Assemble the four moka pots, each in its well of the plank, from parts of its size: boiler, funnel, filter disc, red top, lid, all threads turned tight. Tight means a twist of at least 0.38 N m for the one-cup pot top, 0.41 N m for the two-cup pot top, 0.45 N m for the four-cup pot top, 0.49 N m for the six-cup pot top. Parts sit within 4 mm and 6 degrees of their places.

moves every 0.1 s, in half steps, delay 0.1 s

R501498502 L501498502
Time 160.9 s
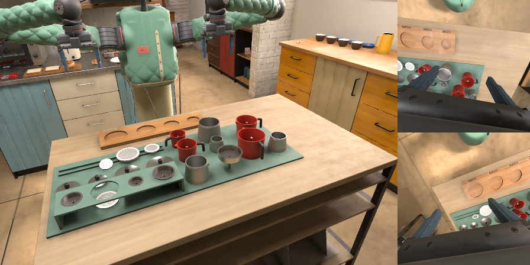C530 R383569508500600500596500527110e271535562 L517568538500600500596500527110e595533635

B502501501
B506504502
B512508504
R504498501 L504500501 B518512506
B523515508
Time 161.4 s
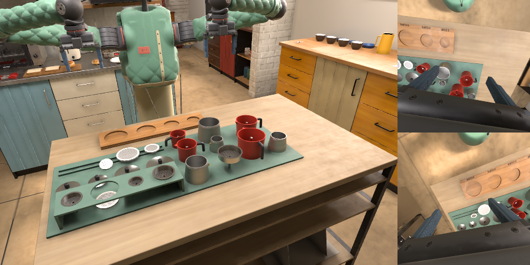C530 R387569505500600500596500528110e274535559 L521568536500600500596500527110e598533634

B527518509
B531521511
B533522512
B534522512
B533522512
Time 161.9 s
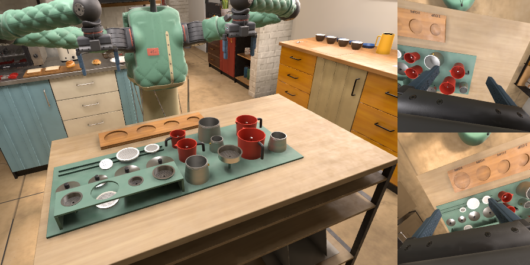C530 R409569492500600500595500531110e291535543 L541568528500600500595500531110e612533630

R499496504 B531521511
B529520510
B525517509
B520513507
B514509505
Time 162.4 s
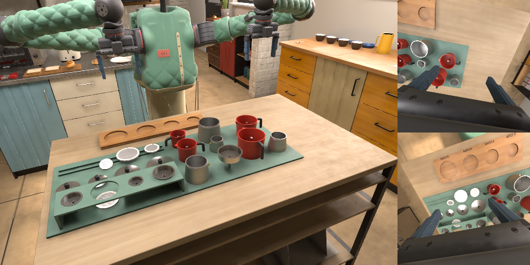C530 R430569481500600500594500534110e311535527 L560569521500600500594500534110e629533625

B508505503
hold
hold
hold
hold
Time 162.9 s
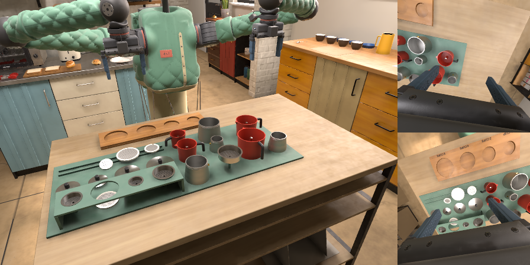C530 R433569479500600500594500535110e316535523 L563568521500600500594500535110e633533625

hold
hold
hold
hold
R520490502500502500460 L503498508
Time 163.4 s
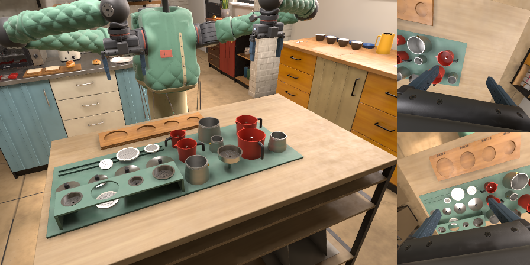C530 R433569479500600500594500535110e316535522 L564568520500600500594500535110e633533624

R546486499500504500460 L508498512
R581498495500506500462 L519498519
R602516494500506500500e589482447 L528498526
R610530493500506500500e598484446 L535500534
R605536492498506501500 L537498540
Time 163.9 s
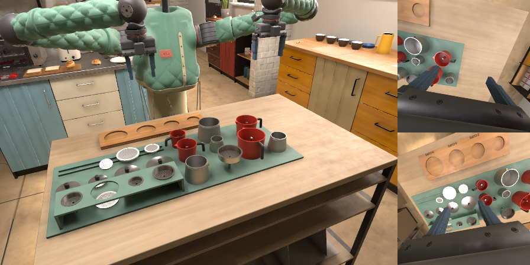C530 R450571477500600501595500531066e328531515 L567569524500600500594500535110e634534628

R604544493497506499500 L542496547
R600548494499506498500 L545496548
R595554494499506498500e597512457 L548496551e518516551
R593556493499506498500e597512462 L550496550e516516552
R591562493500506500500 L550496552e514520552
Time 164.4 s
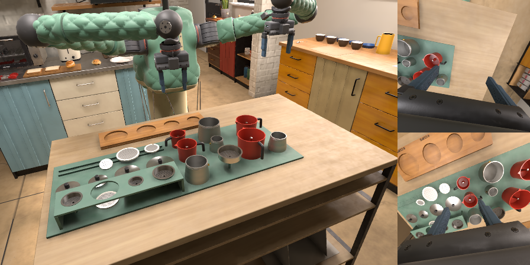C530 R477584475500600500597500526066e351531504 L579569536500600500594500535110e639538642

R589566494500506500500 L550498552e512520553
R585570493497506499500 L550496550
R580576491497506499500 L545496548
R574582493499506498500 L539496545
R568586493499506498500 L538496542
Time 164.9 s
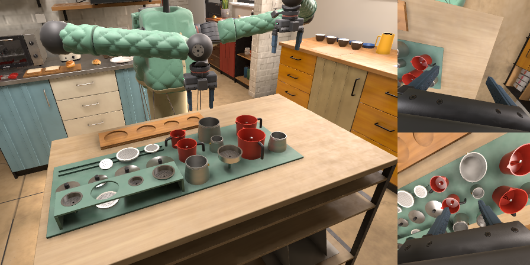C530 R500602473499600500598501521066e373536497 L593569548500600500594500535110e643543659

R556584495499506498500e574542482 L532496535
R542576498499506498500 L525496529
R527564499499506498500 L516496522
R517550500 L509496514
R506526498497502499500
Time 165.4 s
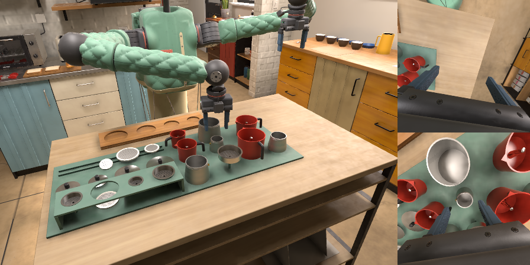C530 R512623472500600500599500516066e388546493 L600569556500600500594500535110e644547669

R500508500
L496496501
R499498503500500500500
hold
hold
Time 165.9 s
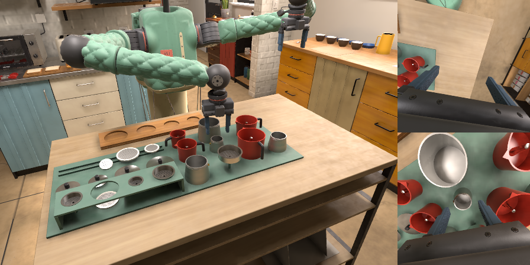C530 R513625472500600500599500515066e389548493 L601569556500600500594500535110e644547670

R496496501 L496494501
R494494502 L494492502
hold
hold
hold
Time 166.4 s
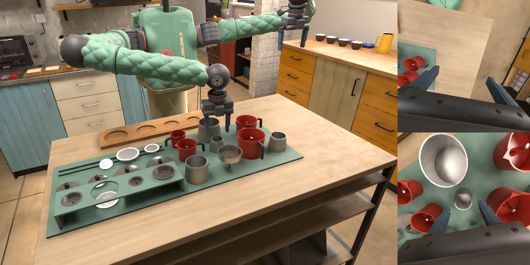C530 R513625472500600500599500515066e389547493 L600568556500600500594500535110e644547670

R498522501
R497544499
R496548499
R496530501
R497520503
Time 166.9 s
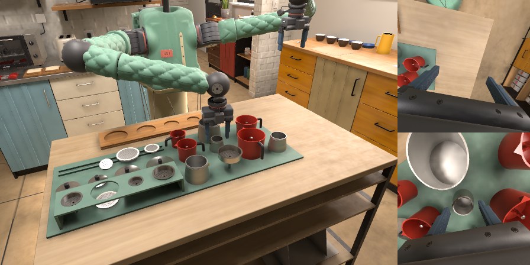C530 R513633472500600500599500515066e389551492 L600568556500600500594500535110e644547670

R499510503
hold
hold
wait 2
R496496501500500500460
R496496501500500500460
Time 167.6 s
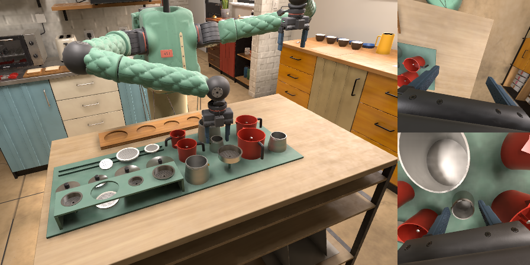C530 R513635472500600500599500515066e390553492 L600568556500600500594500535110e644547670

R498496501500500500460
R498498501500500500460
R498494501500500500490
R496472501500500500490
R496444501499500498490e505478502
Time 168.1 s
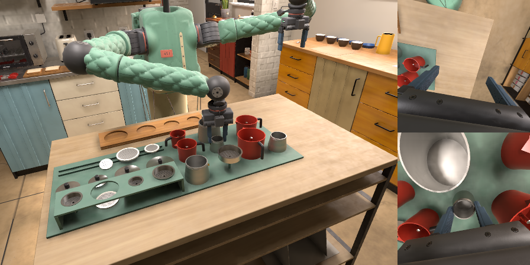C530 R513635472499600500599501515047e390553492 L600568556500600500594500535110e644547670

R499412503e504464505
R498394505e505456507
R494384513501502502500e505450509
R487392528
R476418557500502500500
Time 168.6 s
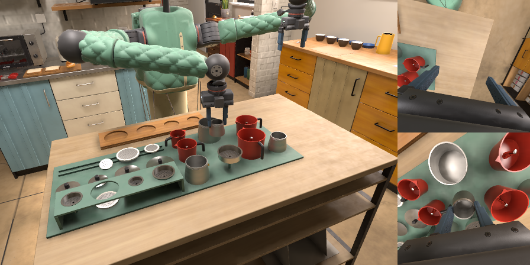C530 R512614473500600500599500515047e388542494 L600568556500600500594500535110e644547670

R464450585500502500500
R457482600502502499500e468488507
R455504607502504499500e468498505
R458522604e475506502
R460532603e481510500
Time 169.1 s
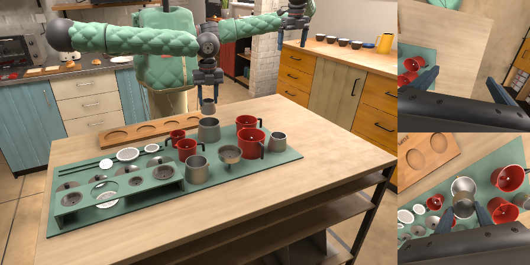C530 R504603494500600499599500512047e377534496 L600568556500600500594500535110e644547670

R458540604503502501500e485514499
R459548601e489518498
R460554597502504499500
R462558592 L496496501
R467560582500502500500
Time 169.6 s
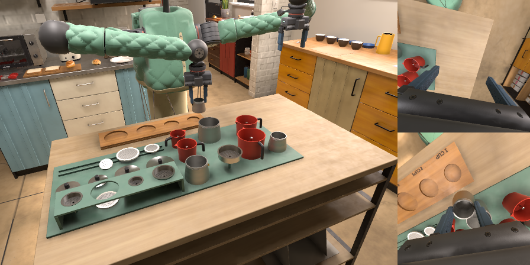C530 R494614519500600500599500510047e371537497 L600568556500600500594500535110e644547670

R473560567501502502500
R479552550e509528490
R485542535502502499500e511524494
R491522518
hold
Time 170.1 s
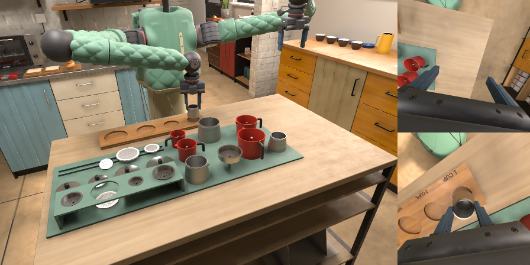C530 R488629534500600500600500508047e372543495 L600568556500600500594500535110e644547670

hold
hold
R498506501
R498514501
R496516499
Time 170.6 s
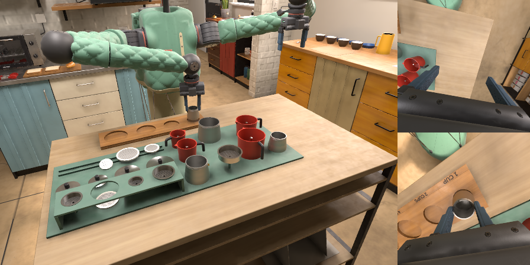C530 R488631535500600501600500508047e372544495 L600568556500600500594500535110e644547670

R496514501
R496512501
R499510503
R498504501
hold
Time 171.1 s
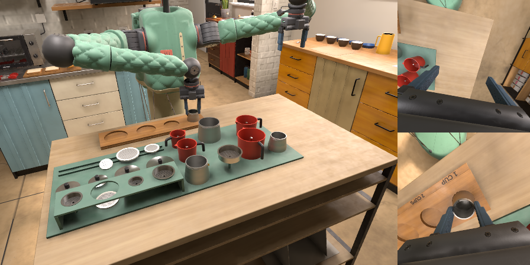C530 R487635535500600501600500508047e372547495 L600568556500600500594500535110e644547670

hold
R498498501498500501512
hold
R498500501500500500500
R496498501
R496484501
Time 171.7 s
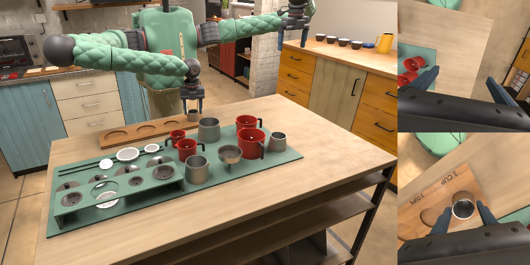C530 R488635535500600500600500508059e373547495 L600568556500600500594500535110e644547670

R496458501
R490446478e482474509
R477450440500502500500e458482513
R467460408500504500500e440492515
R460470393500504500500e438502516
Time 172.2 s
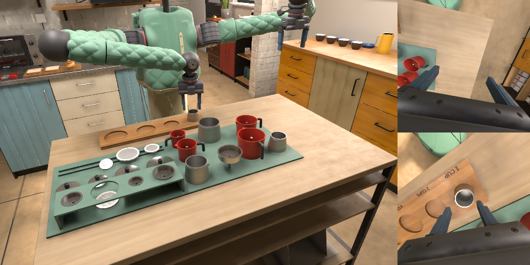C530 R486626530500600500600500508059e367542496 L600568556500600500594500535110e644547670

R460476393500504500500e448504514
R463478394500504500500e453506512
R463480394e464506511
R463482394498504501500e469508509
R460482393e473510507
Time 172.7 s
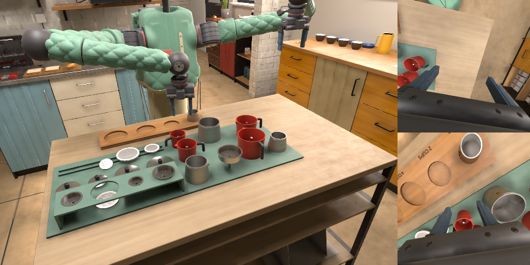C530 R476620502500600501600500505059e352542501 L600568556500600500594500535110e644547670

R459484391498504501500e480512505
R460488393e486512503
R462488393500504500500e494510500
R462488393e499510498
R462488393497504499500e505508496
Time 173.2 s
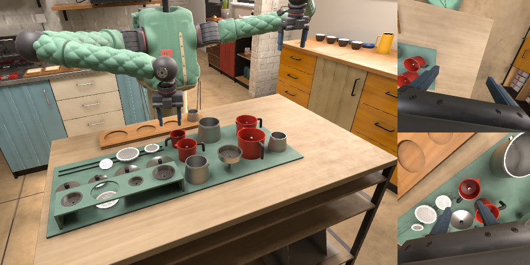C530 R467617473500600501600500501059e345544503 L600568556500600500594500535110e644547670

R459490391e511508494
R461492395498504501500
R461496391
R462498393498504501500
R460502393
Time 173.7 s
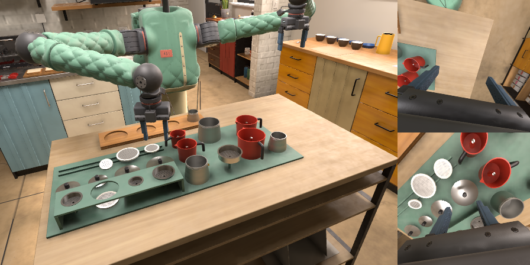C530 R458615445500600501600500498059e345546503 L600568556500600500594500535110e644547670

R459504391497504499500e540514482
R463510396
R467516408498502501500
R474524426498502501500
R483532451498504501500
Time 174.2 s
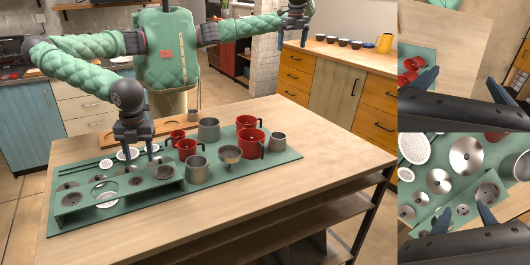C530 R448618418500600501600500496059e352549500 L600568556500600500594500535110e644548670

R489526474
R495514491
hold
hold
hold
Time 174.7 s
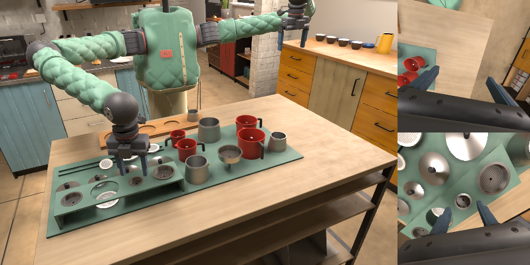C530 R446623410500600500600500494059e355552498 L600568556500600500594500535110e644548670

R496504501500500500460
R496510501500500500460
R496512501500500500460
R497512503499500498460
R497512503
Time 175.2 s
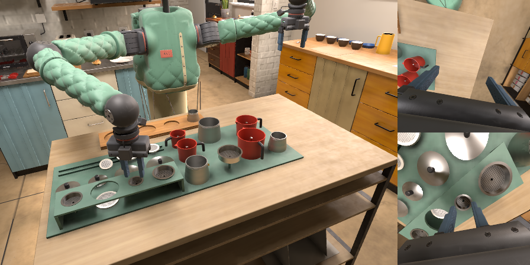C530 R446625410499600500600501494025e355553498 L600568556500600500594500535110e644548670

R497512503
R499512503
R498512501
R498516501
R496518501
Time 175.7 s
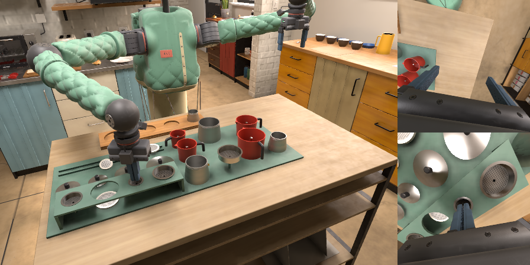C530 R446629410500600500600500494003e355555498 L600568556500600500594500535110e644548670

R497514503
R498506501500500500500
hold
hold
R497498503
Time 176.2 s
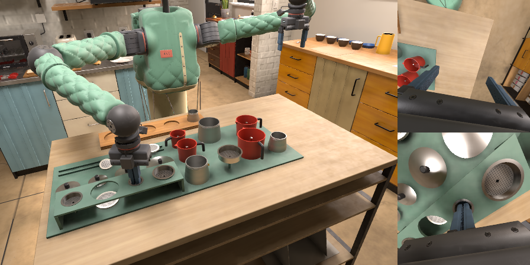C530 R446632410500600500600500494003e355557498 L600568556500600500594500535110e644548670

hold
R496498501500500500519
R498498501
hold
R499500503
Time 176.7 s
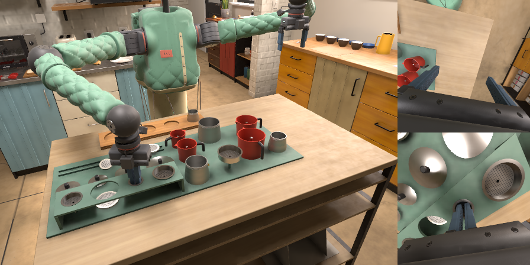C530 R446633410500600500600500494012e355557498 L600568556500600500594500535110e644548670

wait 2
R496496501
R496474501e516490497
R499448503
R502416512
R506410528
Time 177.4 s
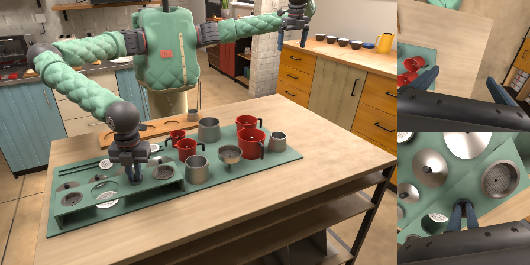C530 R446628410500600500600500494013e355553498 L600568556500600500594500535110e644548670

R516422556500502500500
R526454584500504500500
R532474601500504500500e487484507
R533484605e489488506
R533490605502504499500e493490505
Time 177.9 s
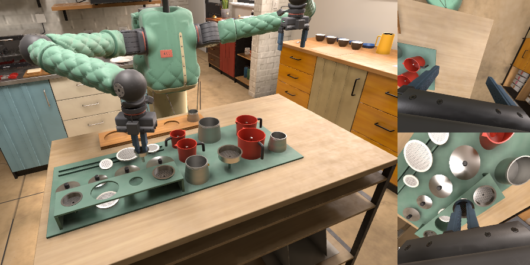C530 R452613427500600499600500492013e348546501 L600568556500600500594500535110e644548670

R534496607e495492504
R534498607502504499500
R534500607
R534502607502504499500
R534504607
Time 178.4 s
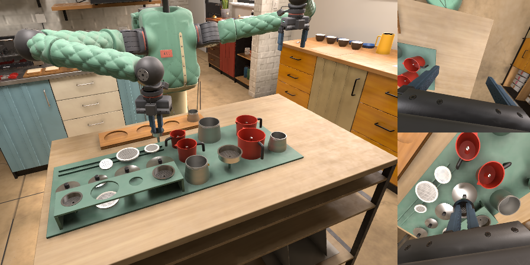C530 R460611454500600499599500489013e344543504 L600568556500600500594500535110e644548670

R535504606500504500500e517494494
R535506606e523492492
R534506609502502499500e526494491
R534506607502504499500e526498489
R533506605e531500487
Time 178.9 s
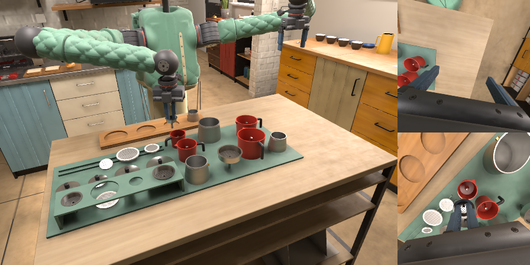C530 R470613481500600499599500487013e346540504 L600568556500600500594500535110e644548670

R534508609502502499500e541496485
R534510607502504499500
R532510603
R534512607
R532510601500504500500e562498482
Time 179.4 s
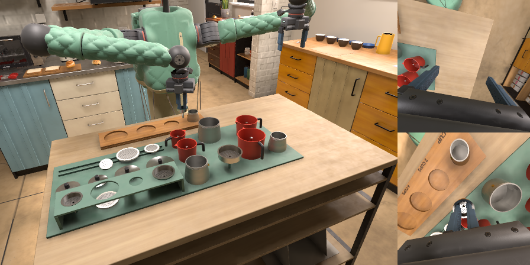C530 R479616508500600500599500483013e354538501 L600568556500600500594500535110e644547670

R530510597e564492484
R528508586502504499500e559494486
R523508570
R515506554
R506502530
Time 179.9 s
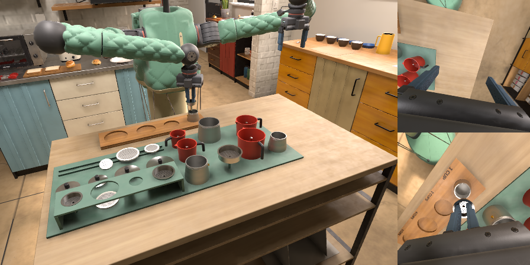C530 R486619531500600500598500481013e368536498 L600568556500600500594500535110e644547670

R500498511499502498500
hold
R496498501500500500500
hold
hold
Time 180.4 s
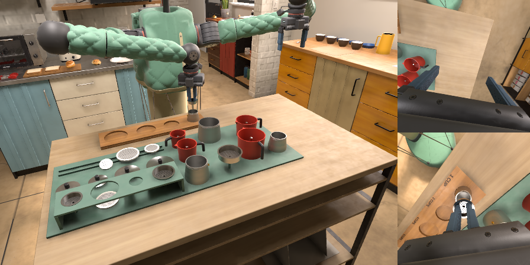C530 R487620535500600500598500480013e370536497 L600568556500600500594500535110e644547669

hold
hold
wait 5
R499504503
R499514503
R496530501
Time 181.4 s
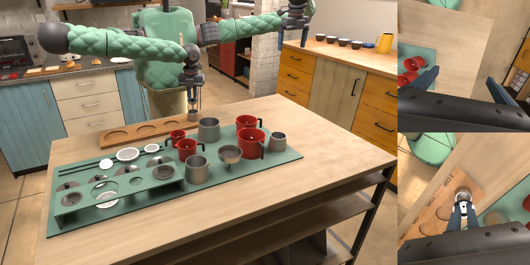C530 R488620535500600500598500480013e371536497 L600568556500600500594500535110e644547670

R496542501
R498542501e514526491
R498536501e510520492
R499526503
R497522503
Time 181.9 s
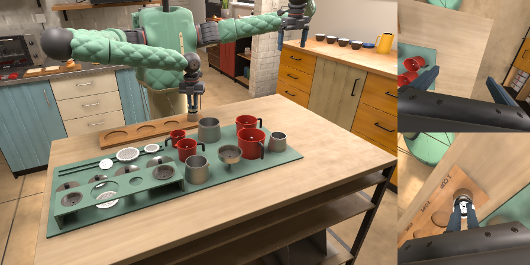C530 R488630535500600500598500480014e372541496 L600568556500600500594500535110e644547670

R496516501
R496510501
R498504501
hold
hold
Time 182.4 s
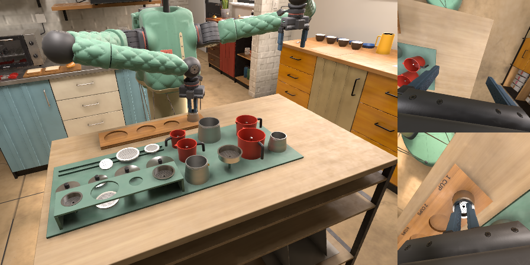C530 R487634535500600500598500480014e373544495 L600568556500600500594500535110e644547670

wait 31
R498500501500500500493
hold
hold
hold
R498496501499500498505
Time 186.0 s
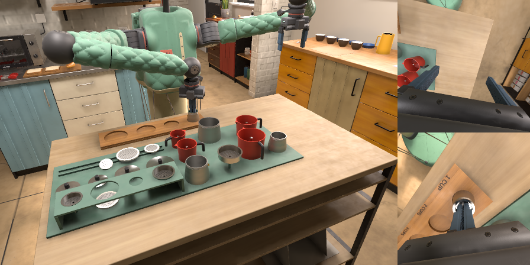C530 R488634535500600500598500480003e373544495 L600568556500600500594500535110e644547670

R497480503
R496460501
R489464493
R480482479503498501500
R470496468504496501500e462504507
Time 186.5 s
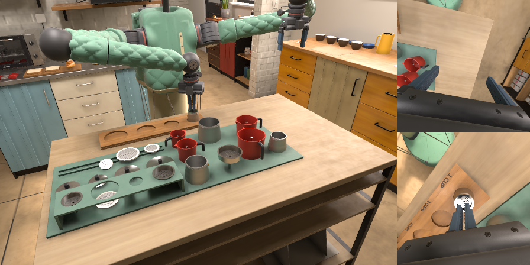C530 R486629534500600500598500480006e371542496 L600568556500600500594500535110e644547670

R463498462504496501500e458510508
R459498457504496501500e455514510
R455498452504496501500e449516512
R452498447504496501500e448516514
R448498444505496502500e446514515
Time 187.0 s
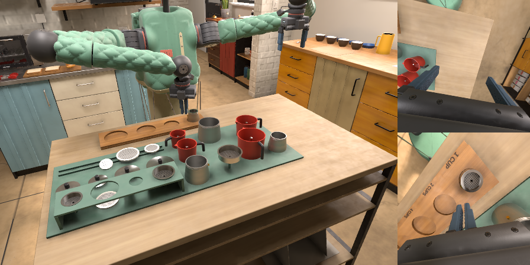C530 R477629523500600504599501484006e358543499 L600568556500600500594500535110e644547670

R445500441507496502500e447516517
R441500436507496502500e443518518
R439498435506494500500e445520519
R437498431506494500500e450516520
R435500430507494502500e460512518
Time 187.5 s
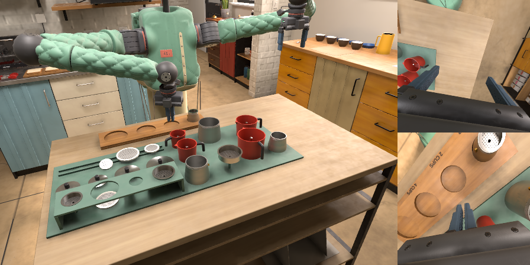C530 R463629506499599510599503489006e341547504 L600568556500600500594500535110e644547670

R435500430507494502500
R433500426507494502500
R431500425507494502500
R432500427506494504500
R432500427506494504500e486510507
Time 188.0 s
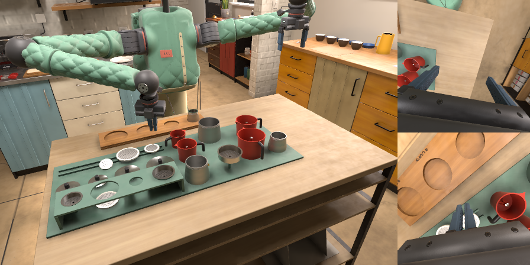C530 R446629487496598517600505494006e329550510 L600568556500600500594500535110e644548670

R435500430507494502500e489506506
R435500432507494502500e489504506
R435502432505494502500
R438502433505494502500
R439504437505494502500
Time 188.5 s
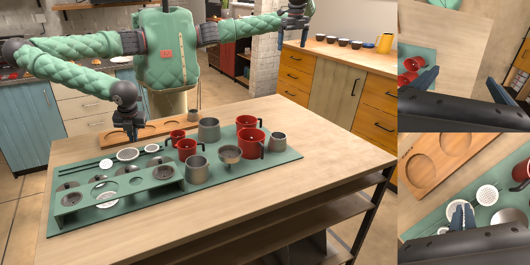C530 R430630468493597523600507500006e323552513 L600568556500600500594500535110e644548670

R444504443505496502500
R447504447505496502500e512502492
R450504450505496502500
R454504455503494503500
R456508460503496501500
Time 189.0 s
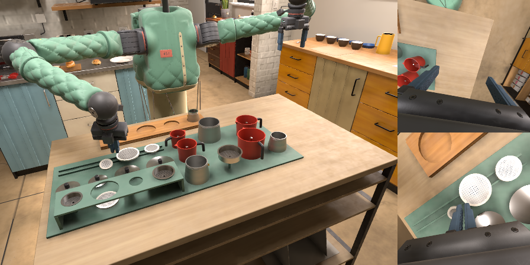C530 R416632453491596528600509505006e322553514 L600568556500600500594500535110e644547670

R463510468503496501500
R469512477503498501500
R481508490
hold
hold
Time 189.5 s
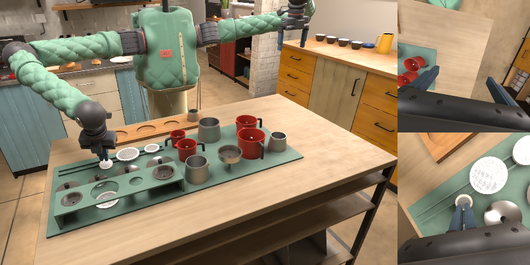C530 R409635447489595530599509507006e322556514 L600568556500600500594500535110e644548670

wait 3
R500498500
hold
hold
R499496503
hold
R499498503500500500540
R499502503501498502540
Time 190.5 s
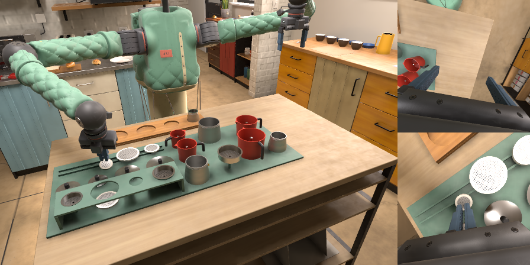C530 R409635447489595529599510507006e322556513 L600568556500600500594500535110e644548670

R501506502499498504540
R499508504499500503534
R498510505
R496512506500500500500
R496512508
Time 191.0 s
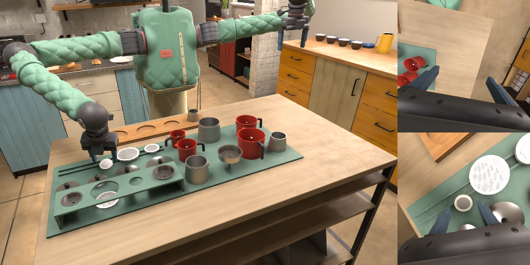C530 R409637447487595529599511507062e323556513 L600568556500600500594500535110e644548670

R496512508
R498510505
R498510505
R498510505
R498508505
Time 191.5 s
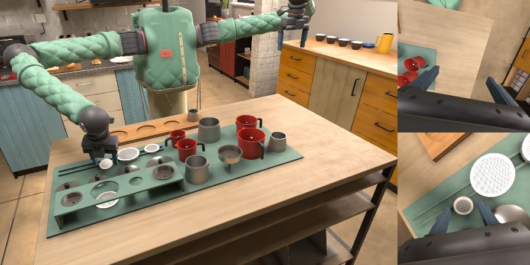C530 R409640448487595529599511508062e322558513 L600568556500600500594500535110e644548670

R498506505
hold
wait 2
R498498501500500500481
hold
hold
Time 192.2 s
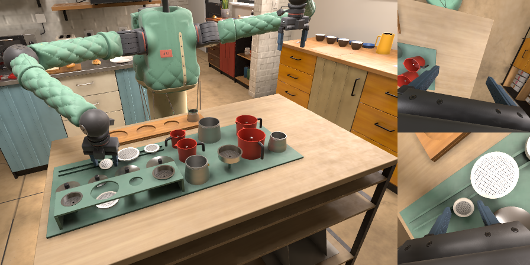C530 R408642449487595529599511508062e322558513 L600568556500600500594500535110e644548670

hold
hold
hold
hold
hold
R501488502500500500496e516494490
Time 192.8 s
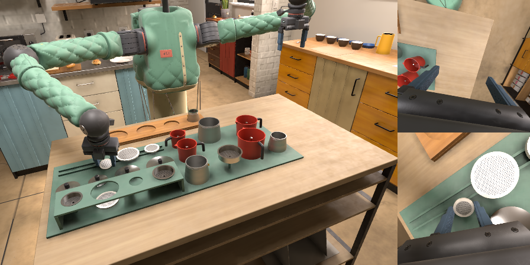C530 R408642449487595529599511508046e322559513 L600568556500600500594500535110e644548670

R501464502e513484493
R510442511497502499500
R530434536495508498500
R553436560492510496500
R567452574492510496500e508482497
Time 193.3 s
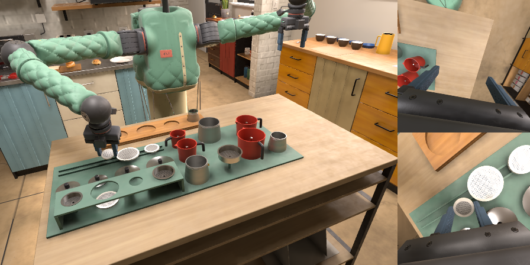C530 R413631453489596527599511504046e320554515 L600568556500600500594500535110e644548670

R573466580493510498500e513484493
R576474583495510498500e518486490
R577480585494512496500e524492485
R576484583492512496500e524488485
R577486585492510496500
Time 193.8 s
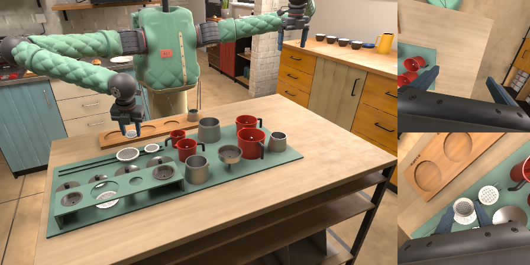C530 R432624474493597521599508494046e321550515 L600568556500600500594500535110e644547670

R577488585492510496500
R577490585492512496500
R574494584493512498500e549488472
R577494585493510498500e557482469
R577496585493510498500e567480468
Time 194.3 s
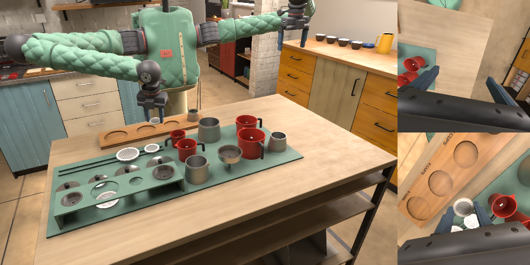C530 R452622496496599514598506484046e329547510 L600568556500600500594500535110e644548670

R577498585492510496500e569488467
R574500584492510496500e575488467
R572502583493510498500e584486466
R572506585491512499500e596486466
R571510581491512499500e597490468
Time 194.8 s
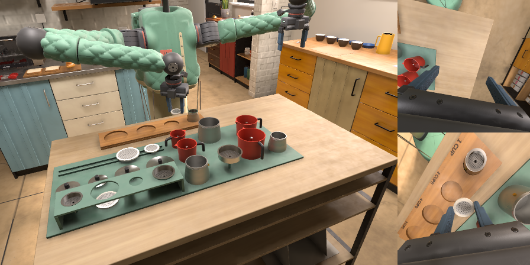C530 R472623517499600507597503474046e347541503 L600568556500600500594500535110e644547670

R567512576491510499500e600492471
R558516567493510498500e591496476
R543516549495508498500
R527514533496506499500
R510506518
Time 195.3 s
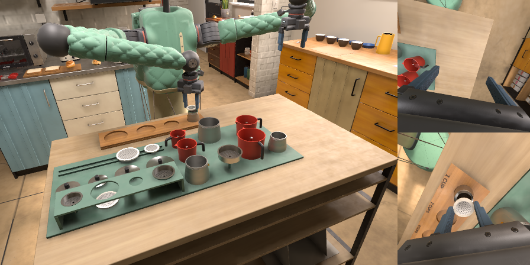C530 R487627534500600501594501466046e370538497 L600568556500600500594500535110e644547669

hold
hold
R498498501499500498500
R498498501
R498500501
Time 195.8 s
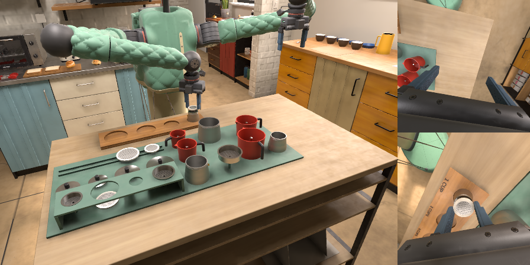C530 R488628535500600500594500465046e373538496 L600568556500600500594500535110e644547670

R498508501
R498514501
R498516501
R498512501
hold
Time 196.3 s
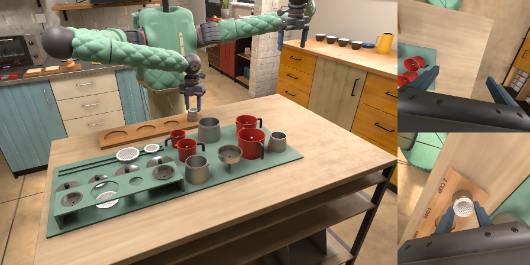C530 R488631535500600500594500465046e373540496 L600568556500600500594500535110e644547670

hold
R499500503500500500532
hold
hold
hold
hold
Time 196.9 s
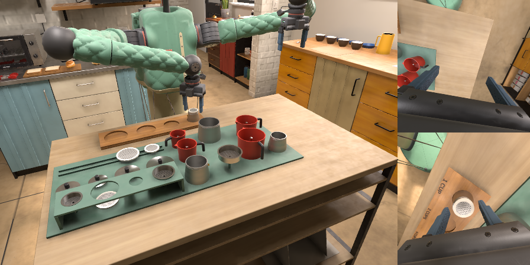C530 R488632535500600500594500465077e374541495 L600568556500600500594500535110e644547670

hold
R496496501
R498478501
R497454499500502500500e498478505
R491438474500504500500e476468511
R480438443500506500500
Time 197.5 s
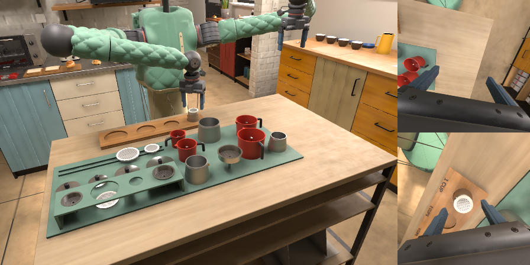C530 R488626535500600500593500464078e373538496 L600568556500600500594500535110e644547670

R473450418500508500500
R470466404500508500500
R470482396500506500500
R468492397500506500500e462516507
R469500394500506500500e466514506
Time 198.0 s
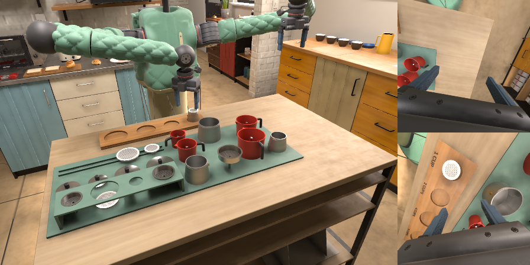C530 R482617512500600500591500459078e360536500 L600568556500600500594500535110e644547669

R468506399497506499500e478516504
R471514406498506501500e483520500
R472520414498506501500e495522498
R479524433500506500500
R485524452
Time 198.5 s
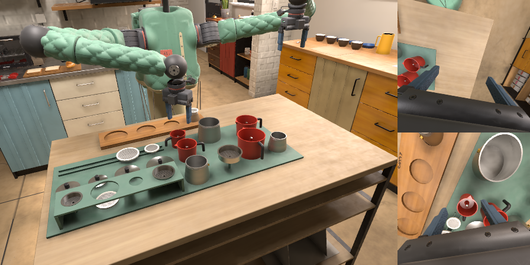C530 R475620487500600500589500454078e352540501 L600568556500600500594500535110e644547670

R491518475497502499500
R495508491497502499500
hold
hold
R497520503
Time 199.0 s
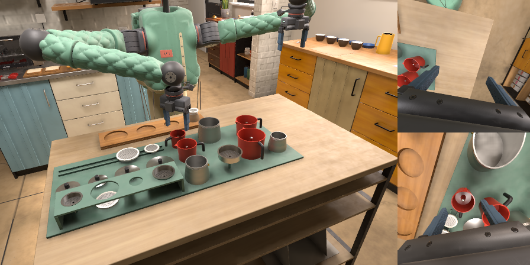C530 R474624482500600500588500452078e351542501 L600568556500600500594500535110e644548670

R497542503
R496548501
R497534499
R499522503500500500500
R499510503
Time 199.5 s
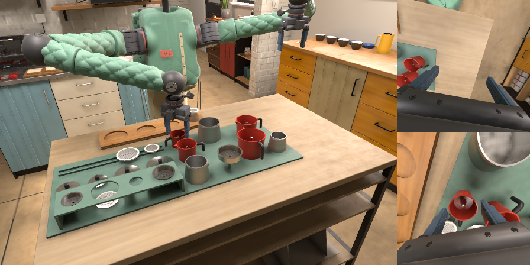C530 R473633482500600500588500452078e351547500 L600568556500600500594500535110e644548670

hold
R496500501
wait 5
R496496501
hold
hold
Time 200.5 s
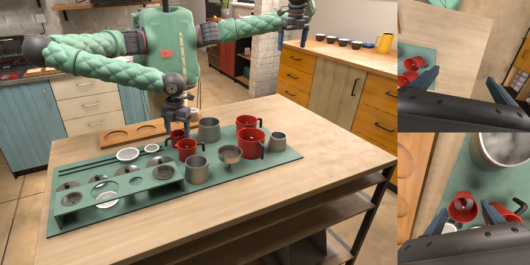C530 R473634482500600500588500452078e351548500 L600568556500600500594500535110e644548670

hold
R498498501500500500460
R498498501500500500460
R498498501500500500460
R498498501500500500490e511498496
R497486503500494500490
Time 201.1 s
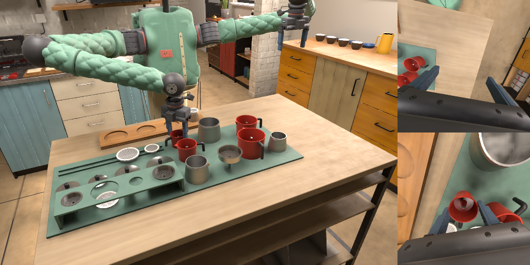C530 R473634482500600500588500452063e351548500 L600568556500600500594500535110e644548670

R497466503500486500490
R500442511500470500500
R505424526500452500500
R511422549500438500500e511470502
R518434568500434500500e515474499
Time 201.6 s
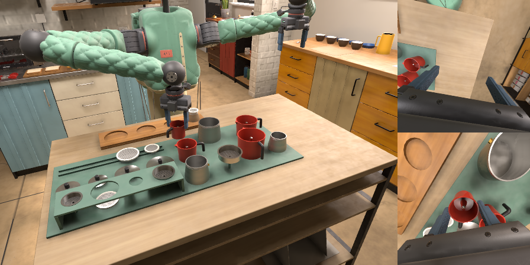C530 R474622485500600500597500477063e351543501 L600568556500600500594500535110e644548670

R521452584500434500500e524482496
R523464589500432500500e527488493
R524476591502434499500e533494491
R522482592502434499500e536496489
R523490596502434499500e542500487
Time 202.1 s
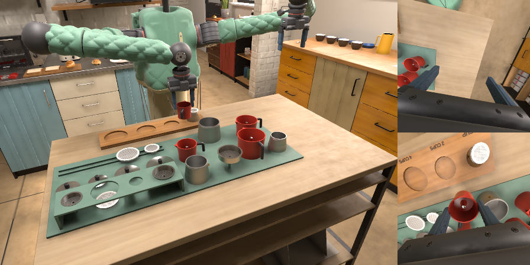C530 R480612507500600500594500535063e354537501 L600568556500600500594500535110e644547670

R524494598500434500500e548502485
R524504593500434500500e552506484
R520510582500434500500e552512484
R516518569502438499500e543518485
R512522551502448499500
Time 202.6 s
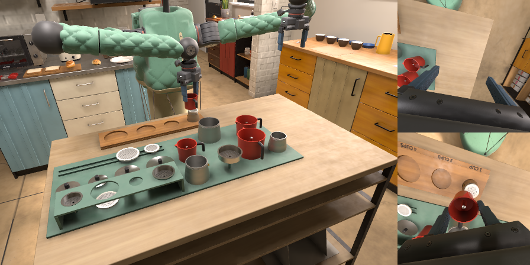C530 R486613530500600500557500582063e365536498 L600568556500600500594500535110e644547670

R506518530500464500500
R501508515500482500500
hold
hold
hold
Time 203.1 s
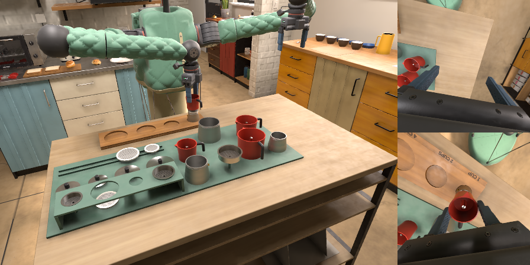C530 R488617535500600500538500592063e370539497 L600568556500600500594500535110e644547669

R498504501
R498512501
R498516501
R496514501
R496512501
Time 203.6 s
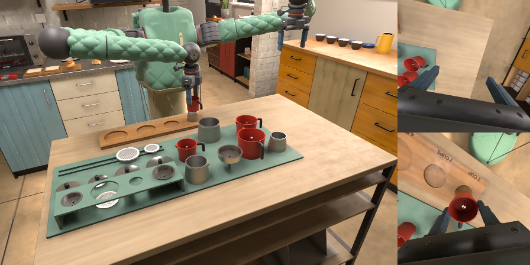C530 R488619535500600500539500592063e370541496 L600568556500600500594500535110e644547670

R496510501
R498508501
R498508501
hold
R496506501
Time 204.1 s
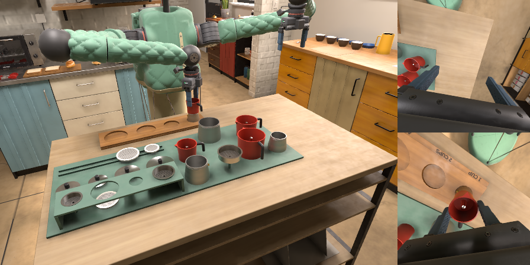C530 R488621535500600501539499592063e370542496 L600568556500600500594500535110e644547670

hold
hold
R496500501
R496494501
R497492503
R497494503
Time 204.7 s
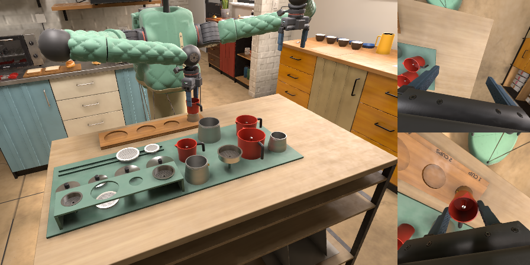C530 R488621535500600500539500592063e370542496 L600568556500600500594500535110e644547669

R497502503e510502499
R498508501e508504497
R498506501
hold
hold
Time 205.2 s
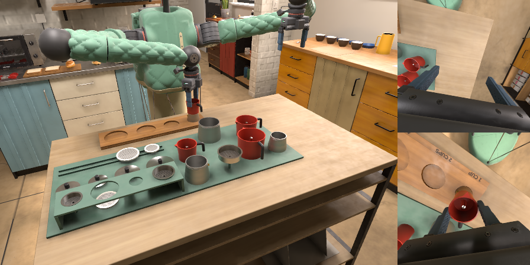C530 R488622535500600500539500592063e370542496 L600568556500600500594500535110e644547670

R498504501500516500500
R498506501500536500500
R498506501500568500500e508504497
R498506501500594500500
R498506501500610500500e513496500
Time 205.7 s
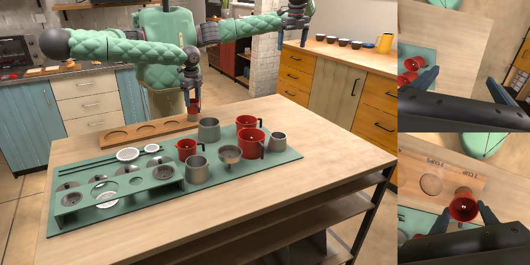C530 R488622535500600500567500575063e371541496 L600568556500600500594500535110e644547669

R498508501500616500500
R499508503500616500500e510494499
R499508503500614500500e510496499
R498508501500616500500e508496499
R498508501499616498500e506498500
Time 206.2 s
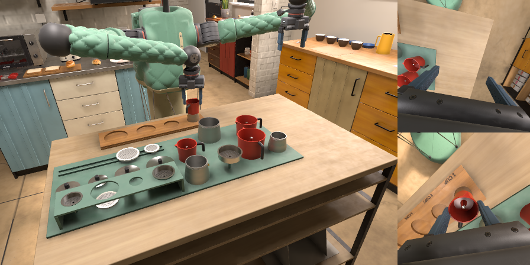C530 R488622535499600500599501483063e372538496 L600568556500600500594500535110e644547669

R498508501499614498500e508498499
R500508500499614498500e510498499
R500510500499614498500e513496500
R500510500499612498500e511496500
R500510500499614498500e508498499
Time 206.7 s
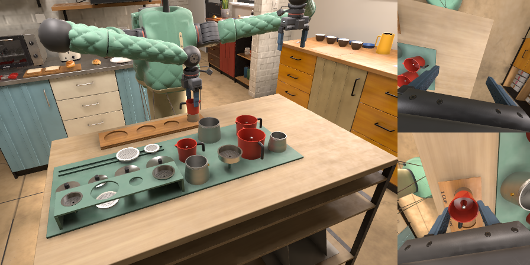C530 R488622535500600500539500408063e372535497 L600568556500600500594500535110e644547669

R500510500500614500500e510498499
R498510501500616500500e513496500
R498510501498614501500e515496499
R498512501498614501500e512496498
R498512501500616500500e513494500
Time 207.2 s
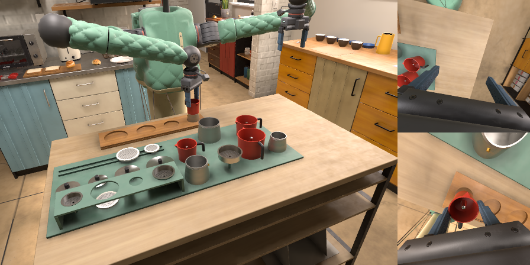C530 R488622535500600500443500418063e373531498 L600568556500600500594500535110e644547669

R498512501500614500500e513494500
R498512501500616500500e513494500
R500512500500612500500e515496499
R500512500500614500500e515494499
R498512501500614500500e515494499
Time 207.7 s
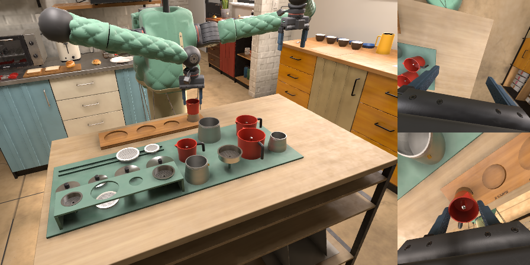C530 R488623535500600500400500505063e374527499 L600568556500600500594500535110e644547669

R498512501500606500500e515494499
R498512501500568500500
hold
hold
hold
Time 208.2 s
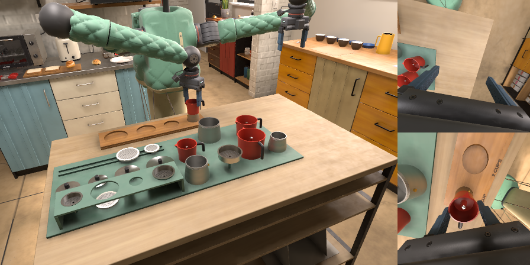C530 R488623535500600500421500561063e375523500 L600568556500600500594500535110e644547669

R498508501500502500515
R498504501
R498502501
R498496501500498500500
R496480501500484500500
R495466504499466498500
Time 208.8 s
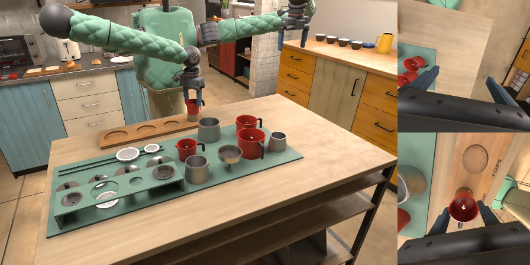C530 R488622535499600501420499560063e375523500 L600568556500600500594500535110e644547669

R495470504499436498500
R497488503500410500500e500516494
R498498501500396500500e506522492
R498498501500392500500
R498498501500392500500
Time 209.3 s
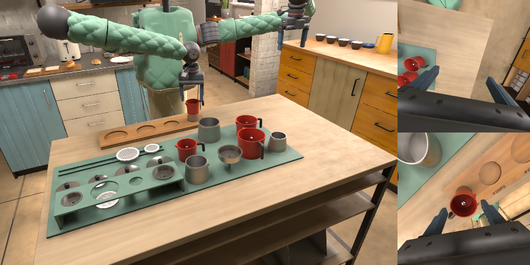C530 R488618535500600500400500495078e373524500 L600568556500600500594500535110e644547670

R496500501499392498500e499528492
R497498503499392498500
R497498503500394500500
R498498501500392500500e504524492
R498498501500392500500
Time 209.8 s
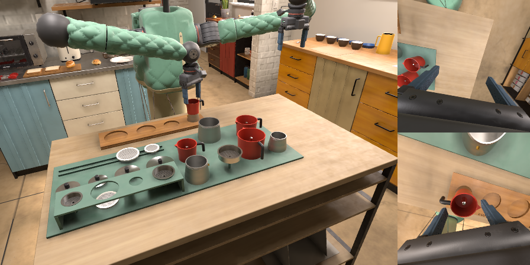C530 R487618536500600500447500415078e371530499 L600568556500600500594500535110e644547670

R498498501500392500500e502520493
R499500503500394500500
R498498501500394500500
R496498501500394500500e504524494
R496498501500392500500
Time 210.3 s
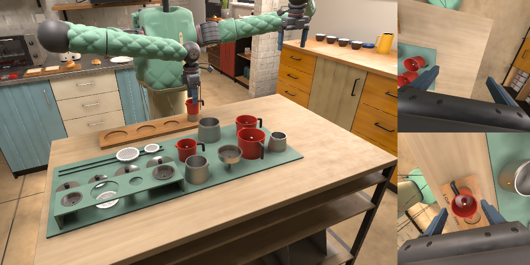C530 R488618535500600500539500408078e371535497 L600568556500600500594500535110e644547670

R499498503502394499500e502518495
R499498503502392499500
R498498501500392500500e500518494
R496498501500390500500
R496498501500392500500e502518495
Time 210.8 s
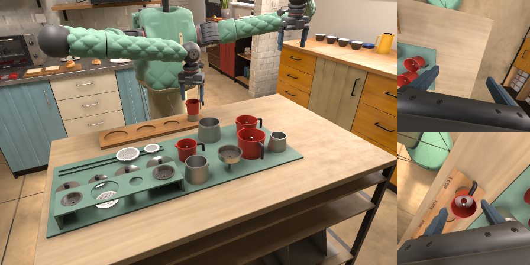C530 R488618535500600500598500479078e370539497 L600568556500600500594500535110e644547670

R498498501500394500500
R498496501500394500500e502518495
R498498501500394500500
R496498501500392500500e503514497
R496498501500392500500
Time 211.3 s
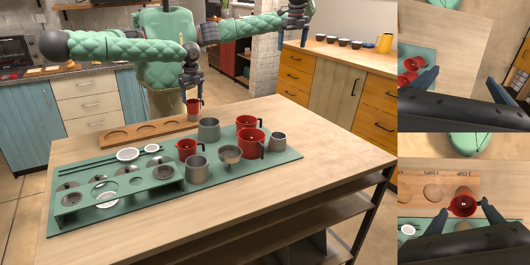C530 R488618535500600500574500568078e370543496 L600568556500600500594500535110e644547670

R498498501500396500500
R499508503500420500500e509520495
R499516503500446500500e509518495
R496516501500474500500e505516496
R498512501e505514496
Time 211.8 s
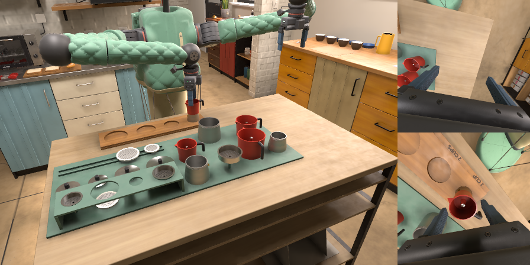C530 R488620536500600500512500599078e370546495 L600568556500600500594500535110e644547670

R498506501
hold
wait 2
R496498501500500500460
R496500501500500500460
R498500501499500498460
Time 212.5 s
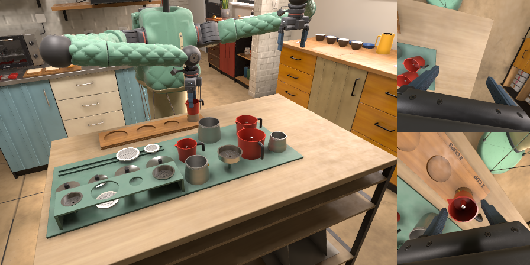C530 R487622535500600500511500599078e370547495 L600568556500600500594500535110e644547670

R499498503499502498460
R499502503500514500490
R498506501500534500490
R498506501500566500490e506504498
R498506501500594500500
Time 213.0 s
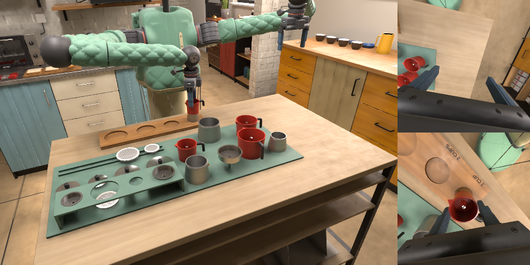C530 R487622535500600500521500598062e370548495 L600568556500600500594500535110e644547670

R498506501500608500500e508498499
R498506501500610500500
R496506501500614500500e511498500
R496506501500612500500
R496506501500612500500e508498499
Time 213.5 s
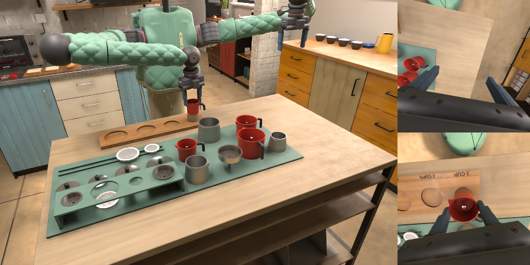C530 R488622535500600500590500543062e370546495 L600568556500600500594500535110e644547669

R498506501501610502500
R498506501501610502500e512496498
R496506501500612500500
R496508501500612500500e511496500
R496508501500612500500e508496499
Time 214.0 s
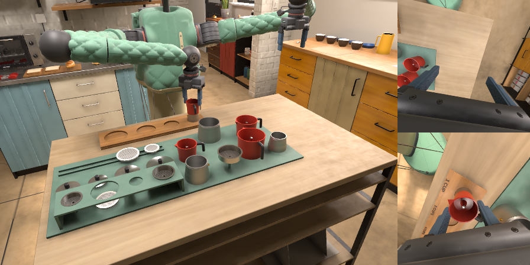C530 R488622535500600500586500449062e370543496 L600568556500600500594500535110e644547669

R496506501501610502500e510498499
R496508501501612502500
R496508501502612499500e508500499
R496508501502610499500e511496500
R497508503500612500500e510496499
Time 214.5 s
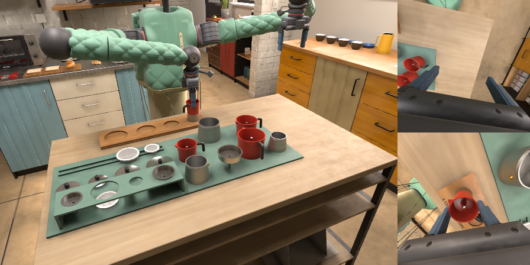C530 R488622535500600500505500400062e371540496 L600568556500600500594500535110e644547669

R497508503500610500500e510500499
R497508503502612499500e508500499
R496508501502612499500e508500499
R497508503502610499500e508498499
R497508503500610500500
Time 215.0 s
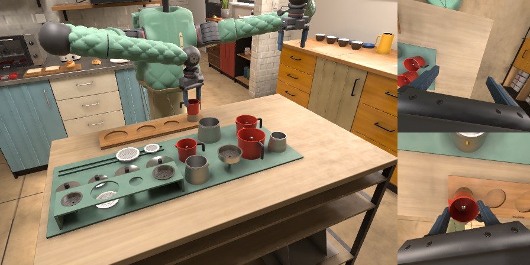C530 R487623535500600500419500441062e371537497 L600568556500600500594500535110e644547669

R497508503500610500500
R499508503500612500500e508498497
R499508503499612498500e508494499
R499508503499604498500e508494499
R499508503499570498500
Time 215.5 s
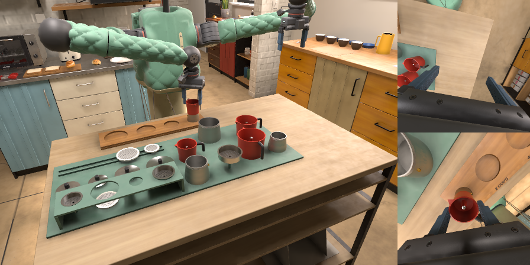C530 R487623535500600500406500534062e372534497 L600568556500600500594500535110e644547669

R496508501500530500500
hold
hold
R499504503500500500516
R499502503
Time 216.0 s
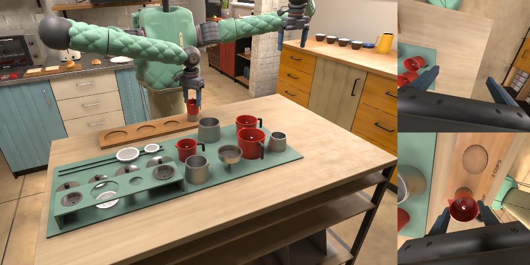C530 R487623535500600500420500561062e372533498 L600568556500600500594500535110e644547669

R498498501
R496490501499498498500
R497476503499486498500
R497468503500466500500
R496474501500436500500
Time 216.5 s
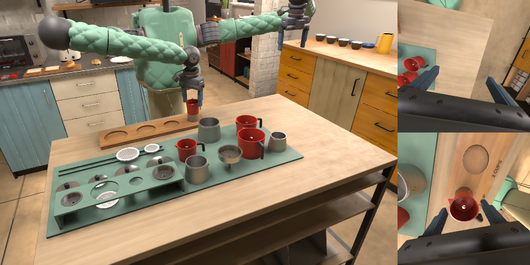C530 R488622535500600500418500557078e372532498 L600568556500600500594500535110e644547670

R498490501500410500500e501514496
R498498501500398500500e504518494
R498498501500392500500
R498498501500394500500
R496498501500394500500e504522494
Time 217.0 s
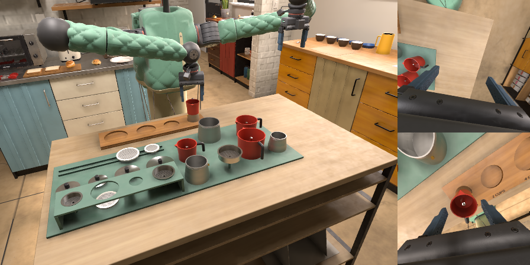C530 R488618535500600500401500484078e371534498 L600568556500600500594500535110e644547669

R496498501500394500500
R499498503500396500500e504516494
R499500503500396500500
R498498501500394500500e504522494
R496498501502392499500e501520496
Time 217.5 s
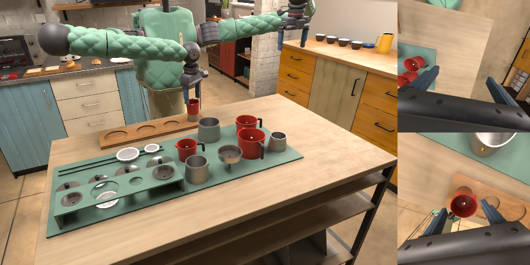C530 R488618535499600500455499411078e371538497 L600568556500600500594500535110e644547670

R496498501502394499500
R496498501500394500500
R498498501499396498500e501518496
R498498501499394498500
R498498501500394500500
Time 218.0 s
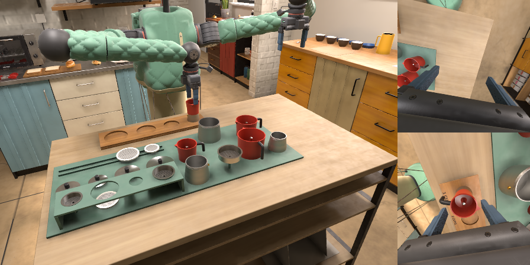C530 R487619535500600500546500411078e370542496 L600568556500600500594500535110e644547670

R499498503500394500500e505516496
R498498501500394500500
R496498501500394500500
R496498501500392500500e505520496
R497498503500392500500
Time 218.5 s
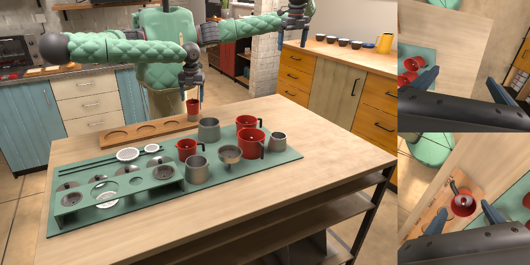C530 R487619535500600500599500486078e369546495 L600568556500600500594500535110e644547670

R499498503500398500500e505512496
R498508501500422500500
R498514501500448500500
R496516501500474500500
R498512501
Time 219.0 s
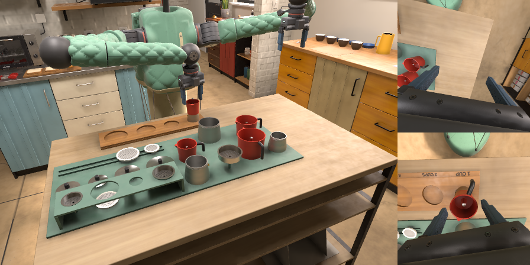C530 R487620535500600500581500559078e369549495 L600568556500600500594500535110e644547670

R498506501
hold
R497498503500500500500
hold
hold
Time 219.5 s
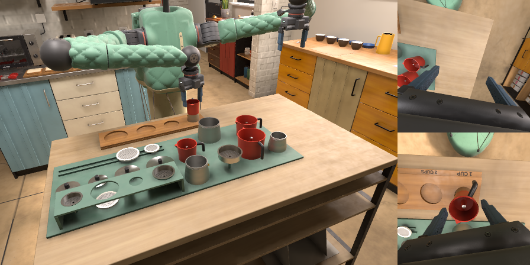C530 R487622535500600500578500562078e369550495 L600568556500600500594500535110e644547670

hold
R498498501500500500460
R498500501500500500460
R498500501500500500460
R496500501500502500490
R496504501500516500490
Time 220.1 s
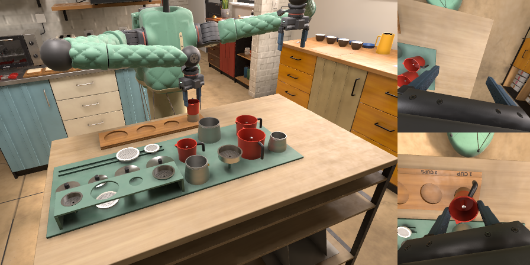C530 R488622535500600500578500562062e370550495 L600568556500600500594500535110e644547670

R498506501500536500490e506502498
R498508501500566500500
R498508501500592500500
R496508501500606500500e504502499
R496508501500612500500e506494500
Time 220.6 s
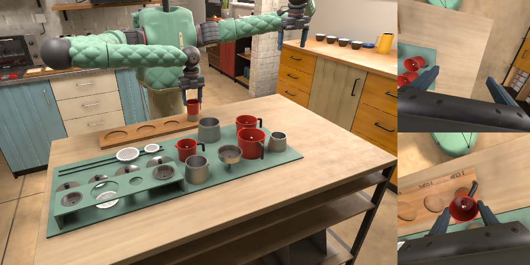C530 R488623535500600500597500524062e370550495 L600568556500600500594500535110e644547670

R498508501500610500500
R498508501498610501500
R496508501500612500500e508502499
R496508501500610500500
R496508501500612500500
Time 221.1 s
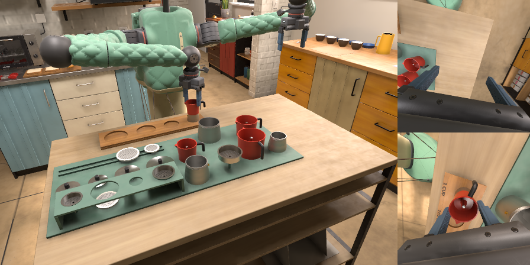C530 R488623535500600500574500433062e370547495 L600568556500600500594500535110e644547669

R496508501500614500500e508500499
R498508501500612500500e506498498
R498508501500612500500e510500499
R498508501500610500500e510502499
R496508501500612500500e508500499
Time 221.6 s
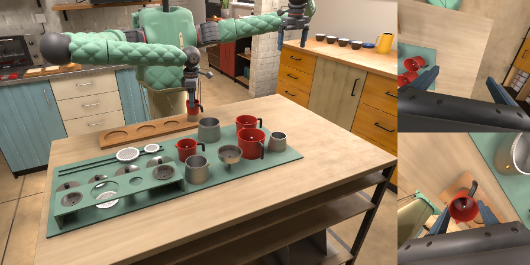C530 R488623535500600500485500401062e370545495 L600568556500600500594500535110e644547669

R496508501500612500500e508500499
R496508501500612500500e508500499
R498508501500612500500e510502499
R498508501500610500500e510502499
R496508501500612500500e513500500
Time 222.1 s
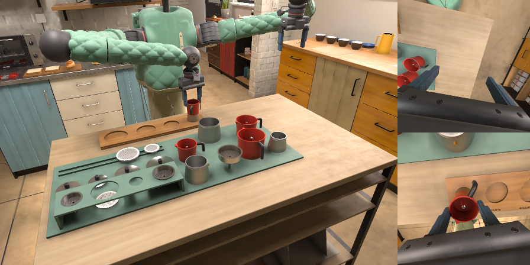C530 R488623535500600500409500458062e370543496 L600568556500600500594500535110e644547669

R496508501500612500500e508500499
R496508501500612500500e513500500
R498508501500606500500e510500499
R496508501500570500500
R496508501500526500500
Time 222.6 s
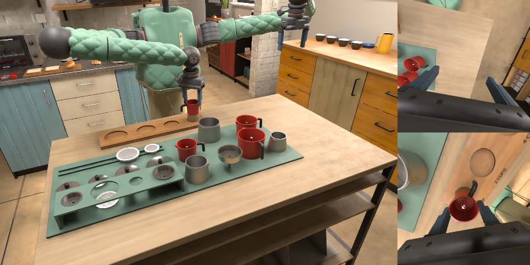C530 R488623535500600500414500551062e371540496 L600568556500600500594500535110e644547669

R496508501500506500500
hold
R496508501500502500516
R496506501
R496502501
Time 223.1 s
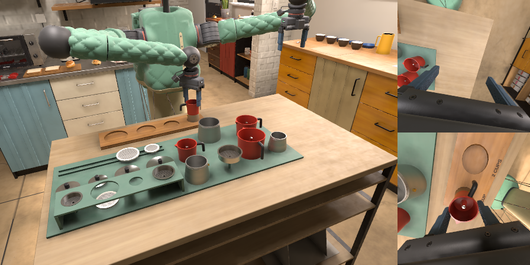C530 R488623535500600500421500561062e371540496 L600568556500600500594500535110e644547669

R498498501
R499488503500496500500
R499478503500484500500
R497470503500466500500
R496476501500436500500
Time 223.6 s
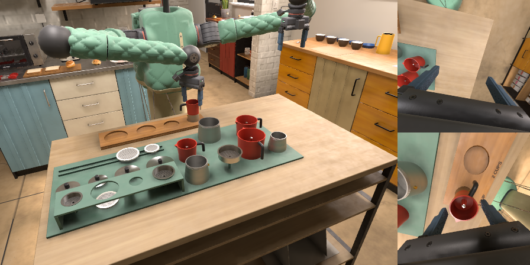C530 R488621535500600500416500555078e371540496 L600568556500600500594500535110e644547670

R498488501500408500500e503508497
R498498501500394500500e507514495
R498498501500390500500
R496498501500392500500
R498498501499392498500e501520496
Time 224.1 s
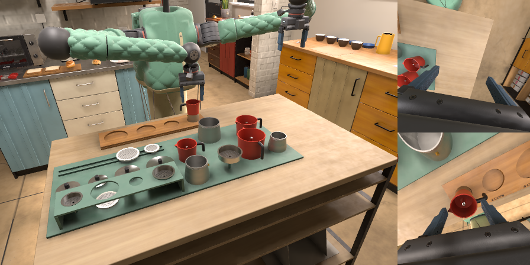C530 R488619535499600500403499474078e370541496 L600568556500600500594500535110e644547670

R498498501499390498500
R496498501500390500500e503514497
R496500501500392500500
R499498503500390500500
R499498503500392500500e502516495
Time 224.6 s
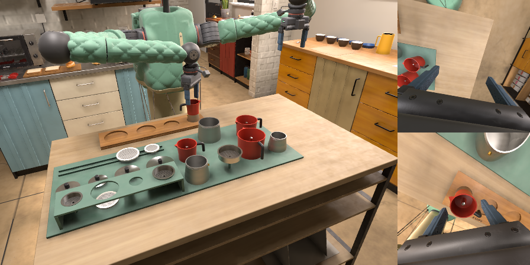C530 R487619535500600500468500405078e369544496 L600568556500600500594500535110e644547670

R498498501500394500500
R496498501500392500500
R496498501500390500500e503518497
R498498501500390500500
R498498501500390500500e506510498
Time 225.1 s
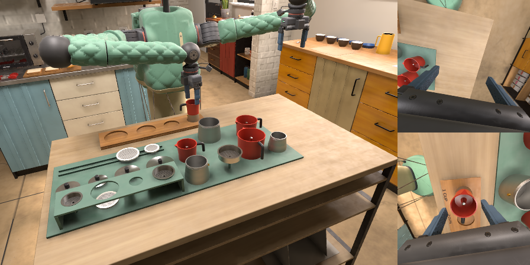C530 R487619535500600500560500420078e369548495 L600568556500600500594500535110e644547670

R499498503500392500500
R499496503500392500500
R498498501500392500500e503516497
R496498501500390500500
R496498501500392500500
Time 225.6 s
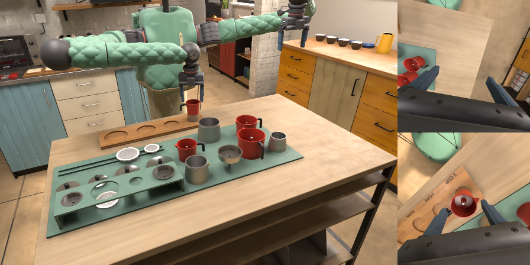C530 R488619535500600500600500504078e369550495 L600568556500600500594500535110e644547670

R498498501500390500500e503514497
R498498501500390500500
R499500503500398500500
R497516503500420500500e508518497
R498530501500448500500e509522497
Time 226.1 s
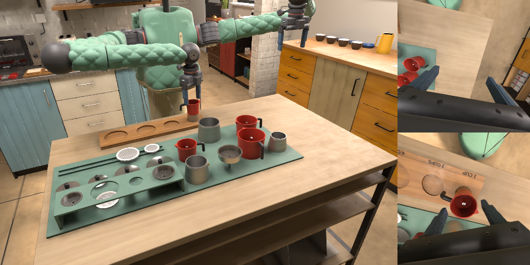C530 R488619535500600500555500583078e369553494 L600568556500600500594500535110e644547670

R496546501500472500500e507530495
R496550501
R496540501
R498524501
hold
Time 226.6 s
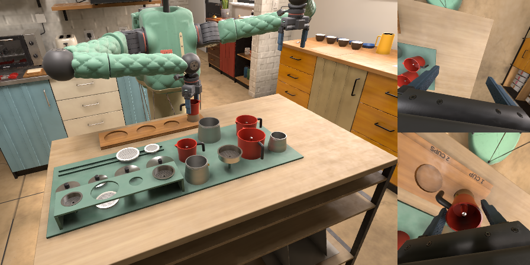C530 R487630535500600500539500592078e369559494 L600568556500600500594500535110e644547670

R499500503
hold
hold
R498500501500500500460
R498500501500500500460
R498500501500500500460
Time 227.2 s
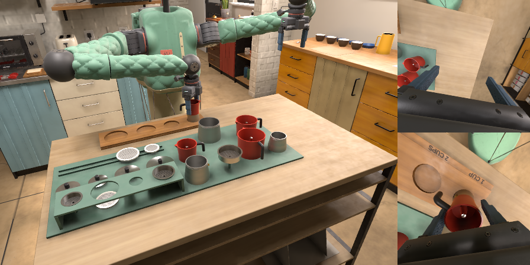C530 R488631535500600500540500592078e370560494 L600568556500600500594500535110e644547670

R496498501500504500460
R496506501500516500490
R498512501500530500490
R498518501500538500490
R498524501500540500500
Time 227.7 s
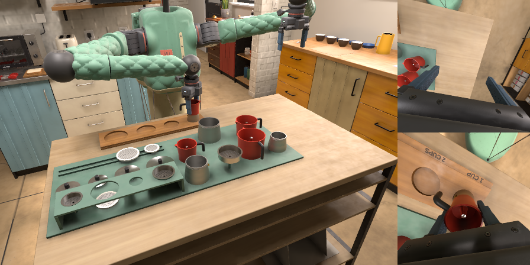C530 R488632535500600500549500587062e370561494 L600568556500600500594500535110e644547670

R496528501500538500500
R496528501500544500500e506518498
R496530501501566502500e508520497
R496530501501590502500e508522497 Le499498492
R497530503502602499500e508526499
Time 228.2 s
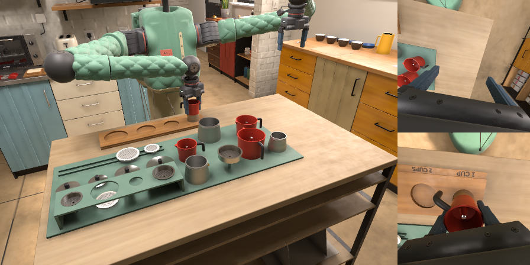C530 R488632535500600499580500559062e370561493 L600568557500600500594500535110e644547669

R497530503502608499500
R497530503502606499500
R497530503502604499500
R497530503502608499500e504528499
R499530503500604500500e508520497
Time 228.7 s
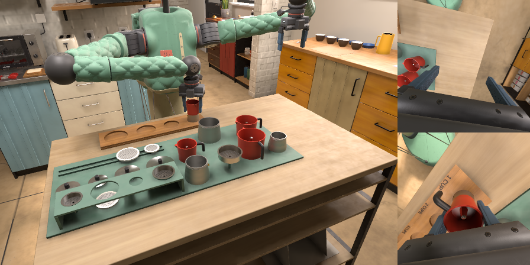C530 R487632535500600500596500472062e370564493 L600568556500600500594500535110e644548669

R498530501500604500500
R498530501500606500500
R496530501500608500500
R498530501500606500500e504524499
R498530501500606500500e506522498
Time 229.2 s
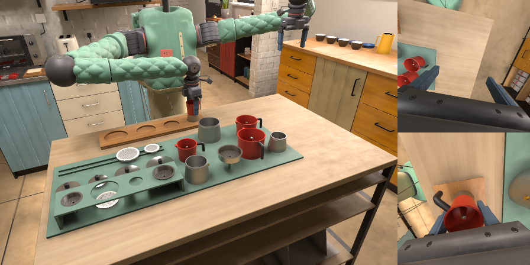C530 R487633535500600500535500406062e369566493 L600568556500600500594500535110e644547669

R498530501500606500500e506524498
R496530501500604500500e506526500
R496530501501606502500
R496530501501606502500
R496530501500604500500
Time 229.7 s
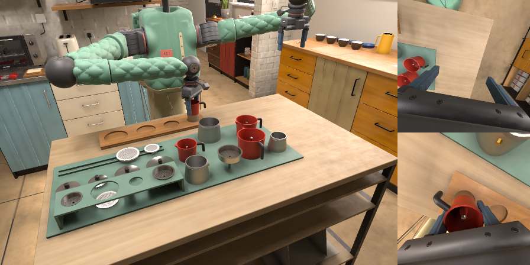C530 R488633535500600500445500416062e369567493 L600568556500600500594500535110e644547669

R496530501500586500500e504522499
R496530501503568501500
R497530503503556501500
R497530503502552499500
R498530501502554499500
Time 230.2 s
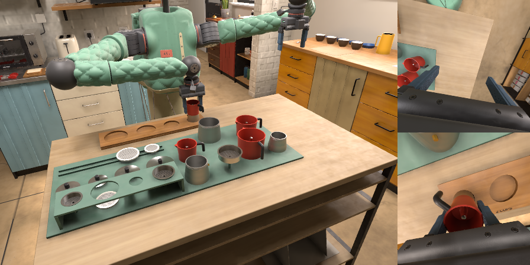C530 R488633535500600499404500472062e369569493 L600568556500600500594500535110e644547669

R496530501502554499500
R496530501502554499500
R496530501500554500500e506520500
R496530501500554500500e506518500
R496530501502556499500e504520501
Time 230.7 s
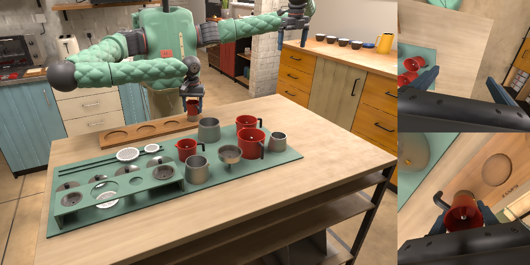C530 R488633535500600499402500518062e369570493 L600568556500600500594500535110e644547669

R496528501502558499500e500524500
R497528503500554500500
R497528503500536500500
hold
hold
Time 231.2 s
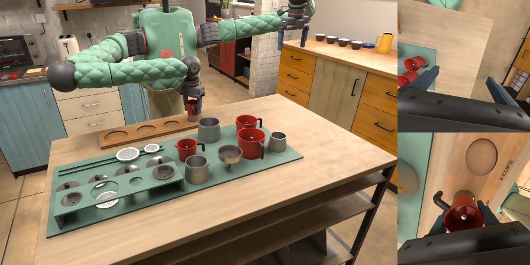C530 R488633535500600500417500556062e369571493 L600568556500600500594500535110e644547669

hold
R496532501500514500500
R496534501500524500500
R496534501500528500500
R497534503500528500500
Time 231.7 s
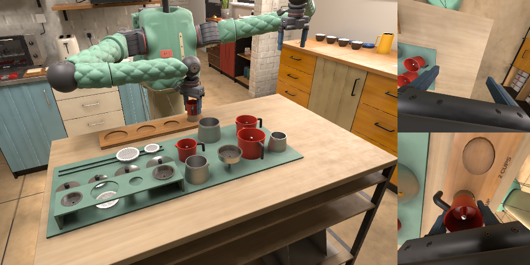C530 R488633535500600500421500562062e369571493 L600568556500600500594500535110e644547669

R497534503500522500500
hold
hold
R496524501500504500500
R496514501500502500500
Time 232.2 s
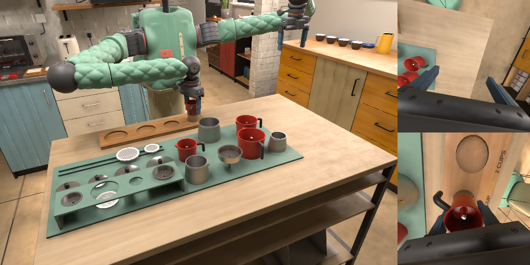C530 R488633535500600500429500570062e369572493 L600568556500600500594500535110e644547669

R496506501500500500500
R496500501
hold
hold
R499500503
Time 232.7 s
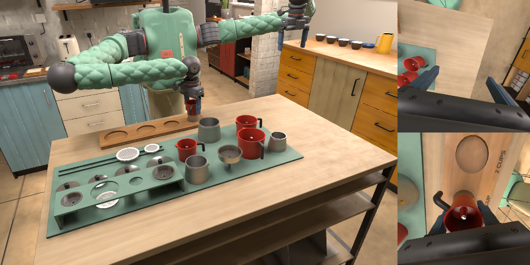C530 R487633535500600500429500570062e369572494 L600568556500600500594500535110e644548669

hold
hold
hold
R496500501500500500514
hold
hold
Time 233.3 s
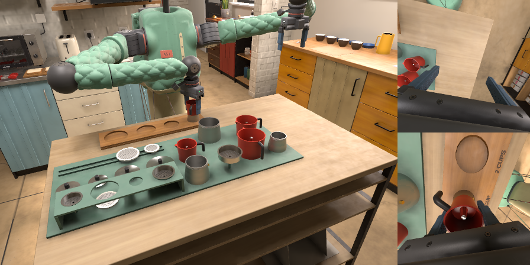C530 R488633535500600500429500570062e369571493 L600568556500600500594500535110e644547670

hold
R498486501
R499462503
R497432499e500462500 Le501500491
R492410494500498500500e494452502
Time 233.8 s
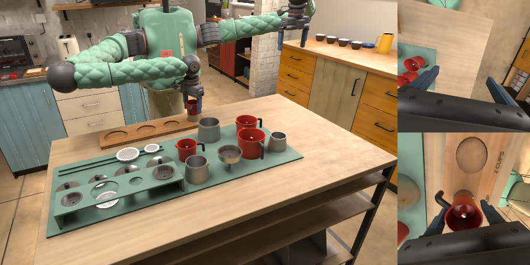C530 R487630535500600500429500570076e369570493 L600568556500600500594500535110e644547670

R478410474500496500500e473458507
R455434446500494500500e442472516
R441456423502494499500
R434474415502492499500
R433482413500492500500
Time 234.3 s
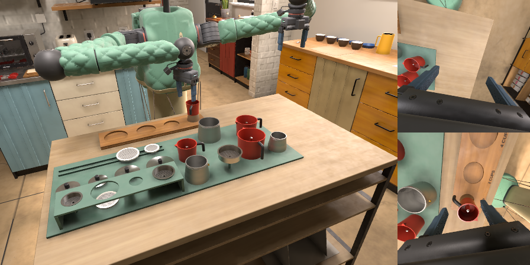C530 R480612525500600500426500567076e357560497 L600568556500600500594500535110e644547669

R434488415498492501500
R435490413498494501500
R433494411500492500500e440504528
R430496410500492500500
R430498410498492501500
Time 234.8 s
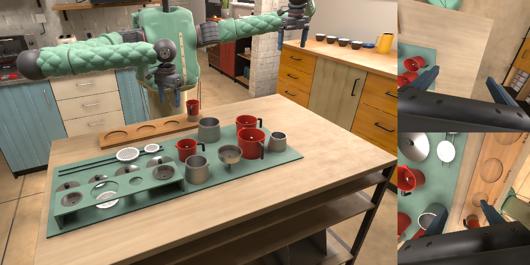C530 R464609502500600501422500562076e338561504 L600568556500600500594500535110e644548670

R431500412498494501500
R433502411500494500500
R435504413500492500500
R433506413497492499500e473504518
R433508413497492499500 Le499492490
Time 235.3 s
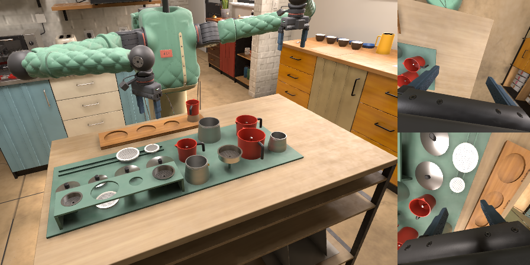C530 R447609479500600501418499557076e325563511 L600568556500600500594500535110e644548670

R433508413498494501500
R433510413498494501500
R431518414500494500500
R436518415500492500500
R436522415498492501500
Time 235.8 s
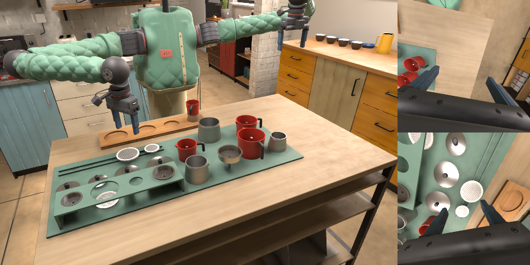C530 R430613456500600501414500551076e318564516 L600568556500600500594500535110e644547670

R436526415498492501500
R436530416498494501500
R442536425498494501500
R449542435498492501500
R461544450498492501500
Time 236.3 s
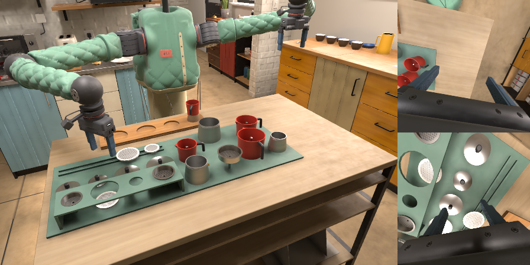C530 R414621434500600501411500546076e317567516 L600568556500600500594500535110e644547670

R477544470497494499500
R489532487
R495514498
R499502503500500500500
R501498502
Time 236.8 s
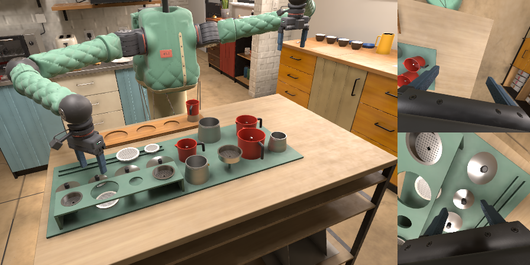C530 R408630426500600500409500542076e318571516 L600568556500600500594500535110e644547670

hold
R501508502500500500460
R501530504
R501542504e514512491
R499536504
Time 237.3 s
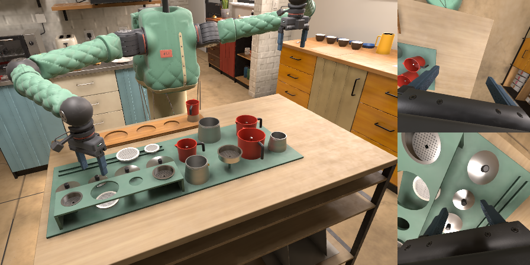C530 R408633426500600500409500542075e318572516 L600568556500600500594500535110e644547670

R499522503
R499512503
R501504502
hold
R499498503
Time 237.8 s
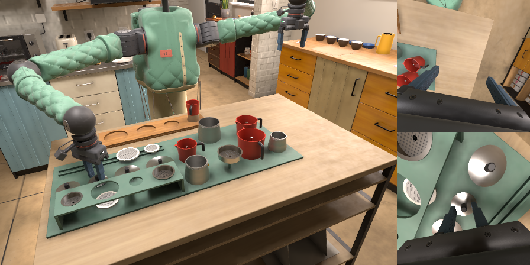C530 R408639426500600500409500542036e318573515 L600568556500600500594500535110e644547670

hold
hold
R501498502500500500464
hold
hold
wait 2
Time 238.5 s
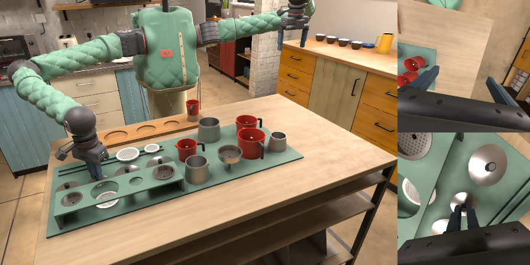C530 R409640426500600501409500542013e318573515 L600568556500600500594500535110e644547670

hold
R499484503
R499460503500498500500
R510438516498496501500
R527428541500494500500
R544430565500492500500
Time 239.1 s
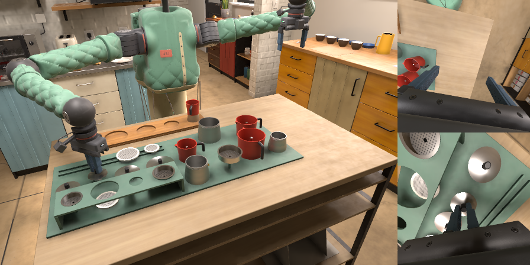C530 R410631428500600500408500540013e318571516 L600568556500600500594500535110e644547670

R555442578500492500500
R559454583500492500500e510486492 Le499498485
R562462586502492499500e517486488
R563466588502494499500e519490487
R563468588502494499500e519490487
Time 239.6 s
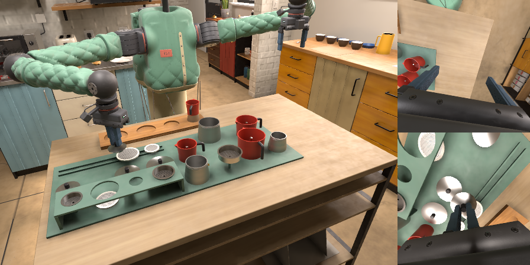C530 R425618448500600500406500533013e317567516 L600568556500600500594500535110e644546670

R564472590500492500500
R564472592502492499500
R567472593502492499500
R565476594502492499500
R564478592500492500500
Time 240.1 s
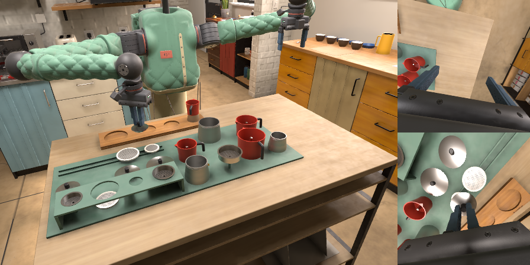C530 R441612472500600500404500527013e321564514 L600568556500600500594500535110e643547670

R564480590500492500500
R564480592502492499500e549490470
R564482590502494499500e553488469
R564484590502494499500e561488468 Le500496487
R564490590500492500500e569492467
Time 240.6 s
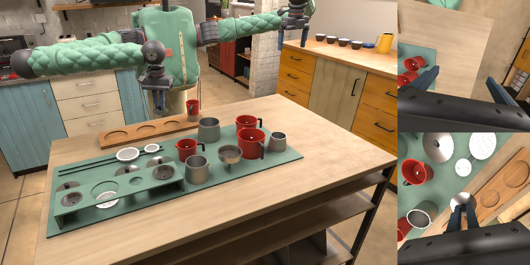C530 R458607495500600500402500521013e331561507 L600568556500600500594500535110e644546670

R564490592500492500500
R564488592500492500500
R562494592502492499500
R564498592502492499500
R560504587502494499500
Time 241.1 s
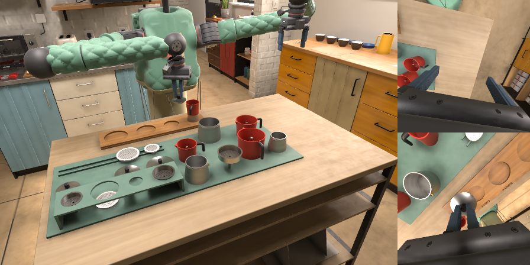C530 R475606519499600500401499514013e349558499 L600568556500600500594500535110e644547670

R556512580501494497500e581498476
R542520564499492498500e565506481
R528526543500494500500
R514526527502496499500
R503512509
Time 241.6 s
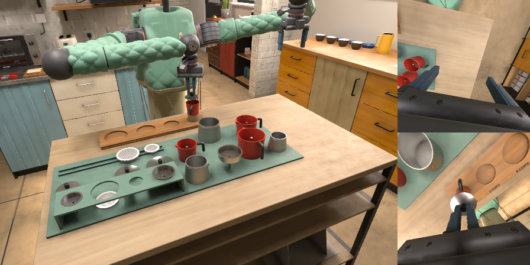C530 R487611535499600500400499508013e368559494 L600568556500600500594500535110e644547670

hold
hold
hold
R497504503
R496512501
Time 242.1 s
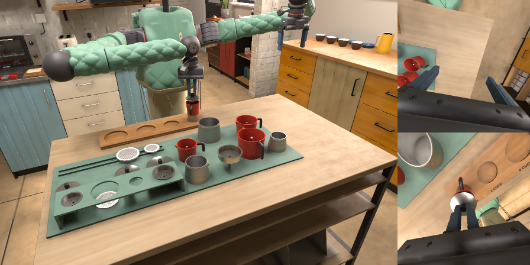C530 R488612535500600501400500508013e369560494 L600568556500600500594500535110e644547670

R496518501
R496516501
R496512501
R498508501
R499504503
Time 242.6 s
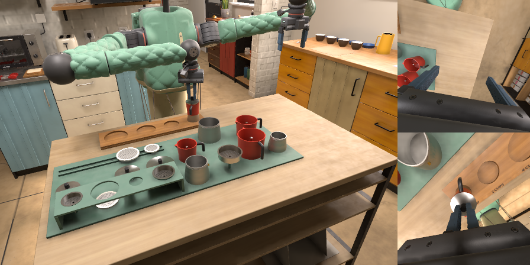C530 R487616535500600501400500508013e368563494 L600568556500600500594500535110e644547670

hold
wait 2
R496496501500500500540
R498496501498500501540
R498496501498500501540
R498492501500500500540
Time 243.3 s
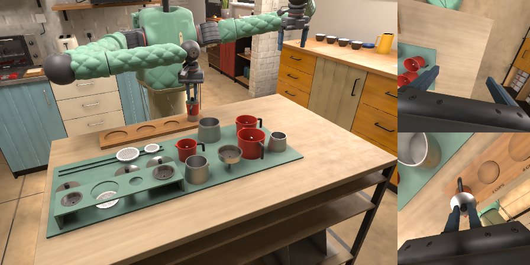C530 R487617536500600500400500508030e369563494 L600568556500600500594500535110e644547670

R498472501500498500526
R503450497
R532446476499496498500
R564458452500494500500e556482491
R584476436500492500500e573488489
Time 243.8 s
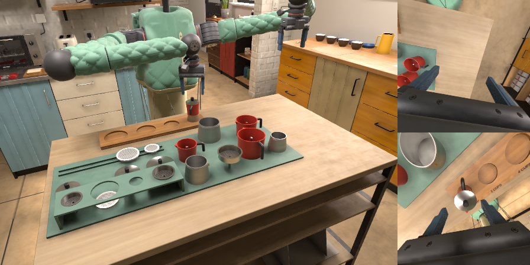C530 R490609534500600500400500506078e371559493 L600568556500600500594500535110e644547670

R591486434500492500500
R590496432499492498500
R589500433499492498500
R589502433499492498500
R590504432497492499500
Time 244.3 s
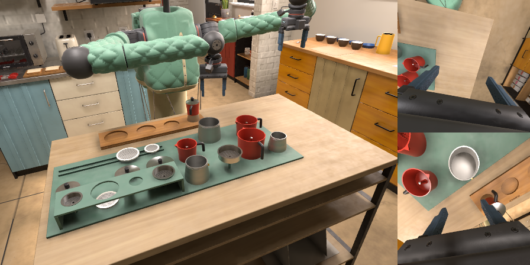C530 R513606517500600501400500499078e390557491 L600568556500600500594500535110e643547670

R589508433497494499500
R589510433499494498500
R590512430499492498500
R589514433497492499500
R589518433497492499500
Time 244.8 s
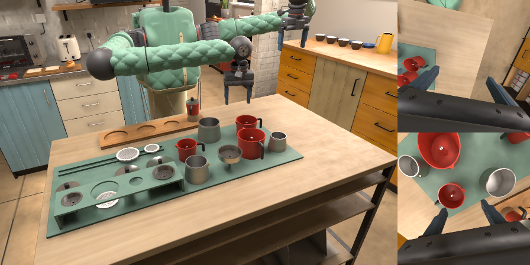C530 R537608499500600501400500492078e411559492 L600568556500600500594500535110e643547670

R587520433497492499500
R587526433497492499500
R587530435497492499500
R579534440499492498500
R567534449499492498500
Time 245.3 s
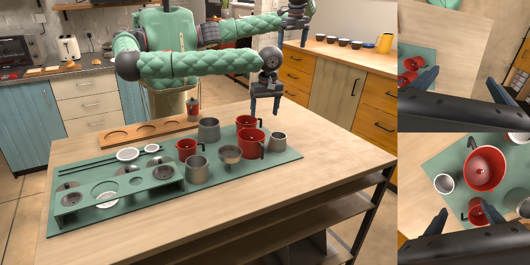C530 R561615482499600501401499485078e435562496 L600568556500600500594500535110e643546670

R548534462497494499500
R531528474497496499500
R516516486
hold
hold
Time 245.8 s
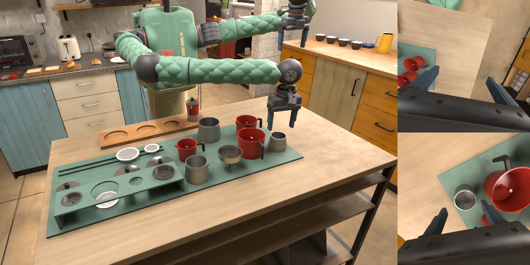C530 R573623472499600501402500480078e449567501 L600568556500600500594500535110e643546670

hold
R494506500499512498500
R491514499500524500500
R489518500500532500500
R492516501500532500500
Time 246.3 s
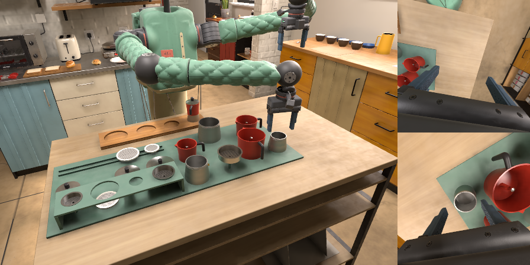C530 R573625472500600500401500489078e448568501 L600568556500600500594500535110e643546670

R494516500500532500500
R496516501500530500500
R496520501500520500500
R496522501
R498518501
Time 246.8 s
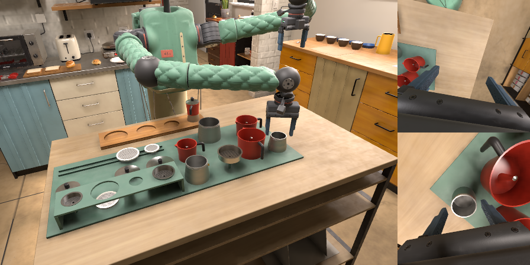C530 R572630472500600500401500514078e448570501 L600568556500600500594500535110e643546670

R498508501
hold
R497498503
hold
hold
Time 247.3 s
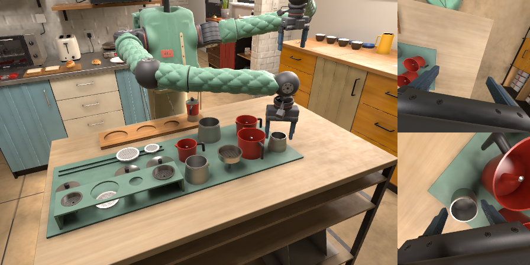C530 R572633472500600500401500515078e448572501 L600568556500600500594500535110e643546670

R496496501500500500460
R496496501500500500460
R498496501500500500460
R498496501499500498460
R498496501499500498490
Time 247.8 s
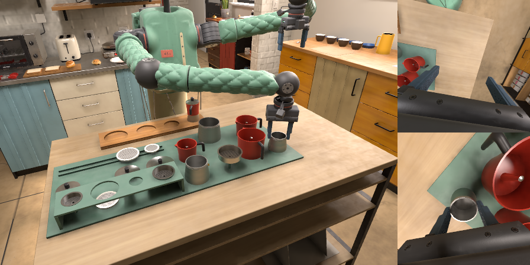C530 R572633472500600500401500515059e448572501 L600568556500600500594500535110e643546670

R496496501500500500490
R497492503500500500490
R497472503
R496444501
R498410501
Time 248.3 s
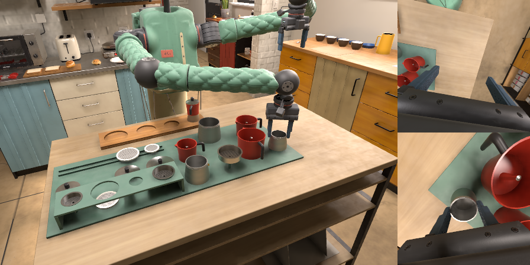C530 R572630472500600500401500515059e447571501 L600568556500600500594500535110e643546670

R494390502
R479384505500496500500
R456398507500492500500
R426420511500490500500
R404446517500492500500
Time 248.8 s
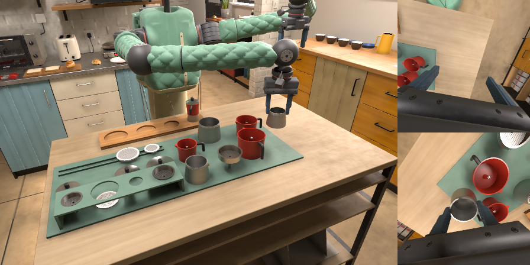C530 R567605473500600500401500511059e443558499 L600568556500600500594500535110e643546670

R388464519500492500500
R385478522503490501500
R383488524503490501500
R385494528501490502500
R385500528501492502500
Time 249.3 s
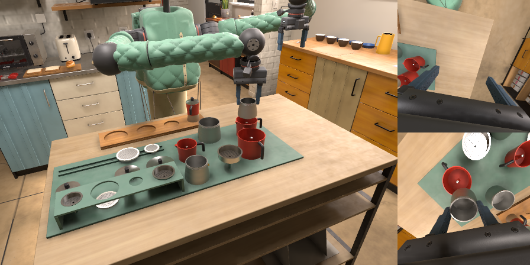C530 R539598478501600499400501503059e415555493 L600568556500600500594500535110e643546670

R384504531503492501500e396512494
R384508531502490499500e400510499
R384512533500490500500
R386516536501490502500
R390516537503492501500
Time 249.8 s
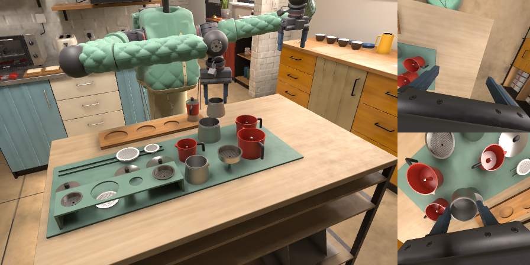C530 R509600485501600499400500495059e385556492 L600568556500600500594500535110e643547670

R391522541503492501500
R390526543502490499500
R392528549500490500500
R397530551500492500500
R402538558501490502500
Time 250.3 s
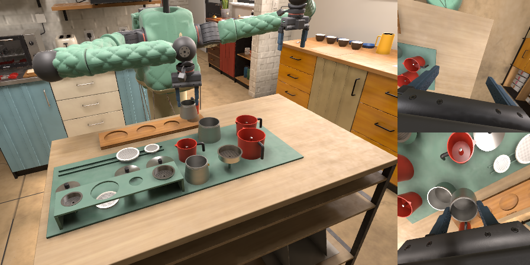C530 R482607496501600499401500487059e358561496 L600568556500600500594500535110e643547670

R408544562503490501500e420522531
R423548570502490499500
R436552576500492500500
R458556580500492500500
R480552575501492502500
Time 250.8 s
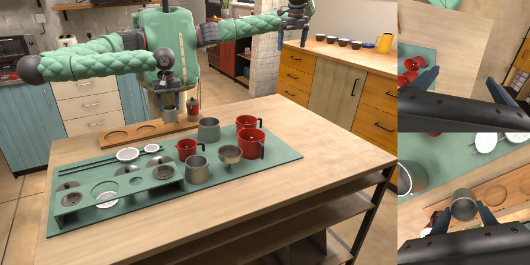C530 R462619513500600499402500479059e337566504 L600568556500600500594500535110e644547670

R499542562503492501500
R506530547502492499500
R505514526
R500504513
hold
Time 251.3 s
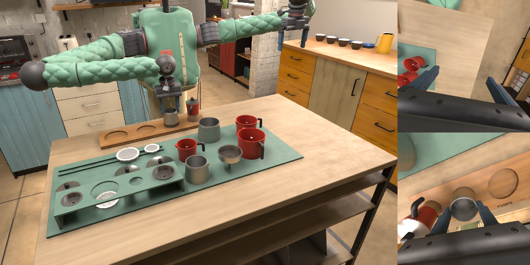C530 R462628525500600500404500473059e337572504 L600568556500600500594500535110e644547670

hold
R497506499
R497514499e504506499
R496518501e504504499
R496514501e504504499
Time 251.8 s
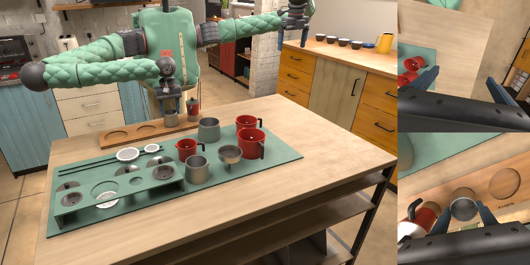C530 R462630525500600500404500473059e337573504 L600568556500600500594500535110e643547670

R498514501e506510498
R498508501e504512499
R498504501
hold
hold
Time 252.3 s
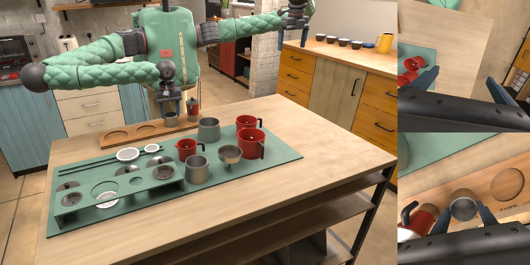C530 R462633525500600500404500473059e337574504 L600568556500600500594500535110e644546670

hold
R498500501500500500512
hold
hold
hold
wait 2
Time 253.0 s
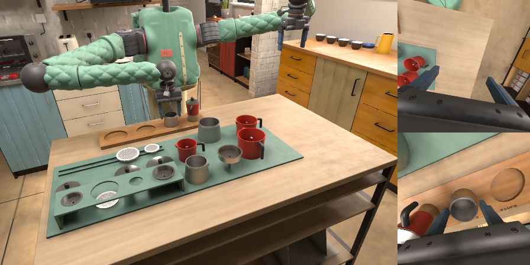C530 R462633524500600500404500473071e338574504 L600568556500600500594500535110e644547670

R497484503
R497460503
R491440486500496500500
R478430457500492500500
R467438431500492500500
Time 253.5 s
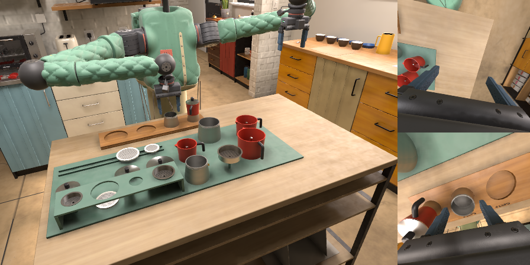C530 R461625523500600500404500471071e337571504 L600568556500600500594500535110e644547670

R457452415500492500500e459478523 Le500502489
R454466406500490500500e463486522
R452472400500490500500e465490521
R455478402497490499500
R455482403497490499500
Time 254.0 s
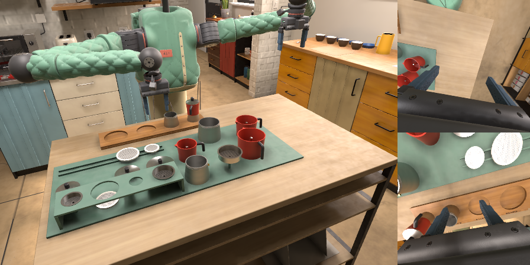C530 R451615499500600501407500463071e326566510 L600568556500600500594500535110e644547670

R453486402498490501500
R453488402500490500500
R452490400500490500500
R451490398498490501500
R452492400498490501500e504496499 Le500500487
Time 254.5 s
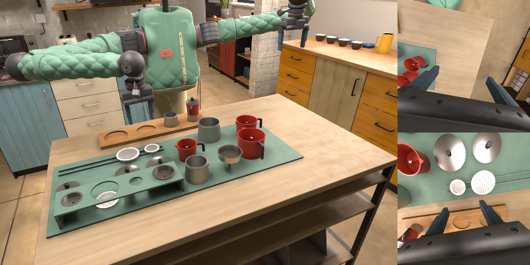C530 R439612473500600501411501455071e320566514 L600568556500600500594500535110e644547670

R452492400498490501500
R453494402498492501500
R455498402498492501500
R455500402498490501500
R455500402500490500500
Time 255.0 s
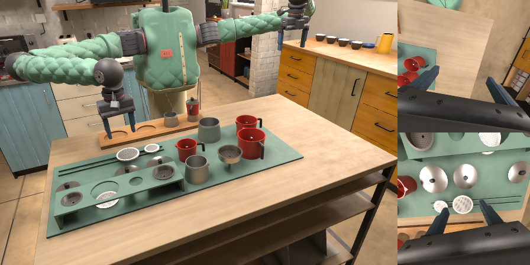C530 R428611447500600500415500448071e320565514 L600568556500600500594500535110e644547670

R453502404499490498500
R452504400497490499500e534500477
R455506402498490501500e540496475
R456508401498490501500
R455512402498490501500
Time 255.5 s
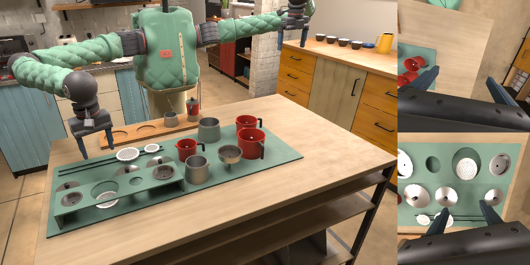C530 R416613421500600501420501440071e325565511 L600568556500600500594500535110e644547670

R457514403498492501500
R457520407498492501500
R462526418498490501500
R471532436498490501500
R480534456498492501500
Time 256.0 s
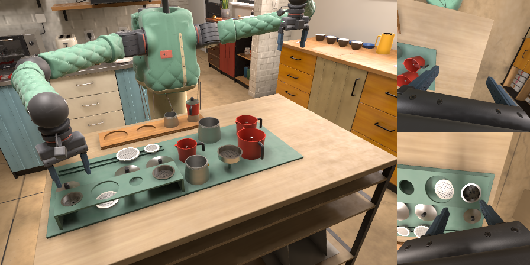C530 R405619397500600501426501433071e336567505 L600568556500600500594500535110e644547670

R490526478
R495512493498498501500
hold
hold
hold
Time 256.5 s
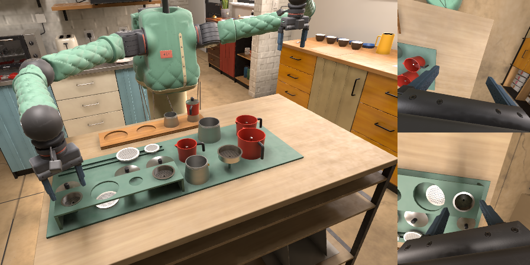C530 R403623393500600500428500431071e340569503 L600568556500600500594500535110e644547670

hold
hold
R501498502
R501498502
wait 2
R499504503500500500460
R499510503500500500460
R497512503500500500460
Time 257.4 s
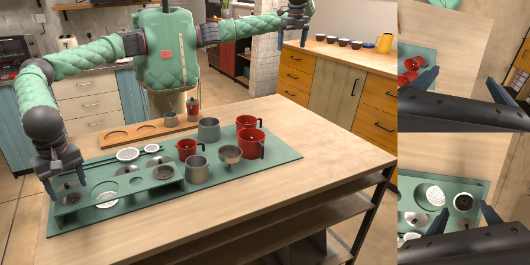C530 R404624393500600500428500431071e340569503 L600568556500600500594500535110e644547670

R497510503497500499465
R497510503
R499510503500500500500
R498512501
R499514503
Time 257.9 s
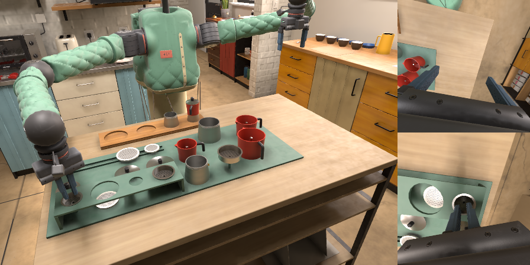C530 R404627393500600500428500431015e339571503 L600568556500600500594500535110e644547670

R499516503
R499516503
R499512503
R499506503
hold
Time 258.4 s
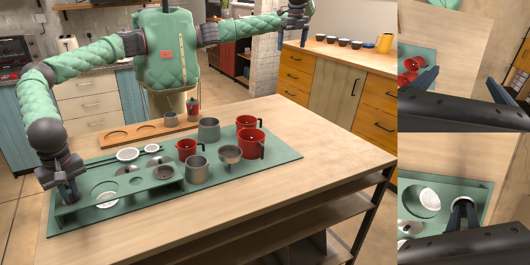C530 R403632393500600500428500431015e339573503 L600568556500600500594500535110e644547670

hold
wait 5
R499498503500500500519
hold
R499500503
hold
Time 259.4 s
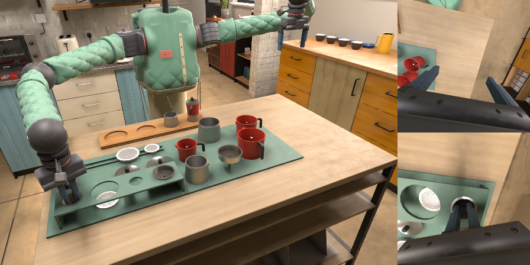C530 R403633393500600500428500431026e339573503 L600568556500600500594500535110e644547670

hold
R498494501
R498472501
R499444503
R503414509500498500500
R508400523500496500500
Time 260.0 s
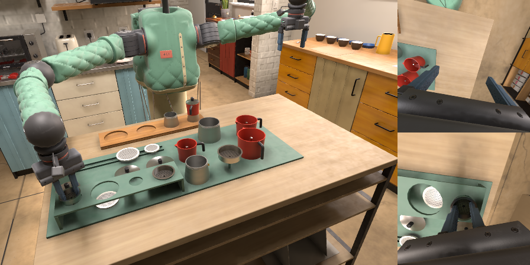C530 R403626393500600500428500431027e339571503 L600568556500600500594500535110e644547670

R522410551500492500500
R532434580500490500500e472476516
R543456597500488500500
R546466605500488500500
R548478606502488499500
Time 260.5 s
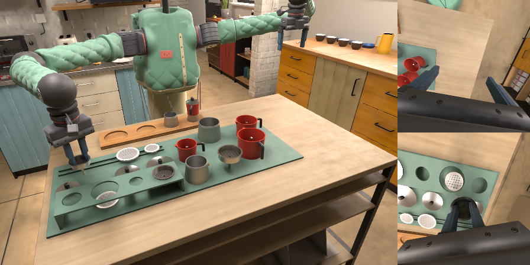C530 R411608410500600499433499425027e331563508 L600568556500600500594500535110e644548670

R547482609502488499500
R547484609502488499500
R548486606502488499500
R549490610502488499500
R548492610502488499500e491500505
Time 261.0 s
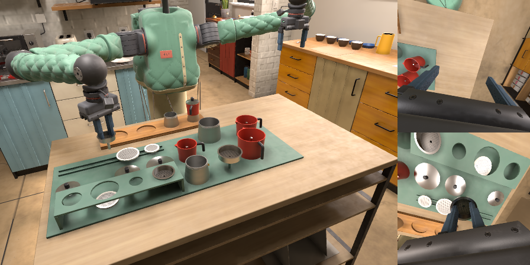C530 R423604437500600499442499419027e322563513 L600568556500600500594500535110e644548670

R548494610502488499500e500496500
R549494608502488499500e500496500
R549500608502488499500
R549498608502488499500
R546500607502488499500
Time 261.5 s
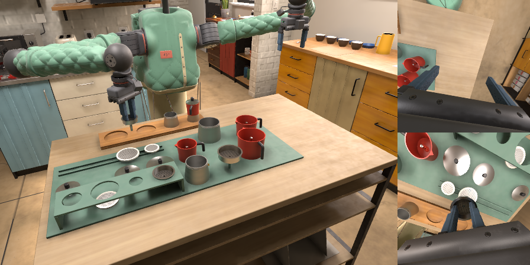C530 R435603464500600499451499413027e319562515 L600568556500600500594500535110e644548670

R548502610502488499500
R547502609502488499500
R549504608502488499500e527498480
R548508606502488499500e532498478
R546512607502488499500e538502476
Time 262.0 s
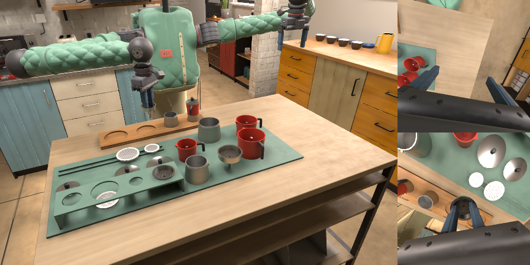C530 R448604492500600499460499408027e323562513 L600568556500600500594500535110e644547670

R545520609502488499500e544510474
R546516605502488499500
R542524593502488499500
R536530583500488500500
R523532560499490498500
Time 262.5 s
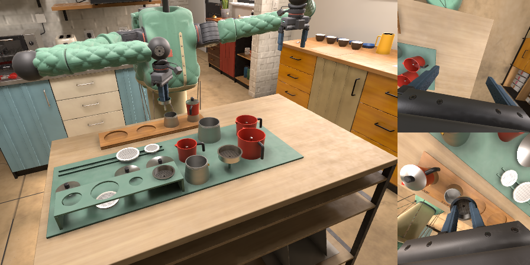C530 R459610518500600500470500404027e333563507 L600568556500600500594500535110e644547670

R514532540501492497500
R505522520
hold
R498498501500500500500
hold
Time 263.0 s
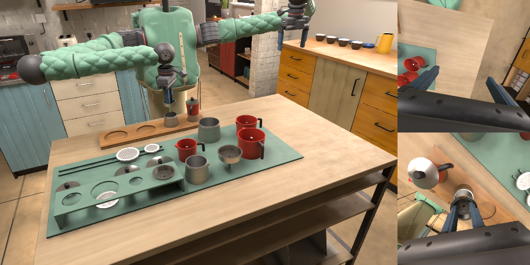C530 R462616525500600500475500403027e338566504 L600568556500600500594500535110e644547670

hold
hold
hold
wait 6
R498504501
R498512501
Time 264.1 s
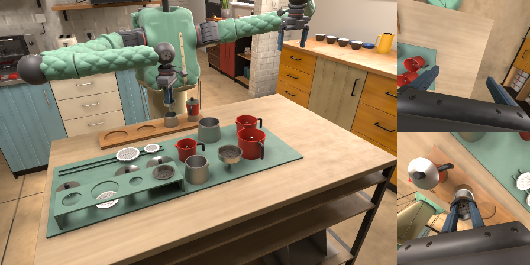C530 R462616525500600500475500403027e338566504 L600568556500600500594500535110e644547670

R498514501
R498514501
R499528503e503512497
R497544503
R496546501
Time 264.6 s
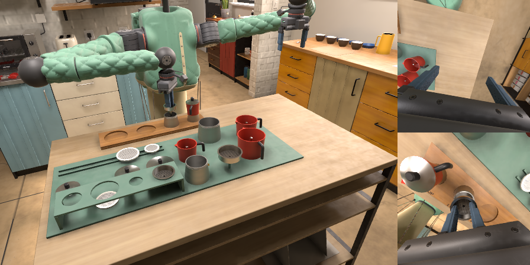C530 R462622525500600500475500403027e338568504 L600568556500600500594500535110e644547670

R496536501
R498524501
R499522503
R498518501
R498512501
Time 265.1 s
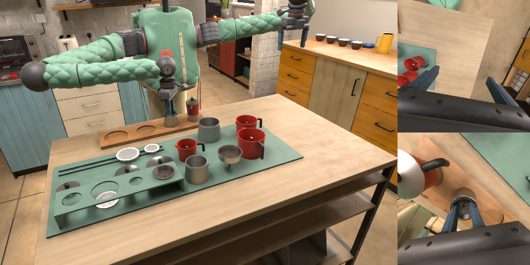C530 R462631525500600500475500403027e338573504 L600568556500600500594500535110e644547670

hold
hold
hold
hold
hold
R496498501
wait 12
R498498501500500500490
hold
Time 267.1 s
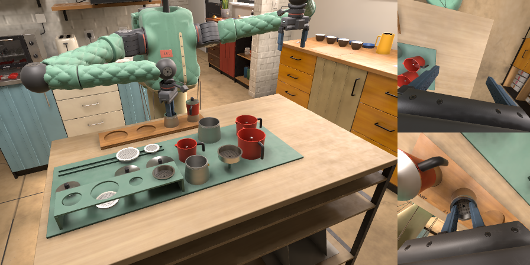C530 R462632525500600500475500403027e338574504 L600568556500600500594500535110e644547670

hold
hold
R496486501
R496464501500498500500
R493446486
R485444450500496500500e481470507
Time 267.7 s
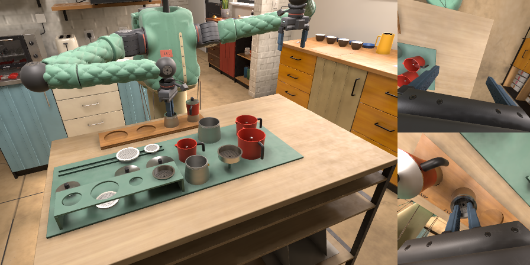C530 R462629525500600500475500403017e338573504 L600568556500600500594500535110e644547670

R476456419500494500500
R470476403500492500500
R466496398500494500500
R465506396500494500500
R467514395497494499500e484504508
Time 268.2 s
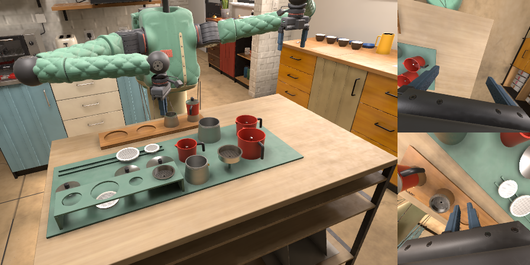C530 R457621505500600501481500402017e330568508 L600568556500600500594500535110e644547670

R470522398497494499500
R471528406498494501500
R473536416500494500500
R478538431497494499500
R483538451497494499500
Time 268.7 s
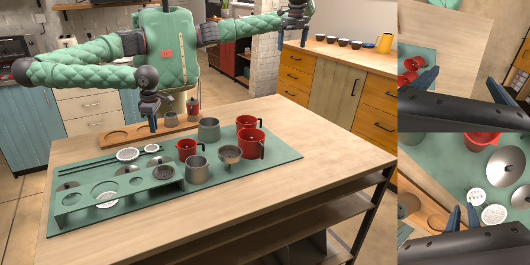C530 R450627479500600501486501401017e327571510 L600568556500600500594500535110e644547670

R490530472
R496514489
hold
hold
R497504503500500500540
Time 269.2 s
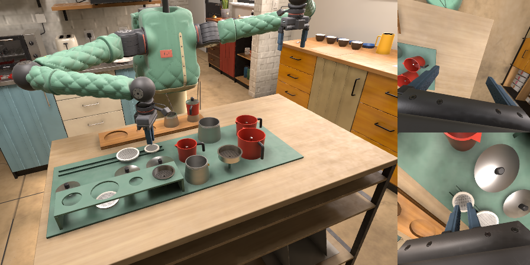C530 R447634472500600500489500401017e326573510 L600568556500600500594500535110e644547670

R497510503500500500540
R496512501500500500540
R498512501500500500540
R499512503500500500529
R499512503
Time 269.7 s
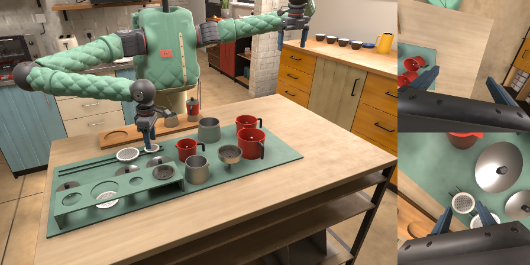C530 R447636472500600500489500401063e326574510 L600568556500600500594500535110e644547670

R497512503
R496512501
R498514501
R498514501
R498510501
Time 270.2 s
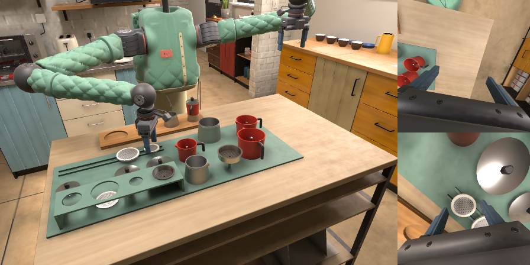C530 R447640472500600500489500401074e327576510 L600568556500600500594500535110e644547670

R498504501
hold
hold
hold
R497498503500500500481
hold
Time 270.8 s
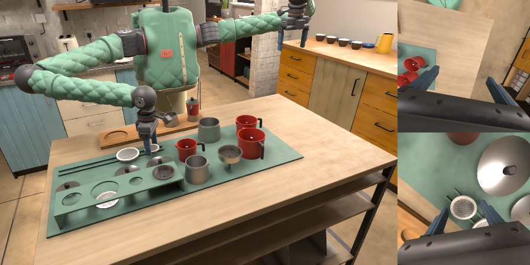C530 R447642472500600500489500401074e327577510 L600568556500600500594500535110e644547670

hold
hold
hold
hold
hold
hold
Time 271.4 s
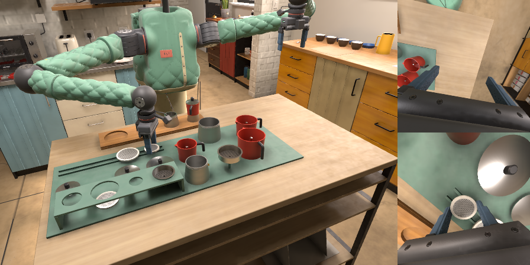C530 R447642472500600500489500401058e327577510 L600568556500600500594500535110e644547670

R498484501500498500496
R498460501500496500500e505484496
R503434514500492500500e507472495 Le500498487
R510420539500488500500e506468494
R518424568500484500500 Le499506485
R524436587500484500500e512480492
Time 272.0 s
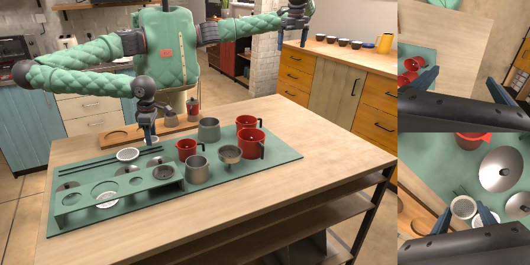C530 R448631476500600500494500400058e326572510 L600568556500600500594500535110e644548670

R528454603500484500500
R525478608502484499500
R530482610502484499500
R530492608502484499500
R528502604502484499500
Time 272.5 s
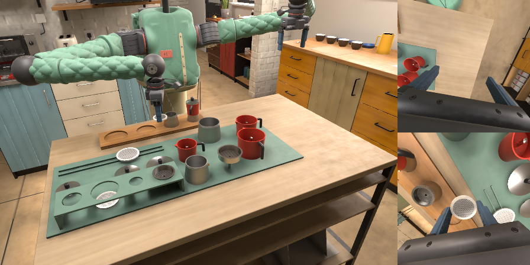C530 R455621501500600499508499400058e329568508 L600568556500600500594500535110e644547670

R523510596502484499500e538504480
R519518578500486500500
R514524559500488500500
R507524538502492499500
R502510516
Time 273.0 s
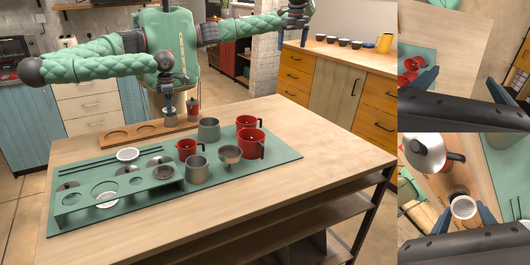C530 R461624523500600499521499402058e337569504 L600568556500600500594500535110e644547670

R499500503500498500500
hold
hold
R498504501
R500512500
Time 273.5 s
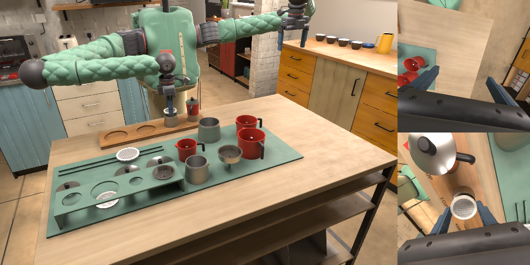C530 R462626525500600500524500403058e338570504 L600568556500600500594500535110e644547670

R500518500
R498516501
R496510501
hold
hold
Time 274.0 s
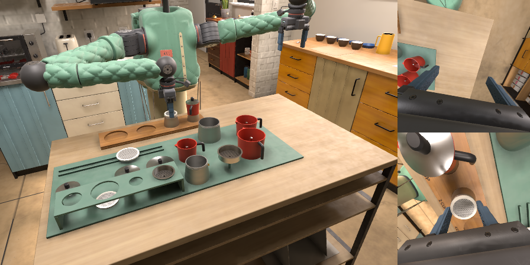C530 R462630524500600500524500403058e338572504 L600568556500600500594500535110e644547670

R498498501
hold
hold
hold
R496498501500500500532
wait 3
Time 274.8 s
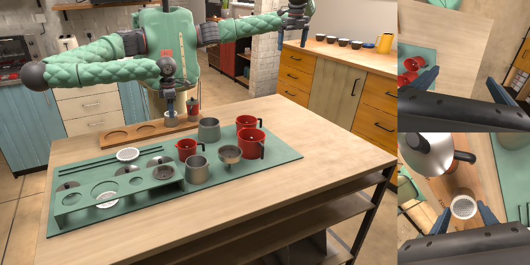C530 R462630524500600500524500403073e338573504 L600568556500600500594500535110e644547670

hold
hold
R499488503
R499466503499496498500
R502446489499492498500
R512440457500488500500
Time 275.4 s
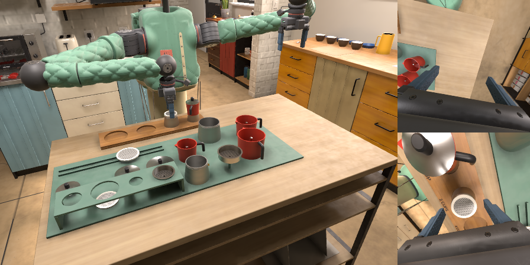C530 R462627525500600500525500403090e338571504 L600568556500600500594500535110e644547670

R523446426500486500500
R528460405500484500500e529484487
R530476398500484500500e535490485
R532486398500484500500e541494483
R532492398499484498500
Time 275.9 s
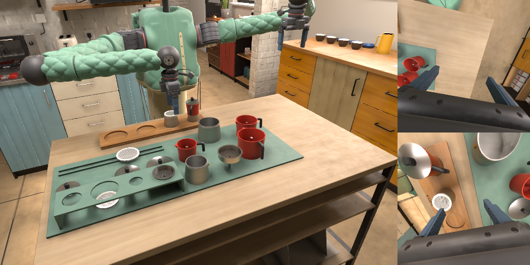C530 R469616506500600500537500407090e343566502 L600568556500600500594500535110e644547670

R531496396497484499500
R531498396497484499500
R531506396498484501500
R532512398500482500500e555506481
R527518408498484501500
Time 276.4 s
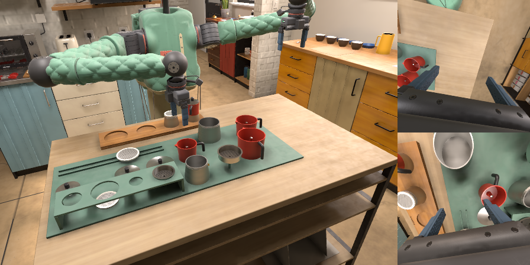C530 R478615478500600500550500413090e353567498 L600568556500600500594500535110e643548670

R521522422497484499500
R516526443497486499500
R510520462497490499500
R504512482
hold
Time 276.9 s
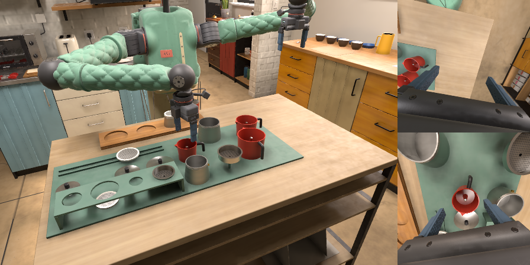C530 R483621460500600500561500421090e361568495 L600568556500600500594500535110e644547670

hold
hold
hold
R498520501
R498542501
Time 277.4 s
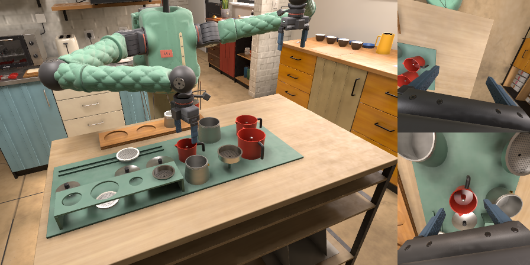C530 R484622459500600500561500421090e362569495 L600568556500600500594500535110e644547670

R497548503
R498534501
R497522503
R497512503
hold
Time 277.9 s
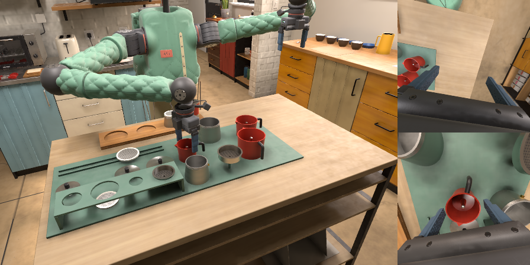C530 R484631459500600500561500421090e362573495 L600568556500600500594500535110e644547670

hold
hold
R498498501500500500460
R498498501500500500460
R498498501500500500460
R498496501
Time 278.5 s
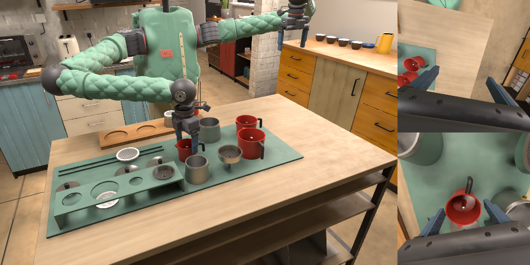C530 R484632459500600500561500421079e362574495 L600568556500600500594500535110e644547670

R498496501500500500490
R498496501500500500490
R496484501500494500490
R496464501500486500500
R494440513499470498500
R490422531502450499500
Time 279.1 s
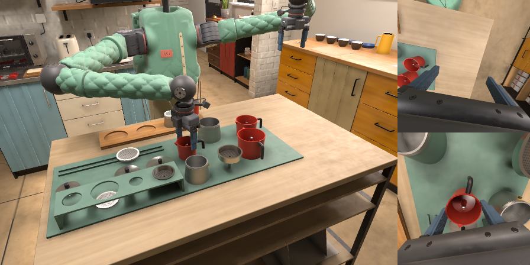C530 R484628459500600500566500425075e362573495 L600568556500600500594500535110e644547670

R481424553502436499500e484468503 Le500500489
R475434573500432500500
R471452585500434500500
R469464592500434500500
R468474594503432501500
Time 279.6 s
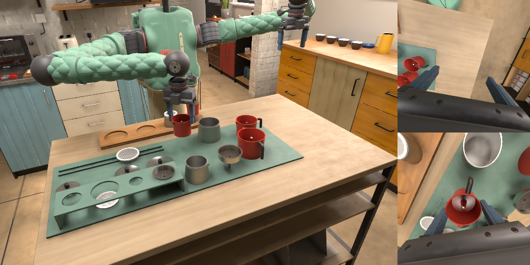C530 R478612476500600499596499473075e354565497 L600568556500600500594500535110e644547670

R468478596503432501500
R466482597503432501500e472498510
R465488599502432499500e474498511
R467494599502434499500e478502510
R466502601500432500500e480510509
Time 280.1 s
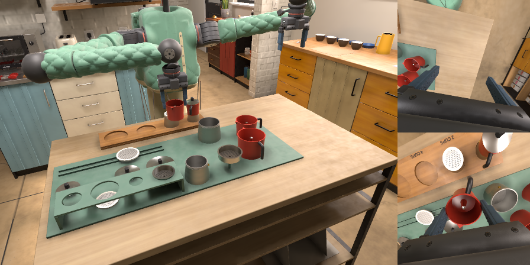C530 R470608500500600500595500533075e345563501 L600568556500600500594500535110e644546670

R468504594501432502500e481510507
R471512585503432501500e485512505
R476518570503438501500
R481520553500448500500
R486518537500462500500
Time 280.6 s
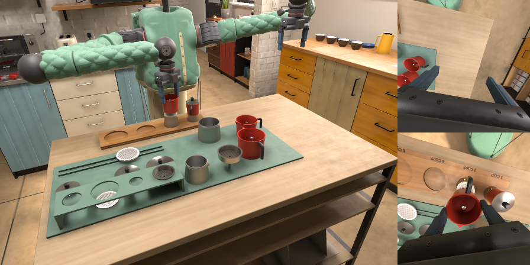C530 R463611521500600500561500579075e339565503 L600568556500600500594500535110e644547670

R493506515500482500500
hold
hold
hold
R499506503
R497512503
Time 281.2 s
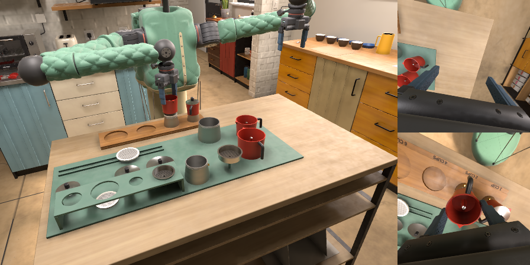C530 R462613524500600500551500586075e338567504 L600568556500600500594500535110e644547670

R497516503
R496514501
R498512501
R498510501
R498508501
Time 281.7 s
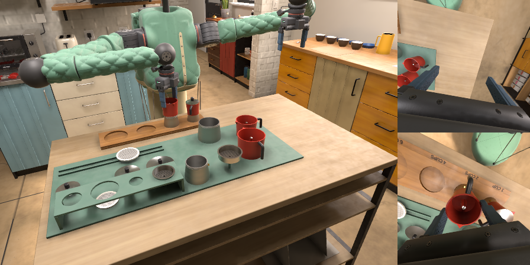C530 R462617525500600500551500586075e338569504 L600568556500600500594500535110e644547670

R496508501
hold
hold
R496506501500514500500
R496506501500536500500
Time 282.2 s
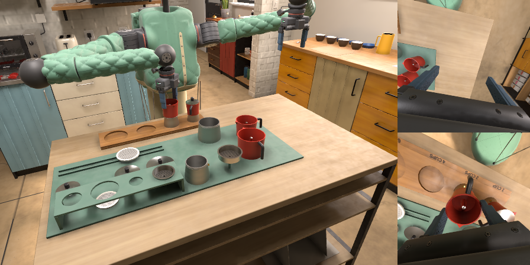C530 R462618525500600500551500586075e338570504 L600568556500600500594500535110e644547670

R498502501500568500500e508496497
R498502501500596500500
R498502501501610502500
R498502501501616502500
R498502501500612500500e506500498
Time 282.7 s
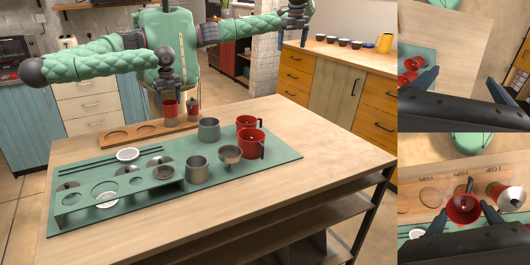C530 R462619525500600500592500538075e338569504 L600568556500600500594500535110e644547670

R496504501500616500500
R496504501500614500500
R498504501500616500500e508502497
R498504501501616502500
R498504501501614502500
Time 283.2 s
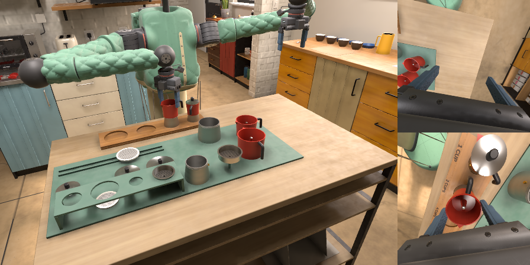C530 R462619525501600500582499442075e338569504 L600568556500600500594500535110e644547670

R496504501500616500500e506502498
R496504501500614500500
R496504501500616500500
R498504501500612500500e507504495
R498504501500612500500
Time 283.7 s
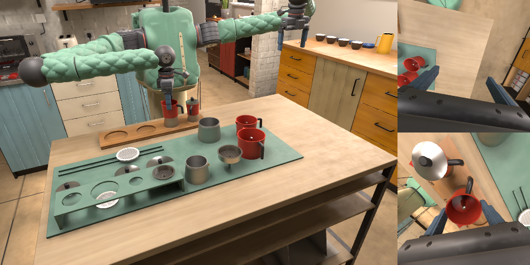C530 R462619525500600499494499400075e338569504 L600568556500600500594500535110e644547670

R498506501500614500500e505504496
R498506501500616500500
R498506501500614500500e503504497
R498506501500616500500
R498506501500616500500e503504497
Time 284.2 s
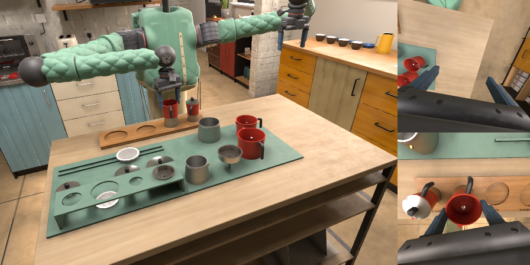C530 R462619525500600500413500451075e338568504 L600568556500600500594500535110e644547670

R499506503499614498500
R499506503499616498500e506504498
R498506501500614500500
R498506501499606498500e500502500
R498506501499570498500
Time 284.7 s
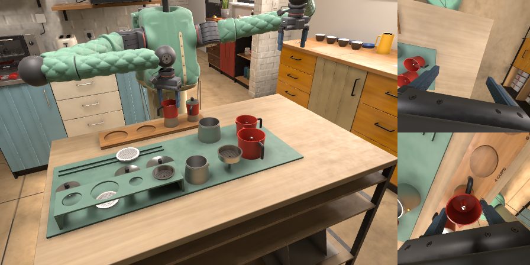C530 R462619525499600500413499549075e338567504 L600568556500600500594500535110e644547670

R498506501500528500500
hold
hold
R498504501499500498515
R498502501
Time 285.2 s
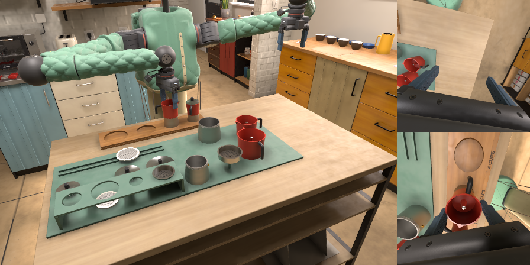C530 R462619525499600500432499573075e338567504 L600568556500600500594500535110e644547670

R498500501
R499494503498498501500
R499474504498486501500
R499460504500466500500
R499466503499432498500
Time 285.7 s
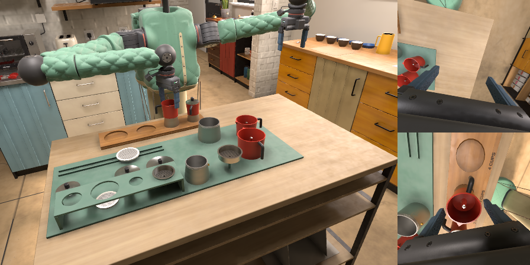C530 R462617525499600500427500568090e339566504 L600568556500600500594500535110e644547670

R496488501500404500500e506504498
R496498501500388500500e506508498
R498498501500384500500
R498498501500386500500e501508497
R498498501500382500500
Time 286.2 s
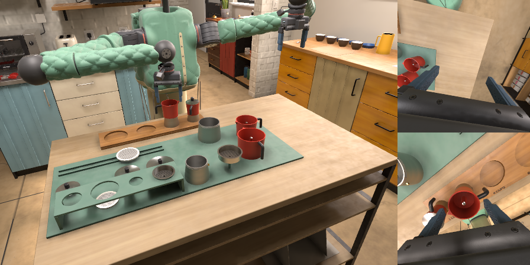C530 R462614525500600500401500486090e339566504 L600568556500600500594500535110e644547670

R496498501500384500500
R497498503500384500500e506512498
R498498501500384500500
R498498501502386499500e504506499
R498498501502386499500
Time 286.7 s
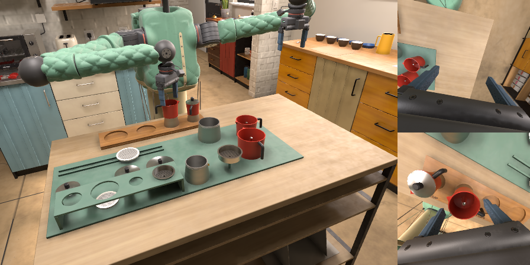C530 R462614525500600500461499408090e339567504 L600568556500600500594500535110e644547670

R496498501500384500500
R497500503500384500500e503508497
R499498503500386500500
R498496501500386500500
R498498501500386500500e501508497
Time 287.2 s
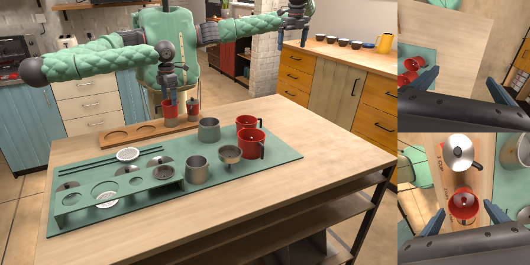C530 R462614525500600500559500420090e339568503 L600568556500600500594500535110e644547670

R496498501502386499500
R496498501502382499500
R496498501500386500500e506506498
R498498501499386498500
R499498503500386500500
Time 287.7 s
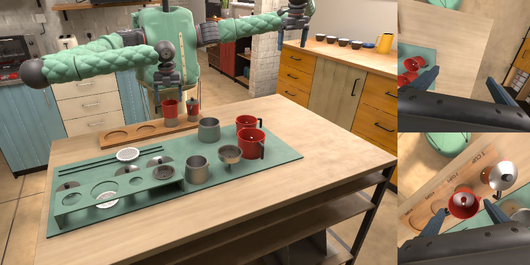C530 R462614525500600500600500510090e339570504 L600568556500600500594500535110e644547670

R499498503500384500500
R498498501500384500500e508504497
R498500501500392500500
R496508501500416500500
R496516501500446500500
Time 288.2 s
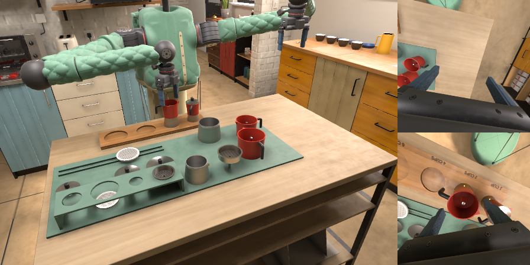C530 R462614525500600500546500589090e339571503 L600568556500600500594500535110e644546670

R498516501500474500500
R498512501
hold
hold
hold
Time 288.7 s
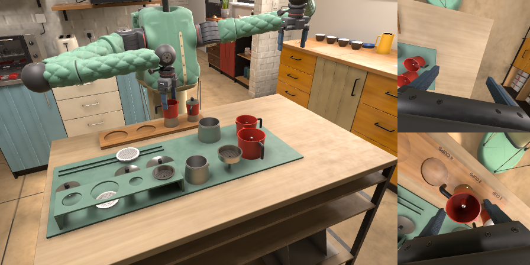C530 R462618525499600500530500595090e339574504 L600568556500600500594500535110e644546670

R497500503499500498460
R496500501499500498460
R498500501500500500460
R498498501500502500460
R499502503500516500490
R498506501500534500490
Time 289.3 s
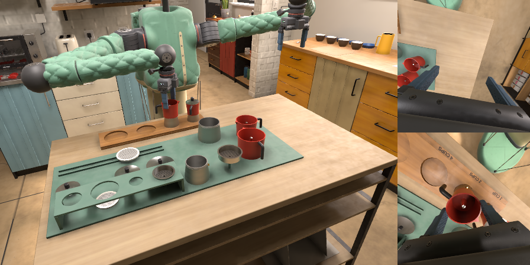C530 R462618525500600500530500595074e339574504 L600568556500600500594500535110e644546670

R498506501500564500490e506502498
R498506501500594500500
R498506501500606500500
R498506501500612500500e502504499
R498508501500610500500
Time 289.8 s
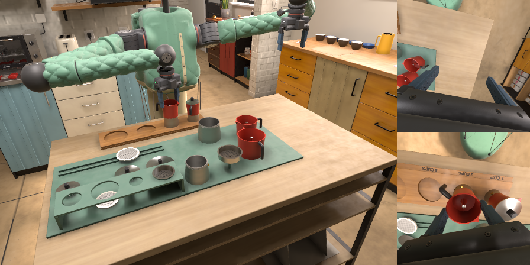C530 R462618525500600500580500560074e339574504 L600568556500600500594500535110e644547670

R499508503500612500500
R499508503500612500500e506506498
R498508501500612500500e504502499
R498508501500608500500e504504499
R498508501500610500500e504508499
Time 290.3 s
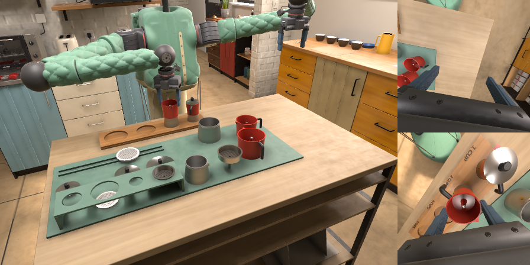C530 R462618525500600500594500467074e338573504 L600568556500600500594500535110e644547670

R499508503500610500500e506508498
R499508503500610500500e506508498
R499508503500610500500e506506498
R498508501500610500500e506508498
R498508501500610500500e506508498
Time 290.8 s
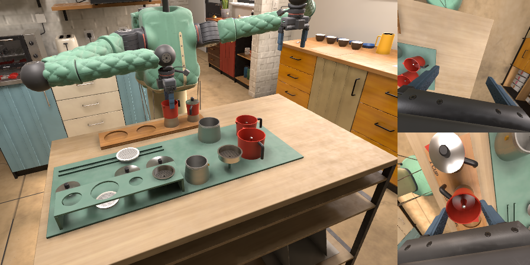C530 R462618525500600500525500403074e338572504 L600568556500600500594500535110e644547670

R498508501500610500500e506508498
R499508503500612500500e506506498
R499508503500612500500e506506498
R499508503500610500500e506506498
R498508501499608498500e502508499
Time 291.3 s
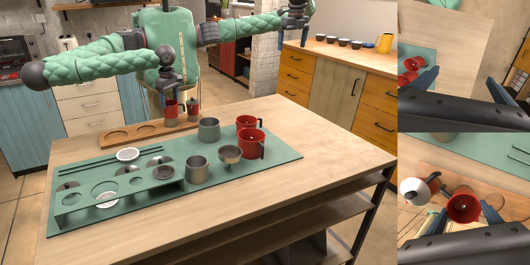C530 R462618525500600500433499426074e339572504 L600568556500600500594500535110e644546670

R498508501500610500500e504510499
R498508501500612500500e506508498
R498508501500610500500e506506498
R499510503499610498500e502508499
R499508503499610498500e502508499
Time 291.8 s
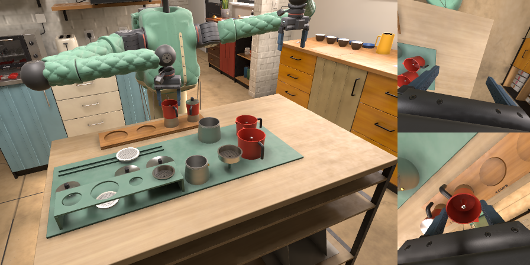C530 R462618525499600500401499513074e339572504 L600568556500600500594500535110e644547670

R498508501499602498500e506508500
R498508501499566498500e500510500
R498508501499526498500
R498508501499506498500
hold
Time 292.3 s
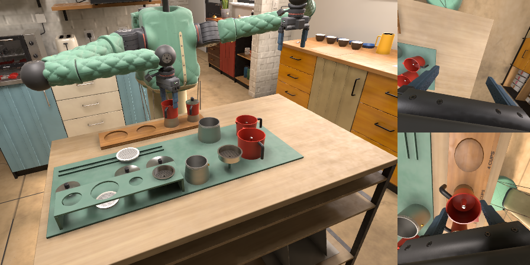C530 R462618525499600500431499573074e339572504 L600568556500600500594500535110e644546670

R498508501499500498516
R498506501
R498504501
R499494503
R499488503500498500500
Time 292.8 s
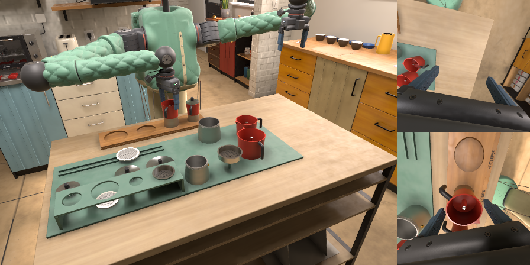C530 R462620525500600500432500573090e338573504 L600568556500600500594500535110e644546670

R499476503500486500500
R499466503500466500500
R496474501500436500500
R496490501500410500500e506498498
R496498501500398500500
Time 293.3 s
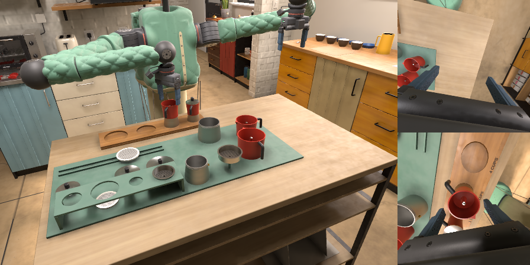C530 R462614525500600500416500554090e339570503 L600568556500600500594500535110e644546670

R498498501500396500500
R498498501500396500500
R498498501499392498500e502510499
R499498503499392498500
R497498503500394500500e504504499
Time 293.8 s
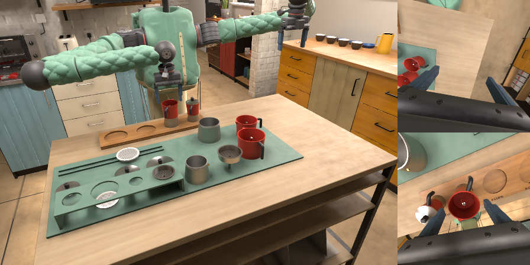C530 R462614525500600500407500464090e339571503 L600568556500600500594500535110e644547670

R496498501500392500500
R498498501500392500500
R498500501500396500500
R498498501500394500500e506506498
R496498501500394500500
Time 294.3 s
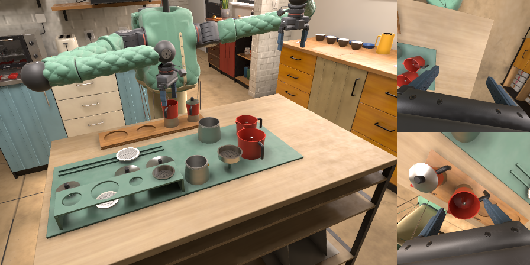C530 R462614525500600500475500403090e339573503 L600568556500600500594500535110e644547670

R496498501500394500500
R498498501500394500500e506506498
R498498501500394500500
R499496503500392500500
R497498503502394499500e502504499
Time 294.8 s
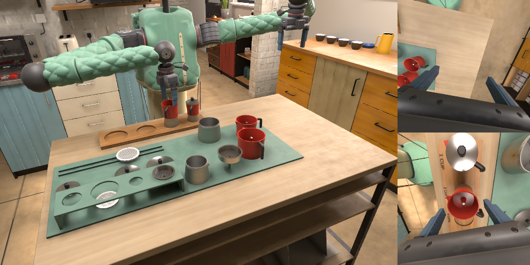C530 R462614525500600500564500424090e339573503 L600568556500600500594500535110e644547670

R496498501500394500500
R496498501500394500500
R498498501500392500500
R498500501500400500500e506506498
R498508501500420500500
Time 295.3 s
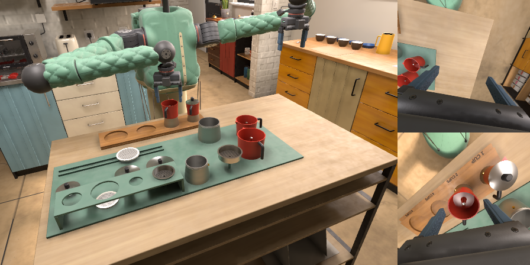C530 R462614525500600500600500508090e339575503 L600568556500600500594500535110e644547670

R497514503500448500500
R496516501500474500500
R498512501500490500500
R498506501
hold
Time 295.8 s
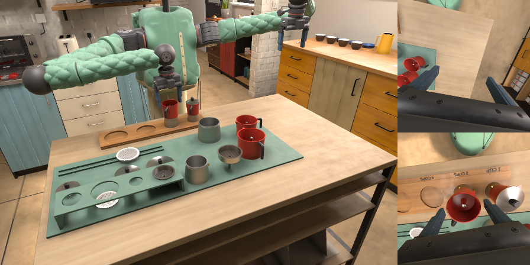C530 R462618525500600500587500549090e339576504 L600568556500600500594500535110e644547670

hold
R498498501500500500460
R498500501500500500460
R496500501500500500460
R496500501500504500460
R499502503500516500490
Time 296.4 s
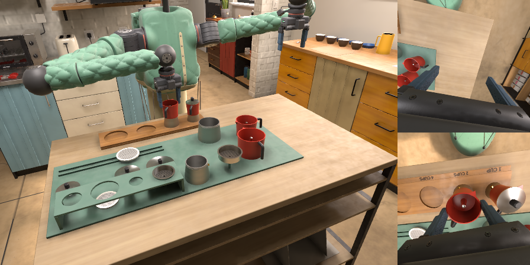C530 R462618525500600500587500549075e339577504 L600568556500600500594500535110e644547670

R499506503500534500490
R498506501500566500490
R498508501500594500500e502506499
R498508501500610500500e502504499
R499508503498612501500e501504497
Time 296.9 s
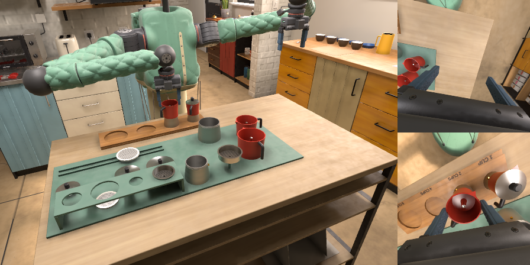C530 R462618525500600501600500508075e339577504 L600568556500600500594500535110e644547670

R499508503498610501500e508508497
R498508501500610500500e504506499
R498508501500610500500
R499508503500614500500
R501508502500612500500
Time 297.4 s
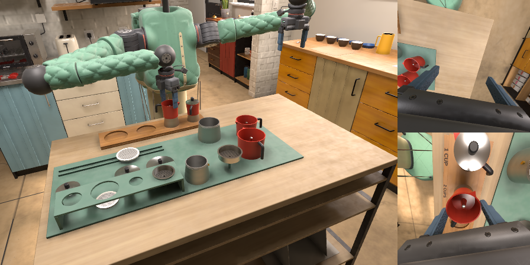C530 R462618525500600500561500421075e339576504 L600568556500600500594500535110e644547670

R501508502499610498500e504508499
R498508501499610498500e504504501
R498508501499612498500e504504501
R498508501500612500500e504506499
R500508500500612500500e508506497
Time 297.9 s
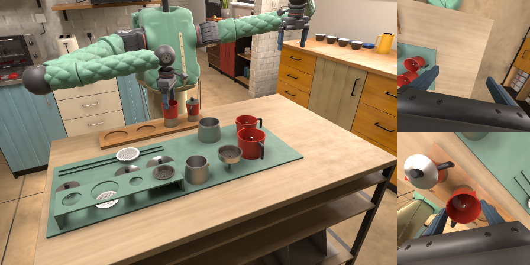C530 R462618525500600500468500405075e339576504 L600568556500600500594500535110e644547670

R500508500500612500500
R498508501500612500500
R498508501499610498500
R498508501499610498500e504506501
R498508501500612500500e504504499
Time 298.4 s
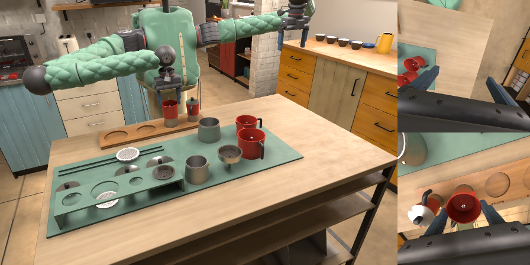C530 R462619525500600500404500474075e339577504 L600568556500600500594500535110e644547670

R500508500500612500500e501506497
R498508501500612500500e504508499
R498508501500604500500e504508499
R498508501500568500500
R498508501500528500500
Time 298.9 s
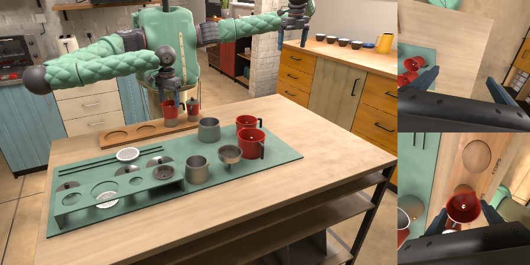C530 R462619525499600500423499564075e339576504 L600568556500600500594500535110e644547670

hold
hold
R498506501499502498515
R498502501
hold
R498496501500498500500
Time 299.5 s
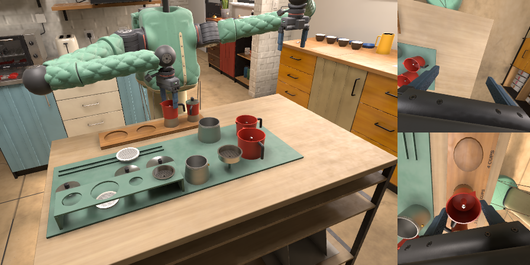C530 R462619525500600500432500573081e339577504 L600568556500600500594500535110e644547670

R496478501500484500500
R497466503500466500500
R497474503500436500500
R499488503500408500500
R498498501499392498500e502506499
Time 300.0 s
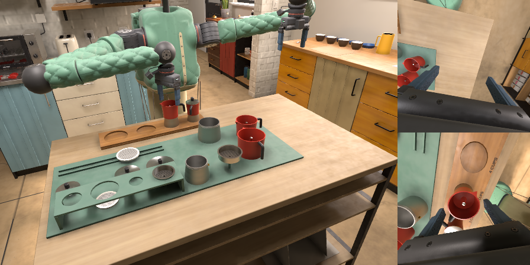C530 R462615525499600500417499555090e339575503 L600568556500600500594500535110e644547670

R498500501499392498500
R498498501500392500500
R498498501500392500500e506504498
R498498501500392500500
R496498501500392500500
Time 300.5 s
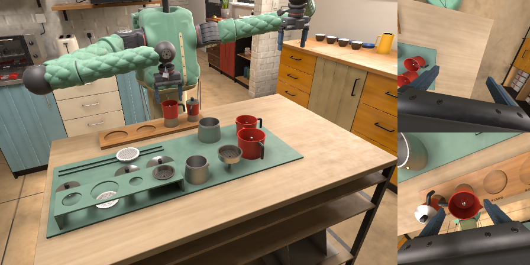C530 R462615525500600500408500462090e340576503 L600568556500600500594500535110e644547670

R497498503500390500500
R498498501500392500500e499504498
R498498501500394500500
R498498501500392500500
R497498503502392499500
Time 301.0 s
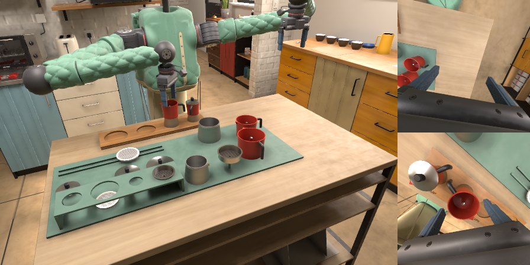C530 R462615525500600500480499402090e340576503 L600568556500600500594500535110e644547670

R496498501502390499500e500504500
R498498501500392500500
R498498501499390498500
R499498503500390500500
R496498501500392500500e504504499
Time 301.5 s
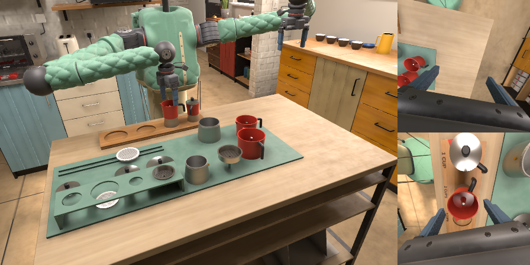C530 R462615525500600500569500428090e340577503 L600568556500600500594500535110e644547670

R498498501500392500500
R496498501500392500500
R497498503500390500500e506504498
R497498503500390500500
R498498501500392500500
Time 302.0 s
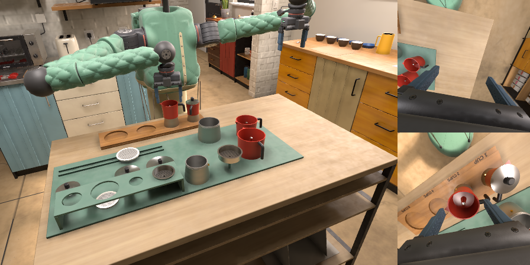C530 R462615525500600500599500517090e340578503 L600568556500600500594500535110e644547670

R498500501500396500500
R498514501500418500500e502512499
R498530501500448500500e498516501
R496546501500476500500
R496552501500492500500
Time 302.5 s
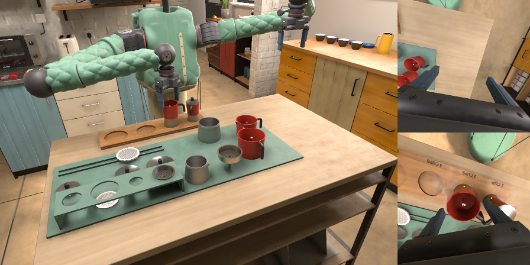C530 R462618525500600500558500582090e339580504 L600568556500600500594500535110e644547670

R498540501
R498524501
hold
R497502503
hold
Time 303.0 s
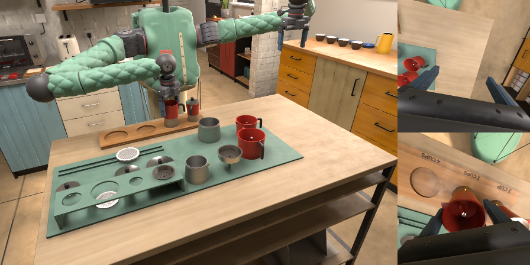C530 R462627525500600500555500584090e339585504 L600568556500600500594500535110e644547670

hold
R498498501500500500460
R498500501500500500460
R498500501500500500460
R498500501500502500460
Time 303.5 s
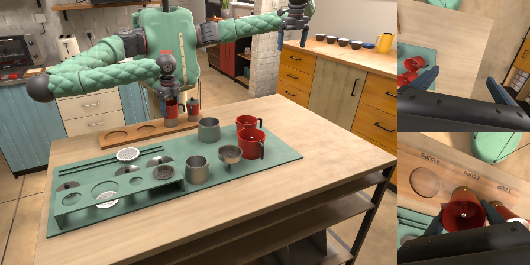C530 R462627525500600500555500584074e339585504 L600568556500600500594500535110e644547670

R496506501500516500490
R496512501500530500490
R498518501500538500490
R498522501500540500500
R496526501500540500500
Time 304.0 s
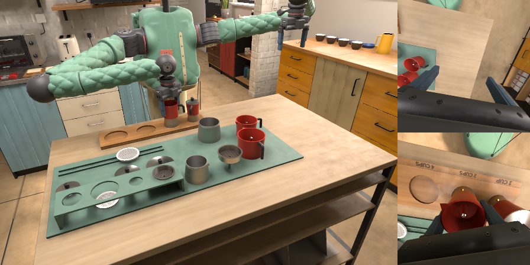C530 R462628525500600500571500571074e339585505 L600568557500600500594500535110e644547670

R496526501500544500500
R497522503500566500500e503514501
R497522503500588500500e503516501
R499524503500604500500e504520501
R499522503500604500500e504522501
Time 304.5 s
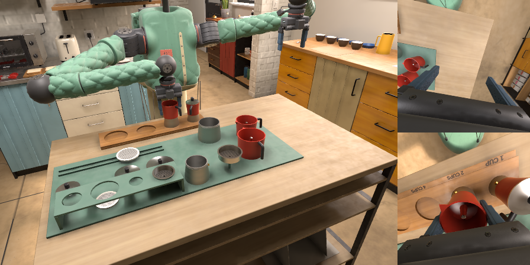C530 R462629525500600500598500520074e339587505 L600568556500600500594500535110e644547670

R499522503500606500500e503522501
R499522503500606500500e501524502
R499522503500604500500e505524502
R499522503500606500500e505526502
R499522503500608500500e505524502
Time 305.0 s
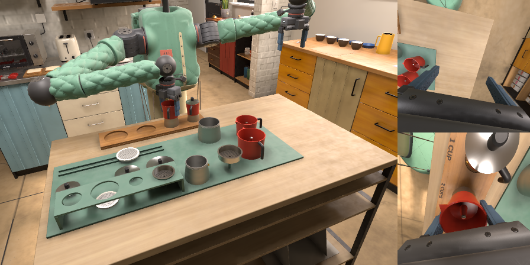C530 R462629525500600500574500433074e339589505 L600568556500600500594500535110e644547669

R501522502500606500500e503522501
R501522502500604500500e507524502
R501522502500606500500e507522502
R500522500500606500500e505522502
R500522500500606500500e505522502
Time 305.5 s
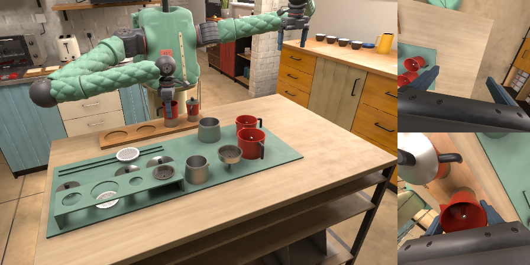C530 R462629525500600500489500401074e339591506 L600568556500600500594500535110e644547669

R500522500500604500500e505524502
R500522500500606500500e505524502
R500522500500604500500e505522502
R500522500500602500500
R500522500500586500500
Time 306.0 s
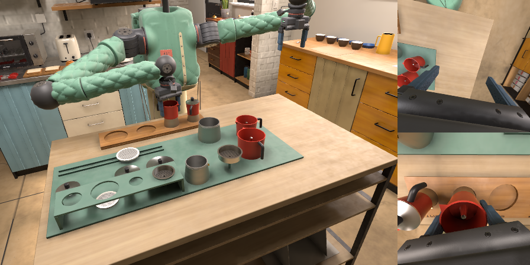C530 R462629525500600500414500449074e339594506 L600568556500600500594500535110e644547669

R500522500500566500500
R500522500500556500500
R498522501500554500500
R498522501500552500500
R498522501500552500500
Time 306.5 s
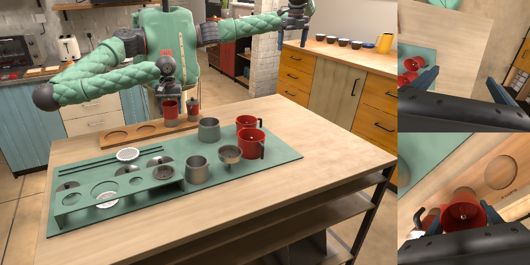C530 R462629525500600500400500504074e340596506 L600568556500600500594500535110e644547669

R497522499500554500500
R497522499500554500500e503516503
R498522501500556500500e503512501
R498522501500556500500
R498522501500558500500
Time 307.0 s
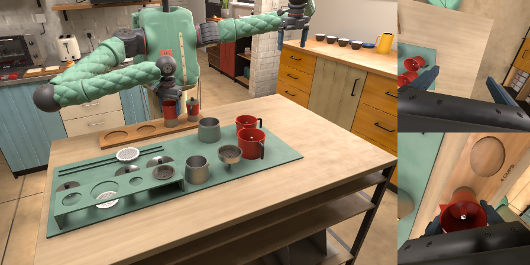C530 R462629525500600500412500548074e340597506 L600568556500600500594500535110e644547669

R498522501500552500500
R498522501500536500500
hold
R498522501500508500500
hold
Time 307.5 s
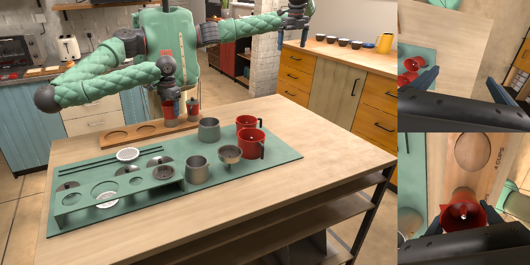C530 R462629525500600500428500570074e341598506 L600568556500600500594500535110e644547669

hold
R496516501500504500500
R496510501500502500500
R496504501
R498500501500500500500
hold
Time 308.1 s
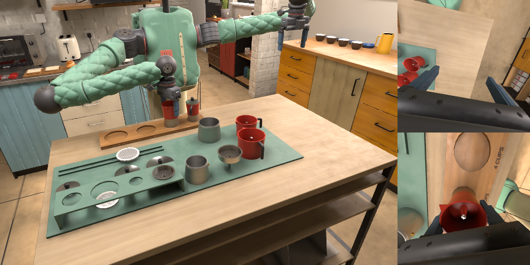C530 R462629525500600500429500570074e341599506 L600568556500600500594500535110e644547669

hold
R496500501
hold
hold
Re501478496
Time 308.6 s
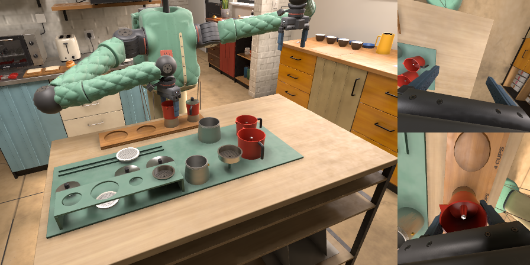C530 R462629525500600500429500570074e340598506 L600568556500600500594500535110e644547670

Re497454492
Re495444491
Re497442491
Re499444492
Re504442492
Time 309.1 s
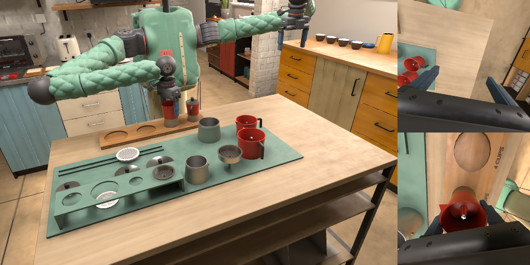C530 R462629525500600500429500570074e339588505 L600568556500600500594500535110e644547670

Re500448494
Re504448494
Re504444494
Re506442494
Re509448495 Le499496492
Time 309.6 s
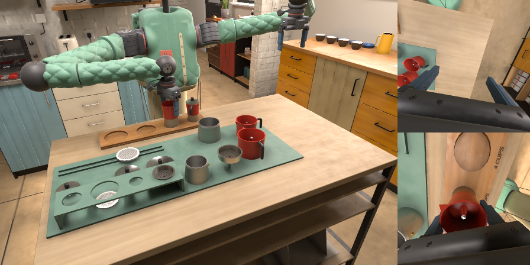C530 R462629525500600500429500570074e338573504 L600568556500600500594500535110e644547670

Re509448497
Re514448497
Re514446497
Re515444499
Re515446499
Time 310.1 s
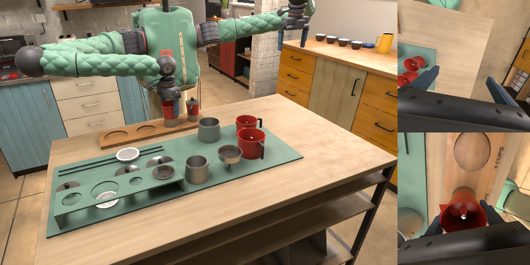C530 R462629525500600500429500570074e339558504 L600568556500600500594500535110e643546670

Re517448500
hold
Re514486497
hold
hold
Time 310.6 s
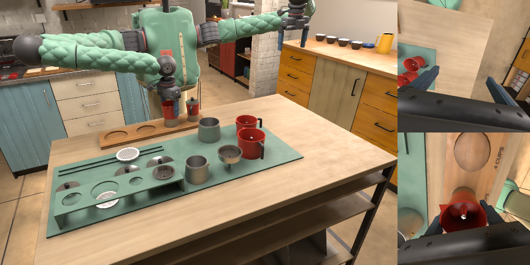C530 R462629525500600500429500570074e340548505 L600568556500600500594500535110e643547670

hold
hold
R498500501500500500514
hold
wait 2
R498488501
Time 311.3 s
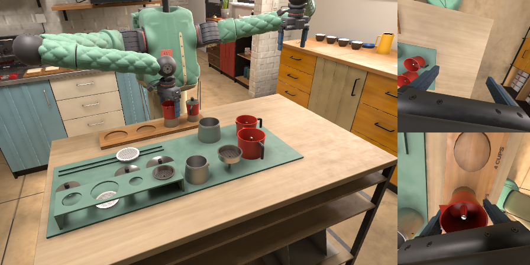C530 R462629525500600500429500570088e341547504 L600568556500600500594500535110e643546670

R496464501
R496436499
R491412493500496500500e490460514
R481408475500492500500
R460434446500488500500
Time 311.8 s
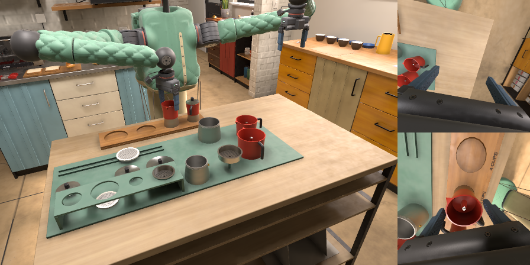C530 R462618524500600500428500569088e338542507 L600568556500600500594500535110e643546670

R441466423500486500500
R429486408500484500500
R431496408500484500500e449518529
R431500408500484500500
R434504411498484501500
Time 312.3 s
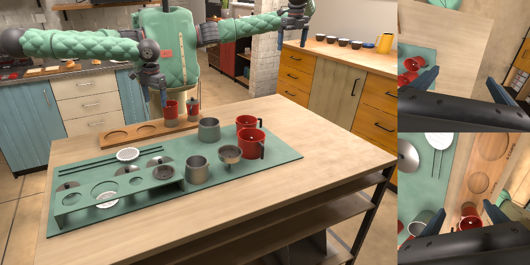C530 R448609505500600500420500560088e323543515 L600568556500600500594500535110e643546670

R432508410498484501500
R431510408498484501500
R432512410500484500500e477518514
R432514410500484500500e481512513
R432516410498484501500
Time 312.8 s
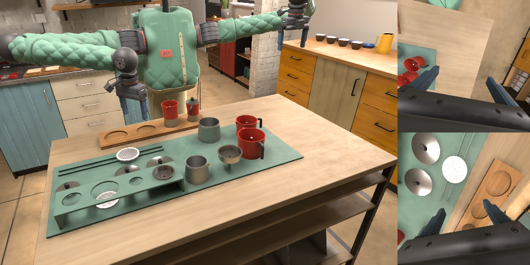C530 R431611481500600501412500547088e312549522 L600568556500600500594500535110e643547670

R434516411498484501500
R435516413498486501500
R434518411498486501500
R434520409498484501500e504508494
R434522409498484501500e509506490
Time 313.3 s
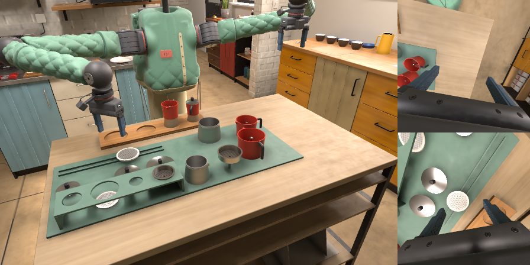C530 R415616457500600500406500535088e308553525 L600568556500600500594500535110e643547670

R435522413498484501500e514506486
R435526413498484501500
R440524413497484499500
R440528413498484501500
R443528423500484500500
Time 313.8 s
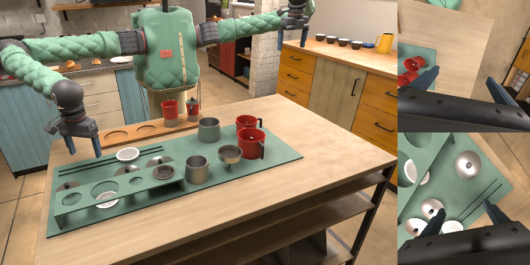C530 R398623434500600500402500521088e309555524 L600568556500600500594500535110e643547670

R451526434498484501500
R463522449498486501500
R477514466498490501500
R490506484
hold
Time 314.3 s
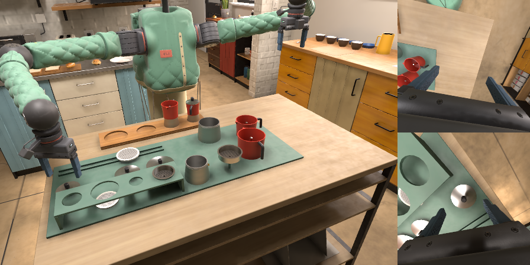C530 R387630417500600501400500508088e313559520 L600568556500600500594500535110e643547670

hold
hold
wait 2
R501496504
R501496504
hold
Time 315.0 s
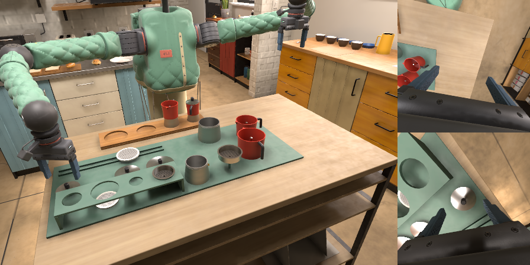C530 R386630417500600500400500508088e313559520 L600568556500600500594500535110e643547670

hold
R501520502500500500460e515506488
R501540502500500500460e518510485
R501542502500500500460
R501528502500500500460
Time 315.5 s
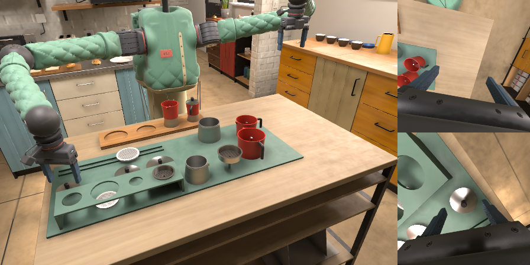C530 R387636417500600500400500508071e314559519 L600568556500600500594500535110e643547670

R499516503500500500476
R499508503
hold
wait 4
R501496502499500498464
hold
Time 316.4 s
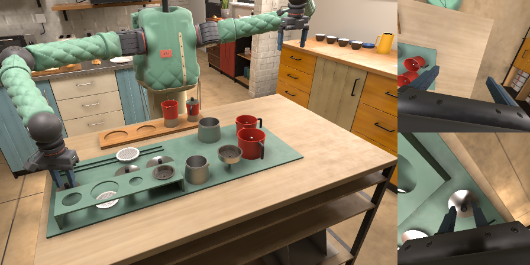C530 R387639417500600500400499508036e314561519 L600568556500600500594500535110e643547670

R499498503
hold
hold
hold
R499484503
R499458503501496502500
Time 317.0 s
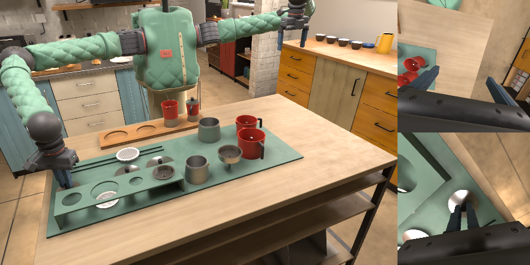C530 R387639417500600500400500508013e314561519 L600568556500600500594500535110e643547670

R510434518498492501500
R531424544500488500500
R548426570500484500500
R559438583500482500500e496478506
R564454590500484500500e496482506
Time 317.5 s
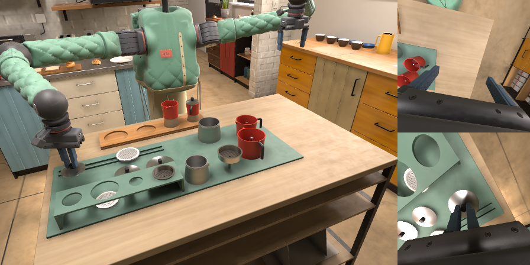C530 R393624427500600499400500498013e310557522 L600568556500600500594500535110e643547670

R565464594502484499500e501484502
R568470595502484499500
R568472597502484499500
R568474597502484499500
R570476601502484499500
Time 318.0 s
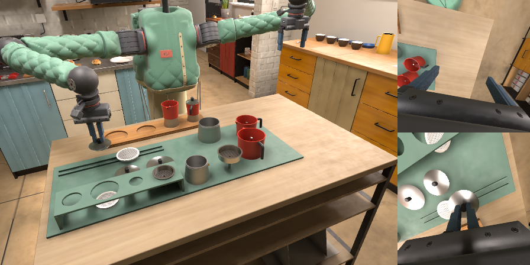C530 R410615450500600499401500484013e307553525 L600568556500600500594500535110e643547670

R570480601502484499500e520490484
R571480598502482499500e525484481
R568482597502482499500e527484480
R569482599502484499500e532488476
R566486597502484499500e532486476
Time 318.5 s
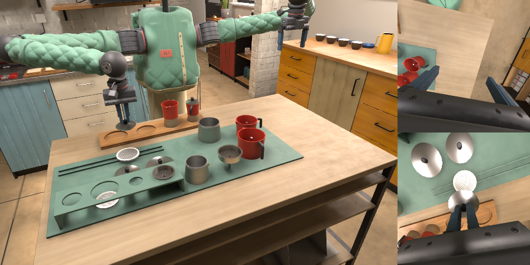C530 R427611475500600500405500469013e310550524 L600568556500600500594500535110e644546670

R569486599500484500500
R568488597500484500500
R568488597502484499500
R566490596502484499500
R566492596501484497500e561480463
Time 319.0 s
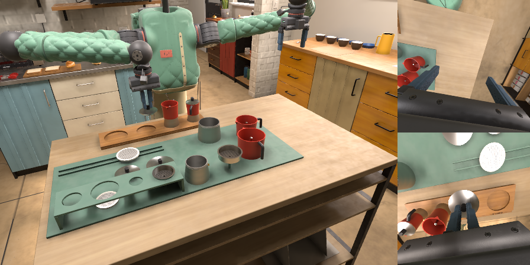C530 R445608500500600500410500456013e319546517 L600568556500600500594500535110e643547670

R566494596501484497500e565478462
R558496586502484499500e568482463
R549498574500484500500
R537500557500488500500
R522500539502492499500
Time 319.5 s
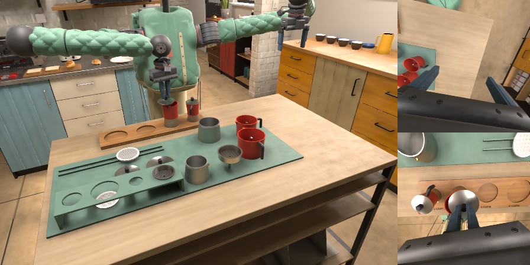C530 R460608521500600500417500444013e334541509 L600568556500600500594500535110e643547670

R509500518
hold
R496498501499500498500
hold
hold
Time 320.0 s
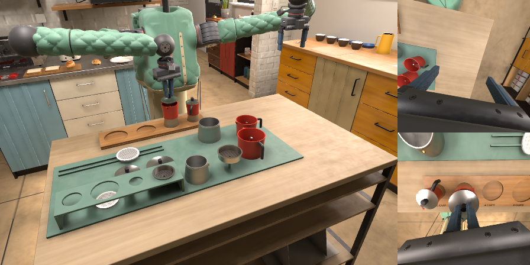C530 R462608525500600500419501442013e338540507 L600568556500600500594500535110e643546670

R498506501
R496514501
R496518501
R496514499
R496512501
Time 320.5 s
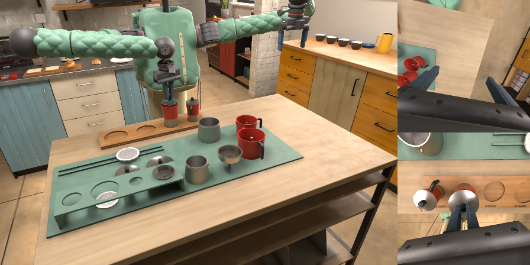C530 R462611525500600500419501442013e338542507 L600568556500600500594500535110e643547670

R496510501
hold
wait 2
R499498503500500500540
R499496503500500500540
R498496501500500500540
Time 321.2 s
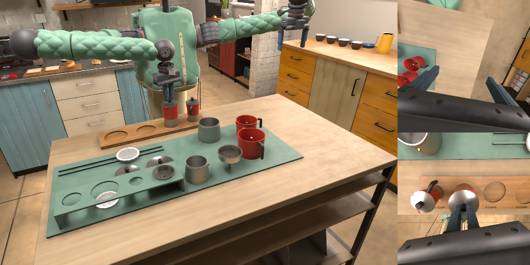C530 R462613525500600500419500442013e338543507 L600568556500600500594500535110e643547670

R498494501500500500540
R496474501500498500540e503486501
R502452499500498500540
R529444481499496498540
R558452460500494500536
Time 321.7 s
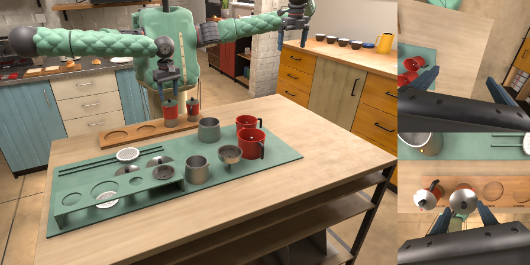C530 R462608525500600500419500441070e338540507 L600568556500600500594500535110e643546670

R578474445500494500500
R585494440500494500500e588494467
R585510440500494500500e590502468
R585518440497494499500e593508469
R582528443497494499500
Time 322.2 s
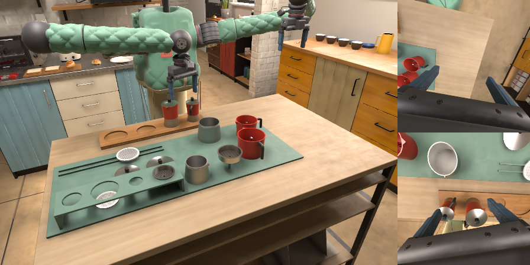C530 R482603511500600501422500437106e357536501 L601568556500600500594500535110e643546670

R580534444499494498500
R572542451499494498500
R559548458499494498500
R542548470497494499500
R525540481497494499500
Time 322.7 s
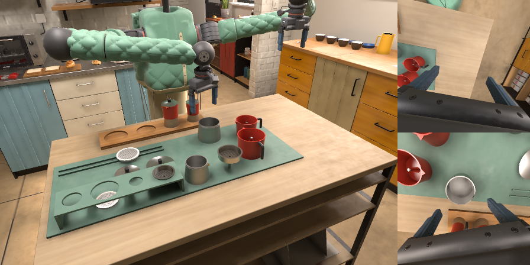C530 R502613498500600501426501433106e376542495 L600568556500600500594500535110e643546670

R508522493
R500506500
hold
hold
R498498501
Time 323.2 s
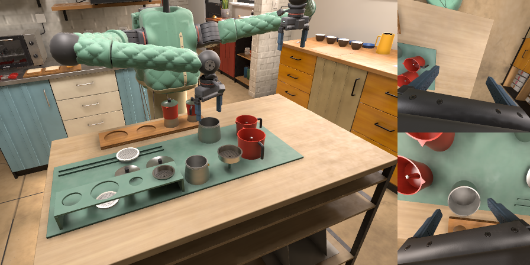C530 R506618495500600500428500431106e380545494 L600568556500600500594500535110e643546670

hold
R496498499
R496498499
hold
hold
R496520501e509510497
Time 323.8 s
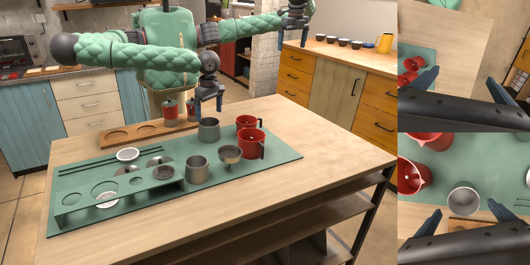C530 R506619495500600500428500431106e380546494 L600568556500600500594500535110e643546670

R494542502
R495546504
R497532503
R498520501
R498510501
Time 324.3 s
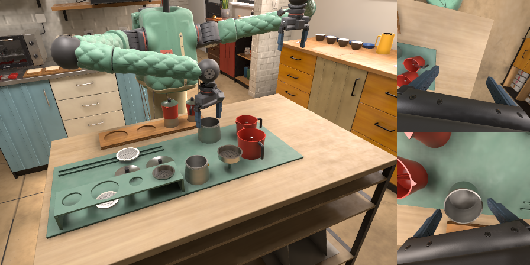C530 R505627495500600500428500431106e380549493 L600568556500600500594500535110e643546670

hold
hold
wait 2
R496498501500500500460
R496498501500500500460
R499498503500500500460
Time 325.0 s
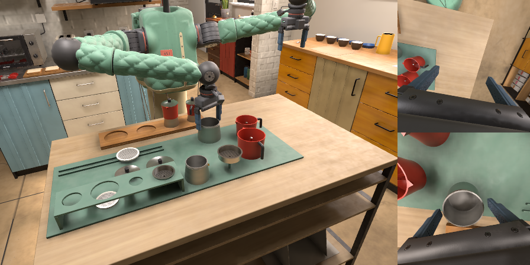C530 R505629495500600500428500431106e380550493 L600568556500600500594500535110e643546670

R499496503500500500460
R498498501500500500490
R496498501500500500490
R496494501500500500490
R496472501500498500500
R492450501500496500500
R461442503499492498500
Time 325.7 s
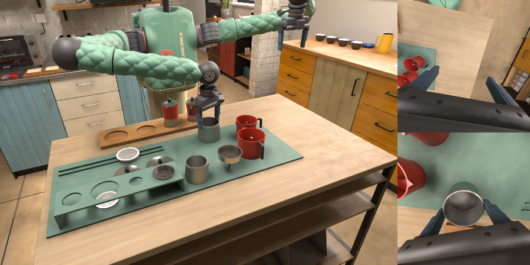C530 R505627495500600500428500431088e380549493 L600568556500600500594500535110e643546670

R424448506500488500500
R396462507500486500500e409492519
R390474507500486500500e402496524
R390486507502488499500e404502528
R388488506502488499500
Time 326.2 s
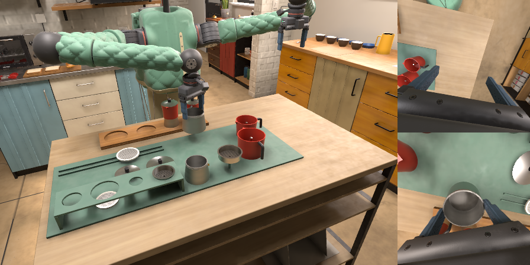C530 R487617496500600499435500424088e361545498 L600568556500600500594500535110e643546670

R388492508501486502500
R388494508501486502500
R388496508500486500500e403518545
R390498507500486500500e401516550
R388502508500486500500e405520555
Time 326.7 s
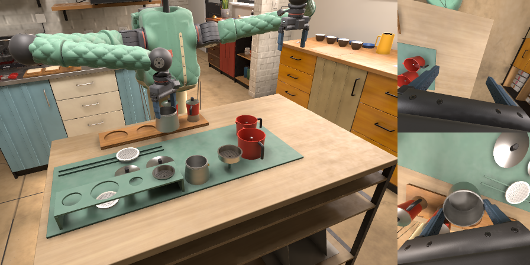C530 R459615497500600500445500416088e333547508 L600568556500600500594500535110e643546670

R390504507501488502500e410522557
R388504506501488502500e410524564
R390504507500486500500e412526569
R390508507500486500500e415532572
R393512508500486500500e422530574
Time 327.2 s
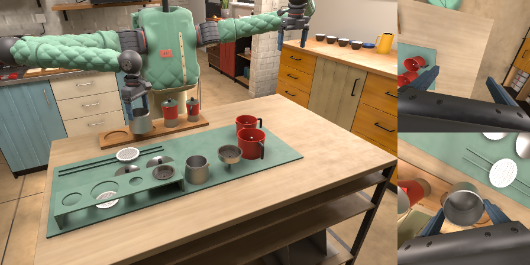C530 R430617499500600500456500410088e307553526 L600568556500600500594500535110e643547670

R398518506500488500500e429528574
R413518505500488500500
R430520506501488502500
R451516505501490502500
R473512503
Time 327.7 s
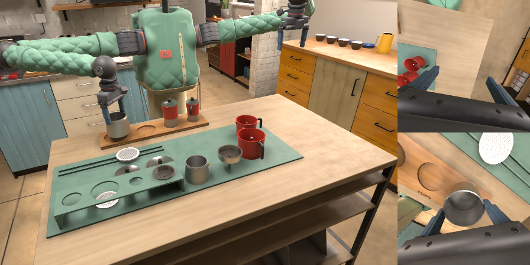C530 R406622500500600500466500406088e288561545 L600568556500600500594500535110e643547670

hold
hold
hold
hold
hold
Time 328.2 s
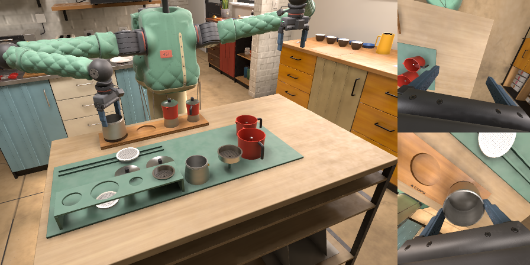C530 R403624500500600500468500405088e286562548 L600568556500600500594500535110e643547670

R499494503
R501494504
hold
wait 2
R499504503
R499512503
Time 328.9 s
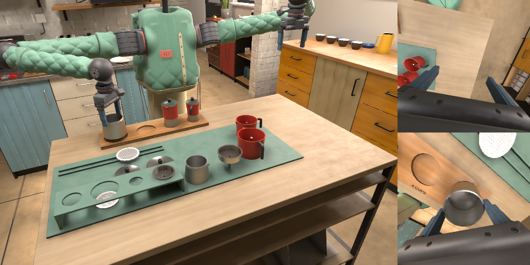C530 R403623500500600500468500405088e286562547 L600568556500600500594500535110e643547670

R498516501
R498516501
R499514503
R499510503
hold
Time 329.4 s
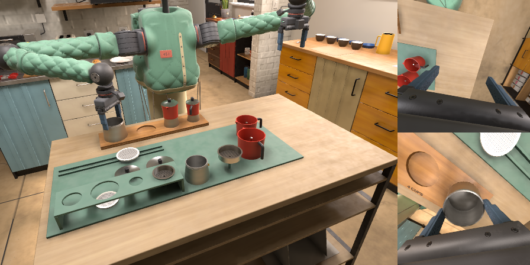C530 R403628500500600500468500405088e286563547 L600568556500600500594500535110e643547670

hold
hold
hold
R501498502500500500512
hold
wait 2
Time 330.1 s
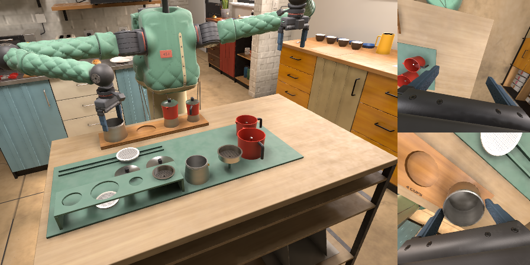C530 R403629500500600500468500405100e286563547 L600568556500600500594500535110e643547670

R499484503
R499460503500498500500
R516440492500492500500e515476478
R547434477500486500500e546464443
R578442462500484500500e567456419
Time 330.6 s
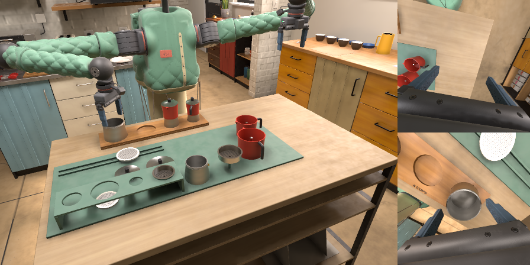C530 R405620499500600500472500404100e287561546 L600568556500600500594500535110e643547670

R597460455500482500500
R603476451500482500500
R605484450500482500500
R602490451497482499500
R602492451497482499500
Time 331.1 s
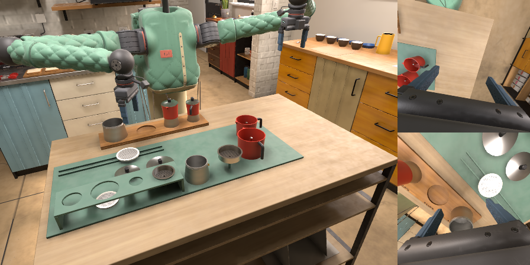C530 R431613487499600501487501401100e307552525 L600568556500600500594500535110e643547670

R603496451499482498500e609480425
R603500449499482498500
R603500449499482498500
R603502449500482500500
R599504450498484501500
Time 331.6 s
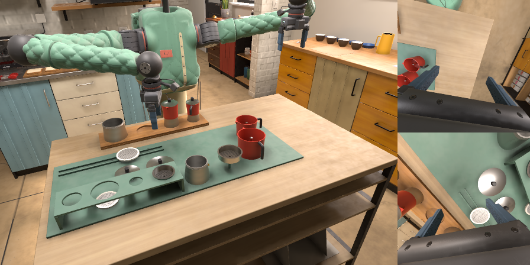C530 R458613473500600501504501400100e333548508 L600568556500600500594500535110e643547670

R599504450497482499500e615500453
R601504449499482498500
R601506449499482498500
R603508449497482499500
R603508449497482499500
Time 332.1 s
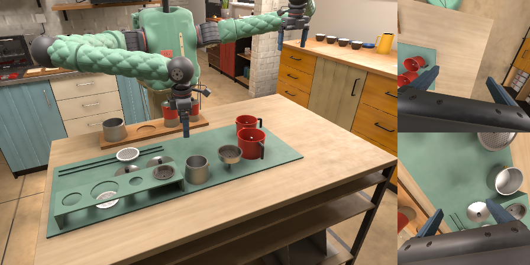C530 R485615460499600501519501402100e361548497 L600568556500600500594500535110e643547670

R601508449499482498500
R598510448499482498500e625518481
R593510450497482499500
R588508456497482499500
R572510464497484499500
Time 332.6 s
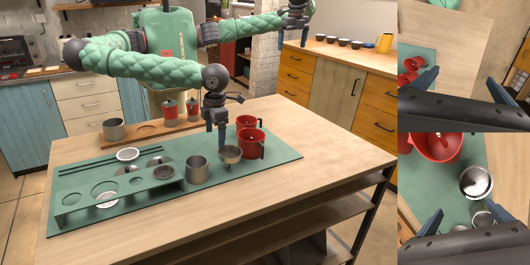C530 R512618447499600501535501406100e390550492 L600568556500600500594500535110e643546670

R558506471499486498500
R535504479499490498500
R514500491
hold
hold
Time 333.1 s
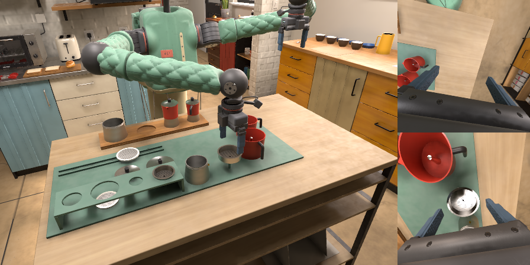C530 R523620442500600501543501410100e405554492 L600568556500600500594500535110e643546670

hold
hold
hold
R496498499
hold
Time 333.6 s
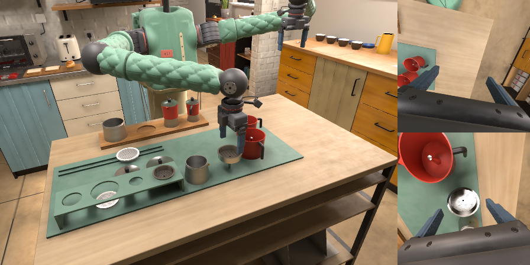C530 R523620442500600501543500410100e405554492 L600568556500600500594500535110e643546670

hold
hold
hold
R496502501500500500460
R494508502500500500460
R494512502500500500460
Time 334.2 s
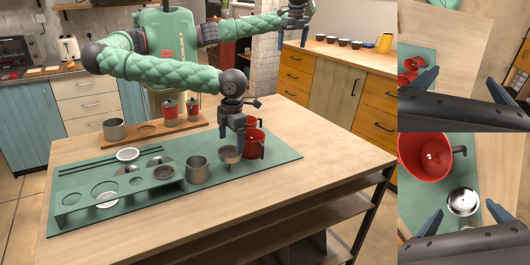C530 R522621442500600501543500410100e405554492 L600568556500600500594500535110e643546670

R495512504500500500460
R497512503498500501470
R496510501
R496510501
R496510501
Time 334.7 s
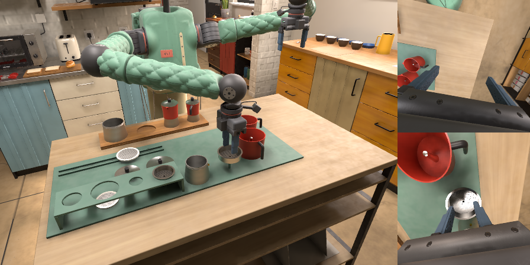C530 R522624442500600500543500410044e405556492 L600568556500600500594500535110e643546670

R498514501
R498516501
R497514503
R497508503
hold
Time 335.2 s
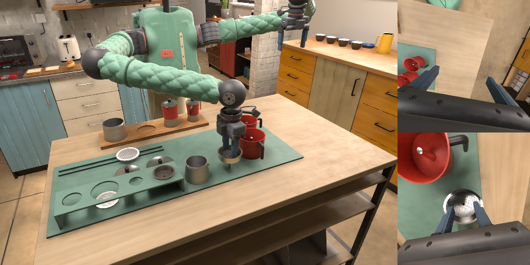C530 R522629442500600500543500410044e405558491 L600568556500600500594500535110e643546670

hold
hold
R498498501500500500519
R498500501
hold
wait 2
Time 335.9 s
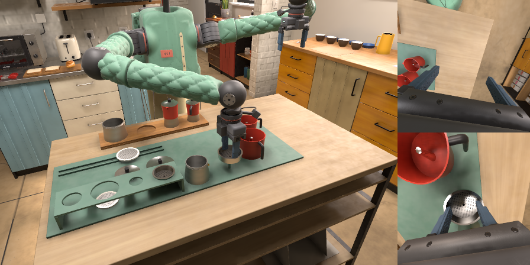C530 R522629442500600500543500410056e405558491 L600568556500600500594500535110e643546670

R496494501
R496474501502498499500
R491450505501494497500
R468436518499490498500
R437434531498486501500
R417442540500484500500e429470504
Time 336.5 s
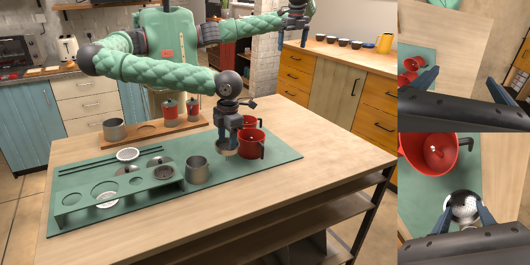C530 R518620444500600500548500412056e401555492 L600568556500600500594500535110e643546670

R408456545500484500500
R402464547500484500500
R403468549502484499500
R401470550503482501500
R401474550503482501500
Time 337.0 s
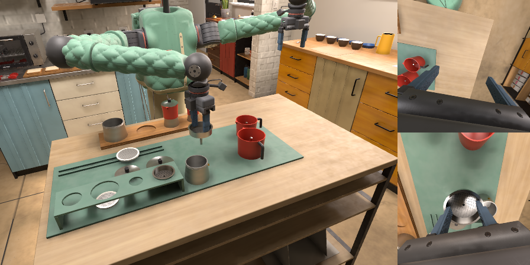C530 R494610455501600500560499420056e376548494 L600568556500600500594500535110e643547670

R401474550501484502500
R399476551500484500500e409498526
R399478551502484499500e411500529
R399480551502484499500e412504533
R401482550503484501500e415506536
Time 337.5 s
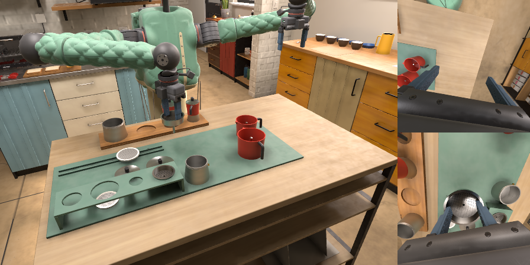C530 R469605468501600500571499430056e349546501 L600568556500600500594500535110e643546670

R399482551501484502500e415504541
R401486550501484502500
R397486551500482500500
R401486550502482499500
R399488551502484499500
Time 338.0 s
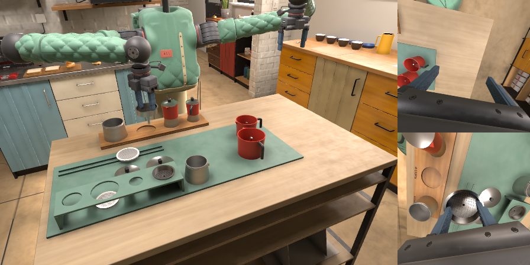C530 R444601480500600499581499441056e324547513 L600568556500600500594500535110e643547670

R401492550501484502500
R399496551501484502500e419520565
R401500550503484501500e421516570
R403504549502484499500
R412510544500484500500
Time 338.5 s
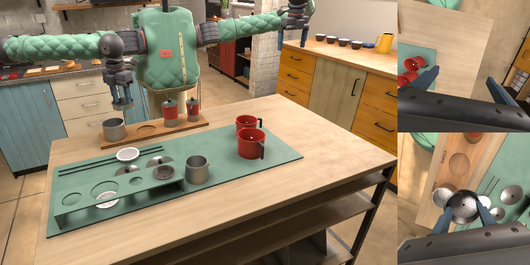C530 R418600493500600500589500454056e301552532 L600568556500600500594500535110e643547670

R419516541501484502500
R440526530501486502500
R464528519500488500500
R486518509
R495506504
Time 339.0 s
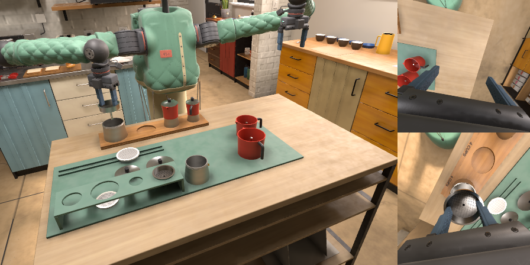C530 R403606500500600500594500465056e286560547 L600568556500600500594500535110e643547670

hold
hold
hold
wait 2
R501496502
hold
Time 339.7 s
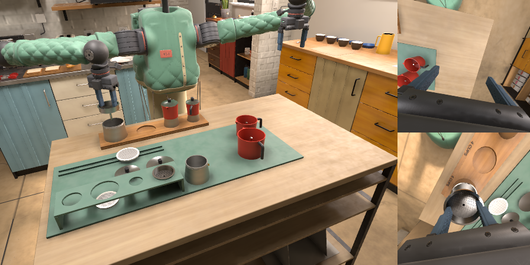C530 R403607500500600500594500465056e286560548 L600568556500600500594500535110e643547670

hold
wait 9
R501504504
R501514504
R499532503
R498546501
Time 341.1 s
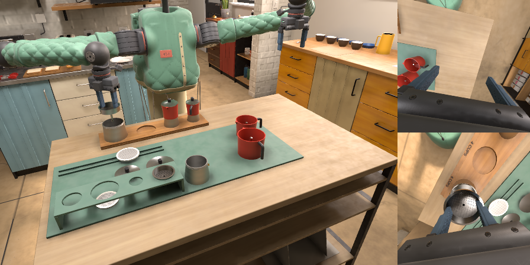C530 R403609500500600500594500465056e286560548 L600568556500600500594500535110e643547670

R499554503
R499552503
R499544503e507504491
R501534502e509502488
R501526502e506500492
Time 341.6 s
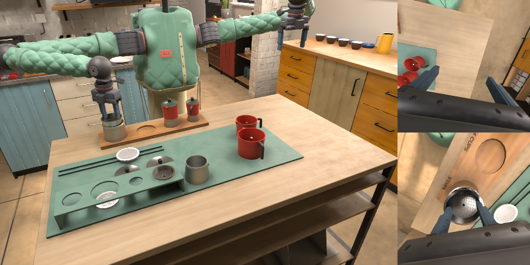C530 R403622500500600500594500465056e286563548 L600568556500600500594500535110e643547670

R499522503
R499514503
R501508502
hold
R499500503
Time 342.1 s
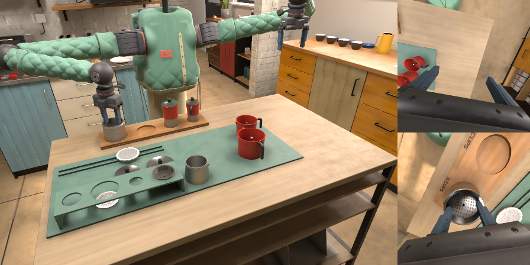C530 R403627500500600500594500465056e286564548 L600568556500600500594500535110e643547670

R499498503
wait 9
R499498503500500500490
hold
hold
hold
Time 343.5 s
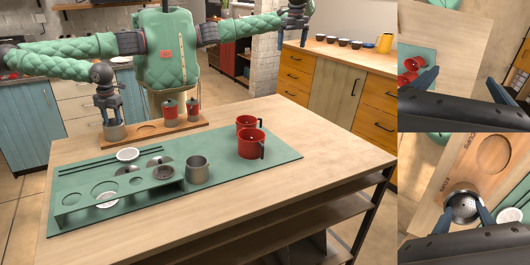C530 R403627500500600500594500465046e286564548 L600568556500600500594500535110e643547670

R500496500
R500478500
R502456499500498500500
R518452472500496500500
R537466438500494500500
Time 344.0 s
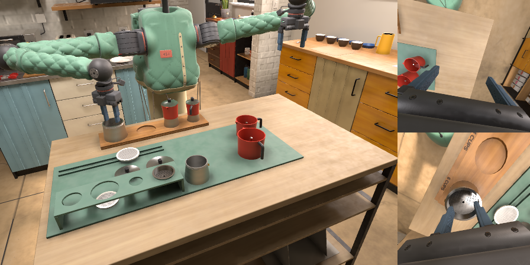C530 R403622500500600500594500466046e286563548 L600568556500600500594500535110e643547670

R552488414500492500500
R558504405500492500500e572482417
R556516408500492500500e576484420
R552522412498492501500e572492428
R547534422498492501500e567502436
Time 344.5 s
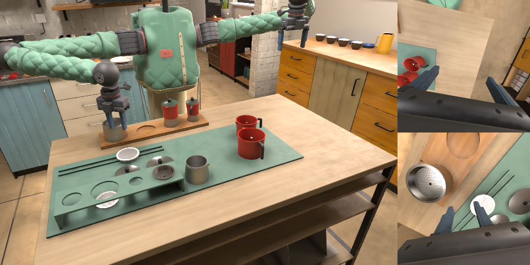C530 R417622477500600501596500472046e300559531 L600568556500600500594500535110e643546670

R539542435498492501500
R528546452497492499500
R517542469499494498500
R506528487
hold
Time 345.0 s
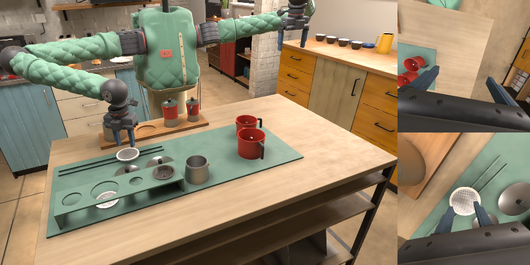C530 R425633464500600501598500478046e312561520 L600568556500600500594500535110e643547670

hold
R498498501498500501500
hold
R498500501500500500540
R498502501500500500540
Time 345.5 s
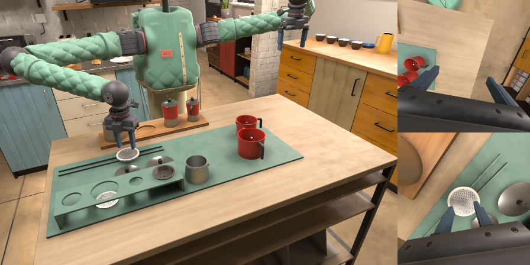C530 R426634463500600500598500478046e313561519 L600568556500600500594500535110e643547670

R498508501500500500540
R498512501500500500530
R498512501
R500512500
R500510500
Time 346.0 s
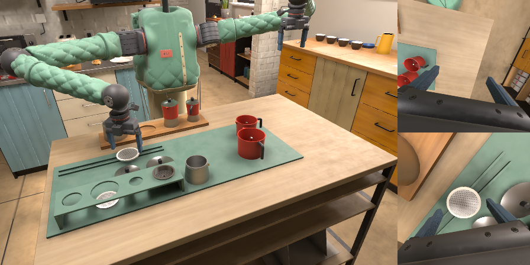C530 R425637463500600500598500478101e313562519 L600568556500600500594500535110e643547670

R498512501
R498512501
R499514503
R499514503
R498510501
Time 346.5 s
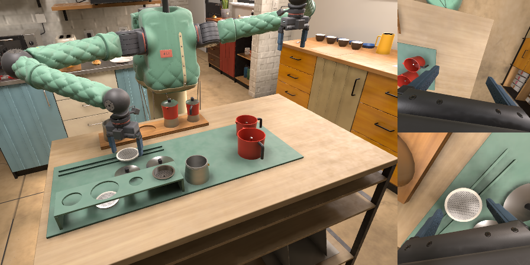C530 R426641463500600500598500478101e314564519 L600568556500600500594500535110e643547670

R498504501
hold
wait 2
R498498501500500500481
hold
hold
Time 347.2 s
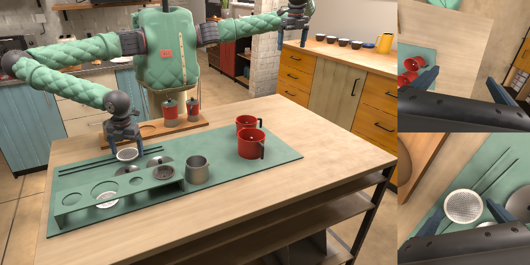C530 R425642463500600500598500478101e314565519 L600568556500600500594500535110e643547670

hold
R499488503
R499464503499498498495e509486495
R493438511499496498500
R480418535500494500500
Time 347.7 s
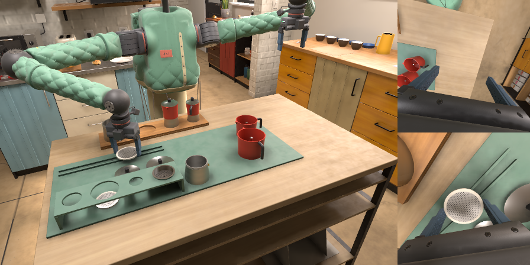C530 R425639463500600500598500479086e314563519 L600568556500600500594500535110e643547670

R466418559500494500500
R455428577500492500500
R447444589500492500500e443492554
R442458595503492501500e440494559
R444474594503492501500
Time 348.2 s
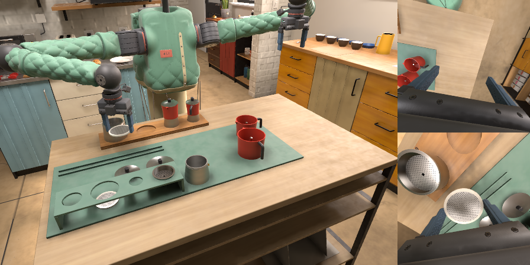C530 R417621478500600499599499485086e301559530 L600568556500600500594500535110e643547670

R448488588503492501500
R453502578500494500500
R464516559500494500500
R478520540
R490512519
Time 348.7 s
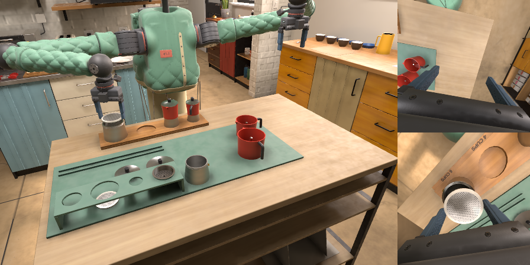C530 R404619498500600499600500491086e287562546 L600568556500600500594500535110e643547670

R498502505502498499500
R501498502
R501498502500500500500
R499500503
R499506503
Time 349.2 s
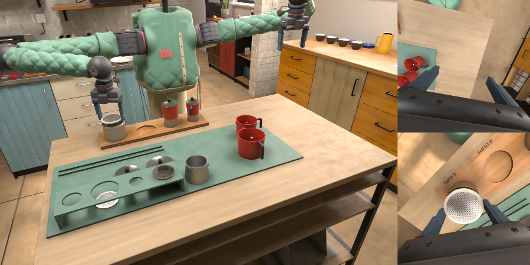C530 R403621500500600500600500492086e286563548 L600568556500600500594500535110e643547670

R499514503
R498518501
R498516501
hold
hold
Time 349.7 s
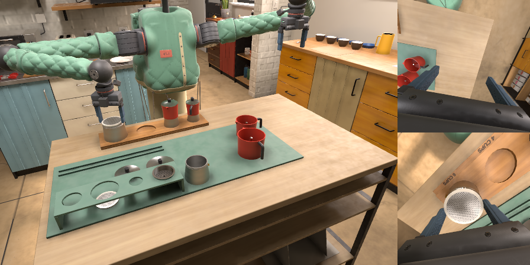C530 R403625500500600500600500492086e286564548 L600568556500600500594500535110e643547670

R501500502500500500524
hold
hold
hold
R499494503
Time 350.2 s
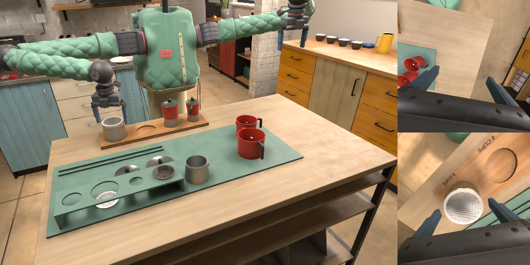C530 R403625500500600500600500492110e286564547 L600568556500600500594500535110e643547670

R499476503500498500500
R501454502500494500500
R526438495500490500500e523476469
R559434486500486500500e546462439
R584444479500484500500
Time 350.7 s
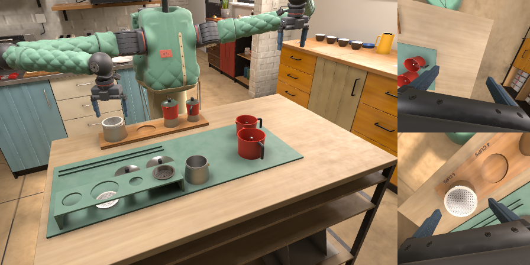C530 R406616499500600500600500497110e287562546 L600568556500600500594500535110e643547670

R598458476500484500500
R604472476500484500500
R606476477498484501500
R606482477500484500500e600474416
R604484476499484498500e599476425
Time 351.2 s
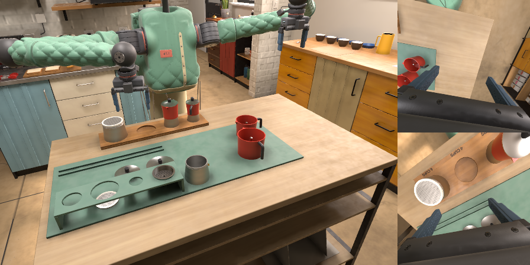C530 R432608493499600500599501512110e307554525 L600568556500600500594500535110e643547670

R606486475499482498500e606476428
R604488476499482498500
R603490474499484498500
R605492473499484498500
R605494473498484501500e613490447
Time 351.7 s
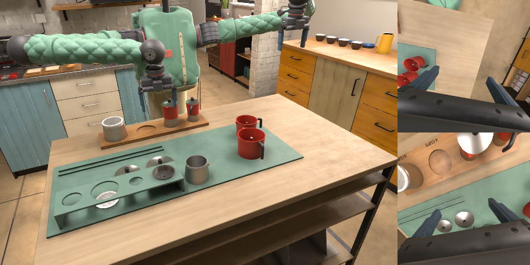C530 R460605486500600501596500526110e333548508 L600568556500600500594500535110e643547670

R604496476498484501500e613490454
R602496477499484498500e611494461
R606498475499482498500
R603500474499484498500
R605502473497484499500
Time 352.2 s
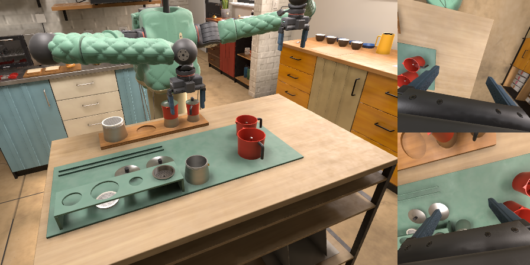C530 R488605479500600500591500541110e360545498 L600568556500600500594500535110e643547670

R603504474497484499500
R601504475499484498500
R603506474499484498500e618512486
R605510473500484500500e620512491
R601512475498484501500e619518496
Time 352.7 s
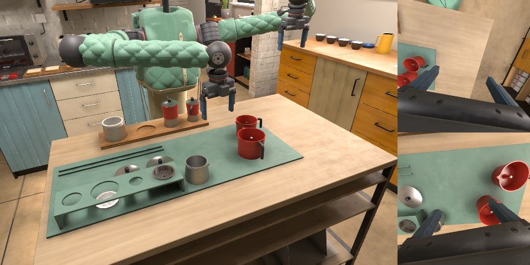C530 R516607472500600501584500554110e388547493 L600568556500600500594500535110e643547670

R601518475497482499500e621524500
R591520476497482499500e614524504
R584528479499484498500e606530507
R559532486499486498500
R536532489499488498500
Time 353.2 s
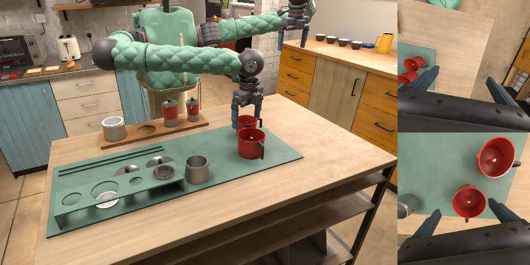C530 R541613467499600501576500565110e414551493 L600568556500600500594500535110e643546670

R515522495
R504508499
hold
hold
hold
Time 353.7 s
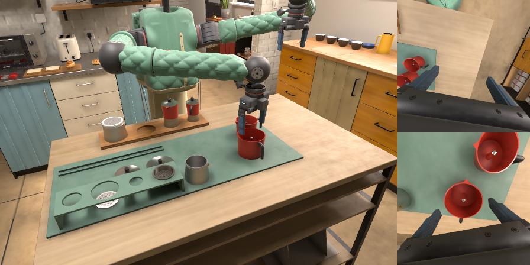C530 R544617465500600500573500569110e420554494 L600568556500600500594500535110e643546670

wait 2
R496498501
hold
R496496501
R496496501
hold
R496506501
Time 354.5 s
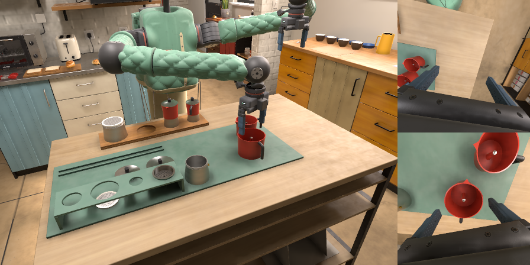C530 R544617465500600500573500569110e420554494 L600568556500600500594500535110e643546670

R498526501
R498542501
R498542501
R498532501
R497518503
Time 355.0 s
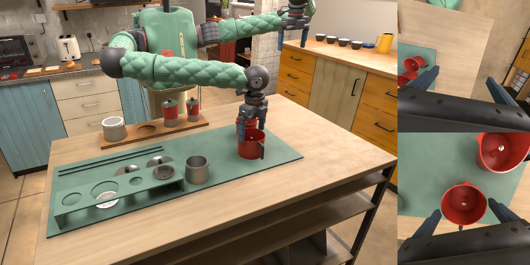C530 R544626465500600500573500569110e420558493 L600568556500600500594500535110e643546670

R497508503
hold
hold
hold
R498496501500498500460
R498496501500498500460
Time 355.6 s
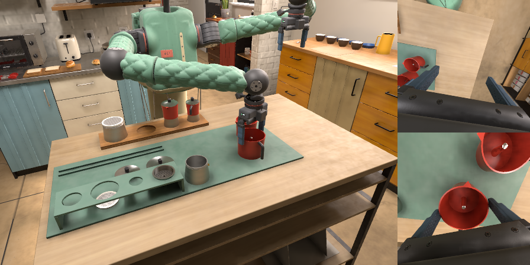C530 R544628465500600500573500569110e420560493 L600568556500600500594500535110e643546670

R496496501500500500460
R496496501498500501490
R496488501500500500490
R497466503500500500490
R485444505
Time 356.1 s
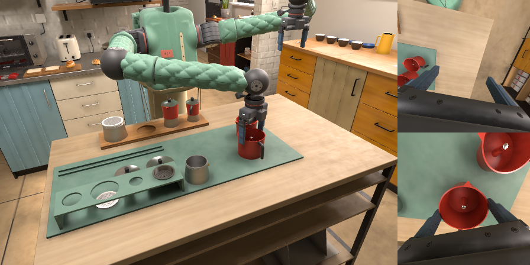C530 R544627465500600500572500569103e420559493 L600568556500600500594500535110e643546670

R453432512
R422434519499502498500
R402446524
R397458526e412482497
R395466527503502501500e415484500
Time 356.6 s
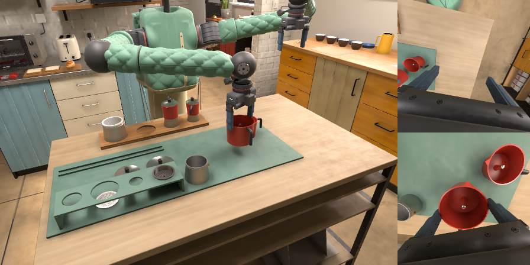C530 R531613469501600499573500568103e405552492 L600568556500600500594500535110e643546670

R397468528e412488504
R394472529501502502500e409492507
R393474527e406498510
R389474529500502500500e405498514
R389476529e407496518
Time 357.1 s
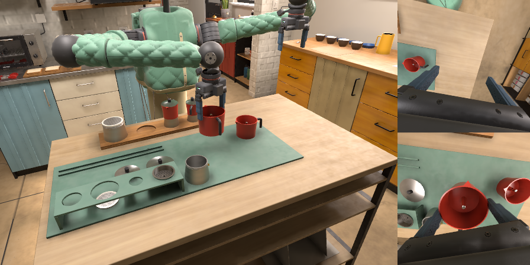C530 R505606475500600499574500567103e379547494 L600568556500600500594500535110e643546670

R389478529
R391480528
R391482528503502501500
R391482528
R389484529500502500500e408502539
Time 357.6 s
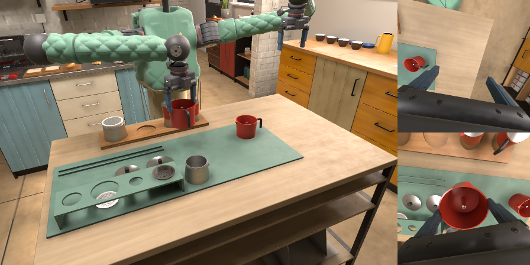C530 R477601482500600500575500567103e351546500 L600568556500600500594500535110e643546670

R391486528
R387486529500502500500
R387488529
R391490528
R389492529e413516560
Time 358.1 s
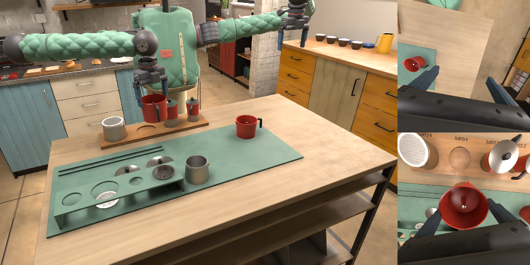C530 R449598489500600499576500565103e325548513 L600568556500600500594500535110e643547670

R391494528500502500500e416518564
R389496529e415522571
R391500528e420524573
R395504527501502502500e426526573
R403510526e434528570
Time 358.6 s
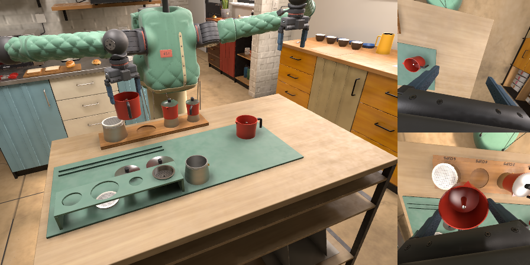C530 R421598496501600499576500565103e300553532 L600568556500600500594500535110e644547670

R423518521e447524559
R446526515
R467526509502502499500
R487514505
R497502503500500500500
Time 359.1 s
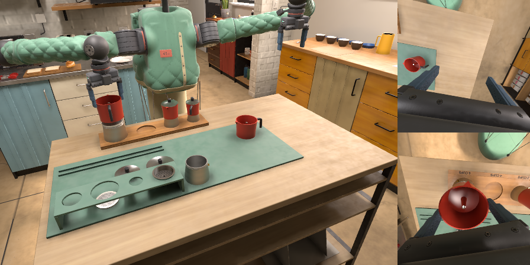C530 R403603500500600500577500564103e287559547 L600568556500600500594500535110e643546670

R501496502
hold
R499498503
R501506502
R500512500
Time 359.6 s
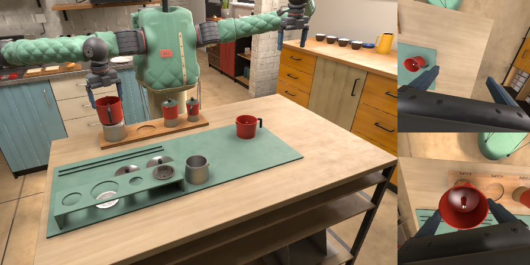C530 R403604500500600500577500564103e286560548 L600568556500600500594500535110e643546670

R500512500
R499510503
R499510503
R499512503
R499516503
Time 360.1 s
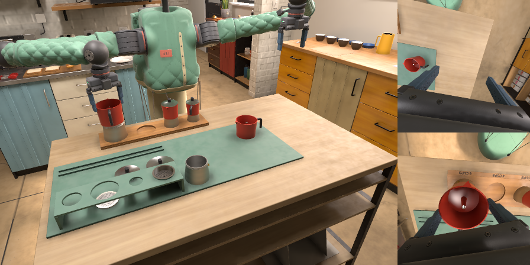C530 R403607500501600500577499564103e286561548 L600568556500600500594500535110e643546670

R499518503
hold
R499510503
hold
hold
R499500503
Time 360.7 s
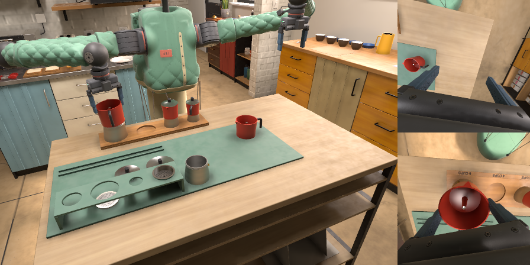C530 R403609500501600501577498564103e286561548 L600568556500600500594500535110e643546670

R499494503
R499494503
hold
R499500504
R499504504
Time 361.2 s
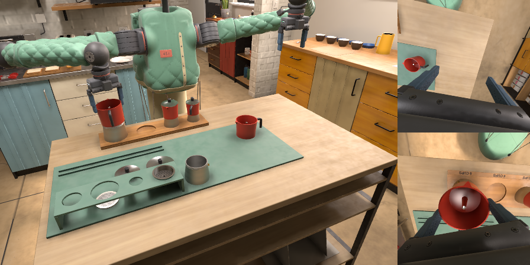C530 R403608500500600500577500564103e286561548 L600568556500600500594500535110e643547670

R499508503
R499512503
hold
R498512501
hold
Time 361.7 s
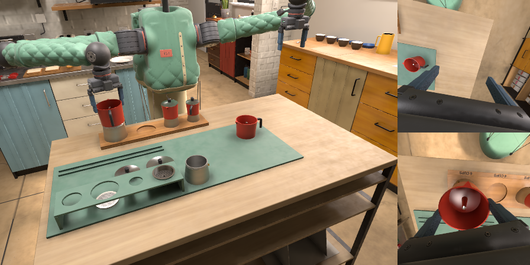C530 R403609500499600498577502564103e286561547 L600568556500600500594500535110e644546670

hold
hold
R499502503
R499494503
R496492501
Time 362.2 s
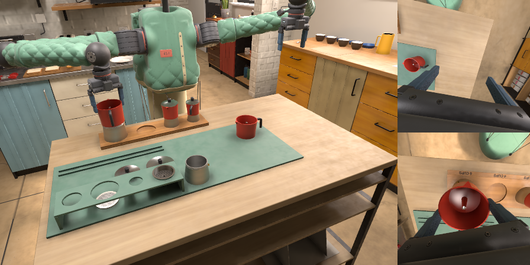C530 R403609500499600499577501564103e286561547 L600568556500600500594500535110e643546670

R496494501
R499498503
R501504504
R501508502
R499508503
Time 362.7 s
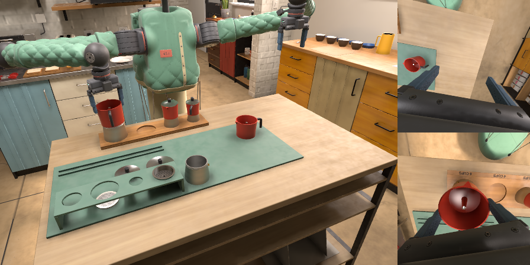C530 R403609500500600500577500564103e286561548 L600568556500600500594500535110e643546670

R498508501
R498508501
hold
hold
R498500501
R499494503
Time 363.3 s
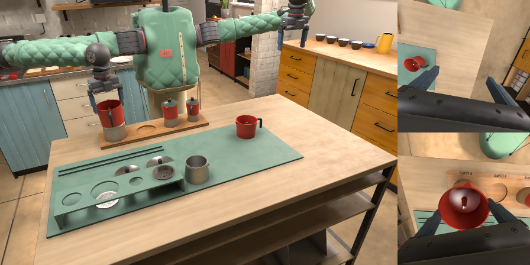C530 R403609500499600499577501564103e286561547 L600568556500600500594500535110e643546670

R498492501
R499494503
R499502503
R499510504
R499510503
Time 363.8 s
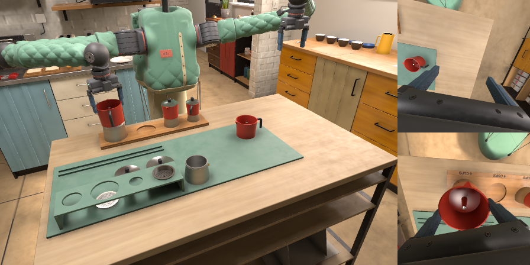C530 R403609500500600500577500564103e286561548 L600568556500600500594500535110e643546670

hold
hold
hold
R500480500
R504454494
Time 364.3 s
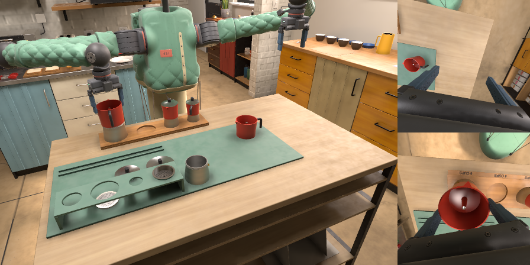C530 R403609500499600499577502564103e286561547 L600568556500600500594500535110e643546670

R523444470e529474462
R545456448e550468438
R551480441e555472434
R541502454e545488448
R521506476
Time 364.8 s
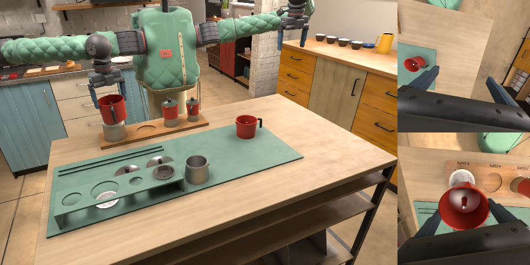C530 R410601491500600501577500564103e294556538 L600568556500600500594500535110e643547670

hold
R499496503
hold
hold
hold
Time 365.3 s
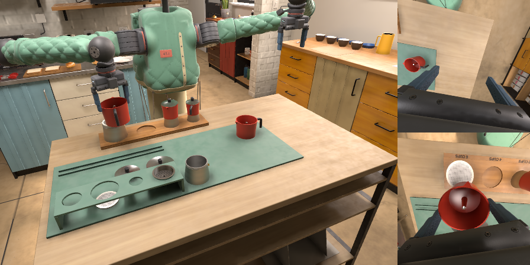C530 R413602488500600500577500564103e296556536 L600568556500600500594500535110e643547670

hold
R501498502
hold
hold
hold
R474494535500506500500
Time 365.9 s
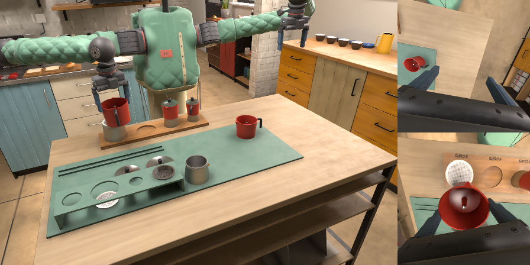C530 R413602487500600500577500564103e297556535 L600568556500600500594500535110e643547670

R451494566500510500500
R445504572499510498500
R459518553500508500500
R480518528
hold
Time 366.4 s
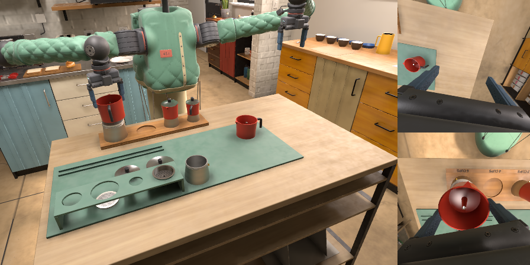C530 R404604499500600499581500559103e287560546 L600568557500600500594500535110e643547670

hold
hold
R497496503
hold
R496498501
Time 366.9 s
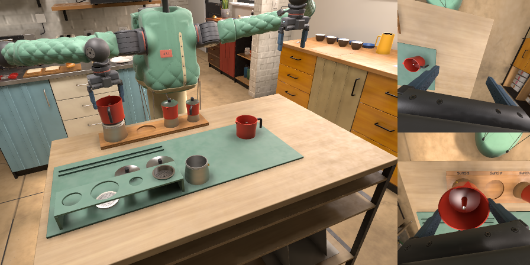C530 R404605500500600500581500558103e287560547 L600568556500600500594500535110e644547670

R496502499
R495504498
R497506499
R501508502
R499510503
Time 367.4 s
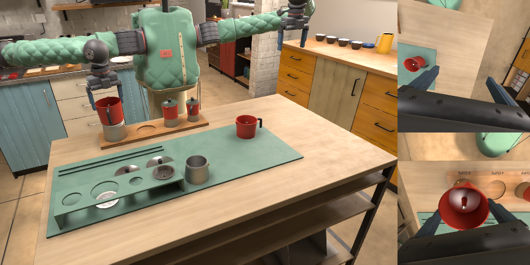C530 R403606500500600500581500558103e286561548 L600568556500600500594500535110e643547670

R499510503
R499510503
R501508502
R501508502
R501510502
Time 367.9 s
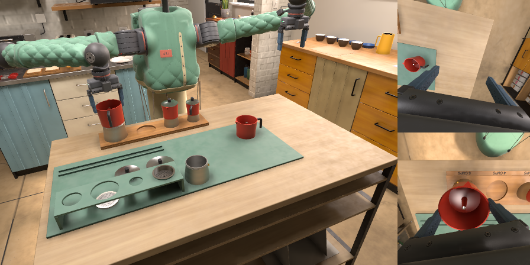C530 R403609500500600499581501558103e286562547 L600568556500600500594500535110e643547670

hold
R498510501
hold
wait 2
R498502501
R498494501
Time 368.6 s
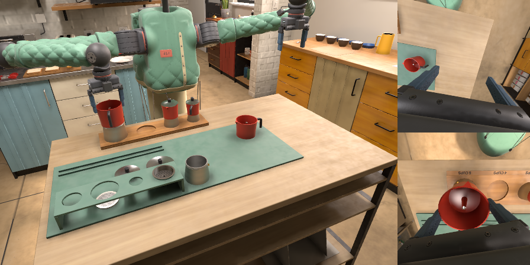C530 R403609500499600499581502558103e286562547 L600568556500600500594500535110e643547670

hold
hold
R498502505
R499508504
R499508503
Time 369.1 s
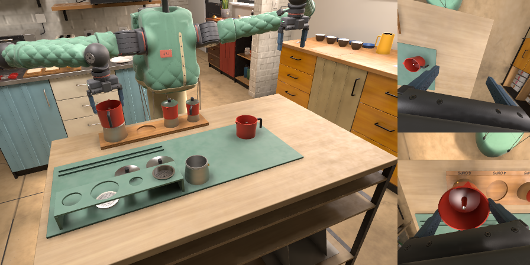C530 R403610500500600500581500558103e286562548 L600568556500600500594500535110e643547670

hold
hold
hold
R499504503501516497500e503494497
R501506502502536499500
R501506502502566499500
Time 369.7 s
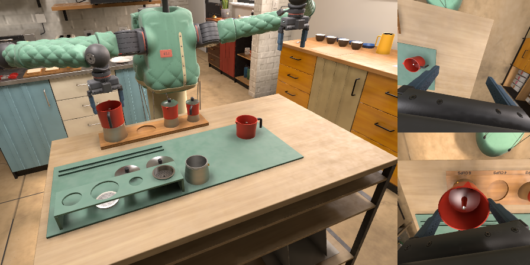C530 R403610500500600499583501555103e286561548 L600568556500600500594500535110e643547670

R499506503501592497500
R499506503501606496500
R498506501499608496500e503500497
R500506500499610496500
R500506500499610496500
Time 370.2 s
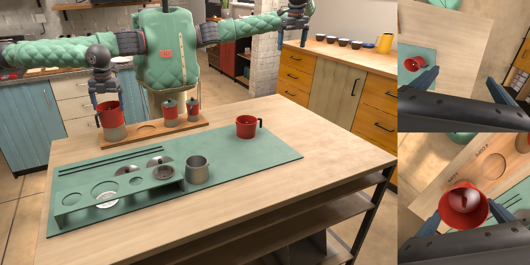C530 R403610500498600500598502482103e287561547 L600568556500600500594500535110e643547670

R500506500499608496500e498498501
R500506500497608497500
R499506498495610498500
R499506498495608498500
R497506499495610498500
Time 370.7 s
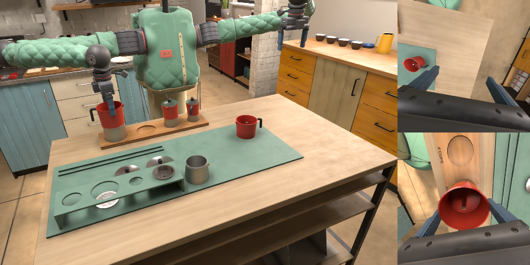C530 R403611500498600502541503409103e287561547 L600568556500600500594500535110e643547670

R497506499493610498500e499496503
R497506497494610500500
R497506497494608500500
R497506497494608502500
R497506497495610504500
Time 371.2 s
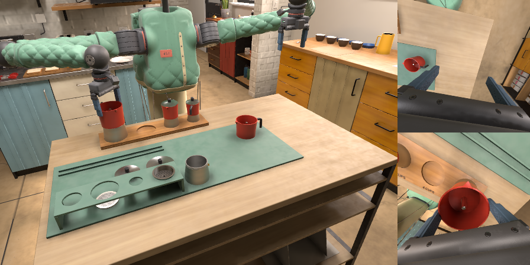C530 R403611500501600503449503414103e286561548 L600568556500600500594500535110e643547670

R497506497495610504500e507498491
R495506498496610506500
R495506498498608505500
R495506498498608505500e511498488
R495506498500610506500 Le500508489
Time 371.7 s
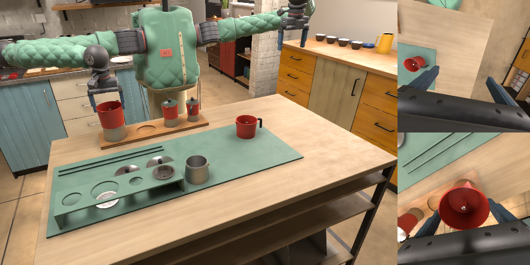C530 R403611500502600501400502492103e285561548 L600568556500600500594500535110e644546670

R496506499500610506500e510494486
R496506499501610504500
R496506499501608504500
R496506501501610504500
R496506501503602503500e507492489
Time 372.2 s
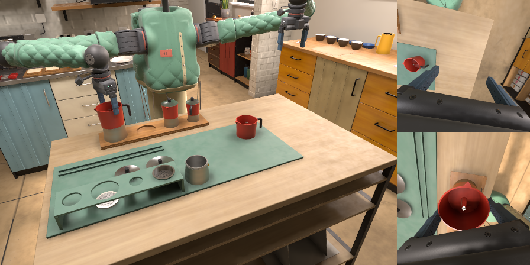C530 R403611500502600499438502578103e286561548 L600568556500600500594500535110e644547670

R496506501503566501500
hold
R496506501503506501500
R496506501
hold
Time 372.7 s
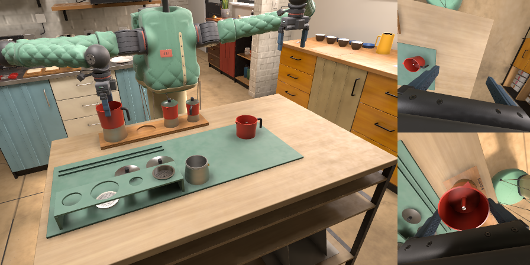C530 R403611500501600499481501598103e286560548 L600568556500600500594500535110e644547670

R496506501503500501510
hold
R496502501
R499494503
R499486504500498500500
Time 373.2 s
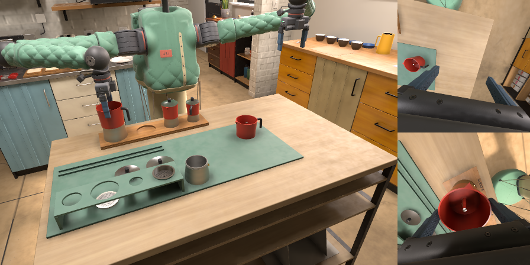C530 R403612499500600500481500598110e286560548 L600568556500600500594500535110e644547670

R502470506500484500500
R502456506500466500500
R503466503500436500500
R501486502500410500500
R499498503500394500500
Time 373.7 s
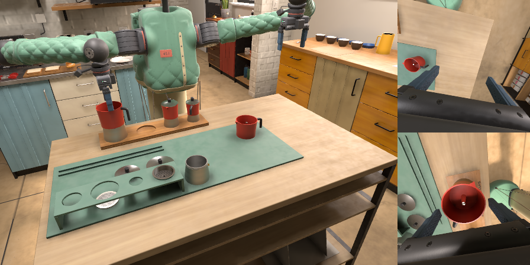C530 R403605500500600500450500586110e286559548 L600568556500600500594500535110e644547670

R499498503500394500500e507498491
R499498503500394500500
R499498503500392500500
R499498503500392500500e506500492
R499498503500392500500
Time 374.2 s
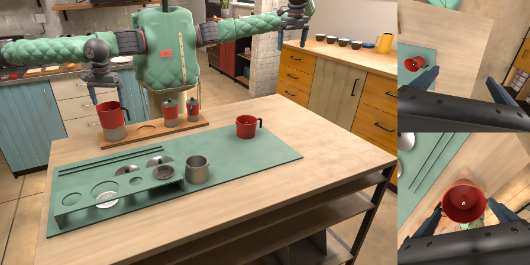C530 R403605500500600501400500509110e286560547 L600568556500600500594500535110e644547670

R501498502500394500500
R501498502500394500500e504496492
R498498501499392498500
R498496501499392498500
R499498503500394500500
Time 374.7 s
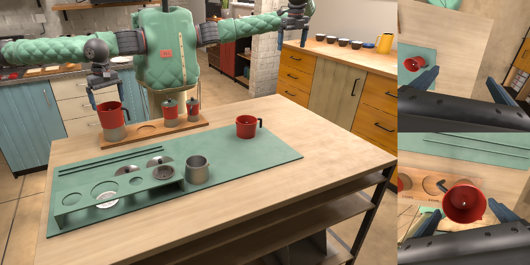C530 R403605500500600500436500423110e286559547 L600568556500600500594500535110e644547670

R499498503500394500500
R501498502500392500500e506496492
R499498503500392500500
R499496503500394500500
R499498503500394500500
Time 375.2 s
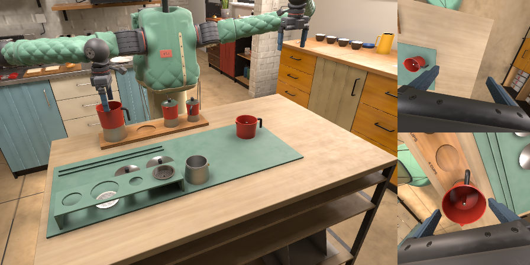C530 R403605500500600500525500403110e286560547 L600568556500600500594500535110e644547670

R501498502500392500500e504498492
R499498503500392500500
R499496503500394500500
R499498503500392500500
R501498502500392500500e506500492
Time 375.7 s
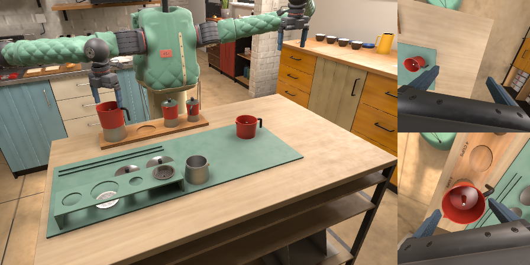C530 R403605500500600500594500465110e286560547 L600568556500600500594500535110e644547670

R500498500500394500500
R500496500500394500500
R499500503500396500500e504498494
R499506503500422500500
R499514503500448500500
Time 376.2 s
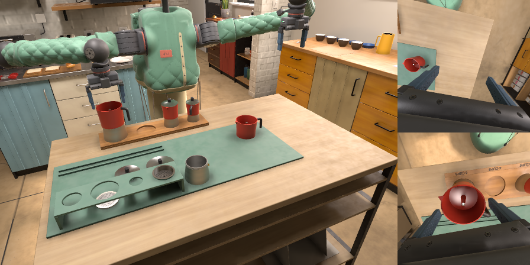C530 R403606500500600500584500554110e286561547 L600568556500600500594500535110e644547670

R499516503500474500500
R499514503500490500500
hold
hold
hold
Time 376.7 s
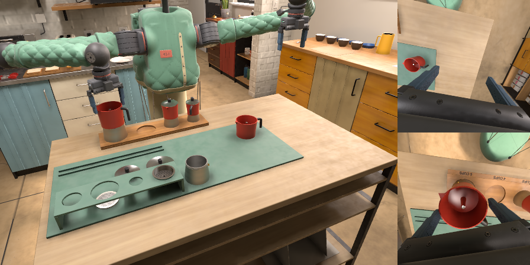C530 R403609500500600500574500568110e286562548 L600568556500600500594500535110e644547670

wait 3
R499496503
hold
hold
R499498503
R499498503500500500460
R499500503500500500460
R499500503500500500460
R499500503500500500490
R501500502500502500490
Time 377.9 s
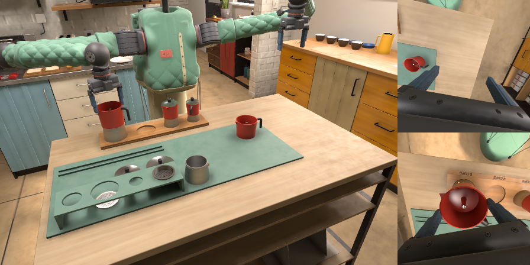C530 R403609500500600500574500568102e286562548 L600568556500600500594500535110e644547670

R501504502500516500490
R501508502500534500500
R499508503500566500500
R499508503501594502500e506496492
R501508502501608502500
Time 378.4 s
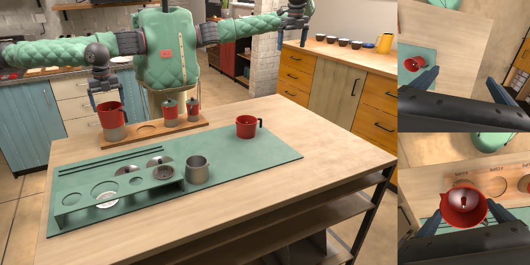C530 R403609500501600500592499539102e286562548 L600568556500600500594500535110e644547670

R501508502501610502500
R499508503501610502500
R499508503501610502500
R499508503501612502500e509496488
R499508503501612502500e509494488
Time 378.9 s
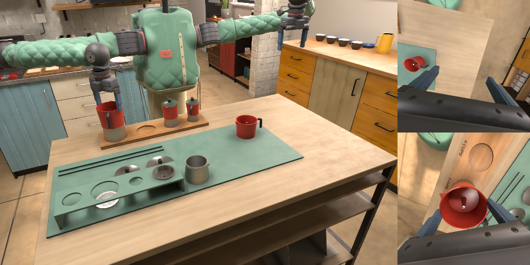C530 R403609500500600499584499445102e286562548 L600568556500600500594500535110e644548669

R499508503503610501500e504494492
R497508503502608499500
R497508503502610499500
R498510505503610501500
R498510505502612499500
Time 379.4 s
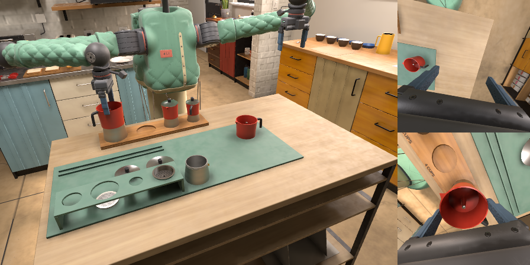C530 R403609500500600499501499400102e286561548 L600568556500600500594500535110e644547670

R499510504502612499500e507498491
R498510505502612499500e504494494
R498510505502610499500
R498510505502610499500
R499510504502610499500
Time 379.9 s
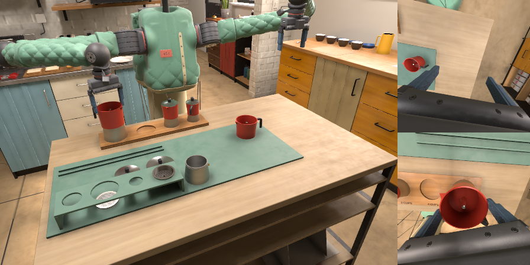C530 R403609500500600499417499444102e286561548 L600568556500600500594500535110e644547670

R500510506502612499500
R500510506501612497500e501498497
R499510504501612497500e503494497
R499510504501612497500
R499510504499612498500
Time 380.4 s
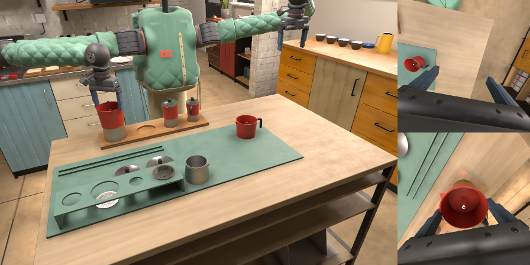C530 R403609500499600500407499538102e286560548 L600568556500600500594500535110e644547669

R501510504499612498500
R501510504499610498500
R501510504499604498500e506500494
R501510504499570498500e501496497
hold
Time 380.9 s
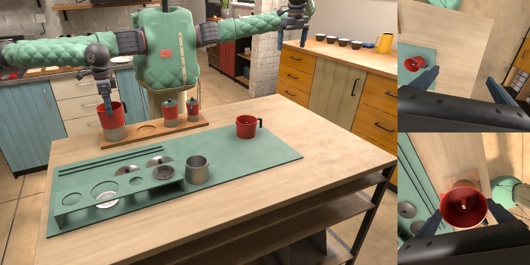C530 R403609500500600500476500597102e286561548 L600568556500600500594500535110e644547670

hold
hold
R501508504500500500510
R501504504
R501500504
R499492503497498499500
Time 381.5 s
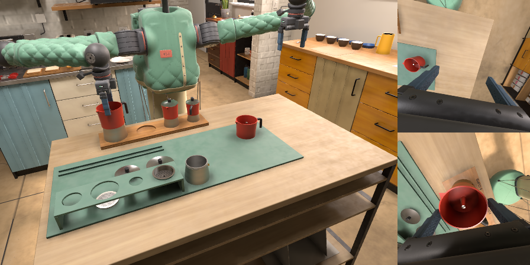C530 R403610500500600501481499598110e286560548 L600568556500600500594500535110e644547669

R499478503497486499500
R499468503500466500500
R501476502500436500500
R501490502500408500500
R498498501500396500500e507498491
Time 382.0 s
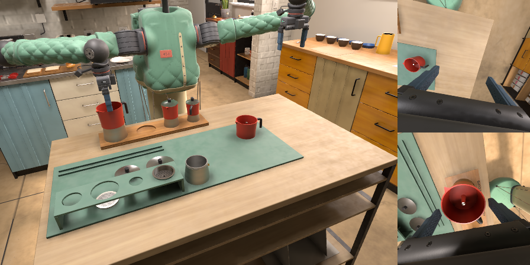C530 R403606500500600500457500590110e286560548 L600568556500600500594500535110e644547670

R498498501500392500500
R499498503500392500500
R499500504500390500500
R499498503500390500500e507498491
R499498503500392500500
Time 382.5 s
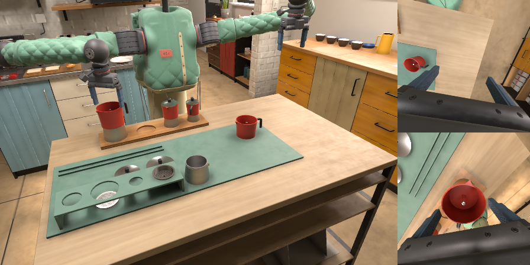C530 R403606500500600500402500518110e286560547 L600568556500600500594500535110e644547670

R499496503500392500500
R501498502499392498500
R500498500499394498500e506494494
R498498501500392500500
R499496503500392500500
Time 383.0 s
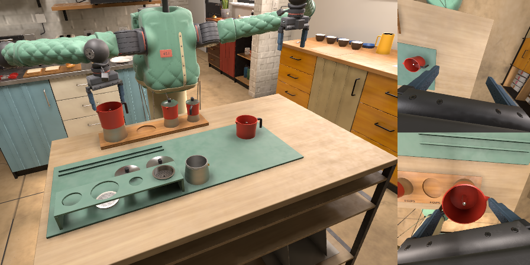C530 R403606500500600500430500429110e286560547 L600568556500600500594500535110e644547670

R499498503500390500500
R499498503500390500500
R499498503500392500500e507498491
R499498503500392500500
R501496502500394500500
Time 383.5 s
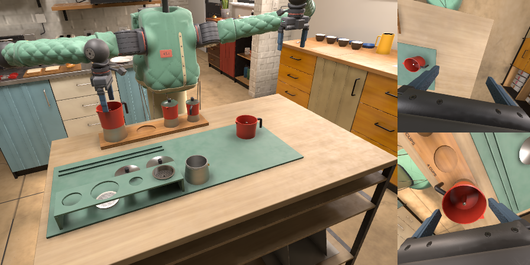C530 R403606500500600500519500402110e286561547 L600568556500600500594500535110e644547670

R499500503500392500500
R498498501500392500500e504496494
R499498503500392500500
R501496502500398500500
R501506502500420500500
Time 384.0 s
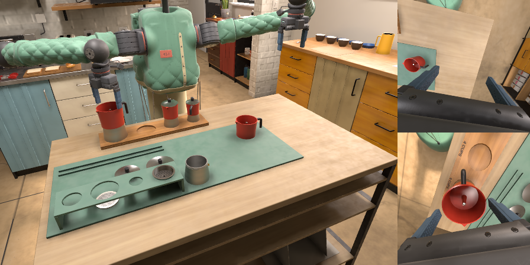C530 R403606500500600500592500460110e286561547 L600568556500600500594500535110e644548670

R498516501500446500500
R499518503500474500500
R499512503
hold
hold
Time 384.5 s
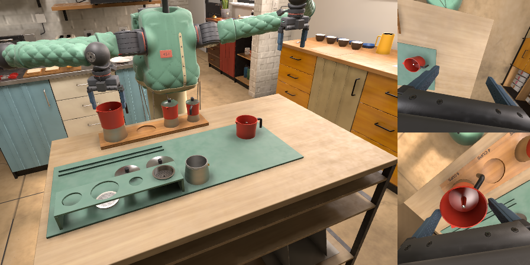C530 R403609500500600500600500502110e286562547 L600568556500600500594500535110e644547670

R499498503500500500500
hold
R501498502500500500460
R500498500500500500460
R498500501500500500460
R499500503500500500490
R499500503500502500490
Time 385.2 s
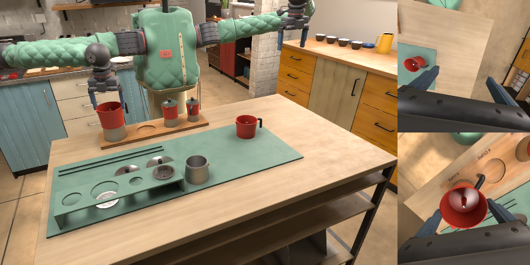C530 R403609500500600500600500502103e286562547 L600568556500600500594500535110e644547670

R501504502500516500490
R501508502500536500500
R499508503500568500500e504496494
R498508501500594500500e502494495
R498508501500608500500
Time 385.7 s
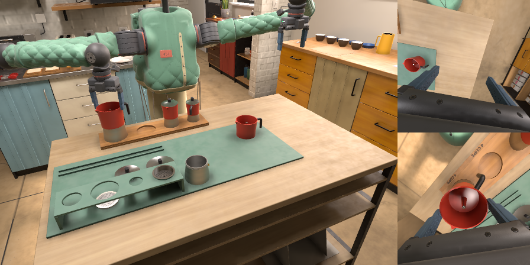C530 R403609500500600500597500476103e286562547 L600568556500600500594500535110e644548669

R499508503500612500500
R499508503500612500500
R499508503500614500500
R499508503500612500500e502496495
R497508503500612500500
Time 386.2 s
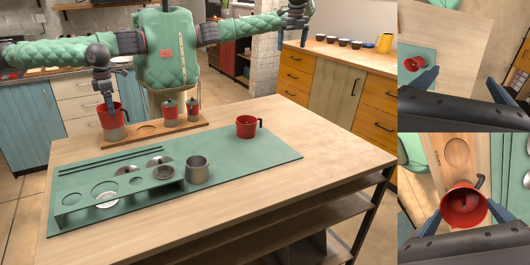C530 R403609500500600500534500406103e286562547 L600568556500600500594500535110e644547670

R497508503500612500500
R497508503500612500500
R497510503500612500500
R498510505500612500500e506498494
R498510505500612500500e506496494
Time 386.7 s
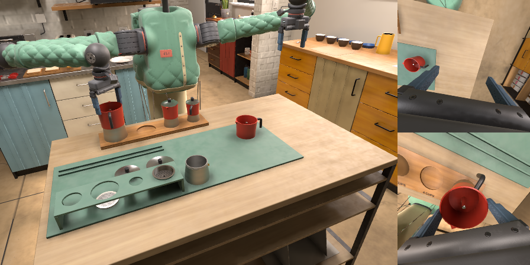C530 R403610500500600500440500420103e286562547 L600568556500600500594500535110e644547670

R499510504500612500500e504494494
R499510504502614499500
R499510504502610499500
R499510504502612499500
R500510506500612500500
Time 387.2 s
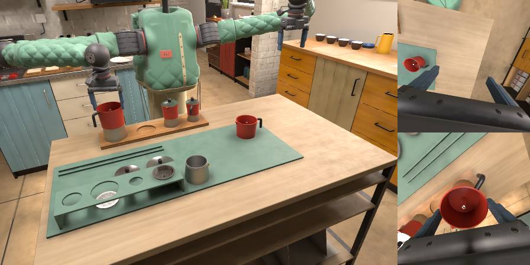C530 R403610500500600500400500507103e286561548 L600568556500600500594500535110e644548669

R500510506500616500500e507500491
R499510504502616499500e504496494
R501510504502610499500e504498492
R501510504502606499500e506502492
R501510504500568500500
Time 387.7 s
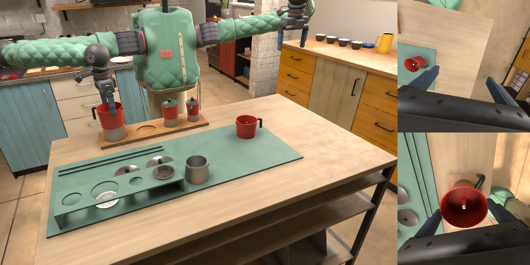C530 R403610500500600500452500588103e286561548 L600568556500600500594500535110e644548670

R501510504500528500500
hold
hold
R501506504501500497510
R501504504
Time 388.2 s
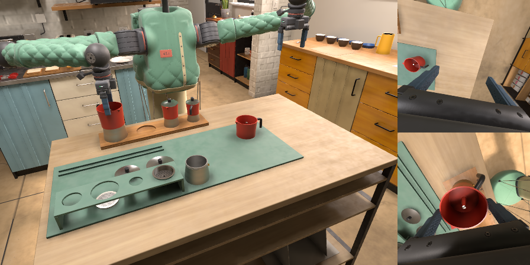C530 R403610500500600500480500598103e286561548 L600568556500600500594500535110e644547669

R501500504500500500500
R501494502500498500500
R499478503500486500500
R499470503500466500500
R499476503500432500500
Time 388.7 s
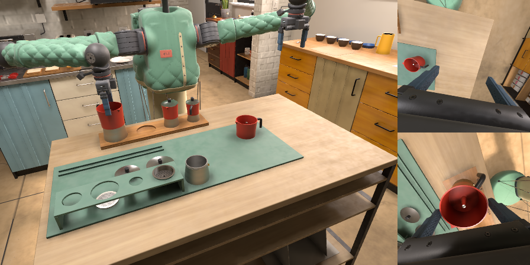C530 R403609500500600500477500597110e286561548 L600568556500600500594500535110e644547670

R499490503500404500500
R501498502500390500500e506496492
R501498502500384500500
R499496503500384500500
R499498503500384500500
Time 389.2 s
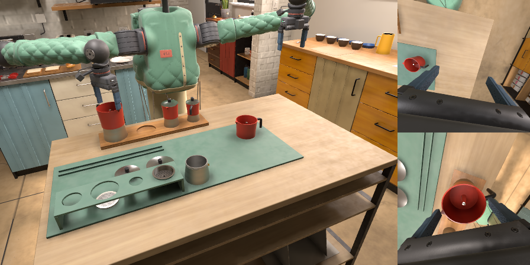C530 R403606500500600500413500550110e286560547 L600568556500600500594500535110e644547670

R499498503499384498500e506498494
R499500503500384500500
R498498501500386500500
R501498502500384500500
R501496502500384500500e506498492
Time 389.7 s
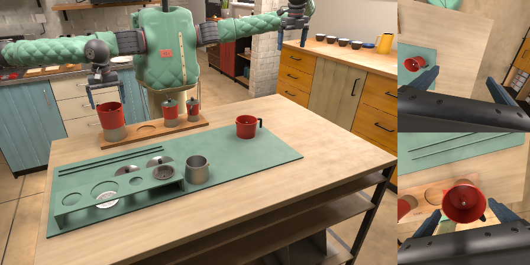C530 R403606500500600500413500451110e286561547 L600568556500600500594500535110e644547670

R499498503500384500500
R499498503500384500500
R499498503500384500500
R498496501500384500500e507498491
R498498501502384499500
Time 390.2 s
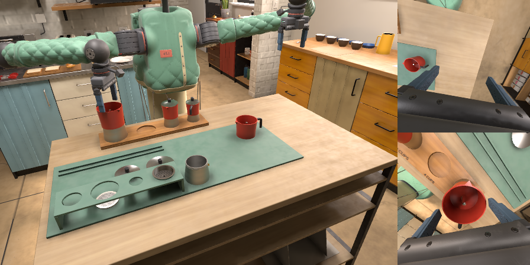C530 R403606500500600500497500400110e286561547 L600568556500600500594500535110e644547670

R499498503502386499500
R499500503500384500500e504498494
R501498502500386500500
R501496502500386500500
R499496503500388500500
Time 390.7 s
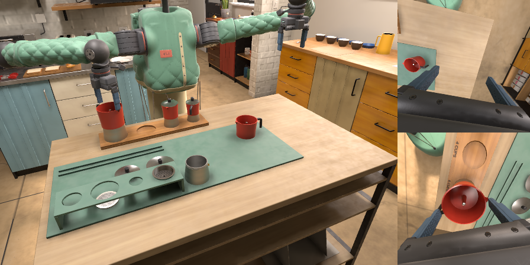C530 R403606500499600500585500447110e286561547 L600568556500600500594500535110e644547670

R498500501499388498500
R499516503500414500500e502500495
R499532503500444500500
R501544502500474500500
R499552503
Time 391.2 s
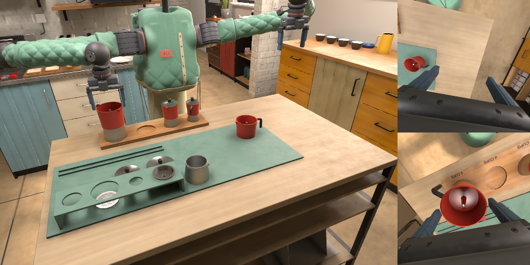C530 R403609500500600500597500526110e286562547 L600568556500600500594500535110e644547670

R499540503
R499524503
hold
hold
hold
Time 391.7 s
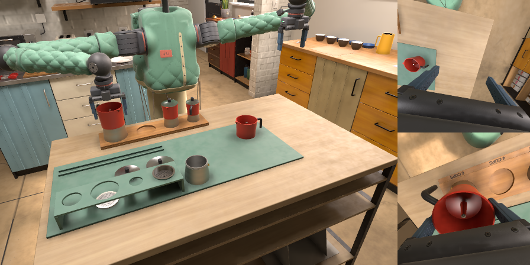C530 R403618500500600500596500529110e286564548 L600568556500600500594500535110e644547670

R500500500500500500460
R498500501500500500460
R499500503500500500460
R499498503500502500460
R501504502500514500490
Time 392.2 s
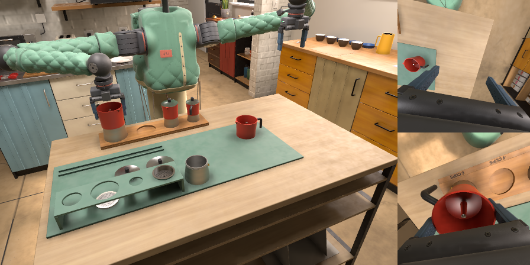C530 R403619500500600500596500529103e286564548 L600568556500600500594500535110e644547670

R501508502500530500490
R501512502500538500490
R501516502500540500500
R501520502500540500500
R501524502500544500500
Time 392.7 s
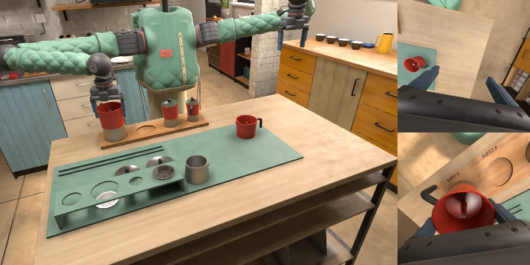C530 R403619500500600500600500502103e286565547 L600568556500600500594500535110e644547669

R499522503500566500500e504500494
R499520503500594500500e504498494
R499516503500610500500
R499516503500612500500
R501516502500610500500
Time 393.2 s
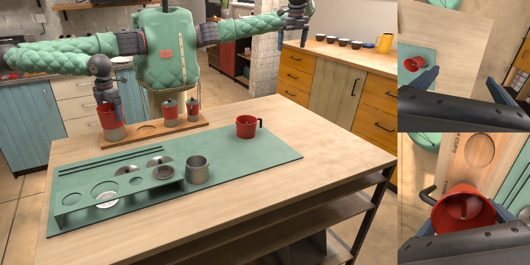C530 R403620500500600500576500435103e286564548 L600568556500600500594500535110e644548669

R501516502500610500500
R501516502500610500500e506500492
R501516502500612500500e506498492
R501516502500610500500e502496495
R499516503500612500500
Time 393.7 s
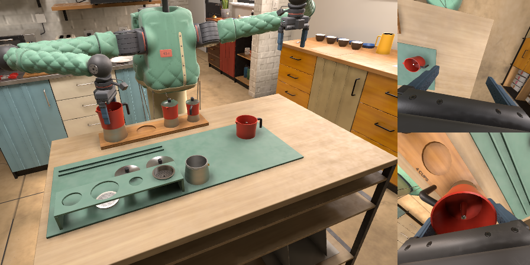C530 R403620500500600500489500401103e286564547 L600568556500600500594500535110e644547669

R499516503500610500500
R499516503500610500500
R499516503500612500500
R501516502502610499500e506500492
R501516502502612499500e506498492
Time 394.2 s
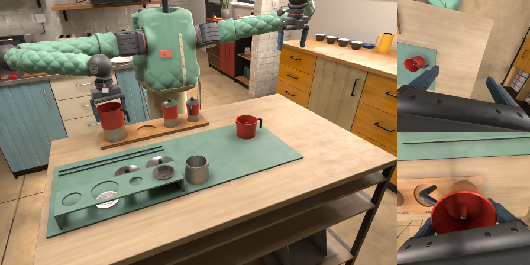C530 R403620500500600500411500454103e286565548 L600568556500600500594500535110e644548669

R501516502502606499500e506500492
R499516503502588499500e504504494
R499516503502568499500
R499516503502558499500
R501516502502554499500
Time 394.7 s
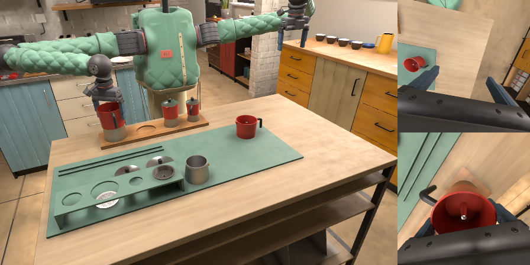C530 R403620500500600500405500530103e286564547 L600568556500600500594500535110e644548669

R501516502500552500500
R499516503500554500500
R499516503500554500500
R499516503500554500500
R499516503500556500500
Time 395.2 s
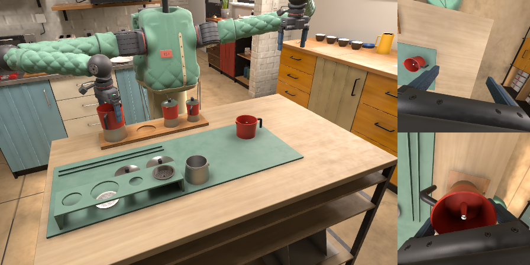C530 R403620500500600500428500569103e286565547 L600568556500600500594500535110e644548669

R499516503500556500500e502496495
R499516503500558500500
R498516501500554500500
R498516501500536500500
R498516501500518500500
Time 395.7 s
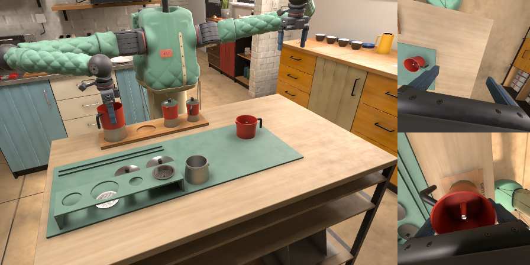C530 R403620500500600500464500593103e286564547 L600568556500600500594500535110e644547669

hold
R498516501
hold
R498512501500506500500
R498506501500504500500
R498504501500502500500
R498500501500492500500
R498500501500456500500
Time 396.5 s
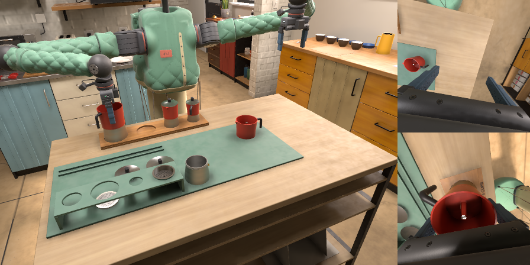C530 R403620500500600500466500594103e286564547 L600568556500600500594500535110e644547669

R499500503500416500500
R499500503500394500500
R499500504500390500500e507496491
R499500503500388500500
R499500503500388500500
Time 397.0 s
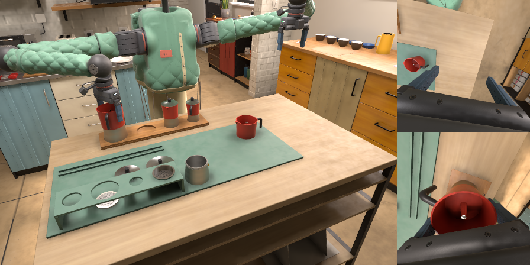C530 R403620500500600500414500551103e286565547 L600568556500600500594500535110e644547670

R499500503500390500500
R499500503500390500500e506496494
R499500503500388500500
R499500503500388500500
R498500501500388500500
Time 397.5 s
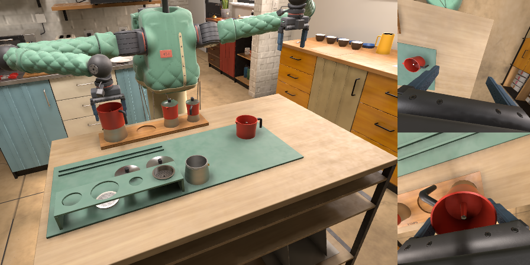C530 R403620500500600500410500456103e286564548 L600568556500600500594500535110e644548670

R498500501500388500500
R499500503500390500500e506498492
R499500503500388500500
R499500503500390500500
R499500503500390500500
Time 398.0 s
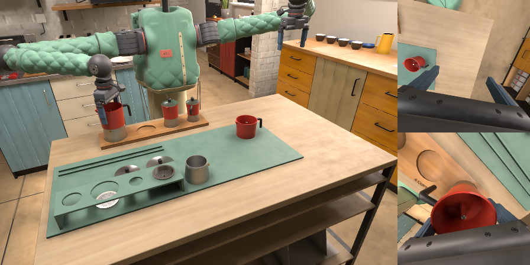C530 R403620500500600500488500401103e286564547 L600568556500600500594500535110e644547670

R499500503500388500500e506498492 Le500502489
R498500501500396500500
R499500503500432500500
R499500503500474500500
hold
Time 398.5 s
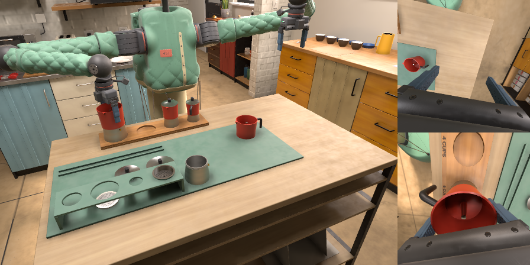C530 R403620500500600500568500427103e286565548 L600568556500600500594500535110e644547670

hold
R498500501500502500510
hold
hold
R501498502
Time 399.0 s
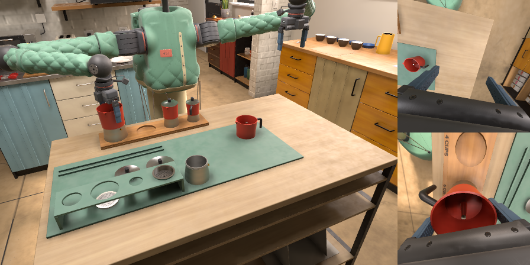C530 R403620500500600500570500428110e286565548 L600568556500600500594500535110e644547670

R501492502500500500500
R499472503
R501448502
R507424495
R516414486e527474467
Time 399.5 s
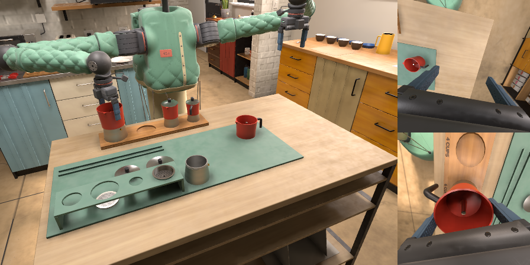C530 R403615500500600500570500428110e286564547 L600568556500600500594500535110e644547670

R540434463e546470443
R563468439e567470421
R578496426
R581506423
R576516428
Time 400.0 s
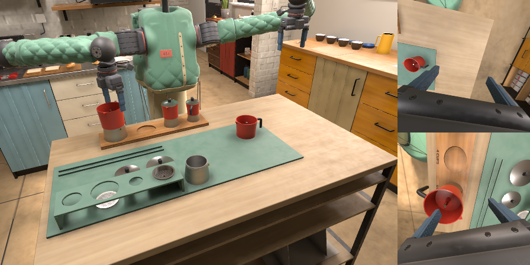C530 R415603489500600500570500428110e298557534 L600568556500600500594500535110e644548669

R576520428
R576524428e585496429
R573528432 Le499494492
R573532430
R571538430
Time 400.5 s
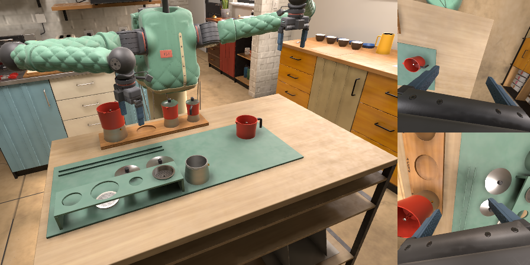C530 R436609470499600501570501428110e318556516 L600568556500600500594500535110e644548670

R570546433
R567552436
R558556443
R545556454
R531550468
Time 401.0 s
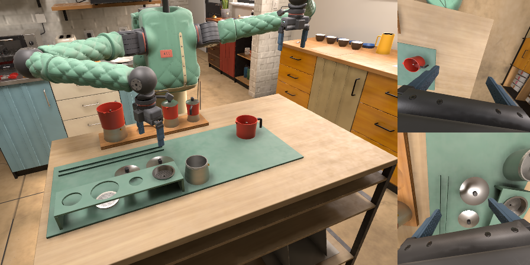C530 R454621453499600501570501428110e338560504 L600568556500600500594500535110e644547670

R520542478
R507522489e526508489
R501508497
hold
hold
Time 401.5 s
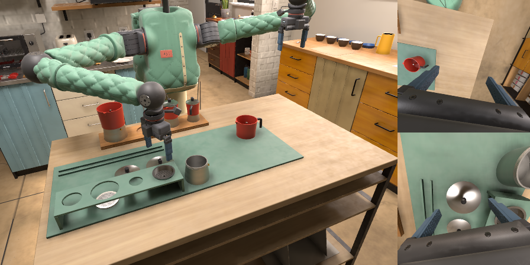C530 R459630447499600500570500428110e345563501 L600568556500600500594500535110e644547670

hold
hold
R496500501
hold
R496498501
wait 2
R496520501500500500460
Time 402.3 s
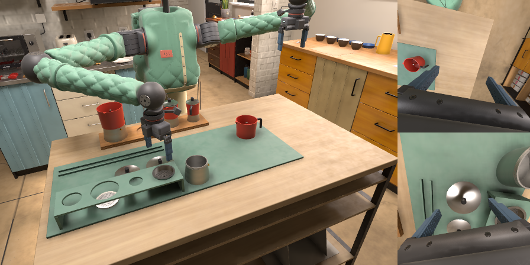C530 R459630447500600500570500428110e344563501 L600568556500600500594500535110e644547670

R496542501500500500460
R498544501500500500460
R497528499500500500460
R498516501500500500460
R499510503500500500472
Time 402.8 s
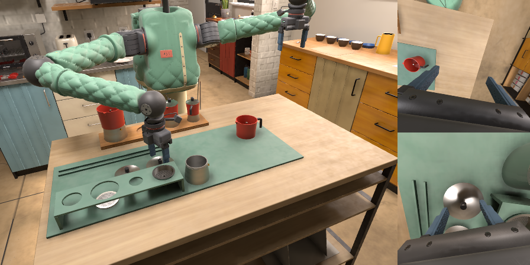C530 R459638447499600500570501428064e345567501 L600568556500600500594500535110e644547670

R499502503
hold
hold
R498496501499500498464
hold
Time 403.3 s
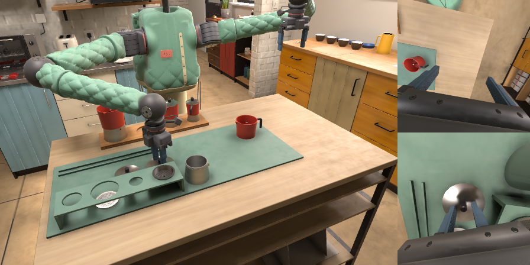C530 R459640447499600500570501428025e345567501 L600568556500600500594500535110e644547670

hold
hold
R497486503
R496462501
R493432505
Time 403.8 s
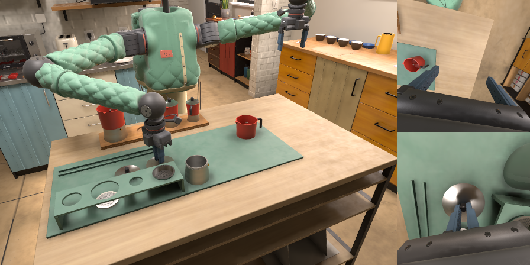C530 R459638447500600500570500428013e345567501 L600568556500600500594500535110e644547670

R486410514
R471402527e479460512
R457406541
R444416552
R436428559
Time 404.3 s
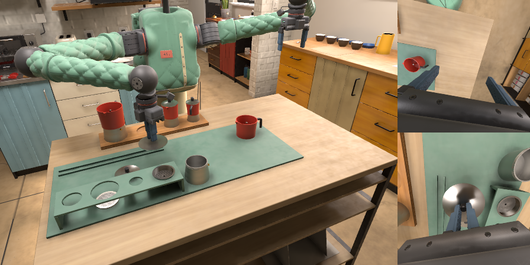C530 R453616453500600499570499428013e338558504 L600568556500600500594500535110e644548670

R431440563
R429446568
R427454570e438492541
R424460572e436494546
R422466574e433498551
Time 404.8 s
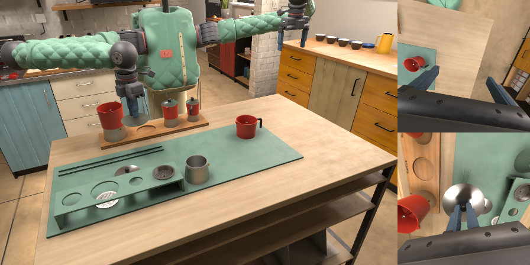C530 R435602470500600499570499428013e319555516 L600568556500600500594500535110e644547670

R419474577e435508555
R420478575e434508559
R419484576e433514564
R422492574e438516564
R429500570e444516562
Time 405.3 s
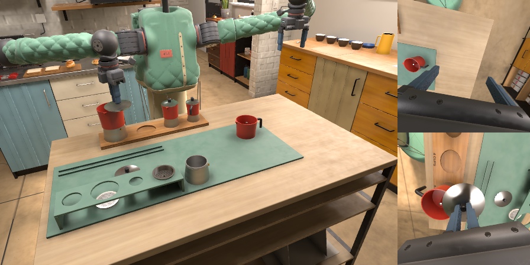C530 R415596489500600499570499428013e299556532 L600568556500600500594500535110e644547670

R440510559
R454516544
R471516527
R488508513
hold
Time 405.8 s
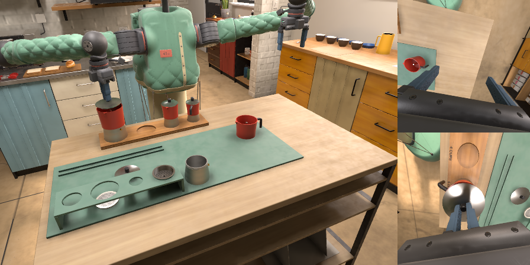C530 R403599500500600500570500428013e287560547 L600568556500600500594500535110e644547670

hold
R499496503
hold
hold
R499496503
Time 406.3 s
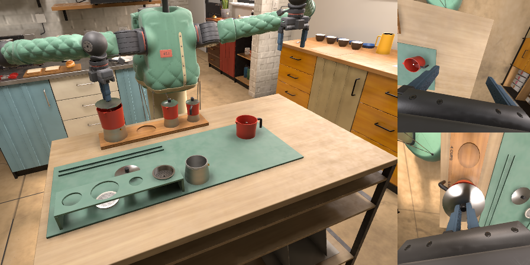C530 R403599500500600500570500428013e287560547 L600568556500600500594500535110e644547670

hold
R501496502
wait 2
R499504503
R497512503
R496516501
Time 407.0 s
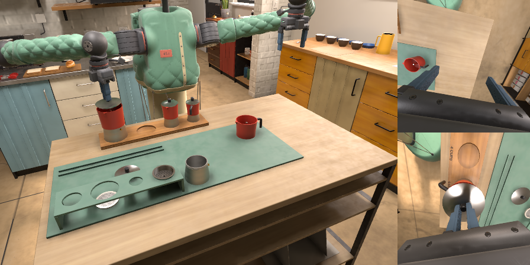C530 R403600500500600500570500428013e287560547 L600568556500600500594500535110e644547670

R498514501
R501512502
R499510503
R499504503
hold
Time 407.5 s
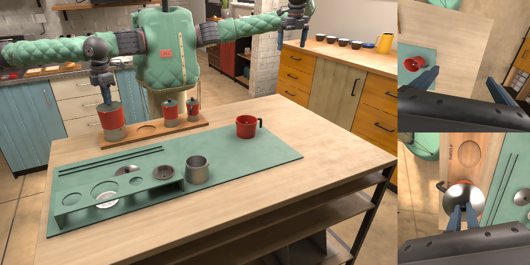C530 R403604500500600500570500428013e286561547 L600568556500600500594500535110e644547670

hold
R499498503500500500540
R501496502500500500540
R501496502500500500540
R498492501500500500540
R498472501500500500540
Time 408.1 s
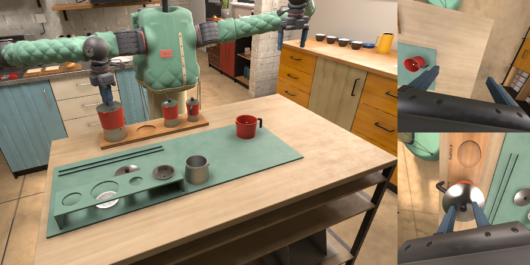C530 R403604500500600500570500428050e286561547 L600568556500600500594500535110e644547670

R506452498500500500539
R534450475
R564462452e563466425
R584480436
R589492433
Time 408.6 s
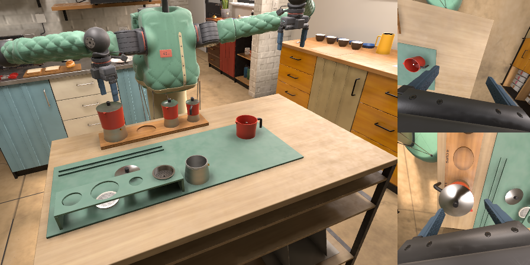C530 R409595495500600500570500428092e293557539 L600568556500600500594500535110e644547670

R590500432
R587504433
R585508436e592490425
R589510433e595488428
R586512431e596492434
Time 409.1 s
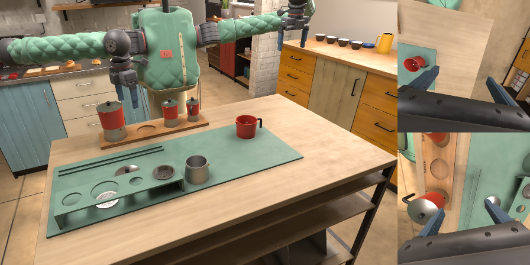C530 R432596477500600501570501428092e314553520 L600568556500600500594500535110e644547670

R586516431e599500437
R585518434e600506441
R585520434e601506445
R584522432e603508449
R582526433e603508455
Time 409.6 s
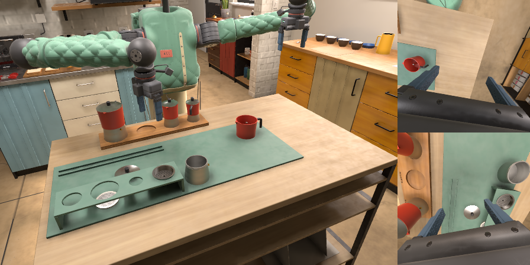C530 R456600459499600501570501428092e338551505 L600568556500600500594500535110e644547670

R583528435
R583532435
R583536435
R577540437
R570544441
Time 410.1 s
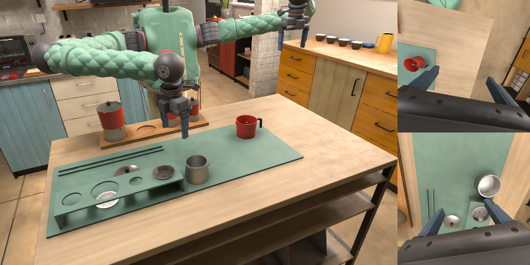C530 R478608442499600501570501428092e362554496 L600568556500600500594500535110e644547670

R557544452
R540542464
R527534475
R511520488
hold
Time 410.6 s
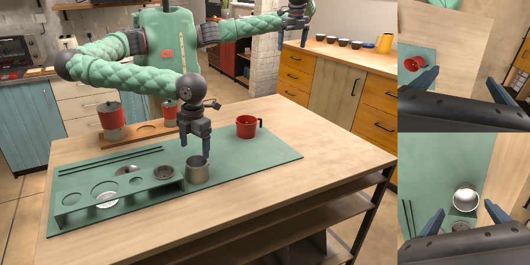C530 R492620431499600501570501428092e381560492 L600568556500600500594500535110e644547670

R498498501
hold
hold
hold
R496498501
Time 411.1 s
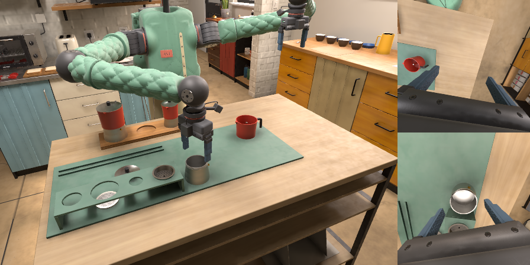C530 R493621430500600500570500428092e382560492 L600568556500600500594500535110e644547670

hold
hold
hold
R496520501
R496542501
R496548501
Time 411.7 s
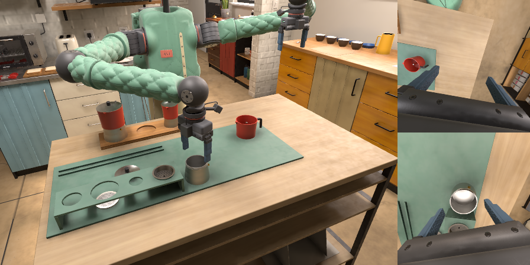C530 R493622430500600500570500428092e381561492 L600568556500600500594500535110e644547670

R498534501
R498518501
R498508501
hold
hold
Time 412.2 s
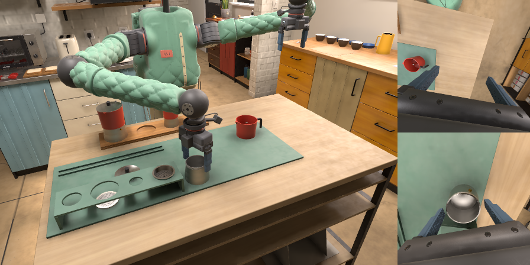C530 R493630430500600500570500428092e382565492 L600568556500600500594500535110e644547670

hold
R496498501500500500460
R497498503500500500460
R497498503500500500460
R498498501500500500460
R498498501500500500490
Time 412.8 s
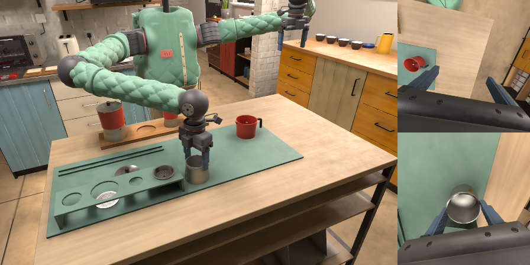C530 R493631430500600500570500428073e382565492 L600568556500600500594500535110e644547670

R498498501500500500490
R498484501500500500490e516494498
R498462501 Le500498487
R496430506e511474500
R491412512e507468502
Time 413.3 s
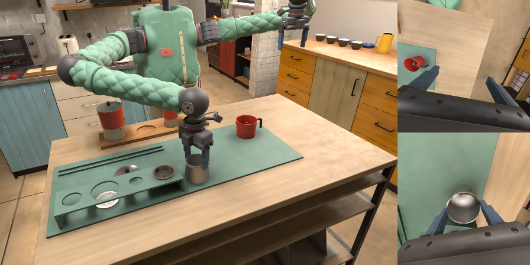C530 R493627430500600500570501428072e382563492 L600568556500600500594500535110e644545670

R481398526e489456504
R458428555e458474508
R443458578e434488513
R437476586e428492517
R436486588
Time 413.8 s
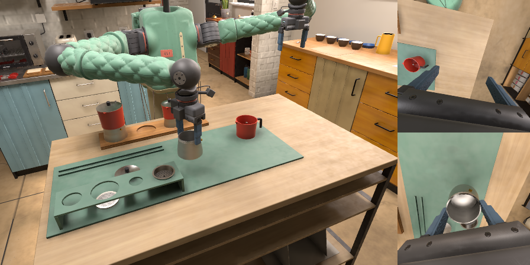C530 R486610440500600500570500428072e370554494 L600568556500600500594500535110e644547670

R435496591
R435498593500500500500
R435504593
R435506591
R434510589e433512526
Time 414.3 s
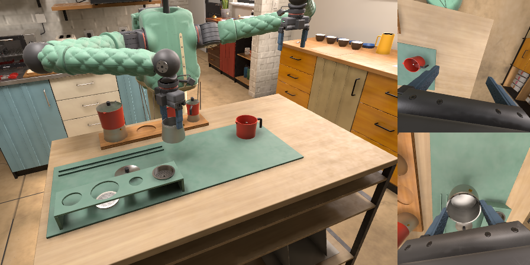C530 R470609463500600499570499429072e348554500 L600568556500600500594500535110e644547670

R434514589e438506528
R438516588
R435520593
R437518590
R436524588
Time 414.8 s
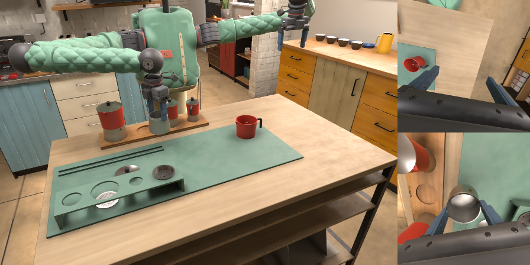C530 R454613485500600499570499428072e329556509 L600568556500600500594500535110e644547670

R439528585e441518536
R440532583e445516536
R446532574e453516534
R457532560e463518526
R467530546e477516519
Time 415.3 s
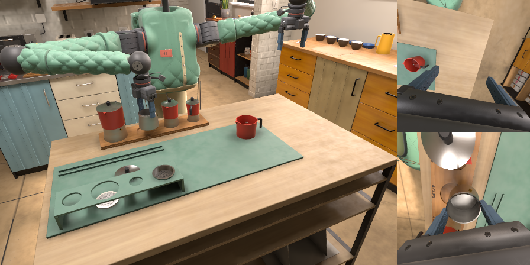C530 R439620507500600499570500428072e313560519 L600568556500600500594500535110e644547670

R480520528
R490510514
hold
hold
hold
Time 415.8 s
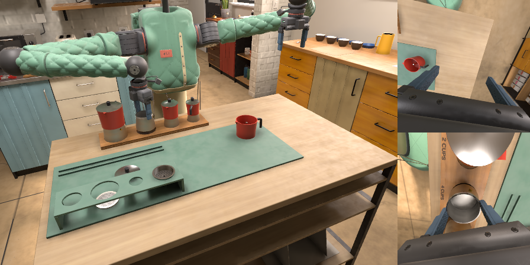C530 R434626513500600500570500428072e309562523 L600568556500600500594500535110e644547670

R498504501
R496512501
R496516501
R498516501
R498514501
R498512501
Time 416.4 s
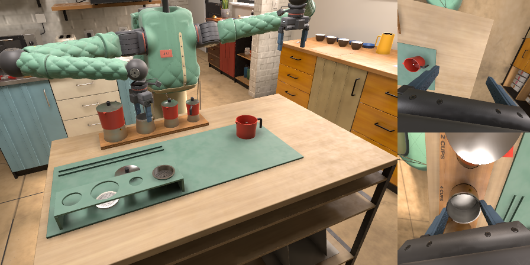C530 R434629513500600500570500428072e309564523 L600568556500600500594500535110e644547670

hold
hold
R499500503500500500513
hold
hold
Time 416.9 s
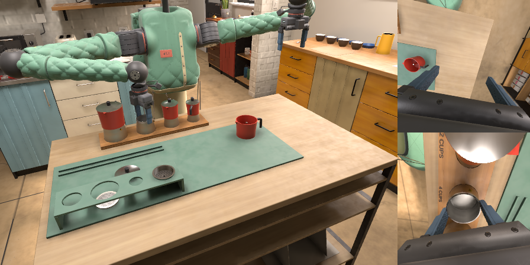C530 R434631513500600500570500428074e309564523 L600568556500600500594500535110e644547670

hold
R498494501
R498474501
R501452496
R510440469
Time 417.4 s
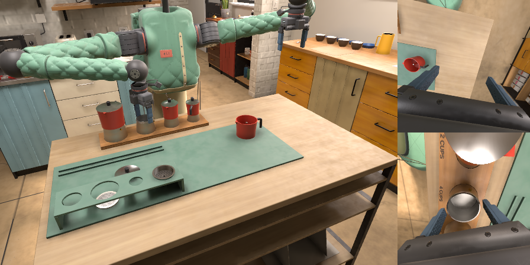C530 R434628513500600500570500428085e309564523 L600568556500600500594500535110e644547670

R520444438e532474476
R529456413
R530472405
R532480399
R531486402e554494462
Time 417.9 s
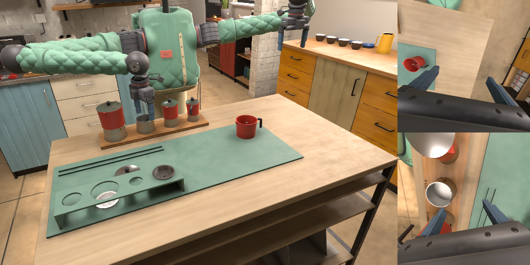C530 R441617494499600500570501428085e315559518 L600568556500600500594500535110e644547670

R531490402e557490463
R532492399
R532494399
R534494399
R531500402
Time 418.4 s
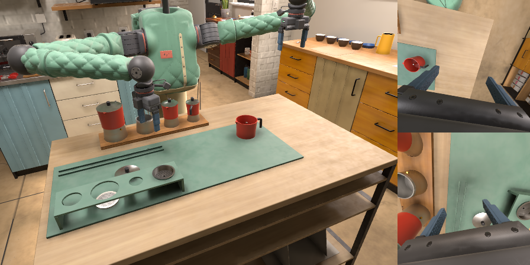C530 R450615468500600501570501428085e329557509 L600568556500600500594500535110e643548670

R530500400e571504462
R532502399e576502463
R531506402e575500467
R532512399
R532510399
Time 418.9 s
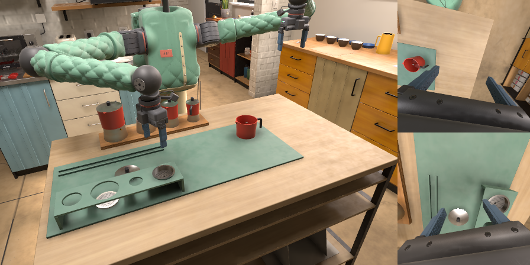C530 R459617442500600501570501428085e345557501 L600568556500600500594500535110e644547670

R528512412
R523518422
R518520436
R514520455
R505512477
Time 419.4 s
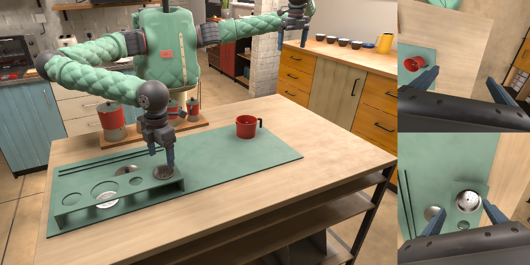C530 R466621421500600501570501428085e362560496 L600568556500600500594500535110e644547670

hold
hold
hold
R498504501500500500460
R498510501500500500460
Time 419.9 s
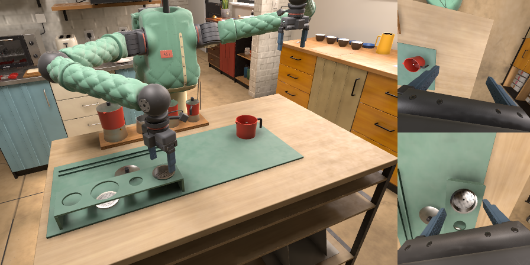C530 R467622419500600500570500428085e364561495 L600568556500600500594500535110e644547670

R498512501500500500460
R498512501499500498468
R499512503
R497512503
R497512503
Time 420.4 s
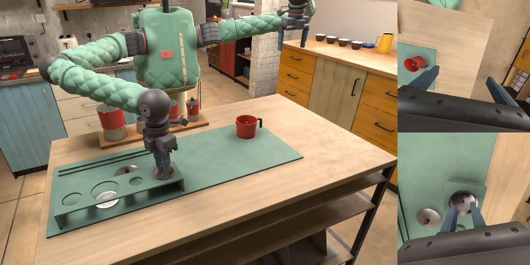C530 R467626419500600500570500428030e364563495 L600568556500600500594500535110e644547670

R496512501
R498516501
R498516501
R498514501
R496506501
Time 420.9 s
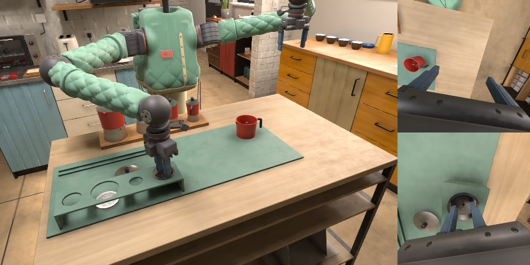C530 R467630419500600500570500428030e364565495 L600568556500600500594500535110e644547670

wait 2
R498498501
hold
R498498501500500500519
R499498503
R499500503
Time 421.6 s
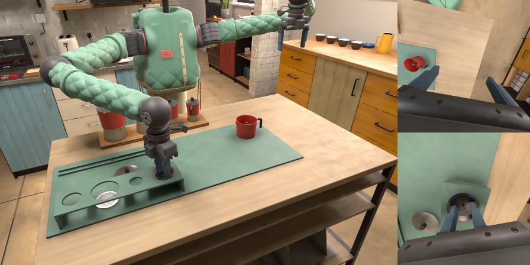C530 R467631419500600500570500428034e364565495 L600568556500600500594500535110e644547670

hold
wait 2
R496496501
R496474501e516490497
R497444503
R496410508
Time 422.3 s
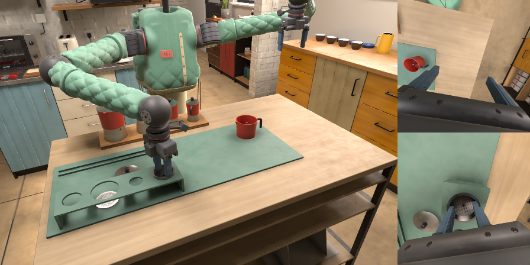C530 R467629419500600500570500428041e364565495 L600568556500600500594500535110e644547670

R492398520
R481410549
R470440583
R462462603e436484523
R460474608
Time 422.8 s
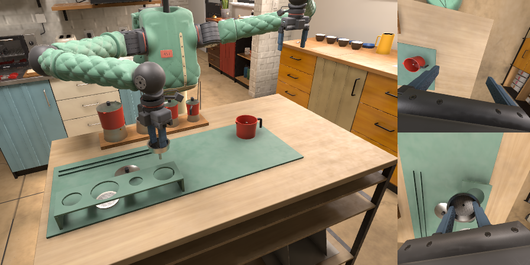C530 R463609431500600499570499428041e356556498 L600568556500600500594500535110e644547670

R461482611
R460486614
R461490611
R461492611e446498528
R460496614
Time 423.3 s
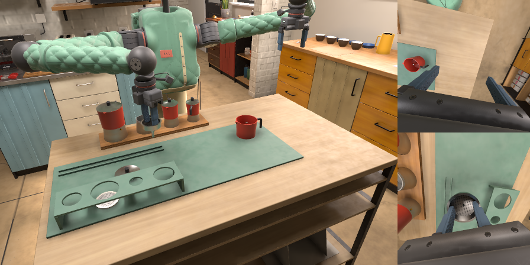C530 R453605459500600499570499428041e336554506 L600568556500600500594500535110e644547670

R460496614
R459502617
R460504614e449510531
R459508612e456506531
R460510610e458506530
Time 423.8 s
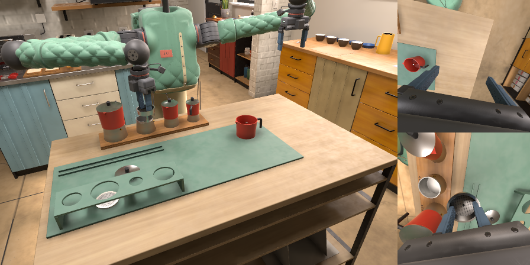C530 R443605488500600499570499428041e320554515 L600568556500600500594500535110e644547670

R463516604e463508528
R468518594
R475520573
R482518551
R489512529
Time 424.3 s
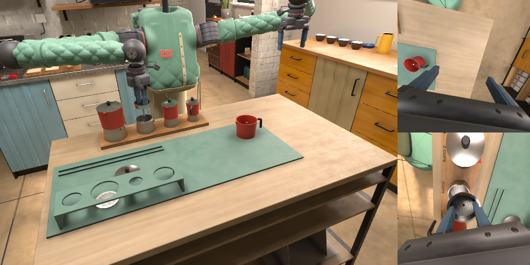C530 R435610511500600499570499428041e310556523 L600568556500600500594500535110e644547670

hold
hold
hold
hold
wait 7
R496506501
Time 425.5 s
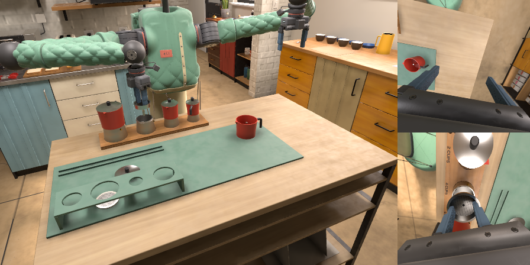C530 R434611513500600500570500428041e308557524 L600568556500600500594500535110e644547670

R496514501
R496524501
R499532503
R499542503
R499548503
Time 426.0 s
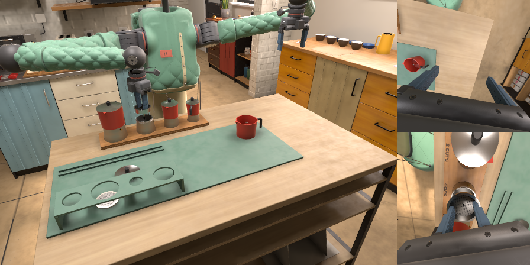C530 R434617513500600500570500428041e308559524 L600568556500600500594500535110e644547670

R496546501e504516494
R496536501e507510495
R498526501
R499522503
R500512500
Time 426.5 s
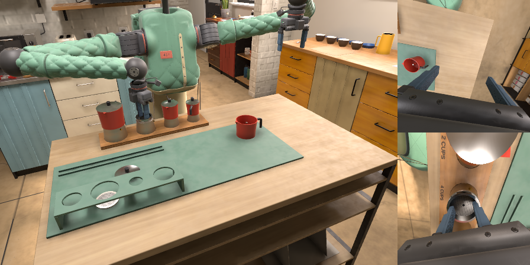C530 R434628513500600500570500428041e308563523 L600568556500600500594500535110e644548670

R499512503
hold
hold
hold
R496500501
hold
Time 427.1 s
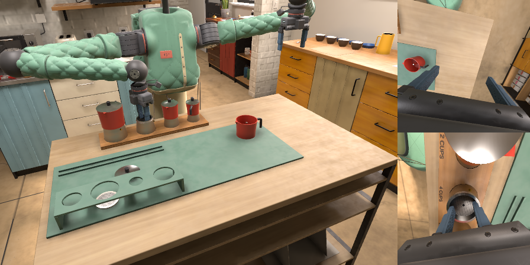C530 R434630513500600500570500428041e308564523 L600568556500600500594500535110e643548670

hold
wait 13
R498500501500500500490
hold
hold
hold
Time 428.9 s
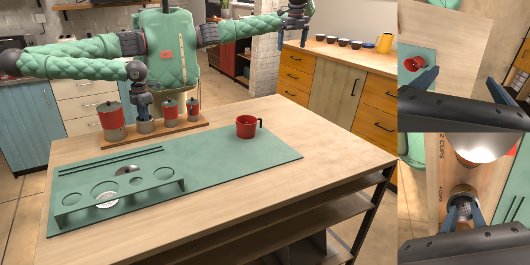C530 R434630513500600500570500428031e308564523 L600568556500600500594500535110e643548670

R499494503
R499476503
R499454498
R497446467
R495448432
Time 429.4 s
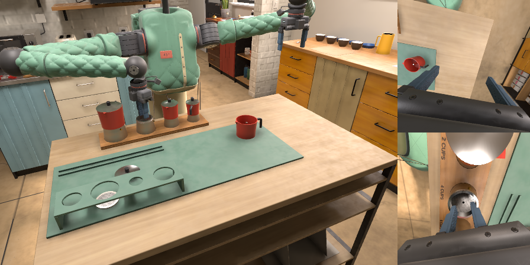C530 R434624512500600500570500428031e308563523 L600568556500600500594500535110e643548670

R494466406e517486488
R493480396
R494492392
R492498393
R494502394e533502473
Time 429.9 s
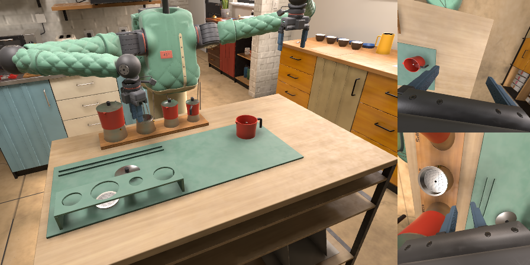C530 R433618487500600500570500428031e311560522 L600568556500600500594500535110e643548670

R495504396e537498472
R495508396
R492514395
R494516394
R493522396
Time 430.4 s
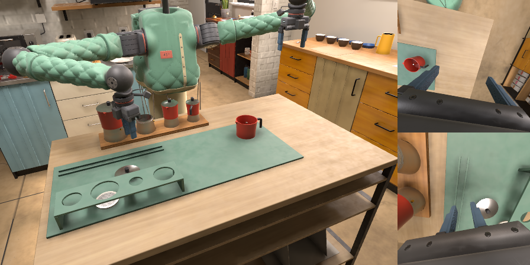C530 R432620459500600500570500428031e318561516 L600568556500600500594500535110e643548670

R494526406e546508469
R494530417
R497530437
R495530457
R496518478
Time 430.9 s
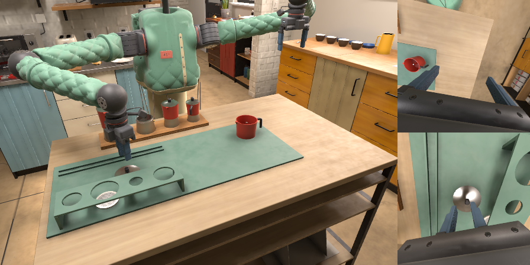C530 R432628438500600500570500428031e326563510 L600568556500600500594500535110e643548670

hold
hold
hold
hold
hold
R500498500
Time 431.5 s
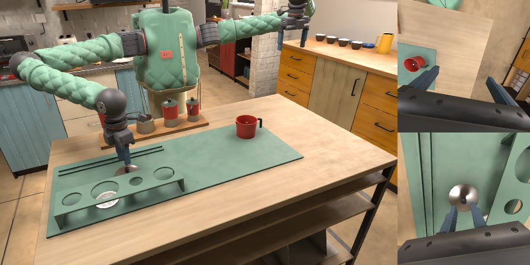C530 R431630436500600500570500428031e328564509 L600568556500600500594500535110e643548670

hold
R501498502
hold
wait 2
R496520501500500500505
R496542501
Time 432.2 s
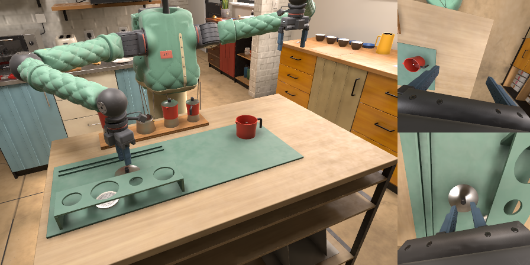C530 R432630436500600500570500428031e328564509 L600568556500600500594500535110e643548670

R496546501
R498530501
R499514503
R499508503
hold
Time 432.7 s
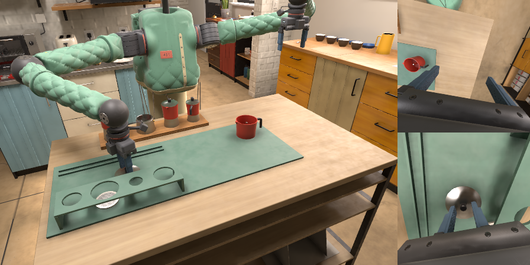C530 R431639436500600500570500428036e328568509 L600568556500600500594500535110e644548670

hold
hold
R499498503500500500464
hold
hold
R498496501
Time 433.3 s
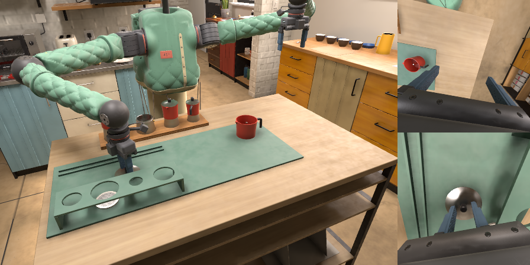C530 R431640436500600500570500428026e328568509 L600568556500600500594500535110e643548670

hold
hold
R499486503
R499464503
R515452514e519484489
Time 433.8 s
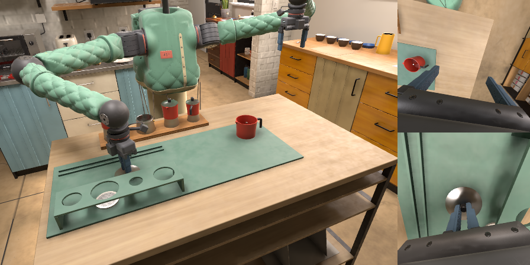C530 R431639436500600500570500428013e328568509 L600568556500600500594500535110e643548670

R546460533e532482482
R570480549
R581496556
R581506556
R573512551
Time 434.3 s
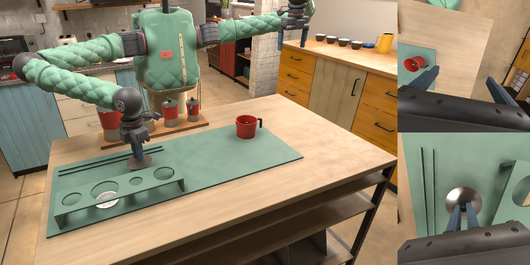C530 R444632444500600500570500428013e334564506 L600568556500600500594500535110e643548670

R555516542e547508477
R544516533e538504482
R527514522e531506485
Le499504485
Re514506493
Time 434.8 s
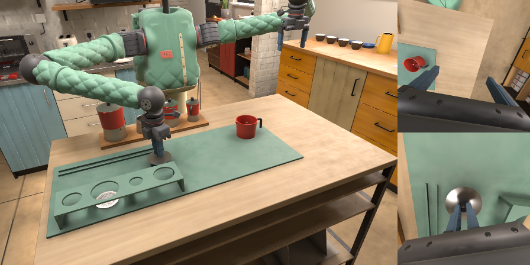C530 R458637454500600500570500428013e342566502 L600569556500600500594500535110e644548670

R496502501 Le499508485
Re511494496
R497502503 Le498508484
Re513498493
Le500488489
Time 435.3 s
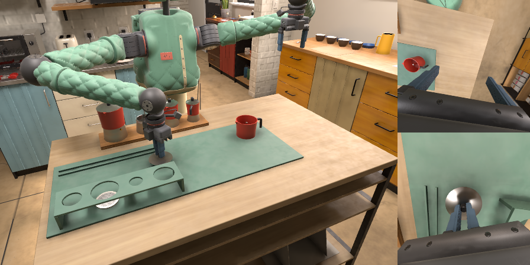C530 R459637454500600500570500428013e342565502 L600568556500600500594500535110e643549670

Re511514496
Le499510485
Re514500493
Le500488489
Re511512496 Le500506487
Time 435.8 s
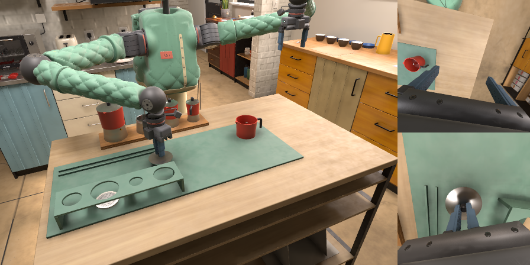C530 R459636454500600500570500428013e342565502 L600568556500600500594500535110e643547670

hold
hold
hold
hold
hold
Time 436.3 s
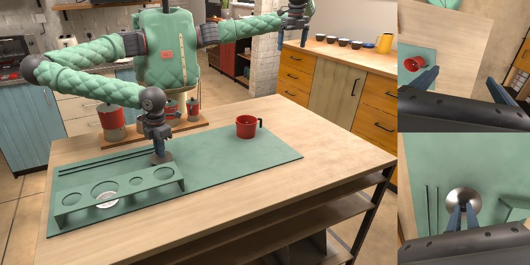C530 R459637454500600500570500428013e342566502 L600568556500600500594500535110e643548670

hold
R496498501
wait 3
R498504501
R498512501
R496514501
R496510501
hold
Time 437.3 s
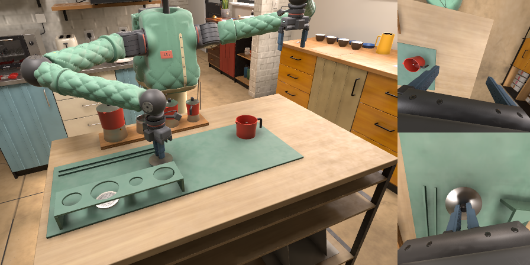C530 R458639454500600500570500428013e342567502 L600568556500600500594500535110e643548670

R499500503
hold
hold
R498498501
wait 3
R496498501500500500540
R496498501500500500540
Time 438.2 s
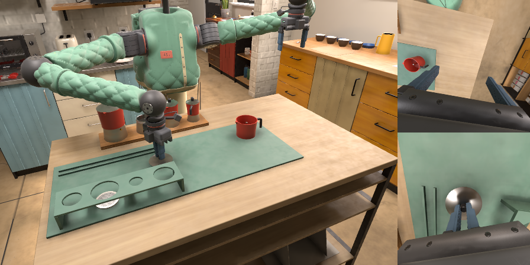C530 R458640454500600500570500428013e342567502 L600568556500600500594500535110e643548670

R496498501500500500540
R498498501500500500540
R498496501500500500527
hold
R499488503
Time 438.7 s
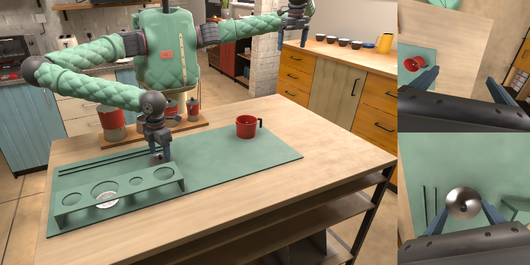C530 R458640454500600500570500428079e342567502 L600568556500600500594500535110e643547670

R499470503
R494458502501504497500
R487470498504512494500
R479488495509522490500
R474500492512530485500
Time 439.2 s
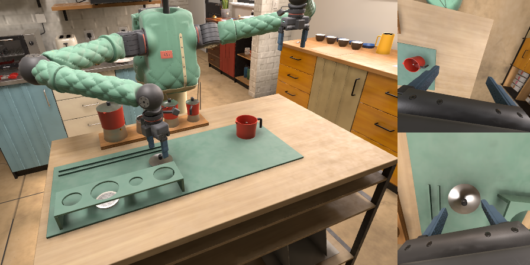C530 R457634454502600502566500425079e340565503 L600568556500600500594500535110e643547670

R469500490512536481500
R467498490512540479500
R464498487511544477500
R463496486510548473500e451518528
R457498481508552469500
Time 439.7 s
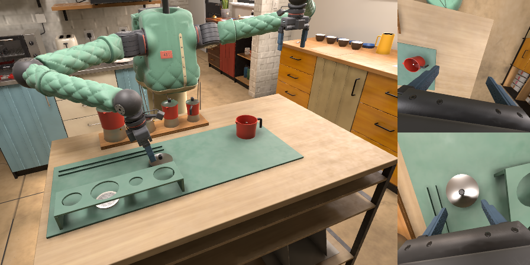C530 R449634450522597508536500407079e329570508 L600568556500600500594500535110e643548670

R457498479506554468500
R455496476503554467500
R454496472500556464500
R451498471496558463500
R451498469492558465500e442510552
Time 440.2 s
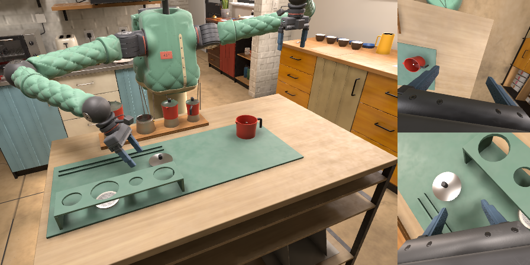C530 R438634444550586494488500401079e311575521 L600568556500600500594500535110e643548670

R452496466488558466500
R454496465485556469500
R454500465484554472500
R456498465482552474500
R459500468482546479500
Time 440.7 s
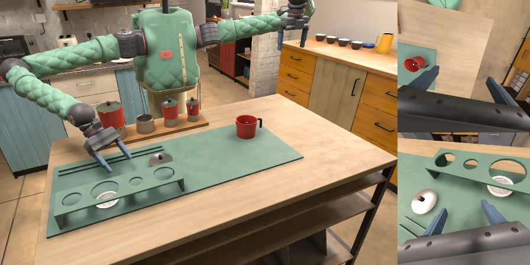C530 R426634434559567456441500419079e296577535 L600568556500600500594500535110e643548670

R462500471481542481500
R465502472481542483500
R470502470482540485500
R472504470481538488500
R482504474484528491500
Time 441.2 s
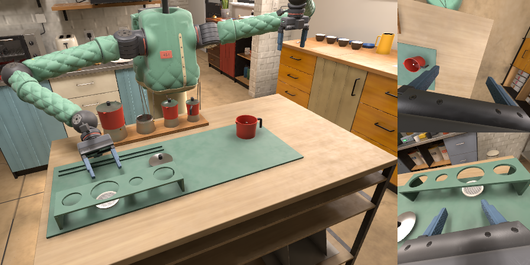C530 R417635426547550427416501446079e292583541 L600568556500600500594500535110e643548670

R490502484488520496500
R499498490492514496500
R499500492492512496500e516546492
R497500492495510498500e514554497
hold
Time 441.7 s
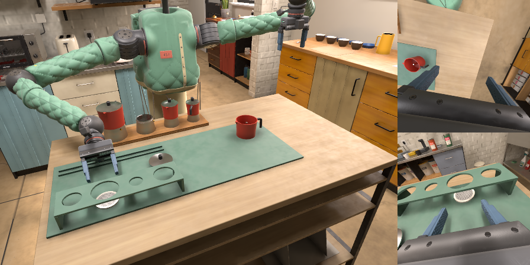C530 R415636422537541417408500460079e293591540 L600568556500600500594500535110e643547670

hold
hold
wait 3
R501498504
hold
hold
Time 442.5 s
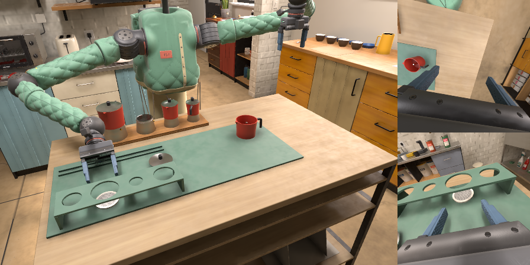C530 R415636422535541416408500461079e294594541 L600568556500600500594500535110e643547670

hold
R515506469
R529516437
R535524424
R528522435498500501500
R519512453e542518464
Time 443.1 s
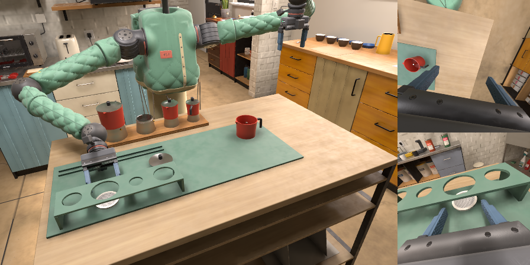C530 R420640412536541416408500461079e301599534 L600568556500600500594500535110e643547670

R512502468
R505496479
R506498487
hold
hold
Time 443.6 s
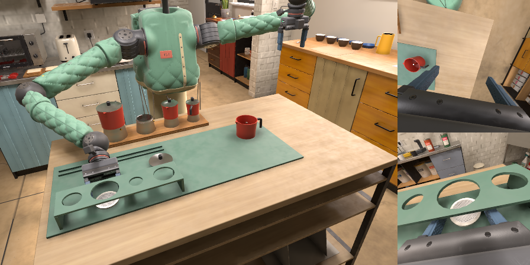C530 R424642403536540416408500461079e307602529 L600568556500600500594500535110e643547670

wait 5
R498496501
hold
hold
hold
R499496503500500500489
hold
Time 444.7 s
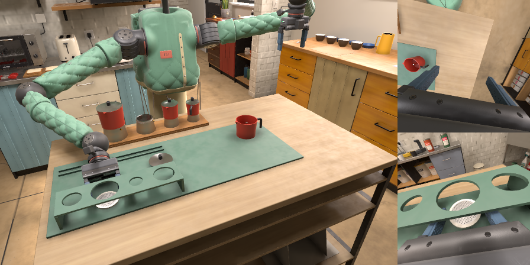C530 R424642402535540416408500461079e307602529 L600568556500600500594500535110e643547670

hold
hold
R498498505
R496496514
R490494527
R484494538
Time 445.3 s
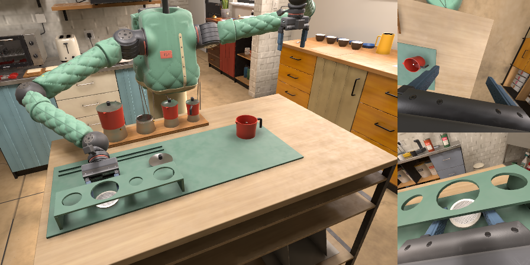C530 R423642403536541416408500461072e307601530 L600568556500600500594500535110e643547670

R479494548
R477496555
R478498557e472518535
R479498554e477534538
R482500545e484538533
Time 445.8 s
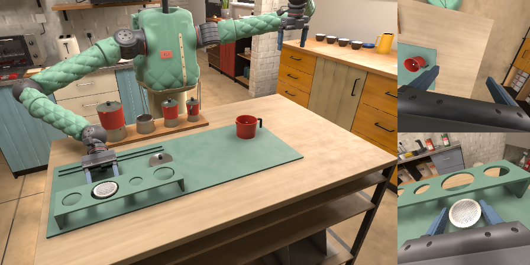C530 R418641415535540416408500461072e299601538 L600568556500600500594500535110e643547670

R487500530e493532522
R491502518e500524511
R497500510e503516503
hold
hold
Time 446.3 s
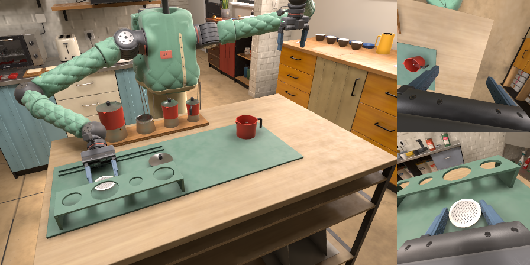C530 R415642422536540416408500461072e295607544 L600568556500600500594500535110e643547670

hold
R499496503500500500515
hold
hold
hold
R498480505
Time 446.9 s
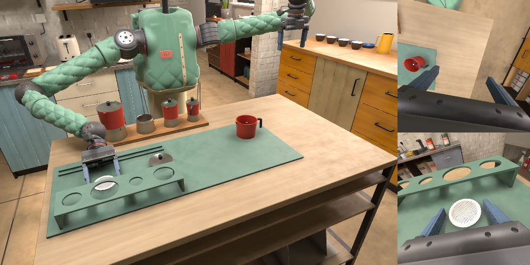C530 R415642422536540416408500461087e295607544 L600568556500600500594500535110e643547670

R494448513
R493440515
R498464511
hold
hold
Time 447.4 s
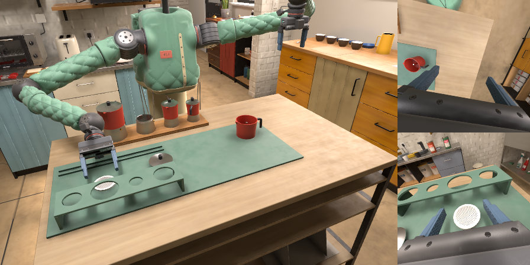C530 R414633425535540416408500461087e293603545 L600568556500600500594500535110e643547670

hold
hold
R496498508510500505500
R495498515522498509500
R493498517533498514500
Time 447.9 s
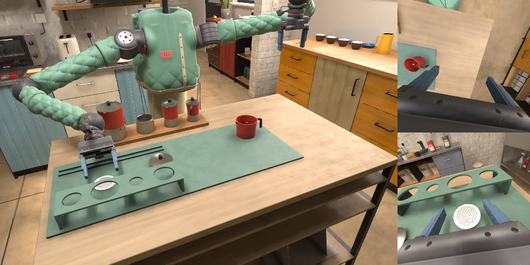C530 R414634425535543417408500461087e293602545 L600568556500600500594500535110e643547670

R493500517540498516500
R497502510545498520500
R502500499550496522500e549490440
R506502494555496523500
R506502492555496525500
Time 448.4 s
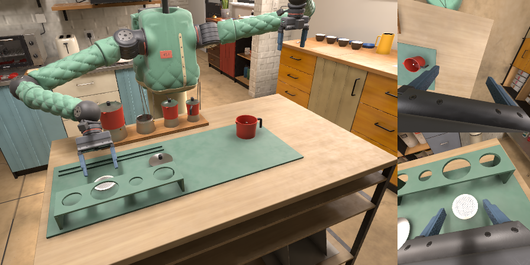C530 R413635427527574438409500459087e297596537 L600568556500600500594500535110e643547670

R504502494554496526500
R502500495551496524500
R502498495549498523500
R502498495543498521500
R501496497536498517500
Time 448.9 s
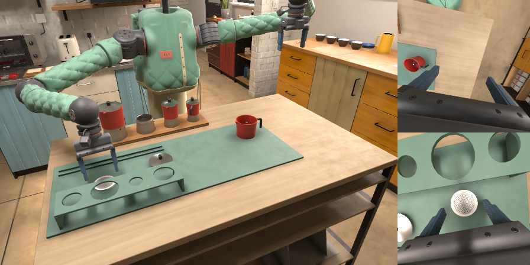C530 R414636425510597480410500456087e315596521 L600568556500600500594500535110e643547670

R499498498526500514500
R498498501514500510500
R498498501506500504500
R496496501
hold
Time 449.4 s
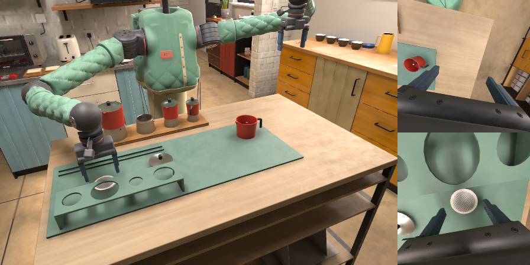C530 R415636424500600500411500455087e325595513 L600568556500600500594500535110e643547670

Re510494492
R500498500e507480491
Re505466490
Re505460490
Re505456490
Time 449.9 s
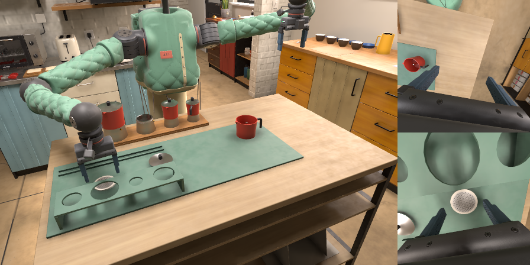C530 R415636424500600500411500455087e325591513 L600568556500600500594500535110e643548670

Re507452489
Re506454492
Re509460490
Re511458490
Re513456489
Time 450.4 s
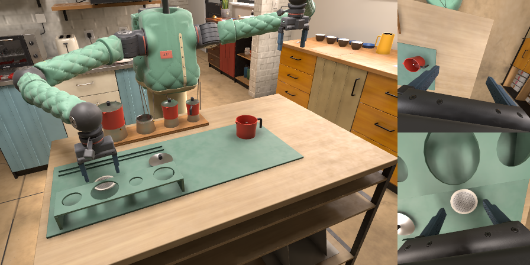C530 R415636424500600500411500455087e323578512 L600568556500600500594500535110e643547670

Re513458489
R499496503e516458490 Le500496487
Re518458490
Re519458489
Re521460488
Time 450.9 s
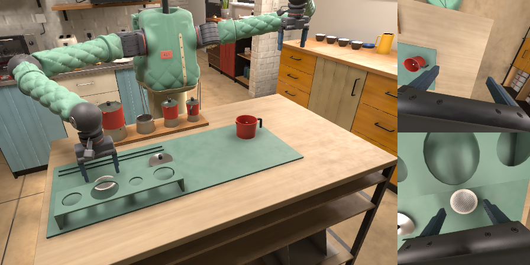C530 R415636424500600500411500455087e324566512 L600568556500600500594500535110e643548670

Re520458491
Re524456489
Re528456488
Re526456491
hold
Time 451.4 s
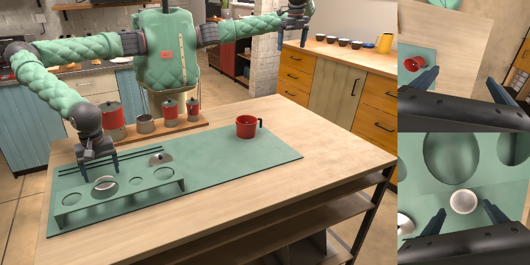C530 R415636424500600500411500455087e326554512 L600568556500600500594500535110e643548670

Re518486491
hold
hold
hold
R499522503
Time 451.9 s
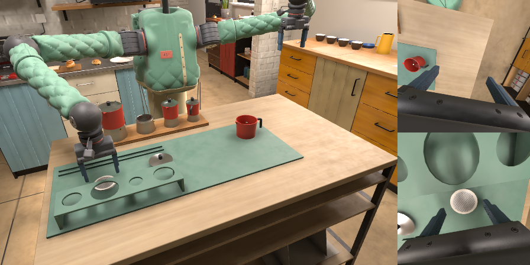C530 R415636424500600500411500455087e327549512 L600568556500600500594500535110e643547670

R497542503
R497544503
R498524501
R499510503
R499502503
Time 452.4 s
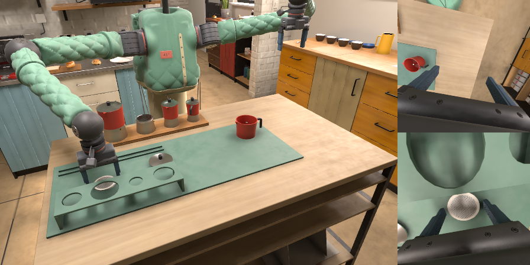C530 R414643424500600500411500455087e328552511 L600568556500600500594500535110e643547670

hold
hold
hold
R499498503500500500481
R499498503
hold
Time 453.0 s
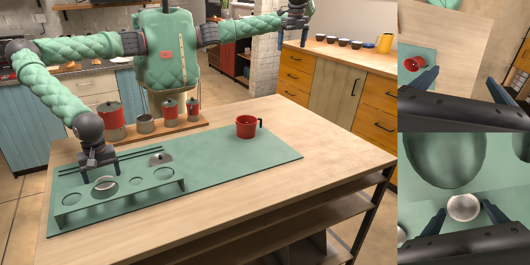C530 R414644424500600500411500455081e328553511 L600568556500600500594500535110e643548670

hold
R498484501500498500500
R498460501500494500500
R503434516500486500500
R510420545500478500500
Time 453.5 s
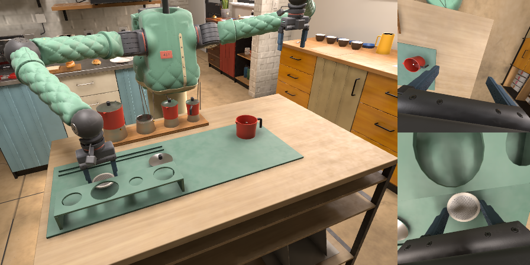C530 R414639424500600500412500452072e327552511 L600568556500600500594500535110e643547670

R515424571500474500500e481472517
R518438591500472500500e476476521
R522454605502472499500e474484522
R523466606502474499500e475492519
R524472610502472499500e480496516
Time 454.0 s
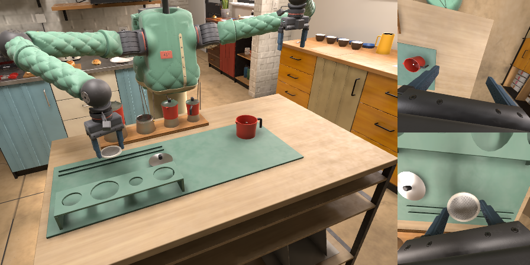C530 R419624445500600499426500433072e319545518 L600568556500600500594500535110e643548670

R525478612502472499500e482496515
R524482615502472499500e484496514
R523486613502472499500
R526488614502472499500
R526494614502472499500
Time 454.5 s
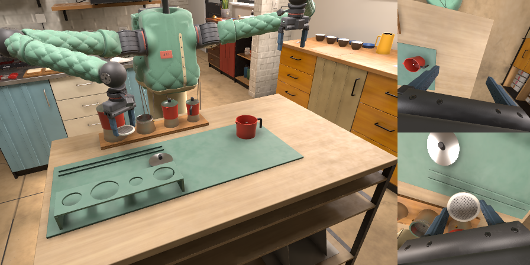C530 R425619473500600500445500417072e311544524 L600568556500600500594500535110e643548670

R525498612503472501500e502494499
R524502615501472502500e505496496
R524506610500472500500e508498493
R521512601502472499500e509500490
R517516583502474499500e517498488
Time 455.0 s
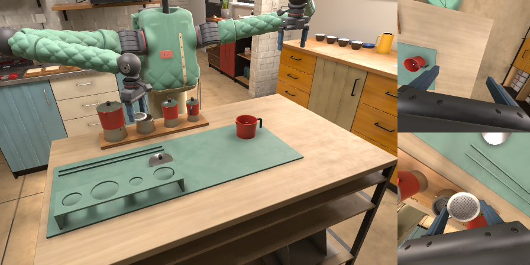C530 R432620502500600499467499406072e309544526 L600568556500600500594500535110e643547670

R513518561502478499500
R508516540502486499500
R502508518502494499500
hold
hold
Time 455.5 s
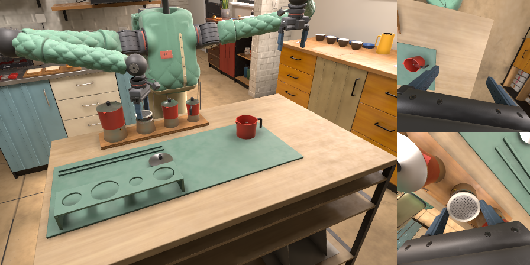C530 R434624513500600501480501402072e311544524 L600568556500600500594500535110e643547670

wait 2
R497506503
R497514503
R496518501
R498514501
R498508501
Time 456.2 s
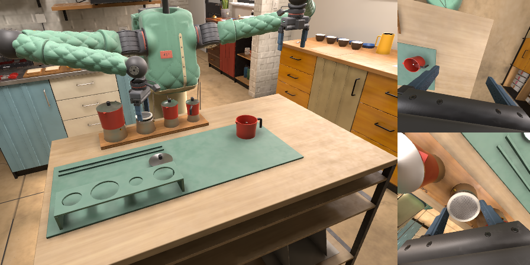C530 R434626513500600501480501402072e311545524 L600568556500600500594500535110e643548670

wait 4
R498500501
hold
hold
R498500501498500501532
hold
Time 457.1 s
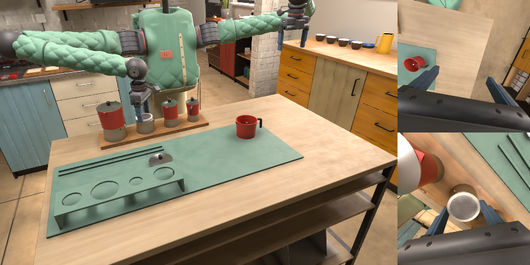C530 R434627513500600501480501402072e311546524 L600568556500600500594500535110e643547670

hold
hold
hold
hold
R496484501500498500500
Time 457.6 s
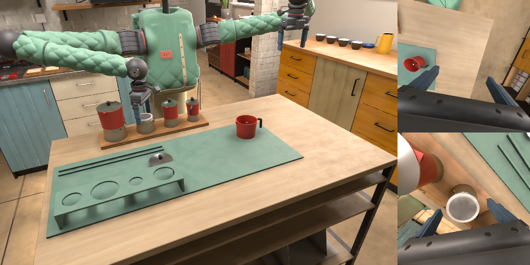C530 R434628513500600500480500402104e311546524 L600568556500600500594500535110e643547670

R498460501500494500500
R508438487499486498500e510474499
R523422462499480498500e528464488
R548422451500478500500e553458469
R576436456500476500500e580460450
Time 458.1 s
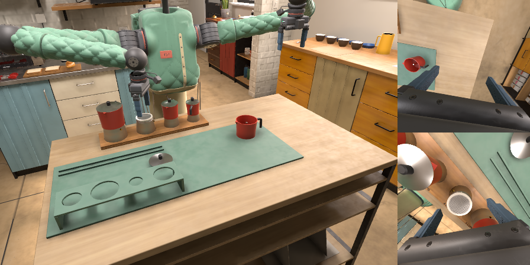C530 R437615508500600500491500400104e312541524 L600568556500600500594500535110e643547670

R596456466500476500500e602460441
R606470475500476500500e612466439
R609480485498476501500e617474442
R611488490500474500500e620482445
R610494493499476498500e618490450
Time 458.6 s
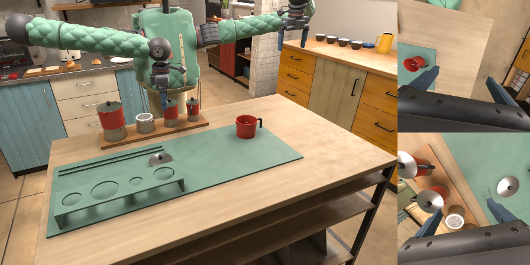C530 R463606501499600500513500401104e336531511 L600568556500600500594500535110e643548670

R612500494499476498500e621494453
R611504497499476498500e621500459
R614506498499474498500e623506463
R610510499499476498500e620512468
R611512501499476498500e626514472
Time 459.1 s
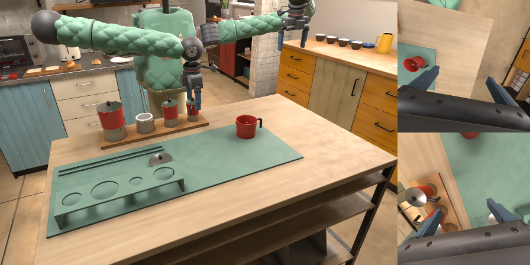C530 R493607499499600500535501406104e366528501 L600568556500600500594500535110e643548670

R611514503499476498500e624518477
R611516503499476498500e619524481
R611520501497476499500e622528486
R610524504497476499500e622532491
R605524503499474498500e617536495
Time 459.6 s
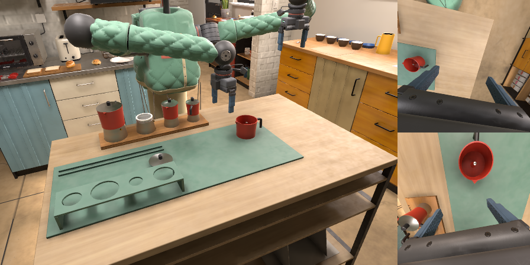C530 R523612500499600500554500416104e395531496 L600568556500600500594500535110e643547670

R592526501499476498500e606536499
R578526500499478498500e589538500
R558524501499482498500e571532502
R536516500499486498500e549526502
hold
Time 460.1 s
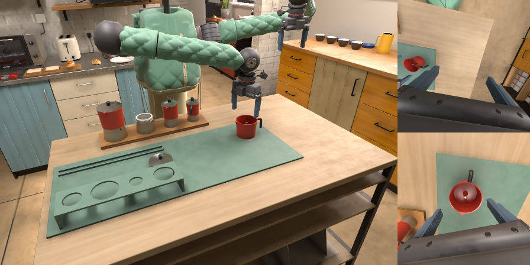C530 R544619500500600500569500428104e418538496 L600568556500600500594500535110e643547670

R500498500
hold
hold
hold
R498520501
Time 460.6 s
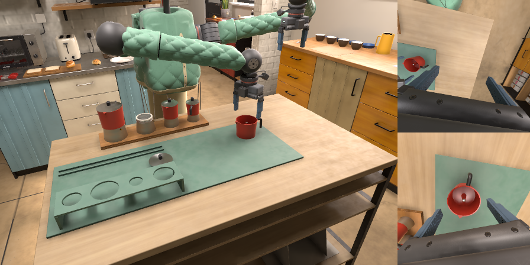C530 R545620500500600500570500429104e420539497 L600568556500600500594500535110e643547670

R498542501
R498548501
R498532501
R498520501
R496510501
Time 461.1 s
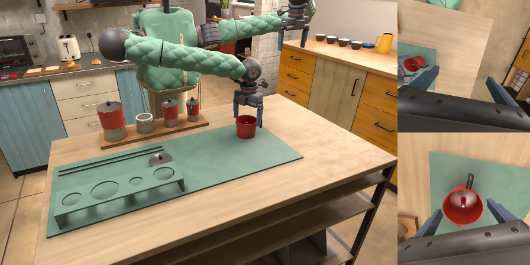C530 R545629500500600500570500429104e421543496 L600568556500600500594500535110e643547670

R496504501
hold
hold
R498496501
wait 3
R496494501
hold
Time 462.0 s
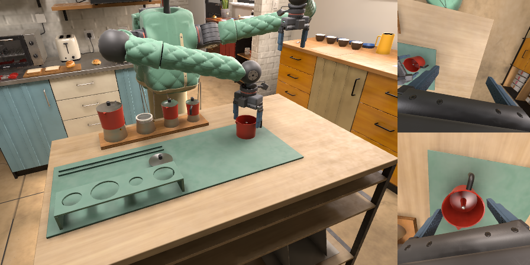C530 R545630500500600500570500429104e422545495 L600568556500600500594500535110e643547670

hold
hold
R499496503500500500460
R499496503500500500460
R498496501500500500460
R496498501500500500460
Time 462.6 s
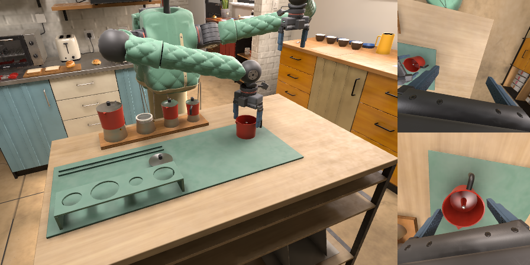C530 R545630500500600500570500429098e422544496 L600568556500600500594500535110e643547670

R496498501500500500490
R496498501500500500490
R498494501500498500490
R498472501500494500500
R494446502500486500500
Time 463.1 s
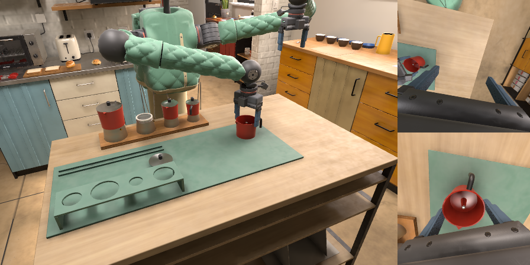C530 R545630500500600500571500430089e421544495 L600568556500600500594500535110e643547670

R475420500500476500500
R453410500500466500500e460468501
R427414498500460500500e436468499
R413430499500460500500e423480498
R402442499500460500500e414492497
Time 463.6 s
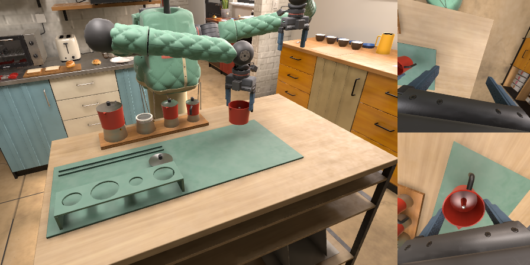C530 R534610499500600499587500451089e411536496 L600568556500600500594500535110e643547670

R397452498503460501500e413496499
R396458499503460501500e410498502
R392462500500460500500e405500506
R389468503500460500500e399506508
R387472504500460500500e400510512
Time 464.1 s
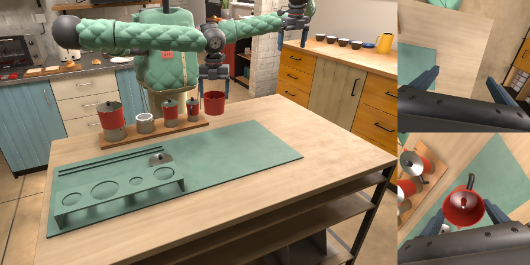C530 R508599499501600499599499485089e384532497 L600568556500600500594500535110e643547670

R387476504501460502500e403512515
R387480504501460502500e403516520
R388482506501460502500e400520523
R386488508501460502500e399524527
R387492510501460502500e401526531
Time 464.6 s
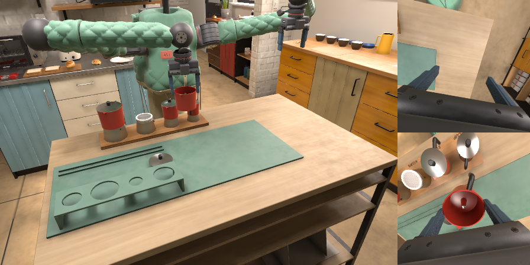C530 R480594499500600500598500521089e355534502 L600568556500600500594500535110e643547670

R385496511502460499500e399528538
R386500515502460499500e400530542
R386508519501460502500e402534545
R390518524501460502500e407538548
R398528530501460502500e411544548
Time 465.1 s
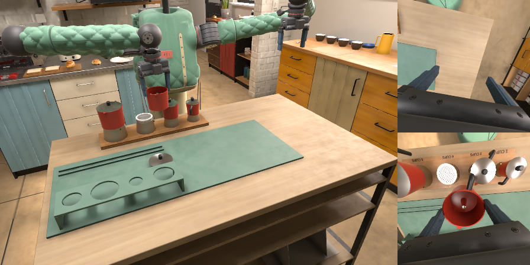C530 R451595503500600500584500554089e327541513 L600568556500600500594500535110e643547670

R415538536500460500500e427540545
R434546540500460500500
R461544539500466500500
R482538532501472502500
R494522519501484502500
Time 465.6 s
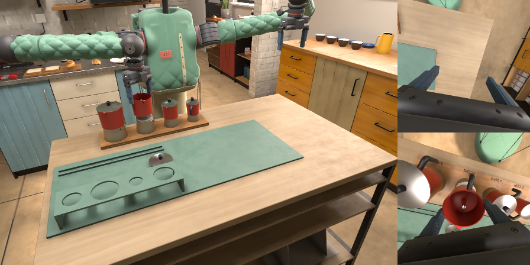C530 R434606512500600500561500579089e309550524 L600568556500600500594500535110e643548670

hold
R499498503
hold
hold
hold
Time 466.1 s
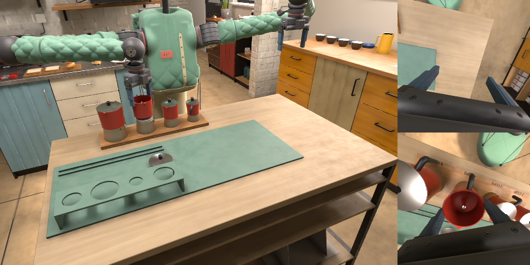C530 R434608513500600500558500582089e308552525 L600568556500600500594500535110e643548670

hold
R498498501
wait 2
R499498503
hold
R499502503
R498508501
R498514501
R498514501
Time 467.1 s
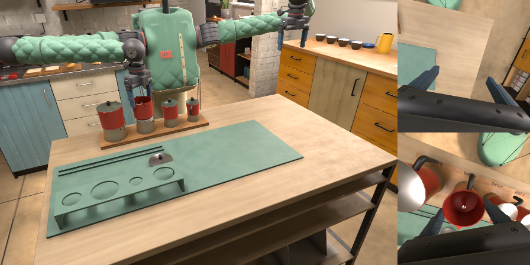C530 R434610513500600500558500582089e308552524 L600568556500600500594500535110e643548670

R499512503
R498508501
R498514501
R498518501
R499518503
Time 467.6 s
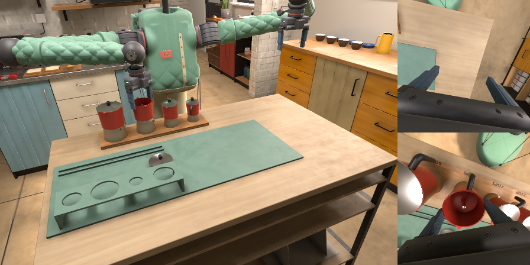C530 R434612513500600501558499582089e308554524 L600568556500600500594500535110e643547670

hold
hold
hold
hold
R498502501502516499500e505496496
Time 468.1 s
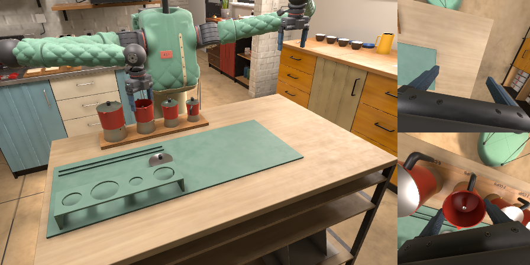C530 R434614513500600500558501582089e309554524 L600568556500600500594500535110e643548670

R498506501502536499500
R499506503501566497500
R499508503499592498500e505502496
R500508500501606497500e505498496
R500508500501610497500e503500497
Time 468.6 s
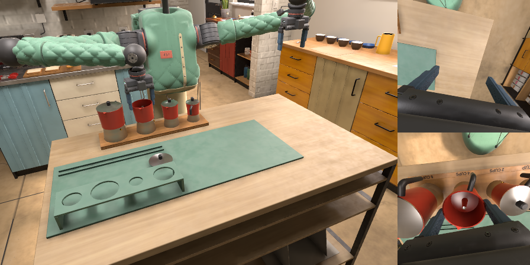C530 R434614513499600499591501542089e309553524 L600568556500600500594500535110e643548670

R500508500501610496500e502502499
R500508500499608496500e504502499
R499506498499610496500e499506498
R499506498499610496500
R499506498497608497500e499502498
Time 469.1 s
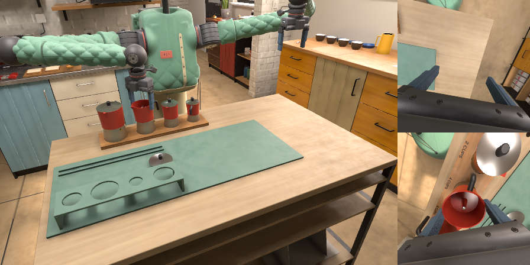C530 R434615513498600501586502449089e309552524 L600568556500600500594500535110e643548670

R497506499497610497500
R497504499495612498500e498498501
R497504499495612498500
R497504499496610499500e506494498
R497504499496610499500
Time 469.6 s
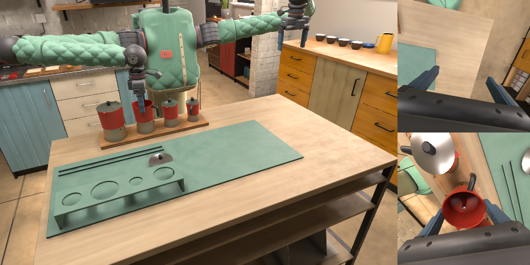C530 R434615513500600501506502400089e309552524 L600568556500600500594500535110e643547670

R496504499496608499500
R496504499496608501500e507494495
R496504499496612501500
R496504499497610503500
R496504499497608503500e510496492
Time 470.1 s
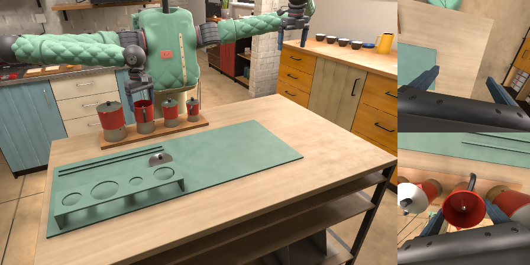C530 R434615513501600501421502438089e308550525 L600568556500600500594500535110e643547670

R496506499498608505500
R496506499499610504500e516490490
R496506501499610504500
R496504501501610504500
R496506501501610504500e511498490
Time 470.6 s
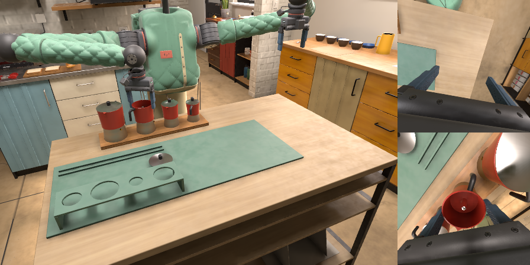C530 R434615513501600499404501529089e308549525 L600568556500600500594500535110e643548670

R494506502501610502500
R494506502501602502500e511490494
R496506501503568501500
R496506501503528503500
R496506501503506501500
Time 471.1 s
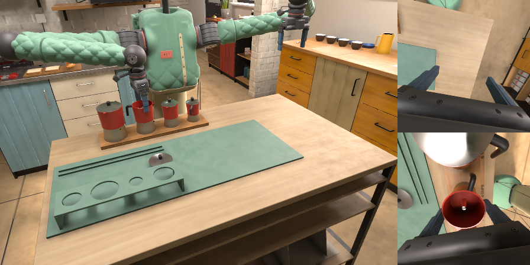C530 R434615513500600499452501588089e309548525 L600568556500600500594500535110e643548670

hold
R496506501503500501516
R496504501
R496502501
R496500501
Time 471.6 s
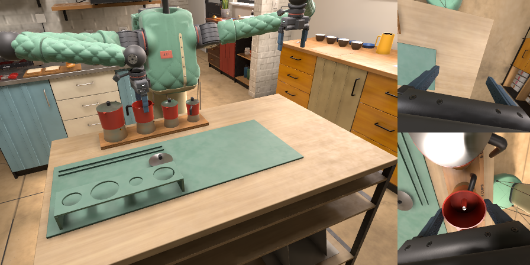C530 R434616513500600499453501588103e309547525 L600568556500600500594500535110e643548670

R497492503502498499500
R499474504500484500500
R502462506500466500500
R501470504500432500500
R499486503500402500500e506504494
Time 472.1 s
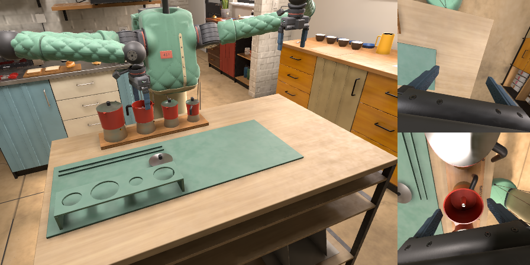C530 R434611513500600500439500579105e309547525 L600568556500600500594500535110e643548670

R498498501500388500500e506504494
R498498501500384500500
R498498501500384500500
R496498501500384500500e504508494
R496498501500384500500
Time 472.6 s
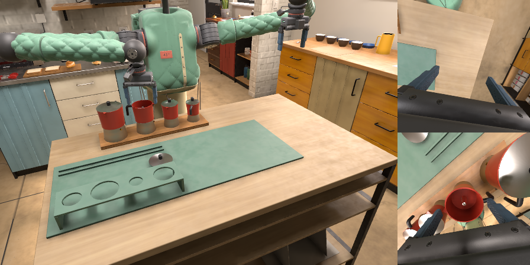C530 R435610513500600500400500490105e309548525 L600568556500600500594500535110e643548670

R498498501500386500500e504504494
R499500503500384500500
R498498501500384500500e504506494
R498498501500386500500
R498498501500386500500e504506494
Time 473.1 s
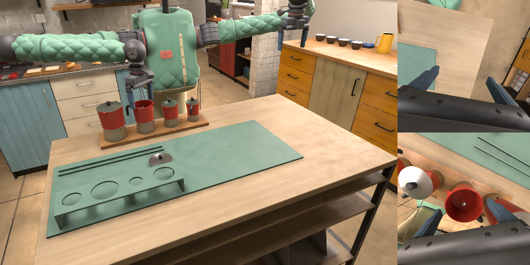C530 R434610513499600500457499410105e309550524 L600568556500600500594500535110e643547670

R499498503502384499500
R499498503502386499500e504508494
R498498501500386500500
R496498501499386498500e501508497
R496498501500386500500
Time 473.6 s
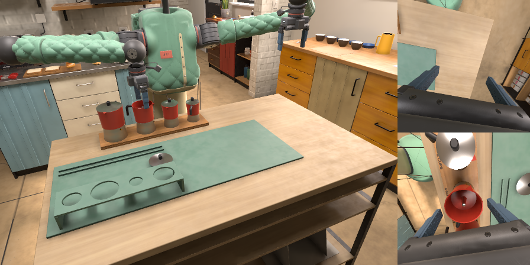C530 R435610513500600500557500418105e309551524 L600568556500600500594500535110e643547670

R498498501500386500500e506504494
R499498503500384500500
R499498503500386500500
R499498503500386500500e506506494
R498498501500384500500
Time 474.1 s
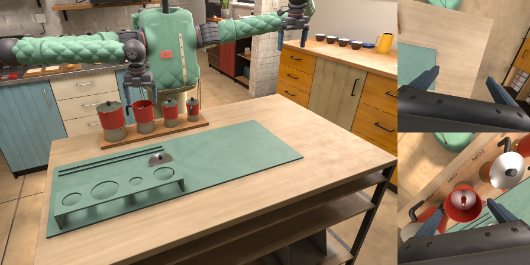C530 R434610513500600500600500506105e309554524 L600568556500600500594500535110e643547670

R498496501500384500500e506506494
R498500501500390500500
R498508501500416500500e506506494
R497518503500446500500
R499516503500474500500
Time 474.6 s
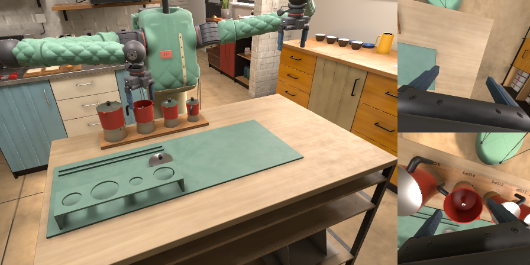C530 R434612513500600500558500582105e309555524 L600568556500600500594500535110e643547670

R499512503
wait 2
R498498501500500500500
hold
R498498501500500500460
R498498501500500500460
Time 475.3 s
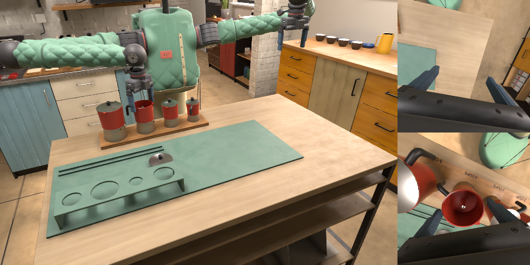C530 R435614513500600500552500585105e309556524 L600568556500600500594500535110e643548670

R498500501500500500460
R497500503500500500460
R497500503500502500490
R499504503500516500490
R499508503500534500490
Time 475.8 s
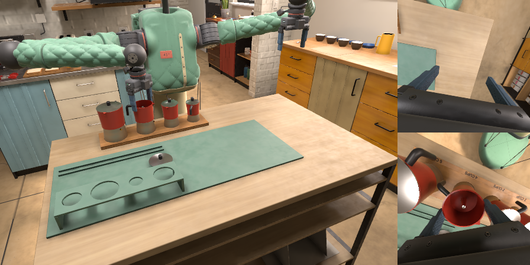C530 R434614513500600500552500585088e309556524 L600568556500600500594500535110e643548670

R499508503499566498500e503502497
R499508503499594498500e501500497
R499508503500606500500e504500494
R499508503502610499500e507498495
R499508504502610499500
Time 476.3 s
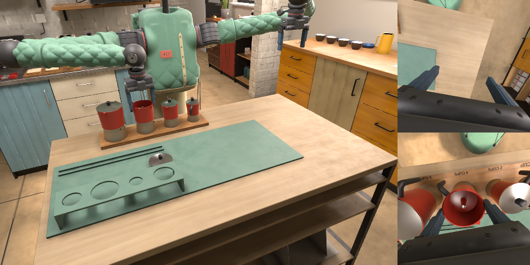C530 R434614513500600499592500539088e309555524 L600568556500600500594500535110e643547670

R499508504500610500500
R499508504500610500500e506502494
R499508503499612498500e503500497
R499510503499612498500e505500496
R499508503499610498500e505502496
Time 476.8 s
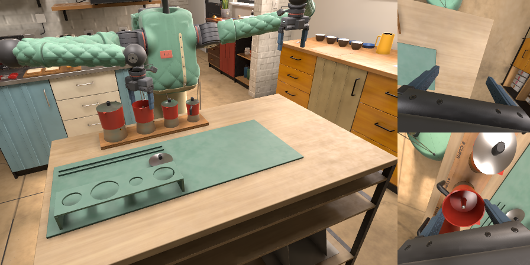C530 R434614513500600500583500445088e309554524 L600568556500600500594500535110e643547670

R501508502500610500500e508498493
R501508502502610499500e504502494
R501510502499612498500e509498495
R499510503499612498500
R499510503500610500500
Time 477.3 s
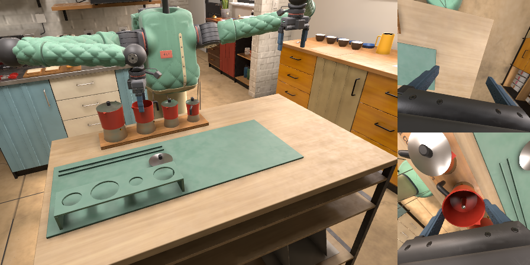C530 R434614513500600500501500400088e309553524 L600568556500600500594500535110e643547670

R501510502500610500500e508500493
R500510500500612500500e508498493
R500510500502612499500e506502494
R498510501501608497500e503504497
R498510501499610498500e503502497
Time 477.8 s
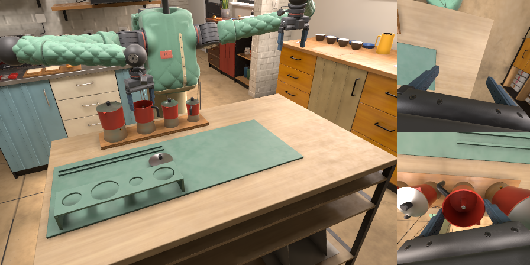C530 R434614513499600500417499444088e309552524 L600568556500600500594500535110e643547670

R498510501499612498500e503502497
R498510501500612500500e504502494
R498510501499612498500e505500496
R497510499499610498500e501502497
R497510499499610498500e501502497
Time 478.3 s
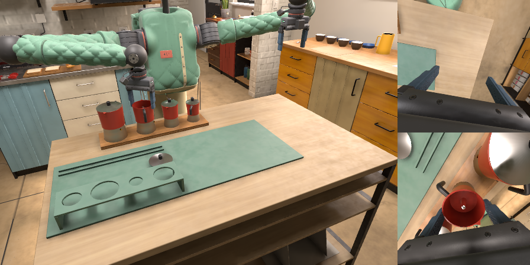C530 R435615513499600500407499537088e309551524 L600568556500600500594500535110e643547670

R497510499499604498500e501502497
R497510499499568498500e501502497
hold
hold
hold
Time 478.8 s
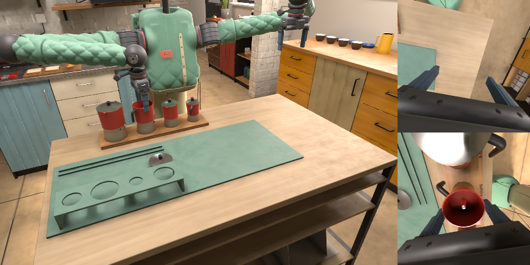C530 R435615513499600501452499588088e309550524 L600568556500600500594500535110e643547669

R497506499499502498516
R496504501
R496500501
R497490503498498501500
R499476503498484501500
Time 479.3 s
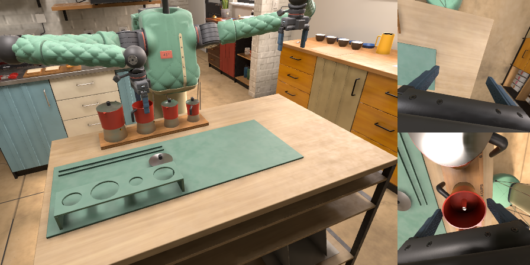C530 R434615513500600501452499588104e309551524 L600568556500600500594500535110e643547670

R499466503500466500500
R498474501500436500500
R498488501500410500500e504502494
R498498501500396500500e506502494
R498500501500394500500
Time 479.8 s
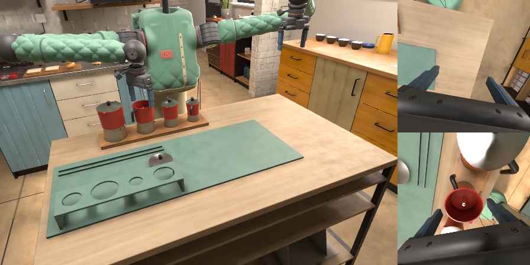C530 R434610513499600500415499553104e309550524 L600568556500600500594500535110e643547670

R498500501500392500500e504506494
R497498503500396500500
R497498503500392500500
R498498501500396500500e504506494
R498498501502392499500
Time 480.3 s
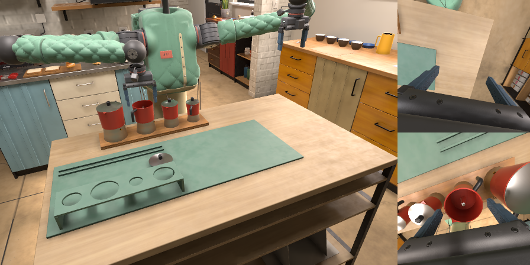C530 R434611513499600500408499461104e309551524 L600568556500600500594500535110e643547670

R498498501502394499500
R498500501500394500500e504506494
R498498501499394498500
R499496503499396498500
R497498503500394500500e502508495
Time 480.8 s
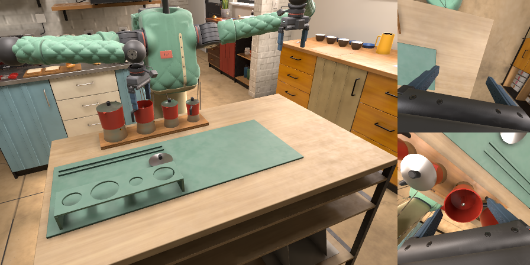C530 R434611513500600500478500403104e309552524 L600568556500600500594500535110e643547670

R498498501500392500500
R498498501500394500500e507500495
R499500503500392500500
R499498503500394500500
R498498501500394500500e506506494
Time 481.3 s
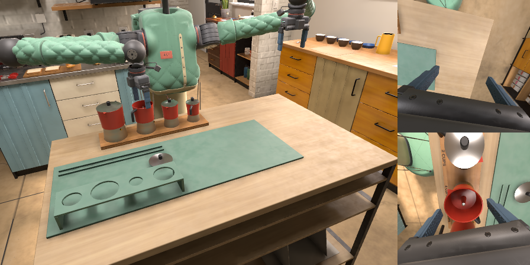C530 R434611513500600500567500426104e309554524 L600568556500600500594500535110e643548670

R498498501500394500500
R499498503500394500500
R499500503502398499500e504508494
R496508501500420500500
R496514501500446500500
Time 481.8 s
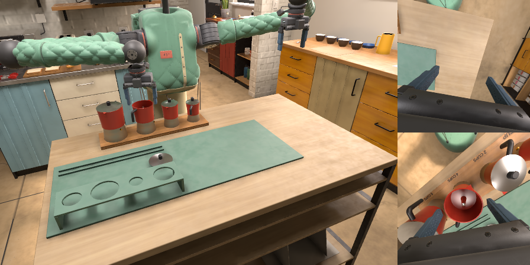C530 R435611513500600500600500508104e309555524 L600568556500600500594500535110e643548670

R499516503500474500500
R498512501500492500500
R498506501
hold
R499498503
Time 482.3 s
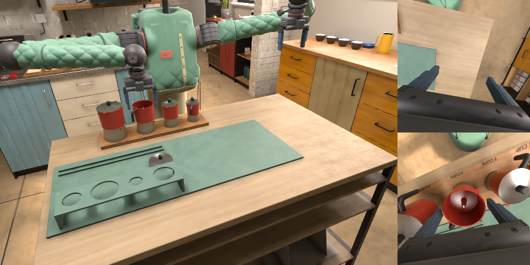C530 R434614513500600500597500525104e308557524 L600568556500600500594500535110e643548670

hold
R498498501500500500460
R498498501500500500460
R498500501500500500460
R499500503500500500490
R499502503500502500490
R496504501499516498490
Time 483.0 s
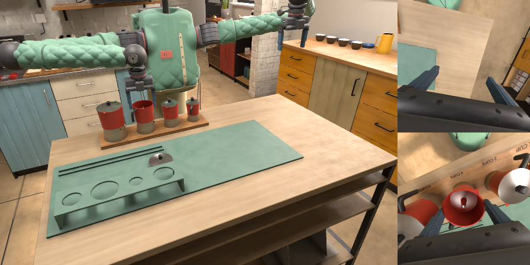C530 R435614513500600500597500525089e309557523 L600568556500600500594500535110e643547670

R496508501499534498500
R498508501500566500500e502500495
R499508503500594500500e504496494
R499508503499610498500e503498497
R498508501499612498500e503504497
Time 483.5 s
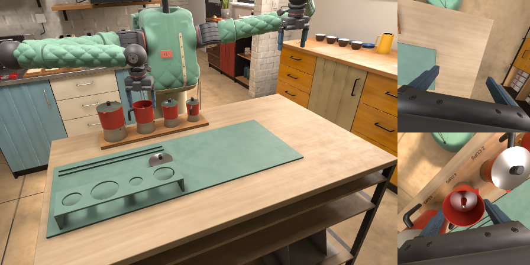C530 R434614513500600500598500482089e309556523 L600568556500600500594500535110e643547670

R498508501501612497500e504500499
R498510501499612498500
R498510501499612498500
R498510501500612500500e502504495
R498510501500612500500e507496495
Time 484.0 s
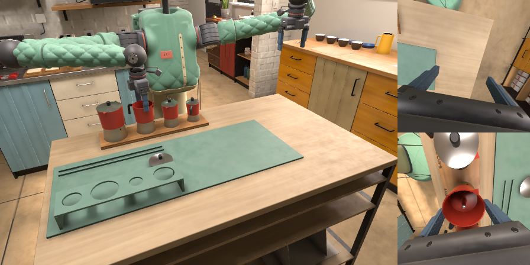C530 R434615513500600500540500409089e309556524 L600568556500600500594500535110e643548669

R498510501498612501500
R498510501498612501500
R498510501498610501500e506502494
R498510501498612501500e506498494
R497510499498612501500e504500494
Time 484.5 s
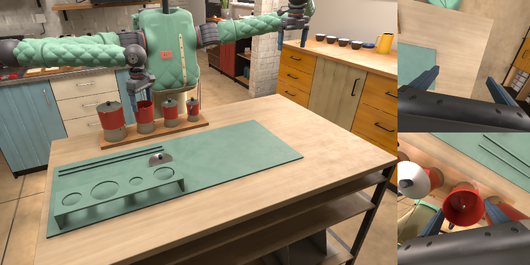C530 R434615513500600500446500416089e309555524 L600568556500600500594500535110e643548669

R497510499498614501500e504502494
R497510499498612501500e504502494
R497510499500614500500e509498495
R497510499500610500500e511498494
R497510499501612502500e508500493
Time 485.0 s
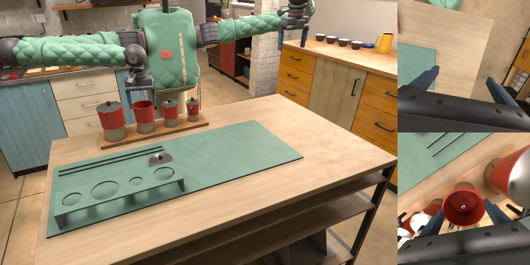C530 R435615513500600500400500499089e309553524 L600568556500600500594500535110e643547670

R496510499500610500500e507502495
R496510499500612500500e507500495
R496510499500604500500e507500495
R496510501501570502500
R496510501500530500500
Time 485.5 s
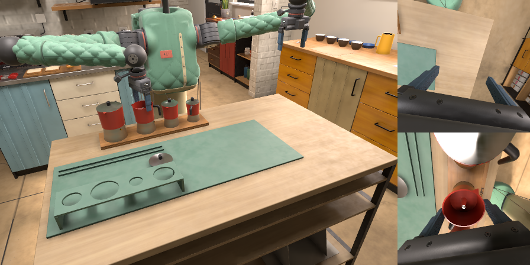C530 R435615513500600500442500581089e309552524 L600568556500600500594500535110e643547670

hold
hold
R496506499500500500515
R496504499
R496502501
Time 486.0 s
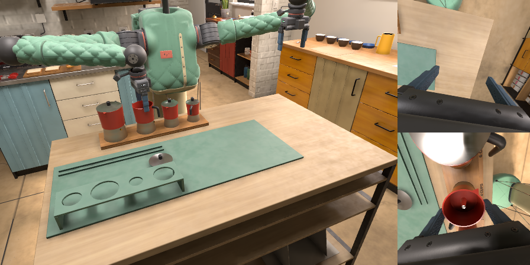C530 R435615513500600500453500588093e309552524 L600568556500600500594500535110e643547670

R497490503500498500500
R497476503500484500500
R499468503500466500500
R499476503500434500500
R498490501500404500500e506502494
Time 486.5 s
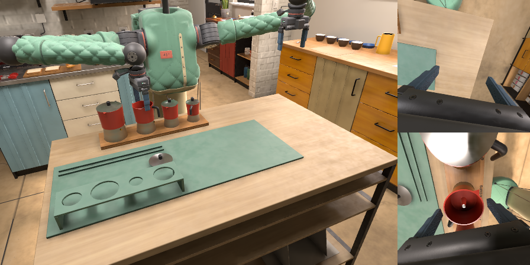C530 R434612513500600500443500582104e309552524 L600568556500600500594500535110e643548670

R498498501500388500500e506502494
R498500501500386500500
R498500501500384500500
R498498501500386500500e504506494
R499498503500386500500
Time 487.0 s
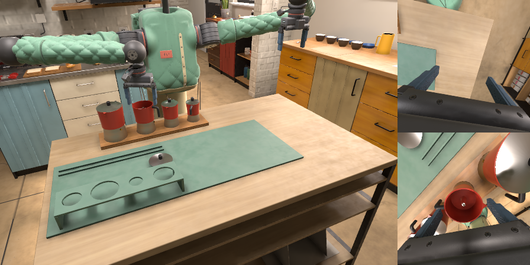C530 R434611513499600500400499501104e309553524 L600568556500600500594500535110e643547670

R499498503500384500500e504504494
R498498501500386500500
R498498501499384498500e503506497
R496498501502384499500
R497498503500384500500
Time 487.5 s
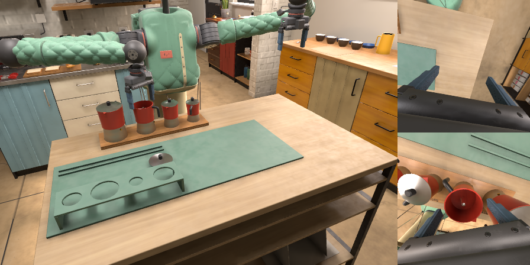C530 R435611513500600500447499415104e309554524 L600568556500600500594500535110e643547670

R499498503500384500500e504506494
R498498501500386500500
R498498501500386500500
R499498503500386500500e504508494
R499498503502384499500
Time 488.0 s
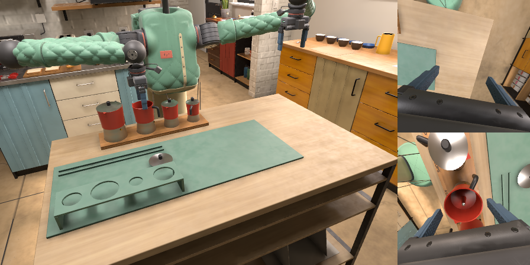C530 R434611513500600499546500411104e309556524 L600568556500600500594500535110e643547670

R498498501502388499500e507500495
R496500501500384500500
R498498501500384500500
R499498503500384500500e508506493
R499500503500390500500
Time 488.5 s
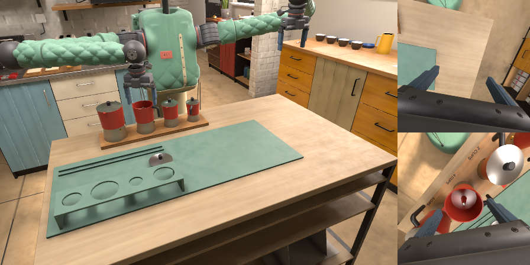C530 R434611513500600500600500494104e309557524 L600568556500600500594500535110e643548670

R498512501499416498500
R496532501500446500500
R496546501500474500500
R499550503
R499542503e508510493
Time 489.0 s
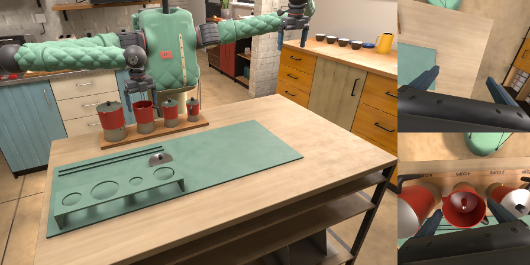C530 R434617513500600500583500556104e309560523 L600568556500600500594500535110e643548670

R499524503e504506494
R498508501e507502495
hold
hold
hold
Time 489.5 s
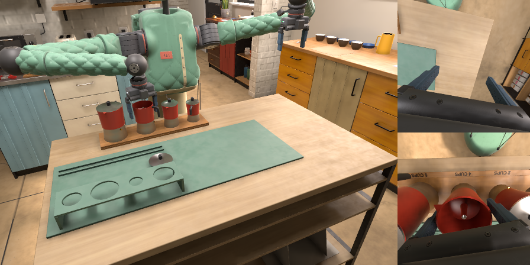C530 R434624513500600500583500556104e309562523 L600568556500600500594500535110e643548670

R498500501500500500460
R498500501500500500460
R499500503500500500460
R499500503500502500500
R498504501500516500500
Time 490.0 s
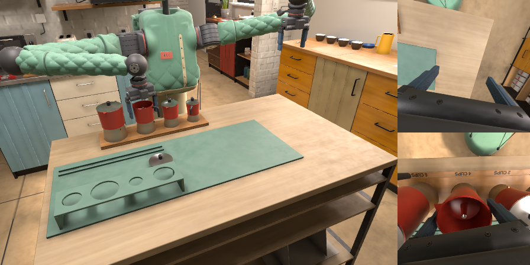C530 R435624513500600500583500556104e309562523 L600568556500600500594500535110e643548670

R496508501500530500460
R496514501500538500490
R498518501500540500490
R498522501500540500490
R496526501500544500500e507504495
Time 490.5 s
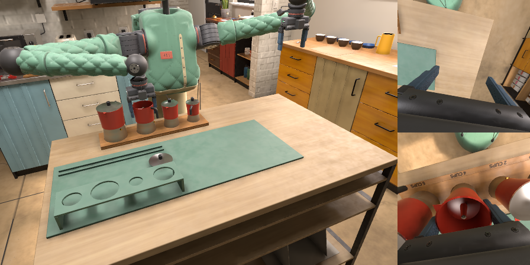C530 R435624513500600500594500535089e309563523 L600568557500600500594500535110e643548669

R496526501500568500500
R496526501502596499500
R496526501502610499500
R497526503500612500500e508506493
R499526503500614500500e504506492
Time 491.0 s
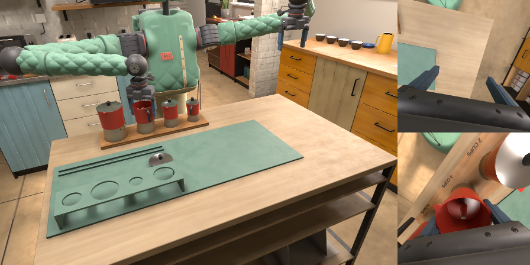C530 R435624513500600500595500470089e309563523 L600568556500600500594500535110e643549669

R498526501500614500500e508506493
R498526501500614500500e506510494
R498526501500614500500e502514495
R498526501500610500500e504510494
R498526501500612500500e502508495
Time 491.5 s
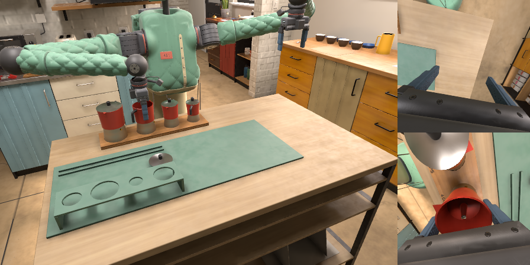C530 R434624513500600500525500403089e309562523 L600568556500600500594500535110e643548669

R498526501500614500500e504512494
R496526501500612500500e509510495
R496526501500614500500e511508494
R496526501501612502500e510508492
R496526501501614502500
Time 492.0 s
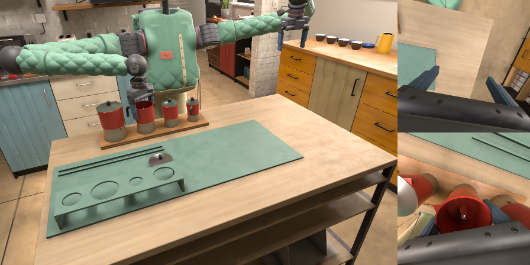C530 R435624513500600499433500426089e309562523 L600568556500600500594500535110e643549669

R496526501501610502500
R496526501503588501500
R496526501503568501500e508506493
R496526501503556501500
R496526501502554499500
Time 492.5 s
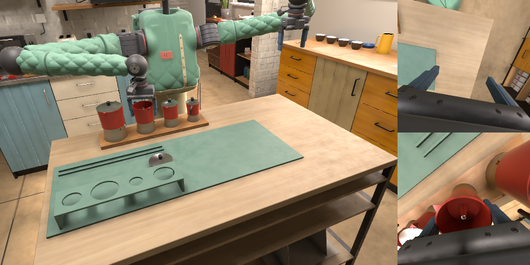C530 R435624513500600499400500500089e309562523 L600568556500600500594500535110e643548669

R496526501502554499500
R496526501502554499500
R496526501502554499500
R498526501502554499500e504508494
R496526501502554499500e509504495
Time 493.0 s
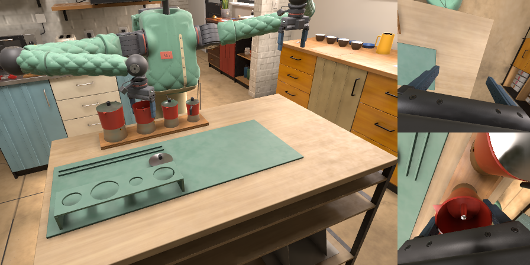C530 R435624513500600500411500546089e309563523 L600568556500600500594500535110e643548669

R496524501502554499500
R496524501502554499500
R496524501500550500500
R496524501500534500500
hold
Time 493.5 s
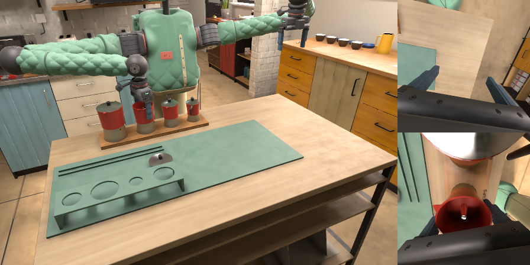C530 R435624513500600500441500581089e309562523 L600568556500600500594500535110e643548669

hold
hold
R496526501500510500500
R496526501500520500500
R496526501500524500500
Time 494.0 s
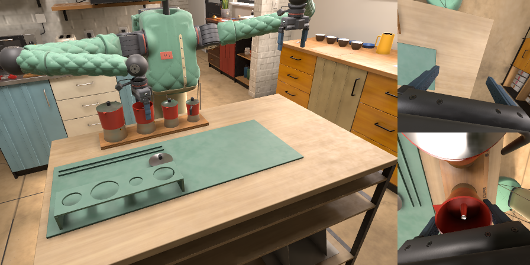C530 R435624513500600500448500585089e309562523 L600568556500600500594500535110e643548669

R496526501502524499500
R496526501500516500500
hold
hold
R496518501e509498495
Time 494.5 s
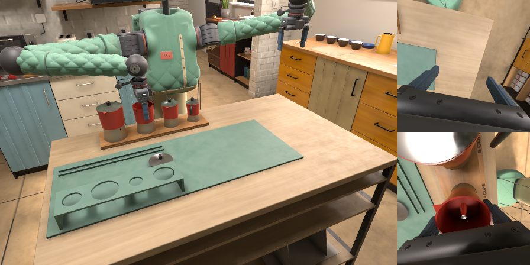C530 R435624513500600500462500592089e309563523 L600568556500600500594500535110e643548669

R496510501e507496495
R496504501
R496500501
R496500501500500500500
hold
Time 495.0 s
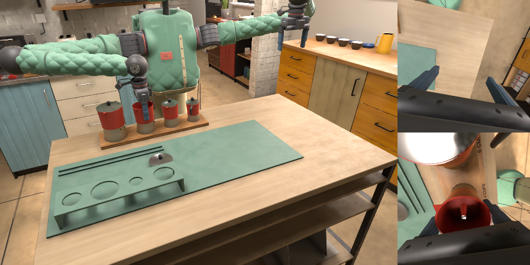C530 R435624513500600500462500592089e309561523 L600568556500600500594500535110e643549669

hold
hold
R496500501500500500515
hold
R498498501
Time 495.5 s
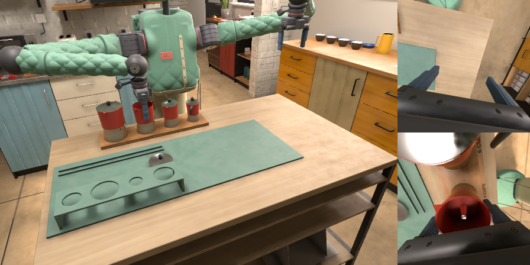C530 R435624513500600500462500592089e309561523 L600568556500600500594500535110e643549669

hold
R499496503
R499496503500492500500
R499494503500480500500
R498496501500450500500
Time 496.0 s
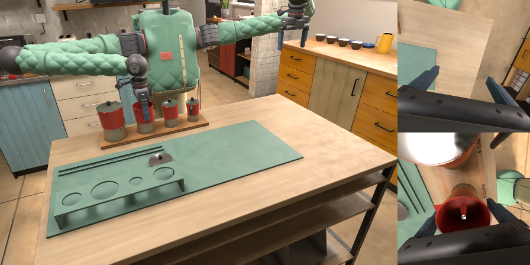C530 R434624513500600500460500592104e309561523 L600568556500600500594500535110e643549669

R496498501500422500500
R496498501500406500500e507500495
R498498501500402500500
R499498503500404500500
R499500503502404499500e502506495
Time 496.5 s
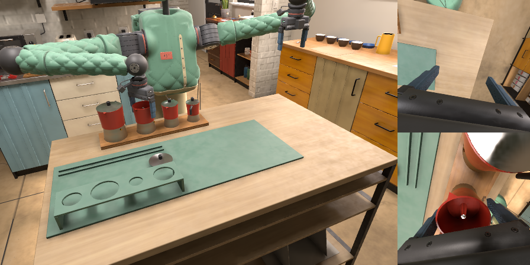C530 R434623513499600500412500548104e309561523 L600568556500600500594500535110e643548669

R498498501500404500500
R498498501500408500500
R499500503500442500500e502500495
R498498501500478500500
hold
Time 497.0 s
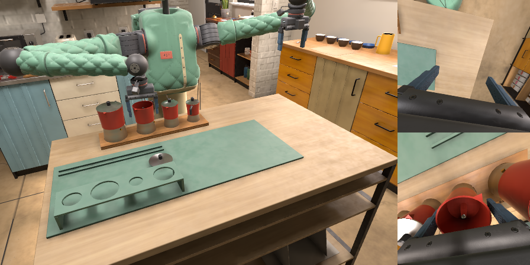C530 R434624513499600500404499473104e309562523 L600568556500600500594500535110e643548670

hold
hold
R499500503499500498460
R499500503499500498460
R499500503500500500460
R498500501500500500460
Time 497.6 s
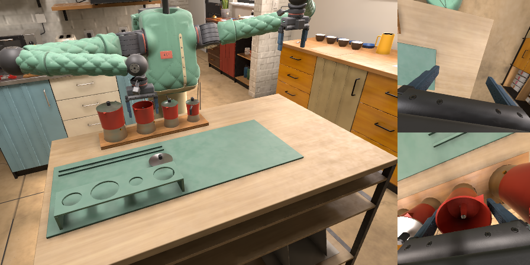C530 R434624513500600500404500472098e309562523 L600568556500600500594500535110e643548670

R498504501500500500490
R498510501500500500490
R498514501500500500490
R498520501
R496524501
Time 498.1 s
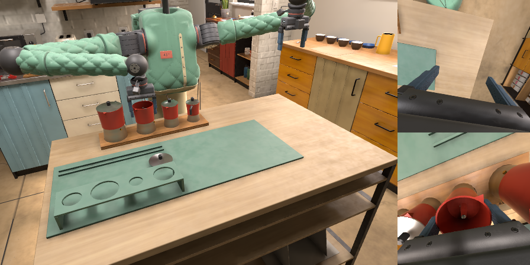C530 R435624513500600500404500472089e309562523 L600568556500600500594500535110e643548670

R496526501502504499500
R496524501501520502500
R496524501501540502500
R496524501503552501500
R496524501503552501500e506508494
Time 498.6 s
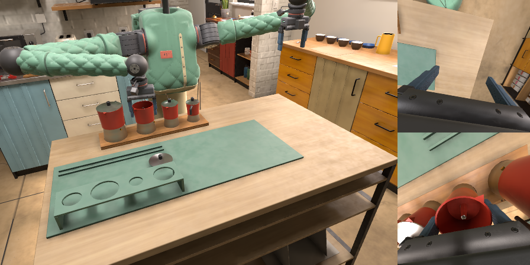C530 R435624513500600499401500485089e309563523 L600568556500600500594500535110e643548669

R496524501500552500500e509504495
R496524501500554500500
R496524501502554499500
R496524501502556499500
R496524501502556499500
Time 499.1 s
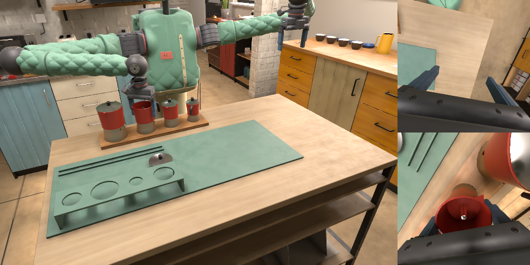C530 R435624513500600499405500530089e309562523 L600568556500600500594500535110e643548669

R497524503502556499500
R497524503502544499500e509504495
R497524503500532500500
R496524501500526500500
R496524501500524500500
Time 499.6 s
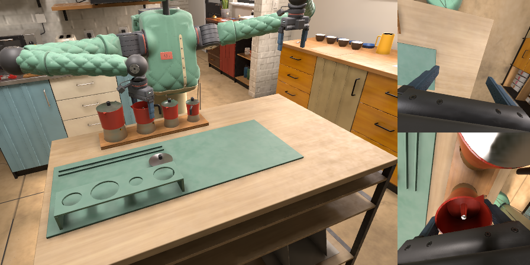C530 R435624513500600500422500562089e309562523 L600568556500600500594500535110e643549669

R496524501500524500500
R496524501500526500500
R496524501502538499500
R496524501502546499500
R496524501500536500500
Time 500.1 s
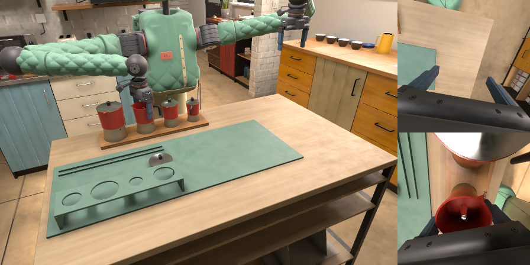C530 R435624513500600500435500576089e309562523 L600568556500600500594500535110e643549669

hold
hold
hold
R496518501500504500500
R497510503500502500500
R497506503
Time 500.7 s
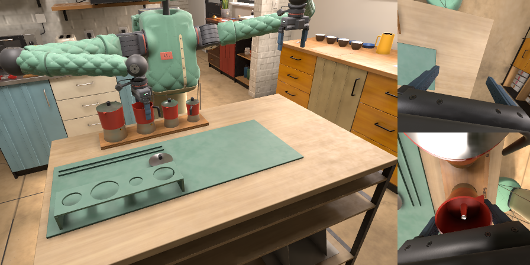C530 R435624513500600500446500584089e309563523 L600568556500600500594500535110e643549669

R497502503500500500500
R497500503
hold
hold
hold
R496500501500500500513
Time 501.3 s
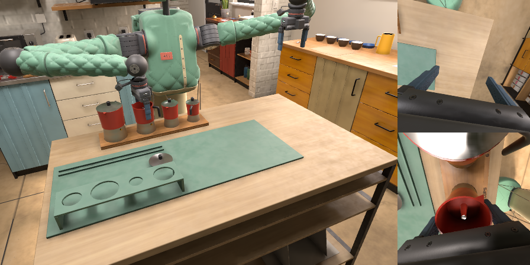C530 R435624513500600500446500584089e309563523 L600568556500600500594500535110e643549669

hold
hold
hold
R499494503
R499476503
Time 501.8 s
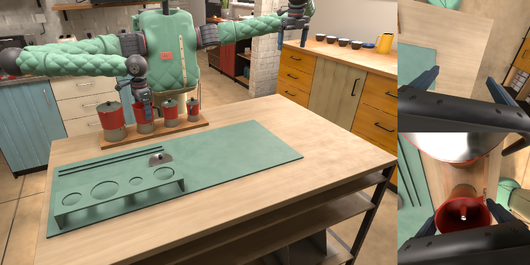C530 R434625513500600500446500584102e309563523 L600568556500600500594500535110e643549669

R500450500e505478496
R501424496e511464496
R505410483
R517436454
R530466422
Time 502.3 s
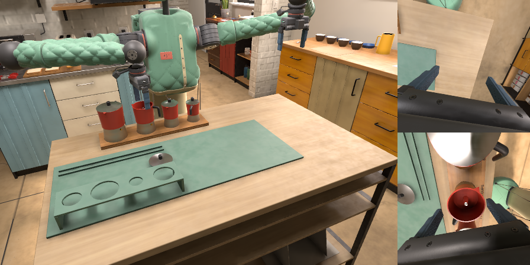C530 R435609511500600500446500584102e309557523 L600568556500600500594500535110e643549670

R536496404
R539508399e555500457
R537518402500500500500e557500458
R535522407e558504460
R534528410e558516460
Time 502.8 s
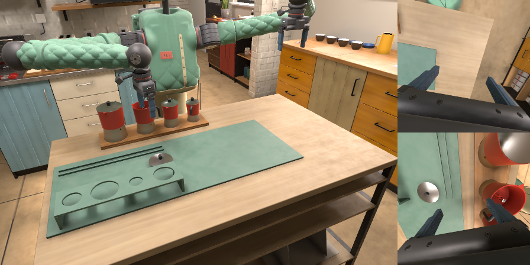C530 R445609486500600501446499584102e321555515 L600568556500600500594500535110e643548669

R535532407e561514462
R534544410
R533550412
R528552422
R522556437
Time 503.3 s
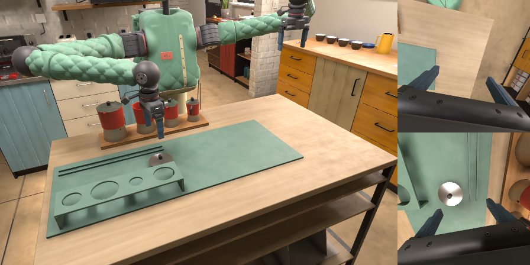C530 R455619463500600501446499584102e334558506 L600568556500600500594500535110e643549670

R514550457
R507542472
R502524487
hold
hold
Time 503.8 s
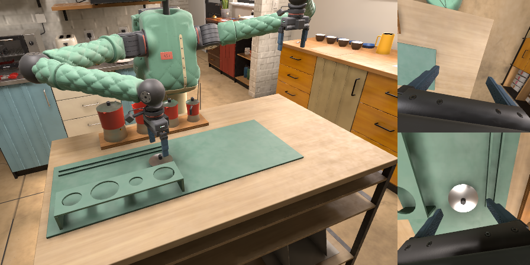C530 R458630454500600501446499584102e341564503 L600568556500600500594500535110e643548670

hold
Re513486495
Re517470494
Re520458495
Re518452498
Re522458496
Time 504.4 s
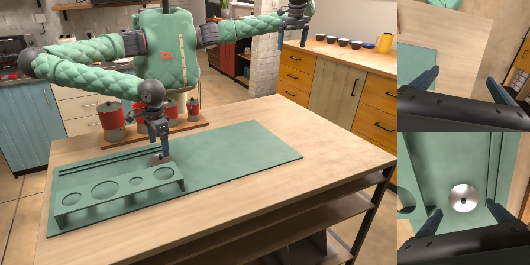C530 R459630454500600500446500584102e342557503 L600568556500600500594500535110e643548670

Re524458496
Re522464496
hold
hold
hold
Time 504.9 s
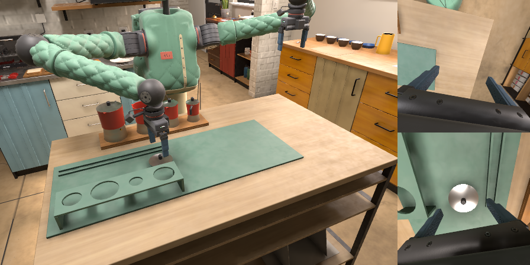C530 R458630454500600500446500584102e344547503 L600568556500600500594500535110e643548670

R498520501500500500460
R501542502500500500460
R501544502500500500460
R498530501500500500460e519516489
R496518501500500500472e514508493
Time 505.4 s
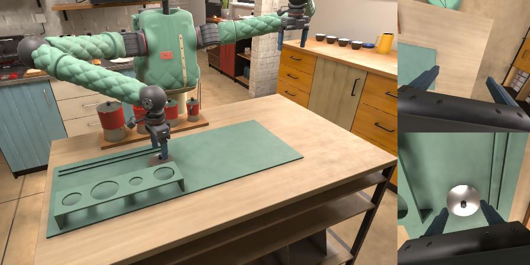C530 R459636454500600500446500584063e345550502 L600568556500600500594500535110e643548670

R496508501
hold
hold
hold
hold
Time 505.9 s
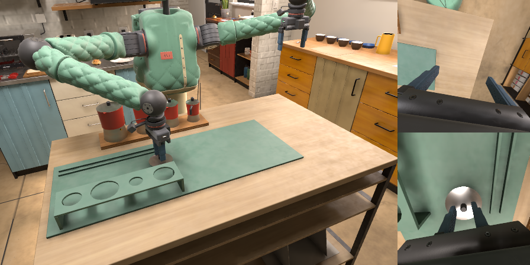C530 R459639454499600500446499584035e346551502 L600568556500600500594500535110e643548670

hold
hold
R498498501499500498465
hold
R498498501500500500500
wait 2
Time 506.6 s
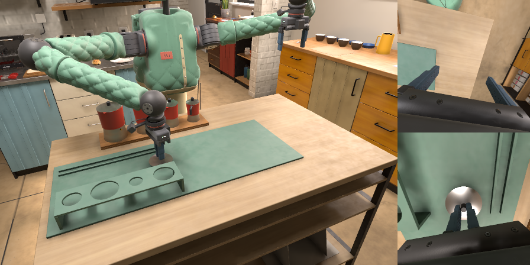C530 R459640454500600500446500584013e346551502 L600568556500600500594500535110e643548670

hold
R497484503
R497462503
R496434508500498500500
R491412516
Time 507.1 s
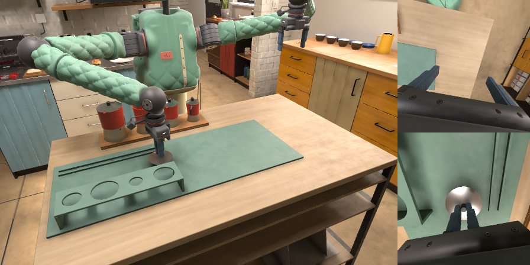C530 R459635454500600500446500584013e345549503 L600568556500600500594500535110e643548670

R484404533500498500500e484464514
R478410550500498500500e475464519
R472420565500498500500e468472522
R467432575502496499500e461478527
R465442582
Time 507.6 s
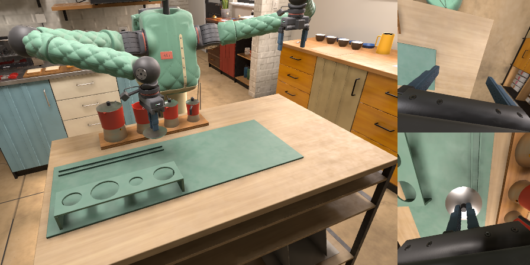C530 R454613466500600500444500583013e337540508 L600568556500600500594500535110e643548670

R462450590
R461458594500498500500
R460464597
R460474597503496501500e459494529
R459480599
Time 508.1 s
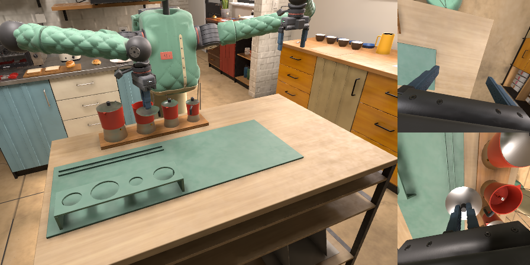C530 R444602489500600499442501582013e323537517 L600568556500600500594500535110e643548670

R461490594
R463500587502498499500
R469510575
R477518555500498500500e482512510
R485516535500498500500e493504505
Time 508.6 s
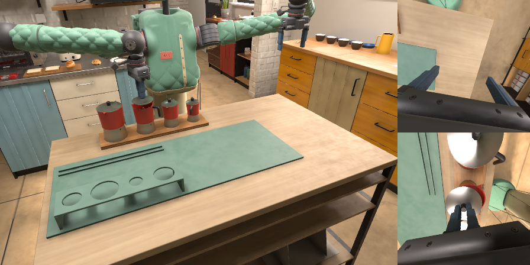C530 R436602510500600500441500580013e311539526 L600568556500600500594500535110e643548670

R491508516
hold
hold
hold
R499506503
R501514502
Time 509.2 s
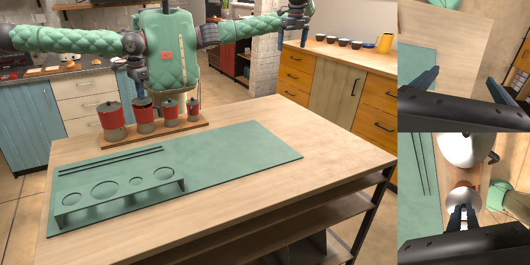C530 R434604513500600500440500580013e309540527 L600568556500600500594500535110e643548670

R501516502
R498514501
R496512501
R496510501
R499504503
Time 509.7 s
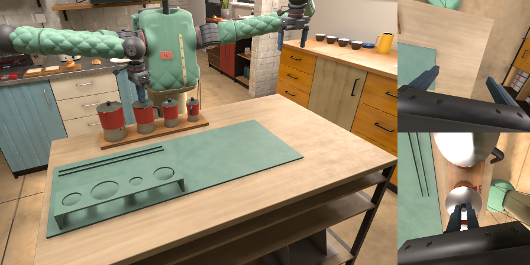C530 R435608513500600500440500580013e309541526 L600568556500600500594500535110e643548670

hold
hold
hold
R498498501500500500540
R498496501500500500540
R498496501500500500540
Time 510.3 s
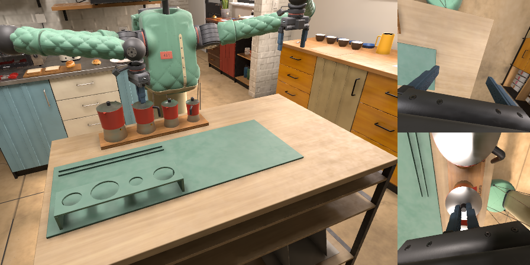C530 R435608513500600500440500580015e309542526 L600568556500600500594500535110e643548670

R498494501500500500540
R497476503500500500540
R497454503500500500540
R498426505500500500540e504472505
R500410511500500500527e506464506
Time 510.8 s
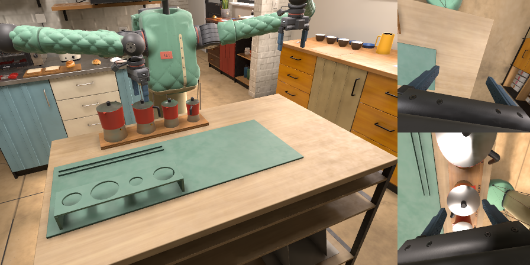C530 R435602513500600500440500580094e309541527 L600568556500600500594500535110e643548670

R501410521e506464506
R501424527e508470504
R500450530
R500472530
R499490522
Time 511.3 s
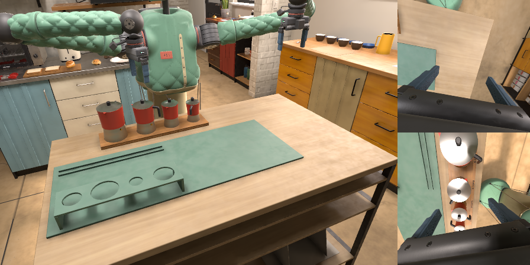C530 R435584519500600500440500580110e309532530 L600568556500600500594500535110e643548670

hold
hold
hold
hold
hold
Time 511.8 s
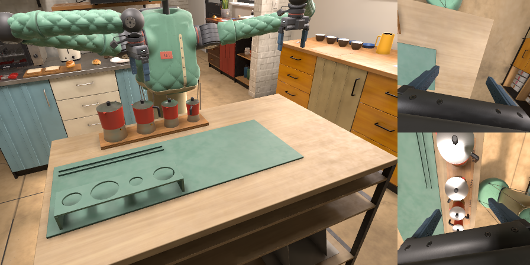C530 R435584521500600500440500580110e310532530 L600568556500600500594500535110e643548670

hold
hold
hold
hold
hold
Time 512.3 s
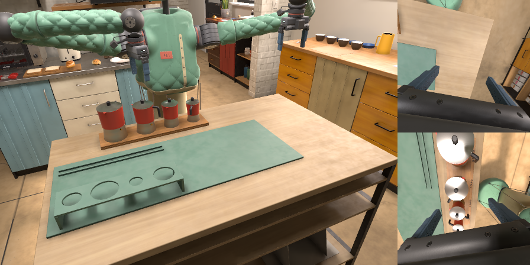C530 R435584521500600500440500580110e309532530 L600568556500600500594500535110e643548670

done
